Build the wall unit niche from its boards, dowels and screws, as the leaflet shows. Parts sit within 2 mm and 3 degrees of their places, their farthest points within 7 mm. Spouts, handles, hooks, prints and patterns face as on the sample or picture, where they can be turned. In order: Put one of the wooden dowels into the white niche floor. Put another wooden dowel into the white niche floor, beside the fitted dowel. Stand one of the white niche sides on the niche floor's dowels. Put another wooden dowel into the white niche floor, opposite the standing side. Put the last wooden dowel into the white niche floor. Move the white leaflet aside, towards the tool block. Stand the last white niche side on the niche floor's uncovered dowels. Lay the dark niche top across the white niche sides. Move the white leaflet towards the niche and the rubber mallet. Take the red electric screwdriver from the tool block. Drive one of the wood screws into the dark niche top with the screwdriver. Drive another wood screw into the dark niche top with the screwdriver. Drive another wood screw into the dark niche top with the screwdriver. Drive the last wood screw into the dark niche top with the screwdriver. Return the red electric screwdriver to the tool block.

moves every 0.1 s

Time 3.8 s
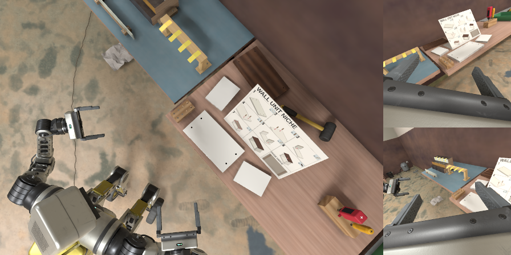C580 R485702223491520598600500509110e502762157 L403741301597516516507543410110e318786256

hold
R500498500 L500498500
R500491500e500491500 L500491500e500491500
R500483500e499483500 L500483500e500482499
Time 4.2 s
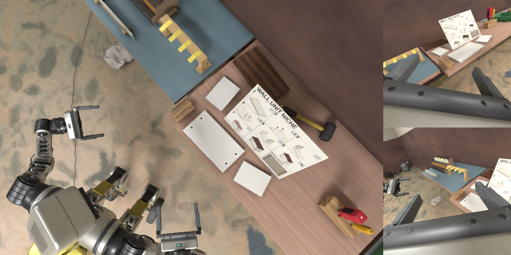C580 R485700223491520598600500509110e502760157 L403738301597516516507543410110e318785257

R500476500e501476500 L500476500e500477501
R500473500e504472499 L500473500e500477505
R500475500e503474499 L500475500e500477504
R500479500e500479500 L500479500e500479500
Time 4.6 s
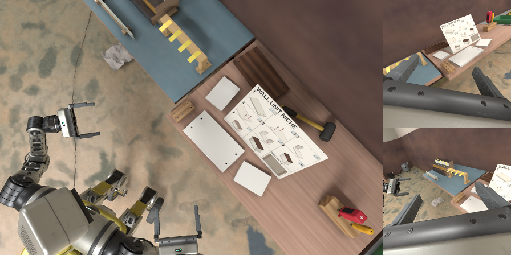C580 R485689223491520598600500509110e503749157 L403728301597516516507543410110e318775258

R500480500e499481500 L500480500e500480499
R500480500e499481500 L500481500e500480499
R500484500e497485501 L500484500e500481495
R500492500e495493502 L500492500e500488493
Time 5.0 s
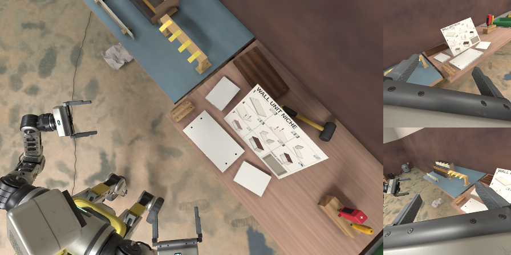C580 R485681223491520598600500509110e503741157 L403720301597516516507543410110e318767257

hold
hold
hold
hold
hold
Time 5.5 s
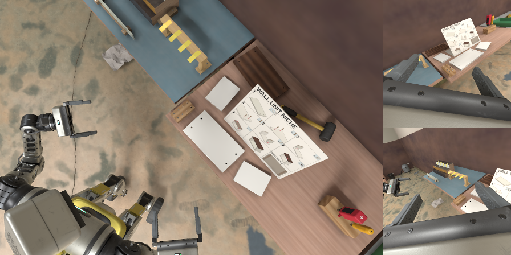C580 R485682223491520598600500509110e502741157 L403720301597516516507543410110e318766256

B500500495
B500500485
B500500472
R500500499 L501499499 B500500460
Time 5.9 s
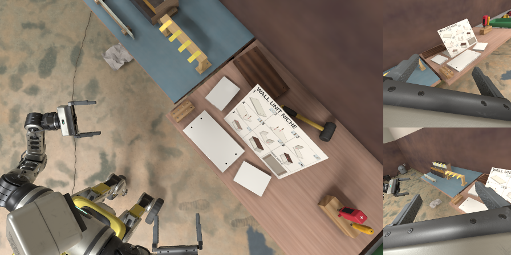C580 R486682217496520598600500504110e500741153 L409720300598516510502543410110e321766259

B500500449
R500500499 L501500500 B501500440
B501500432
B500500427
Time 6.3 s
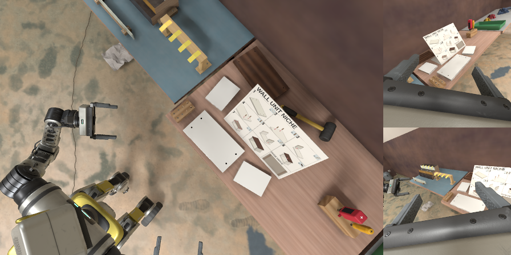C580 R489682199515520597599500485110e491741135 L428720295598516492485543411110e333766270

B500500423
R500500499 L500499499 B500500422
B501500423
L500500500 B501500426
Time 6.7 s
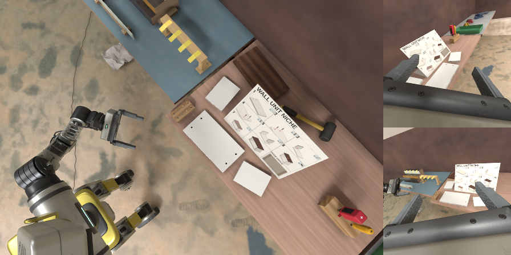C580 R487682176536520591593500463110e474741113 L450720283594516469465543417110e352766281

B500500431
B500500438
B500500447
B500500457
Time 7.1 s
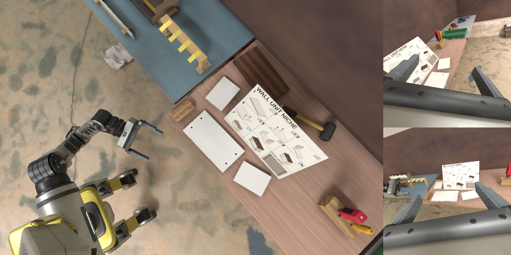C580 R482682159552520583585500447110e457741099 L464720271587516453451543424110e368766287

L499500501 B500500469
R500500501 B500500481
B502500493
L500500501 B509500501
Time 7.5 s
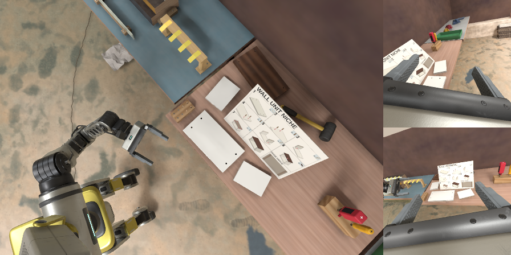C580 R480682155556520581582500443110e451741094 L468720268585516449448543426110e374766288

R501500501 B520500506
B532500508
B544500509
B553501511
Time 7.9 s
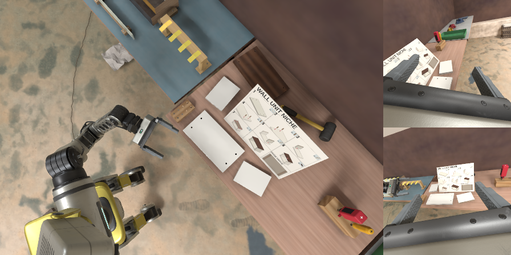C580 R495682163554520582584500445110e465741100 L479720275586516451450543425110e383766292

B560501513
B564501514
B565501514
B564501514
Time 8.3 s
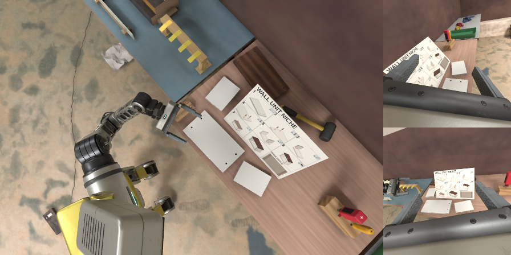C580 R522682179550520584586500449110e493741114 L501720290588516455453543423110e404765303

B561500513
B555500512
B546501510
B536501508
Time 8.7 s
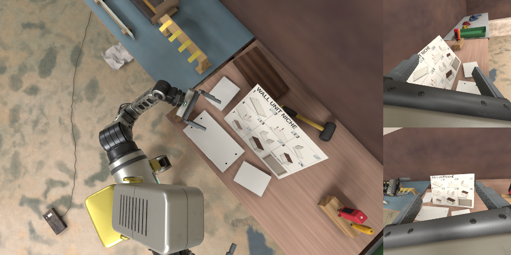C580 R543682192547520586588500452110e518741128 L519720303589516458455543422110e422765313

B524500505
B511500503
hold
hold
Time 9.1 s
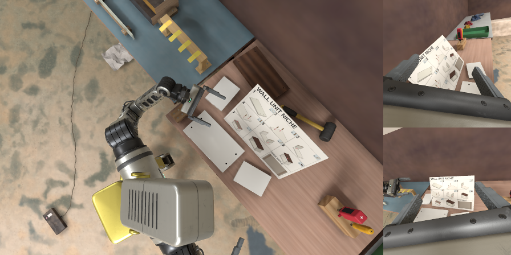C580 R547682195547520586588500452110e524741132 L522720306590516459456543421110e427765316

L499500500
hold
hold
hold
R503506502499498500477 L498504501500499502497
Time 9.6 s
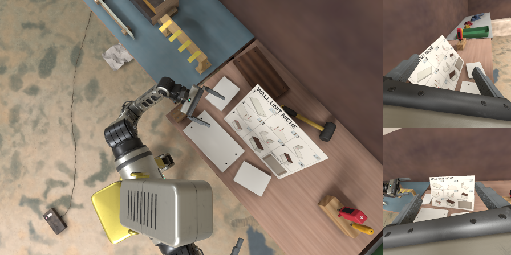C580 R547682195547520586588500452110e524741131 L522720306590516459456543421110e427766316

R507514504497495500460 L497509503499497504491
R512525507495493500460 L494515505499495506500
R515535509495492500475 L492521507498494508491
R515543512495493500500 L490526510498493511500
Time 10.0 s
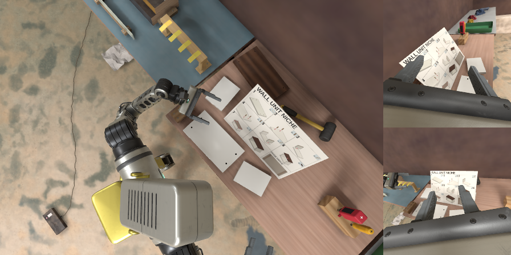C580 R551691198539525589592497461045e521748136 L519726308590523464458538418092e422766314

R513548515496495501500 L489529511498492512491
R512549516496498501500 L488531510497491513500
R511550515496499501500 L488532510497490513491
R510550514496499500500 L488531510498491513500
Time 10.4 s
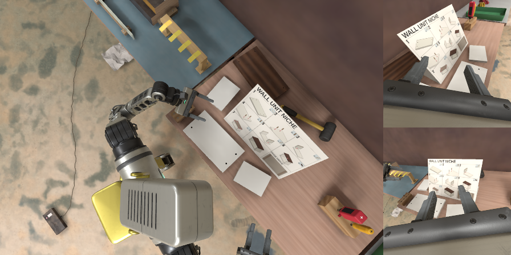C580 R557712204534531589594496466045e509761145 L514739312589539475463527411074e413765310

R509551513497498501500 L487530510498491513492
R508551511497498501500 L487531511497491513500e488500490
R507552510496499501500 L487531511497491512491
R505552509496499502500 L487531510497491513500
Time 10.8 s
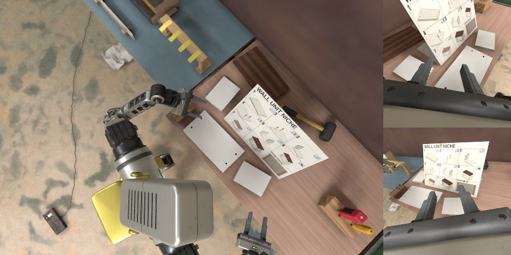C580 R560734210531535588595496468045e495768153 L509752317583554484471517406057e408764306

R504553507496498502500 L487530510498491513491
R503553506496498502500 L487531510498491513500
R503553506496499502500 L486531510497491513491
R503553506496499502500 L486530510497491513500
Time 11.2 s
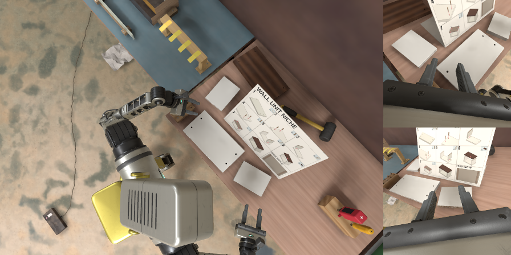C580 R562757213528540587596497471045e484770157 L503765321573568492481509402039e404763304

R503553506496498502500e488502510 L486530510498491513492
R502553506496498503500e491503511 L486530509498491513500
R502552506496498503500e494502509 L486529509498491512493
R502548505497499502500e497502507 L487526508498492511500
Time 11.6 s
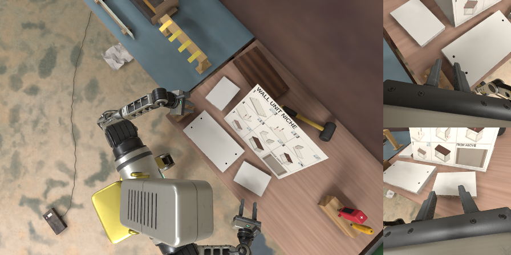C580 R563780215524546586597499474045e480771161 L497778325560580499494503400024e402763303

R502542504497499501500e500502506 L490522507498493510500
R502531504498499501500 L493516505498495507500
R501520503498499501500 L495510503499497504500
R501510500 L497505501
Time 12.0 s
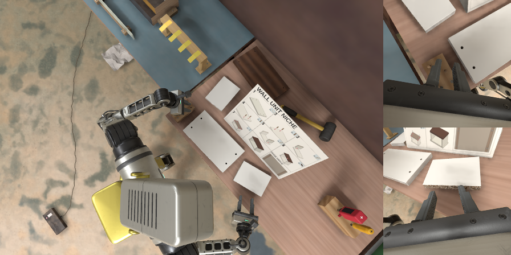C580 R564794217521549585597500476045e480771163 L494785327551586501501500400024e403763302

L499502500500499501497
L500500500500500500497
L500500500500500500500
hold
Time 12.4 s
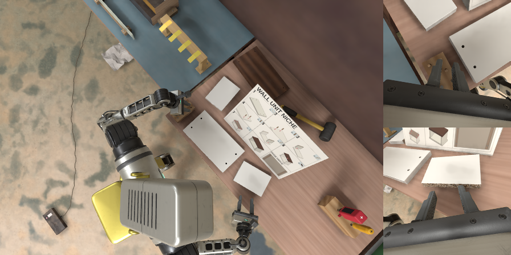C580 R564795217521549584597500476045e480771163 L493786327550587501502500400021e403763302

hold
hold
L497498502
L492496506
L487495509e493496499
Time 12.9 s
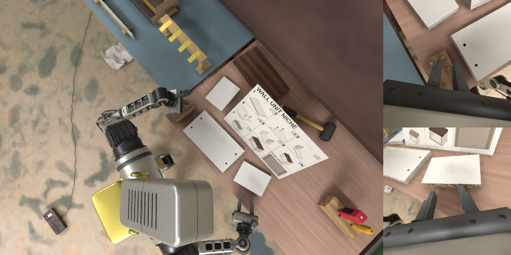C580 R564795217521549584597500476045e480771163 L491785329550587501502500400021e402763303

R500499501 L486495511
L490500508
L494505505
L498506502
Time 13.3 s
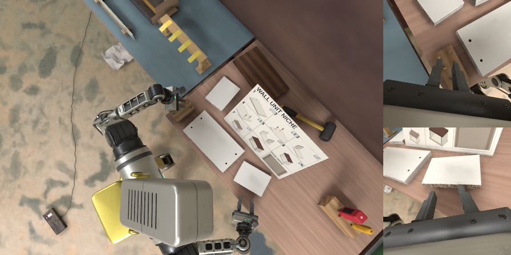C580 R564795217521549584597500476045e480771163 L487785332550587501502500400021e399761302

hold
hold
hold
L500505500
L500512500
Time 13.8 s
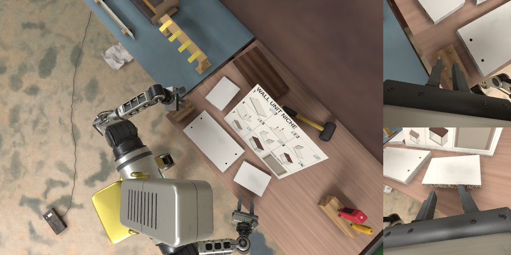C580 R564794217521549584597500476045e480771163 L487787332550587501502500400021e398761301

L499515500
L499515500500500500497
L500513500
L500511500
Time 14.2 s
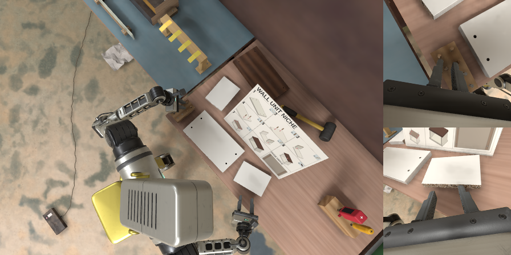C580 R564794217521549584597500476045e480771163 L487793332550587501502500400018e398761299

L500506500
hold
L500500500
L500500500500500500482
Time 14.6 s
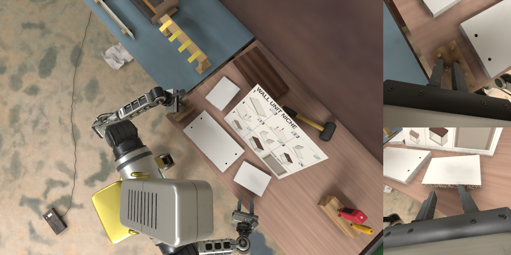C580 R564794217521549584597500476045e480771163 L487794332550587501502500400017e397762298

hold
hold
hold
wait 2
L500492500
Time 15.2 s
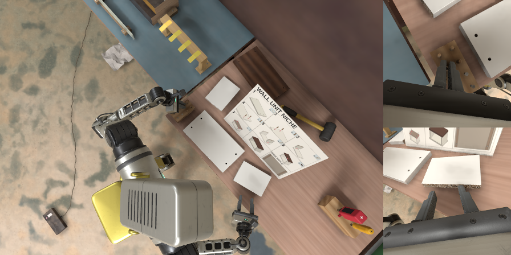C580 R564794217521549584597500476045e480771163 L487794332550587501502500400006e397762298

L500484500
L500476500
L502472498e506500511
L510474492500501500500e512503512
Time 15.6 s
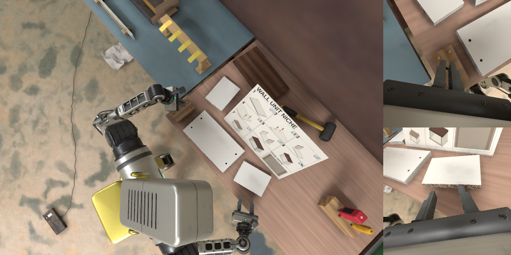C580 R564794217521549584597500476045e480771163 L488784331550587501502500400007e398761302

L519480484500502500500e519506512
L528490475500502500500
L535498468500502500500
L539501464500503500500
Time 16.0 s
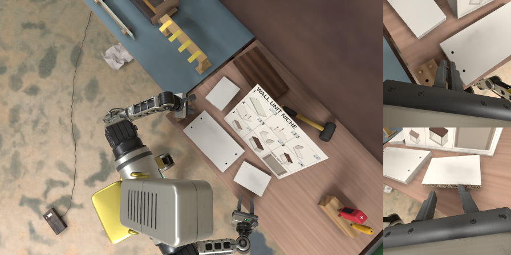C580 R564794217521549584597500476045e480771163 L501780320550587500498500400006e409765306

L539501464500503500500e540515499
L539501465499503500500e541513497
L539501464499503500500e539506507
L539501464500503499500e538499516
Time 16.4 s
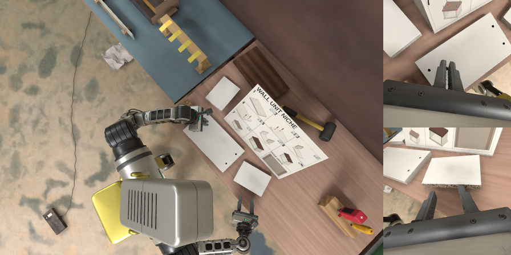C580 R564795217521549584597500476045e480771163 L518781304549587497494500400006e426769307

L539501465500503499500e539497515
L539501465500503500500e542494514
L539501464499503500500e544491514
L539502464499503500500e545488513
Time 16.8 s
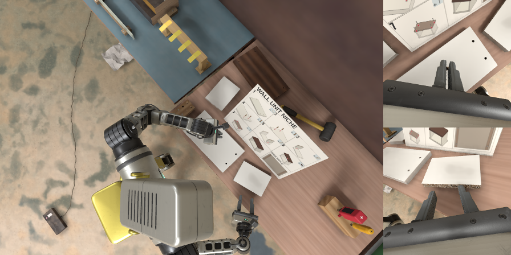C580 R564795217521549584597500476045e480771163 L534781289549587495490500400006e444767313

L539502465499503500500e545488505
L538501465499503500500e545487499
L537502465499504499500e543487495
L533509470e534488494
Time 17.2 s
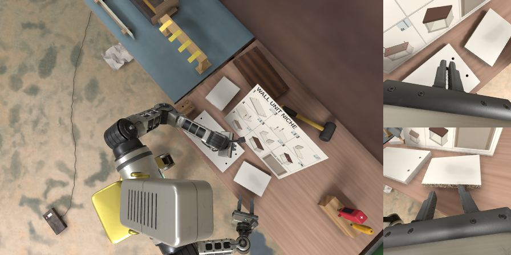C580 R564795217521549584597500476045e480771163 L550782275549587493485501401006e464761314

L526516476500502500500e525490495
L515518486e513493500
L505516495e502498502
L500510500e497500502
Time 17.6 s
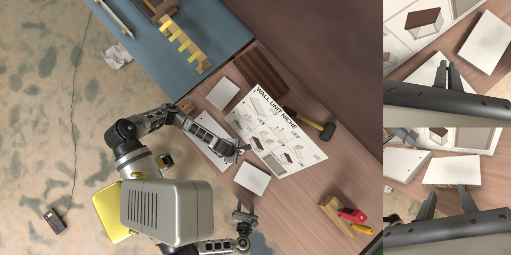C580 R564794217521549584597500476045e480771163 L556789270549587493484501401006e471758313

L499504500499500500500
hold
hold
L500506500
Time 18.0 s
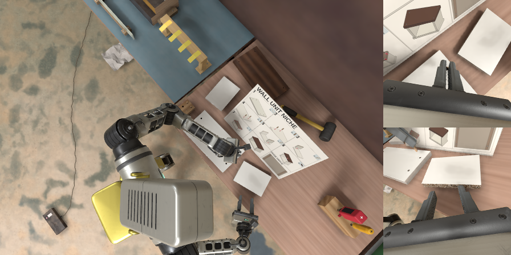C580 R564794217521549584597500476045e480771163 L556789270549587492484500401006e470758313

L500512500
L500514500
L500511500
L500509500
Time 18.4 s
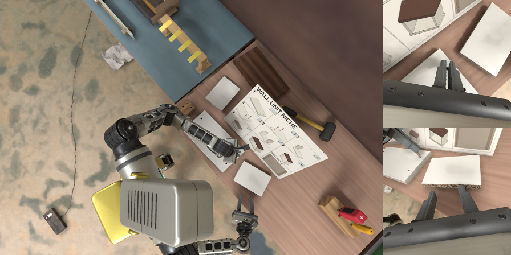C580 R564794217521549584597500476045e480771163 L556795270549587492484500401006e469759312

L500507499
L500507499
L500507500
L500508500
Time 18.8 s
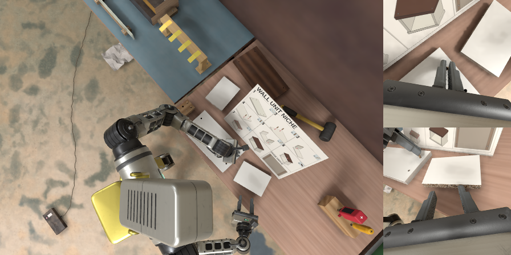C580 R564794217521549584597500476045e480771163 L556797270550586492484500401006e468760312

L500510500
L500513500
L500516500
L500518500
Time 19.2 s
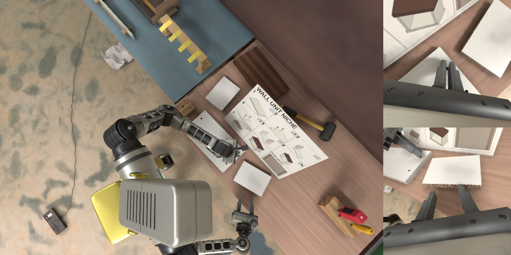C580 R563794217521549584597500476045e480771163 L556799270551586492484500401006e468760312

R501501500 L500520500
L499519501
hold
hold
L498511501
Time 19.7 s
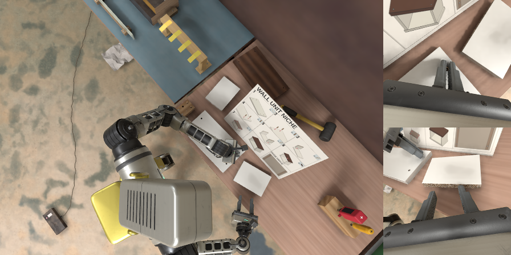C580 R563794217521549584597500476045e480771163 L556800270551585492484500401006e467761312

L498507501
L498504501
L498501501500500502516
hold
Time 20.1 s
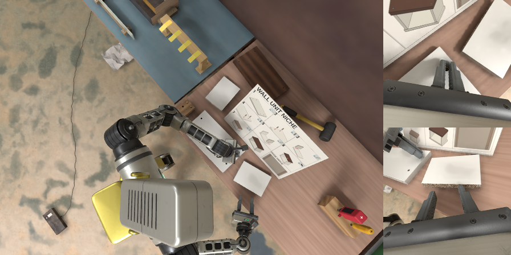C580 R564795217521549584597500476045e480771163 L556800270550586492484500401021e467761312

hold
L500500500
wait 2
L500499500
L500493500
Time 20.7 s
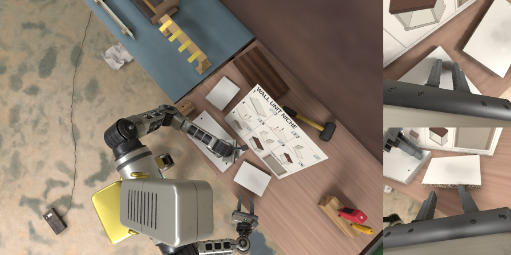C580 R564795217521549584597500476045e480771163 L556800270549587492484500401022e467760312

L499487501
L494484509
L488483517
L484485524
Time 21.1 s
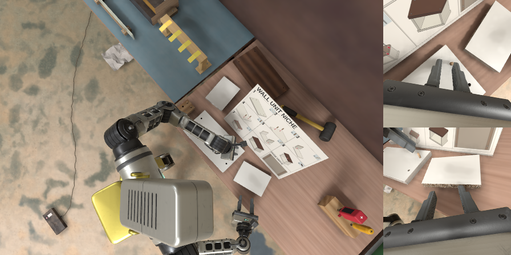C580 R564795217521549584597500476045e480771163 L552793275550586492484500401022e466759316

L482490525
L485494520
L490496513
L496498506
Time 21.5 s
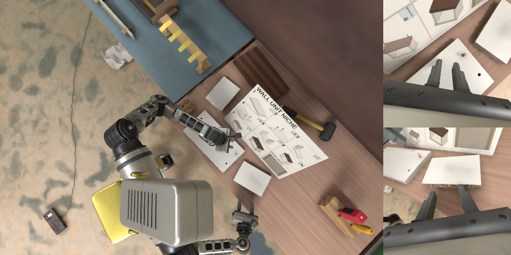C580 R564795217521549584597500476045e480771163 L547790282550586492484500401022e459757323

hold
hold
L494499505501500501500
L486497511501499502500
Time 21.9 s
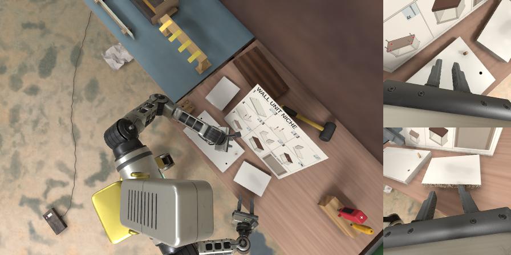C580 R564795217521549584597500476045e480771163 L545790284549587493484500401022e458757324

L475495520500497502500
L467493526500497503500
L461492531500497504500
L459492533500496504500
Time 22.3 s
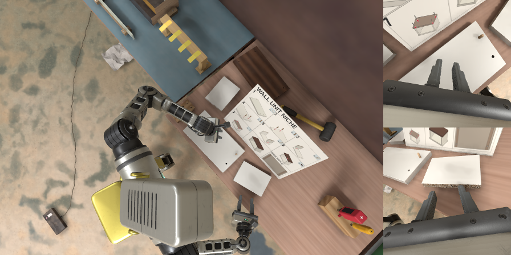C580 R564795217521549584597500476045e480771163 L531786295545589495489500401022e447754332

L458492534500496504500
L458491535501496504500
L457491535501496504500
L457491534500496504500
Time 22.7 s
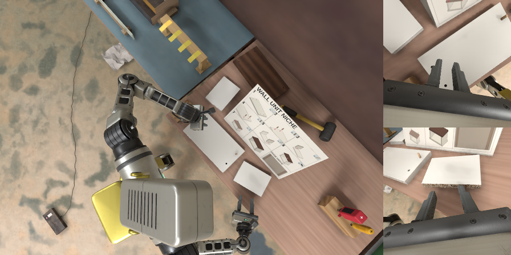C580 R564795217521549584597500476045e480771163 L512783310541591498495500400022e428743341

L457492534500496505500
L458493534500496505500
L463499530500497504500
L469507525500497503500
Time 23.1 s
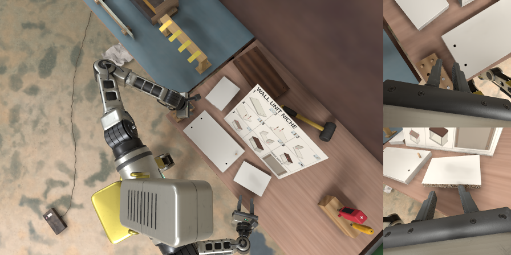C580 R564795217521549584597500476045e480771163 L495781323535594500500500400022e410722347

L481514515
L492515507
L499510502
L500504500
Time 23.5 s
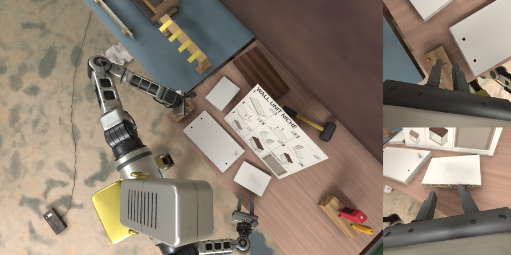C580 R564795217521549584597500476045e480771163 L492786326534594500501499400022e407715348

hold
hold
L500506500
L500512500
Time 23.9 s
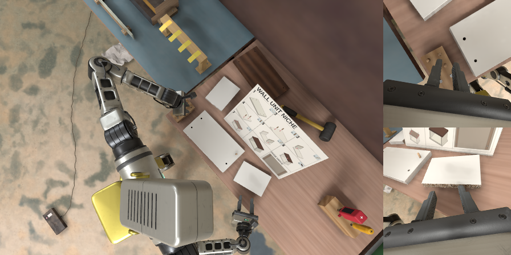C580 R564795217521549584597500476045e480771163 L492788326534594500501500400022e407716348

L500515501
L500515501501500500496
L500514500
L500511499
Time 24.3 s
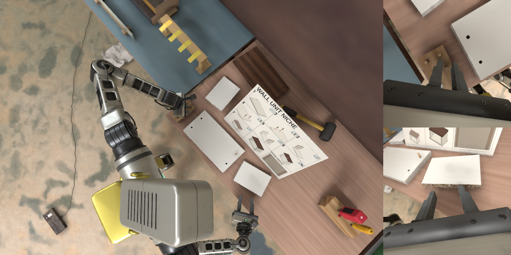C580 R564795217521549584597500476045e480771163 L492794326534594501501500400018e407721347

L500506500
hold
hold
L500500500500500500482
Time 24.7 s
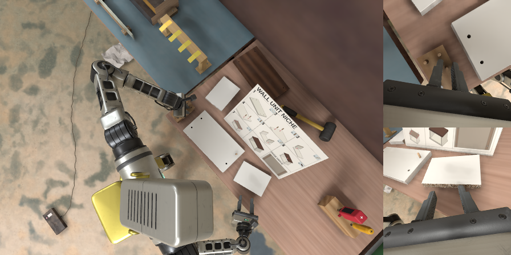C580 R564795217521549584597500476045e480771163 L492795326534594501501500400018e407722346

hold
hold
hold
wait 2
L500492500
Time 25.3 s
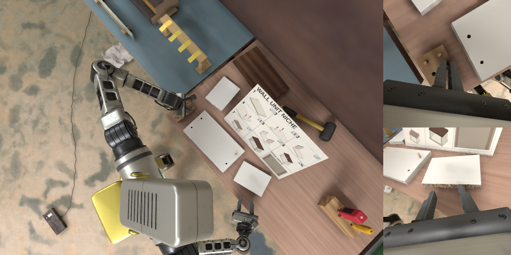C580 R564795217521549584597500476045e480771163 L492794326534594501501500400006e407722346

L500483500
L501474500
L502471497
L509475488499501500500
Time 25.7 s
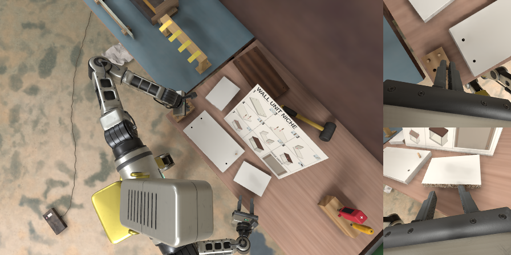C580 R564795217521549584597500476045e480771163 L493783325534594501501501400006e407716348

L516482477
L525491467500502500500
L530498460500503500500
L533502457500504500500
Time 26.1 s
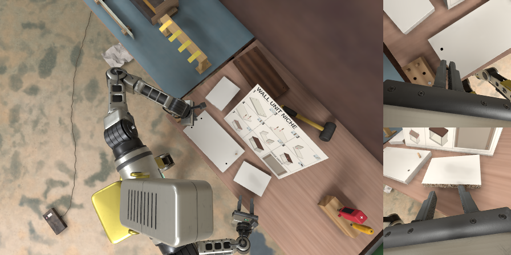C580 R564795217521549584597500476045e480771163 L504780311534594499498500400006e418734345

L533502456500503500500
L533502456500503500500
L533502456500503500500
L532501456500504500500
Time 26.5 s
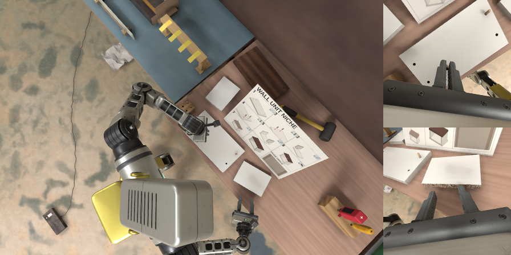C580 R564795217521550584597500476045e480771163 L518781292534594498493500400006e441751335

L532501456500503500500
L533501456500503500500e550505478
L533502456500503500500e551494483
L532501456500503499500e548491481
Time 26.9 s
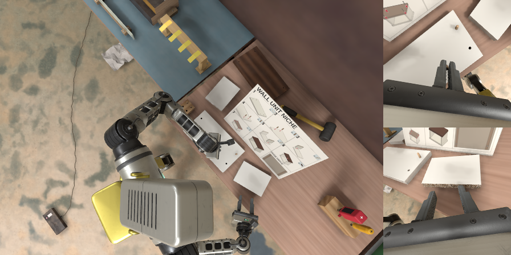C580 R564795217521550584597500476045e480771163 L532782273533594497488501401006e463754325

L531502457499503499500e543491478
L528509463499503500500e535491480
L522516471499503500500e523496481
L513518483
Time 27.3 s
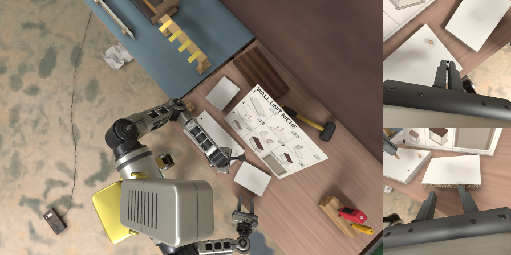C580 R564795217521549584597500476045e480771163 L543786259533594495484500401006e479751316

L504516493
L500510498
hold
hold
L500500501
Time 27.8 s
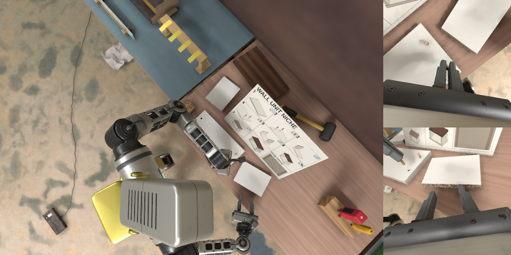C580 R564795217521549584597500476045e480771163 L543790258534594494484500401006e478752314

L500501501
L500506500
L500511499
L499513500
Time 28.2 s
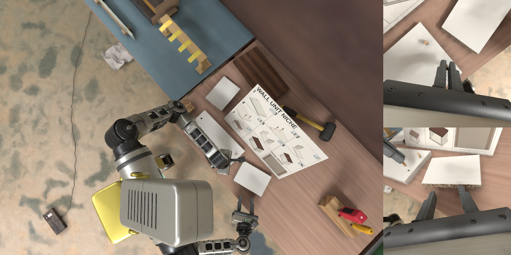C580 R564795217521549584597500476045e480771163 L543792258534594495484500401006e478753314

L499511500
L500509500
L500507500
L500507500
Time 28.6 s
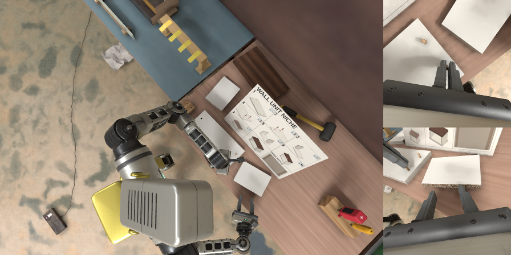C580 R564795217521549584597500476045e480771163 L543796258534594494484500401006e476754314

L500507500
L500508500
L500511500
L500513500
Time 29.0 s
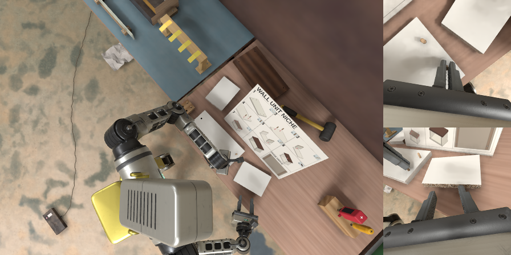C580 R564794217521549584597500476045e480771163 L543798258534594495484500401006e476754314

L500516500
L500518500
L499519501
L499518501
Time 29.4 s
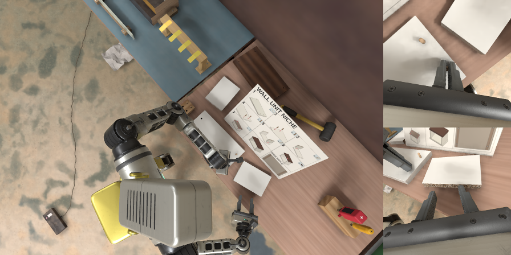C580 R563794217521549584597500476045e480771163 L543800258535593494484500401007e475755313

hold
hold
L499511501
L499507501
L499504501
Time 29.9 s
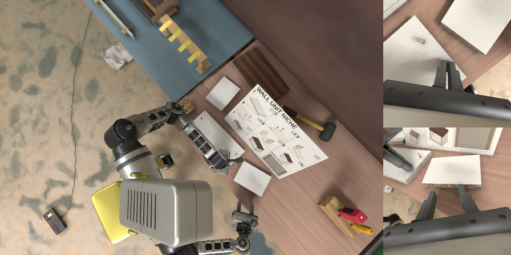C580 R564795217521549584597500476045e480771163 L543800258535594494484500401006e475755313

L498502501501500502516
L498501501
hold
L500501500
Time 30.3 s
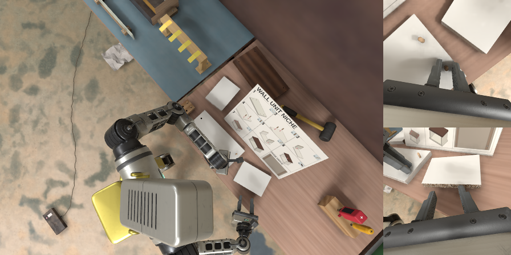C580 R564794217521549584597500476045e480771163 L543800258533594495484500401022e476755313

L500501500500500500500
hold
L500500500
L500494500
L499488501
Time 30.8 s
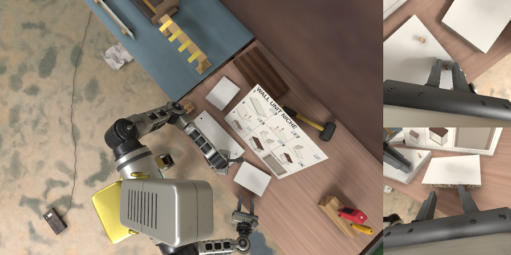C580 R564795217521549584597500476045e480771163 L543799258534594495484500401022e476755313

L494483509
L488483518
L484486524
L482489524
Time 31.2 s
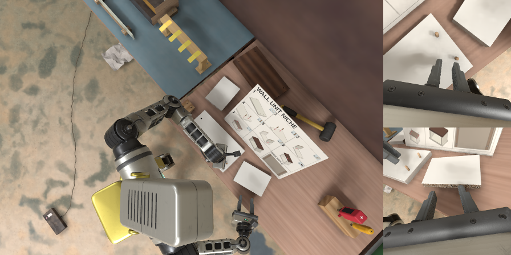C580 R564795217521549584597500476045e480771163 L537792266534594495484500401022e472753320

L485493519
L491496513
L496498507
hold
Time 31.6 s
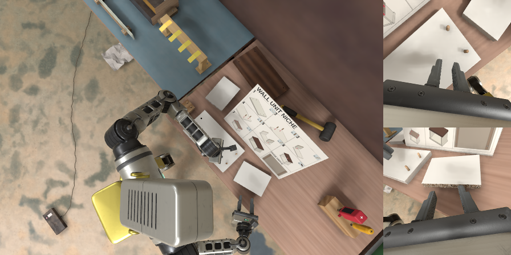C580 R564795217521549584597500476045e480771163 L534790270534594495484500401022e467751326

L500500500
hold
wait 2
R502499501499500501500 L502500498499497499500
R504499502499500502500 L506499496499494498505
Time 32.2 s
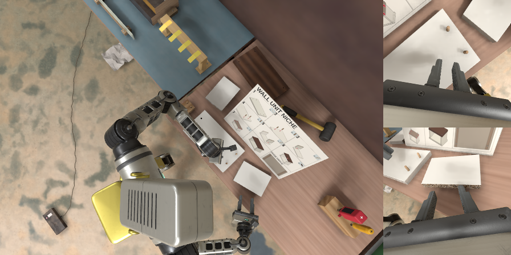C580 R564794217521550584597501476045e481771163 L535790270535594495487500401022e467751325

R507498504498500503500 L510499492498491496500
R510497505497500504503 L513498489497488495505
R513496506496500505500 L515498488497485494500
R515495508495500506500 L517497487497483493504
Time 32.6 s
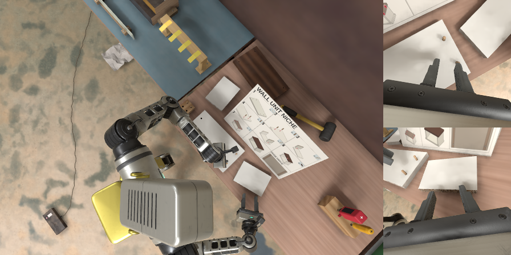C580 R569793220517555581597506475048e487772163 L540789265542591499506496400035e470754320

R517494510494500508500 L517497486496483493500e511505483
R518493511494500508500 L516497486496483494504e514499486
R519493510494500508500 L517496487497483493500e517496487
R519493510493500508503 L517496487497483493504e518494487
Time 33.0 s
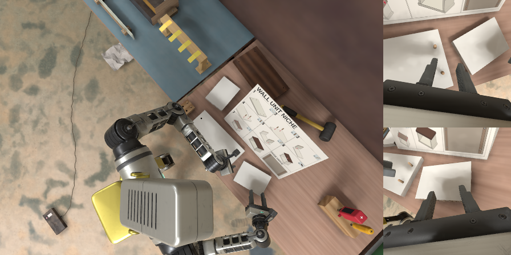C580 R576790224510564576596515475049e501771165 L548788260551586506530489405043e476755313

R519494510493500509500 L517497487496484493500e522489490
R519493510494500509500 L516498487496484493504e526483492
R519493510494500508500 L516498488496483494500e527480490
R518494510494500508503 L516496488496483494504e525481486
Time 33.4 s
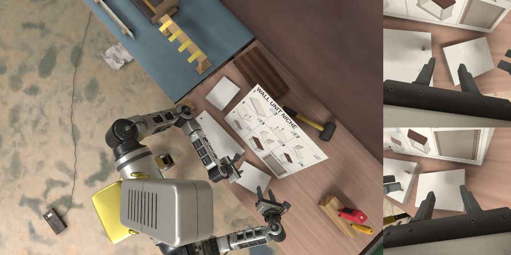C580 R585787229501572570593525473054e516768169 L555787254556581515551480416051e486749309

R516499509494500507500 L516496488496483493500e523483483
R514505507495500506500 L515498488497484493503e521486480
R509510505497500504500 L514505488497485494500e517489479
R505513502 L512512490497487495500e513491480
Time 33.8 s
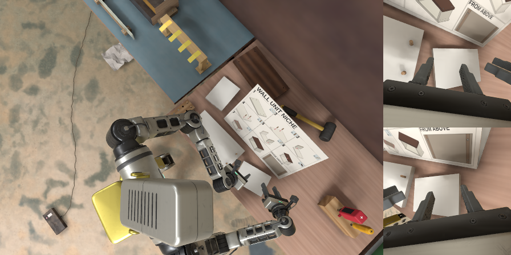C580 R590790231495576565591531471054e526765173 L561788249559577525566471431054e495742300

R501511501 L507516494498493497500e509492487
R500507501500500500500 L502515498499498499500e505494495
R500504501 L500510500e502497499
Le501499500
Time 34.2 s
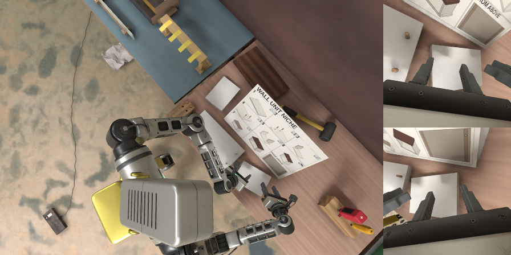C580 R590793232495576565591531471054e525765174 L562793248559576526569469434054e497740297

L500500500500500500500
hold
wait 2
R495505498 L497505496e503497497
R490510497 L495511494e505494495
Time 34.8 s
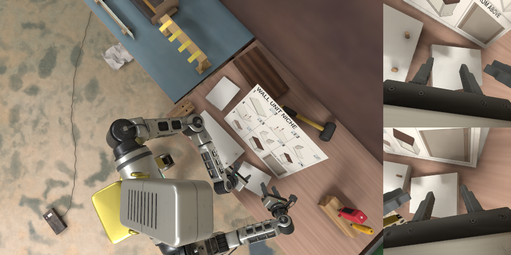C580 R589793231495576565591531471054e525765173 L562794248559576526569469434054e498739297

R490514497 L495514494e505494494
R493514498 L497515496e505494494
R496515499 L498514497e504496494
R498513500 L500512499e503497495
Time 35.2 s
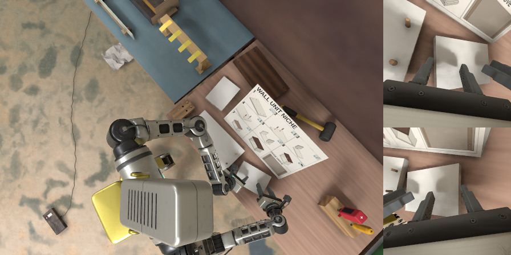C580 R586799230495576565591531471054e521767172 L560800246560576527569469434054e500737294

R497507502 L503507498e503496494
R494502503 L506502497e504495493
R492500504 L508500495e504496492
R491500505 L509500495
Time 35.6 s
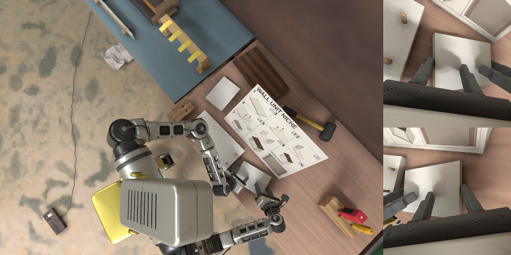C580 R585801231497576565591529470055e519768172 L562802245559576528569470434055e501735292

R491501506 L509499494
R491502507
L507499495
hold
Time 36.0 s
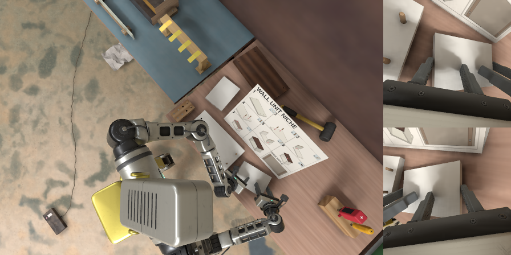C580 R585801231499577564591528468056e518768172 L562802245557577529571472435056e502735290

R490500507 L507498495
R490494507 L507492495
R489486507501497504500 L506483495498502498500
R485478506500497507500e504498504 L502474494495503499500
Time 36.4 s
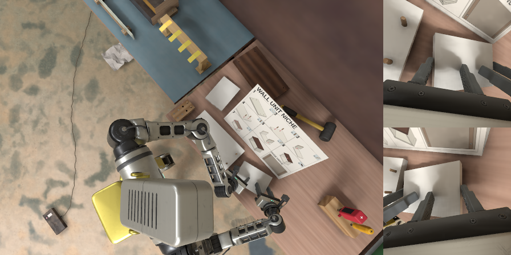C580 R584797231499578563590528468056e518768171 L562798245557577528571472435056e502734291

R480474504498497511500e506497505 L496470493492505501500
R473477502496497515500e509496500 L490471491488507502500
R468482499494497519500e512493491 L485475489484508504500
R466485499494497521500e513490485 L482477489482508504500
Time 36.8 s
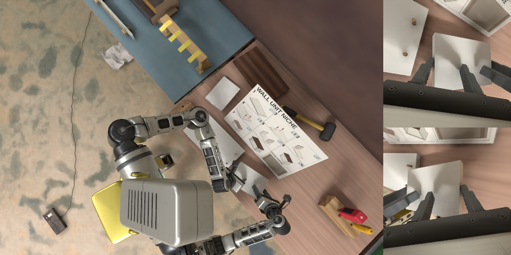C580 R577788228484582556584541464056e522766170 L554788243551585511569467435056e501730302

R465485499494498521500e513489483 L482477490481508504500
R465485499494499521500e512489484 L482477490481507504500
R465485499494500522500e512488486 L483478491481507504500
R466485501494500522500e511488488 L484479493481507504500
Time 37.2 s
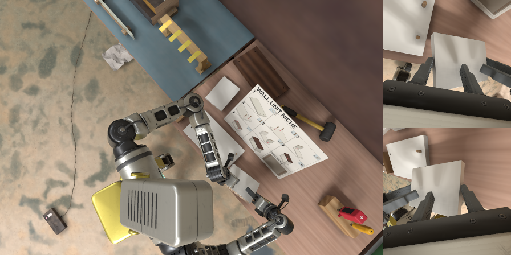C580 R566782225464581546570556456056e528760162 L544781242541590486568460438056e496729315

R467486505495501522500e511489490 L485480497481506504500
R468487509496502522500e510490493 L486482501481505504500
R469489513496503522500e509491495 L488484505480505504500
R470489517496504521500e509492498 L489485510480505504500
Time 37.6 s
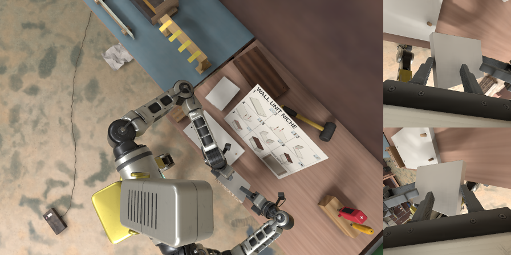C580 R556777226446574541550567445056e533755157 L535775246528588463569454444056e487728328

R471490521496505521500e508493501 L490487514481504504500
R472492525496507521500e508495504 L491489517481504504500
R474493528496508520500e507497506 L493491521481504504500
R475494533496508520500e503504513 L494494525481503505500
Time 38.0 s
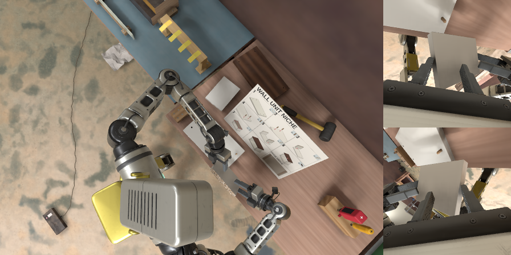C580 R548774234434563540527570434056e538751157 L529772256515580441571450451056e473728340

R476494537497509520500 L495495529481503505500
R477496541497510519500 L496497533481503505500
R477497544497511519500 L497499535482503505500
R478497546497512518500 L496501536482502506500
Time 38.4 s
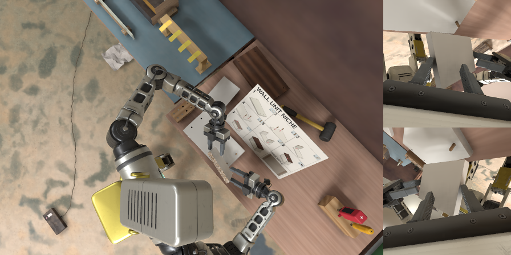C580 R541774248426551545500566425056e538754166 L525771273502565424575449458056e460730345

R479496547497513518500 L496501536482502507500
R479496547497513517500 L496502536482502507500
R480497547496513517500 L496503535483501507500
R480497547496514516500 L496504534483501508500
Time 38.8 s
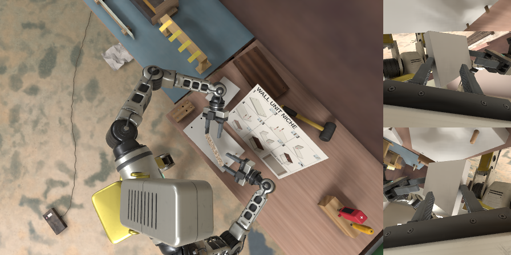C580 R535774264425540552474555421056e536758175 L521773292490547412580451465056e456732346

R481499544496514515500e484514522 L496505531484501508500
R485509534498511512500 L498514520487500505500
R490519524500508507500 L500522507492499502500
R493519515502505504500 L501521497495498500500
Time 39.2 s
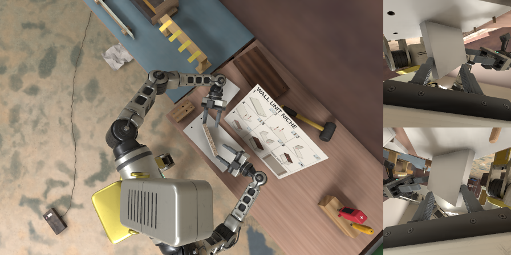C580 R531780273426535558459546421056e531762181 L519779303485534407584454469055e461736342

R494514511 L503515492
R495509509 L503512490
R496507509 L504509490
R496503509
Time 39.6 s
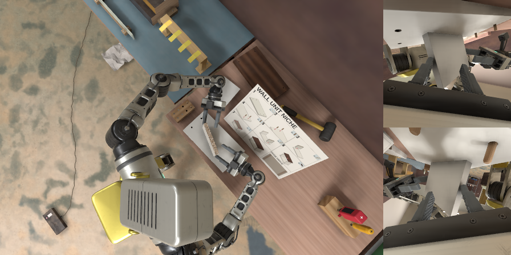C580 R530784274426534559459546421055e530763182 L519784303485534407584454470055e462738340

L503501490
hold
hold
R498499505502501500500 L502500495498499499500
R499499500501501500500 L500500499499500500500
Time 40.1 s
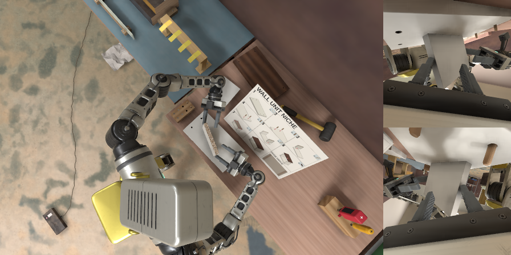C580 R530784274426534558459546421055e530763182 L519784303485534407583454469055e463738340

R500500498500501501500 L499500502500500500500
R503500496 L498499504
R508495496500500500500 L502495508
R512490496 L506491510
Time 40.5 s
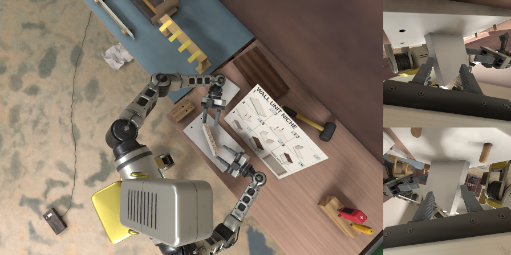C580 R532783272426534558459546421054e531762181 L520783306485534407583454470054e463737340

R514488497 L509489511
R512489497 L508490510
R507493499 L504494506
L501497502
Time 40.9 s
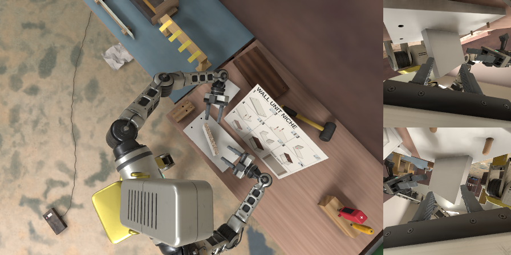C580 R537779271426534558459546421054e534760181 L522780309485534407583454470054e467735339

R500500500
hold
R500499499
R500496497501499498500 L499501502502500500500
R499492494503497496500 L497501504504500499500
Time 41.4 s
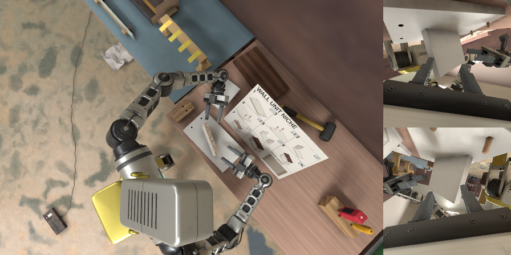C580 R536779271426534558460547421054e534760181 L522780309485535407583454469054e466735340

R498486489505494493500 L495501507506499498500
R498479485506492490497 L494502509508499497500
R498475483508491488500 L492503512510499496500
R497474481509490488500e505494490 L491503513512500496500
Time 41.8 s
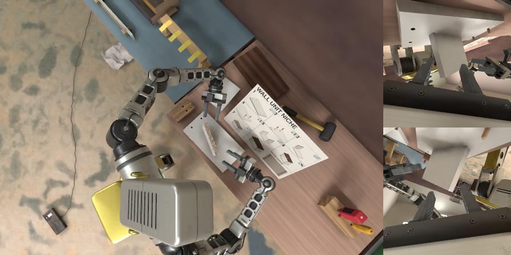C580 R536771265425539554475558423051e536758176 L520780313487546412582455465054e460732344

R497473481509489488500e506494491 L491503515513499495500
R497473481508489488500 L491502516513499495497
R498473481508490487500 L490502516513499495497
R498474482509490487497 L491502515513499495500
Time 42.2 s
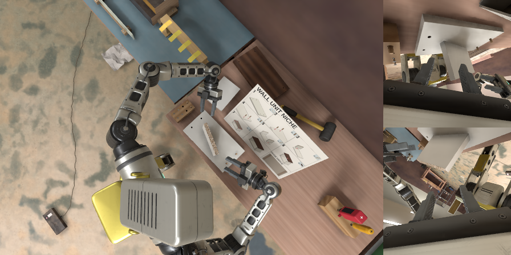C580 R534759257426547548499570429051e539755172 L516782320492562422579457457051e452728349

R497476484509489487500 L491502515513499496500
R497478486508489488500 L491502516513499496500
R497481489508490488500e511487495 L490502517513499495500
R497482491508490487500e512484494 L490502516513499495500
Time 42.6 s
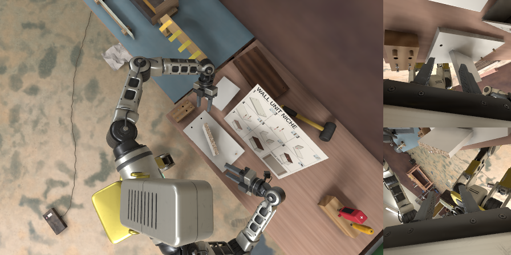C580 R533750251429555543523576440048e543750169 L512783326498577436577460450051e443723352

R496485494508489487500e511486497 L491501516513499496500
R496487497507489487497e511487499 L491501517513500496500
R496490499507490487500e510488502 L491502517513500495500
R496491501508490487500e509488502 L491501516513499495497
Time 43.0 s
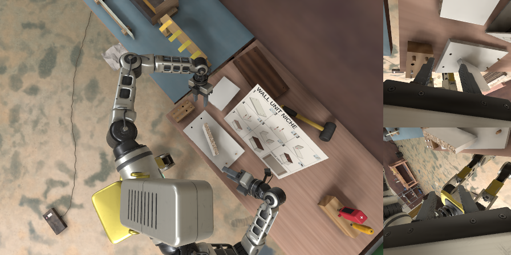C580 R532744249434565539547575454045e548744168 L508783333504588452575465444051e435719353

R496494504508489487500e508491506 L490501516513499496497
R495497507507489487500 L491501517513499496500
R494499510507489487500 L491501517513499495500
R494501512507490487500 L491500517513499495500
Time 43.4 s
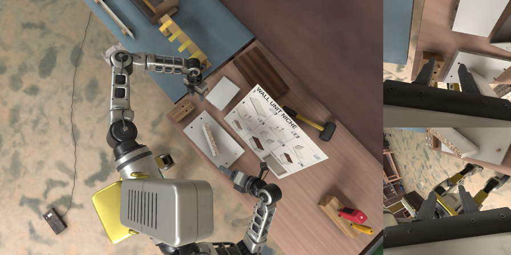C580 R530742252442573536567568471045e551741172 L504784341511595470574472439048e427715354

R494503515507490487500 L490500517513499495500
R494505517507490486500 L491500517513499495500
R494508520507489486500 L491501516513499496500
R494510522506489486500 L491501516513499496500
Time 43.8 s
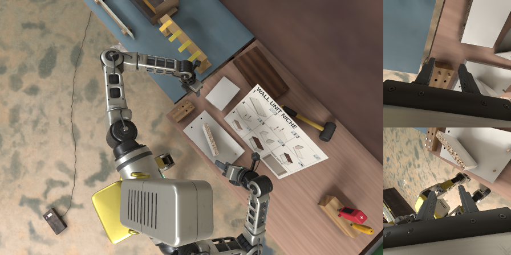C580 R527744259452580536583555490045e552741179 L500784348518598489573479435048e420711353

R494512524506490487500 L490500517513499495500
R493513526507490486500 L490499517513499495497
R493514527507490486500 L491499517513499496497
R493514527506490486500 L491499517513499496500
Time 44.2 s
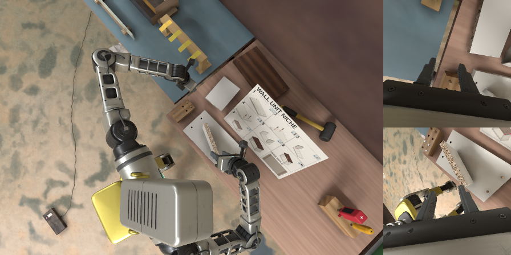C580 R524750270463585537593537508045e552741189 L496783355525597508573487433045e413708351

R493514527506490486500 L491499517514499495500
R492513527507490486500 L491499517514499495500
R493513527507490486500 L491500516513499496500
R494514527506490487500 L491501515512499496500
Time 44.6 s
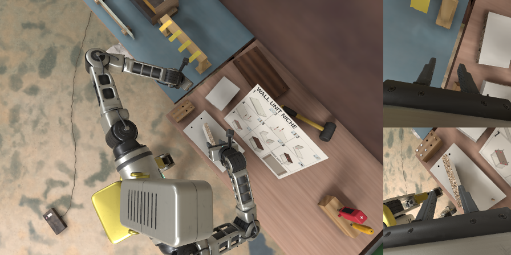C580 R521756281475588540596516525045e550741197 L492783362531591528573496432045e408705350

R494519524505491488500 L493509512509500496500
R495523520505493490500 L495516508506500497500
R497523512503496494500 L497517504
R499518504501498498500 L500512501502500500500
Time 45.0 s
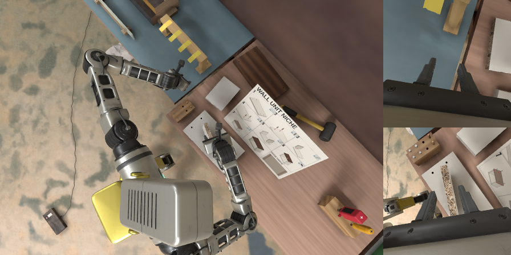C580 R519765290484589543594500535045e548742202 L489788366534587536573500432045e407706349

R500510500 L500506500
L500502500500500500500
hold
hold
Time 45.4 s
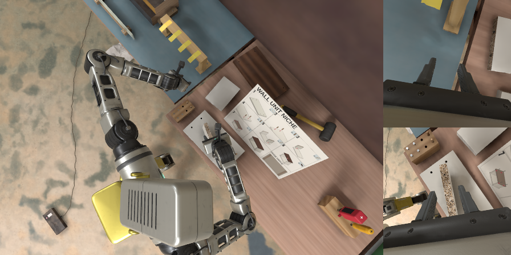C580 R519767290483589543593500536045e548743201 L489790366534586537573500432045e408707350

R500506500 L500500500
R500513500500501500497e494509496
R500518499
R500520500501500500496
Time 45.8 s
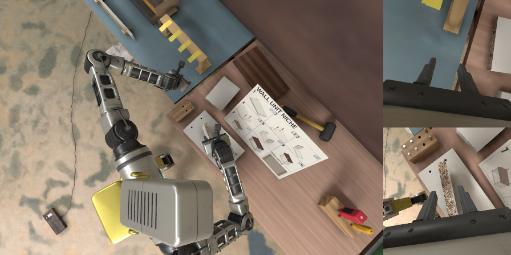C580 R519772290484589544594500535042e546746200 L490790366534586537573500432045e408707350

R500521500
R500521500
R500517500
R500513500
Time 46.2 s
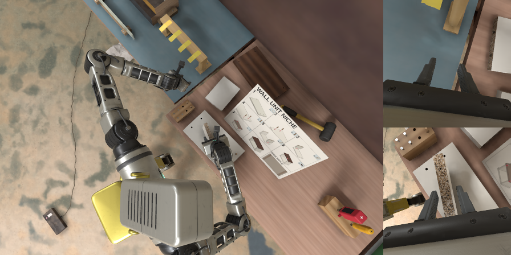C580 R519780290484588544594500535038e544749197 L489790366534586537573500432045e408707350

R500508500
R500503500500500500497
hold
R500499500500500500464
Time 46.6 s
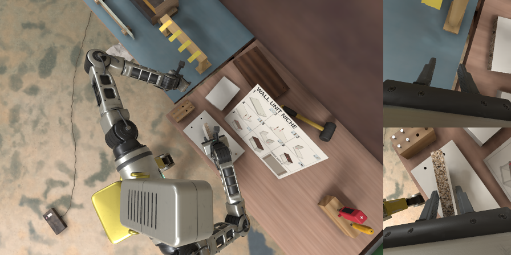C580 R519783290484588544594500535035e543750197 L490790366534586537573500432045e408707350

hold
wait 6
R499499500
hold
hold
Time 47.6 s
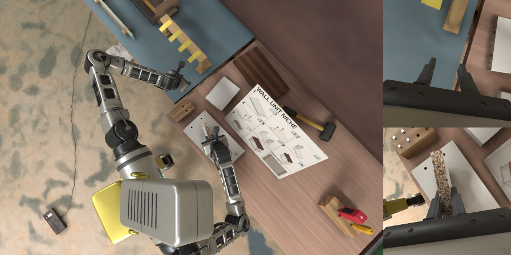C580 R519782290483588544594500535018e543750197 L490790366534586537573500432045e408707350

R500499500
hold
R500498500
R500491500
R501483499500501500500
R504478497500505500500
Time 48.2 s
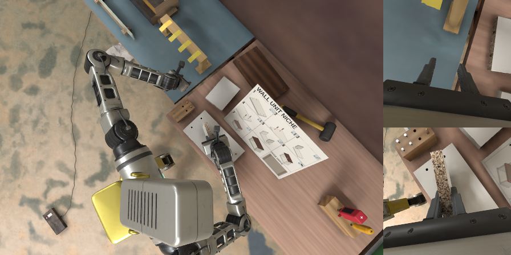C580 R519778290484588544594500534018e544748198 L490790366534586537573500432045e408707350

R508477495500509500500
R513483492500514500500
R515490490500517500500
R516495489500518500500
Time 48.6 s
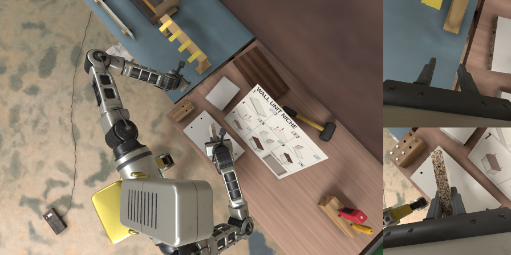C580 R524771286494588547599500513018e546747196 L490790366534586537573500432045e408707350

R516494489500519500500
R516495488500519500500
R516495488500519500500
R517495488500519500500
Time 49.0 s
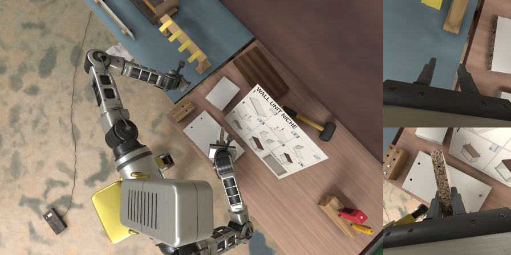C580 R531769281507588547599500485018e546748192 L490790366534586537573500432045e408707350

R517494488499519500500
R516494488499518500500
R516494488500518500500
R516495488500519500500
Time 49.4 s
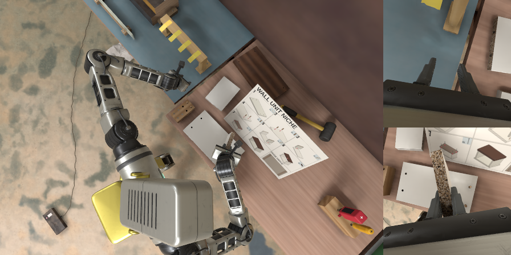C580 R539767276519588543591500459018e546748190 L490790366534586537573500432045e408707350

R516495488500519500500e507492496
R516494488500519500500e514483495
R516495487500518500500e516480494
R514502488500516500500e511485494
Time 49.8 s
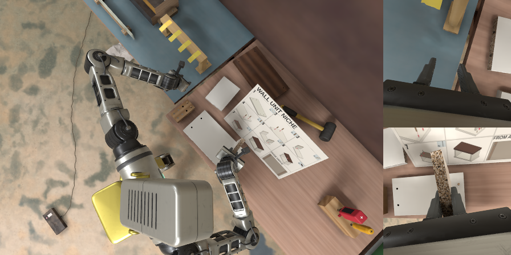C580 R545765271530588536576500435018e550743188 L490790366534586537573500432045e408707350

R512509490500514500500e508489493
R508514494500509500500e505492494
R503515498500504500500e502497495
R500510499
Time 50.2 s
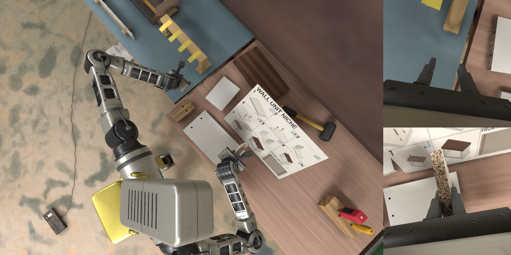C580 R548771269534588532568500427018e553740185 L490790366534586537573500432045e408707350

hold
hold
hold
R503504497
R506509495
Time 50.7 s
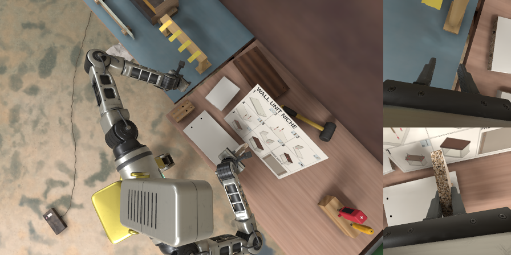C580 R549773268534588532569500427018e552740184 L489790366534586537573500432045e408707350

R506511495
R503511496
R501509498
R500507499
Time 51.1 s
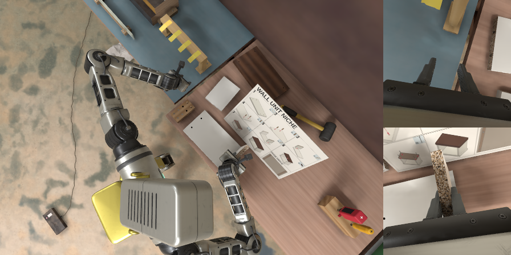C580 R550777267534588532569500427018e551741181 L490790366534586537573500432045e408707350

R500506500
R500506500
R500506500
R499506500
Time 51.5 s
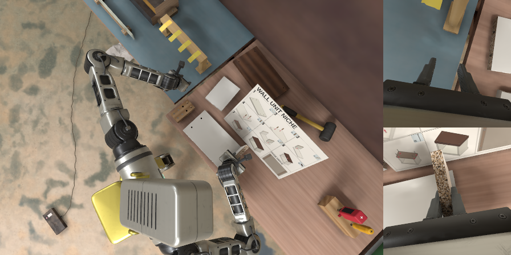C580 R550779267534588532569500427018e551742180 L489790366534586537573500432045e408707350

R500505500
R500505500
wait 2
R499507500
R499511500
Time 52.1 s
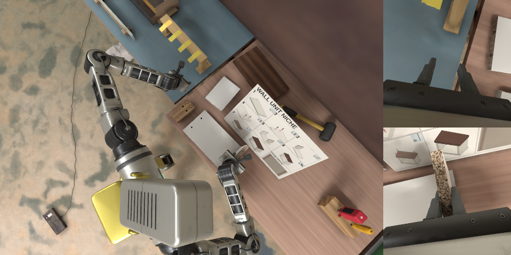C580 R550780267534588532569500427018e551742180 L489790366534586537573500432045e408707350

R500513500
R500515500
R499517500
R499519500
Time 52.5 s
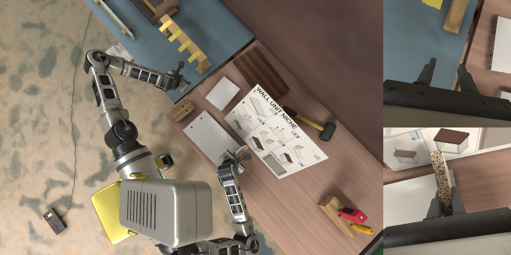C580 R550781266534588532569500427018e550743180 L489790366535586537573500432045e408707350

R499520500
R499521500
R499521500
hold
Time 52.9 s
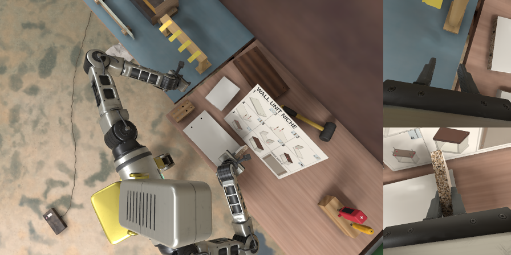C580 R550782267535588533568500427018e550744180 L489790366535586537573500432045e408707350

hold
R499515500
R499509500
R499505500
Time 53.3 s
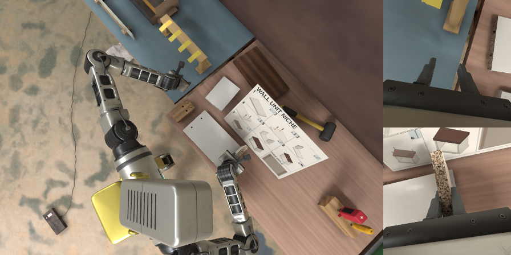C580 R550782267535588533568500427018e550744180 L489790366534586537573500432045e408707350

R499501500499500501522
R499500500
hold
hold
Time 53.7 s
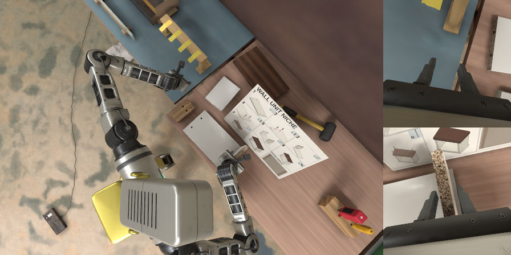C580 R550782267534588532568500427040e550744180 L489790366534586537573500432045e408707350

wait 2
R500499500
R500493500
R500485500
R500476500
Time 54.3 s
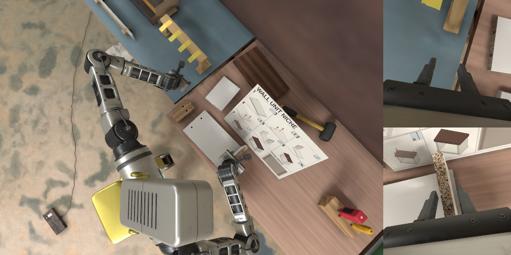C580 R550779266534588532569500427040e551743180 L490790366534586537573500432045e408707350

R500470500
R500474500
R500482501
R500491501
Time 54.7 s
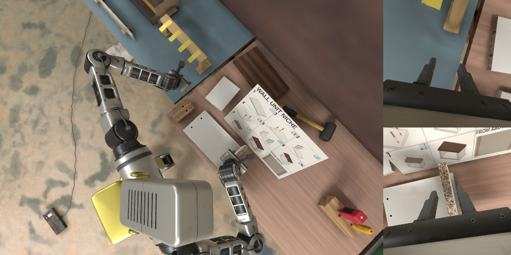C580 R550769267534588532569500427040e553739183 L489790366534586537573500432045e408707350

hold
hold
hold
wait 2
R500502499
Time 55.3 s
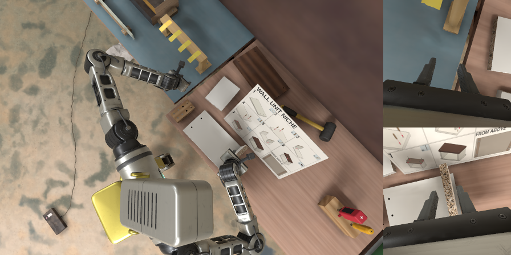C580 R550768267534588532568500427040e553739183 L490790366534586537573500432045e408707350

hold
hold
hold
L500498494499501501497
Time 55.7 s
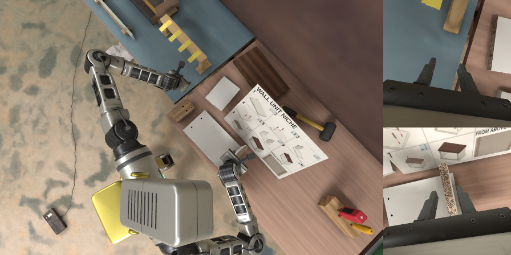C580 R550768266534588532568500427040e553739183 L489790366534586537573500432043e408707350

L501494486498501502491
L503490476497502503500
L504487467496504505491
L505484459495505506500
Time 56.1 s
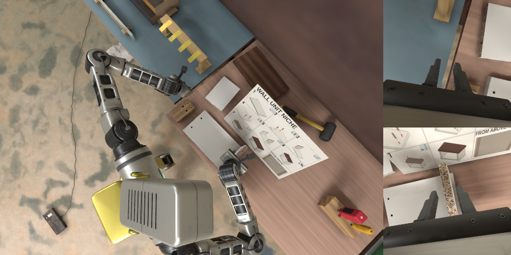C580 R550768266534588532568500427040e553739183 L491785354531590531570501429027e409707350

L505483456494505506495
L505492460495504505500
L504503468496504504500
L502511481497502503500
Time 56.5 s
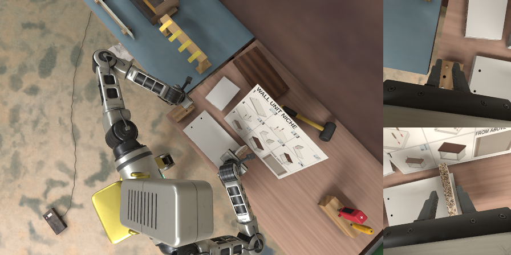C580 R550768266534588532568500427040e553739183 L492783339526594523566500425022e413710351

L500513492
L500509498
hold
hold
hold
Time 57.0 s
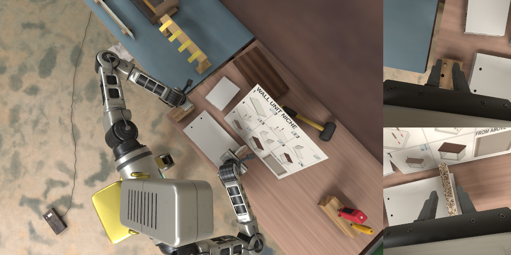C580 R550768266534588532568500427040e553739183 L493786337525594523566500425022e415712351

L499506501
L499512501500501500497
L499515500
L499515500500500500500e505502501
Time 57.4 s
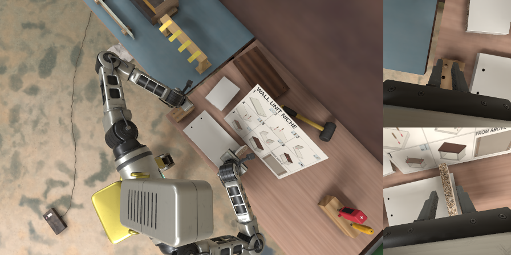C580 R550768266534588532568500427040e553739183 L492790338525594522565500424019e416713351

L500514500
L501510500
L499506499
L499502500
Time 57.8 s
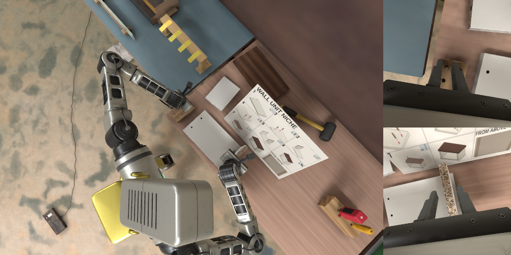C580 R550768266534588532568500427040e553739183 L492795338525594522566500424019e417714352

hold
L500500500500500500481
L500500500
hold
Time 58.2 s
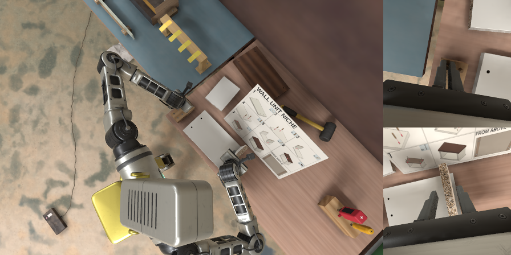C580 R550768266534588532568500427040e553739183 L492795338525594522566500424006e417714352

hold
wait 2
L500492500
L500483500
L501475500
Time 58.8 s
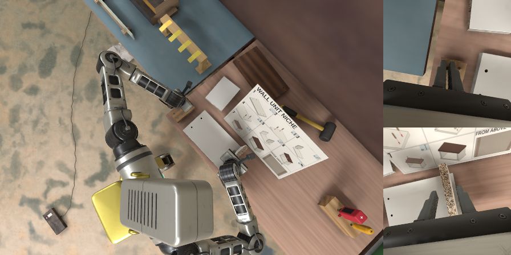C580 R550768266534588532568500427040e553739183 L492791338525594522566500425006e416713352

L503471497500501500500
L510475489500503500500
L520484479500505500500
L530494470500508500500
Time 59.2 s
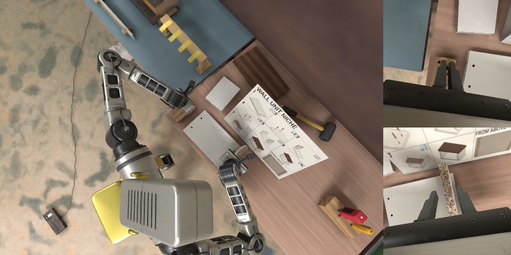C580 R550768266534588532568500427040e553739183 L496781333526594521562500422006e419713352

L535502465500509500500
L532512467500508500500
L526519473500507499500
L515520484
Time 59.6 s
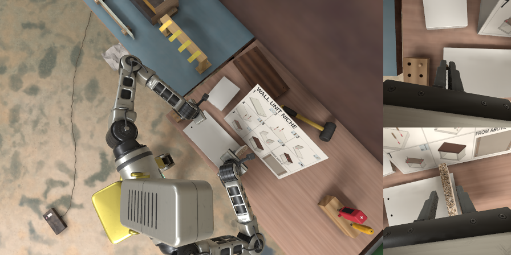C580 R550768266534588532568500427040e553739183 L510785320529594518553500415006e436724352

L506517493500502500500
L501510499
hold
hold
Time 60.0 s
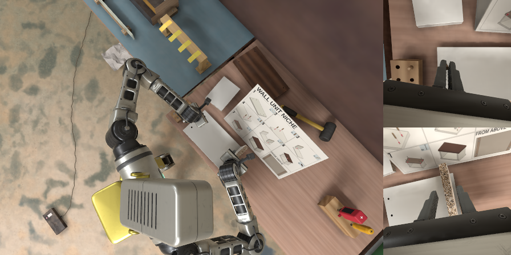C580 R550768266534588532568500427040e553739183 L511790318529594518551500414006e438726351

hold
L500506500e501500500
L500512500e501501500
L500513500
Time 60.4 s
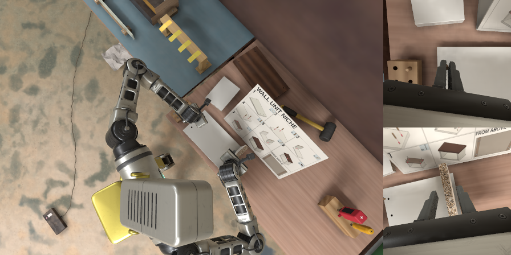C580 R550768266534588532568500427040e553739183 L511793318529594518551500414006e438727351

L499511499
L500508499
L500507500
L500507501
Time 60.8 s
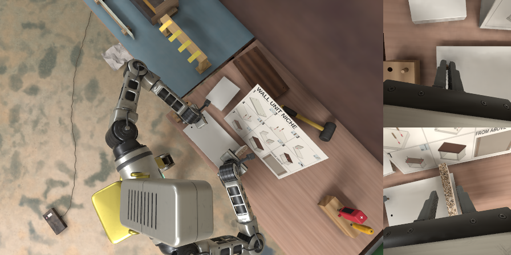C580 R550768266534588532568500427040e553739183 L511797318529594518551500414006e439728350

L500507500
L500508500
L500510501
L500513501
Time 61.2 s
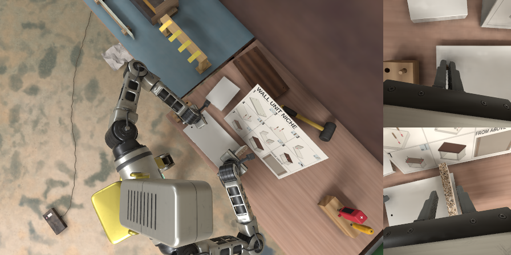C580 R550768266534588532568500427040e553739183 L511798318530594518551500414006e439729350

L500515501
L499516501
L499519500
hold
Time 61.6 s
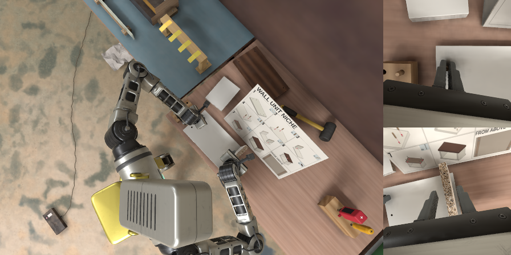C580 R550768266534588532568500427040e553739183 L511800318530593519551500414006e439730349

L499514500
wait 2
L499511500
L499507500
L499504500
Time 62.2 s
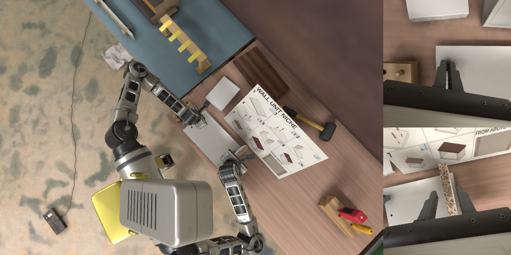C580 R550768266534588532568500427040e553739183 L511800318530594518551500414006e439730349

L499502500499500501516
L499501500
hold
hold
hold
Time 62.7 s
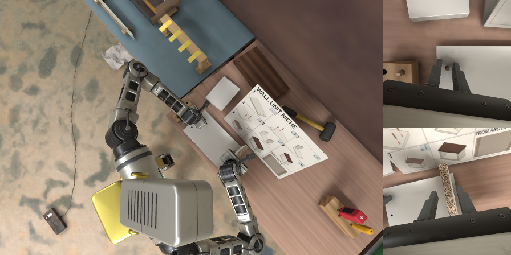C580 R550768266534588532568500427040e553739183 L511800318530594518551500414022e438730349

hold
L500500499
L500494499
L498488500
L489484503
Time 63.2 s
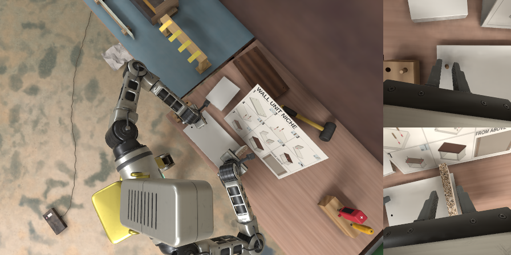C580 R550768266534588532568500427040e553739183 L510797318529594518551500414022e438729350

L479483506
L473485508
L471489508
L476493506
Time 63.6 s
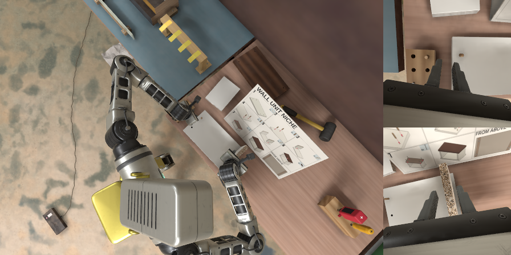C580 R550768266534588532569500427040e553739183 L499791321530594518551500414022e427722352

L484496503
L493498501
hold
hold
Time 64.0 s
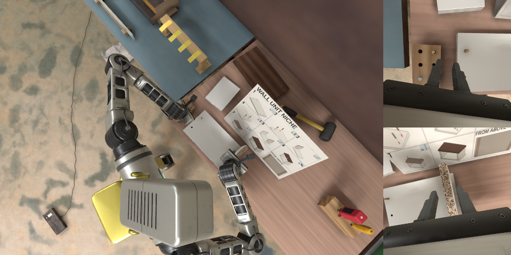C580 R550768266534588532568500427040e553739183 L496790322530594518551500414022e423719352

L500496507
L501491514
L502485521
L502484524
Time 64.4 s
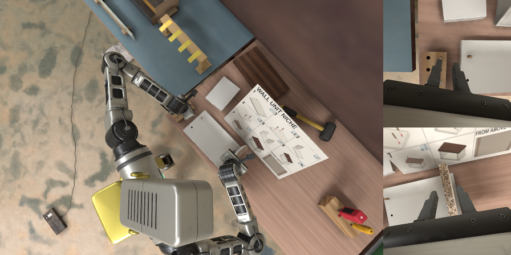C580 R550768266534588532568500427040e553739183 L497786328529594518551500414022e420716352

L501493520
L500504512
L500506505
hold
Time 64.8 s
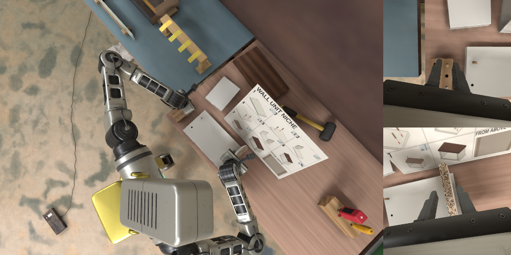C580 R550768266534588532568500427040e553739183 L497786333529594518551500414022e418713352

hold
hold
L501506499
L502512498
L502515498
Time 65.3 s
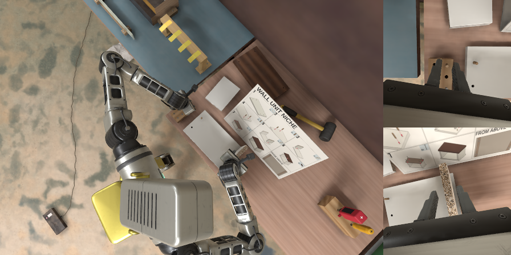C580 R550768266534588532568500427040e553739183 L497789332529594518551500414022e419715352

L501515498500500500496
L500513499
L500511499
L500506500
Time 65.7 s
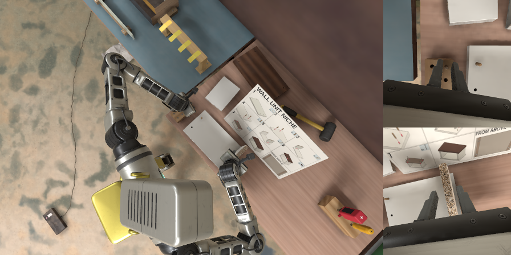C580 R550768266534588532568500427040e553739183 L497794332529594518551500414018e420718352

hold
hold
L500500500500500500482
hold
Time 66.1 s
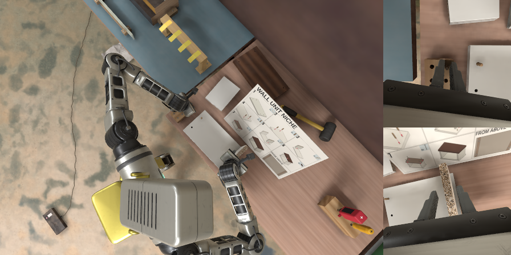C580 R550768266534588532568500427040e553739183 L497795332529594518551500414006e420718352

hold
hold
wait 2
L500492500
L500482500
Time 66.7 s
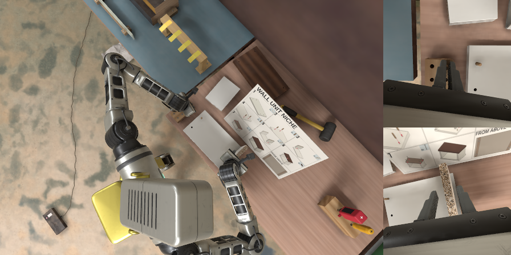C580 R550768266534588532568500427040e553739183 L497792332529594518551500414006e420717352

L500474500e498486502
L500471496500501500500e497487502
L501476485500506500500
L502485471500511500500
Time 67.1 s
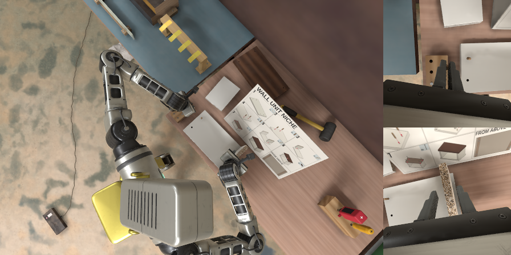C580 R550768266534588532568500427040e553739183 L497782327531594516546500411006e419713352

L503494459500515500500
L503502454500517500500
L502512456499517501500
L502518463499514500500
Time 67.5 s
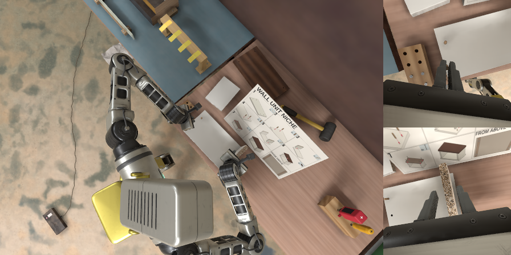C580 R550768266534588532568500427040e553739183 L499784309533594508524500403006e427719352

L501520478500508500500
L500517492500503500500
L500510499
hold
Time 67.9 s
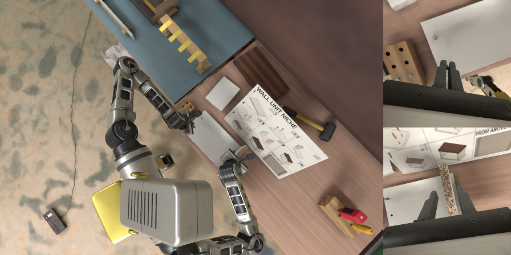C580 R550768266534588532568500427040e553739183 L499790305533594506519500402006e430724351

L500501500
hold
L500501500
L500506501
L500511501
L500512500
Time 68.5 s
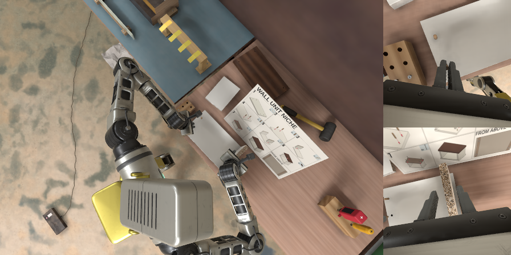C580 R550768266534588532568500427040e553739183 L499792306533594506519500402006e430725351

L499511500e502501500
L499509500
L500507500
L500507500
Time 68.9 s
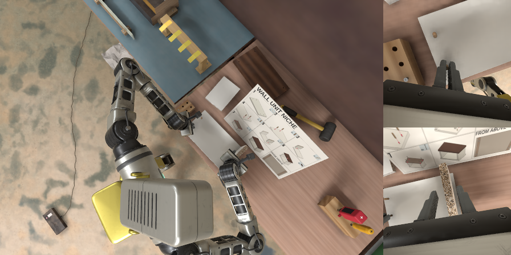C580 R550768266534588532568500427040e553739183 L499796306533594507519500402006e430726351

L500507500
L500508500
L500510500
L500512500
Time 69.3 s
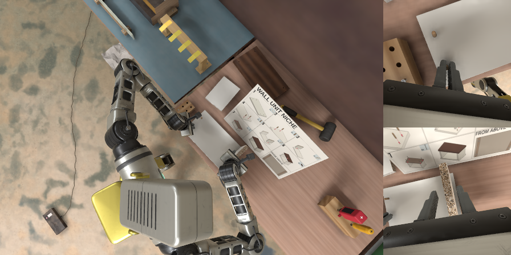C580 R550768266534588532568500427040e553739183 L499798305534594507519500402006e431727350

L500515500
L500517500
L499518500
L499516500
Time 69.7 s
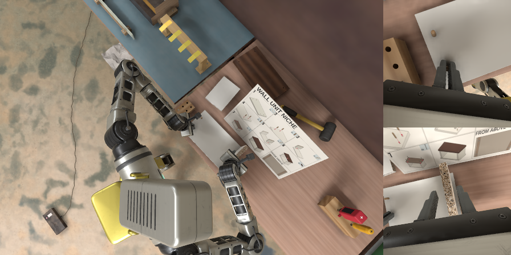C580 R550768266534588532569500427040e553739183 L499800306535594507519500402006e431728350

hold
hold
hold
L499511500
L499508500
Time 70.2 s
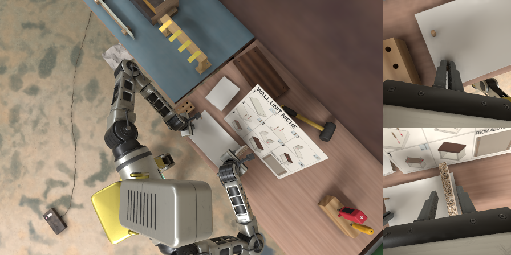C580 R550768266534588532568500427040e553739183 L499800306534594507519500402006e431728350

L499504500
L499502500499500501516
L499501500
L500501500500500501500
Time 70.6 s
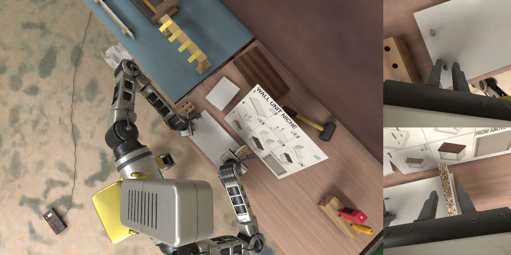C580 R550768266534588532568500427040e553739183 L499800305534594506519500402022e430728350

L500501501
hold
hold
L500500501
L500494501
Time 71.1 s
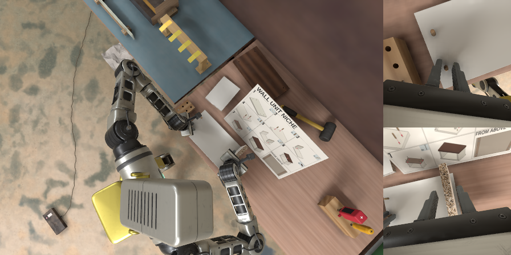C580 R550768266534588532568500427040e553739183 L499800306533594507519500402022e431728350

L499488502
L497484510
L495483520
L493485528
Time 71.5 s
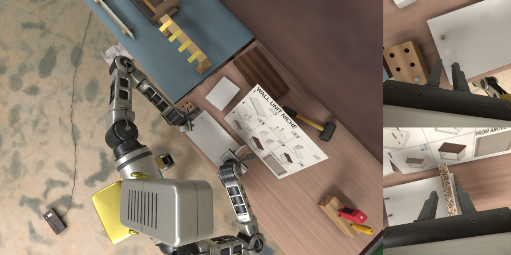C580 R550768266534588532569500427040e553739183 L497793311533594507519500402022e426723351

L492489529
L493493524
L495496516
L498498508
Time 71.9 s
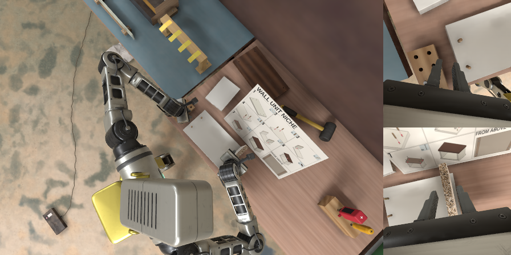C580 R550768266534588532568500427040e553739183 L494791320533594506519500402022e418715352

hold
hold
hold
R502496498 L502494503500500499500
R504491495501499499500 L505486508501500498500
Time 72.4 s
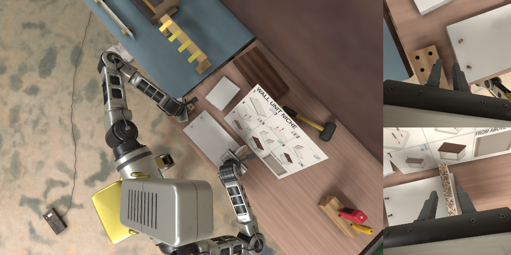C580 R550768266534588532568500427040e553739183 L495790321534594506519500402022e417714352

R506484490501499497500 L509475514502499496500
R508479487501499496500 L512467518502499495500
R510477486502499496500 L513463521502500495500
R509479487502499497500 L512465520502500495500
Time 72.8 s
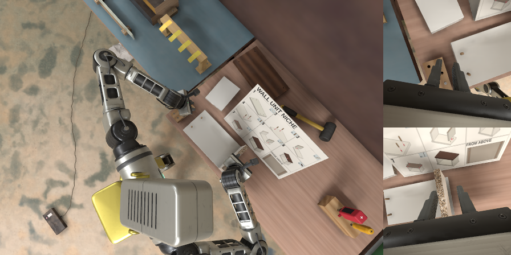C580 R554760261538586535570498428040e555735177 L499777328540591509520501402022e413709351

R507484490501499498500 L510473515502499496500
R504489494 L506482510
R502495497500500499500 L503491505500500499500
hold
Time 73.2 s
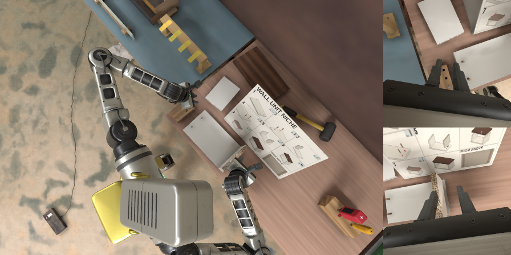C580 R556755258540584536570497429040e556732174 L502768333543590511521502402022e412706351

hold
hold
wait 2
L500501499
hold
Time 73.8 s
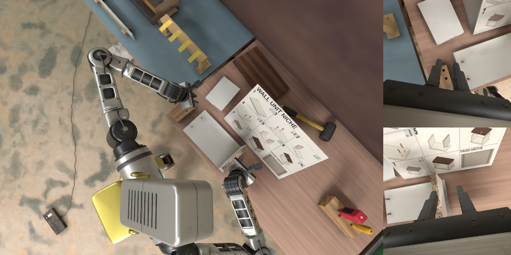C580 R556755258540584536570497429040e556732174 L502768333543589511521502402022e412706351

hold
hold
B504500499
B515500496
B532500492
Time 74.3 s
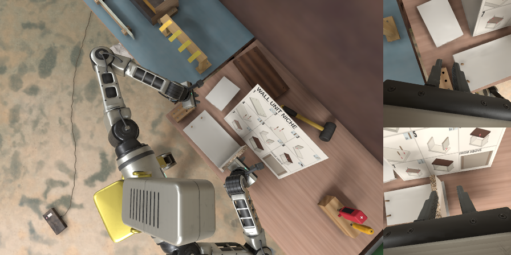C580 R559754259540584536570497428040e558732175 L506768334544589511520502402022e414706352

B546500489
B553499487
B553499487
B545499489
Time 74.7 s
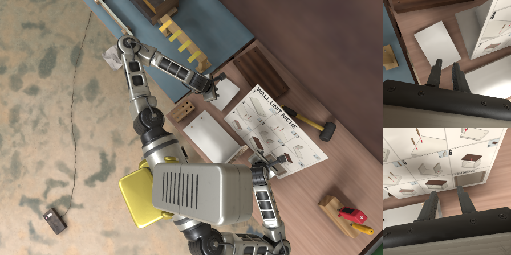C580 R580755265541584534567497426040e575732181 L530768342544590509516502401022e437706363

L499500500 B532500492
R499499500 B515500496
hold
hold
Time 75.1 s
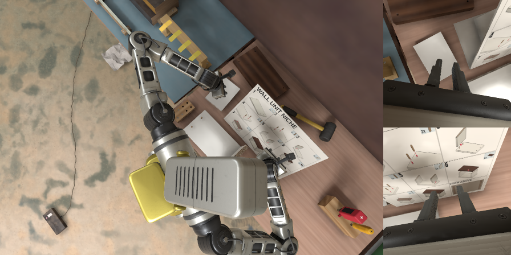C580 R586755267542584534566497425040e582732183 L536768344544590508515502401022e447706368

hold
hold
hold
hold
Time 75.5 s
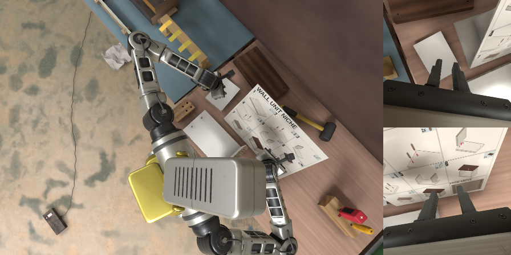C580 R586755267542584534566497425040e581732183 L536768344544589509515502401022e447706367

R500496497501501501500 L502498500498502499500
R500491493502501502500 L506495500496505499503
R499484488502502503500 L510491499494508498500
R499478484503504505500 L513488499491510496500
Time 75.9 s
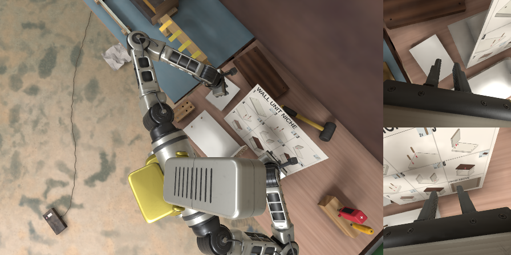C580 R585750263540585535564501423040e582731180 L539766344546589498506495400025e446705367

R498472481505505506500 L515485499489512495500
R498469478505505507500 L517483499489514495504
R498467476505505508500 L518483498489514495500
R499466475505506508500e499479476 L517483499489514495500
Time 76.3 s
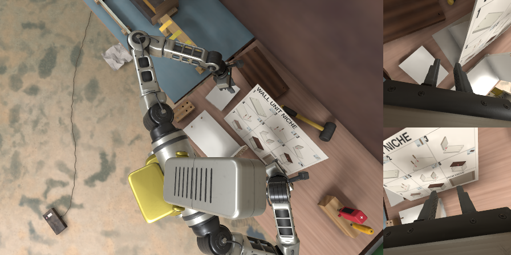C580 R585736254533586539557514419040e582725173 L546759343550583475486479403029e447705368

R498466476506506508500e497478476 L516483499488514495500
R498466476506506507500e496480476 L516482498488514495505
R498466476505505507500e494476474 L516483498489514495500
R499466476505505508500e491473472 L515482499489514495500
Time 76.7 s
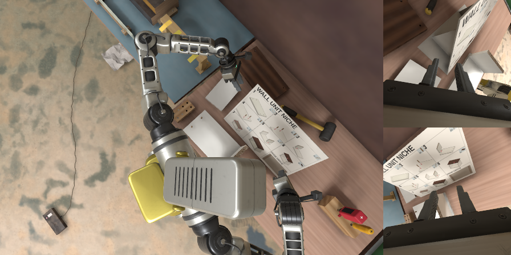C580 R584721243528586543548527417040e580716162 L553751343548573451465465413034e454708369

R499466476506506508500e489479475 L515482499488514496500
R498466476506506508500 L515483499488514496504
R498467477505505508500 L515483499489514495500
R499467478505505507500 L515483499489514495500
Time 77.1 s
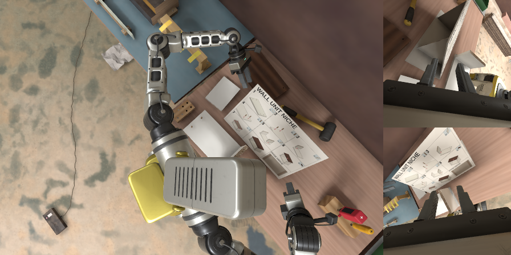C580 R583707233521585549537539416040e575708152 L559744343540560430446454430038e465712370

R499471480504504506500 L513490499490513495500
R499477483504504505500e491488488 L511499499491511496500
R499484488503503504500e492490490 L506509500494506498500
R499489492502502503500e494493492 L503514500498502499503
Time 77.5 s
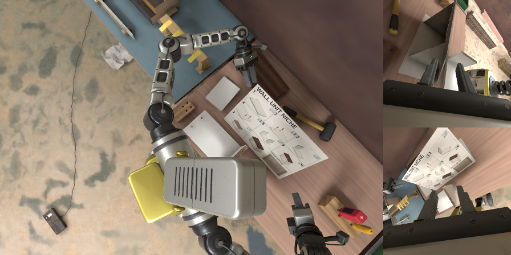C580 R583698227518583552530546416040e572703147 L563744343533549419435450443038e475716369

Re497495497 L500511501
R500499499 L500505500
L500500500500500500500
L500500500
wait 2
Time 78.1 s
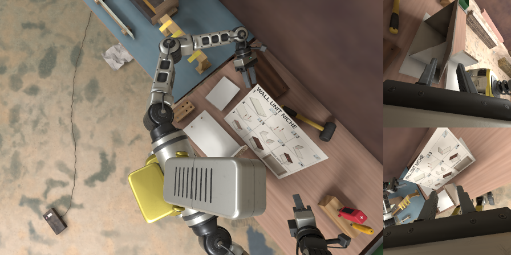C580 R582697226518583552530546416040e571702146 L563746343532550419435450443041e476717368

hold
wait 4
L503503494
L505507488
L507511482
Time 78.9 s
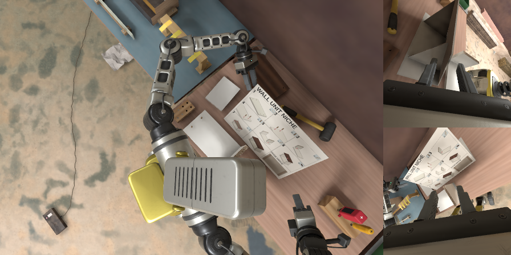C580 R582697226518583552530546416040e571702146 L565748339532550419435450443041e476718368

L507512481
L507511483
L506509486
L503505492
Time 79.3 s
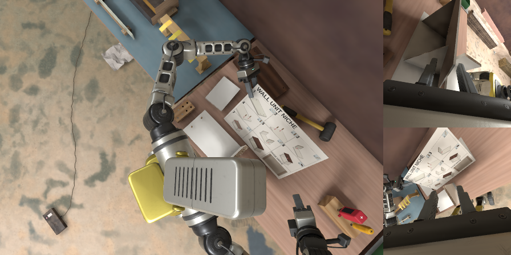C580 R583697226518583552530546416040e571702146 L567752333532550419435450443041e478721367

hold
hold
L500500500500500500460
hold
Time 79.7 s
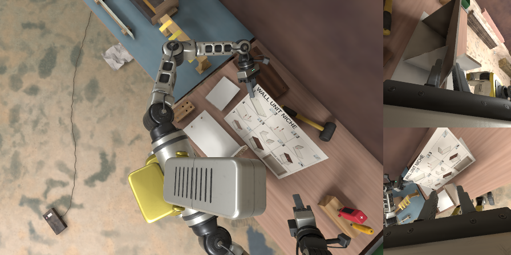C580 R582697226518583552530546416040e571702146 L567752332532550419435450443008e478721367

hold
hold
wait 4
L500491500
L501482500
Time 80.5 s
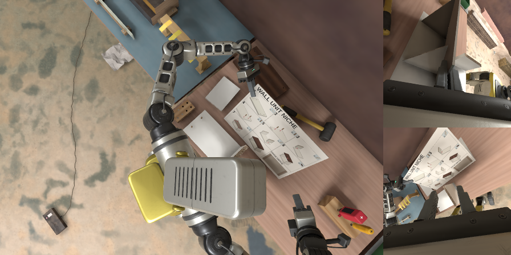C580 R583697226518583552530546416040e571702146 L567752332532550420435450443003e478721367

L505470498499501499500
L510463494496502496500
L519456488492504492500
L526453484490505491500e528494495
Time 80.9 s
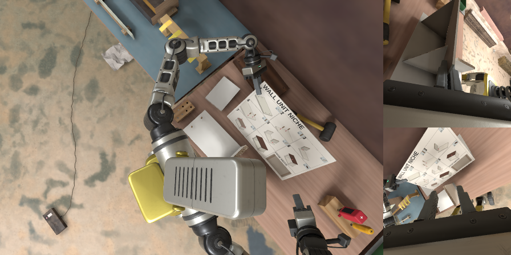C580 R582697226518583552530546416040e571702146 L572738330531549418432451445003e483717367

L529451479490505491500
R500500500 L527452476492505491500
L519454469493504492500
L511457463494503493500
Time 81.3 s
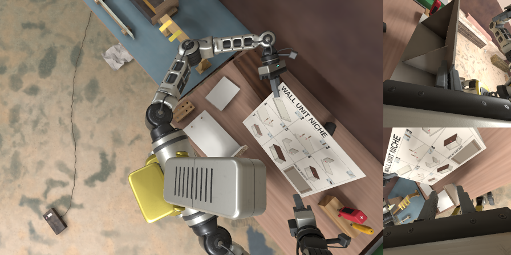C580 R583697226518583552530546416040e571702147 L582718320529538412423454455003e496713364

L502462458495502495500
L496466455
L492470452
L491473451
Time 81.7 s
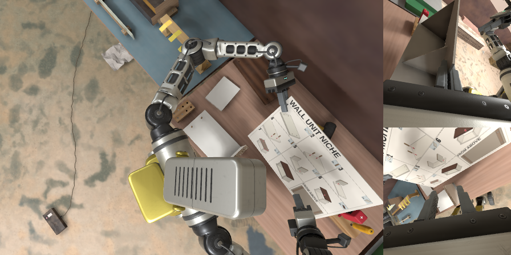C580 R583697226518583552530546416040e571702147 L582704301529536411421456456003e499709363

L492478449498501499500
L495484447498500499500
L500493445498500500500
L505502445498499500500e522493487
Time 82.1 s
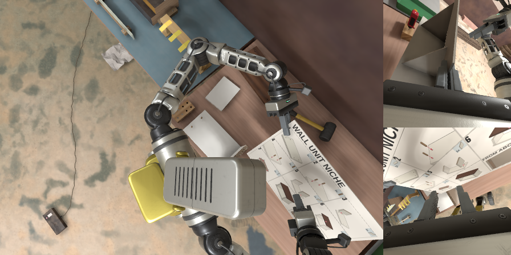C580 R583697226518583552530546416040e571702147 L580698278529538412422456455003e506704360

L510512448498499501500
L513520452499498501500
L516527455499498502500
L519531457499498502500
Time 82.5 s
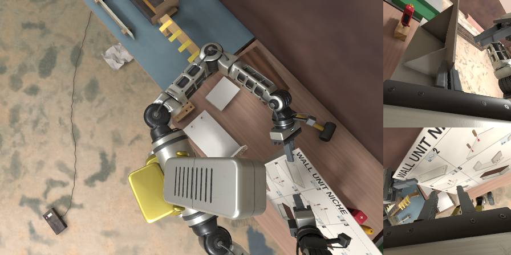C580 R583697226518583552530546416040e571702147 L585706257530542415425455451003e517701352

L520533459499499502500
L520533460499498502500
L520533460499498502500
L520533459499498501500
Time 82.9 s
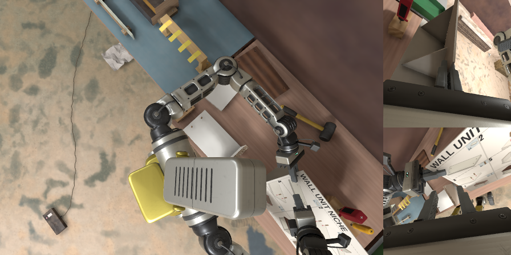C580 R583697226518583552530546416040e571702147 L593721239531546417429452448003e529703339

L519533459499498502500
L519533459499498502500
L519534460499498502500
L519534462499498501500
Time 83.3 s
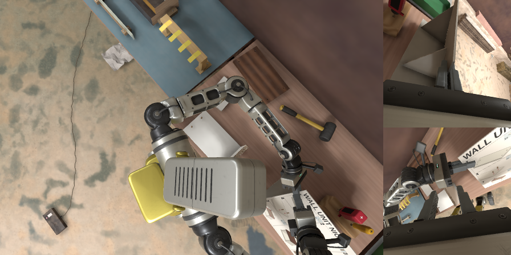C580 R583697226518583552530546416040e571702147 L601735222531549419433451444003e537707321

L513534474499498501500
L507532487
L503525497
L501520500
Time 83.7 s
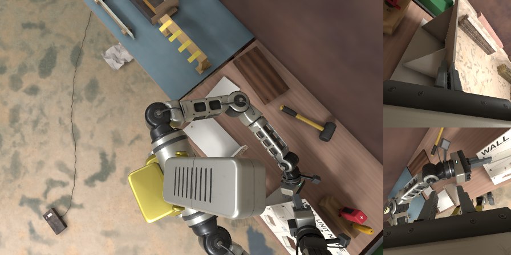C580 R582697226518583552530546416040e571702147 L605747214533548418434450444003e539716312

L501516500
L501514500
hold
hold
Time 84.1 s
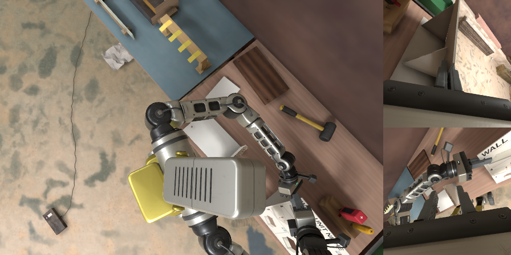C580 R582697226518583552530546416040e571702146 L605751214533546417433450446003e538720312

L500503501
hold
L501504500504499503537
L501503500
hold
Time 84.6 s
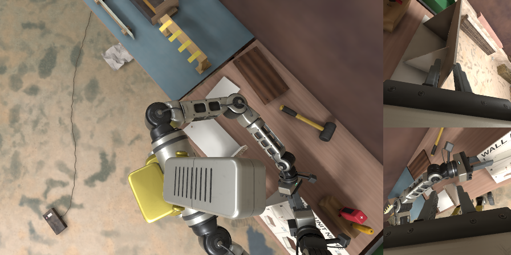C580 R582697226518583552530546416040e571703147 L605753214532548418434450444040e538719311

hold
hold
hold
L500500501
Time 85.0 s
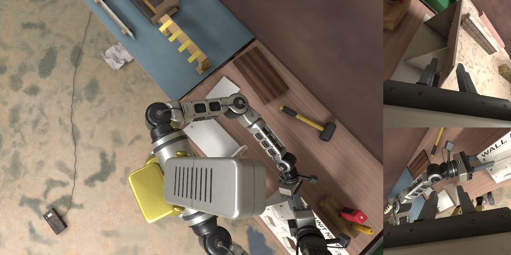C580 R582697226518583552530546416040e571702147 L605752214532549419435450443040e539718311

L498497505
L495493511
L493489518
L492487522
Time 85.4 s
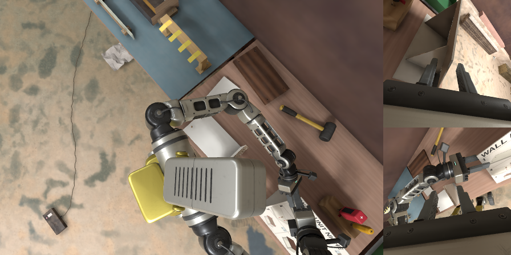C580 R582697226518583553530546416040e571702147 L603750218532550419435450443040e538716316

L492488519
L494491513
L497496506
hold
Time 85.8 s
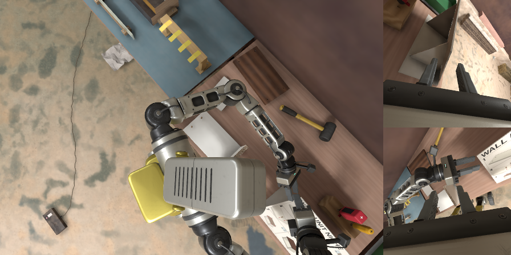C580 R582697226518583552530546416040e571703146 L601746224532550419435450443040e536713323

L500500500
hold
R499500501 L500500501
R497502508500501501500 L498502507502501502500
R493506517501502502503 L494505516503501503500
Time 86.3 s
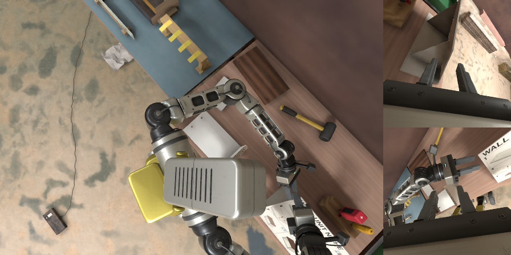C580 R582698228518583552528547416040e572703148 L600747226531552420435450443040e536713324

R487511529502503504500 L490509528505502505500
R482514539502505506503 L487512538507503507500
R479516546502506507500 L485514545508503508500
R478518549503506507500 L483515549509503508500
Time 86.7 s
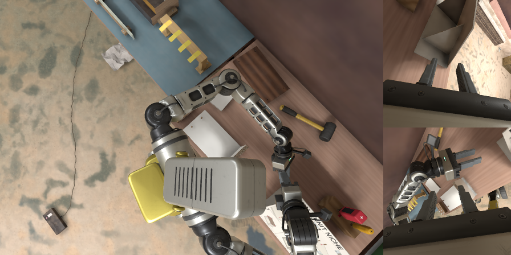C580 R574704245514583554518551416044e580703159 L594752243523562425438450440040e531712333

R477518550503506507500 L481516551510504509500
R477518550503506507505 L481516550510504509503
R477518550503506507500 L482516550510504509500
R477518549503506507500 L482516551510503509500e487490518
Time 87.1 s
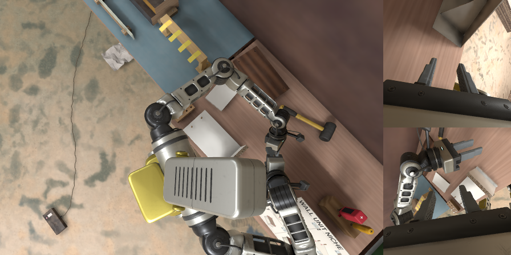C580 R564712267511582556505556417049e588705180 L586759265510574434441451436043e525710343

R478520548503506508500 L482515551510503509500e486491517
R478522548503507508504 L482515551510504509500e486495515
R479525547503507509500 L482515551509504509500e489496512
R480527546503508509500 L482515551509503509500
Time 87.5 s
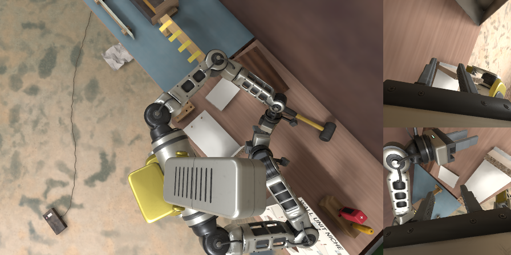C580 R555722287506581558490559420053e589708201 L578765287496583444444452432043e519707350

R480530544502508510500 L482515551510503509500
R480533542502508511500 L481515551510504509500
R482536540502509512500 L482514551510504509500
R483539539501509512500 L482514552510503509500
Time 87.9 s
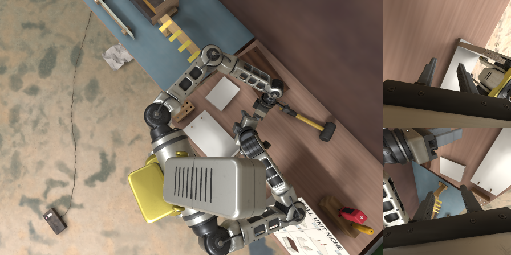C580 R546736305501580560471557423053e585718216 L571771308483589457447455428043e514706354

R484541537501509512500 L482514551510503509500
R484543534501510512500 L482514551510504509503
R485545531500510513500 L482513551510504509500
R487547530500510514500 L482513552510503509500
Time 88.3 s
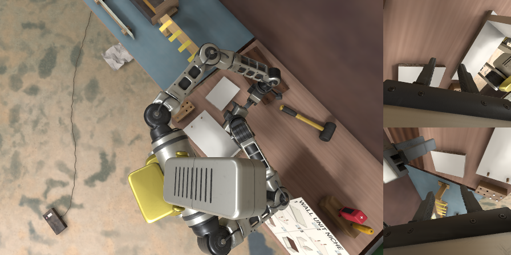C580 R539754319494580560451550429053e577730226 L563777331469591471449459425046e512706356

R487548530500510514500e478529511 L482514552510503509500
R487549529500510514500e477527511 L482514551510504509500
R487548529500510514500e474526511 L482513551510504509500
R488548528500510513500e472525510 L483513550510503509500
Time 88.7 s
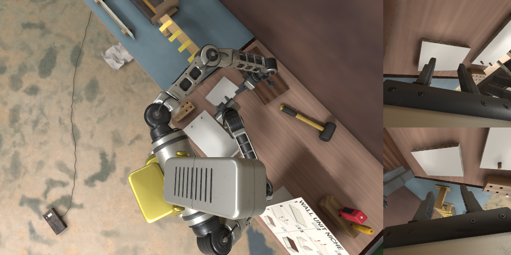C580 R532774332487578562432538437053e566742231 L555782353456589486450463422046e512708356

R490548523500508511500e474521508 L485518542508503508500
R493545517500507509500 L488523532506503506500
R498535509 L494523518504502503500
R501525503 L498518507
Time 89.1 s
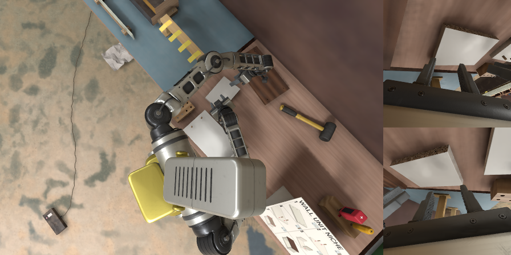C580 R529790339484576563424531443053e557749234 L551791364449586494451465420046e515713352

R502513500 L500510501
R501505499
hold
hold
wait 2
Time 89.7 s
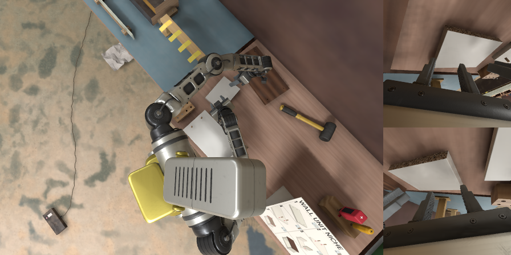C580 R529793339484576563424531443053e556750234 L551793364449586494451465420046e515715351

hold
R501499500
hold
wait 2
R501506501500500501500 L498506499
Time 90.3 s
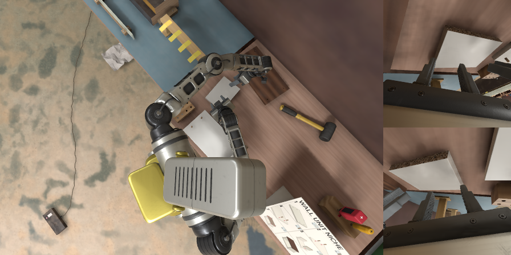C580 R530792339484576563424531443053e556750234 L551793364449586494451465420046e515715352

R502512503 L497511498
R502515503 L498515498
R501514502 L499515498
R500514500 L499514499
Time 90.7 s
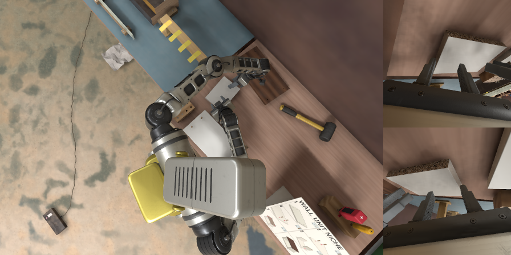C580 R530798340483576563424530443053e554751234 L550799363449586494451465420046e516718350

R500511500 L500511500
R502506503 L498506497
R504502506 L496502494
R506500507 L494500494
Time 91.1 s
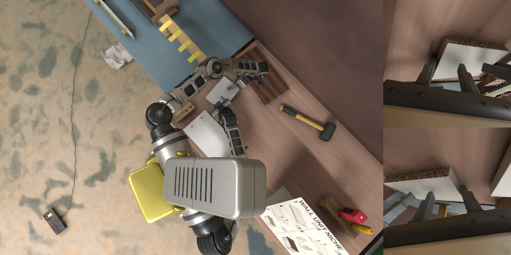C580 R531801341483576563424530443054e552752236 L549802362449586494450466420046e515720350

R507500507 L493500493
R508500507501501499500
L494501492498499502500
R509499506
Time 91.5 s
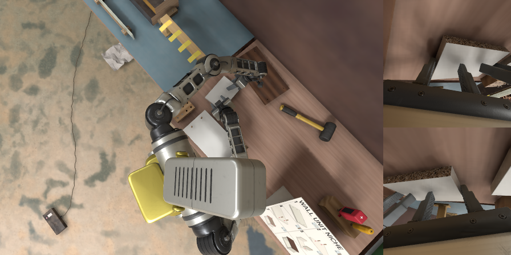C580 R531801341481577561424528441055e552751237 L549801362451587496449468420048e514718352

hold
R509498506 L494501493
R509492506 L494495493
R510483505 L495486492
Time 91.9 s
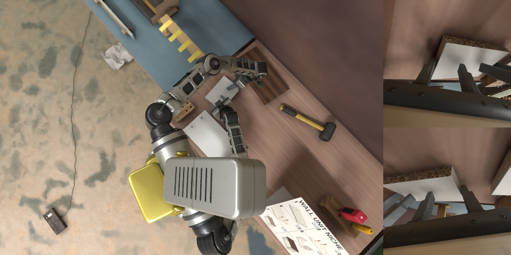C580 R531801341480577561425528440055e552750237 L549800362451587497449469420048e513717353

R515474503503502496500e514490499 L499477491496497502500e498485505
R522469501503500494500 L505471489495495500500
R534466497503498490500 L515468487494492498500
R544464493503496487500 L524466484492490496500
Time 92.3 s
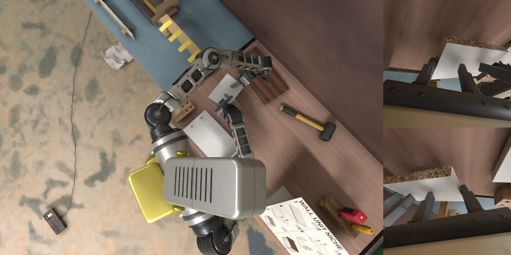C580 R536789339483578560429532438055e560746235 L553788361455589492453469418048e513710355

R549463491504495486500 L529465482491489495500
R550463491504495486500 L530465482491489495500
R550463491504495486500 L530466481491489494500
R550462492505494486500 L531465481490489494500
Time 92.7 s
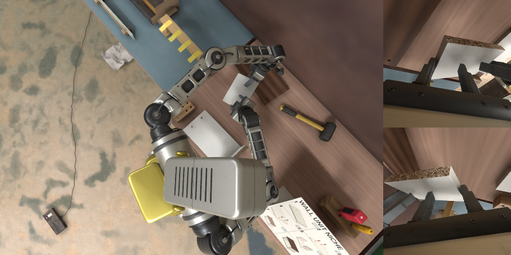C580 R554776333490580560443544431055e571737229 L567773357468592479462467414048e517705352

R549461492505494486500 L531465480490489494500
R549461492505494486500 L531465479490490493500
R548460491506493486500 L530466478490490492500
R546461490506492485500 L529467476489490491500
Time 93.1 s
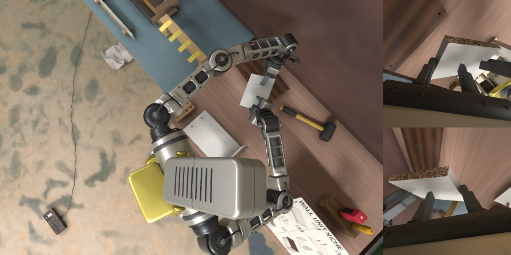C580 R572761326496579561461555426055e580728222 L581758353485593467471464411048e522700347

R541465487506493484500 L525472473489491489500
R534470485507493482500e513484475 L521476470489493488500
R525476484508493481500e511489471 L513482468488494487500
R518481482509493481500 L507487466487495486500
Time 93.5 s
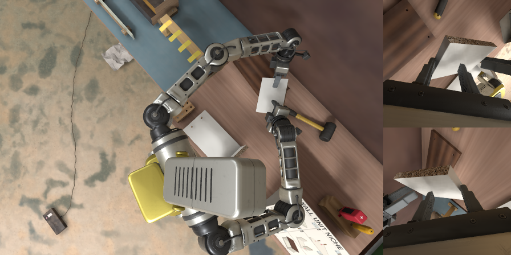C580 R586751317507577564483564425055e585721211 L590747346507590457475460412047e516697352

R508488481510493482500 L500492464487497485500
R502492480510493481500 L495497463488498484500
R498497479509493481500 L491502461489499484500e464511521
R495501477509493481500 L489506460489501484500
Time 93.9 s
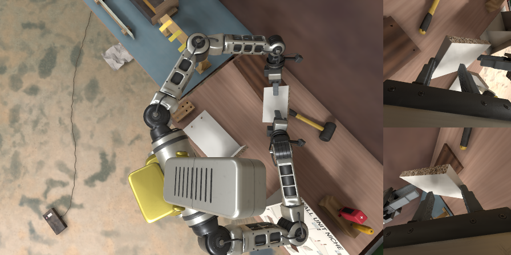C580 R588749306519568571508571430055e587722196 L589746335531580448471456415047e500700363

R494505476508493481500 L490512458489502484500
R494509474508493482500 L491516456489503483500
R494512473508493482500 L492520454489505483500
R494515472507493482500e484513460 L493522454490506484500
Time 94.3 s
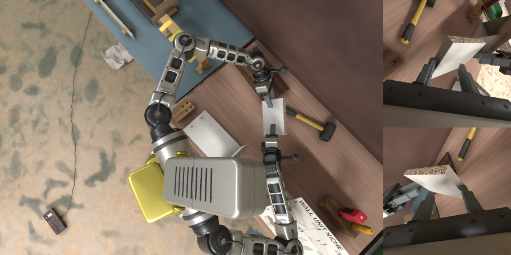C580 R587755292530557576532570436055e583727179 L586752322548564440459456420047e489708367

R495513479506494486500 L495520461491505487500
R495510487505495490500e483517478 L497516468493505491500
R495507492505495492500e474533482 L498514472494505493500
R495507492504495492500e463545483 L498513472494505493500
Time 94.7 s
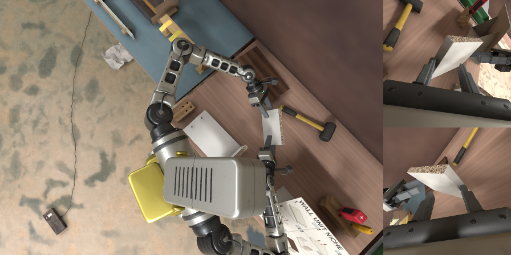C580 R587761282535550579546565439054e575735166 L585759313555551434450458425047e486717367

R496508491504496492500e456548485 L498514470494506492500
R497511488504496491500e450544485 L498516468494507491500
R497514485505496490500e447536483 L499519466493507491500
R497515484505496489500e450525483 L499521464493507490500
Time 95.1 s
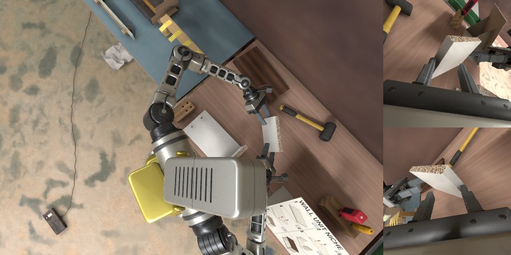C580 R586767274539544581555559441054e555751158 L585766305558541430442461429047e486727364

R496519479504495488500e452515480 L498525460493508488500
R496525473504494485500e453506476 L498531454492510485500
R496530477504495487500e462502482 L498535457493509487500
R497531489503496492500e475505495 L498534469495507492500
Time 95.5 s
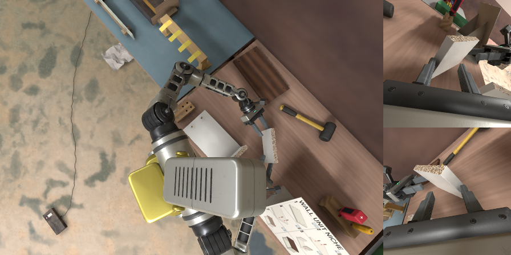C580 R586778261543536583567549445054e535755149 L585779293559526423430468436047e486745353

R497525500503497496500e487507504 L498526479496505496500
R497516505e496506505 L498518484
R497509507e501505505 L498511486
R498507508e502504505 L498508487
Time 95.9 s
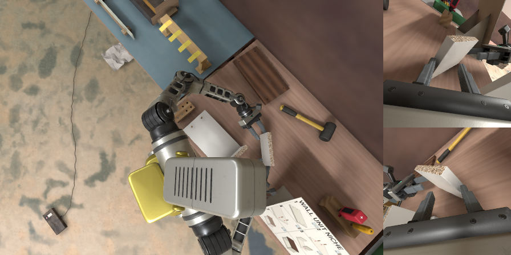C580 R586787259543534584569547445054e530757150 L585789292559523422429469437047e486751348

R498504508e504502504 L499504487
Re505500503
L498501486
hold
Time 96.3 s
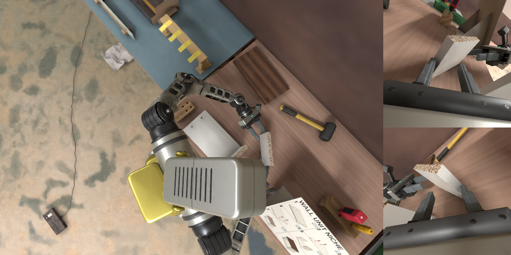C580 R586789259543534584569547445054e529758150 L585790292559522422428470437047e486752347

hold
R499498505502498500500 L499500491499503500500
R500499502501499500500 L499500497499502500500
R500499499500500500500e498501500 L500499501500501501500
R500499497e497500498 L500499504500500501500
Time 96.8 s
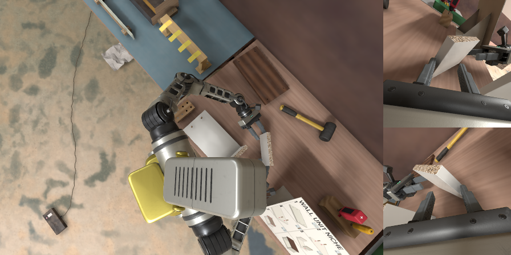C580 R586789259544534583569546445053e528758150 L585790292559522422428470437046e486752347

R497496494e495497495 L497496506
R492491491e489495492 L491493506
R488488490e484496491 L487490505
R488488491e483496492 L487491505
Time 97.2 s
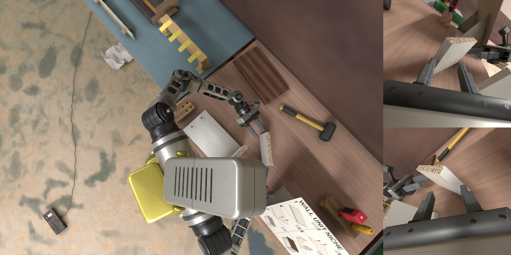C580 R583786256543534584569547445053e524757148 L582787294559523422429469437046e483750350

R492492494e488497495 L491493503
R497496497
hold
R500500500
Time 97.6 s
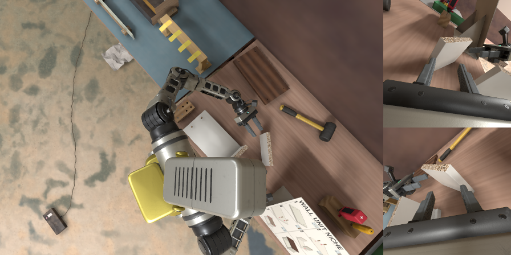C580 R581784254543534584569547445053e521756146 L580785295559523422429469437046e481749352

hold
hold
hold
hold
L499498502502502500500
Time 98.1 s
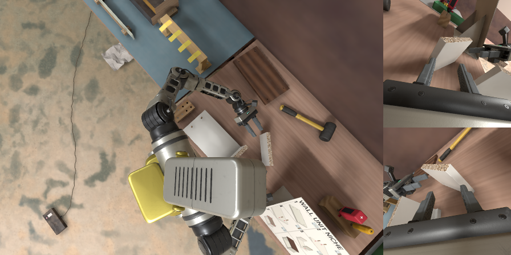C580 R581784254543534584569547445053e521756146 L580785295559523422429469437046e481749351

L498496504505504500500
L497492506508507499500
L496489508510509500500
L496486510513511500500
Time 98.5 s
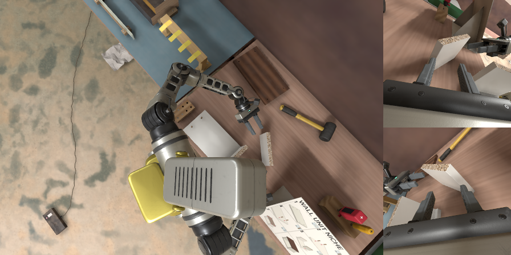C580 R581784254543534584569547445053e521756146 L578782297552531420423476441046e483743355

L495486511514512500500
L494486511514512500500
L494486512514512500500
L495485512514513500500
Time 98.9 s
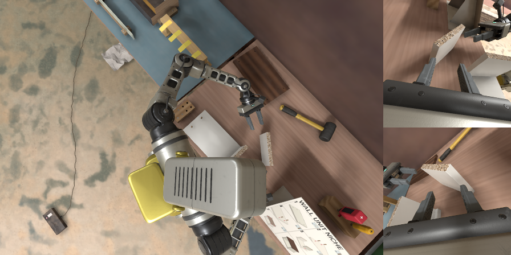C580 R581784254543534584569547445053e521756146 L576776302538547420413488452046e487733361

L496486512514513500500
L496487510515512500500
L497487506515511500500
L501488499515511501500
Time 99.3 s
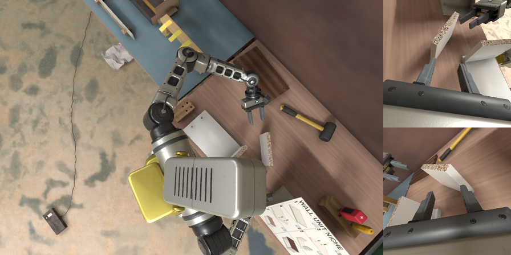C580 R581784254543534584569547445053e521756146 L574770306524564427406497466046e492724363

L504490492515511501500
L508491483516510501500
L511493475516509502500
L516495466516508502500
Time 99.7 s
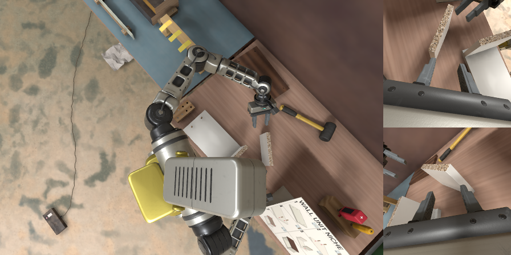C580 R581784254543534584569547445053e521756146 L577766300512580441402501480046e504717359

L519497460517507502500e546480472
L520498456517506502500
L520499456517506502500
L518506460515505502500
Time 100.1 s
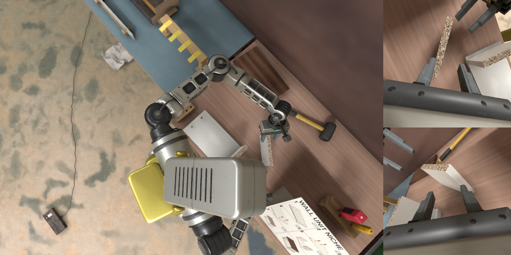C580 R581784254543534584569547445053e521756146 L586766282504592462400501490046e524710344

L515512467512504502500
L509516480507503501500
L503516492
L500511499
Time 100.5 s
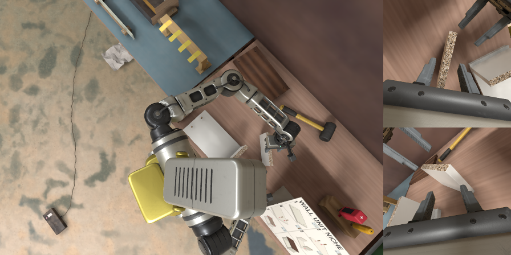C580 R581784254543534584569547445053e521756146 L590771272501596473400500495046e533710331

hold
hold
hold
L500506502
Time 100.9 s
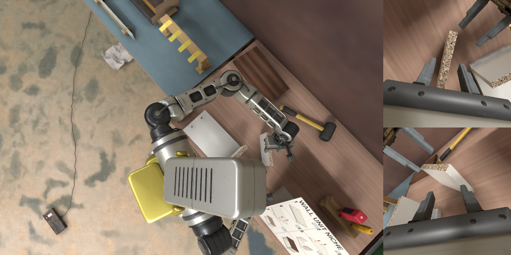C580 R581784254543534584569547445053e521756146 L590773272502596473400500495046e533710331

L500513502500500500497
L500518502
L500520501500501500494
L500521501
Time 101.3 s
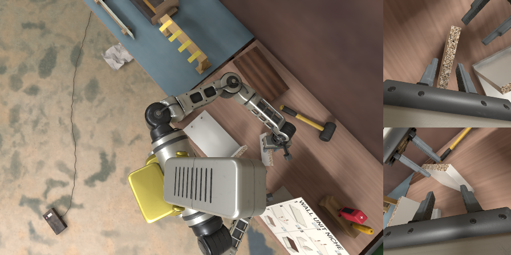C580 R581784254543534584569547445053e521756146 L590780273501596473400500496038e532714331

L500521501500500500500
L500518500
L500513499
L500507499
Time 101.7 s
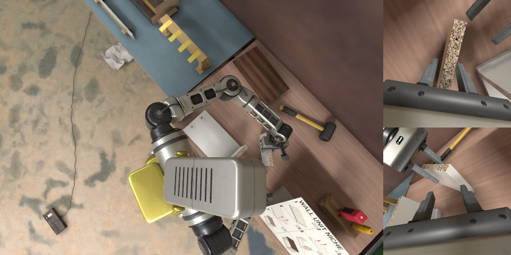C580 R581784254543534584569547445053e521756146 L590787273501596473400500495038e532718329

L500502500500500500497
hold
hold
L500500500500500500465
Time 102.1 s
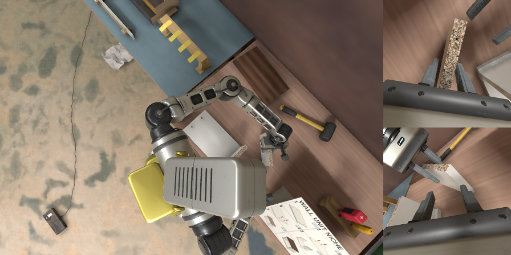C580 R581784254543534584569547445053e521756146 L590787273501596473400500495020e532718329

hold
hold
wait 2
L500492500
L499484502
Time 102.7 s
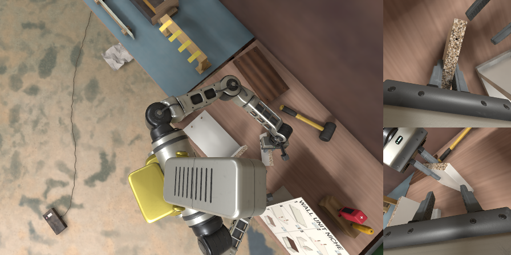C580 R581784254543534584569547445053e521756146 L590786273501596473400500495018e532718329

L495476508500502500500
L488475517501505501500
L480479529501508501500
L473486539502510501500
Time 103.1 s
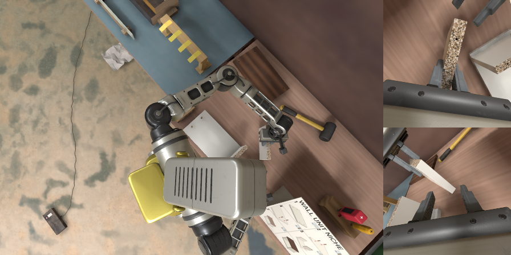C580 R581784254543534584569547445053e521756146 L584777283498597474400499504018e529712337

L469489545502511501500
L467489544502512502500
L463489541502513502500
L459489536502514501500e468489529
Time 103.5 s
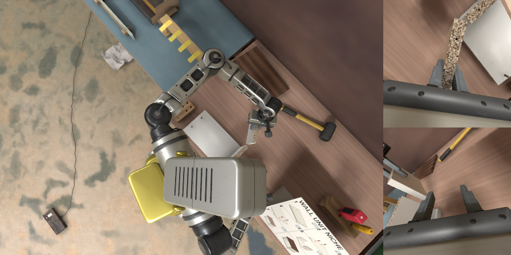C580 R581784254543534584569547445053e521756146 L569772301492597478402497522018e516709352

L454490528501515501500e466487527
L450491520500516501500e464492524
L447492511500517501500e464495521
L446493503499517501500e465496518
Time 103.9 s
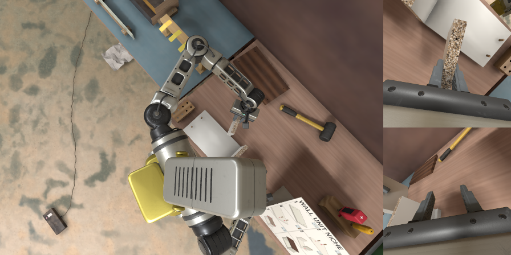C580 R581784254543534584570547445053e521756146 L547768308487597481410497544018e501705363

L445494495498516501500e468498514
L445494491498515501500e471498511
L445495489498515501500e473498509
L447496489497515500500e473498507
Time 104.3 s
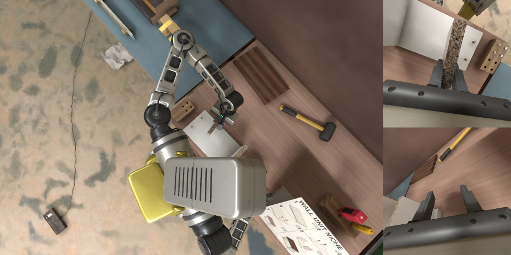C580 R581784254543534584569547445053e521756146 L524766304483597481422498563018e488704368

L452503490497514500500
L461510492498511501500
L476515495499507501500
L491515498
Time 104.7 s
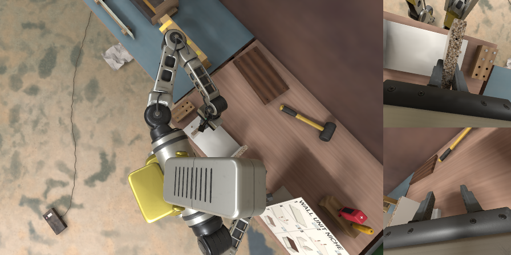C580 R581784254543534584569547445053e521756146 L510771302480596481432500573018e480706370

L498509500
L500503500
hold
hold
L496501505
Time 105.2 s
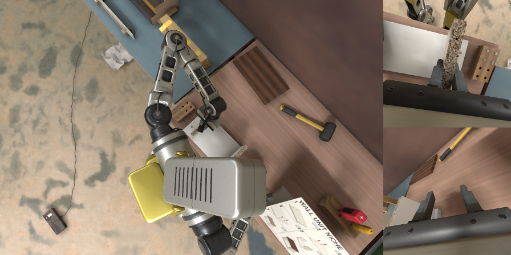C580 R581784254543534584569547445053e521756146 L510773302480596481432500573018e480707369

L490503511
L484505517
L482506519
L486507515
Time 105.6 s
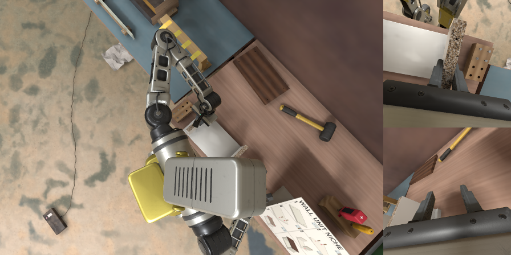C580 R581784254543534584569547445053e521756146 L504775308480596481432500573018e468707370

L492508508
L497508504
L499508501
L500507500
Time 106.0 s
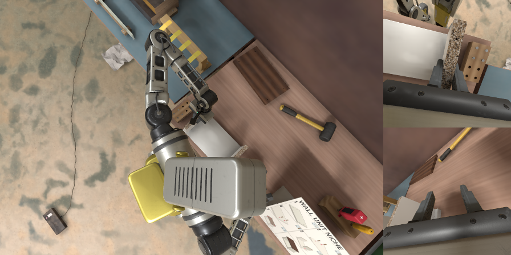C580 R581784254543534584569547445053e521756146 L502778310480596481432500573018e464708370

L500506500
L500505500
L500506500
hold
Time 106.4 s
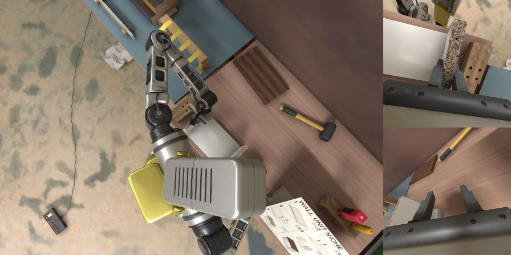C580 R581784254543534584569547445053e521756146 L502780310480596482432500573018e465708370

L500504500
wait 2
L500506500
L500510500
L500512500
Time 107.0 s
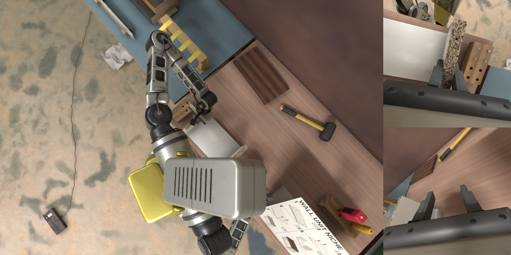C580 R581784254543534584569547445053e521756146 L502781310480596482432500573018e465709370

L500513500
L500514500
L500516500
L500517500
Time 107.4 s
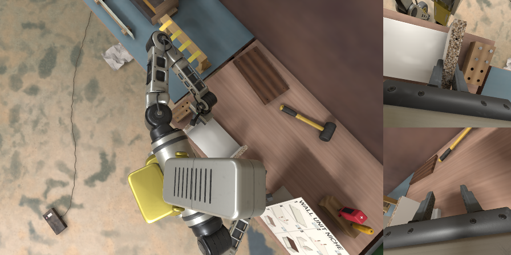C580 R581784254543534584570547445053e521756146 L502783310480596482432500573018e465710370

L500518500
hold
hold
hold
L500514500
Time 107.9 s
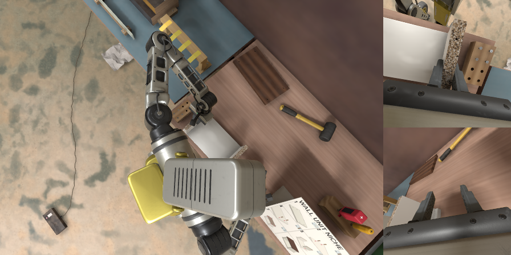C580 R581784254543534584570547445053e521756146 L502783310480596482432500573018e465710370

L500509500
L500504500
L500501500500500500522
L500500500
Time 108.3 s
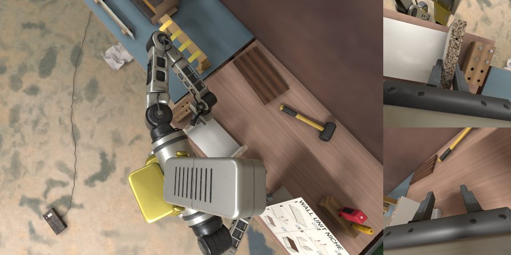C580 R581784254543534584569547445053e521756146 L502783310480596482432500573036e465710370

hold
hold
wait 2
L501499501
L503496503
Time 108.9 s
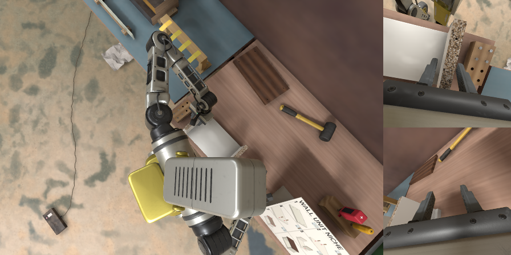C580 R581784254543534584569547445053e521756146 L502782310480596482432500573040e465710370

L507491506
L512484511
L515479514e499486502
L516477515e499487502
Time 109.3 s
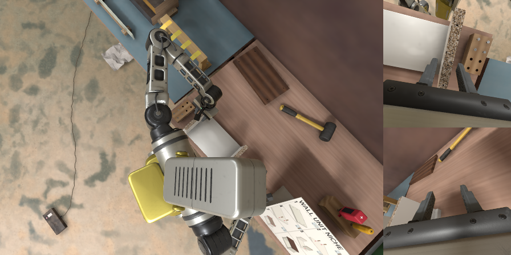C580 R581784254543534584569547445053e521756146 L508775315480596481432500573040e465706370

L516478514
L512483511
L508489508
L504495504
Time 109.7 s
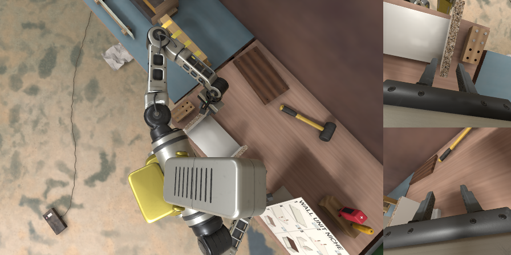C580 R581784254543534584569547445053e521756146 L512769320480596481432500573040e465703371

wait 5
L500501500
hold
hold
hold
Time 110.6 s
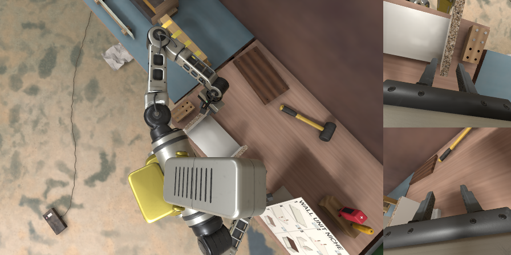C580 R581784254543534584569547445053e521756146 L512769320480596482432500573040e465703371

L503497502499497500503
L508492505499494499506
L514486509499489499500
L519482512498486499505
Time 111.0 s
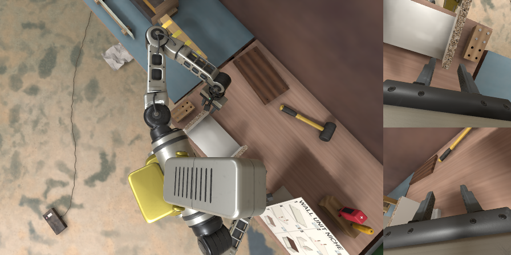C580 R581784254543534584569547445053e521756146 L517764322483596478424502565051e464702371

L522478513497484498500
L523477515498482498505
L524477516498481498500
L525477515497482498504
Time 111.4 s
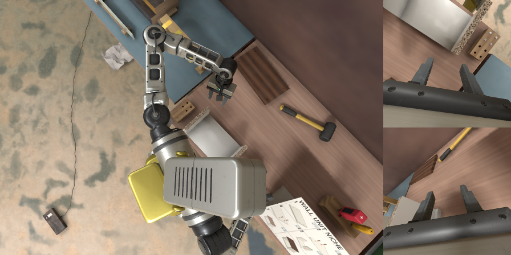C580 R581784254543534584569547445053e521756146 L527755329493595471410506542060e463700371

L525479515497482498500
L525481515498482498505
L524484515498482499500
L524486516497482498505e503495500
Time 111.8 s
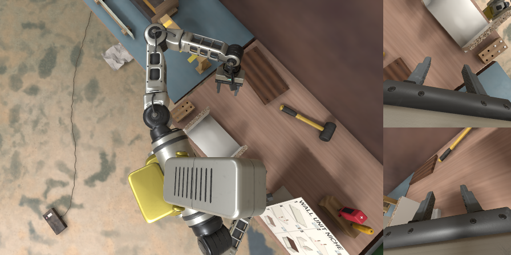C580 R581784254543534584569547445053e521756146 L537747335503594467402509517070e465699371

L523488516497482498500e503495500
L523491515498482498504e504496500
L523494515498482498500
L523496516497481498500
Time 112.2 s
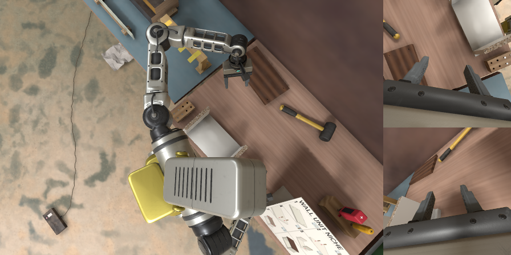C580 R581784254543534584569547445053e521756146 L547743342515593465401512489074e467697371

L522498516497481498500
L522500515497482498500
L522503515497482499500
L522505515497482499503
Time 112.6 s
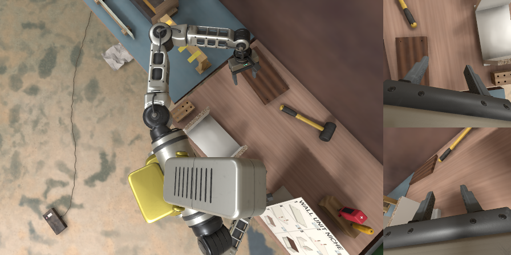C580 R581784254543534584569547445053e521756146 L556743349526591467408513462074e470698371

L521507515497482498500
L521510516497482498500
L520513516497482498500
L520515515497482498500
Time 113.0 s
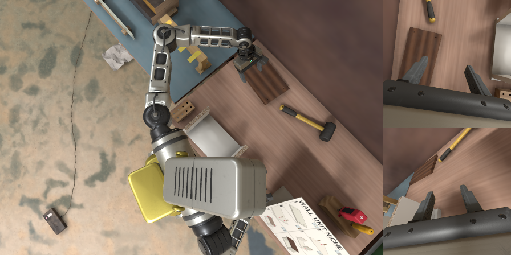C580 R581784254543534584569547445053e521756146 L565748355537588471422512439077e473699371

L520517515497482498500
L520519516497481499500
L519522515497481499500e510504499
L519523515497482498500e511503499
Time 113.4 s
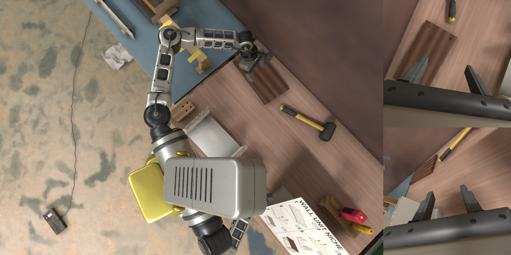C580 R581784254543534584569547445053e521756146 L574757362545586478442510419077e476702370

L518524515497482498500
L518525516497482498500
L519525516497482498500
L519525515497482498500
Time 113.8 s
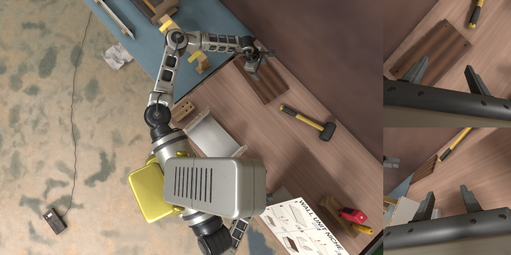C580 R581784254543534584569547445053e521756146 L582767368552584487465507406077e482705369

L518525515497482498500
L518525516497482499500
L518525516497482499500
L517526515497482498500
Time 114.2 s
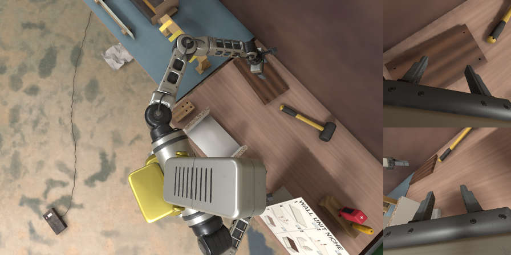C580 R581784254543534584569547445053e521756146 L590778375556583497492503400077e490709367

L514529513497484498500
L512531511498487499500
L507527507499493500500
L503520503500497500500
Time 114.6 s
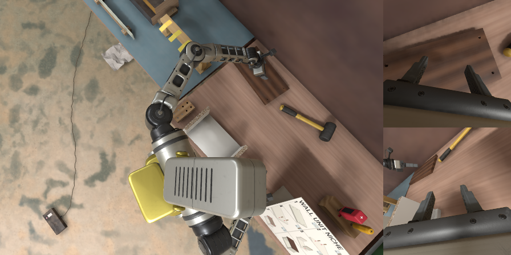C580 R581784254543534584569547445053e521756146 L594790379557582504507500400077e497716363

L500510501
hold
hold
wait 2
L500499500
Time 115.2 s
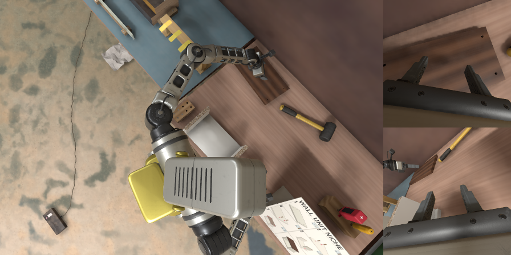C580 R581784254543534584569547445053e521756146 L594792379557582504508500400077e498717362

hold
L500499501
hold
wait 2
L500507499
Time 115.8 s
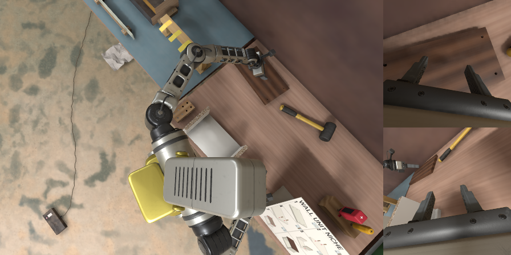C580 R581784254543534584569547445053e521756146 L594791379557582504508500400077e498717362

L500513499
L501517498
L501517499
L500514499
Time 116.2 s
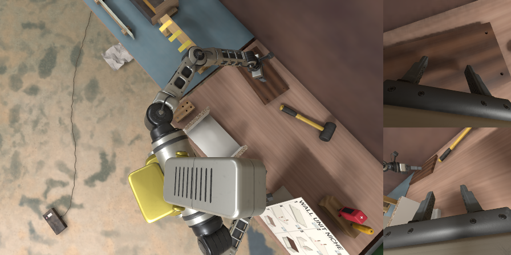C580 R581784254543534584569547445053e521756146 L594798378557582504508500400077e500721360

L500509500
L500507499
L500506500
L499507500500501500500
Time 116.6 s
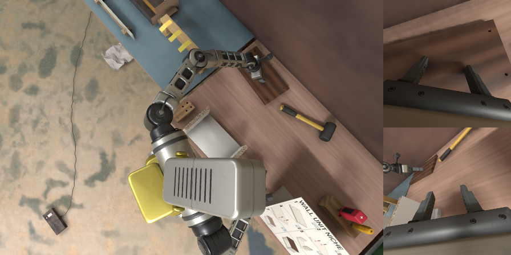C580 R581784254543534584570547445053e521756146 L594800379558582504508500400077e500723359

hold
L499507499
hold
hold
L495507494
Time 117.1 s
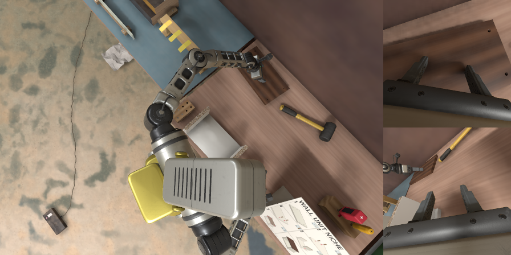C580 R581784254543534584570547445053e521756146 L594800379558581504507500400077e500723360

L490507487500499501500
L485507480500499502500
L482507476500499502500
L480507474500499502500e490488507
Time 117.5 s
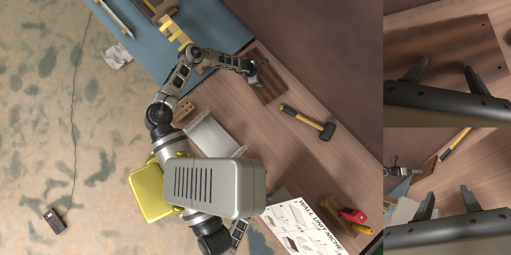C580 R581784254543534584569547445053e521756146 L589800371559581506510500400076e496719363

L480507474e490491506
L479507474500499503500
L479507474499499502500
L480507474499499502500
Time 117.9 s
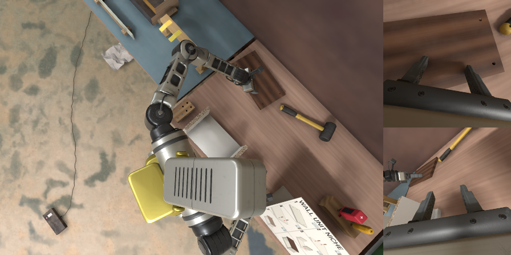C580 R581784254543534584570547445053e521756146 L582800362559581507512500401077e490717365

L480507474
L480507473499499502500
L480507473
L482507472
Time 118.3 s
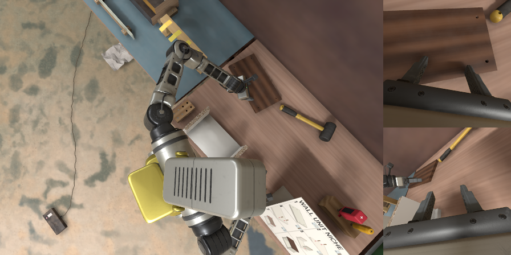C580 R581784254543534584570547445053e521756146 L575800352558581508514500401076e484719366

L484507471e497506499
L487507470e500504499
L490506469
L490506469
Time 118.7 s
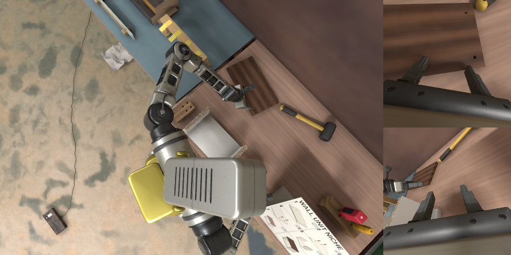C580 R581784254543534584569547445053e521756146 L572800340558581508513501401077e483721366

L490506469498501502500
L491506469
L491506470
L491506471498500502500
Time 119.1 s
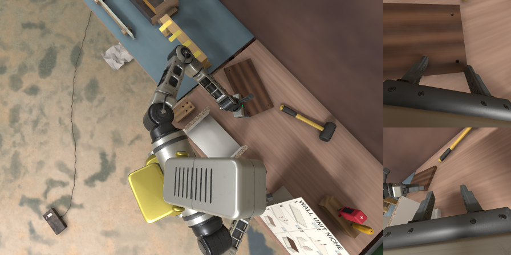C580 R581784254543534584569547445053e521756146 L570800329558581508511501401077e485725364

L491506471
L492506472498501502500e509507495
L494506477
L496506486
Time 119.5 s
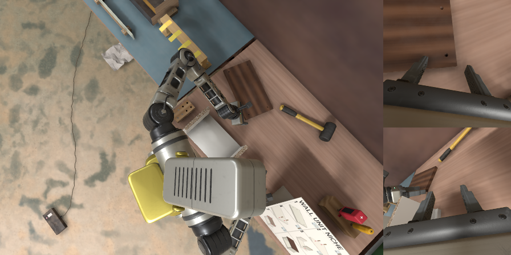C580 R581784254543534584570547445053e521756146 L567800320558581508511503401077e488728363

hold
hold
hold
L498501497
L498495496
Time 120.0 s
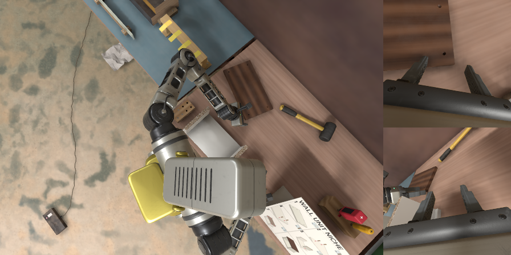C580 R581784254543534584569547445053e521756146 L567800319557582507511501401077e488728362

L499485498
L500478500
L500481500
L500487500
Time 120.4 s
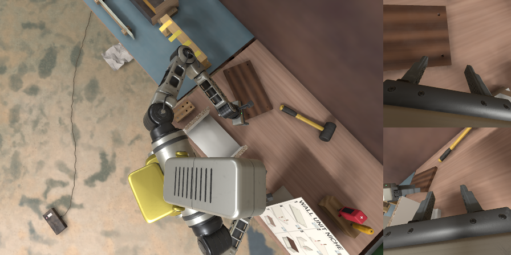C580 R581784254543534584569547445053e521756146 L567792319557582506511500401077e487725364

L500494500
hold
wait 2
L500500500
R500499503500499501500 L500500503499500500497
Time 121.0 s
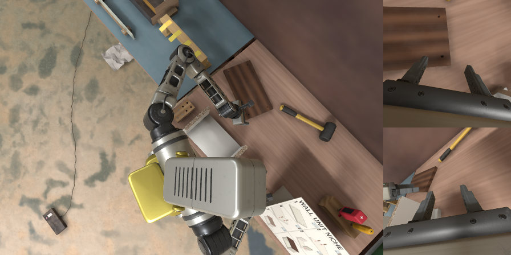C580 R581784254543534584569547445053e521756146 L567791319557582506511500401077e487724364

R500496509501497503500e507502504 L499499509498500501500
R499490518503495506495 L499499518497499503496
R498485527504492509500 L498499526495498504500
R498481534504489511492 L497498533494498505496e484482509
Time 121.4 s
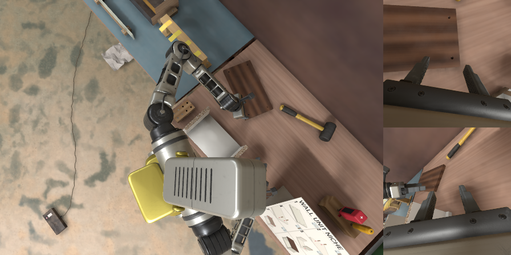C580 R580779263532534589569556454043e528757149 L566791327553585502513495401067e483721366

R497479538505488512500 L496497540493498506500e483479509
R497479541505488513492 L496497544492498506496e483481507
R498479545504488513500 L495497544491498506500
R500483549500489513495 L495497544491498507495
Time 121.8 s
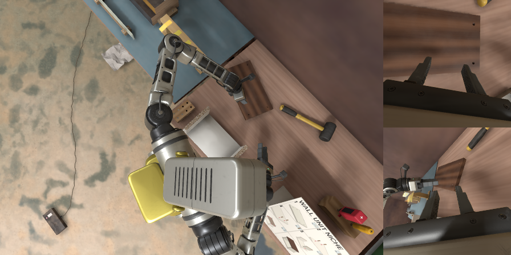C580 R579770281509532594564571469030e547758160 L564789346546589493516484403058e476713369

R501491552496492512500 L496497544492498507500
R504500552491496509500 L496497544492497507496
R506509549486499505500 L495497543492497506500
R508516544483502502500 L495497543492498506496
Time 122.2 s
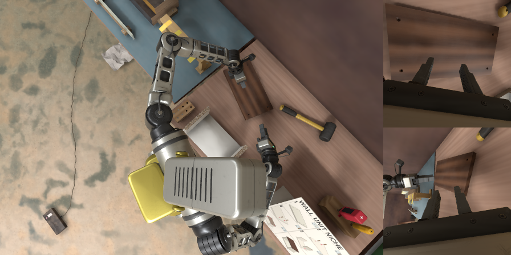C580 R581771303500547588557573461030e557761185 L562788365537591484522475406050e475711370

R508520537482505500500 L496497543492498507500
R509522533482506499500 L497497543492498507495
R509523531482506498500 L496497543492498507500
R508525528483505498500 L496503539493498506500
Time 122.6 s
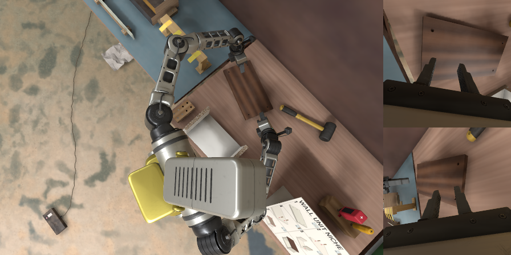C580 R585781317507569572554558439030e561758207 L561787383529592474528466410045e481713368

R506528524486504498500 L497512530495498504500
R505528516490503499500 L498517519497499503500
R502523508 L498516509
R501515502 L499510503
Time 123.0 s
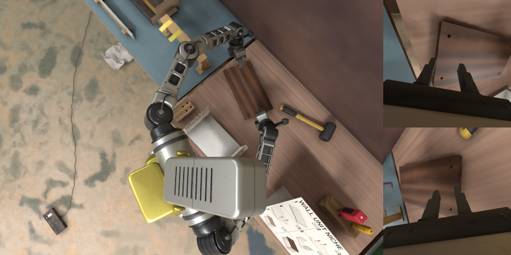C580 R586792323510577563552550431030e560755219 L560793390526592470530463412045e492718364

hold
R500501500 L500501501
hold
hold
R499505501 L501506498
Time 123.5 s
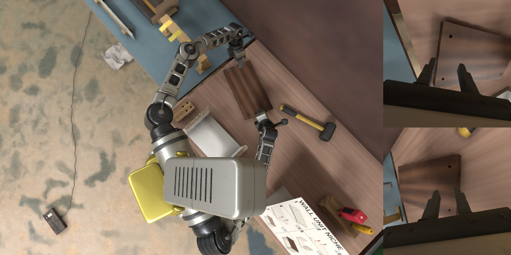C580 R587793323510576564552550431030e560755219 L560794390526592470530463412045e492719364

R498511502 L501511496
R498515502 L501515496
R499515501 L500515498
R499514501 L500514499
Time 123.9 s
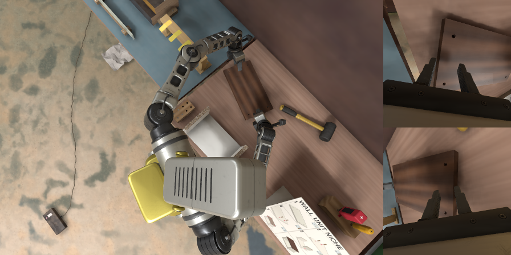C580 R586799324510577564552550431030e558756220 L560800388526592470530463412045e494722363

R499511501 L501511499
R498506504 L502506497
R497502507 L503502493
R496500510 L504500491
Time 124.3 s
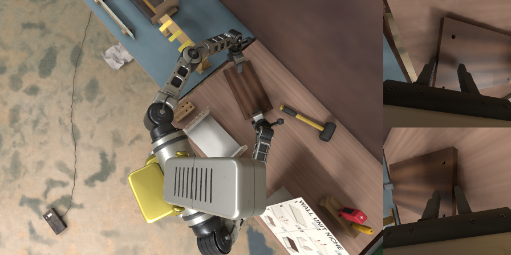C580 R585801325511577563552550431030e557756222 L561802387526592471531464412046e495723362

R495499512500500500500 L505500489499500500497
R494498512501500500500 L506500488
hold
hold
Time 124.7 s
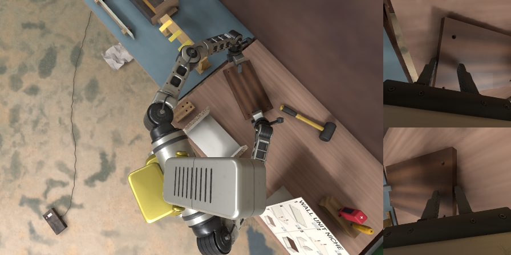C580 R586802326512579561552547429031e557755224 L560802387525593474532466412044e493723363

L507499487
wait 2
R493490510 L507492487
R493482509 L507483486
R493471506 L507474482
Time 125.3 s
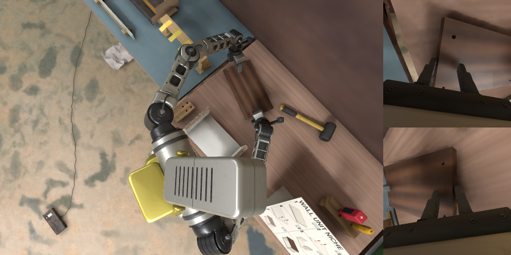C580 R586800326513579560552547428031e558755224 L560800387525593473532466412044e492721364

R493464499 L506468476
R492459489 L507464467496502498500
R491458480504499501500 L507462458e480477509
R491458475 L506461452496503498500
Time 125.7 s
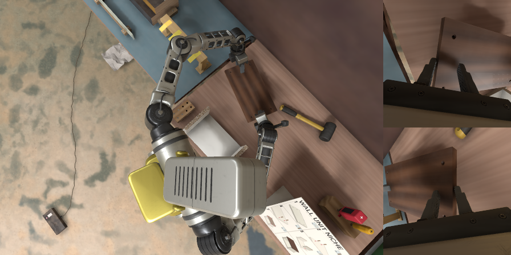C580 R585786318513579560551546428031e562755216 L561786379525593474532466411044e483712368

R491458473 L505461450
R491458473505499502500 L505461450
R490458473 L505460450496503498500
R490458472 L505460450
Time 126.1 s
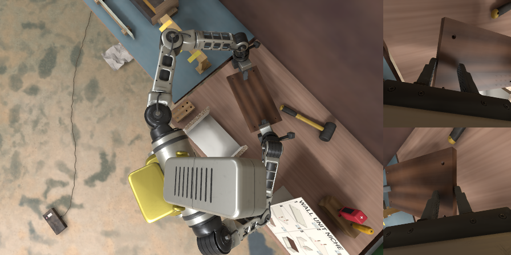C580 R584770302514579560550546427032e566755203 L561771364525593474531467411044e476705370

R491459473504499501500 L505461450
R491463476 L505464453495503499500
R491467481 L504468458
R492475488 L504475465
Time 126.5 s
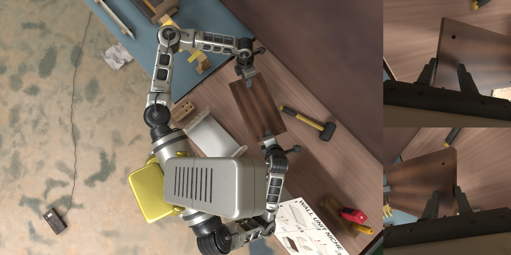C580 R584756288515579559549546426032e570751195 L561757350524593474530467411045e476701370

R492482496 L504483472
R493490503 L504491479
R493494508
hold
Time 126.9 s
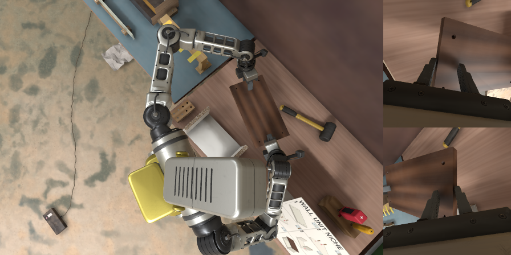C580 R584752284515580559549546426032e571750192 L561753346524593473530467411045e476699370

hold
L504497487 B499500500
B498500502
B497500504
L504497487 B496500506
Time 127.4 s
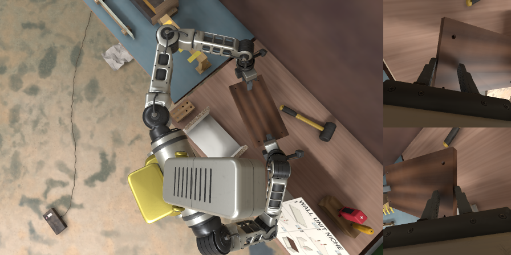C580 R583752284515580559549546426032e571750193 L559753346524593473530467411045e475699370

B494500507
B493500509
B492500511
B491500512
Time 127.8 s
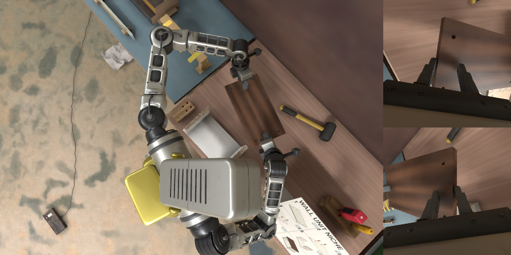C580 R579752286513580559551546427032e569750194 L554753347525593474533467412045e469699368

B490500513
B490500513
B489500513
B489500513
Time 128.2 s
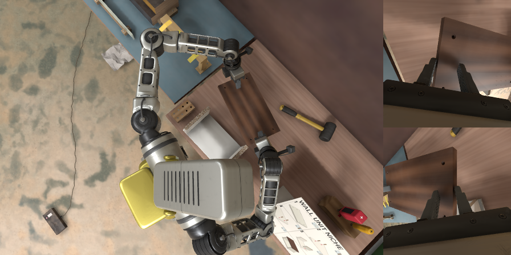C580 R573752287511580560554546429032e567750195 L546753348526593475536467413045e460699366

L505497487496502497500 B490500514
B491499513
B491499512
R492497509 B491500511
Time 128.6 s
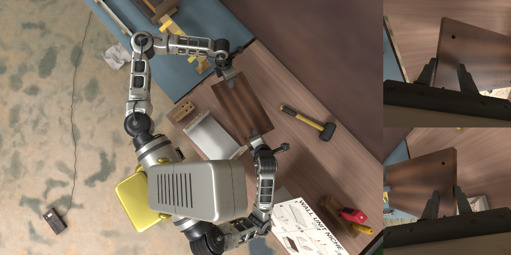C580 R568752289509579560557546431032e565750197 L538753348527593476539467414045e451699363

R491497509505498502500 B492500510
B494500508
B496500506
B497500504
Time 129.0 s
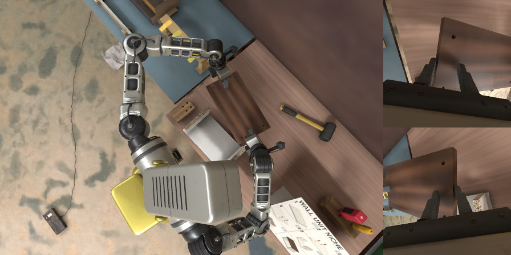C580 R564752290508579560558546433032e564750198 L533753349528593477541467415045e446699361

hold
B499500501
B498500503
B496500506
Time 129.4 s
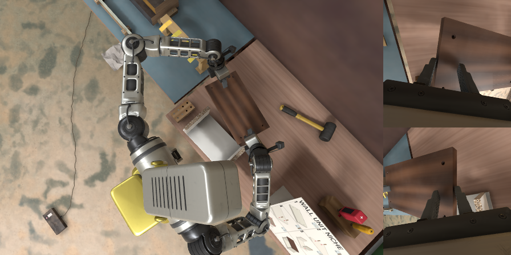C580 R563752290507579560559546433032e563750198 L532753349528593477542467415045e444699361

R491496509 B493500509
B491500510
B490500512
B491500512
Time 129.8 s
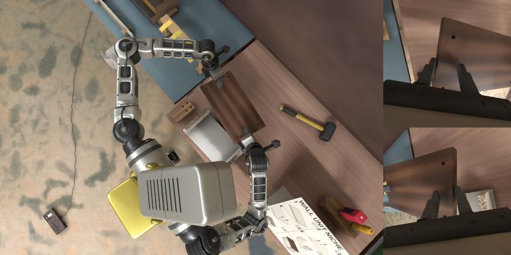C580 R558752291505579561561546435032e561750199 L525753349528593478544467417045e438699358

B491500512
B492500511
B493500510
B495500507
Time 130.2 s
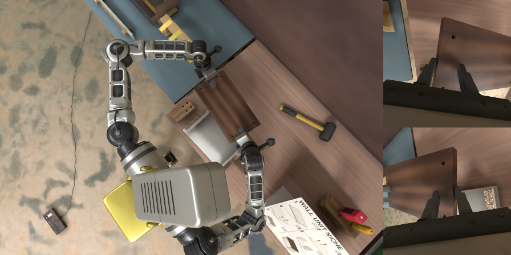C580 R553752292503579561563546437032e560750200 L518753348529593479547467418045e430699355

hold
hold
hold
hold
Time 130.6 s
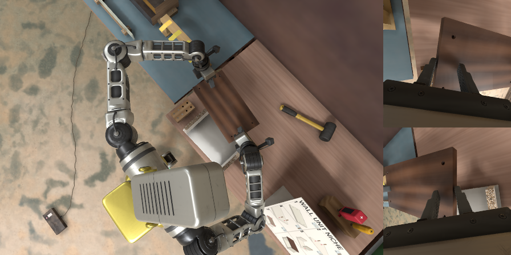C580 R553752292503579561563546437032e559750200 L518753348529593479547467418045e429699355

hold
R490498503505496502500 L504498481496501497500
R489499497505495503500 L501499474496500497500
R488500488505494503500 L497501463496498497500
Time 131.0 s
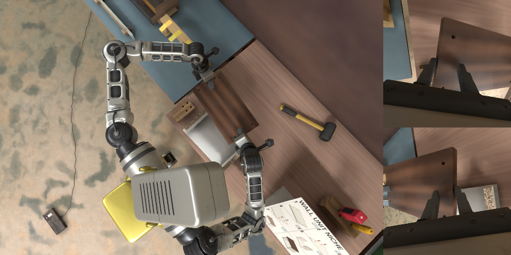C580 R552753290502579561564546438032e559750198 L516753346529593479548467419045e428700354

R487501481505493502500 L495503455496497497500
R486504474504491502500 L491504446496496497500
R485505470504490503500 L489504441496495497500
R484505468505490503500 L488505439496495497500
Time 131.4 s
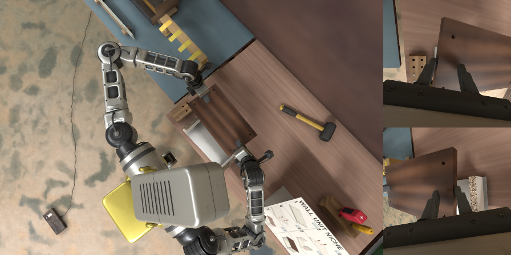C580 R551755277497579561569546444032e559750183 L510756329531593482555467423045e423700354

R484507470505491503500 L489507441496495497500
R485513478504492503500 L493512451495496497500
R486518487504493504500 L497517463495498497500
R487517497 L501517476
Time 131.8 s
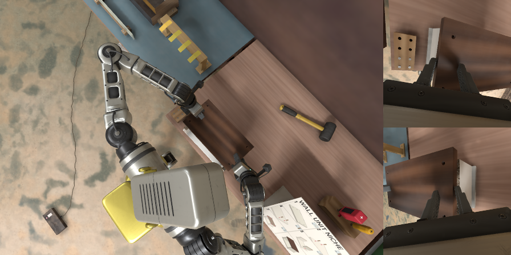C580 R549761264492579560573546449032e555748165 L505762313532594485561468428045e423703354

R488513504 L505512484e505503501
R488506507 L506506489
L507500490
hold
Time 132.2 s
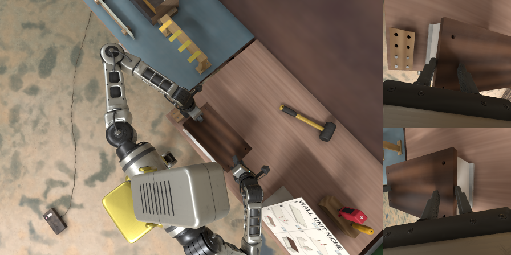C580 R549765263491579560573546450032e553749163 L504766312532594484562467428045e424703354

hold
R488500508505497502500 L507499490497502495500
R487502507506497501500 L506501489498502494500
R487503507 L506502489498501494500
R488502508 L506502490
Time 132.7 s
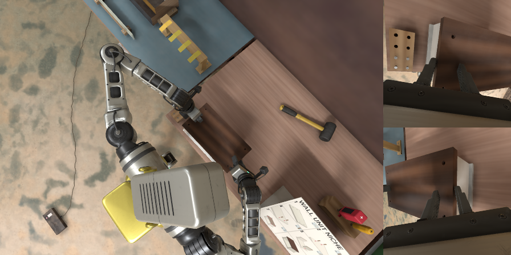C580 R548767262493579561574545451032e551749161 L504767311533593486561468428045e423704354

R488502508505498503500 L507502491
R488502508 L507502491
R488501508 L507502490
R489501508 L507501490
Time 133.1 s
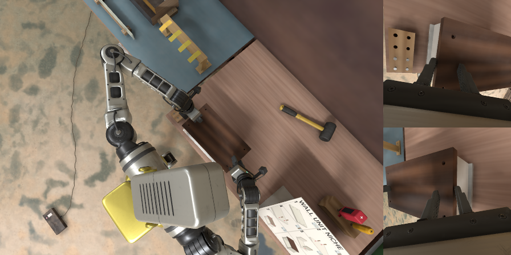C580 R548769262494578562574545451032e550749160 L504769311534593486561467428045e423705354

R488500508504497504500 L507500490
hold
hold
R494500504502498502500 L504500495498501498500
R499500501501499501500 L500500499499500499500
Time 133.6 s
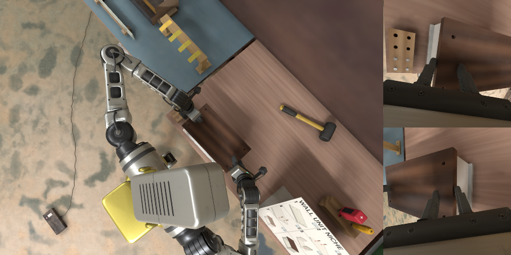C580 R548769262494578562575545451031e550749160 L503769311533593487561468428044e423705354

R501500499500500500500 L498500501499499500500
R503499497 L497499503
R503496497 L498496504
R502491498 L498491503
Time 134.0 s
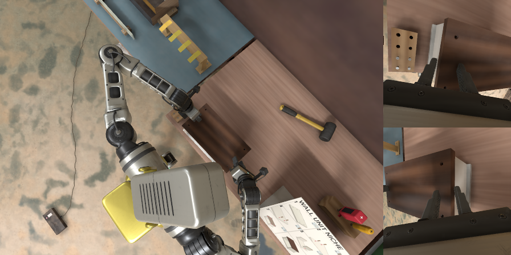C580 R549768262494578562575545451030e551748159 L503769312533593487562468428042e422704353

R502485498 L498485502
R503481497 L498482502
R503483497 L498485502
R502489498 L498490502
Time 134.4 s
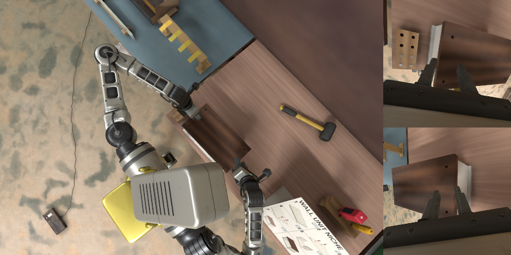C580 R550761260494578562575545451030e553746160 L502762313534593486562467428042e419702353

R501494500 L499495501
hold
hold
L500500500
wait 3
L501500500
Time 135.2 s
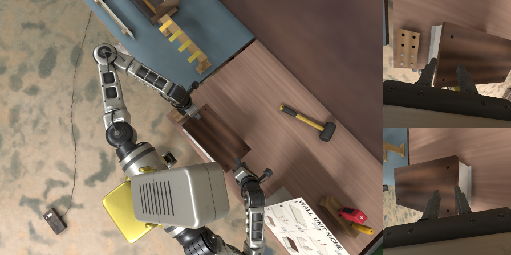C580 R551760260494578562575545451030e554746160 L501761314533593486562467428042e419702353

hold
hold
hold
R499493504499499500500 L504493500
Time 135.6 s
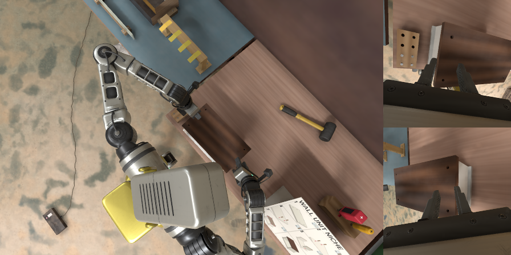C580 R550760260494578562575545451030e554746160 L502761314533593486562467428042e419702353

R499485508498499500500 L509486499
R500476514496499501500 L515477499
R499471517495499501500 L517472498
R499474515496499501500 L515475498e517487502
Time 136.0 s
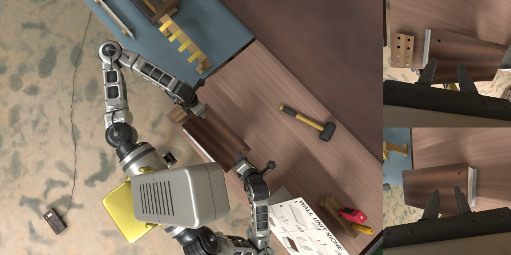C580 R550749267492582557575543450030e561745173 L508751313533593486562467428042e425699354

R499482510497500500500 L511483499
R500491505 L505491500
hold
L500500500
hold
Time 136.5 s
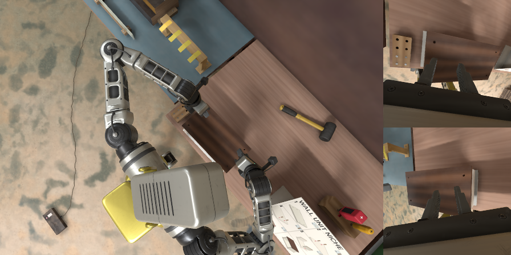C580 R550746268492583556575542449030e564743181 L510747313533593486562467428042e428696354

R500500500 B501500499
B510500489
B525499472
L503501500 B538499458
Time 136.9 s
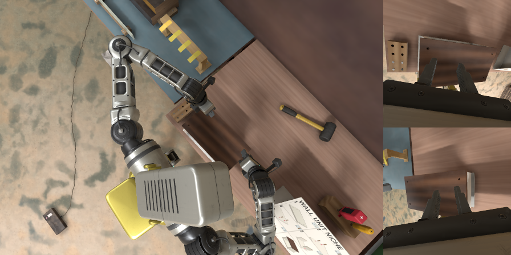C580 R557746267495583556572541445030e566743179 L519747314533593485558467425042e436696358

B541498454
R501500499 B534499462
R498499498 B518500480
hold
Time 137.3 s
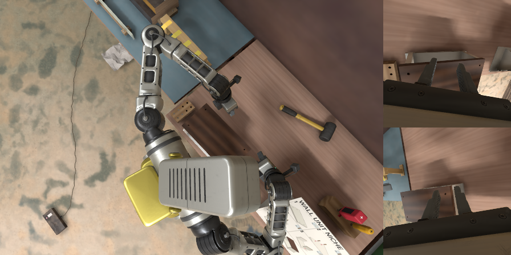C580 R571746265500583556567542438030e572743176 L538748315531593482551468420042e462696368

R497499501 L497499501
hold
L501500500
hold
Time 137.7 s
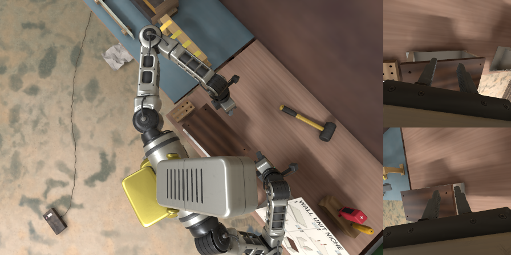C580 R570746265500583556567542439030e571743176 L536748315531593482551467421042e461696368

hold
hold
hold
R500498498 L507504496498501498500
R500495496500501500500 L516509492496502496500
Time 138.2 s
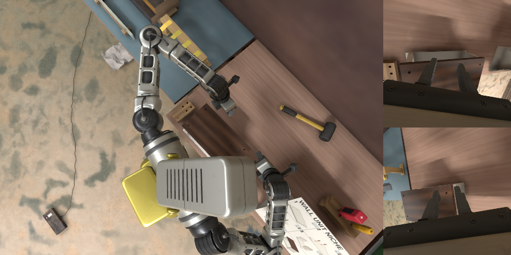C580 R569746265500583556567542439030e571743176 L537748314532593481550466421042e461697368

R502491494501502501500 L528515486494504493500
R502488493501503501500 L537520481492505490500
R502485490501504501500 L543523478490505488500
R502482488502504501500 L546524476490506487500
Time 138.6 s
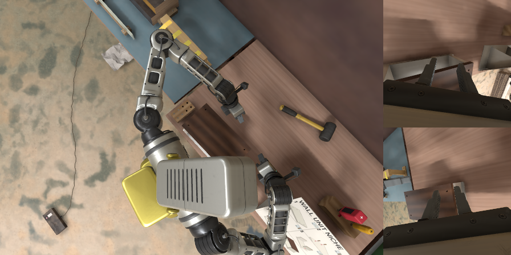C580 R570741262501582557564543436030e572741174 L552756307542585468540451422042e471703367

R503479486502505502500 L548524475490506487500e531523492
R503477485502505502500 L548524475489506486500e530526489
R503476485502505502500 L547524475489506486500e528528487
R503476484502505502500 L546522474489506486497
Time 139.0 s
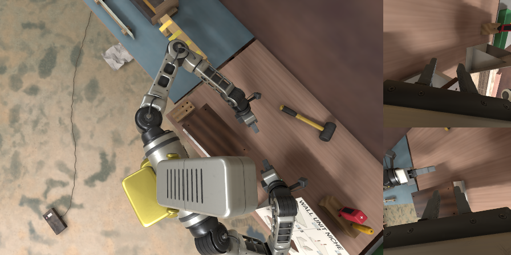C580 R571731256504580560558547433030e574737171 L572766296553570452522434429042e484714362

R503476484502506502500e504480483 L545518470490507485497
R503476484502506502500e503477480 L543513467491508484500
R503475484503505502500 L538505463493508483500
R503475484503505502500 L532498459495508483500
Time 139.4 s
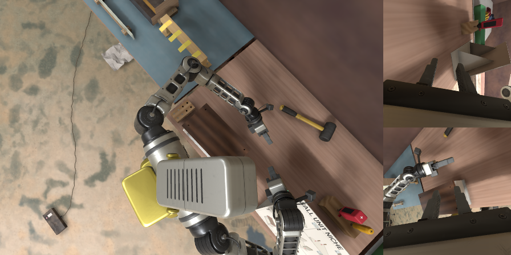C580 R573720249507578562551551431030e575728164 L590772282560550437498422437039e496729352

R503476484502506502500 L526491455496508483500
R504476484502506502500e499481485 L520484453498509482500
R504476484502505502500e496477479 L513477451500509483500
R503476483502505502500 L508472450501508483500
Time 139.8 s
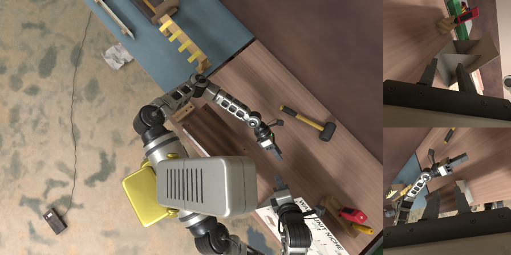C580 R574710242510576564544554428030e574721157 L599766262561533428471425441039e503740339

R503476484502506502500 L504468451502508484500
R503477485502506502500 L500467452503508485500
R503479486502505502500 L499466452504508485500
R502481487502504502500e496488490 L499468452504507485500
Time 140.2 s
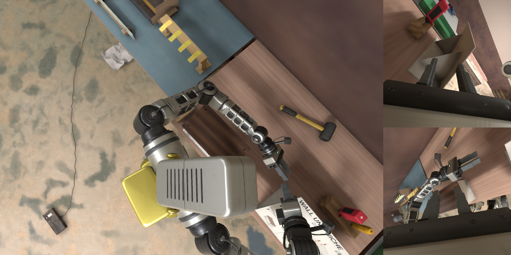C580 R575700235513575565536558427030e573715154 L599752241558522422447437443039e512737331

R502485490501503502500e494486487 L499475455503507486500
R502488492501502501500e494488489 L499484461502506487500
R502491495501502500500 L499500476502504492500
R501494496 L500510490
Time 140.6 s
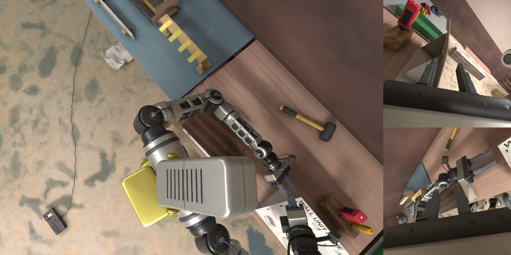C580 R576695231514574566532560426030e571710150 L599745225554515418432450446039e518738321

L500510498
R500499500 L500504500
hold
hold
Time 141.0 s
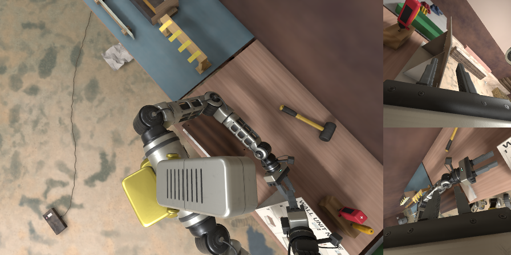C580 R576694231514574566532560426030e571710149 L599748225554515417432450446039e517740320

L504501494
L508502487
L511503482
L513504481
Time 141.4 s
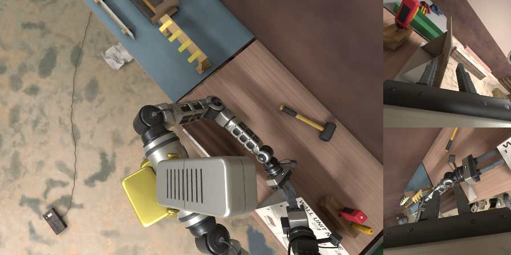C580 R576694231514574566532560426030e571710150 L602748220554515417432450446039e519740314

R500500500 L512504483500500499500
L510503486
L506502492
hold
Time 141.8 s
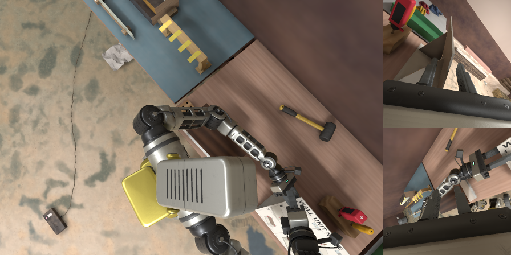C580 R576694231514574566532560426030e571710150 L606750214554515417432450446039e520742305

hold
L499500500500500500461
L500500500
hold
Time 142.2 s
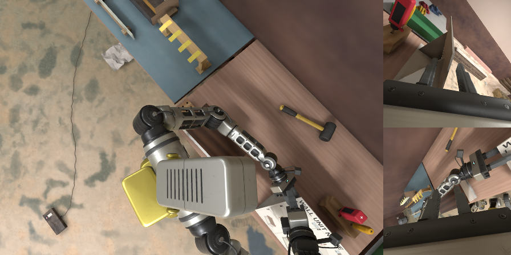C580 R576694231514574566532560426030e571710149 L606750214554515417432450446039e520742305

hold
hold
hold
hold
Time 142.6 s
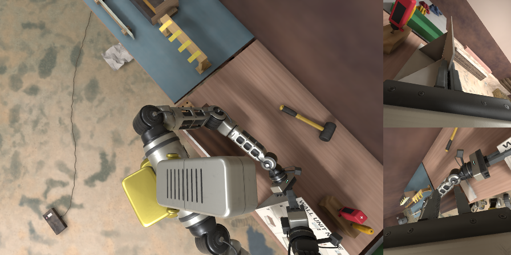C580 R576694231514574566532560426030e571710149 L606750214554515417432450446003e520742305

hold
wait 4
L499491500
L499482502
L495471507498500499500
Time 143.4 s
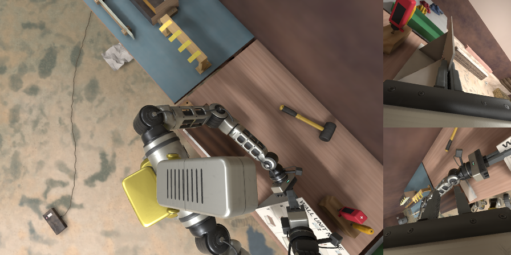C580 R576694231514574566532560426030e571710149 L606747215554517418433450445003e522738308

L489465514496500498500
L480463525493501497500
L473465533491501497500
L471466538491501497500
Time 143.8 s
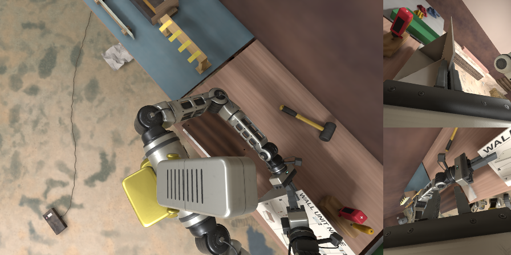C580 R576694231514574566532560427030e571710149 L599734225554513416431449448003e520731323

L471466539492500497500
L471466540492500496500
L471466540491501496500
L471467539491501497500
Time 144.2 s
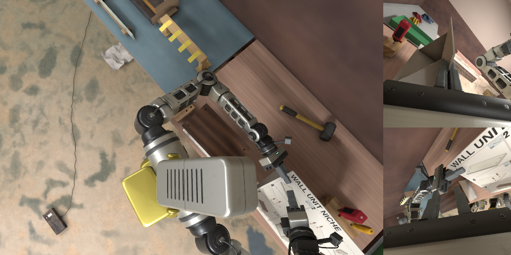C580 R576694231514574566532560427030e571710149 L587721242552505415429447453003e509730340

L472467539492500497500
L474467541492500497500
L478467544492500497500
L486468547492500497500
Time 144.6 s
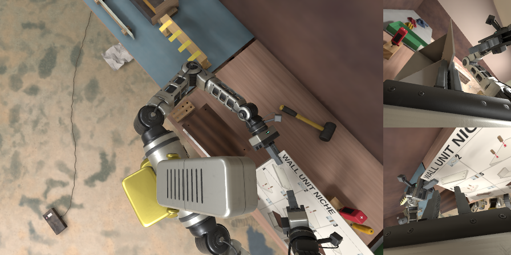C580 R576694231514574566532560426030e571710149 L576708259551498414428445458003e495731351

L495470549493499498500
L506474550494499498500
L517477550494498499500
L527482549
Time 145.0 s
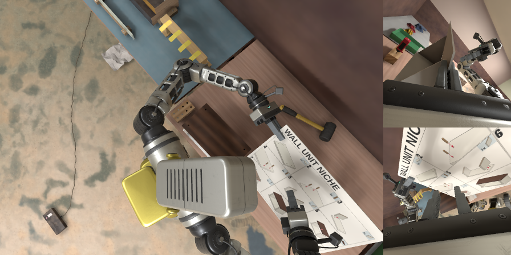C580 R576694231514574566532560426030e571710149 L577698280552494415428443460003e489732354

L534486546496498500500
L538491543497497500500
L538495542498497500500
L533505543500497501500
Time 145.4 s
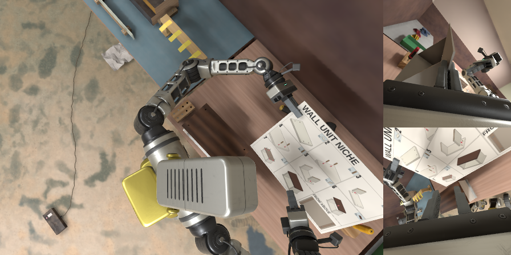C580 R576694231514574566532560426030e571710149 L592694299554495416430442459003e497727351

L525516544501497501500
L510529542502497501500
L494537536503498500500
L481543528503499500500
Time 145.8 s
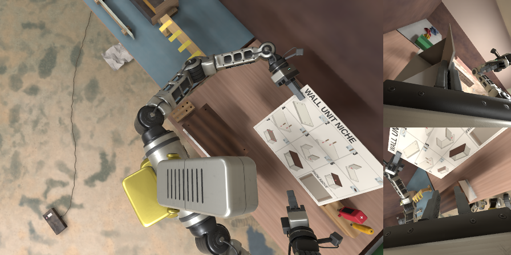C580 R576694231514574566532560426030e571710149 L597706316557503418433444452003e498726351

L474544522503499500500
L470544518503499499500
L469544516503500499500
L469545515503500500500
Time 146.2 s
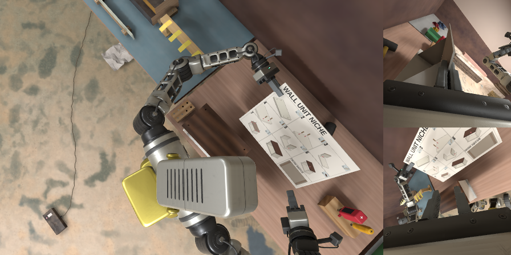C580 R576694231514574566532560426030e571710149 L585726325558511419434448446003e484734355

L471543514503500500500
L480540510501500499500
L490535505499500499500
L497525501
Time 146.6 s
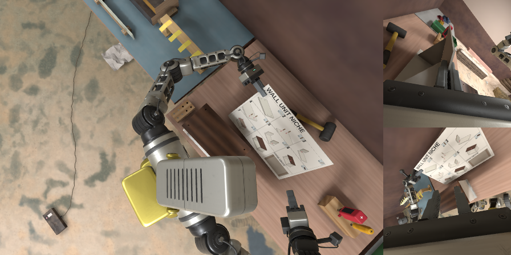C580 R576694231514574566532560426030e571710149 L577743330558513420434450444003e475740355

L499519499
L501515498
L501514498
hold
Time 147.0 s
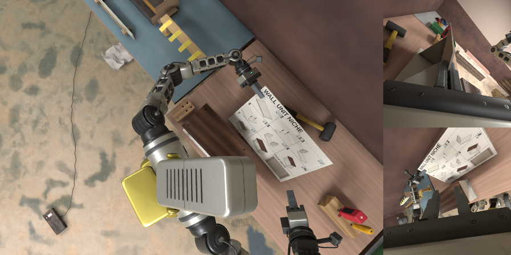C580 R576694231514574566532560426030e571710149 L576748329558510419433450445003e475743352

hold
L501503500
hold
L501503500504500503537
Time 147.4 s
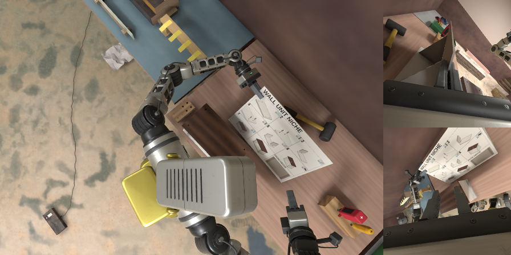C580 R576694231514574566532560426030e571710149 L576749330558511419433450445003e475743352

hold
hold
L501499500
hold
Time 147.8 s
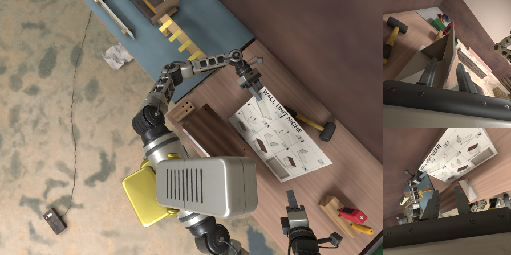C580 R576694231514574566532560426030e571710149 L576750329558514419434450444040e476742353

hold
L499500501
L496499506
L492498511
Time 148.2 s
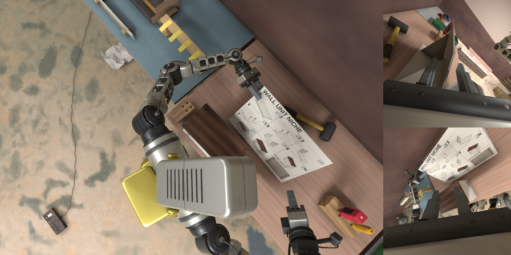C580 R576694231514574566532560426030e571710149 L575750331558515420434450444040e475742353

L488496518
L485496522
L486496519
L490497512
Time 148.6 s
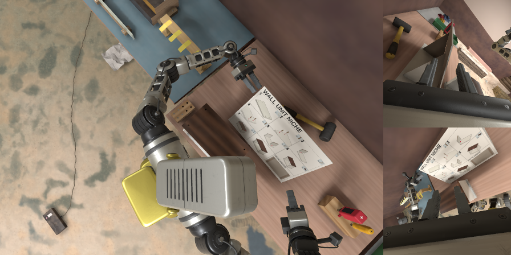C580 R576694231514574566532560426030e571710149 L570748339558515420434450444040e471740355

L495499507
hold
hold
hold
R507504497499500499500
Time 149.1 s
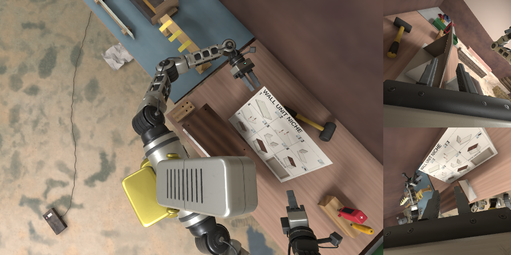C580 R576694231514574566532560426030e571710149 L569748340558515420434450444040e471739356

R515509494499500497505
R527515490498499495500
R536520486496498492505
R542524484495498491500
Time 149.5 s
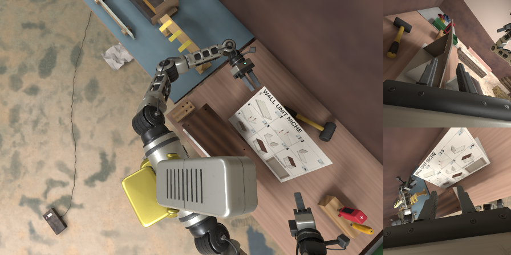C580 R587700227519575564537555425040e567713145 L569748340558515420434450444040e471739356

R545525483495498490504
R547526482494498489500e493517498
R547526482494497489505
R547526483495497490500
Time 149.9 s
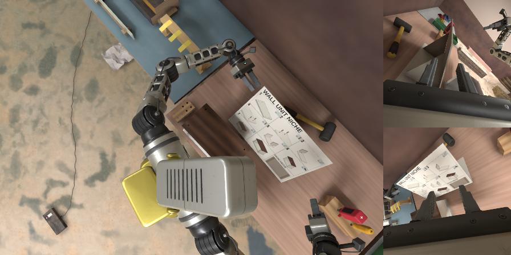C580 R606711220527576559548542423049e563719144 L569748340558515420434450444040e471739356

R547526483495498490504
R547525482495498489500
R547525482495498489504
R547526483495498489500
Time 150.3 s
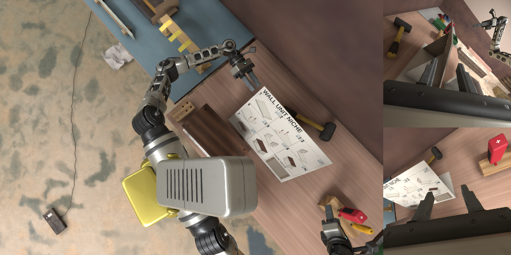C580 R626722212537575555556529422057e562723144 L569748340558515420434450444040e471739356

R547525484495498489505
R547525483495498489500
R548524483495498489504
R548525483494498490500
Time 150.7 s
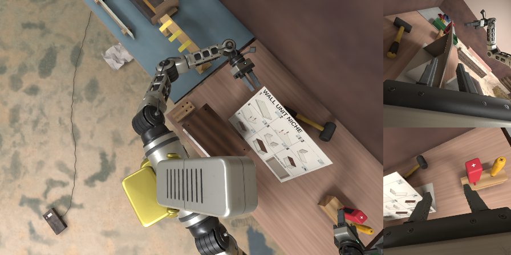C580 R646733204546573550562514423066e564726148 L569748340558515420434450444040e471739356

R546525485495498490500
R539527487496498491500
R530529490497498493500
R517525495498499495500
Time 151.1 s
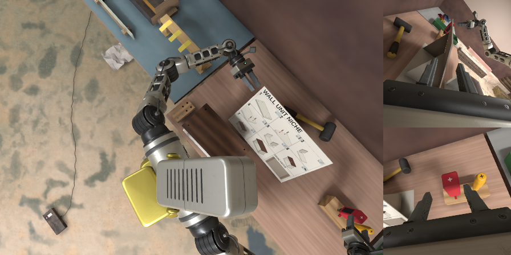C580 R663745198553571547565502424066e568729154 L569748340558515420434450444040e471739356

R507518500500500498503
R502509501500501499500
R500503501
hold
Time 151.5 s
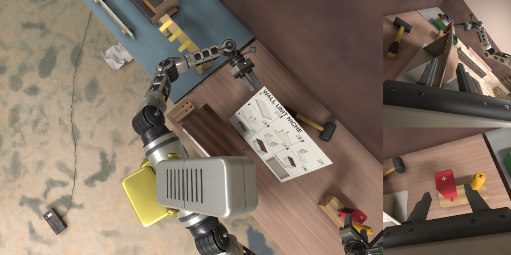C580 R665750198555570547565500424069e567731155 L569748340558515420434450444040e471739356

hold
hold
hold
R504503503
R507508506500499500497
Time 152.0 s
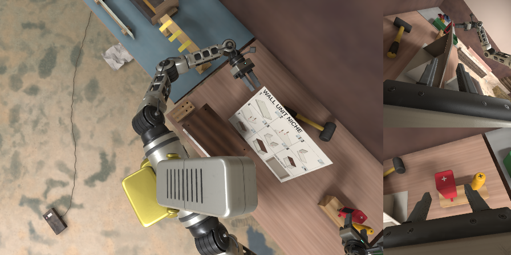C580 R665751198555569547565500424069e568731155 L569748340558515420434450444040e471739356

R510513510
R511514510500500500497
R511515511
R511514510500500500500
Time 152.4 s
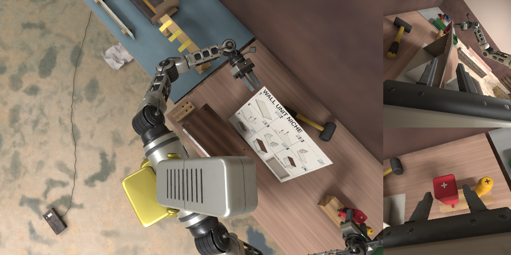C580 R669756203554570547566500425063e571733161 L569748340558515420434450444040e471739356

R510512508
R508509506
R504505504
R501502501500500500497
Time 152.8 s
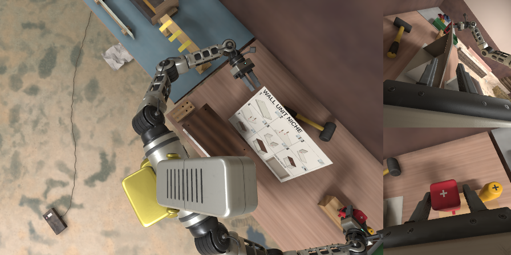C580 R673760206554570547566500425063e573734166 L569748340558515420434450444040e471739356

hold
R500500499500500500460
R500500500500500500460
R500500500500500500490
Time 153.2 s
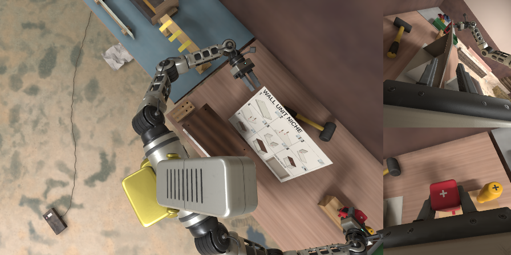C580 R673761205554570547566500425042e573733166 L569748340558515420434450444040e471739356

R500500500500500500490
R500500500500500500490
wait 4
R500492500 L499499502500499500500
R500484500e502497501 L498498505501498501500
R500473500 L496496508501497501500
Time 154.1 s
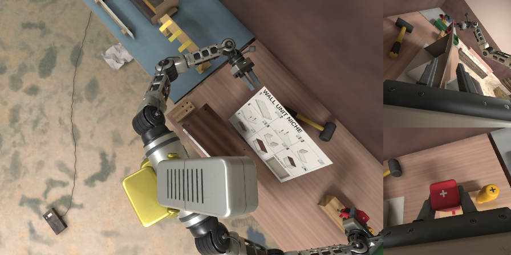C580 R673757205554570547566500425042e574733166 L568747341559516421436450442040e470739356

R499469500 L494495510501496501500
R500466499 L493494513501496502500
R499467500 L492493516501495502500
R496468502 L492493517502494502500
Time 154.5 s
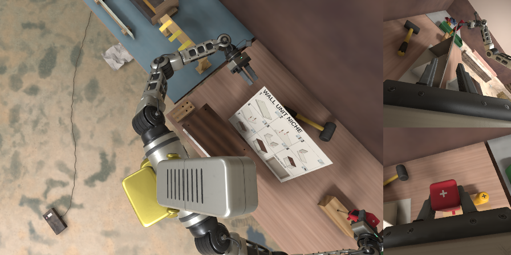C580 R673743205554570547566500425042e576728165 L566745347564519425441449437040e465737358

R489470503 L492494516502494502500
R476478505 L494494514501496501500
R462487509501501500500e482509476 L495495510501497501500
R454493511 L496496508501497501500
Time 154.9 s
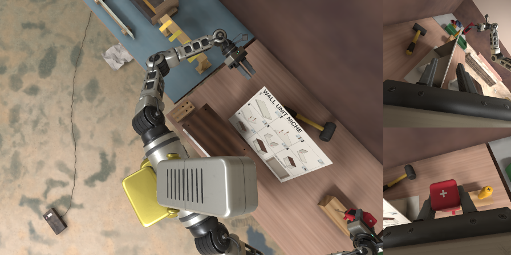C580 R661735208555569547565500424042e572728159 L563742352568522430446450432040e461734360

R450495512500501500500 L497497505
R449495513500501500500 L498499503
R450495513500501500500
R450495513e480500481
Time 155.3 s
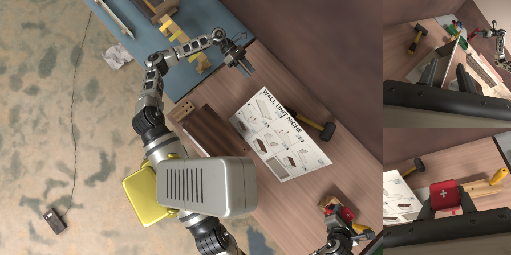C580 R640733213556569545564499423042e562728147 L562742354569522431447450432040e460733360

R450496513500501501500
R454496511
R460496509501501500500
R470497507
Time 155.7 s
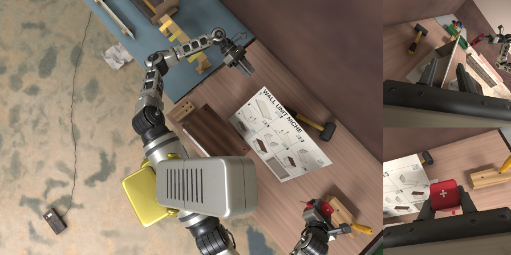C580 R621732218556569545563500422042e555729142 L562742354569522431447450432040e460733360

R481499505
R492499502
R497499501
hold
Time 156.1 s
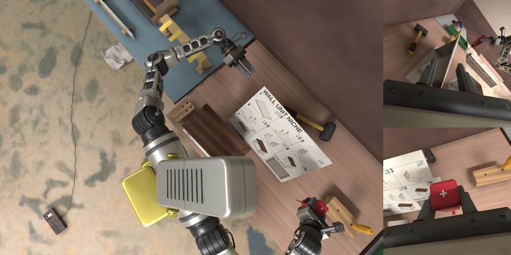C580 R617731219556569545563500422042e554730141 L562742353569522431447450432040e460733360

R500499500
hold
hold
hold
L499500500
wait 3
B498500504
B492500514
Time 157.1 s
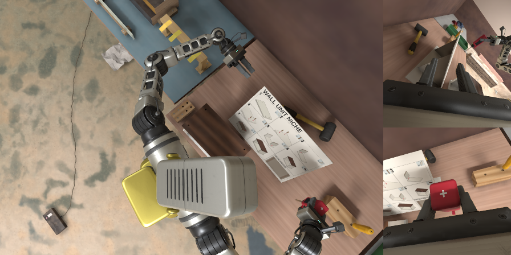C580 R618731219556569545563500422042e554730141 L562742354569522431447450431040e459733360

B484500529
R498498501 L498499500500499500500 B476499544
L497499501 B470498556
B465498565
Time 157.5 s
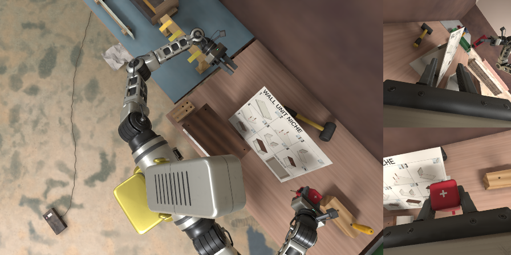C580 R611731232550570552572500430042e558730147 L540742358577522440457449425040e436733352

R499499500 B462498571
B461497573
B462497571
B465498566
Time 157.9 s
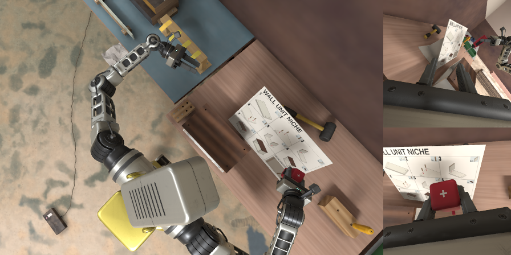C580 R596731251538569561585500447042e562730157 L499742360588522458473450418040e400733332

B469498558
B475499547
R501500499 B482499534
L502500500 B491500518
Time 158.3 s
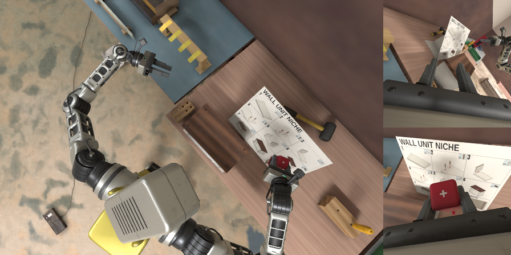C580 R583731262529569566592500460042e564730164 L472742355593522471486450415040e378733313

R501500500
R501500499 L503501500500501500500
L501501500
hold
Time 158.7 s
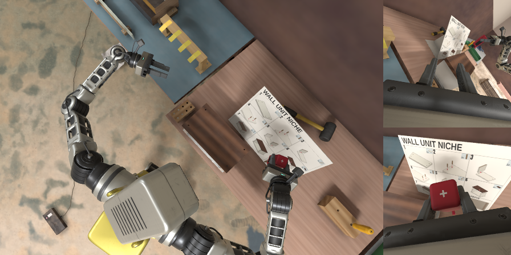C580 R583732262528569566592500461042e563730164 L471742355593522471486450415040e377733313

R500498500 L499499500
hold
R500499500
hold
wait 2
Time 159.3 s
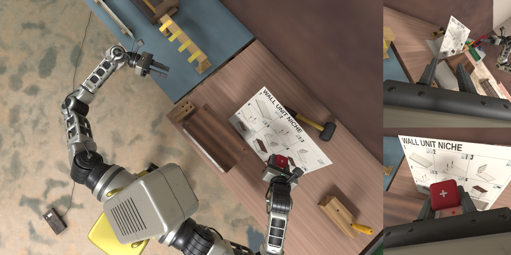C580 R583731263528569566592500461042e564730164 L471742355593522471486450415040e377733313

R495493503500499500500
R489486508500498500500
R482476514500496500500
R477470518499495500500e517485529
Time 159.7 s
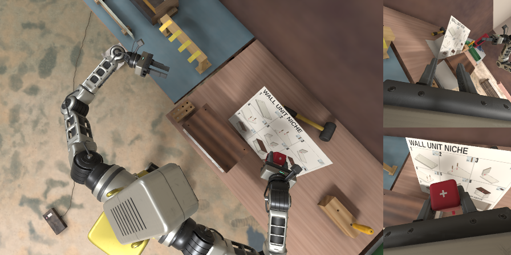C580 R579726266526570567593500464042e567725167 L471742355593522471486450415040e377733313

R474465520499495500500e516494543
R472463522500494500500e513497551
R470461523500494500500
R468459525500493500500
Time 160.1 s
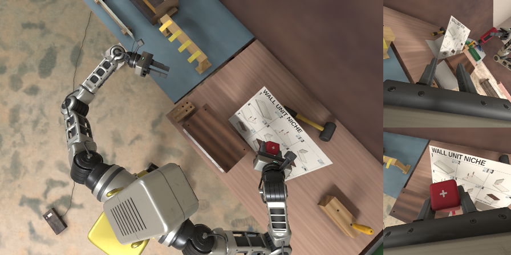C580 R567712275520571567596500471042e573722188 L471742355593522471486450415040e377733313

R466459526501493500500e507473550
R463462527501493500500e505463540
R459469527501493500500e501463536
R455476529502492500500e497470535
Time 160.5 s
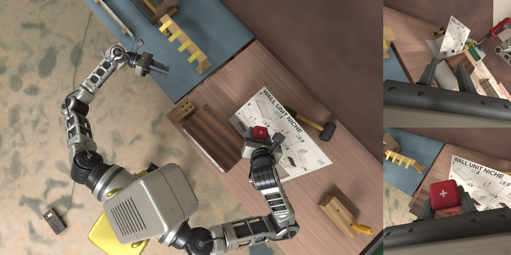C580 R551697286513571569598500481042e575709208 L471742355593522471486450415040e377733313

R452486530503492500500e493479535
R450494529503492500500
R450502529503492500500
R451510529503492500500
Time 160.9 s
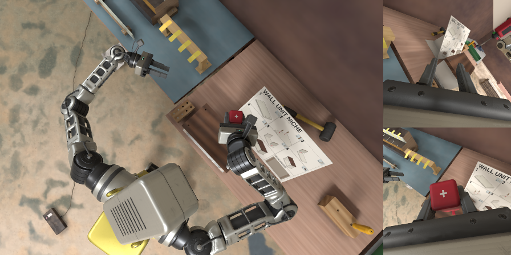C580 R530694299505569572600500493042e570703224 L471742355593522471486450415040e377733313

R454517529502492500500
R458524530501492500500
R463530530501493500500
R468535530500494500500
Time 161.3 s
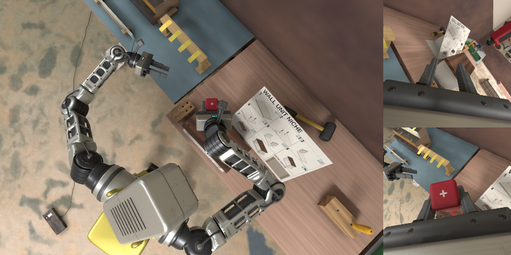C580 R512704312497567574600500504042e562707236 L471742355593522471486450415040e377733313

R471538529499494500500
R474541529498494500500
R475542529498494500500
R475542529498494500500
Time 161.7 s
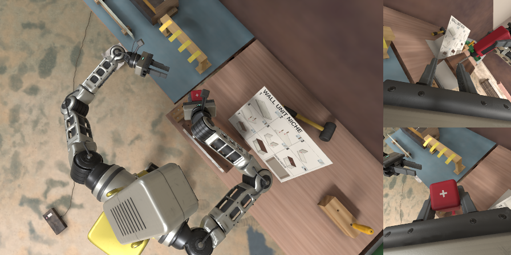C580 R500721325491569572599500512042e555715244 L471742355593522471486450415040e377733313

R478542526499494500500
R482542521499496500500
R489536514499497500500
R495527506
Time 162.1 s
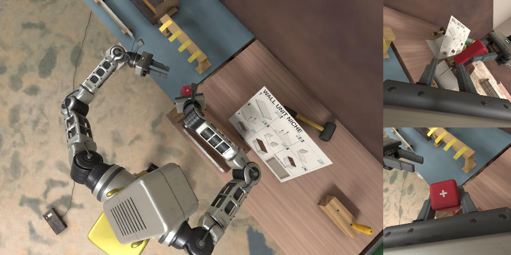C580 R492739334486571569598500519042e548723248 L471742355593522471486450415040e377733313

R500516502
hold
hold
R501499499
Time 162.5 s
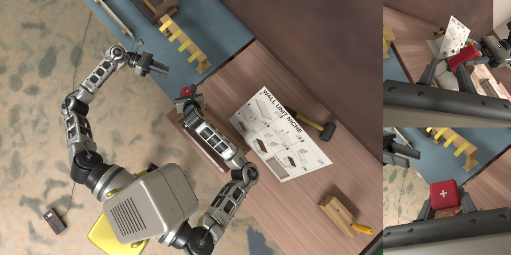C580 R492743335486571569598500520042e547725247 L471742355593522471486450415040e377733313

hold
R496500497
R489501494
R478502489
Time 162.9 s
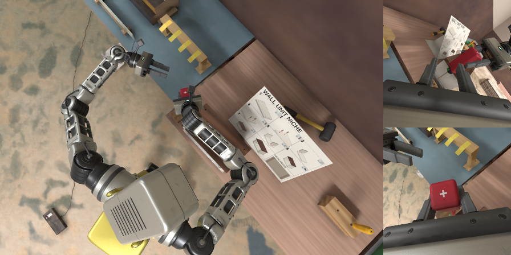C580 R489743333486571569598500519042e547726247 L471742355593522471486450415040e377733313

R467502483
R464504482
R469506484
R480509489500500501500
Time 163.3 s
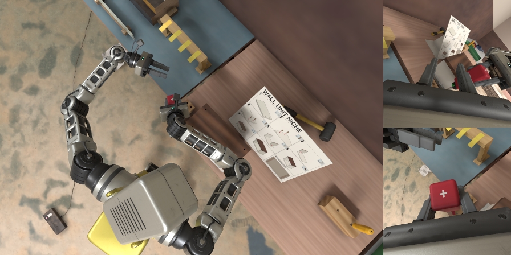C580 R475746326486571569598500519042e541728250 L471742355593522471486450415040e377733313

R490511495
R497510498
hold
hold
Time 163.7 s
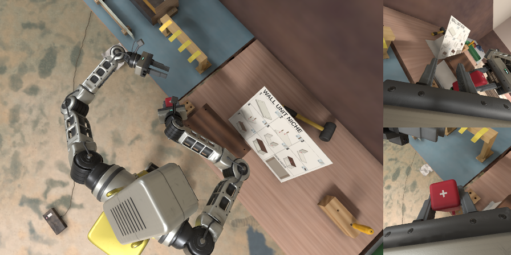C580 R474749325486571569598501519042e540731250 L471742355593522471486450415040e377733313

R500499500
hold
R500500500
R500502501
R500504501
R500505500
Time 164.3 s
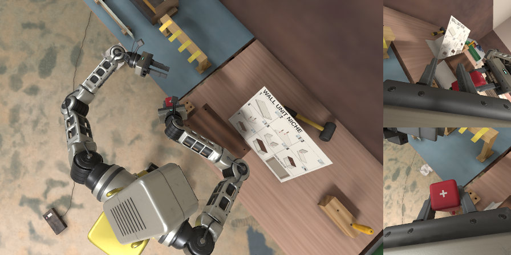C580 R474750326486570570598501519042e540731250 L471742355593522471486450415040e377733313

R500504499
hold
hold
hold
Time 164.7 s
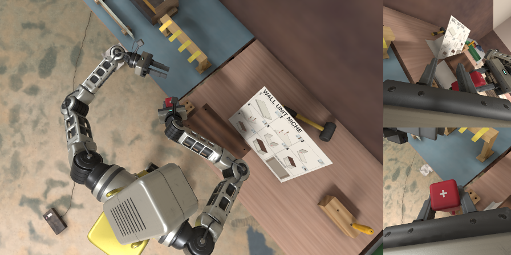C580 R474751325486570570598501519042e540731250 L471742355593522471486450415040e377733313

R501503500
hold
hold
hold
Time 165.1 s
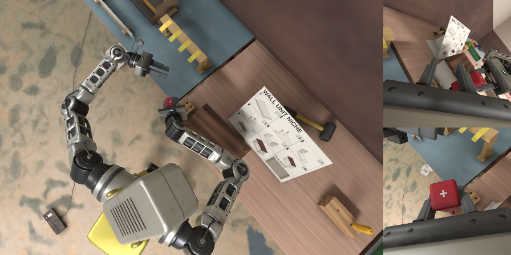C580 R474751325485570570598501520042e540732249 L471742355593522471486450415040e377733313

hold
hold
hold
hold
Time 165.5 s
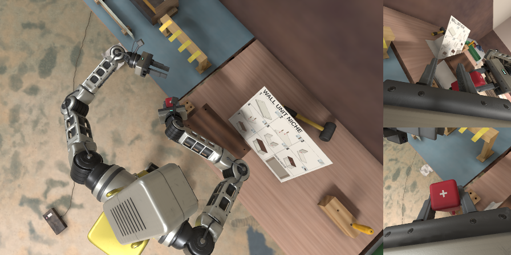C580 R474751325485570570598501520042e540732249 L471742355593522471486450415040e377733313

hold
hold
hold
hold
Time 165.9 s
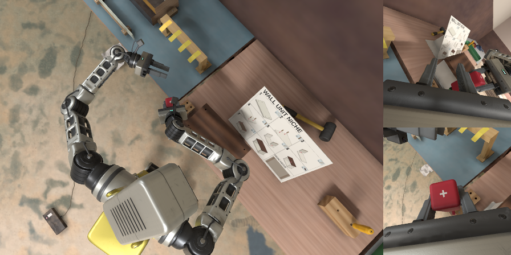C580 R474751325485570570598501520042e540732249 L471742355593522471486450415040e377733313

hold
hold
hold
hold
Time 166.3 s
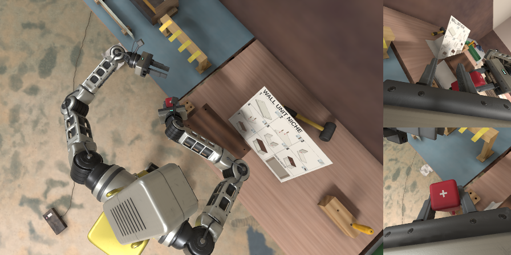C580 R474751325485570570598501520042e540732249 L471742355593522471486450415040e377733313

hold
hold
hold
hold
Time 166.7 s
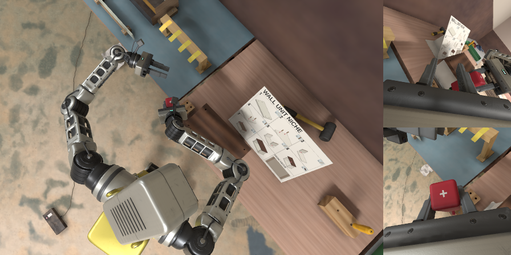C580 R474751325485570570598501520042e540732249 L471742355593522471486450415040e377733313

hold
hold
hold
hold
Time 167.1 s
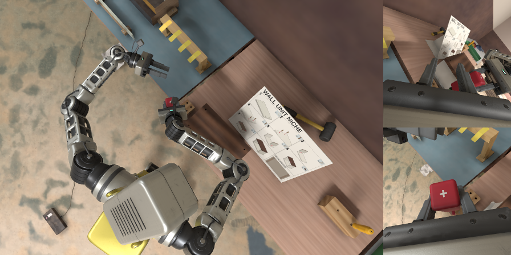C580 R474751325485570570598501520042e540732249 L471742355593522471486450415040e377733313

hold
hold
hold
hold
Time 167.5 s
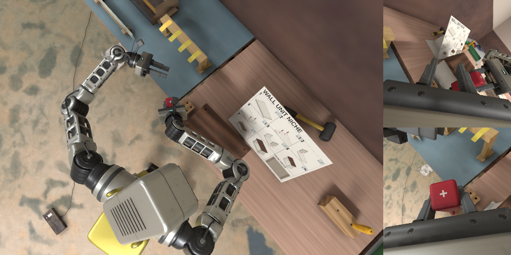C580 R474751325485570570598501520042e540732249 L471742355593522471486450415040e377733313

R500494500
R500484500
R499472501
R500466500 L501500499
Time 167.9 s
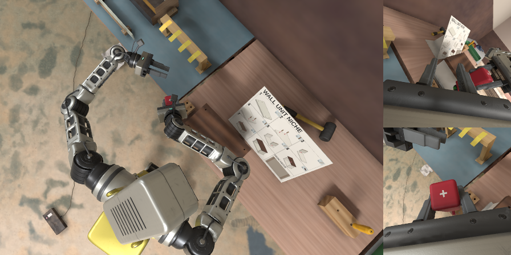C580 R474743325486571569598501519042e540728251 L471742355593522471486450415040e377733313

R502464500501499500500 L505501494501498501500
R506464499501497500500 L511502487502496503494
R515464499500492500500 L519504478504493506500
R526462498500488500500 L526506470505490508495
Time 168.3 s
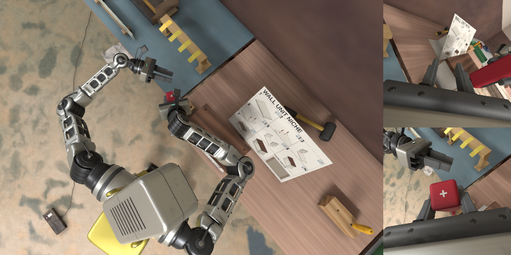C580 R478728325480571568596501527042e542721253 L477743348594529480495453412029e374732311

R534461498500485500500 L531507464506489508500
R536461498501483500500 L532507462507488508495
R532465498501484500500 L529505466506489507500
R527471498501487500500 L524503471505491506500
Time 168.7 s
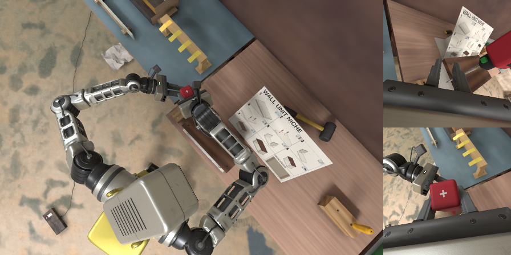C580 R492713324465570562587501549042e553713247 L490746334591540498515461409024e371727312

R525474498500488500500 L521504474504492506495
R524479498500489500500 L522505474504492506500
R524483498500489500500 L523505473505491506500e527517506
R521490499500490500500 L525504472505490507495e535524505
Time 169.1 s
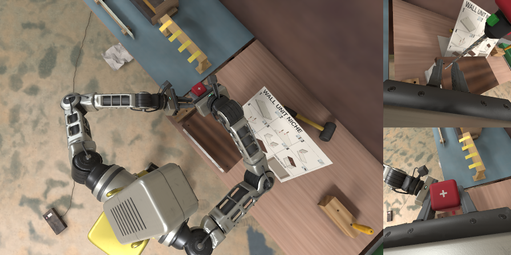C580 R502705323455570555578501563042e556709244 L499748322587548511529470409014e378730315

R513501499501494500500 L528505469506488508500e549530503
R505510499501497499500 L531506465507487509495
R502509499 L532505463507487508500
R501503500 L531504463507487508500e574514494
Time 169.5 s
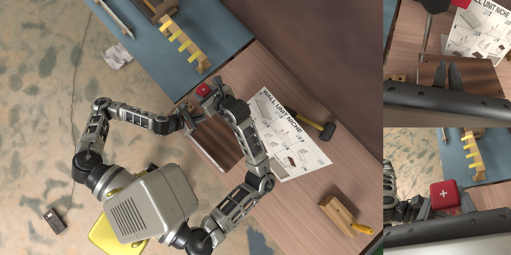C580 R505707323453570553575500566042e557711242 L513750306577556531548482414008e403743315

L525504469506489507500e565482508
L519503475505492506500e554463514
L516504480504492506500e549467507
L518507478503492506492e550478495
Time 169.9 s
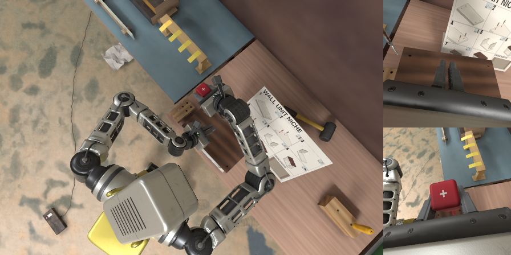C580 R505707324453570553575500566042e557711242 L521752296566560545560494420002e428733317

L519514475504492506500e550485487
L516518480503494505500e539489486
L508519489502497503500e520493492
L502514497e506496498
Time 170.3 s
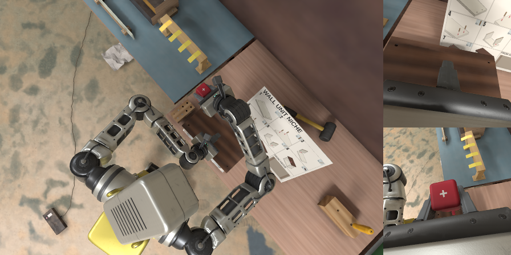C580 R505707323453570553575500566042e557711242 L527759289559561552566501425000e444728313

L500507500e500498501
hold
hold
hold
R496500494 L499505499e500499501
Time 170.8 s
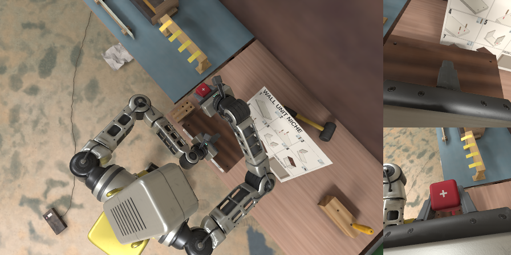C580 R505707323453570553575500566042e557711242 L527760289559562552566500425000e445727313

R491501488 L499511499e501496501
R486501480 L499514499e502495501
R481501474 L500513500e502495501
R478503469 L500511500e502496501
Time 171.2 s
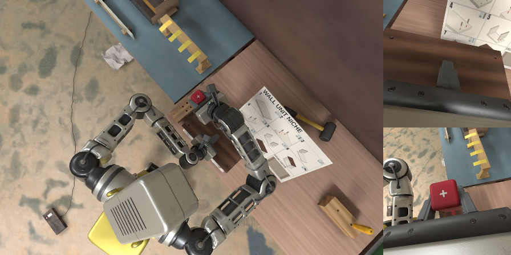C580 R499708316453570554575500566042e559713240 L527765289559562552565500424000e445726313

R478503469 L499509500e502496500
R482505476 L499509499e502497500
R488508484 L499512500e501499500
R495511493 Le501501499
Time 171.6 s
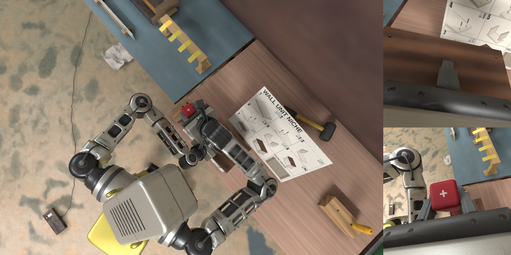C580 R491711305453570554575500566042e560715237 L527766289561560553566500424000e446724313

R499510498
R501506500
R501502501
hold
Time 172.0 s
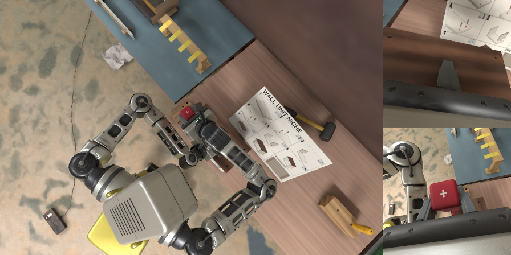C580 R491714304453570554575500566042e561717236 L527766289561559553566500424000e446723313

hold
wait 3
R502499502
hold
hold
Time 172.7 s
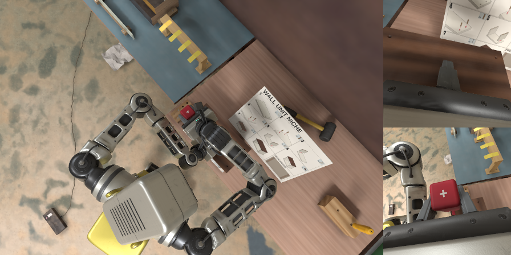C580 R491713305453570554575500566042e561717236 L527766289561559553566500424000e446723313

hold
R501501501
R501503500
R501504500
R501504500
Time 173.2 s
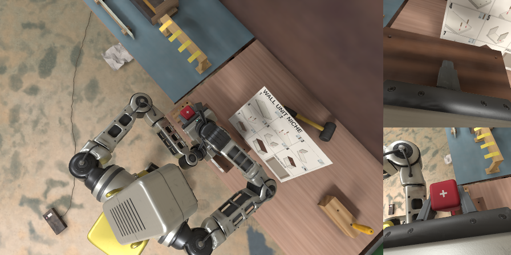C580 R491714305453570554575500566042e561718236 L527766289561559553566500424000e446723313

R501504501
R501504501
hold
hold
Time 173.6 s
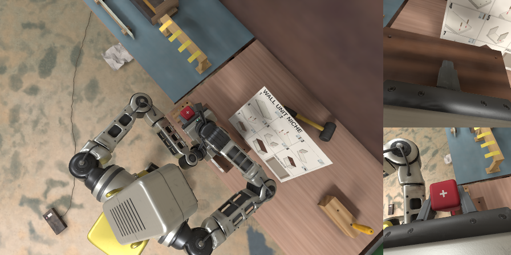C580 R491716305453570554575500566042e561719236 L527766289561559553566500424000e446723313

hold
R501504500
R501508500
R501510501
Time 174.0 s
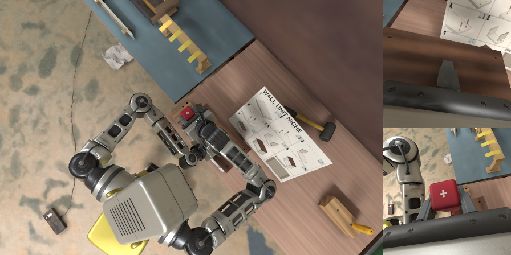C580 R491718305453570553575500566042e561720235 L527766289561559553566500424000e446723313

R501508501
R501508501
R501508501
R501510501
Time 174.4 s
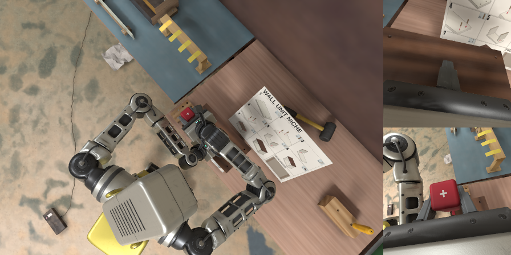C580 R491720304453570554575499566042e561721234 L527766289561559553566500424000e446723313

R501513502
R501514502
hold
R501514502
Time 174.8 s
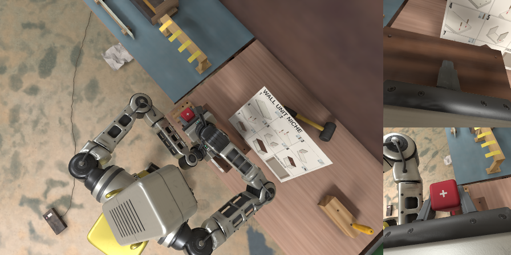C580 R491720304453569555575499566042e561722233 L527766288561559553566500424000e446723313

hold
R501515503
hold
hold
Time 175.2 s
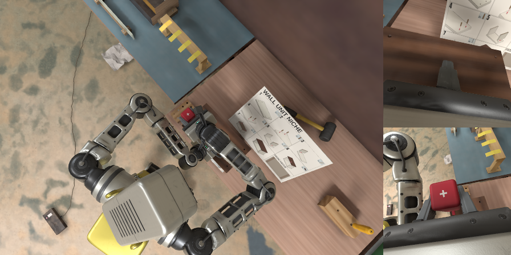C580 R491720304453570554575499566042e561722233 L527766288561559553566500424000e446723313

R500515503
hold
hold
R500515503
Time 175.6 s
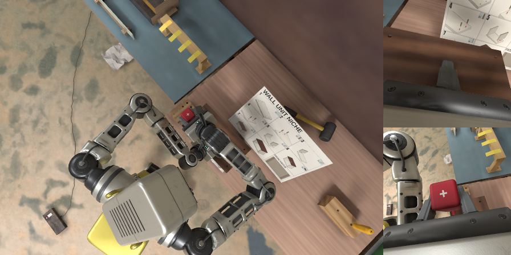C580 R491721304453570554575499566042e561722233 L527766288561559553566500424000e446723313

hold
hold
R501515503
hold
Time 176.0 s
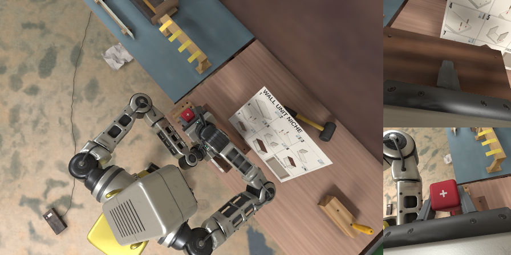C580 R491721304453570554575499566042e561722233 L527766288561559553566500424000e446723313

hold
R500515503
hold
hold
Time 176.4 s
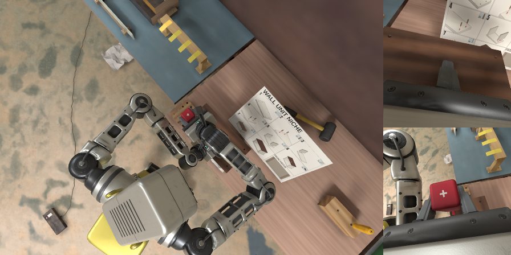C580 R491721304453570554575499566042e561722233 L527766288561559553566500424000e446723313

hold
hold
hold
hold
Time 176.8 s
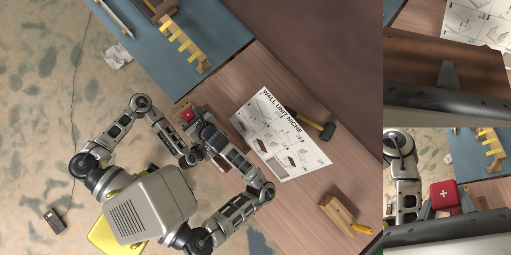C580 R491722304453570554575499567042e561723233 L527766288561559553566500424000e446723313

hold
hold
hold
hold
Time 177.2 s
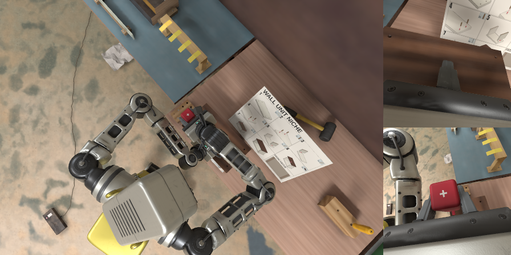C580 R491722304453570554575499567042e561723233 L527766289561559553566500424000e446723313

hold
hold
hold
hold
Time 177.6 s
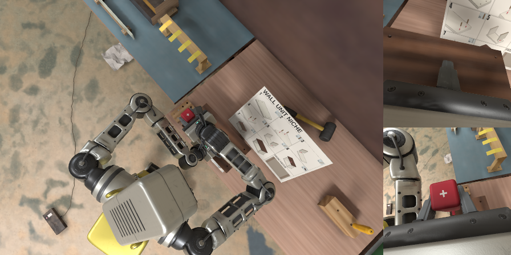C580 R491722304453570554575499567042e561723233 L527766289561559553566500424000e446723313

hold
hold
R501512503
R501514502
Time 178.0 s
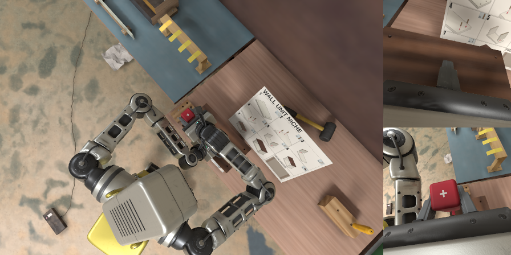C580 R491722304453570554574499567042e561723233 L527766289561559553566500424000e446723313

hold
R500515503
hold
R501515503
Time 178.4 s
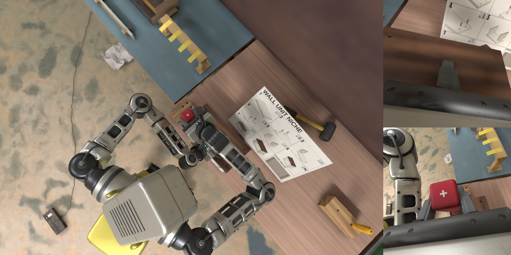C580 R491723304453570554574499567042e561723233 L527766288561559553566500424000e446723313

R501516503
hold
hold
R501516504
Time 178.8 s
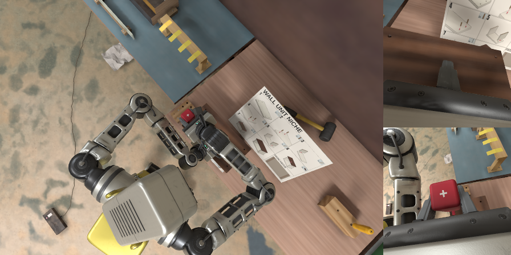C580 R491723304453570554574499567042e561723232 L527766288561559553566500424000e446723313

R501517504
hold
R501517503
R501517503
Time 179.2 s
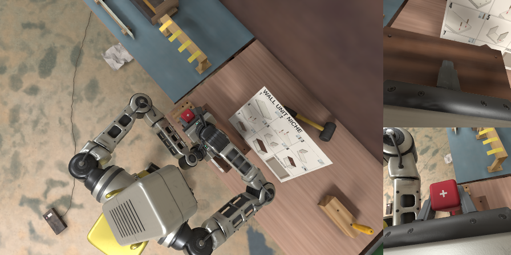C580 R491723304452570554574499567042e561724232 L527766288561559553566500424000e446723313

hold
R501518504
hold
R501518504
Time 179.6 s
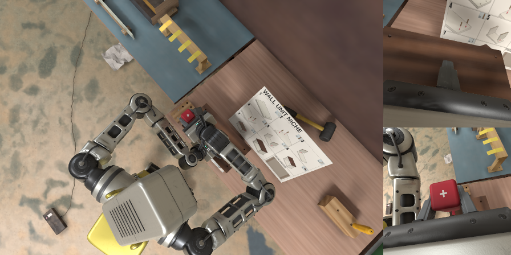C580 R491724304452569554574499567042e561724232 L527766288561559553566500424000e446723313

R500518504
R501519504
hold
R501519504
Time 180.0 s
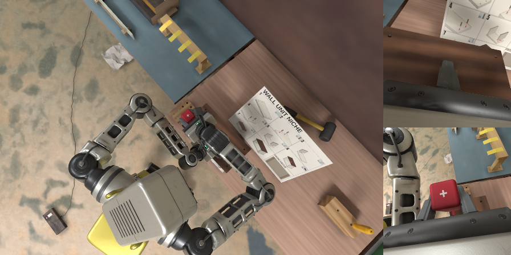C580 R491724304452569554574499567042e561724232 L527766288561559553566500424000e446723313

hold
R501520504
hold
R501520504
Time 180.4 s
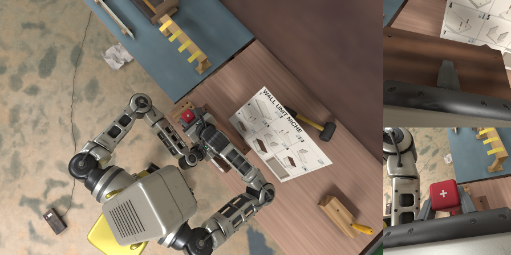C580 R491724304452569554574499567042e561724232 L527766288561559553566500424000e446723313

hold
R501521504
hold
R501521504
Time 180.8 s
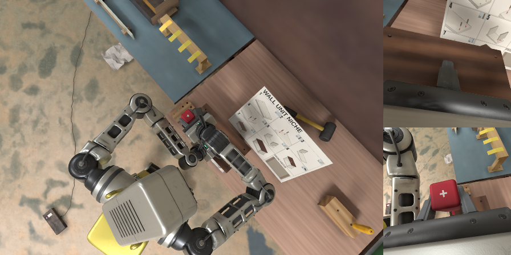C580 R491724304452569554574498567042e561724231 L527766288561559553566500424000e446723313

hold
R500522504
hold
hold
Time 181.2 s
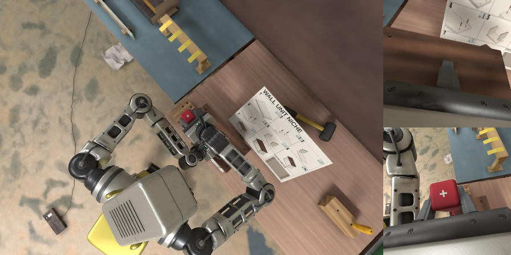C580 R491725304452569554574498567042e561725231 L527766288561559553566500424000e446723313

R501521505
hold
hold
hold
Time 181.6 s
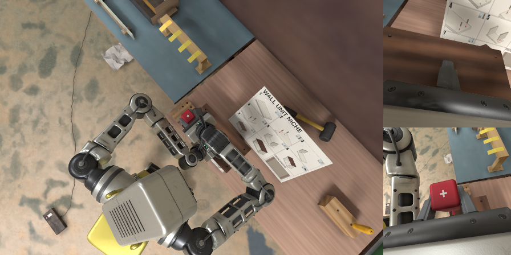C580 R491725304452569554574498567042e561725231 L527766288561559553566500424000e446723313

hold
hold
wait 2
R501520504
R501521504
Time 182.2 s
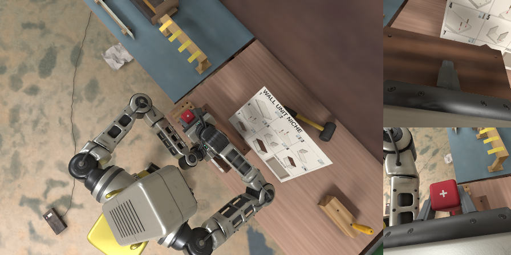C580 R491725304452569554574498567042e561725231 L527766288561559553566500424000e446723313

hold
hold
R501514505
R500506505
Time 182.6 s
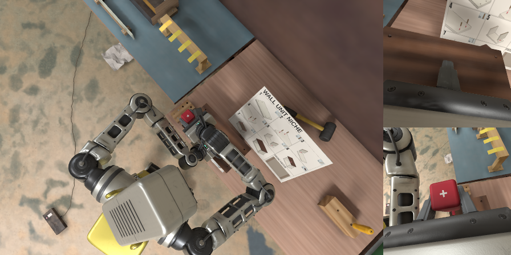C580 R491725304452570554574499567042e561725231 L527766288561559553566500424000e446723313

R500494505
R499482504499501500500
R493479509500495500500
R486489517500490500500
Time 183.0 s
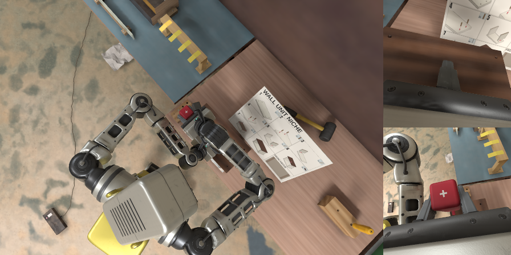C580 R489719307451571551572500570042e560721236 L527766289561559553566500424000e446723313

R480503524500486499500
R477512526501484499500
R478516522501483499500
R481517517500483500500
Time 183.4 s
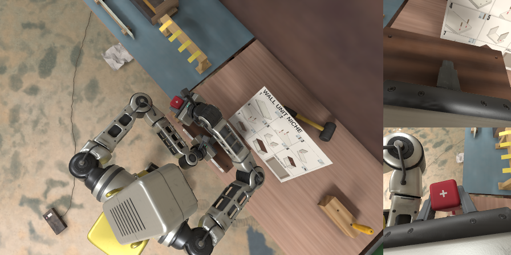C580 R479724317441571538553498585042e551720246 L527766289561559553566500425000e446723313

R483516509500483500500
R485517503500482501500
R488517499500482501500
R490518496500483501500
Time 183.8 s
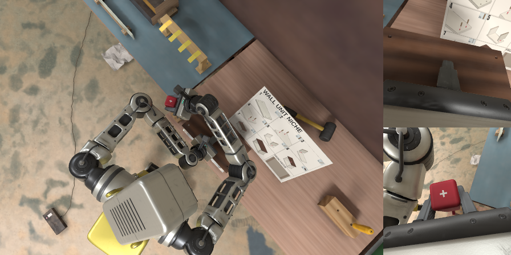C580 R473731318433571521529499596042e545723250 L527766289561559553566500424000e446723313

R492523495499486501500
R493527496499489501500
R497525499500494501500
R499518500
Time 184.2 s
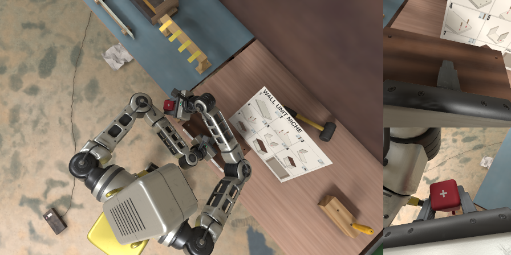C580 R470741316430570512516500599042e541727251 L527766289561559553566500424000e446723313

R501509500500499500500
hold
R501500501
hold
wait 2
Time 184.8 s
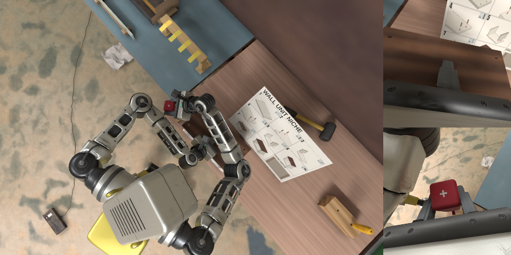C580 R470743316430570511515500599042e541728250 L527766289561559553566500424000e446723313

R507502501
R512504501
R515508501
R513511501
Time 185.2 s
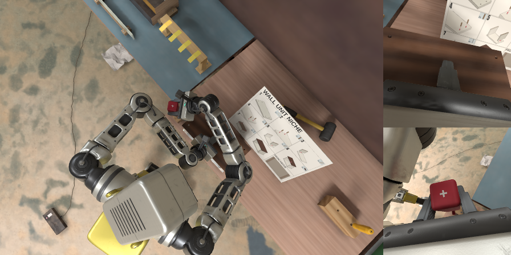C580 R475745316430570511515500599042e543729249 L527766289561559553566500424000e446723313

R508513501
R503511501
R501506501
R501502501
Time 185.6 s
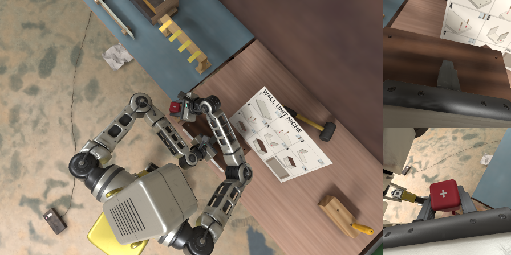C580 R476749317430570511515500599042e543731248 L527766289561559553566500424000e446723313

hold
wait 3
R501502500
R501504500
R501505500
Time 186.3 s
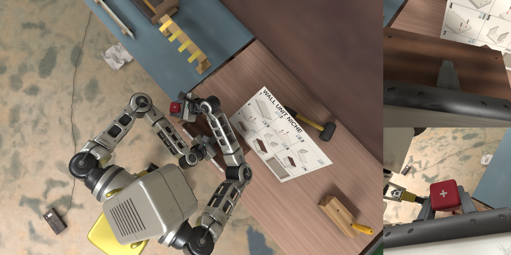C580 R476750316430570511515500599042e543731247 L527766289561559553566500424000e446723313

R501505500
hold
hold
hold
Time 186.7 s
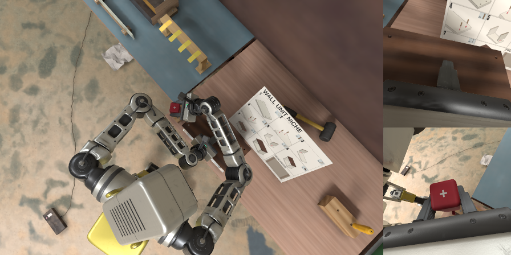C580 R476750316430570512515499599042e543732247 L527766289561559553566500424000e446723313

hold
R501503501
hold
hold
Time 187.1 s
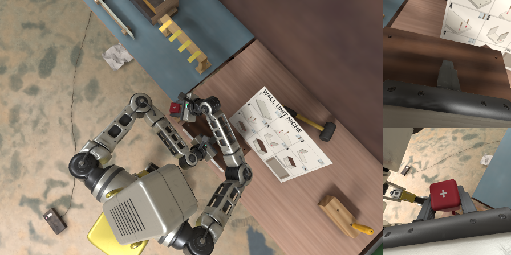C580 R476751316430570511515499599042e543732247 L527766289561559553566500424000e446723313

hold
hold
hold
hold
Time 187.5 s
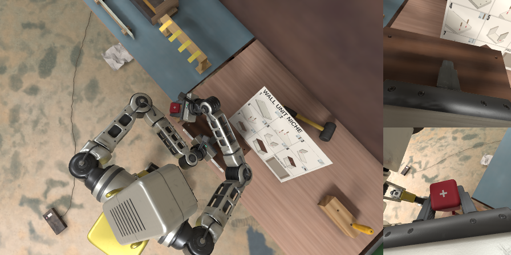C580 R476751316429570511515499599042e543732247 L527766289561559553566500424000e446723313

hold
hold
hold
hold
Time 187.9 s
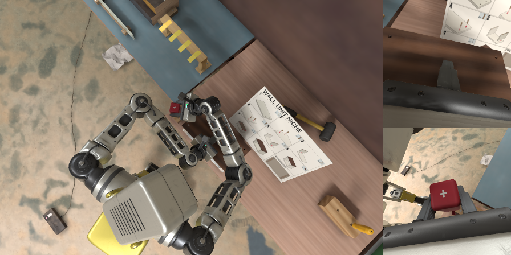C580 R476751316429570511515499599042e543732247 L527766289561559553566500424000e446723313

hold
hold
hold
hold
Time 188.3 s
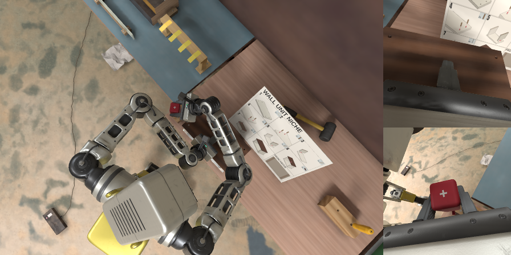C580 R476751316429570511515499599042e543732247 L527766289561559553566500424000e446723313

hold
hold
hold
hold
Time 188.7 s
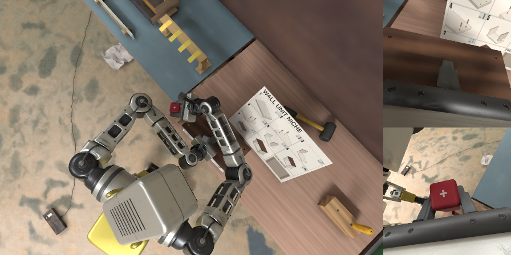C580 R475751316429570511515499599042e543732247 L527766289561559553566500424000e446723313

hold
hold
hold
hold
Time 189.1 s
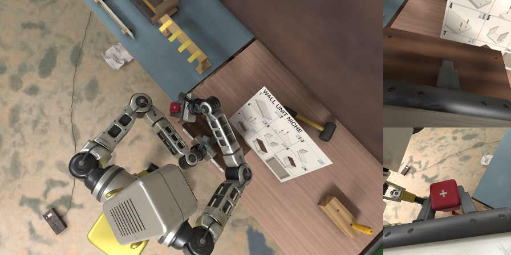C580 R476751316430570511515499599042e543732247 L527766289561559553566500424000e446723313

R501495501
R501486501
R500474501e499491506
R501468500
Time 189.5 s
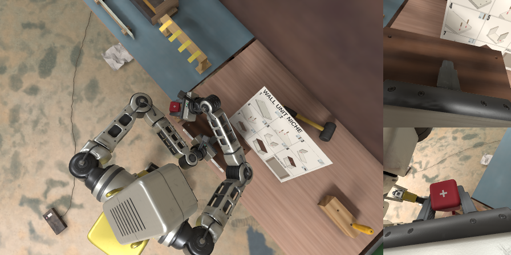C580 R476745316430570511515500599042e543730248 L527766289561559553566500424000e446723313

R502466500500501501500
R504466500500502501500
R509464499500505502500
R515460497501508503500
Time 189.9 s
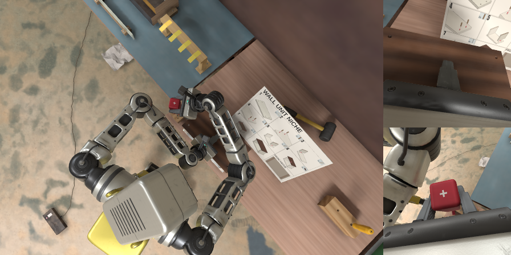C580 R477731316429570514519500598042e545723250 L527766289561559553566500424000e446723313

R521456495501512504500
R525454494501515505500
R526453493501516505500
R527453493501515504500
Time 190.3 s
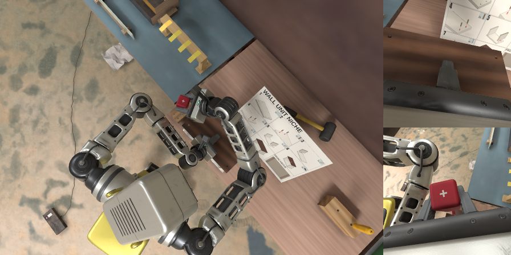C580 R487711313430565529539500592042e553717245 L527766289561559553566500424000e446723313

R530455493501515504500
R534458492500516504500
R539464489500517502500
R543469487499517501500
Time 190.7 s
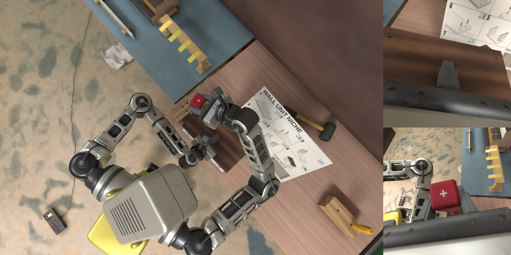C580 R501693309436562546559502580042e561709238 L527766289561559553565500424000e446723313

R547476486498517500500
R550482485497516499500e516489475
R552488484497516497500e514492475
R554493484496516497500e513493474
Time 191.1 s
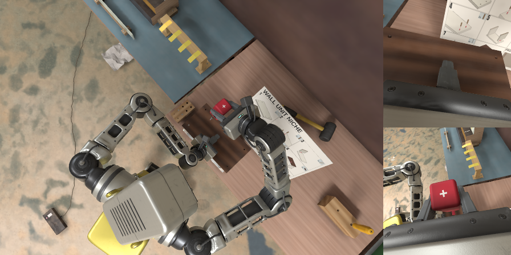C580 R521685302450565558577503563042e568704227 L527766289561559553565500424000e446723313

R554498483497516497500e513496470
R555503483497516498500e512497469
R554508483497517498500
R553512484498517498500
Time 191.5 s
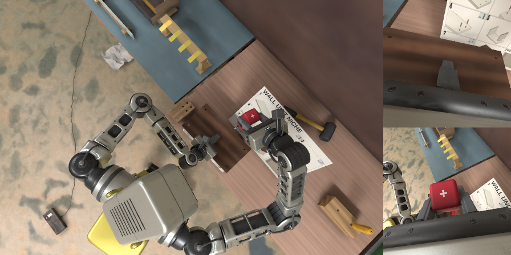C580 R544686294467569565590503543042e574703214 L527766289561559553565500424000e446723313

R552516484499517498500
R552519484499517499500
R551521484500517499500
R549523485500517499500
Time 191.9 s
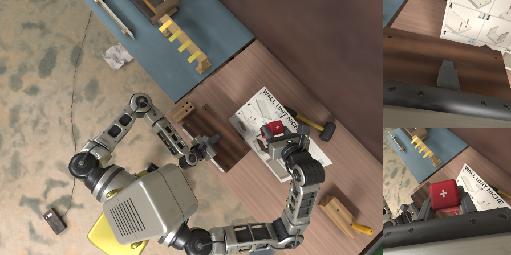C580 R566693287486570570598501519042e576706198 L527766289561559553565500424000e446723313

R541527487500515499500
R531529491500511500500
R517525495499506500500
R507518498
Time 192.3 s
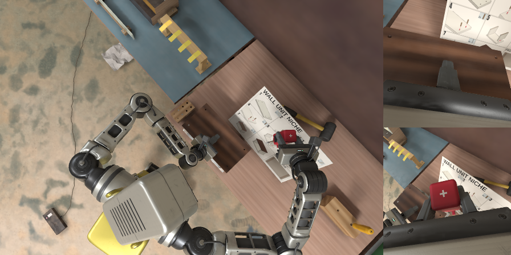C580 R579705283498570571600500502042e575710187 L527766289561559553565500424000e446723313

R501510500
R500504501500500500500
R501500501
hold
hold
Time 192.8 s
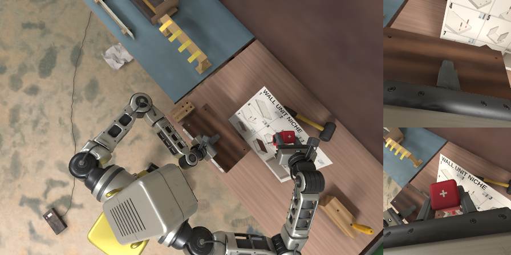C580 R580707283499570571600500502042e575710185 L527766289561559553566500424000e446723313

R494501499
R487501497
R478502495
R470503493
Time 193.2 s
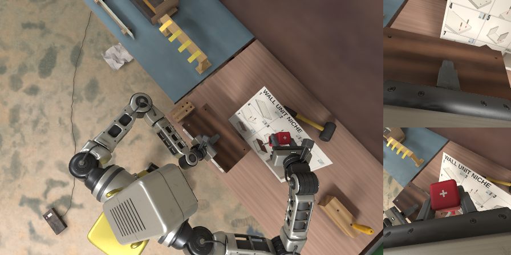C580 R574708281499570571600500501042e575710183 L527766289561559553566500424000e446723313

R465504492
R465504492
R473506494
R483508496
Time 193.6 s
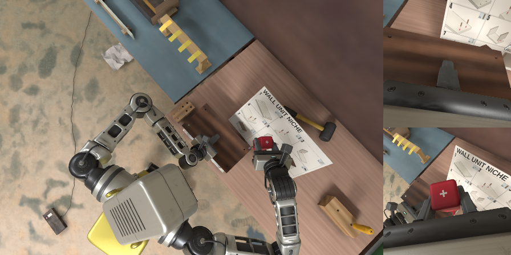C580 R560710278499570571600500501042e574710180 L527766289561559553566500424000e446723313

R492510498
R497511500
R500507501
hold
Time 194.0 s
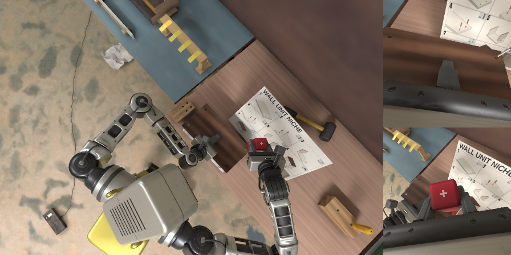C580 R557713277499570571600500502042e574710177 L527766289561559553566500424000e446723313

hold
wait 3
R501501501
hold
hold
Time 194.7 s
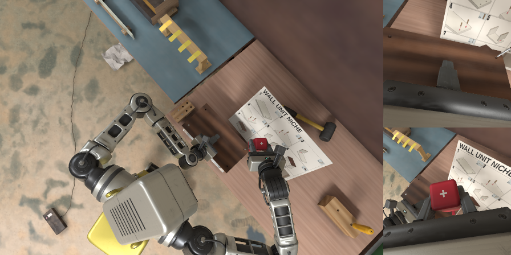C580 R558714277499570571600500502042e574710177 L527766289561559553566500424000e446723313

hold
R501500500
R501501500
R501502500
R501503500
R501503501
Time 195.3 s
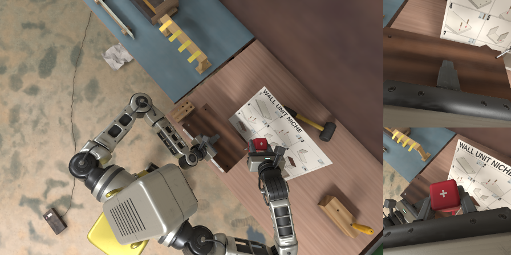C580 R558715277499570571600500502042e574710177 L527766289561559553566500424000e446723313

R501504501
R500504501
R500503500
hold
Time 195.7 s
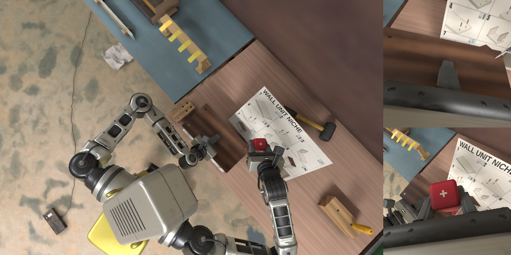C580 R558716277499570571600500502042e574710176 L527766289561559553566500424000e446723313

R501501501
R501500501
hold
R501502501
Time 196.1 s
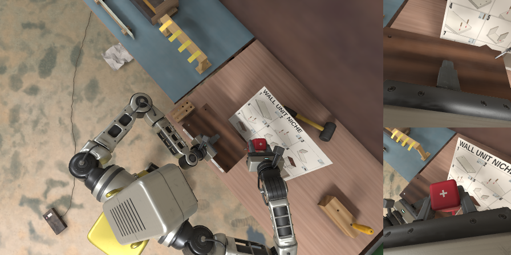C580 R558716277499570571600500502042e574710176 L527766289561559553566500424000e446723313

R501506501
R501509500
R501510500
R501509500
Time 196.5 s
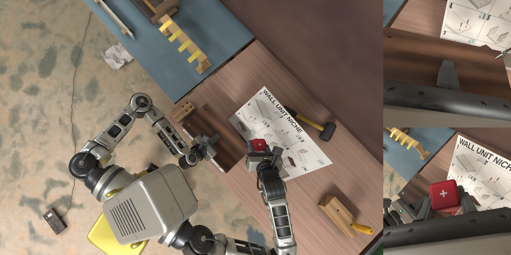C580 R558720277499570571600500502042e573711174 L527766289561559553566500424000e446723313

R500508501
R501511501
R502513501
R502515501
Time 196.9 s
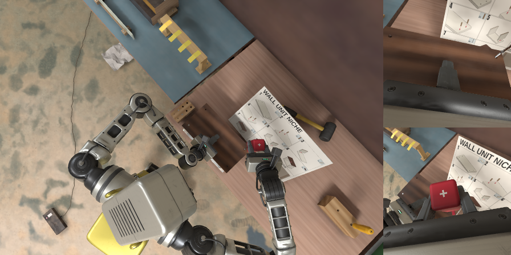C580 R558720277499569573600499502042e573710173 L527766289561559553566500424000e446723313

R501516501
hold
hold
R502516502
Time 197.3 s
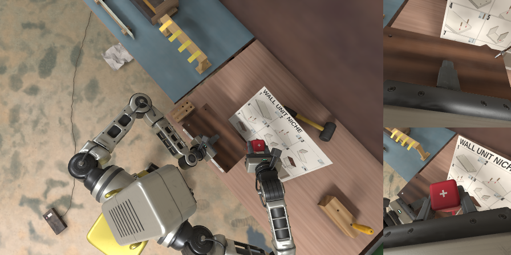C580 R557720277499569572600499502042e573710172 L527766289561559553566500424000e446723313

hold
R502516503
R502516503
R502516503
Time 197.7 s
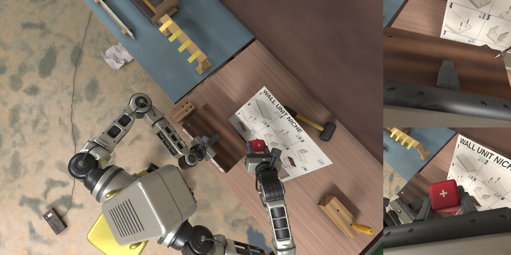C580 R557720277499569572600499502042e573710172 L527766288561559553566500424000e446723313

R502516503
R502516503
R502516503
R502516503
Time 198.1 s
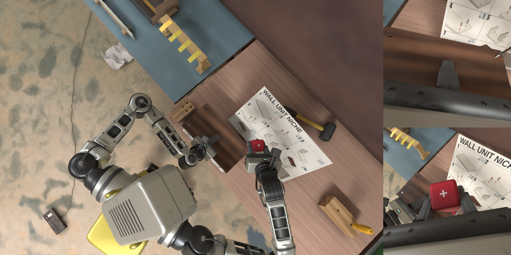C580 R557721277499569572600499502042e573710172 L527766288561559553566500424000e446723313

R502516503
R502516503
R502516503
R502516503
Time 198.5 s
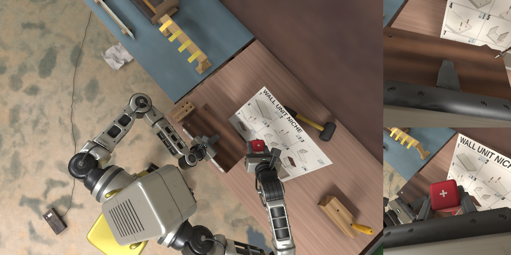C580 R557721277499569572600499502042e573710172 L527766288561559553566500424000e446723313

R502516503
hold
hold
hold
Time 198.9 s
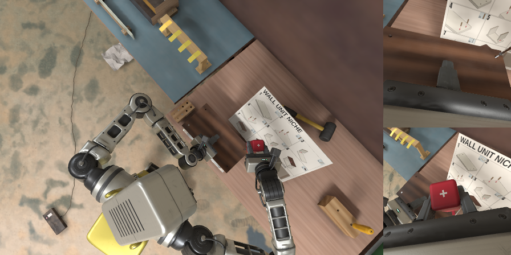C580 R557721277499569572600499502042e573710172 L527766289561559553566500424000e446723313

hold
hold
hold
hold
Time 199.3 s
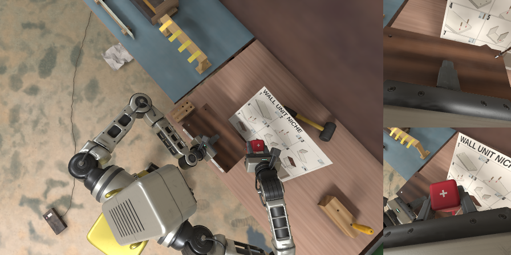C580 R557722277499570572600499503042e573710172 L527766289561559553566500424000e446723313

hold
R502513502
hold
hold
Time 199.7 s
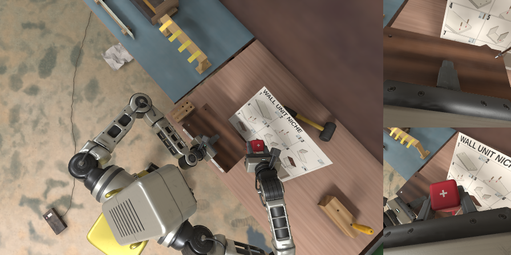C580 R557722277499569572600499503042e572710172 L527766289561559553566500424000e446723313

hold
hold
hold
hold
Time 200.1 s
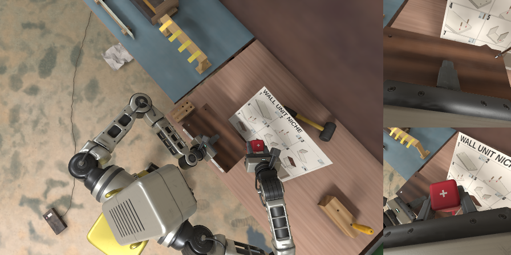C580 R557722277499570572600499503042e572710172 L527766289561559553566500424000e446723313

R502513502
R502515502
R502516502
hold
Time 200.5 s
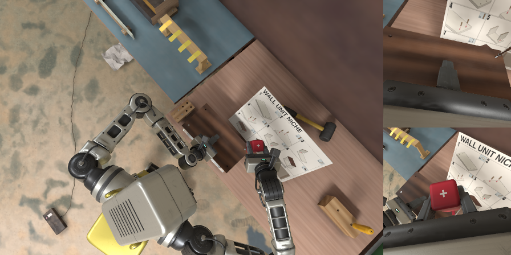C580 R557723277499569572600499503042e572710171 L527766288561559553566500424000e446723313

R502516503
R502517503
hold
R503517503
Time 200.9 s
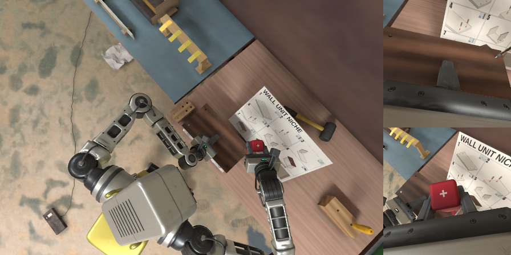C580 R557723277499569572600499503042e572710171 L527766288561559553566500424000e446723313

R503517503
R502517503
R502518503
hold
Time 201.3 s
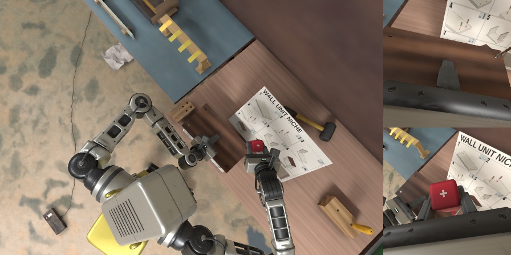C580 R557723277498569572600499503042e572710171 L527766288561559553566500424000e446723313

R503518503
R503518503
R503519503
hold
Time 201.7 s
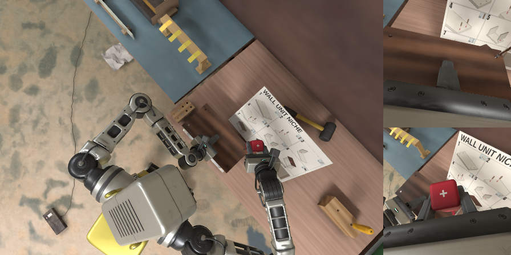C580 R557724277498569572600499503042e572710171 L527766288561559553566500424000e446723313

R502519503
hold
R503520503
hold
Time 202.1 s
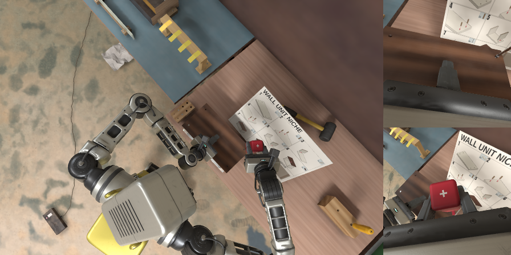C580 R557724277498569572600499503042e572710171 L527766288561559553566500424000e446723313

R503520503
hold
R503521503
hold
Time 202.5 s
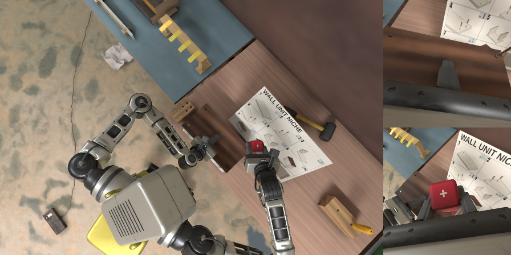C580 R557724276498569572600499503042e572710170 L527766288561559553566500424000e446723313

R503521503
R503521504
R503522504
hold
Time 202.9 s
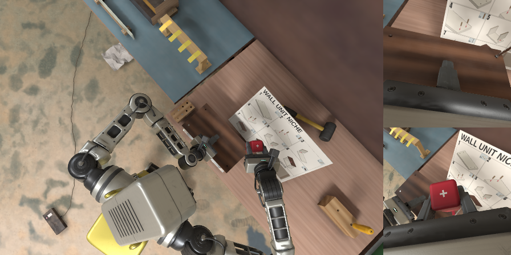C580 R557724276498569572600499504042e572710170 L527766288561559553566500424000e446723313

R503522503
R503522503
R503523503
hold
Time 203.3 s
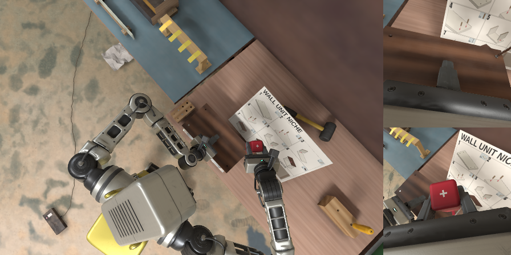C580 R557725276498569572600499504042e572710170 L526766288561559553566500424000e446723313

hold
hold
R503522504
hold
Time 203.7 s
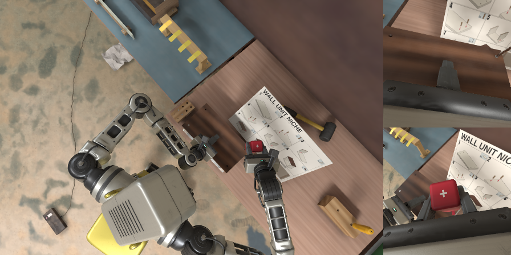C580 R557725276498569572600499504042e572710170 L527766288561559553566500424000e446723313

hold
hold
hold
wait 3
R503522503
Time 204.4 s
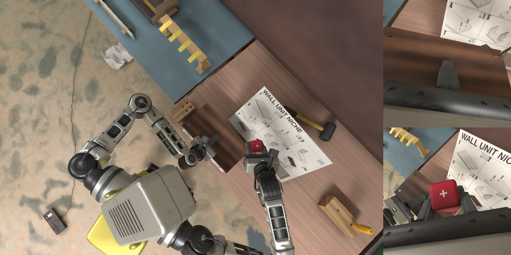C580 R557725276498569572600499504042e572710170 L527766288561559553566500424000e446723313

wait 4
R504523504
hold
hold
hold
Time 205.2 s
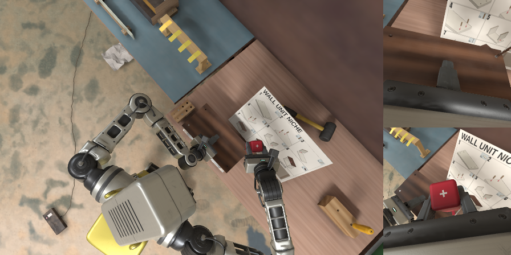C580 R557725276498569572600499504042e572710170 L526766288561559553566500424000e446723313

R503515504
R503507504
R502494504
R498481504499501501500
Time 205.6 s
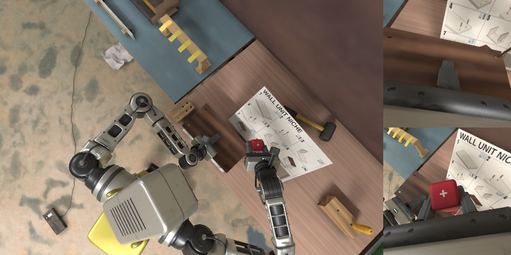C580 R557724277499571571600500502042e572711172 L527766289561559553566500424000e446723313

R487472507500496500500
R476475513501492500500
R464482520501488500500
R456486524501485500500
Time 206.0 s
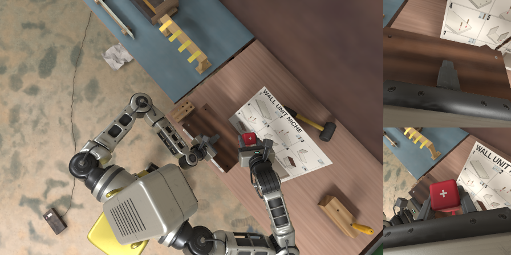C580 R545714283489570571599500515042e575714186 L527766289561559553566500424000e446723313

R452489526501483500500
R452492527500483500500
R453496529500483500500
R454499530500484500500
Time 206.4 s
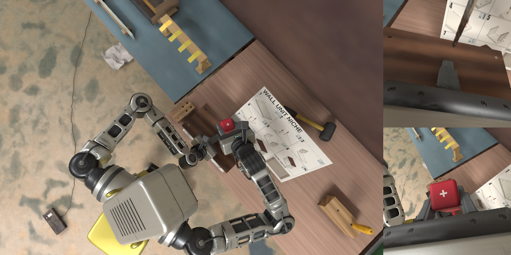C580 R525711295472570566592500540042e573715209 L527766289561559553566500425000e446723313

R456503531500484500500
R457505532500484500500
R457509532501484500500
R458513531501485500500
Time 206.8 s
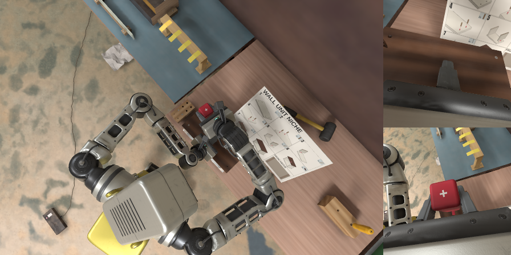C580 R505714308458570557580499560042e566716228 L527766289561559553566500425000e446723313

R459517529500485500500
R460521528500485500500
R461525527500486500500
R462528525500487501500
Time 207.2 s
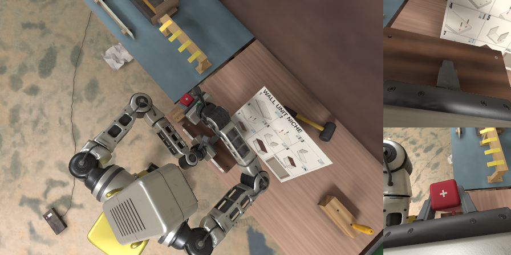C580 R488723320447571547565499576042e555719242 L527766289561559553566500425000e446723313

R463530524500487501500
R465531523500487501500
R471532519500489501500
R479533514499492501500
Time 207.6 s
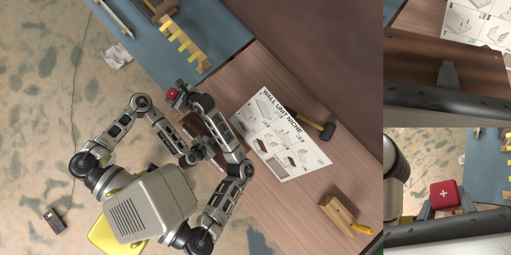C580 R473736328439570536551500586042e543723251 L527766289561559553566500425000e446723313

R490528508500496501500
R498520503
R502511500500500500500
hold
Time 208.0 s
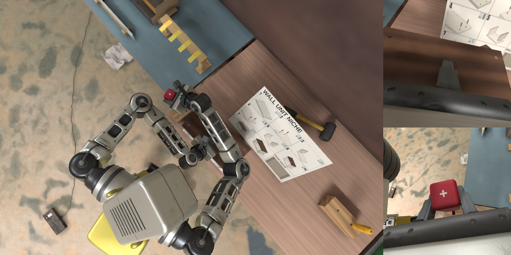C580 R471743330438570535548500587042e540727252 L527766289561559553566500424000e446723313

hold
hold
R507502500
R512504498
R514508497
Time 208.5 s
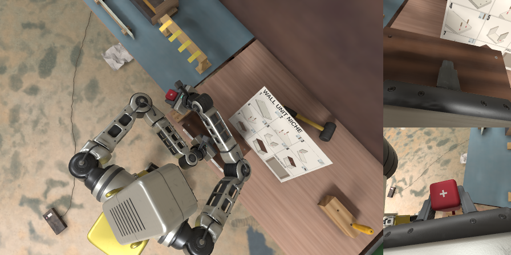C580 R474744329438570535549500587042e542728250 L527766289561559553566500424000e446723313

R512511497
R508513499
R504511500
R501507500
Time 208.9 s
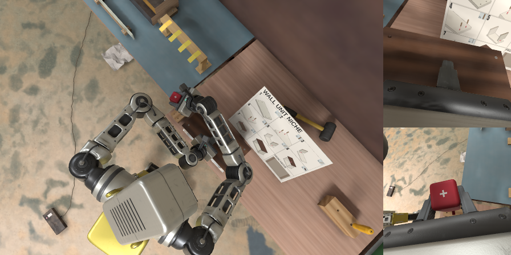C580 R477749328438570535549500587042e543730248 L527766289561559553566500424000e446723313

hold
hold
hold
R501501501
R501503501
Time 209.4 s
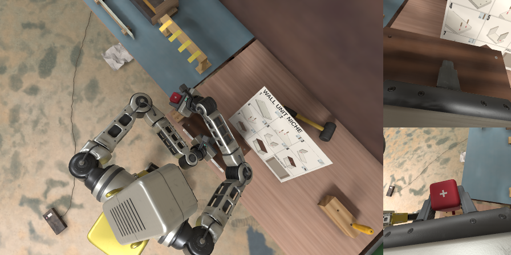C580 R477750328438570535549500587042e543731248 L527766289561559553566500424000e446723313

R501505500
R501505500
hold
R502506501499500500500
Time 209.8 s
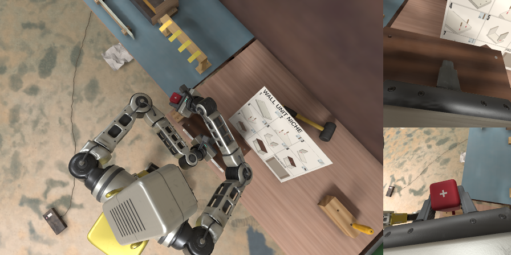C580 R477751328438570535549500587042e543731247 L527766289561559553566500424000e446723313

hold
hold
hold
hold
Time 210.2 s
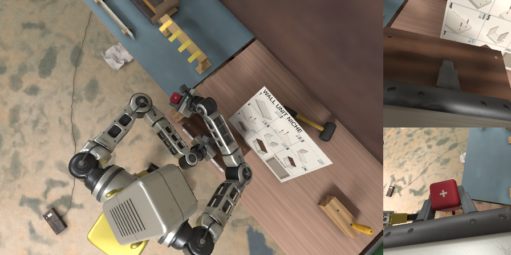C580 R477751328437570535548500588042e543731247 L527766289561559553566500424000e446723313

hold
hold
hold
hold
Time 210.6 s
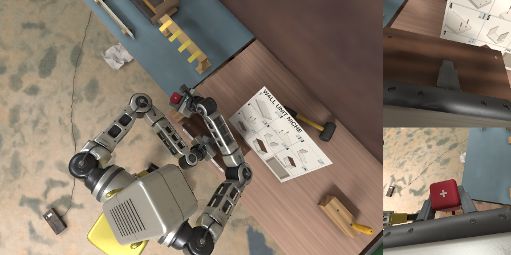C580 R477751328437570535548500588042e543731247 L527766289561559553566500424000e446723313

hold
hold
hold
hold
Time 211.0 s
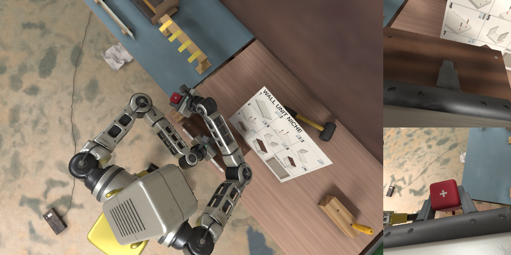C580 R477751328437570535548500588042e543731247 L527766289561559553566500424000e446723313

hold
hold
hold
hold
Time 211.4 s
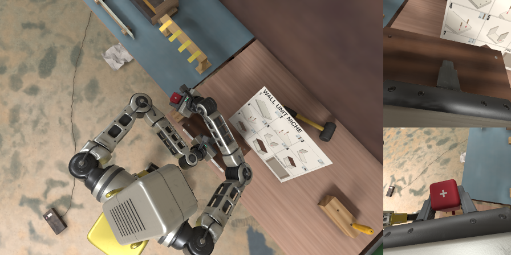C580 R477751328437570535548500588042e543731247 L527766289561559553566500424000e446723313

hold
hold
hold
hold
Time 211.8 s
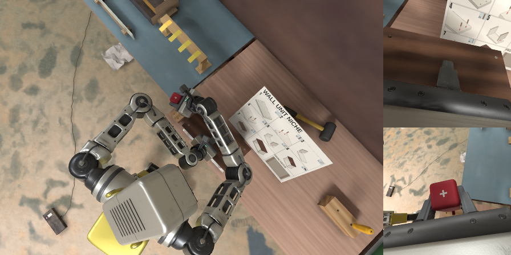C580 R477751328437570535548500588042e543731247 L527766289561559553566500424000e446723313

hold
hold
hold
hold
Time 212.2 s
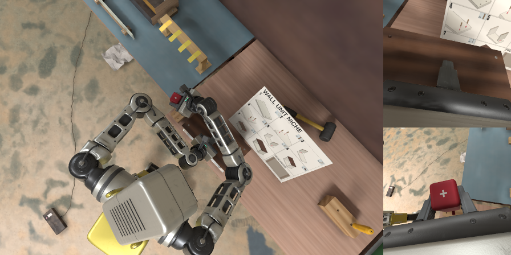C580 R477751328437570535548500588042e543731247 L527766289561559553566500424000e446723313

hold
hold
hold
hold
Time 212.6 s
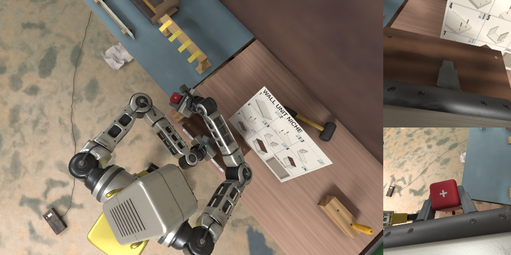C580 R477751328437570535548500588042e543731247 L527766289561559553566500424000e446723313

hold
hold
R501496501
R501488501
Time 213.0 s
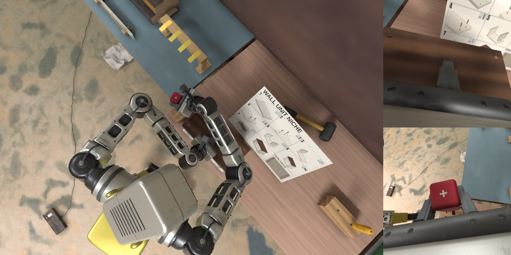C580 R477750328438570534549500587042e543731248 L527766289561559553566500424000e446723313

R500475501
R501469500
R502467501
R506468503500502500500
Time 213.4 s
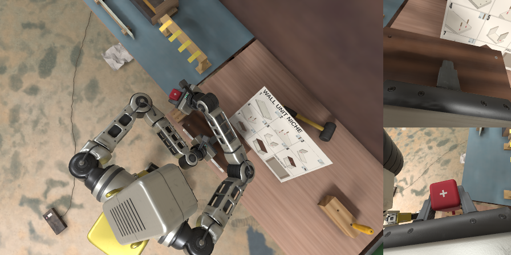C580 R477737328438570535549500587042e544725250 L527766289561559553566500424000e446723313

R515469507501507500500
R527472510502511500500
R537474514502514500500
R543475516502517500500
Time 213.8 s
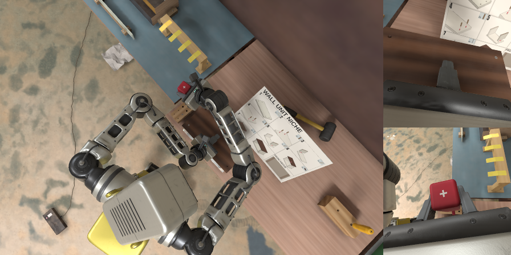C580 R489725333445570546563498578042e548718249 L527766289561559553566500424000e446723313

R546475515502518500500
R547473512501518500500
R548472509500517500500
R547472506500516500500
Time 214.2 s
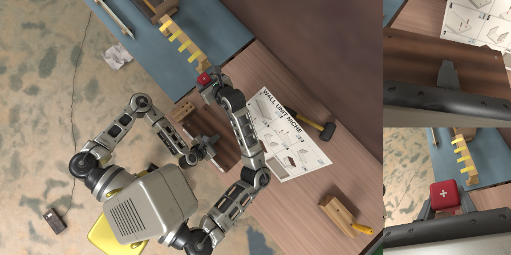C580 R509714337459569559581497559042e554711246 L527766289561559553566500424000e446723313

R547473502499516501500
R547474499499516501500
R544482498499514501500
R537492499499512502500e507497492
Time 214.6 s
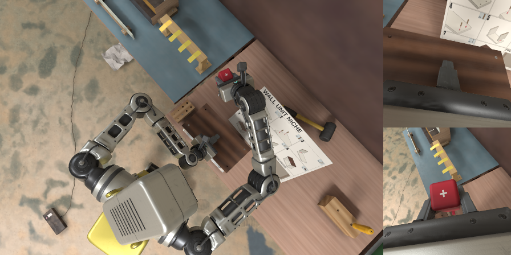C580 R528704337472570566592499540042e559704242 L527766289561559553566500424000e446723313

R523504500499507501500
R509512500499503500500
R501510500
hold
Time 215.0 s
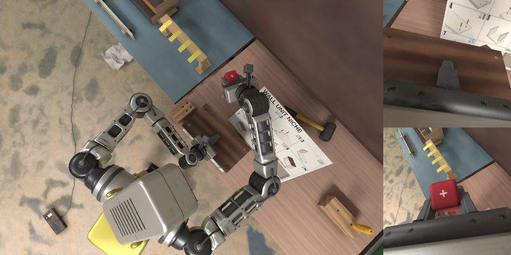C580 R531708337475570567594500535042e560706240 L527766289561559553566500424000e446723313

hold
hold
R495500498
R489501494
R481502487
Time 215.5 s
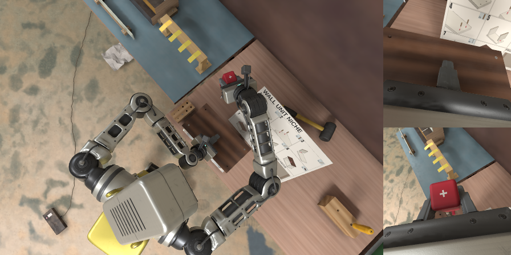C580 R529708335475570567593500536042e560707240 L527766289561559553566500424000e446723313

R474503483
R470504481
R470504481
R476506485
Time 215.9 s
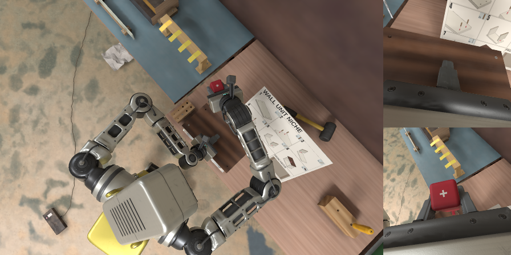C580 R517709327475570567594500535042e561709238 L527766289561559553566500424000e446723313

R484508490
R493511495
R498511499
R501507501
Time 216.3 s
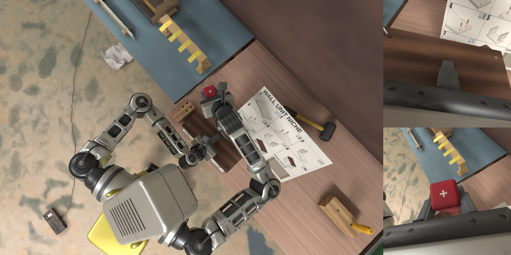C580 R512713324475570566594500535042e562712237 L527766289561559553566500424000e446723313

hold
hold
R501501500
R502502500
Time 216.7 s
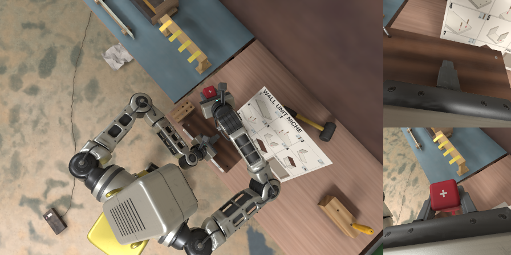C580 R512714324475570567593500536042e562712237 L527766289561559553566500424000e446723313

R502504500
R501504500
R500504500
R501503501
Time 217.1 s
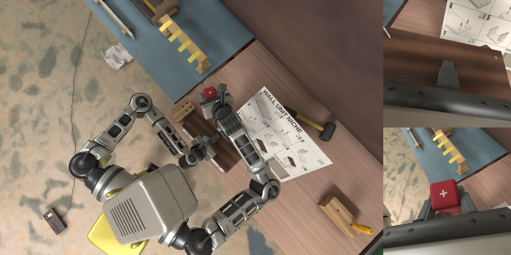C580 R512716324475570567593500536042e562713236 L527766289561559553566500424000e446723313

R501502501
hold
hold
R501504500
R501509500
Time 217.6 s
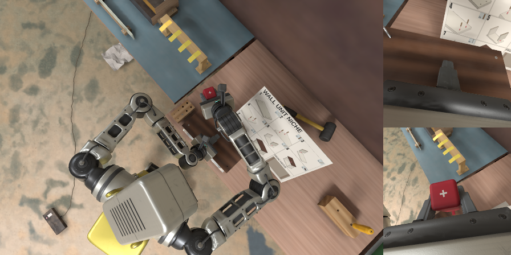C580 R512717324475570567593500536042e562714236 L527766289561559553566500424000e446723313

R501511501
R501510501
R501508500
R501510500
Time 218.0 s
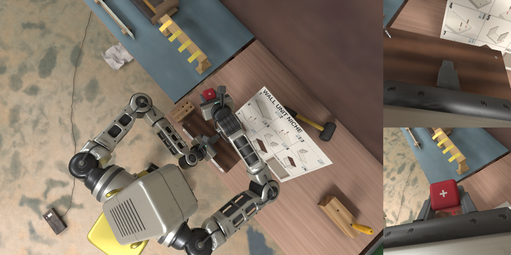C580 R512720324475570567593500536042e562716235 L527766289561559553566500424000e446723313

R501513501
R502515502
R502516502
hold
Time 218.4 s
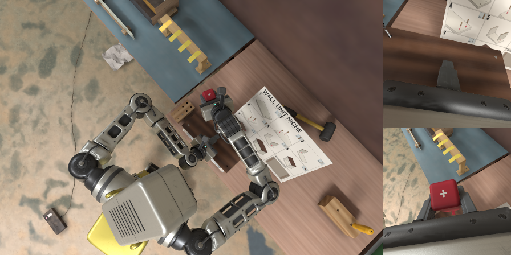C580 R512720324474569568593499536042e562716234 L527766288561559553566500424000e446723313

hold
R501516503
R501516503
R501516503
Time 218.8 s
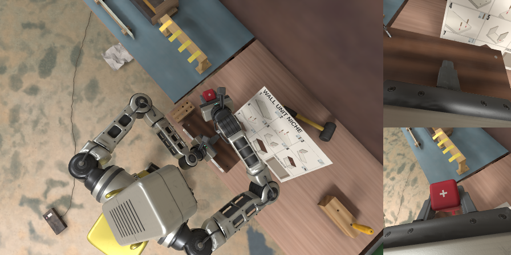C580 R512720324474569568593499536042e562716234 L527766288561559553566500424000e446723313

R501516503
R501516503
R502516503
R502516503
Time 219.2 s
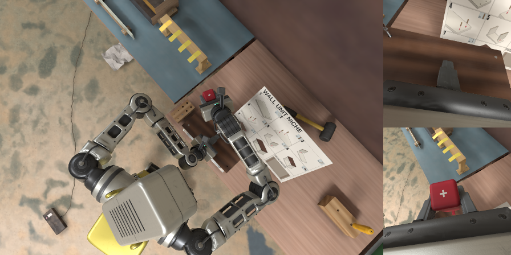C580 R512721323474569567593499536042e562716234 L527766288561559553566500424000e446723313

R502516503
R501516503
R501516503
R501516503
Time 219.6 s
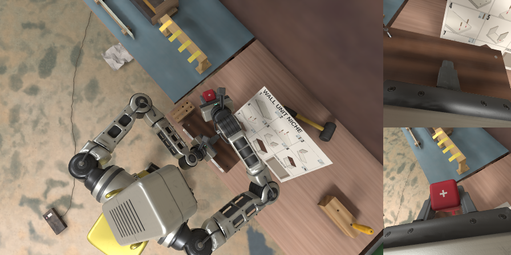C580 R512721323474569567593499536042e562717234 L527766288561559553566500424000e446723313

R501516503
R501516503
R502516503
R502516503
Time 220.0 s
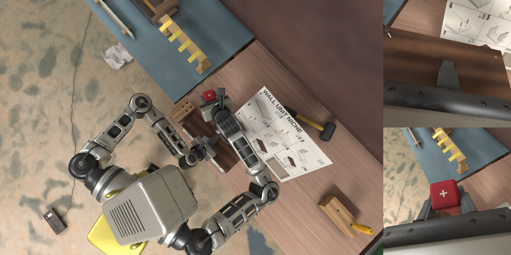C580 R512721323474569567593499537042e562717234 L527766288561559553566500424000e446723313

hold
hold
hold
R501515503
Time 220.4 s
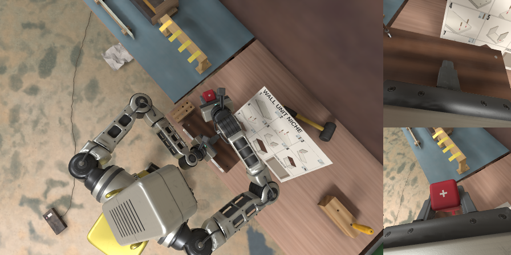C580 R512722323474569567593499537042e562717234 L527766288561559553566500424000e446723313

hold
hold
hold
hold
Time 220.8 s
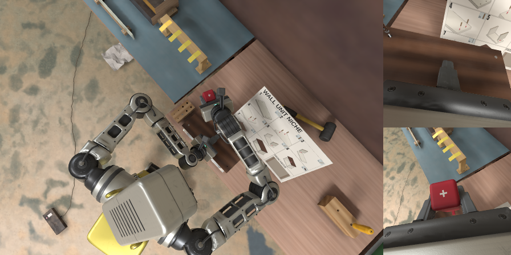C580 R512722323474569567593499537042e562717234 L527766288561559553566500424000e446723313

hold
hold
hold
hold
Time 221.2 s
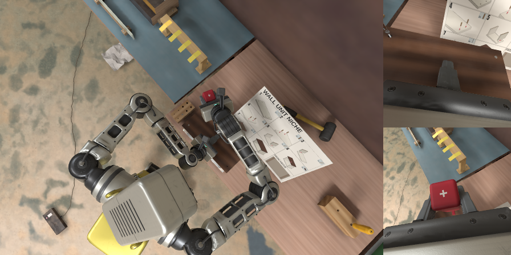C580 R512722324474569567593499537042e562717234 L527766288561559553566500424000e446723313

hold
hold
R502514503
R502516503
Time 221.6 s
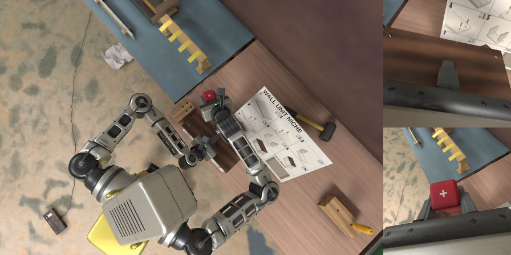C580 R512722324474569567593499537042e562717234 L527766288561559553566500424000e446723313

hold
R501517503
hold
hold
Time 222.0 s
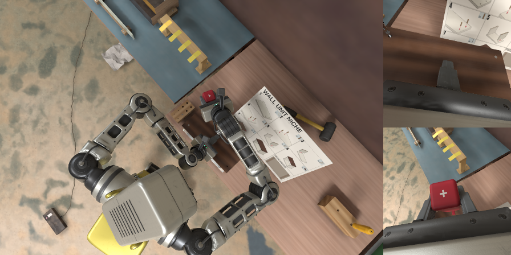C580 R512723323474569567593499537042e562717233 L527766288561559553566500424000e446723313

R502517503
R502517503
R502518503
hold
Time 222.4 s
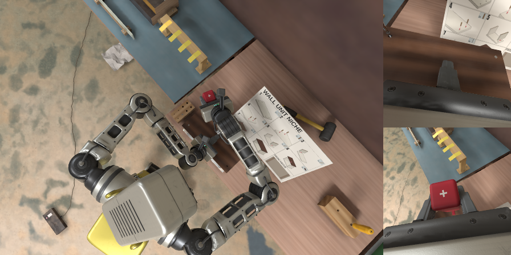C580 R512723323474569567593499537042e563718233 L527766288561559553566500424000e446723313

R501518504
R501518504
R501519504
hold
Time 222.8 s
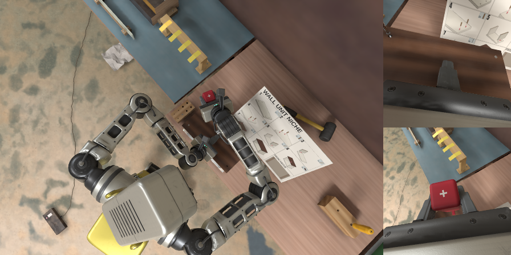C580 R512723323474569567593499537042e562718233 L527766288561559553566500424000e446723313

R502519503
hold
R502519504
R501520504
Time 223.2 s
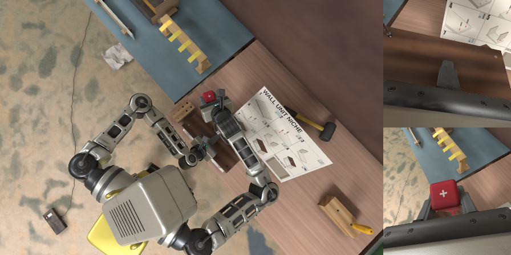C580 R512723323474569567593499537042e563718233 L527766288561559553566500424000e446723313

hold
hold
R502520504
R502520504
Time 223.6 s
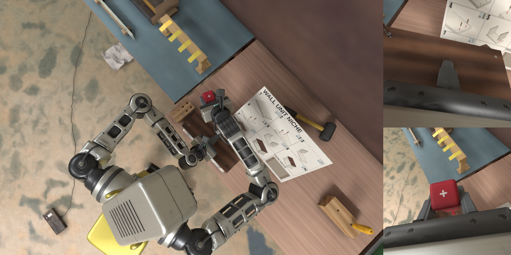C580 R512724323474569567593499537042e563718233 L527766288561559553566500424000e446723313

R502520504
R502521504
hold
R502521504
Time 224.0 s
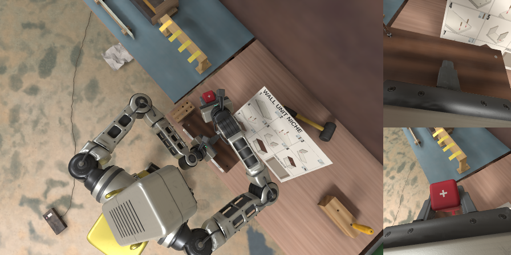C580 R512724323474569567593499537042e563718233 L527766288561559553566500424000e446723313

hold
R502521504
R502522504
hold
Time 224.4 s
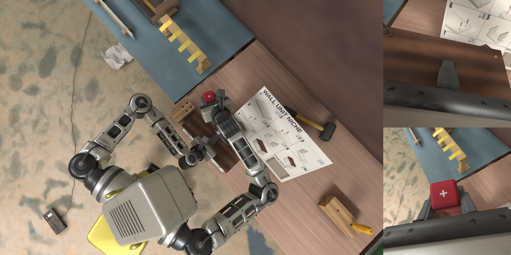C580 R512724323474569567593499537042e563719233 L527766288561559553566500424000e446723313

R502522504
R502522504
R502522504
R502523504
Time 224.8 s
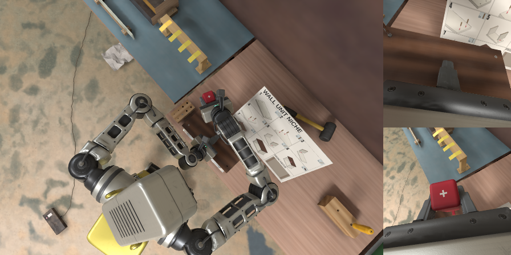C580 R512725323474569567593499538042e563719233 L527766288561559553566500424000e446723313

hold
hold
hold
hold
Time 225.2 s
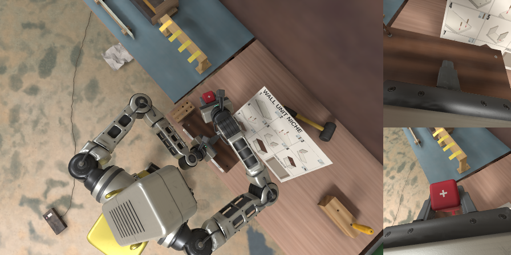C580 R512725323474569567593499538042e563719233 L527766288561559553566500424000e446723313

hold
hold
hold
hold
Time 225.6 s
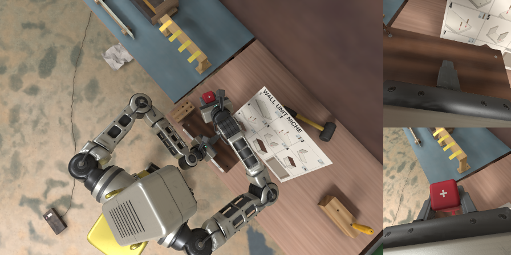C580 R512725323473569567593499538042e563719233 L527766288561559553566500424000e446723313

hold
hold
R502521504
hold
R502522504
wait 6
R502523504
hold
hold
R502515505
R502506505
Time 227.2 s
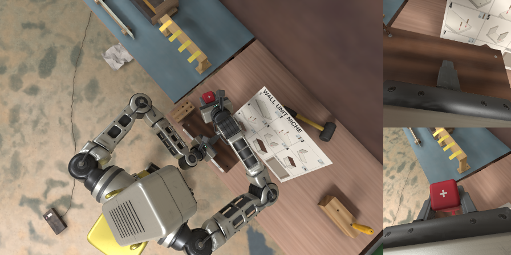C580 R512725323473569567593499538042e563719233 L527766288561559553566500424000e446723313

R502493505
R500481505499500501500
R496478512501494501500
R493484520501489501500
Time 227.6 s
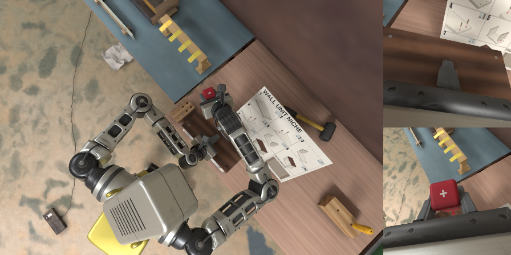C580 R512719326471570566592501539042e561715236 L527766289561559553566500424000e446723313

R491495527501485501500
R489502529501483501500
R487506524501482501500
R483508518501482500500
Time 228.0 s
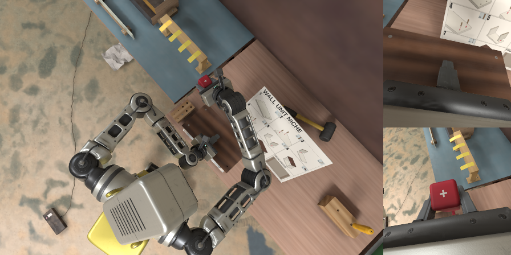C580 R507719337456569557580501560042e554713245 L527766289561559553566500424000e446723313

R479511508501482500500
R474514499501481500500
R469518488500481500500
R465520479500482499500
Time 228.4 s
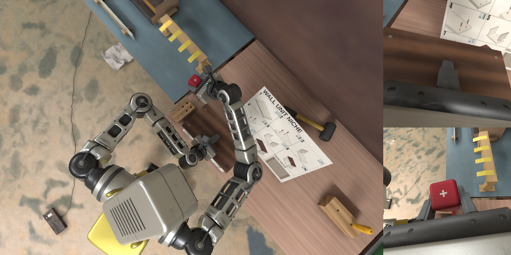C580 R495725337442569543560501580042e548716250 L527766289561559553566500424000e446723313

R463522473499482499500
R462523471499482499500
R467526474499484499500
R476529480500488499500
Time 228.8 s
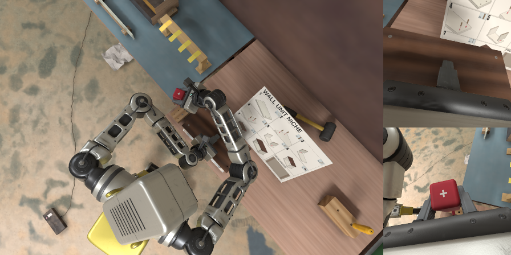C580 R479735325434570527538500592042e545722250 L527766289561559553566500424000e446723313

R488526489500494500500
R496519497
R501510500
R501503501500500500500
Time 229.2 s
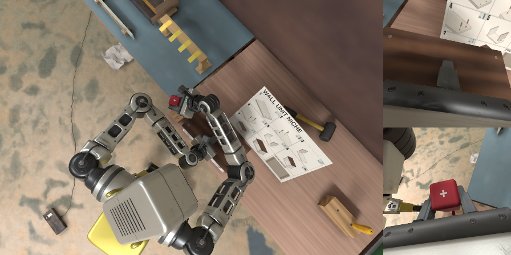C580 R476743322433570524533500594042e544727249 L527766289561559553566500424000e446723313

hold
hold
R507502500
R513504500
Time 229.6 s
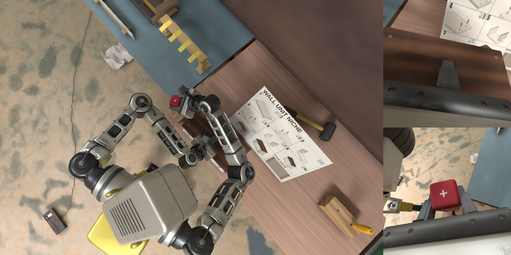C580 R477744322433570523533500594042e545727248 L527766289561559553566500424000e446723313

R515508500
R513511500
R509512500
R504511500
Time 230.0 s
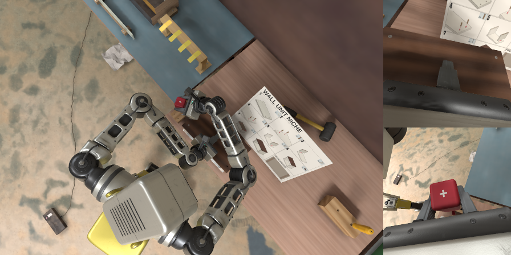C580 R482748322433570524533500594042e547729246 L527766289561559553566500424000e446723313

R501507501
hold
hold
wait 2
R500501500
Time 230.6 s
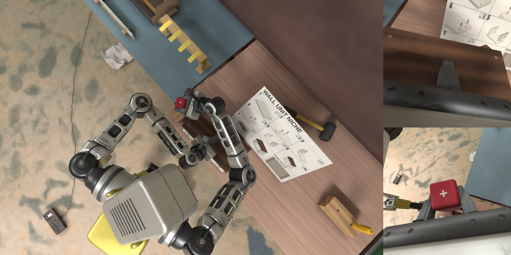C580 R482749322433570524533500594042e546730246 L527766289561559553566500424000e446723313

R500503499
R501506500
R501506500e497506499
hold
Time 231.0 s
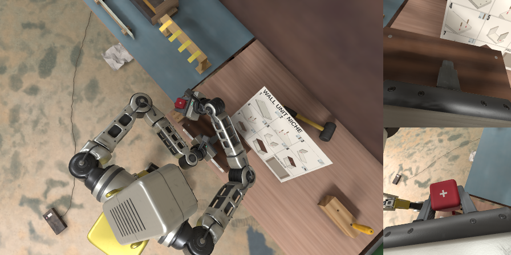C580 R481751322433570524533500594042e546731245 L527766289561559553566500424000e446723313

hold
R501503501
hold
hold
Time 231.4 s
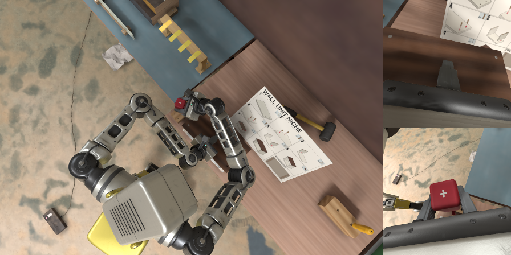C580 R481751322433570524533500594042e546732245 L527766289561559553566500424000e446723313

hold
hold
hold
R501503501499500500500
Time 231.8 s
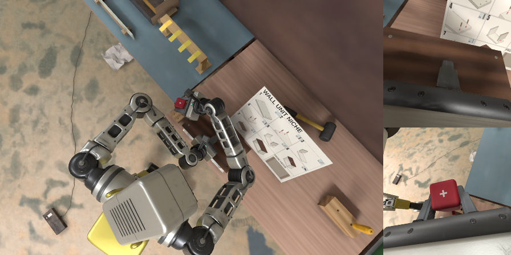C580 R481751322433570524533500594042e546732245 L527766289561559553566500424000e446723313

hold
hold
hold
hold
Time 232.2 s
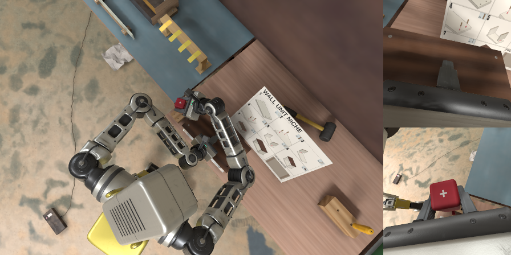C580 R481751322433570523533500594042e546732245 L527766289561559553566500424000e446723313

hold
hold
hold
hold
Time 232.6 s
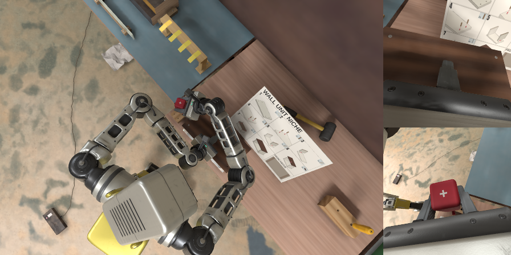C580 R481751322433570523533500594042e546732245 L527766289561559553566500424000e446723313

hold
hold
hold
hold
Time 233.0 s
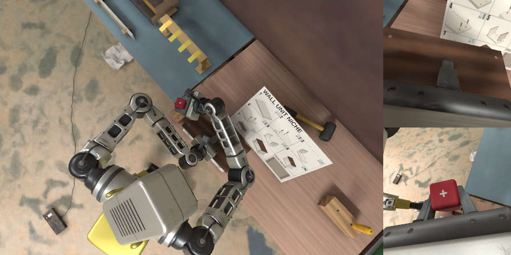C580 R481751322433570523533500594042e546732245 L527766289561559553566500424000e446723313

hold
hold
hold
hold
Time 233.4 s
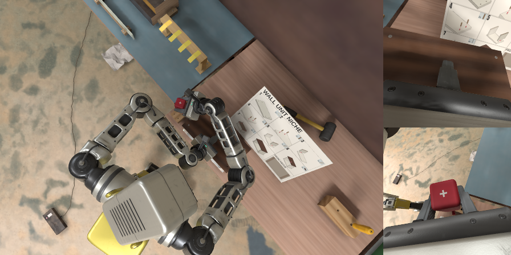C580 R481751322433570523533500594042e546732245 L527766289561559553566500424000e446723313

hold
hold
hold
R501495500
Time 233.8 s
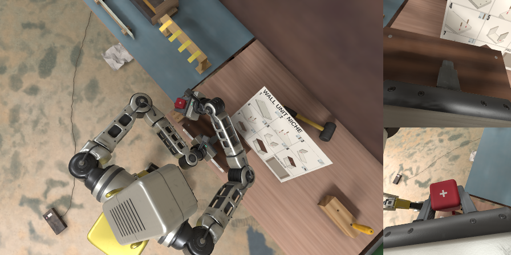C580 R481751322433570523533500594042e546732245 L527766289561559553566500424000e446723313

R501485500
R501473501
R501467501
R503465501
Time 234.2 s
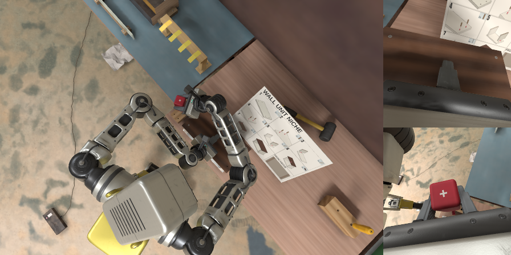C580 R482740322433570523533500594042e546727247 L527766289561559553566500424000e446723313

R505465501
R513463502501501500500
R521459503501502500500
R528456504502502500500
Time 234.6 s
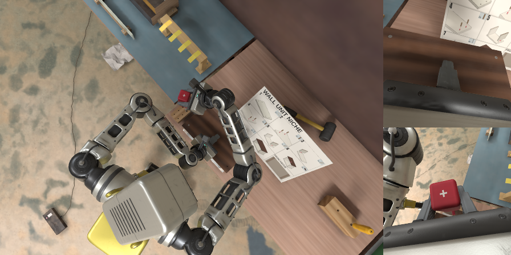C580 R488723322433570525535499594042e549718249 L527766289561559553566500424000e446723313

R531455503502502500500
R534456499502502500500
R537459493501502500500
R539466484501501500500
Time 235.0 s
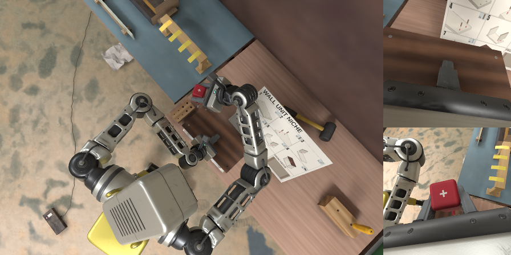C580 R502705320434570528537497593042e553707247 L527766289561559553566500424000e446723313

R540474475
R539484466
R537492460499499500500
R535499457498498501500
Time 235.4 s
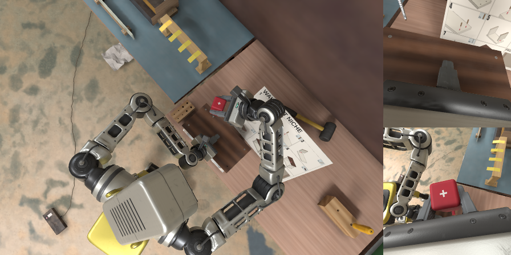C580 R518699305434570528536497593042e563705237 L527766289561559553565500424000e446723313

R534502455498497501500
R533503455
R532504456498498500500e518503459
R529510460498498501500e515504459
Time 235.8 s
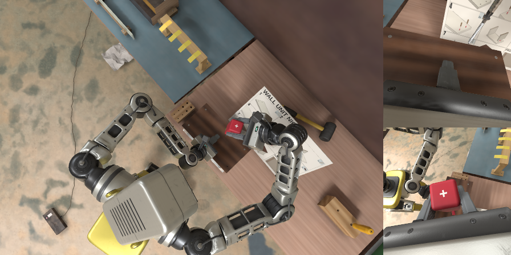C580 R532700286433570525534499594042e571708220 L527766289561559553565500424000e446723313

R524516468498498501500e510509464
R515519481e505510476
R507518494
R502511500
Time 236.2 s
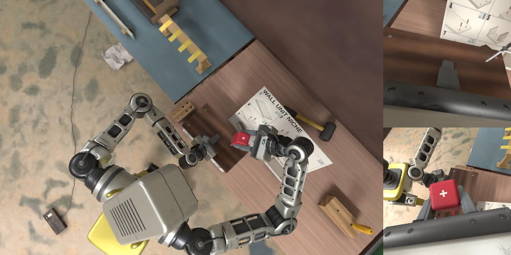C580 R537707279432570523532500595042e574712209 L527766289561559553566500424000e446723313

hold
hold
R500501495
R499502487
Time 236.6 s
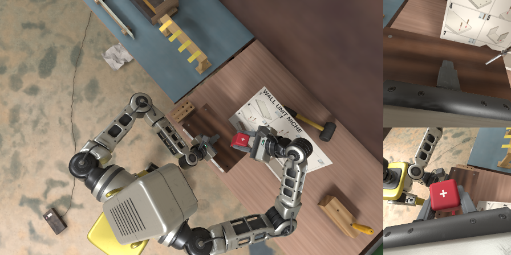C580 R537708277433570523532500595042e574713208 L527766289561559553566500424000e446723313

R498502476
R497502469
R497503464
R497504464
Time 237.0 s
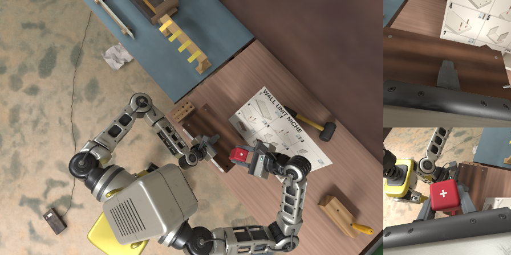C580 R535709263433570523533500594042e575714195 L527766289561559553565500424000e446723313

R497506472500499500500
R498508482
R500510491
R501511497500500501500
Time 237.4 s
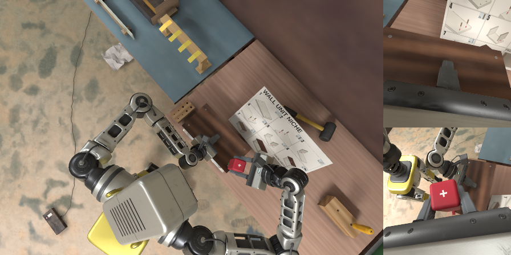C580 R534712256432570523532500595042e575713184 L527766289561559553566500424000e446723313

hold
R502502501
hold
hold
R501501502
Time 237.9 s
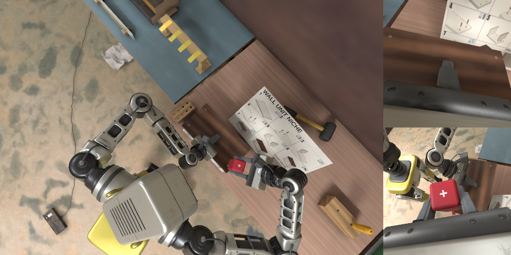C580 R534714256432570523532500595042e574714183 L527766289561559553566500424000e446723313

R501503502
R501504502
R501504501
R501504501
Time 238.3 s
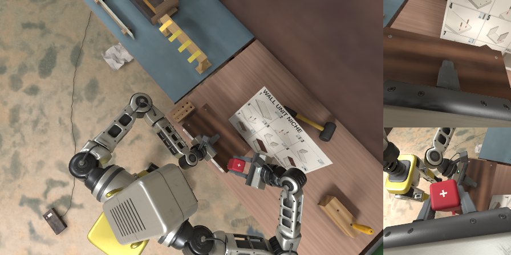C580 R534715256432570523532500595042e574714182 L527766289561559553566500424000e446723313

R502504500
hold
R501505501
hold
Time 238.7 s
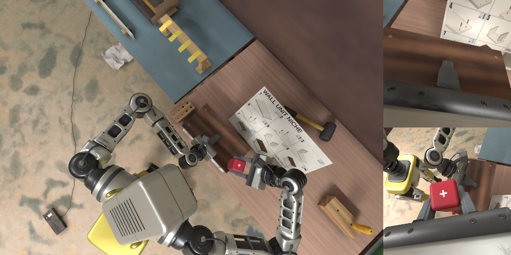C580 R534715256432569524532499595042e574714182 L527766289561559553566500424000e446723313

hold
hold
hold
hold
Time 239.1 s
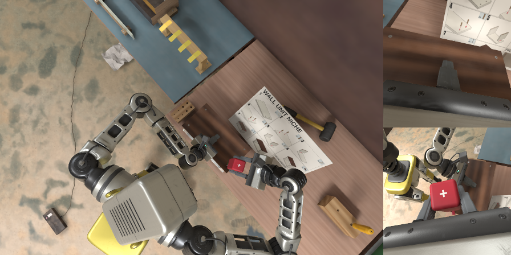C580 R534715256432569524532499595042e574714182 L527766289561559553566500424000e446723313

hold
hold
R501502500
R501499500
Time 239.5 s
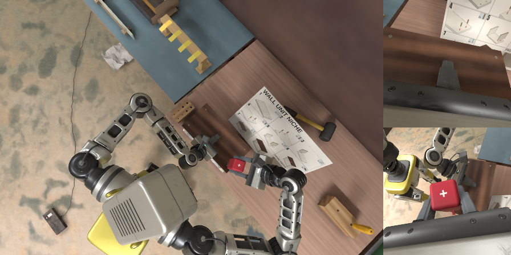C580 R534715256432570524532499595042e574714182 L527766289561559553566500424000e446723313

R501496501
R501494501
hold
hold
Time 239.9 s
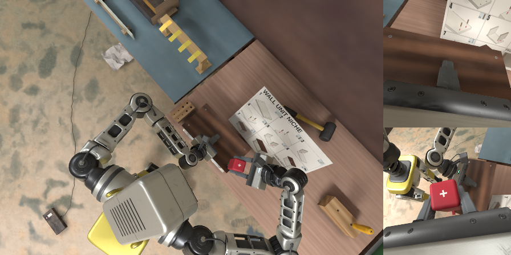C580 R534714256432570523532500595042e574714183 L527766289561559553566500424000e446723313

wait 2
R500501500
hold
R501500500
hold
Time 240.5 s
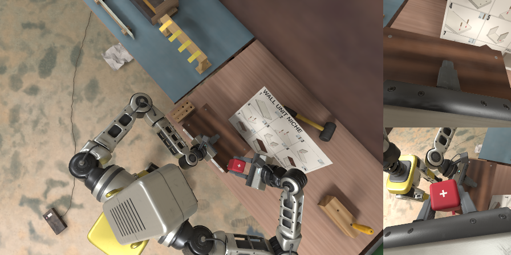C580 R534714256432570523532500595042e574714183 L527766289561559553566500424000e446723313

hold
R502501501
R502503501
R501504501499500500500
R501504501
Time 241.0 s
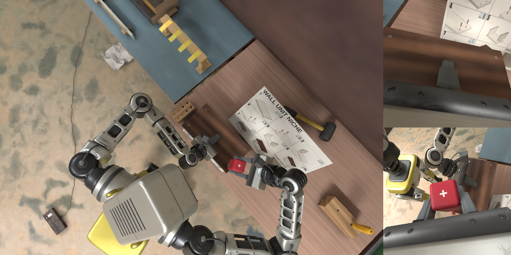C580 R534715256432570523532500595042e574714182 L527766289561559553566500424000e446723313

R501503501
R501503500
R501502500
R501501501
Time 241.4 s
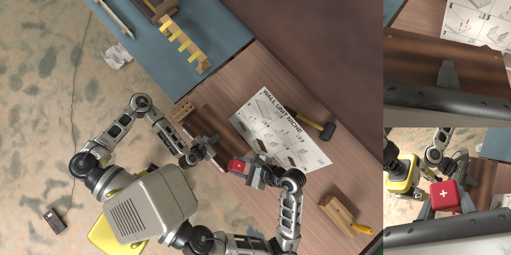C580 R534716256432570522532501595042e574714182 L527766289561559553566500424000e446723313

hold
hold
R501504501
R501508501
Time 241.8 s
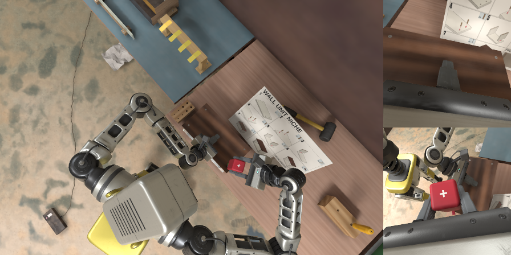C580 R534717256432570522532500595042e574715181 L527766289561559553566500424000e446723313

R501510500
R501510500
R501509501
R501509501
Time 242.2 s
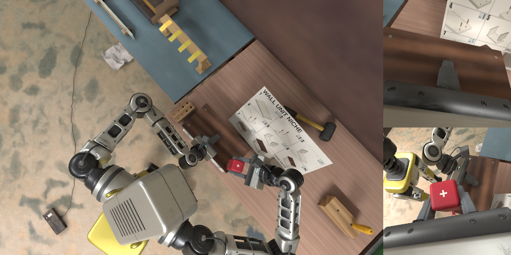C580 R534720256432570523532500595042e574715180 L527766289561559553566500424000e446723313

R502512501
R502514501
R501515501
R501515501
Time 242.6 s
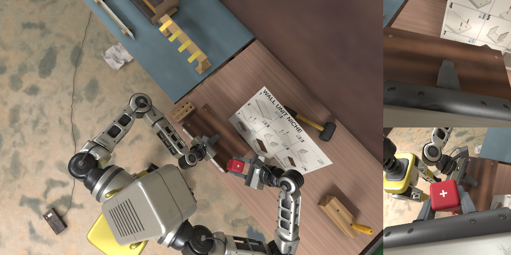C580 R534720256431569524532499595042e573715179 L527766289561559553566500424000e446723313

R501516501
hold
hold
hold
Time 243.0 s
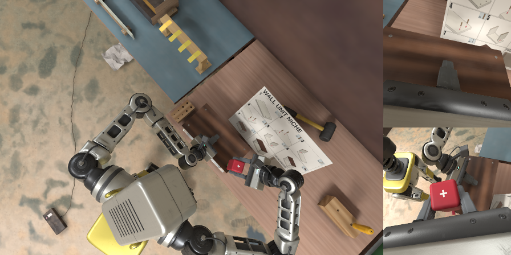C580 R535720256432569523532499595042e573715179 L527766289561559553566500424000e446723313

R500516502
hold
hold
R500516502
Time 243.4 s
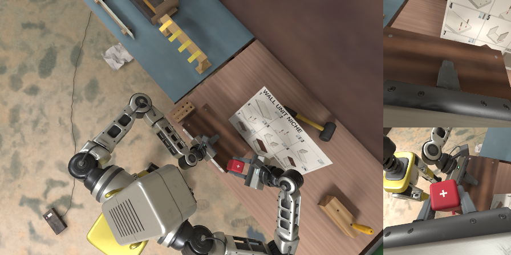C580 R535720256432569523532499595042e573715179 L527766289561559553566500424000e446723313

hold
hold
R501516502
hold
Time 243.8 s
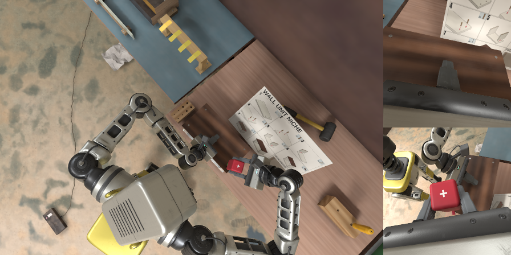C580 R535721256432569523532499595042e573715179 L527766289561559553566500424000e446723313

hold
R500516502
hold
R500516502
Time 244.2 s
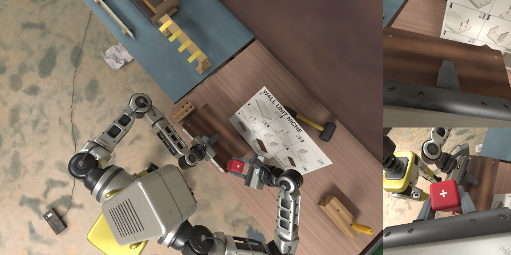C580 R535721256432569523531499595042e573715179 L527766289561559553566500424000e446723313

hold
hold
hold
hold
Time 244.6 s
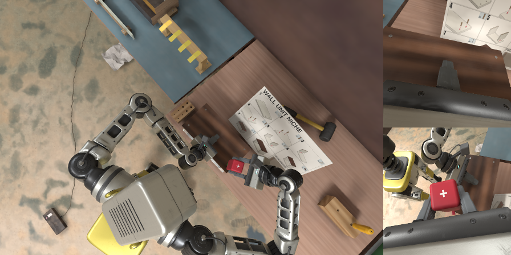C580 R535722256432569523531499595042e573716179 L527766289561559553566500424000e446723313

hold
hold
hold
hold
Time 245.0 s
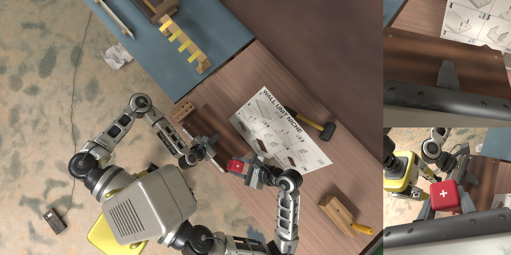C580 R535722256432569523531499595042e573716179 L527766289561559553566500424000e446723313

hold
hold
hold
hold
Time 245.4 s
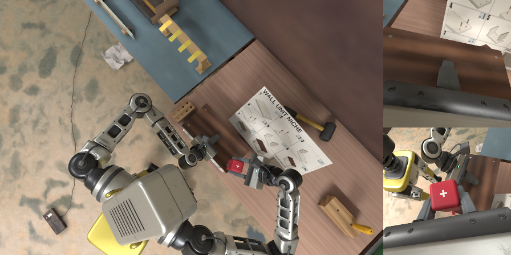C580 R535722256432570523531499595042e573716179 L527766289561559553566500424000e446723313

hold
hold
R501513502
R501514502
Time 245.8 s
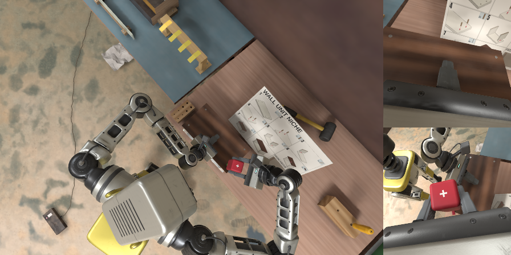C580 R534723256432570523531499595042e573716179 L527766289561559553566500424000e446723313

R501515502
hold
R501515502
R500516502
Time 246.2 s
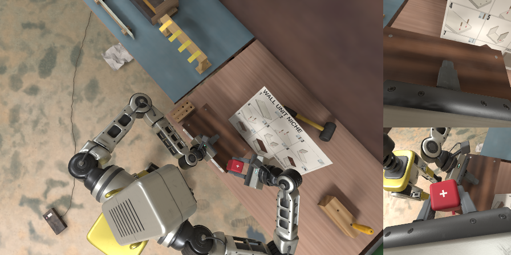C580 R535723256432569523531499595042e573716178 L527766289561559553566500424000e446723313

hold
R500516502
R501516502
R501516502
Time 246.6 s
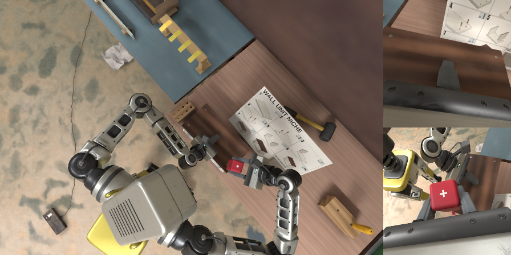C580 R534723255432569523531499595042e573716178 L527766289561559553566500424000e446723313

R501517502
hold
hold
R500517503
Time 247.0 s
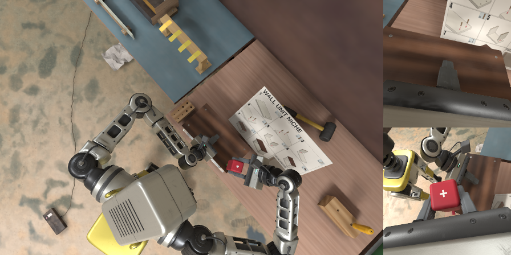C580 R535724255432569523531499595042e573716178 L527766289561559553566500424000e446723313

R500518503
hold
R501518502
R501518502
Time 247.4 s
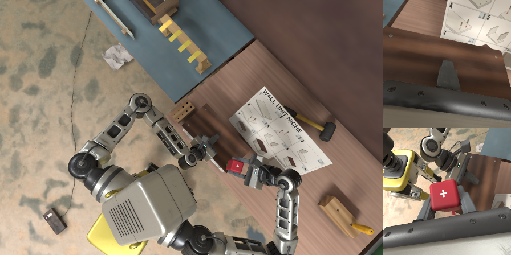C580 R535724255432569523531499595042e573716178 L527766289561559553566500424000e446723313

hold
R500519503
hold
R500519502
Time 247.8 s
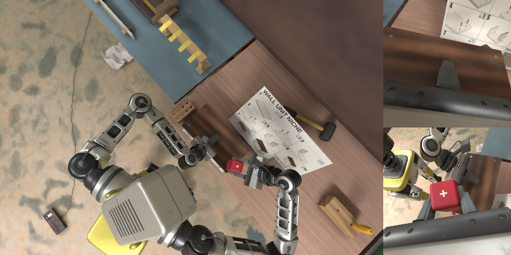C580 R535724255432569523530499595042e573716178 L527766288561559553566500424000e446723313

R501520502
hold
R501520503
R500520503
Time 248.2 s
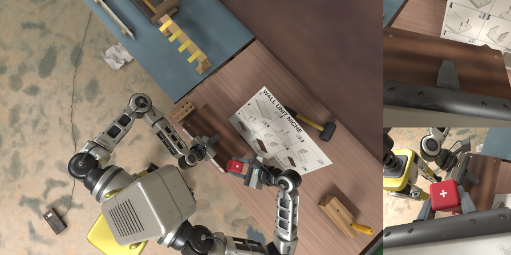C580 R535725255431569523530499595042e573716177 L527766288561559553566500424000e446723313

R500521503
hold
hold
R501521503
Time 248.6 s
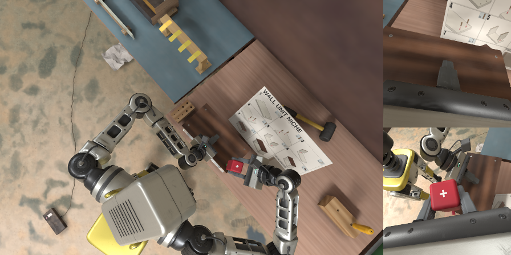C580 R535725255432569522530499595042e573716178 L527766288561559553566500424000e446723313

hold
R500521503
hold
hold
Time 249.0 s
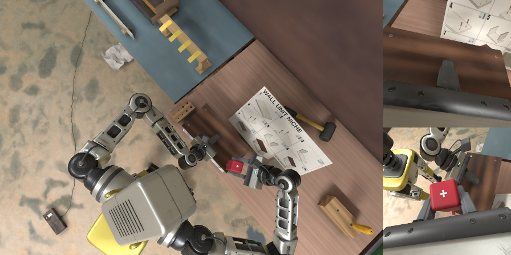C580 R535725255432569522530499595042e573716178 L527766288561559553566500424000e446723313

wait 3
R501521503
hold
R500522503
hold
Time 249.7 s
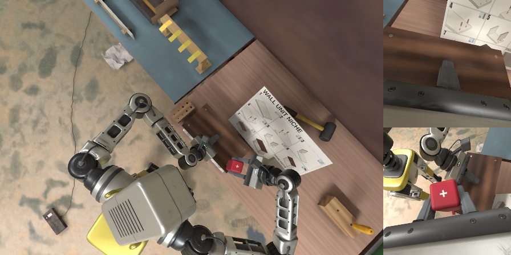C580 R535725255431569522530499595042e573716177 L527766288561559553566500424000e446723313

hold
hold
R501514503 L500510501e501499500
R501505503 L500508501e502494501
R501492502 L500504501e503491501
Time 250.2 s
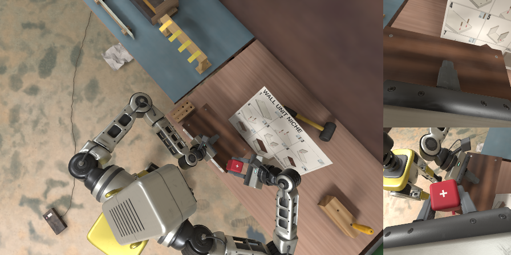C580 R535725256431569522530500595042e573717178 L527766289561560553566500424000e447722314

R503478501499503499500 L499500500e503490501
R511470498500507499500 L498495500e502486503
R521471496501511500500 L498489500499501501500e502483503
R530476494500515500500 L497488500499502502500e500482504
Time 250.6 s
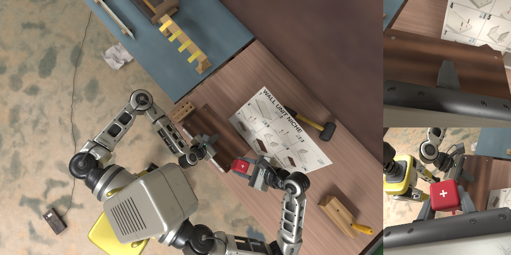C580 R539715255435570528540500592042e574713177 L526764289560562551565500424000e448716315

R536479494500517500500 L495488500499502502500e498482505
R538480494500518500500 L491490501499503503500
R538481494500519500500 L489492501499503503500
R538482494500519500500 L489493502499503503500
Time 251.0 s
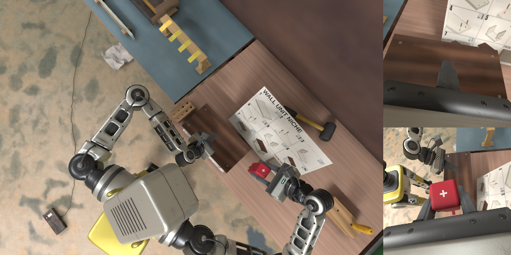C580 R555706253444570544563501578042e572706169 L523759289559565548562502422000e445710318

R538482493500519500500 L491495501499503503500
R538481493500519500500 L493497501499503503500
R538482493500519500500 L494498501499502502500
R538485493500519500500 L495499500499502502500
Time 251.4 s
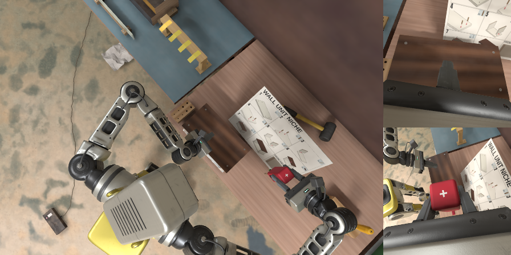C580 R572698250458570558582501558042e571703165 L519757290558568545559503419000e442708320

R538487493500519499500 L497499500
R538490492500519499500
R537492492500519500500
R537495493500519500500
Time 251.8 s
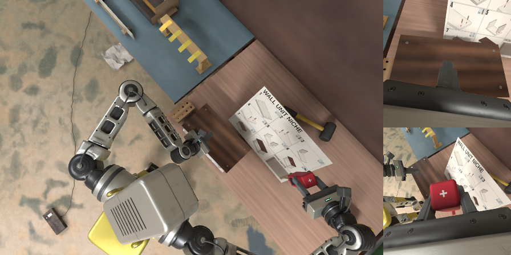C580 R588694246477570567595501532042e570701163 L519757290558569544558503418000e441707320

R536498493500519500500
R536501492500519500500
R535504491500519500500
R535506491500519499500
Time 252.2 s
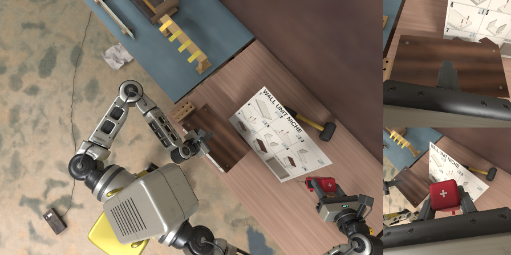C580 R603694243496570571600501505042e569700161 L519757290558569544558503418000e441707320

R534509491500519499500
R534512492501518500500
R533514491500518500500
R533517491500519500500
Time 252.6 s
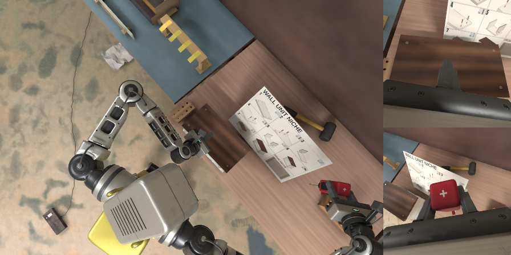C580 R618699240516570569597500478042e567698157 L519757290558569544558503418000e441707320

R532520491500519500500
R531522490500519500500
R531524490500519500500
R531525490500519500500
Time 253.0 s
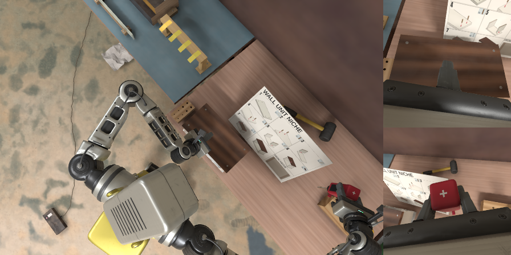C580 R632708236534570562587501451042e565695154 L519757290558569544558503418000e441707320

R531526490500519500500
R530525490500519500500
R530525490500519500500
R530525490500519499500
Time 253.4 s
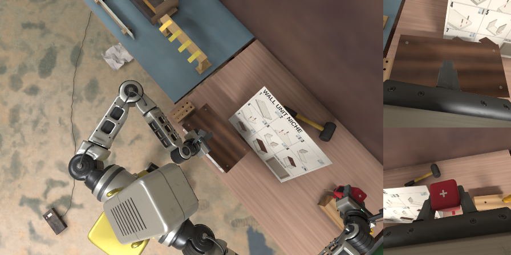C580 R645720231550570550570501429042e566697156 L519757290558569544558503418000e441707320

R529526490500518499500
R525529491500516500500
R520531493500513500500
R512527496500508500500
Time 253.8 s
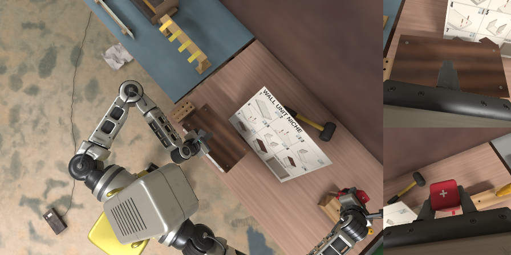C580 R657732228561570537552500414042e569703160 L519757290558569544558503418000e441707320

R504519498
R500509499 L499500500
hold
R499499500
hold
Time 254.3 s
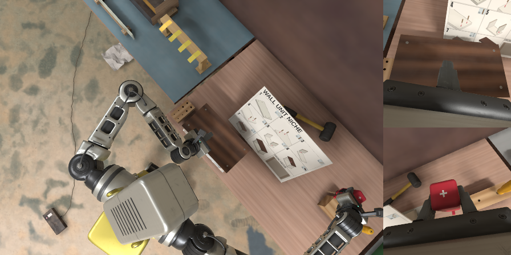C580 R658738227562570536549500413042e569704161 L519757290558569544558503418000e441707320

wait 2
R499498499
R498498499
R498498499
hold
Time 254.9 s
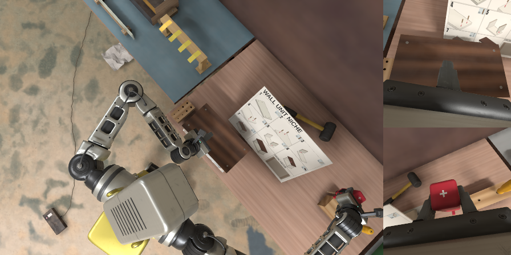C580 R657738227562570536549500413042e569703160 L519757290558569544558503418000e441707320

hold
R504500494
R509500487
R516501477
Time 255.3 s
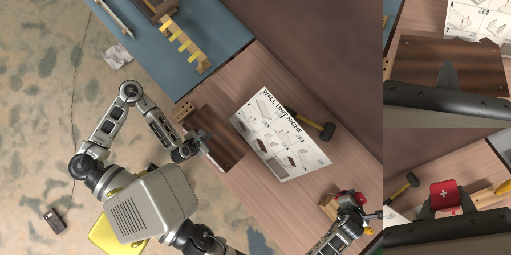C580 R659738224562570536550501413042e568703160 L519757290558569544558503418000e441707320

R522502470
R526502465
R525502465
R520505471
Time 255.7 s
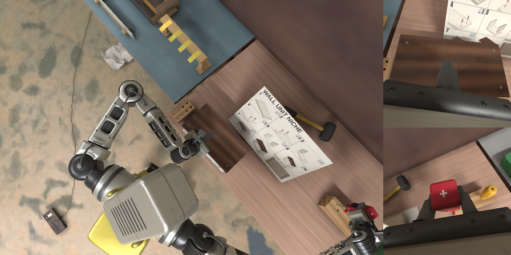C580 R669739211562570536550501413042e569705162 L519757290558569544558503418000e441707320

R514507480
R508509490
R503509496
R500506499
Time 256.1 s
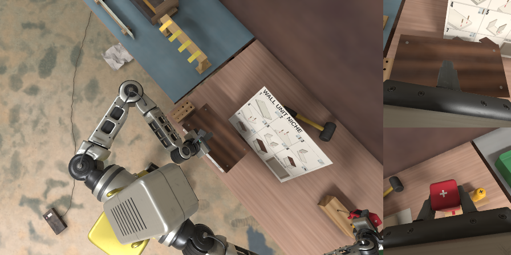C580 R674743205562570536550501413042e570708165 L519757290558569544558503418000e441707320

hold
hold
hold
R499500499
R499502499
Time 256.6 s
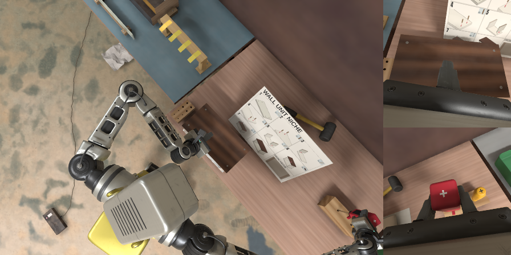C580 R673744205562570536550500413042e570708165 L519757290558569544558503418000e441707320

R499503499
R500502500
R500502500
R499502500
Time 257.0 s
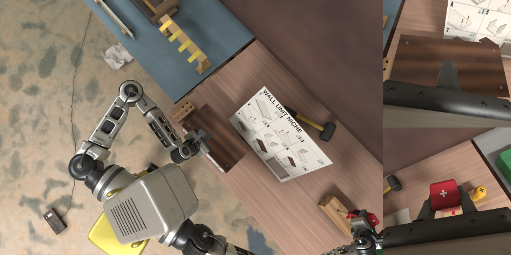C580 R673746205562570536550500413042e570708165 L519757290558569544558503418000e441707320

hold
hold
hold
R500506500
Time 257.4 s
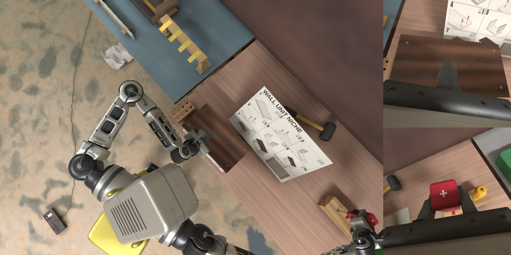C580 R673746205562570536550500413042e570708164 L519757290558569544558503418000e441707320

R500514500
R500521500
R500523500
R499521500
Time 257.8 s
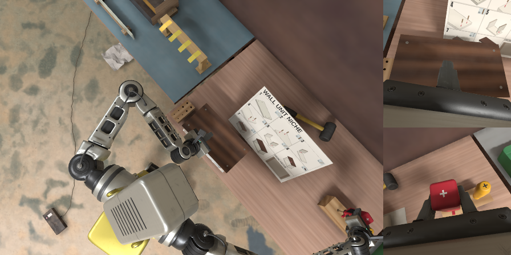C580 R673754205562570536550501413042e570711165 L519757290558569544558503418000e441707320

R499517499
R499511500
R500507500
R500503500
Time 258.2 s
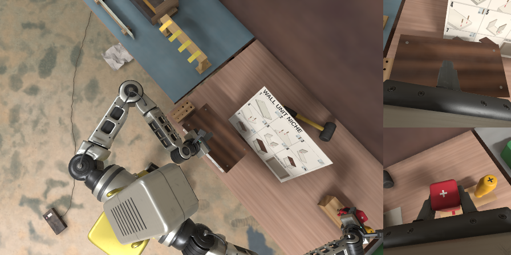C580 R673760205562570536550500413042e570713166 L519757290558569544558503418000e441707320

hold
hold
R500500500500500500522
hold
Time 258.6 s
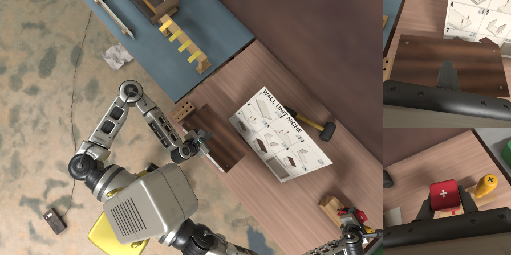C580 R673760205562570536549500413060e570713166 L519757290558569544558503418000e441707320

hold
hold
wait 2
R497497498
R492491496
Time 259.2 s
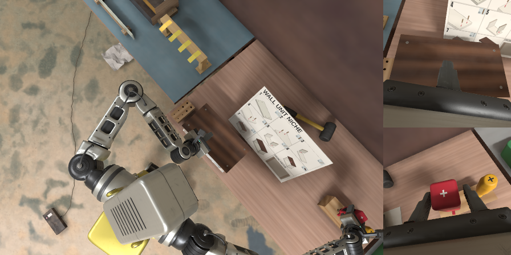C580 R673760205562570536550500413064e570712166 L519757290558569544558503418000e441707320

R486483492
R480477489
R480478489
R484483491500500501500e489468485
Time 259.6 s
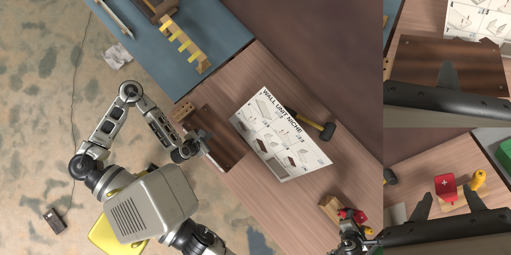C580 R666752200562570535549500413064e566697156 L519757290558568544558503418000e441707320

R490490495
R496495498
hold
hold
hold
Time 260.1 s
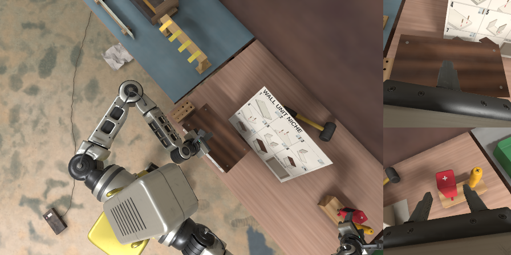C580 R663749199562570535549501413064e564693154 L519757290558569544558503418000e441707320

hold
R502493505501500500500 L499497500500500500510
R503486512502500500503 L498493500500500500525
R505475521503500501500 L496488501500501500500
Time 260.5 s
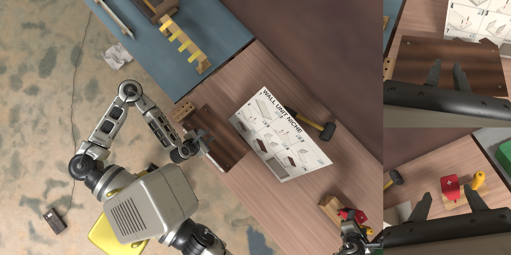C580 R664745202561570537549502413067e565693154 L518755290558569544558503418025e441707320

R506467528503501502500 L495485501500501500523
R508461531504501502500 L494482501
R508460531505501502503 L493480501499501500516
R508462530505502502500 L494481501e493486504
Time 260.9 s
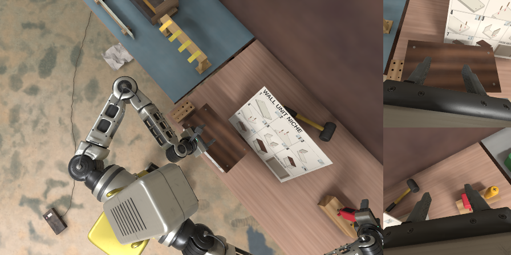C580 R667729215560569541548510413070e569705162 L515747290559569542557502418064e438702322

R507464529504502501500 L495484501499501500506
R506471523503501501500 L496488501500500500500
R504481515 L497493500
R502490507 L499496500
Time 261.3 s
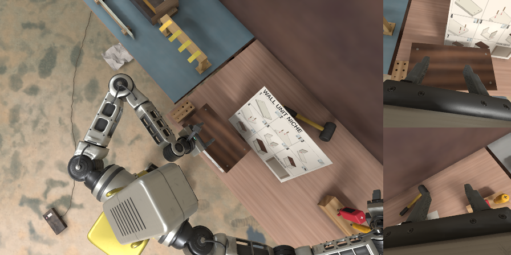C580 R669718224559569542547514413070e574707176 L514743290559569542556502417070e436699323

R501497502
hold
hold
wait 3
R501501499
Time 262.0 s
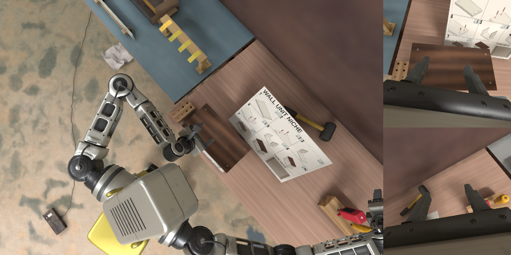C580 R669718224559569542547514413070e574707177 L514742290559569542556502417070e436698323

hold
R500500500
hold
hold
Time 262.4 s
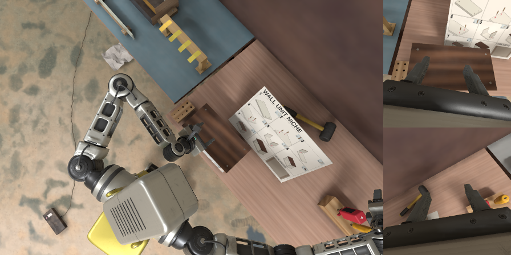C580 R669718224559569542547514413070e574707177 L514742290559569542556502417070e436698323

hold
hold
hold
hold
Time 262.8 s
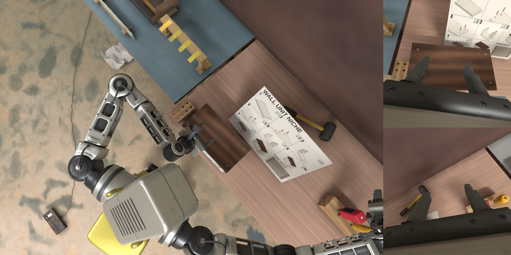C580 R669718224559569542547514413070e574707177 L514742290559569542556502417070e436698323

done
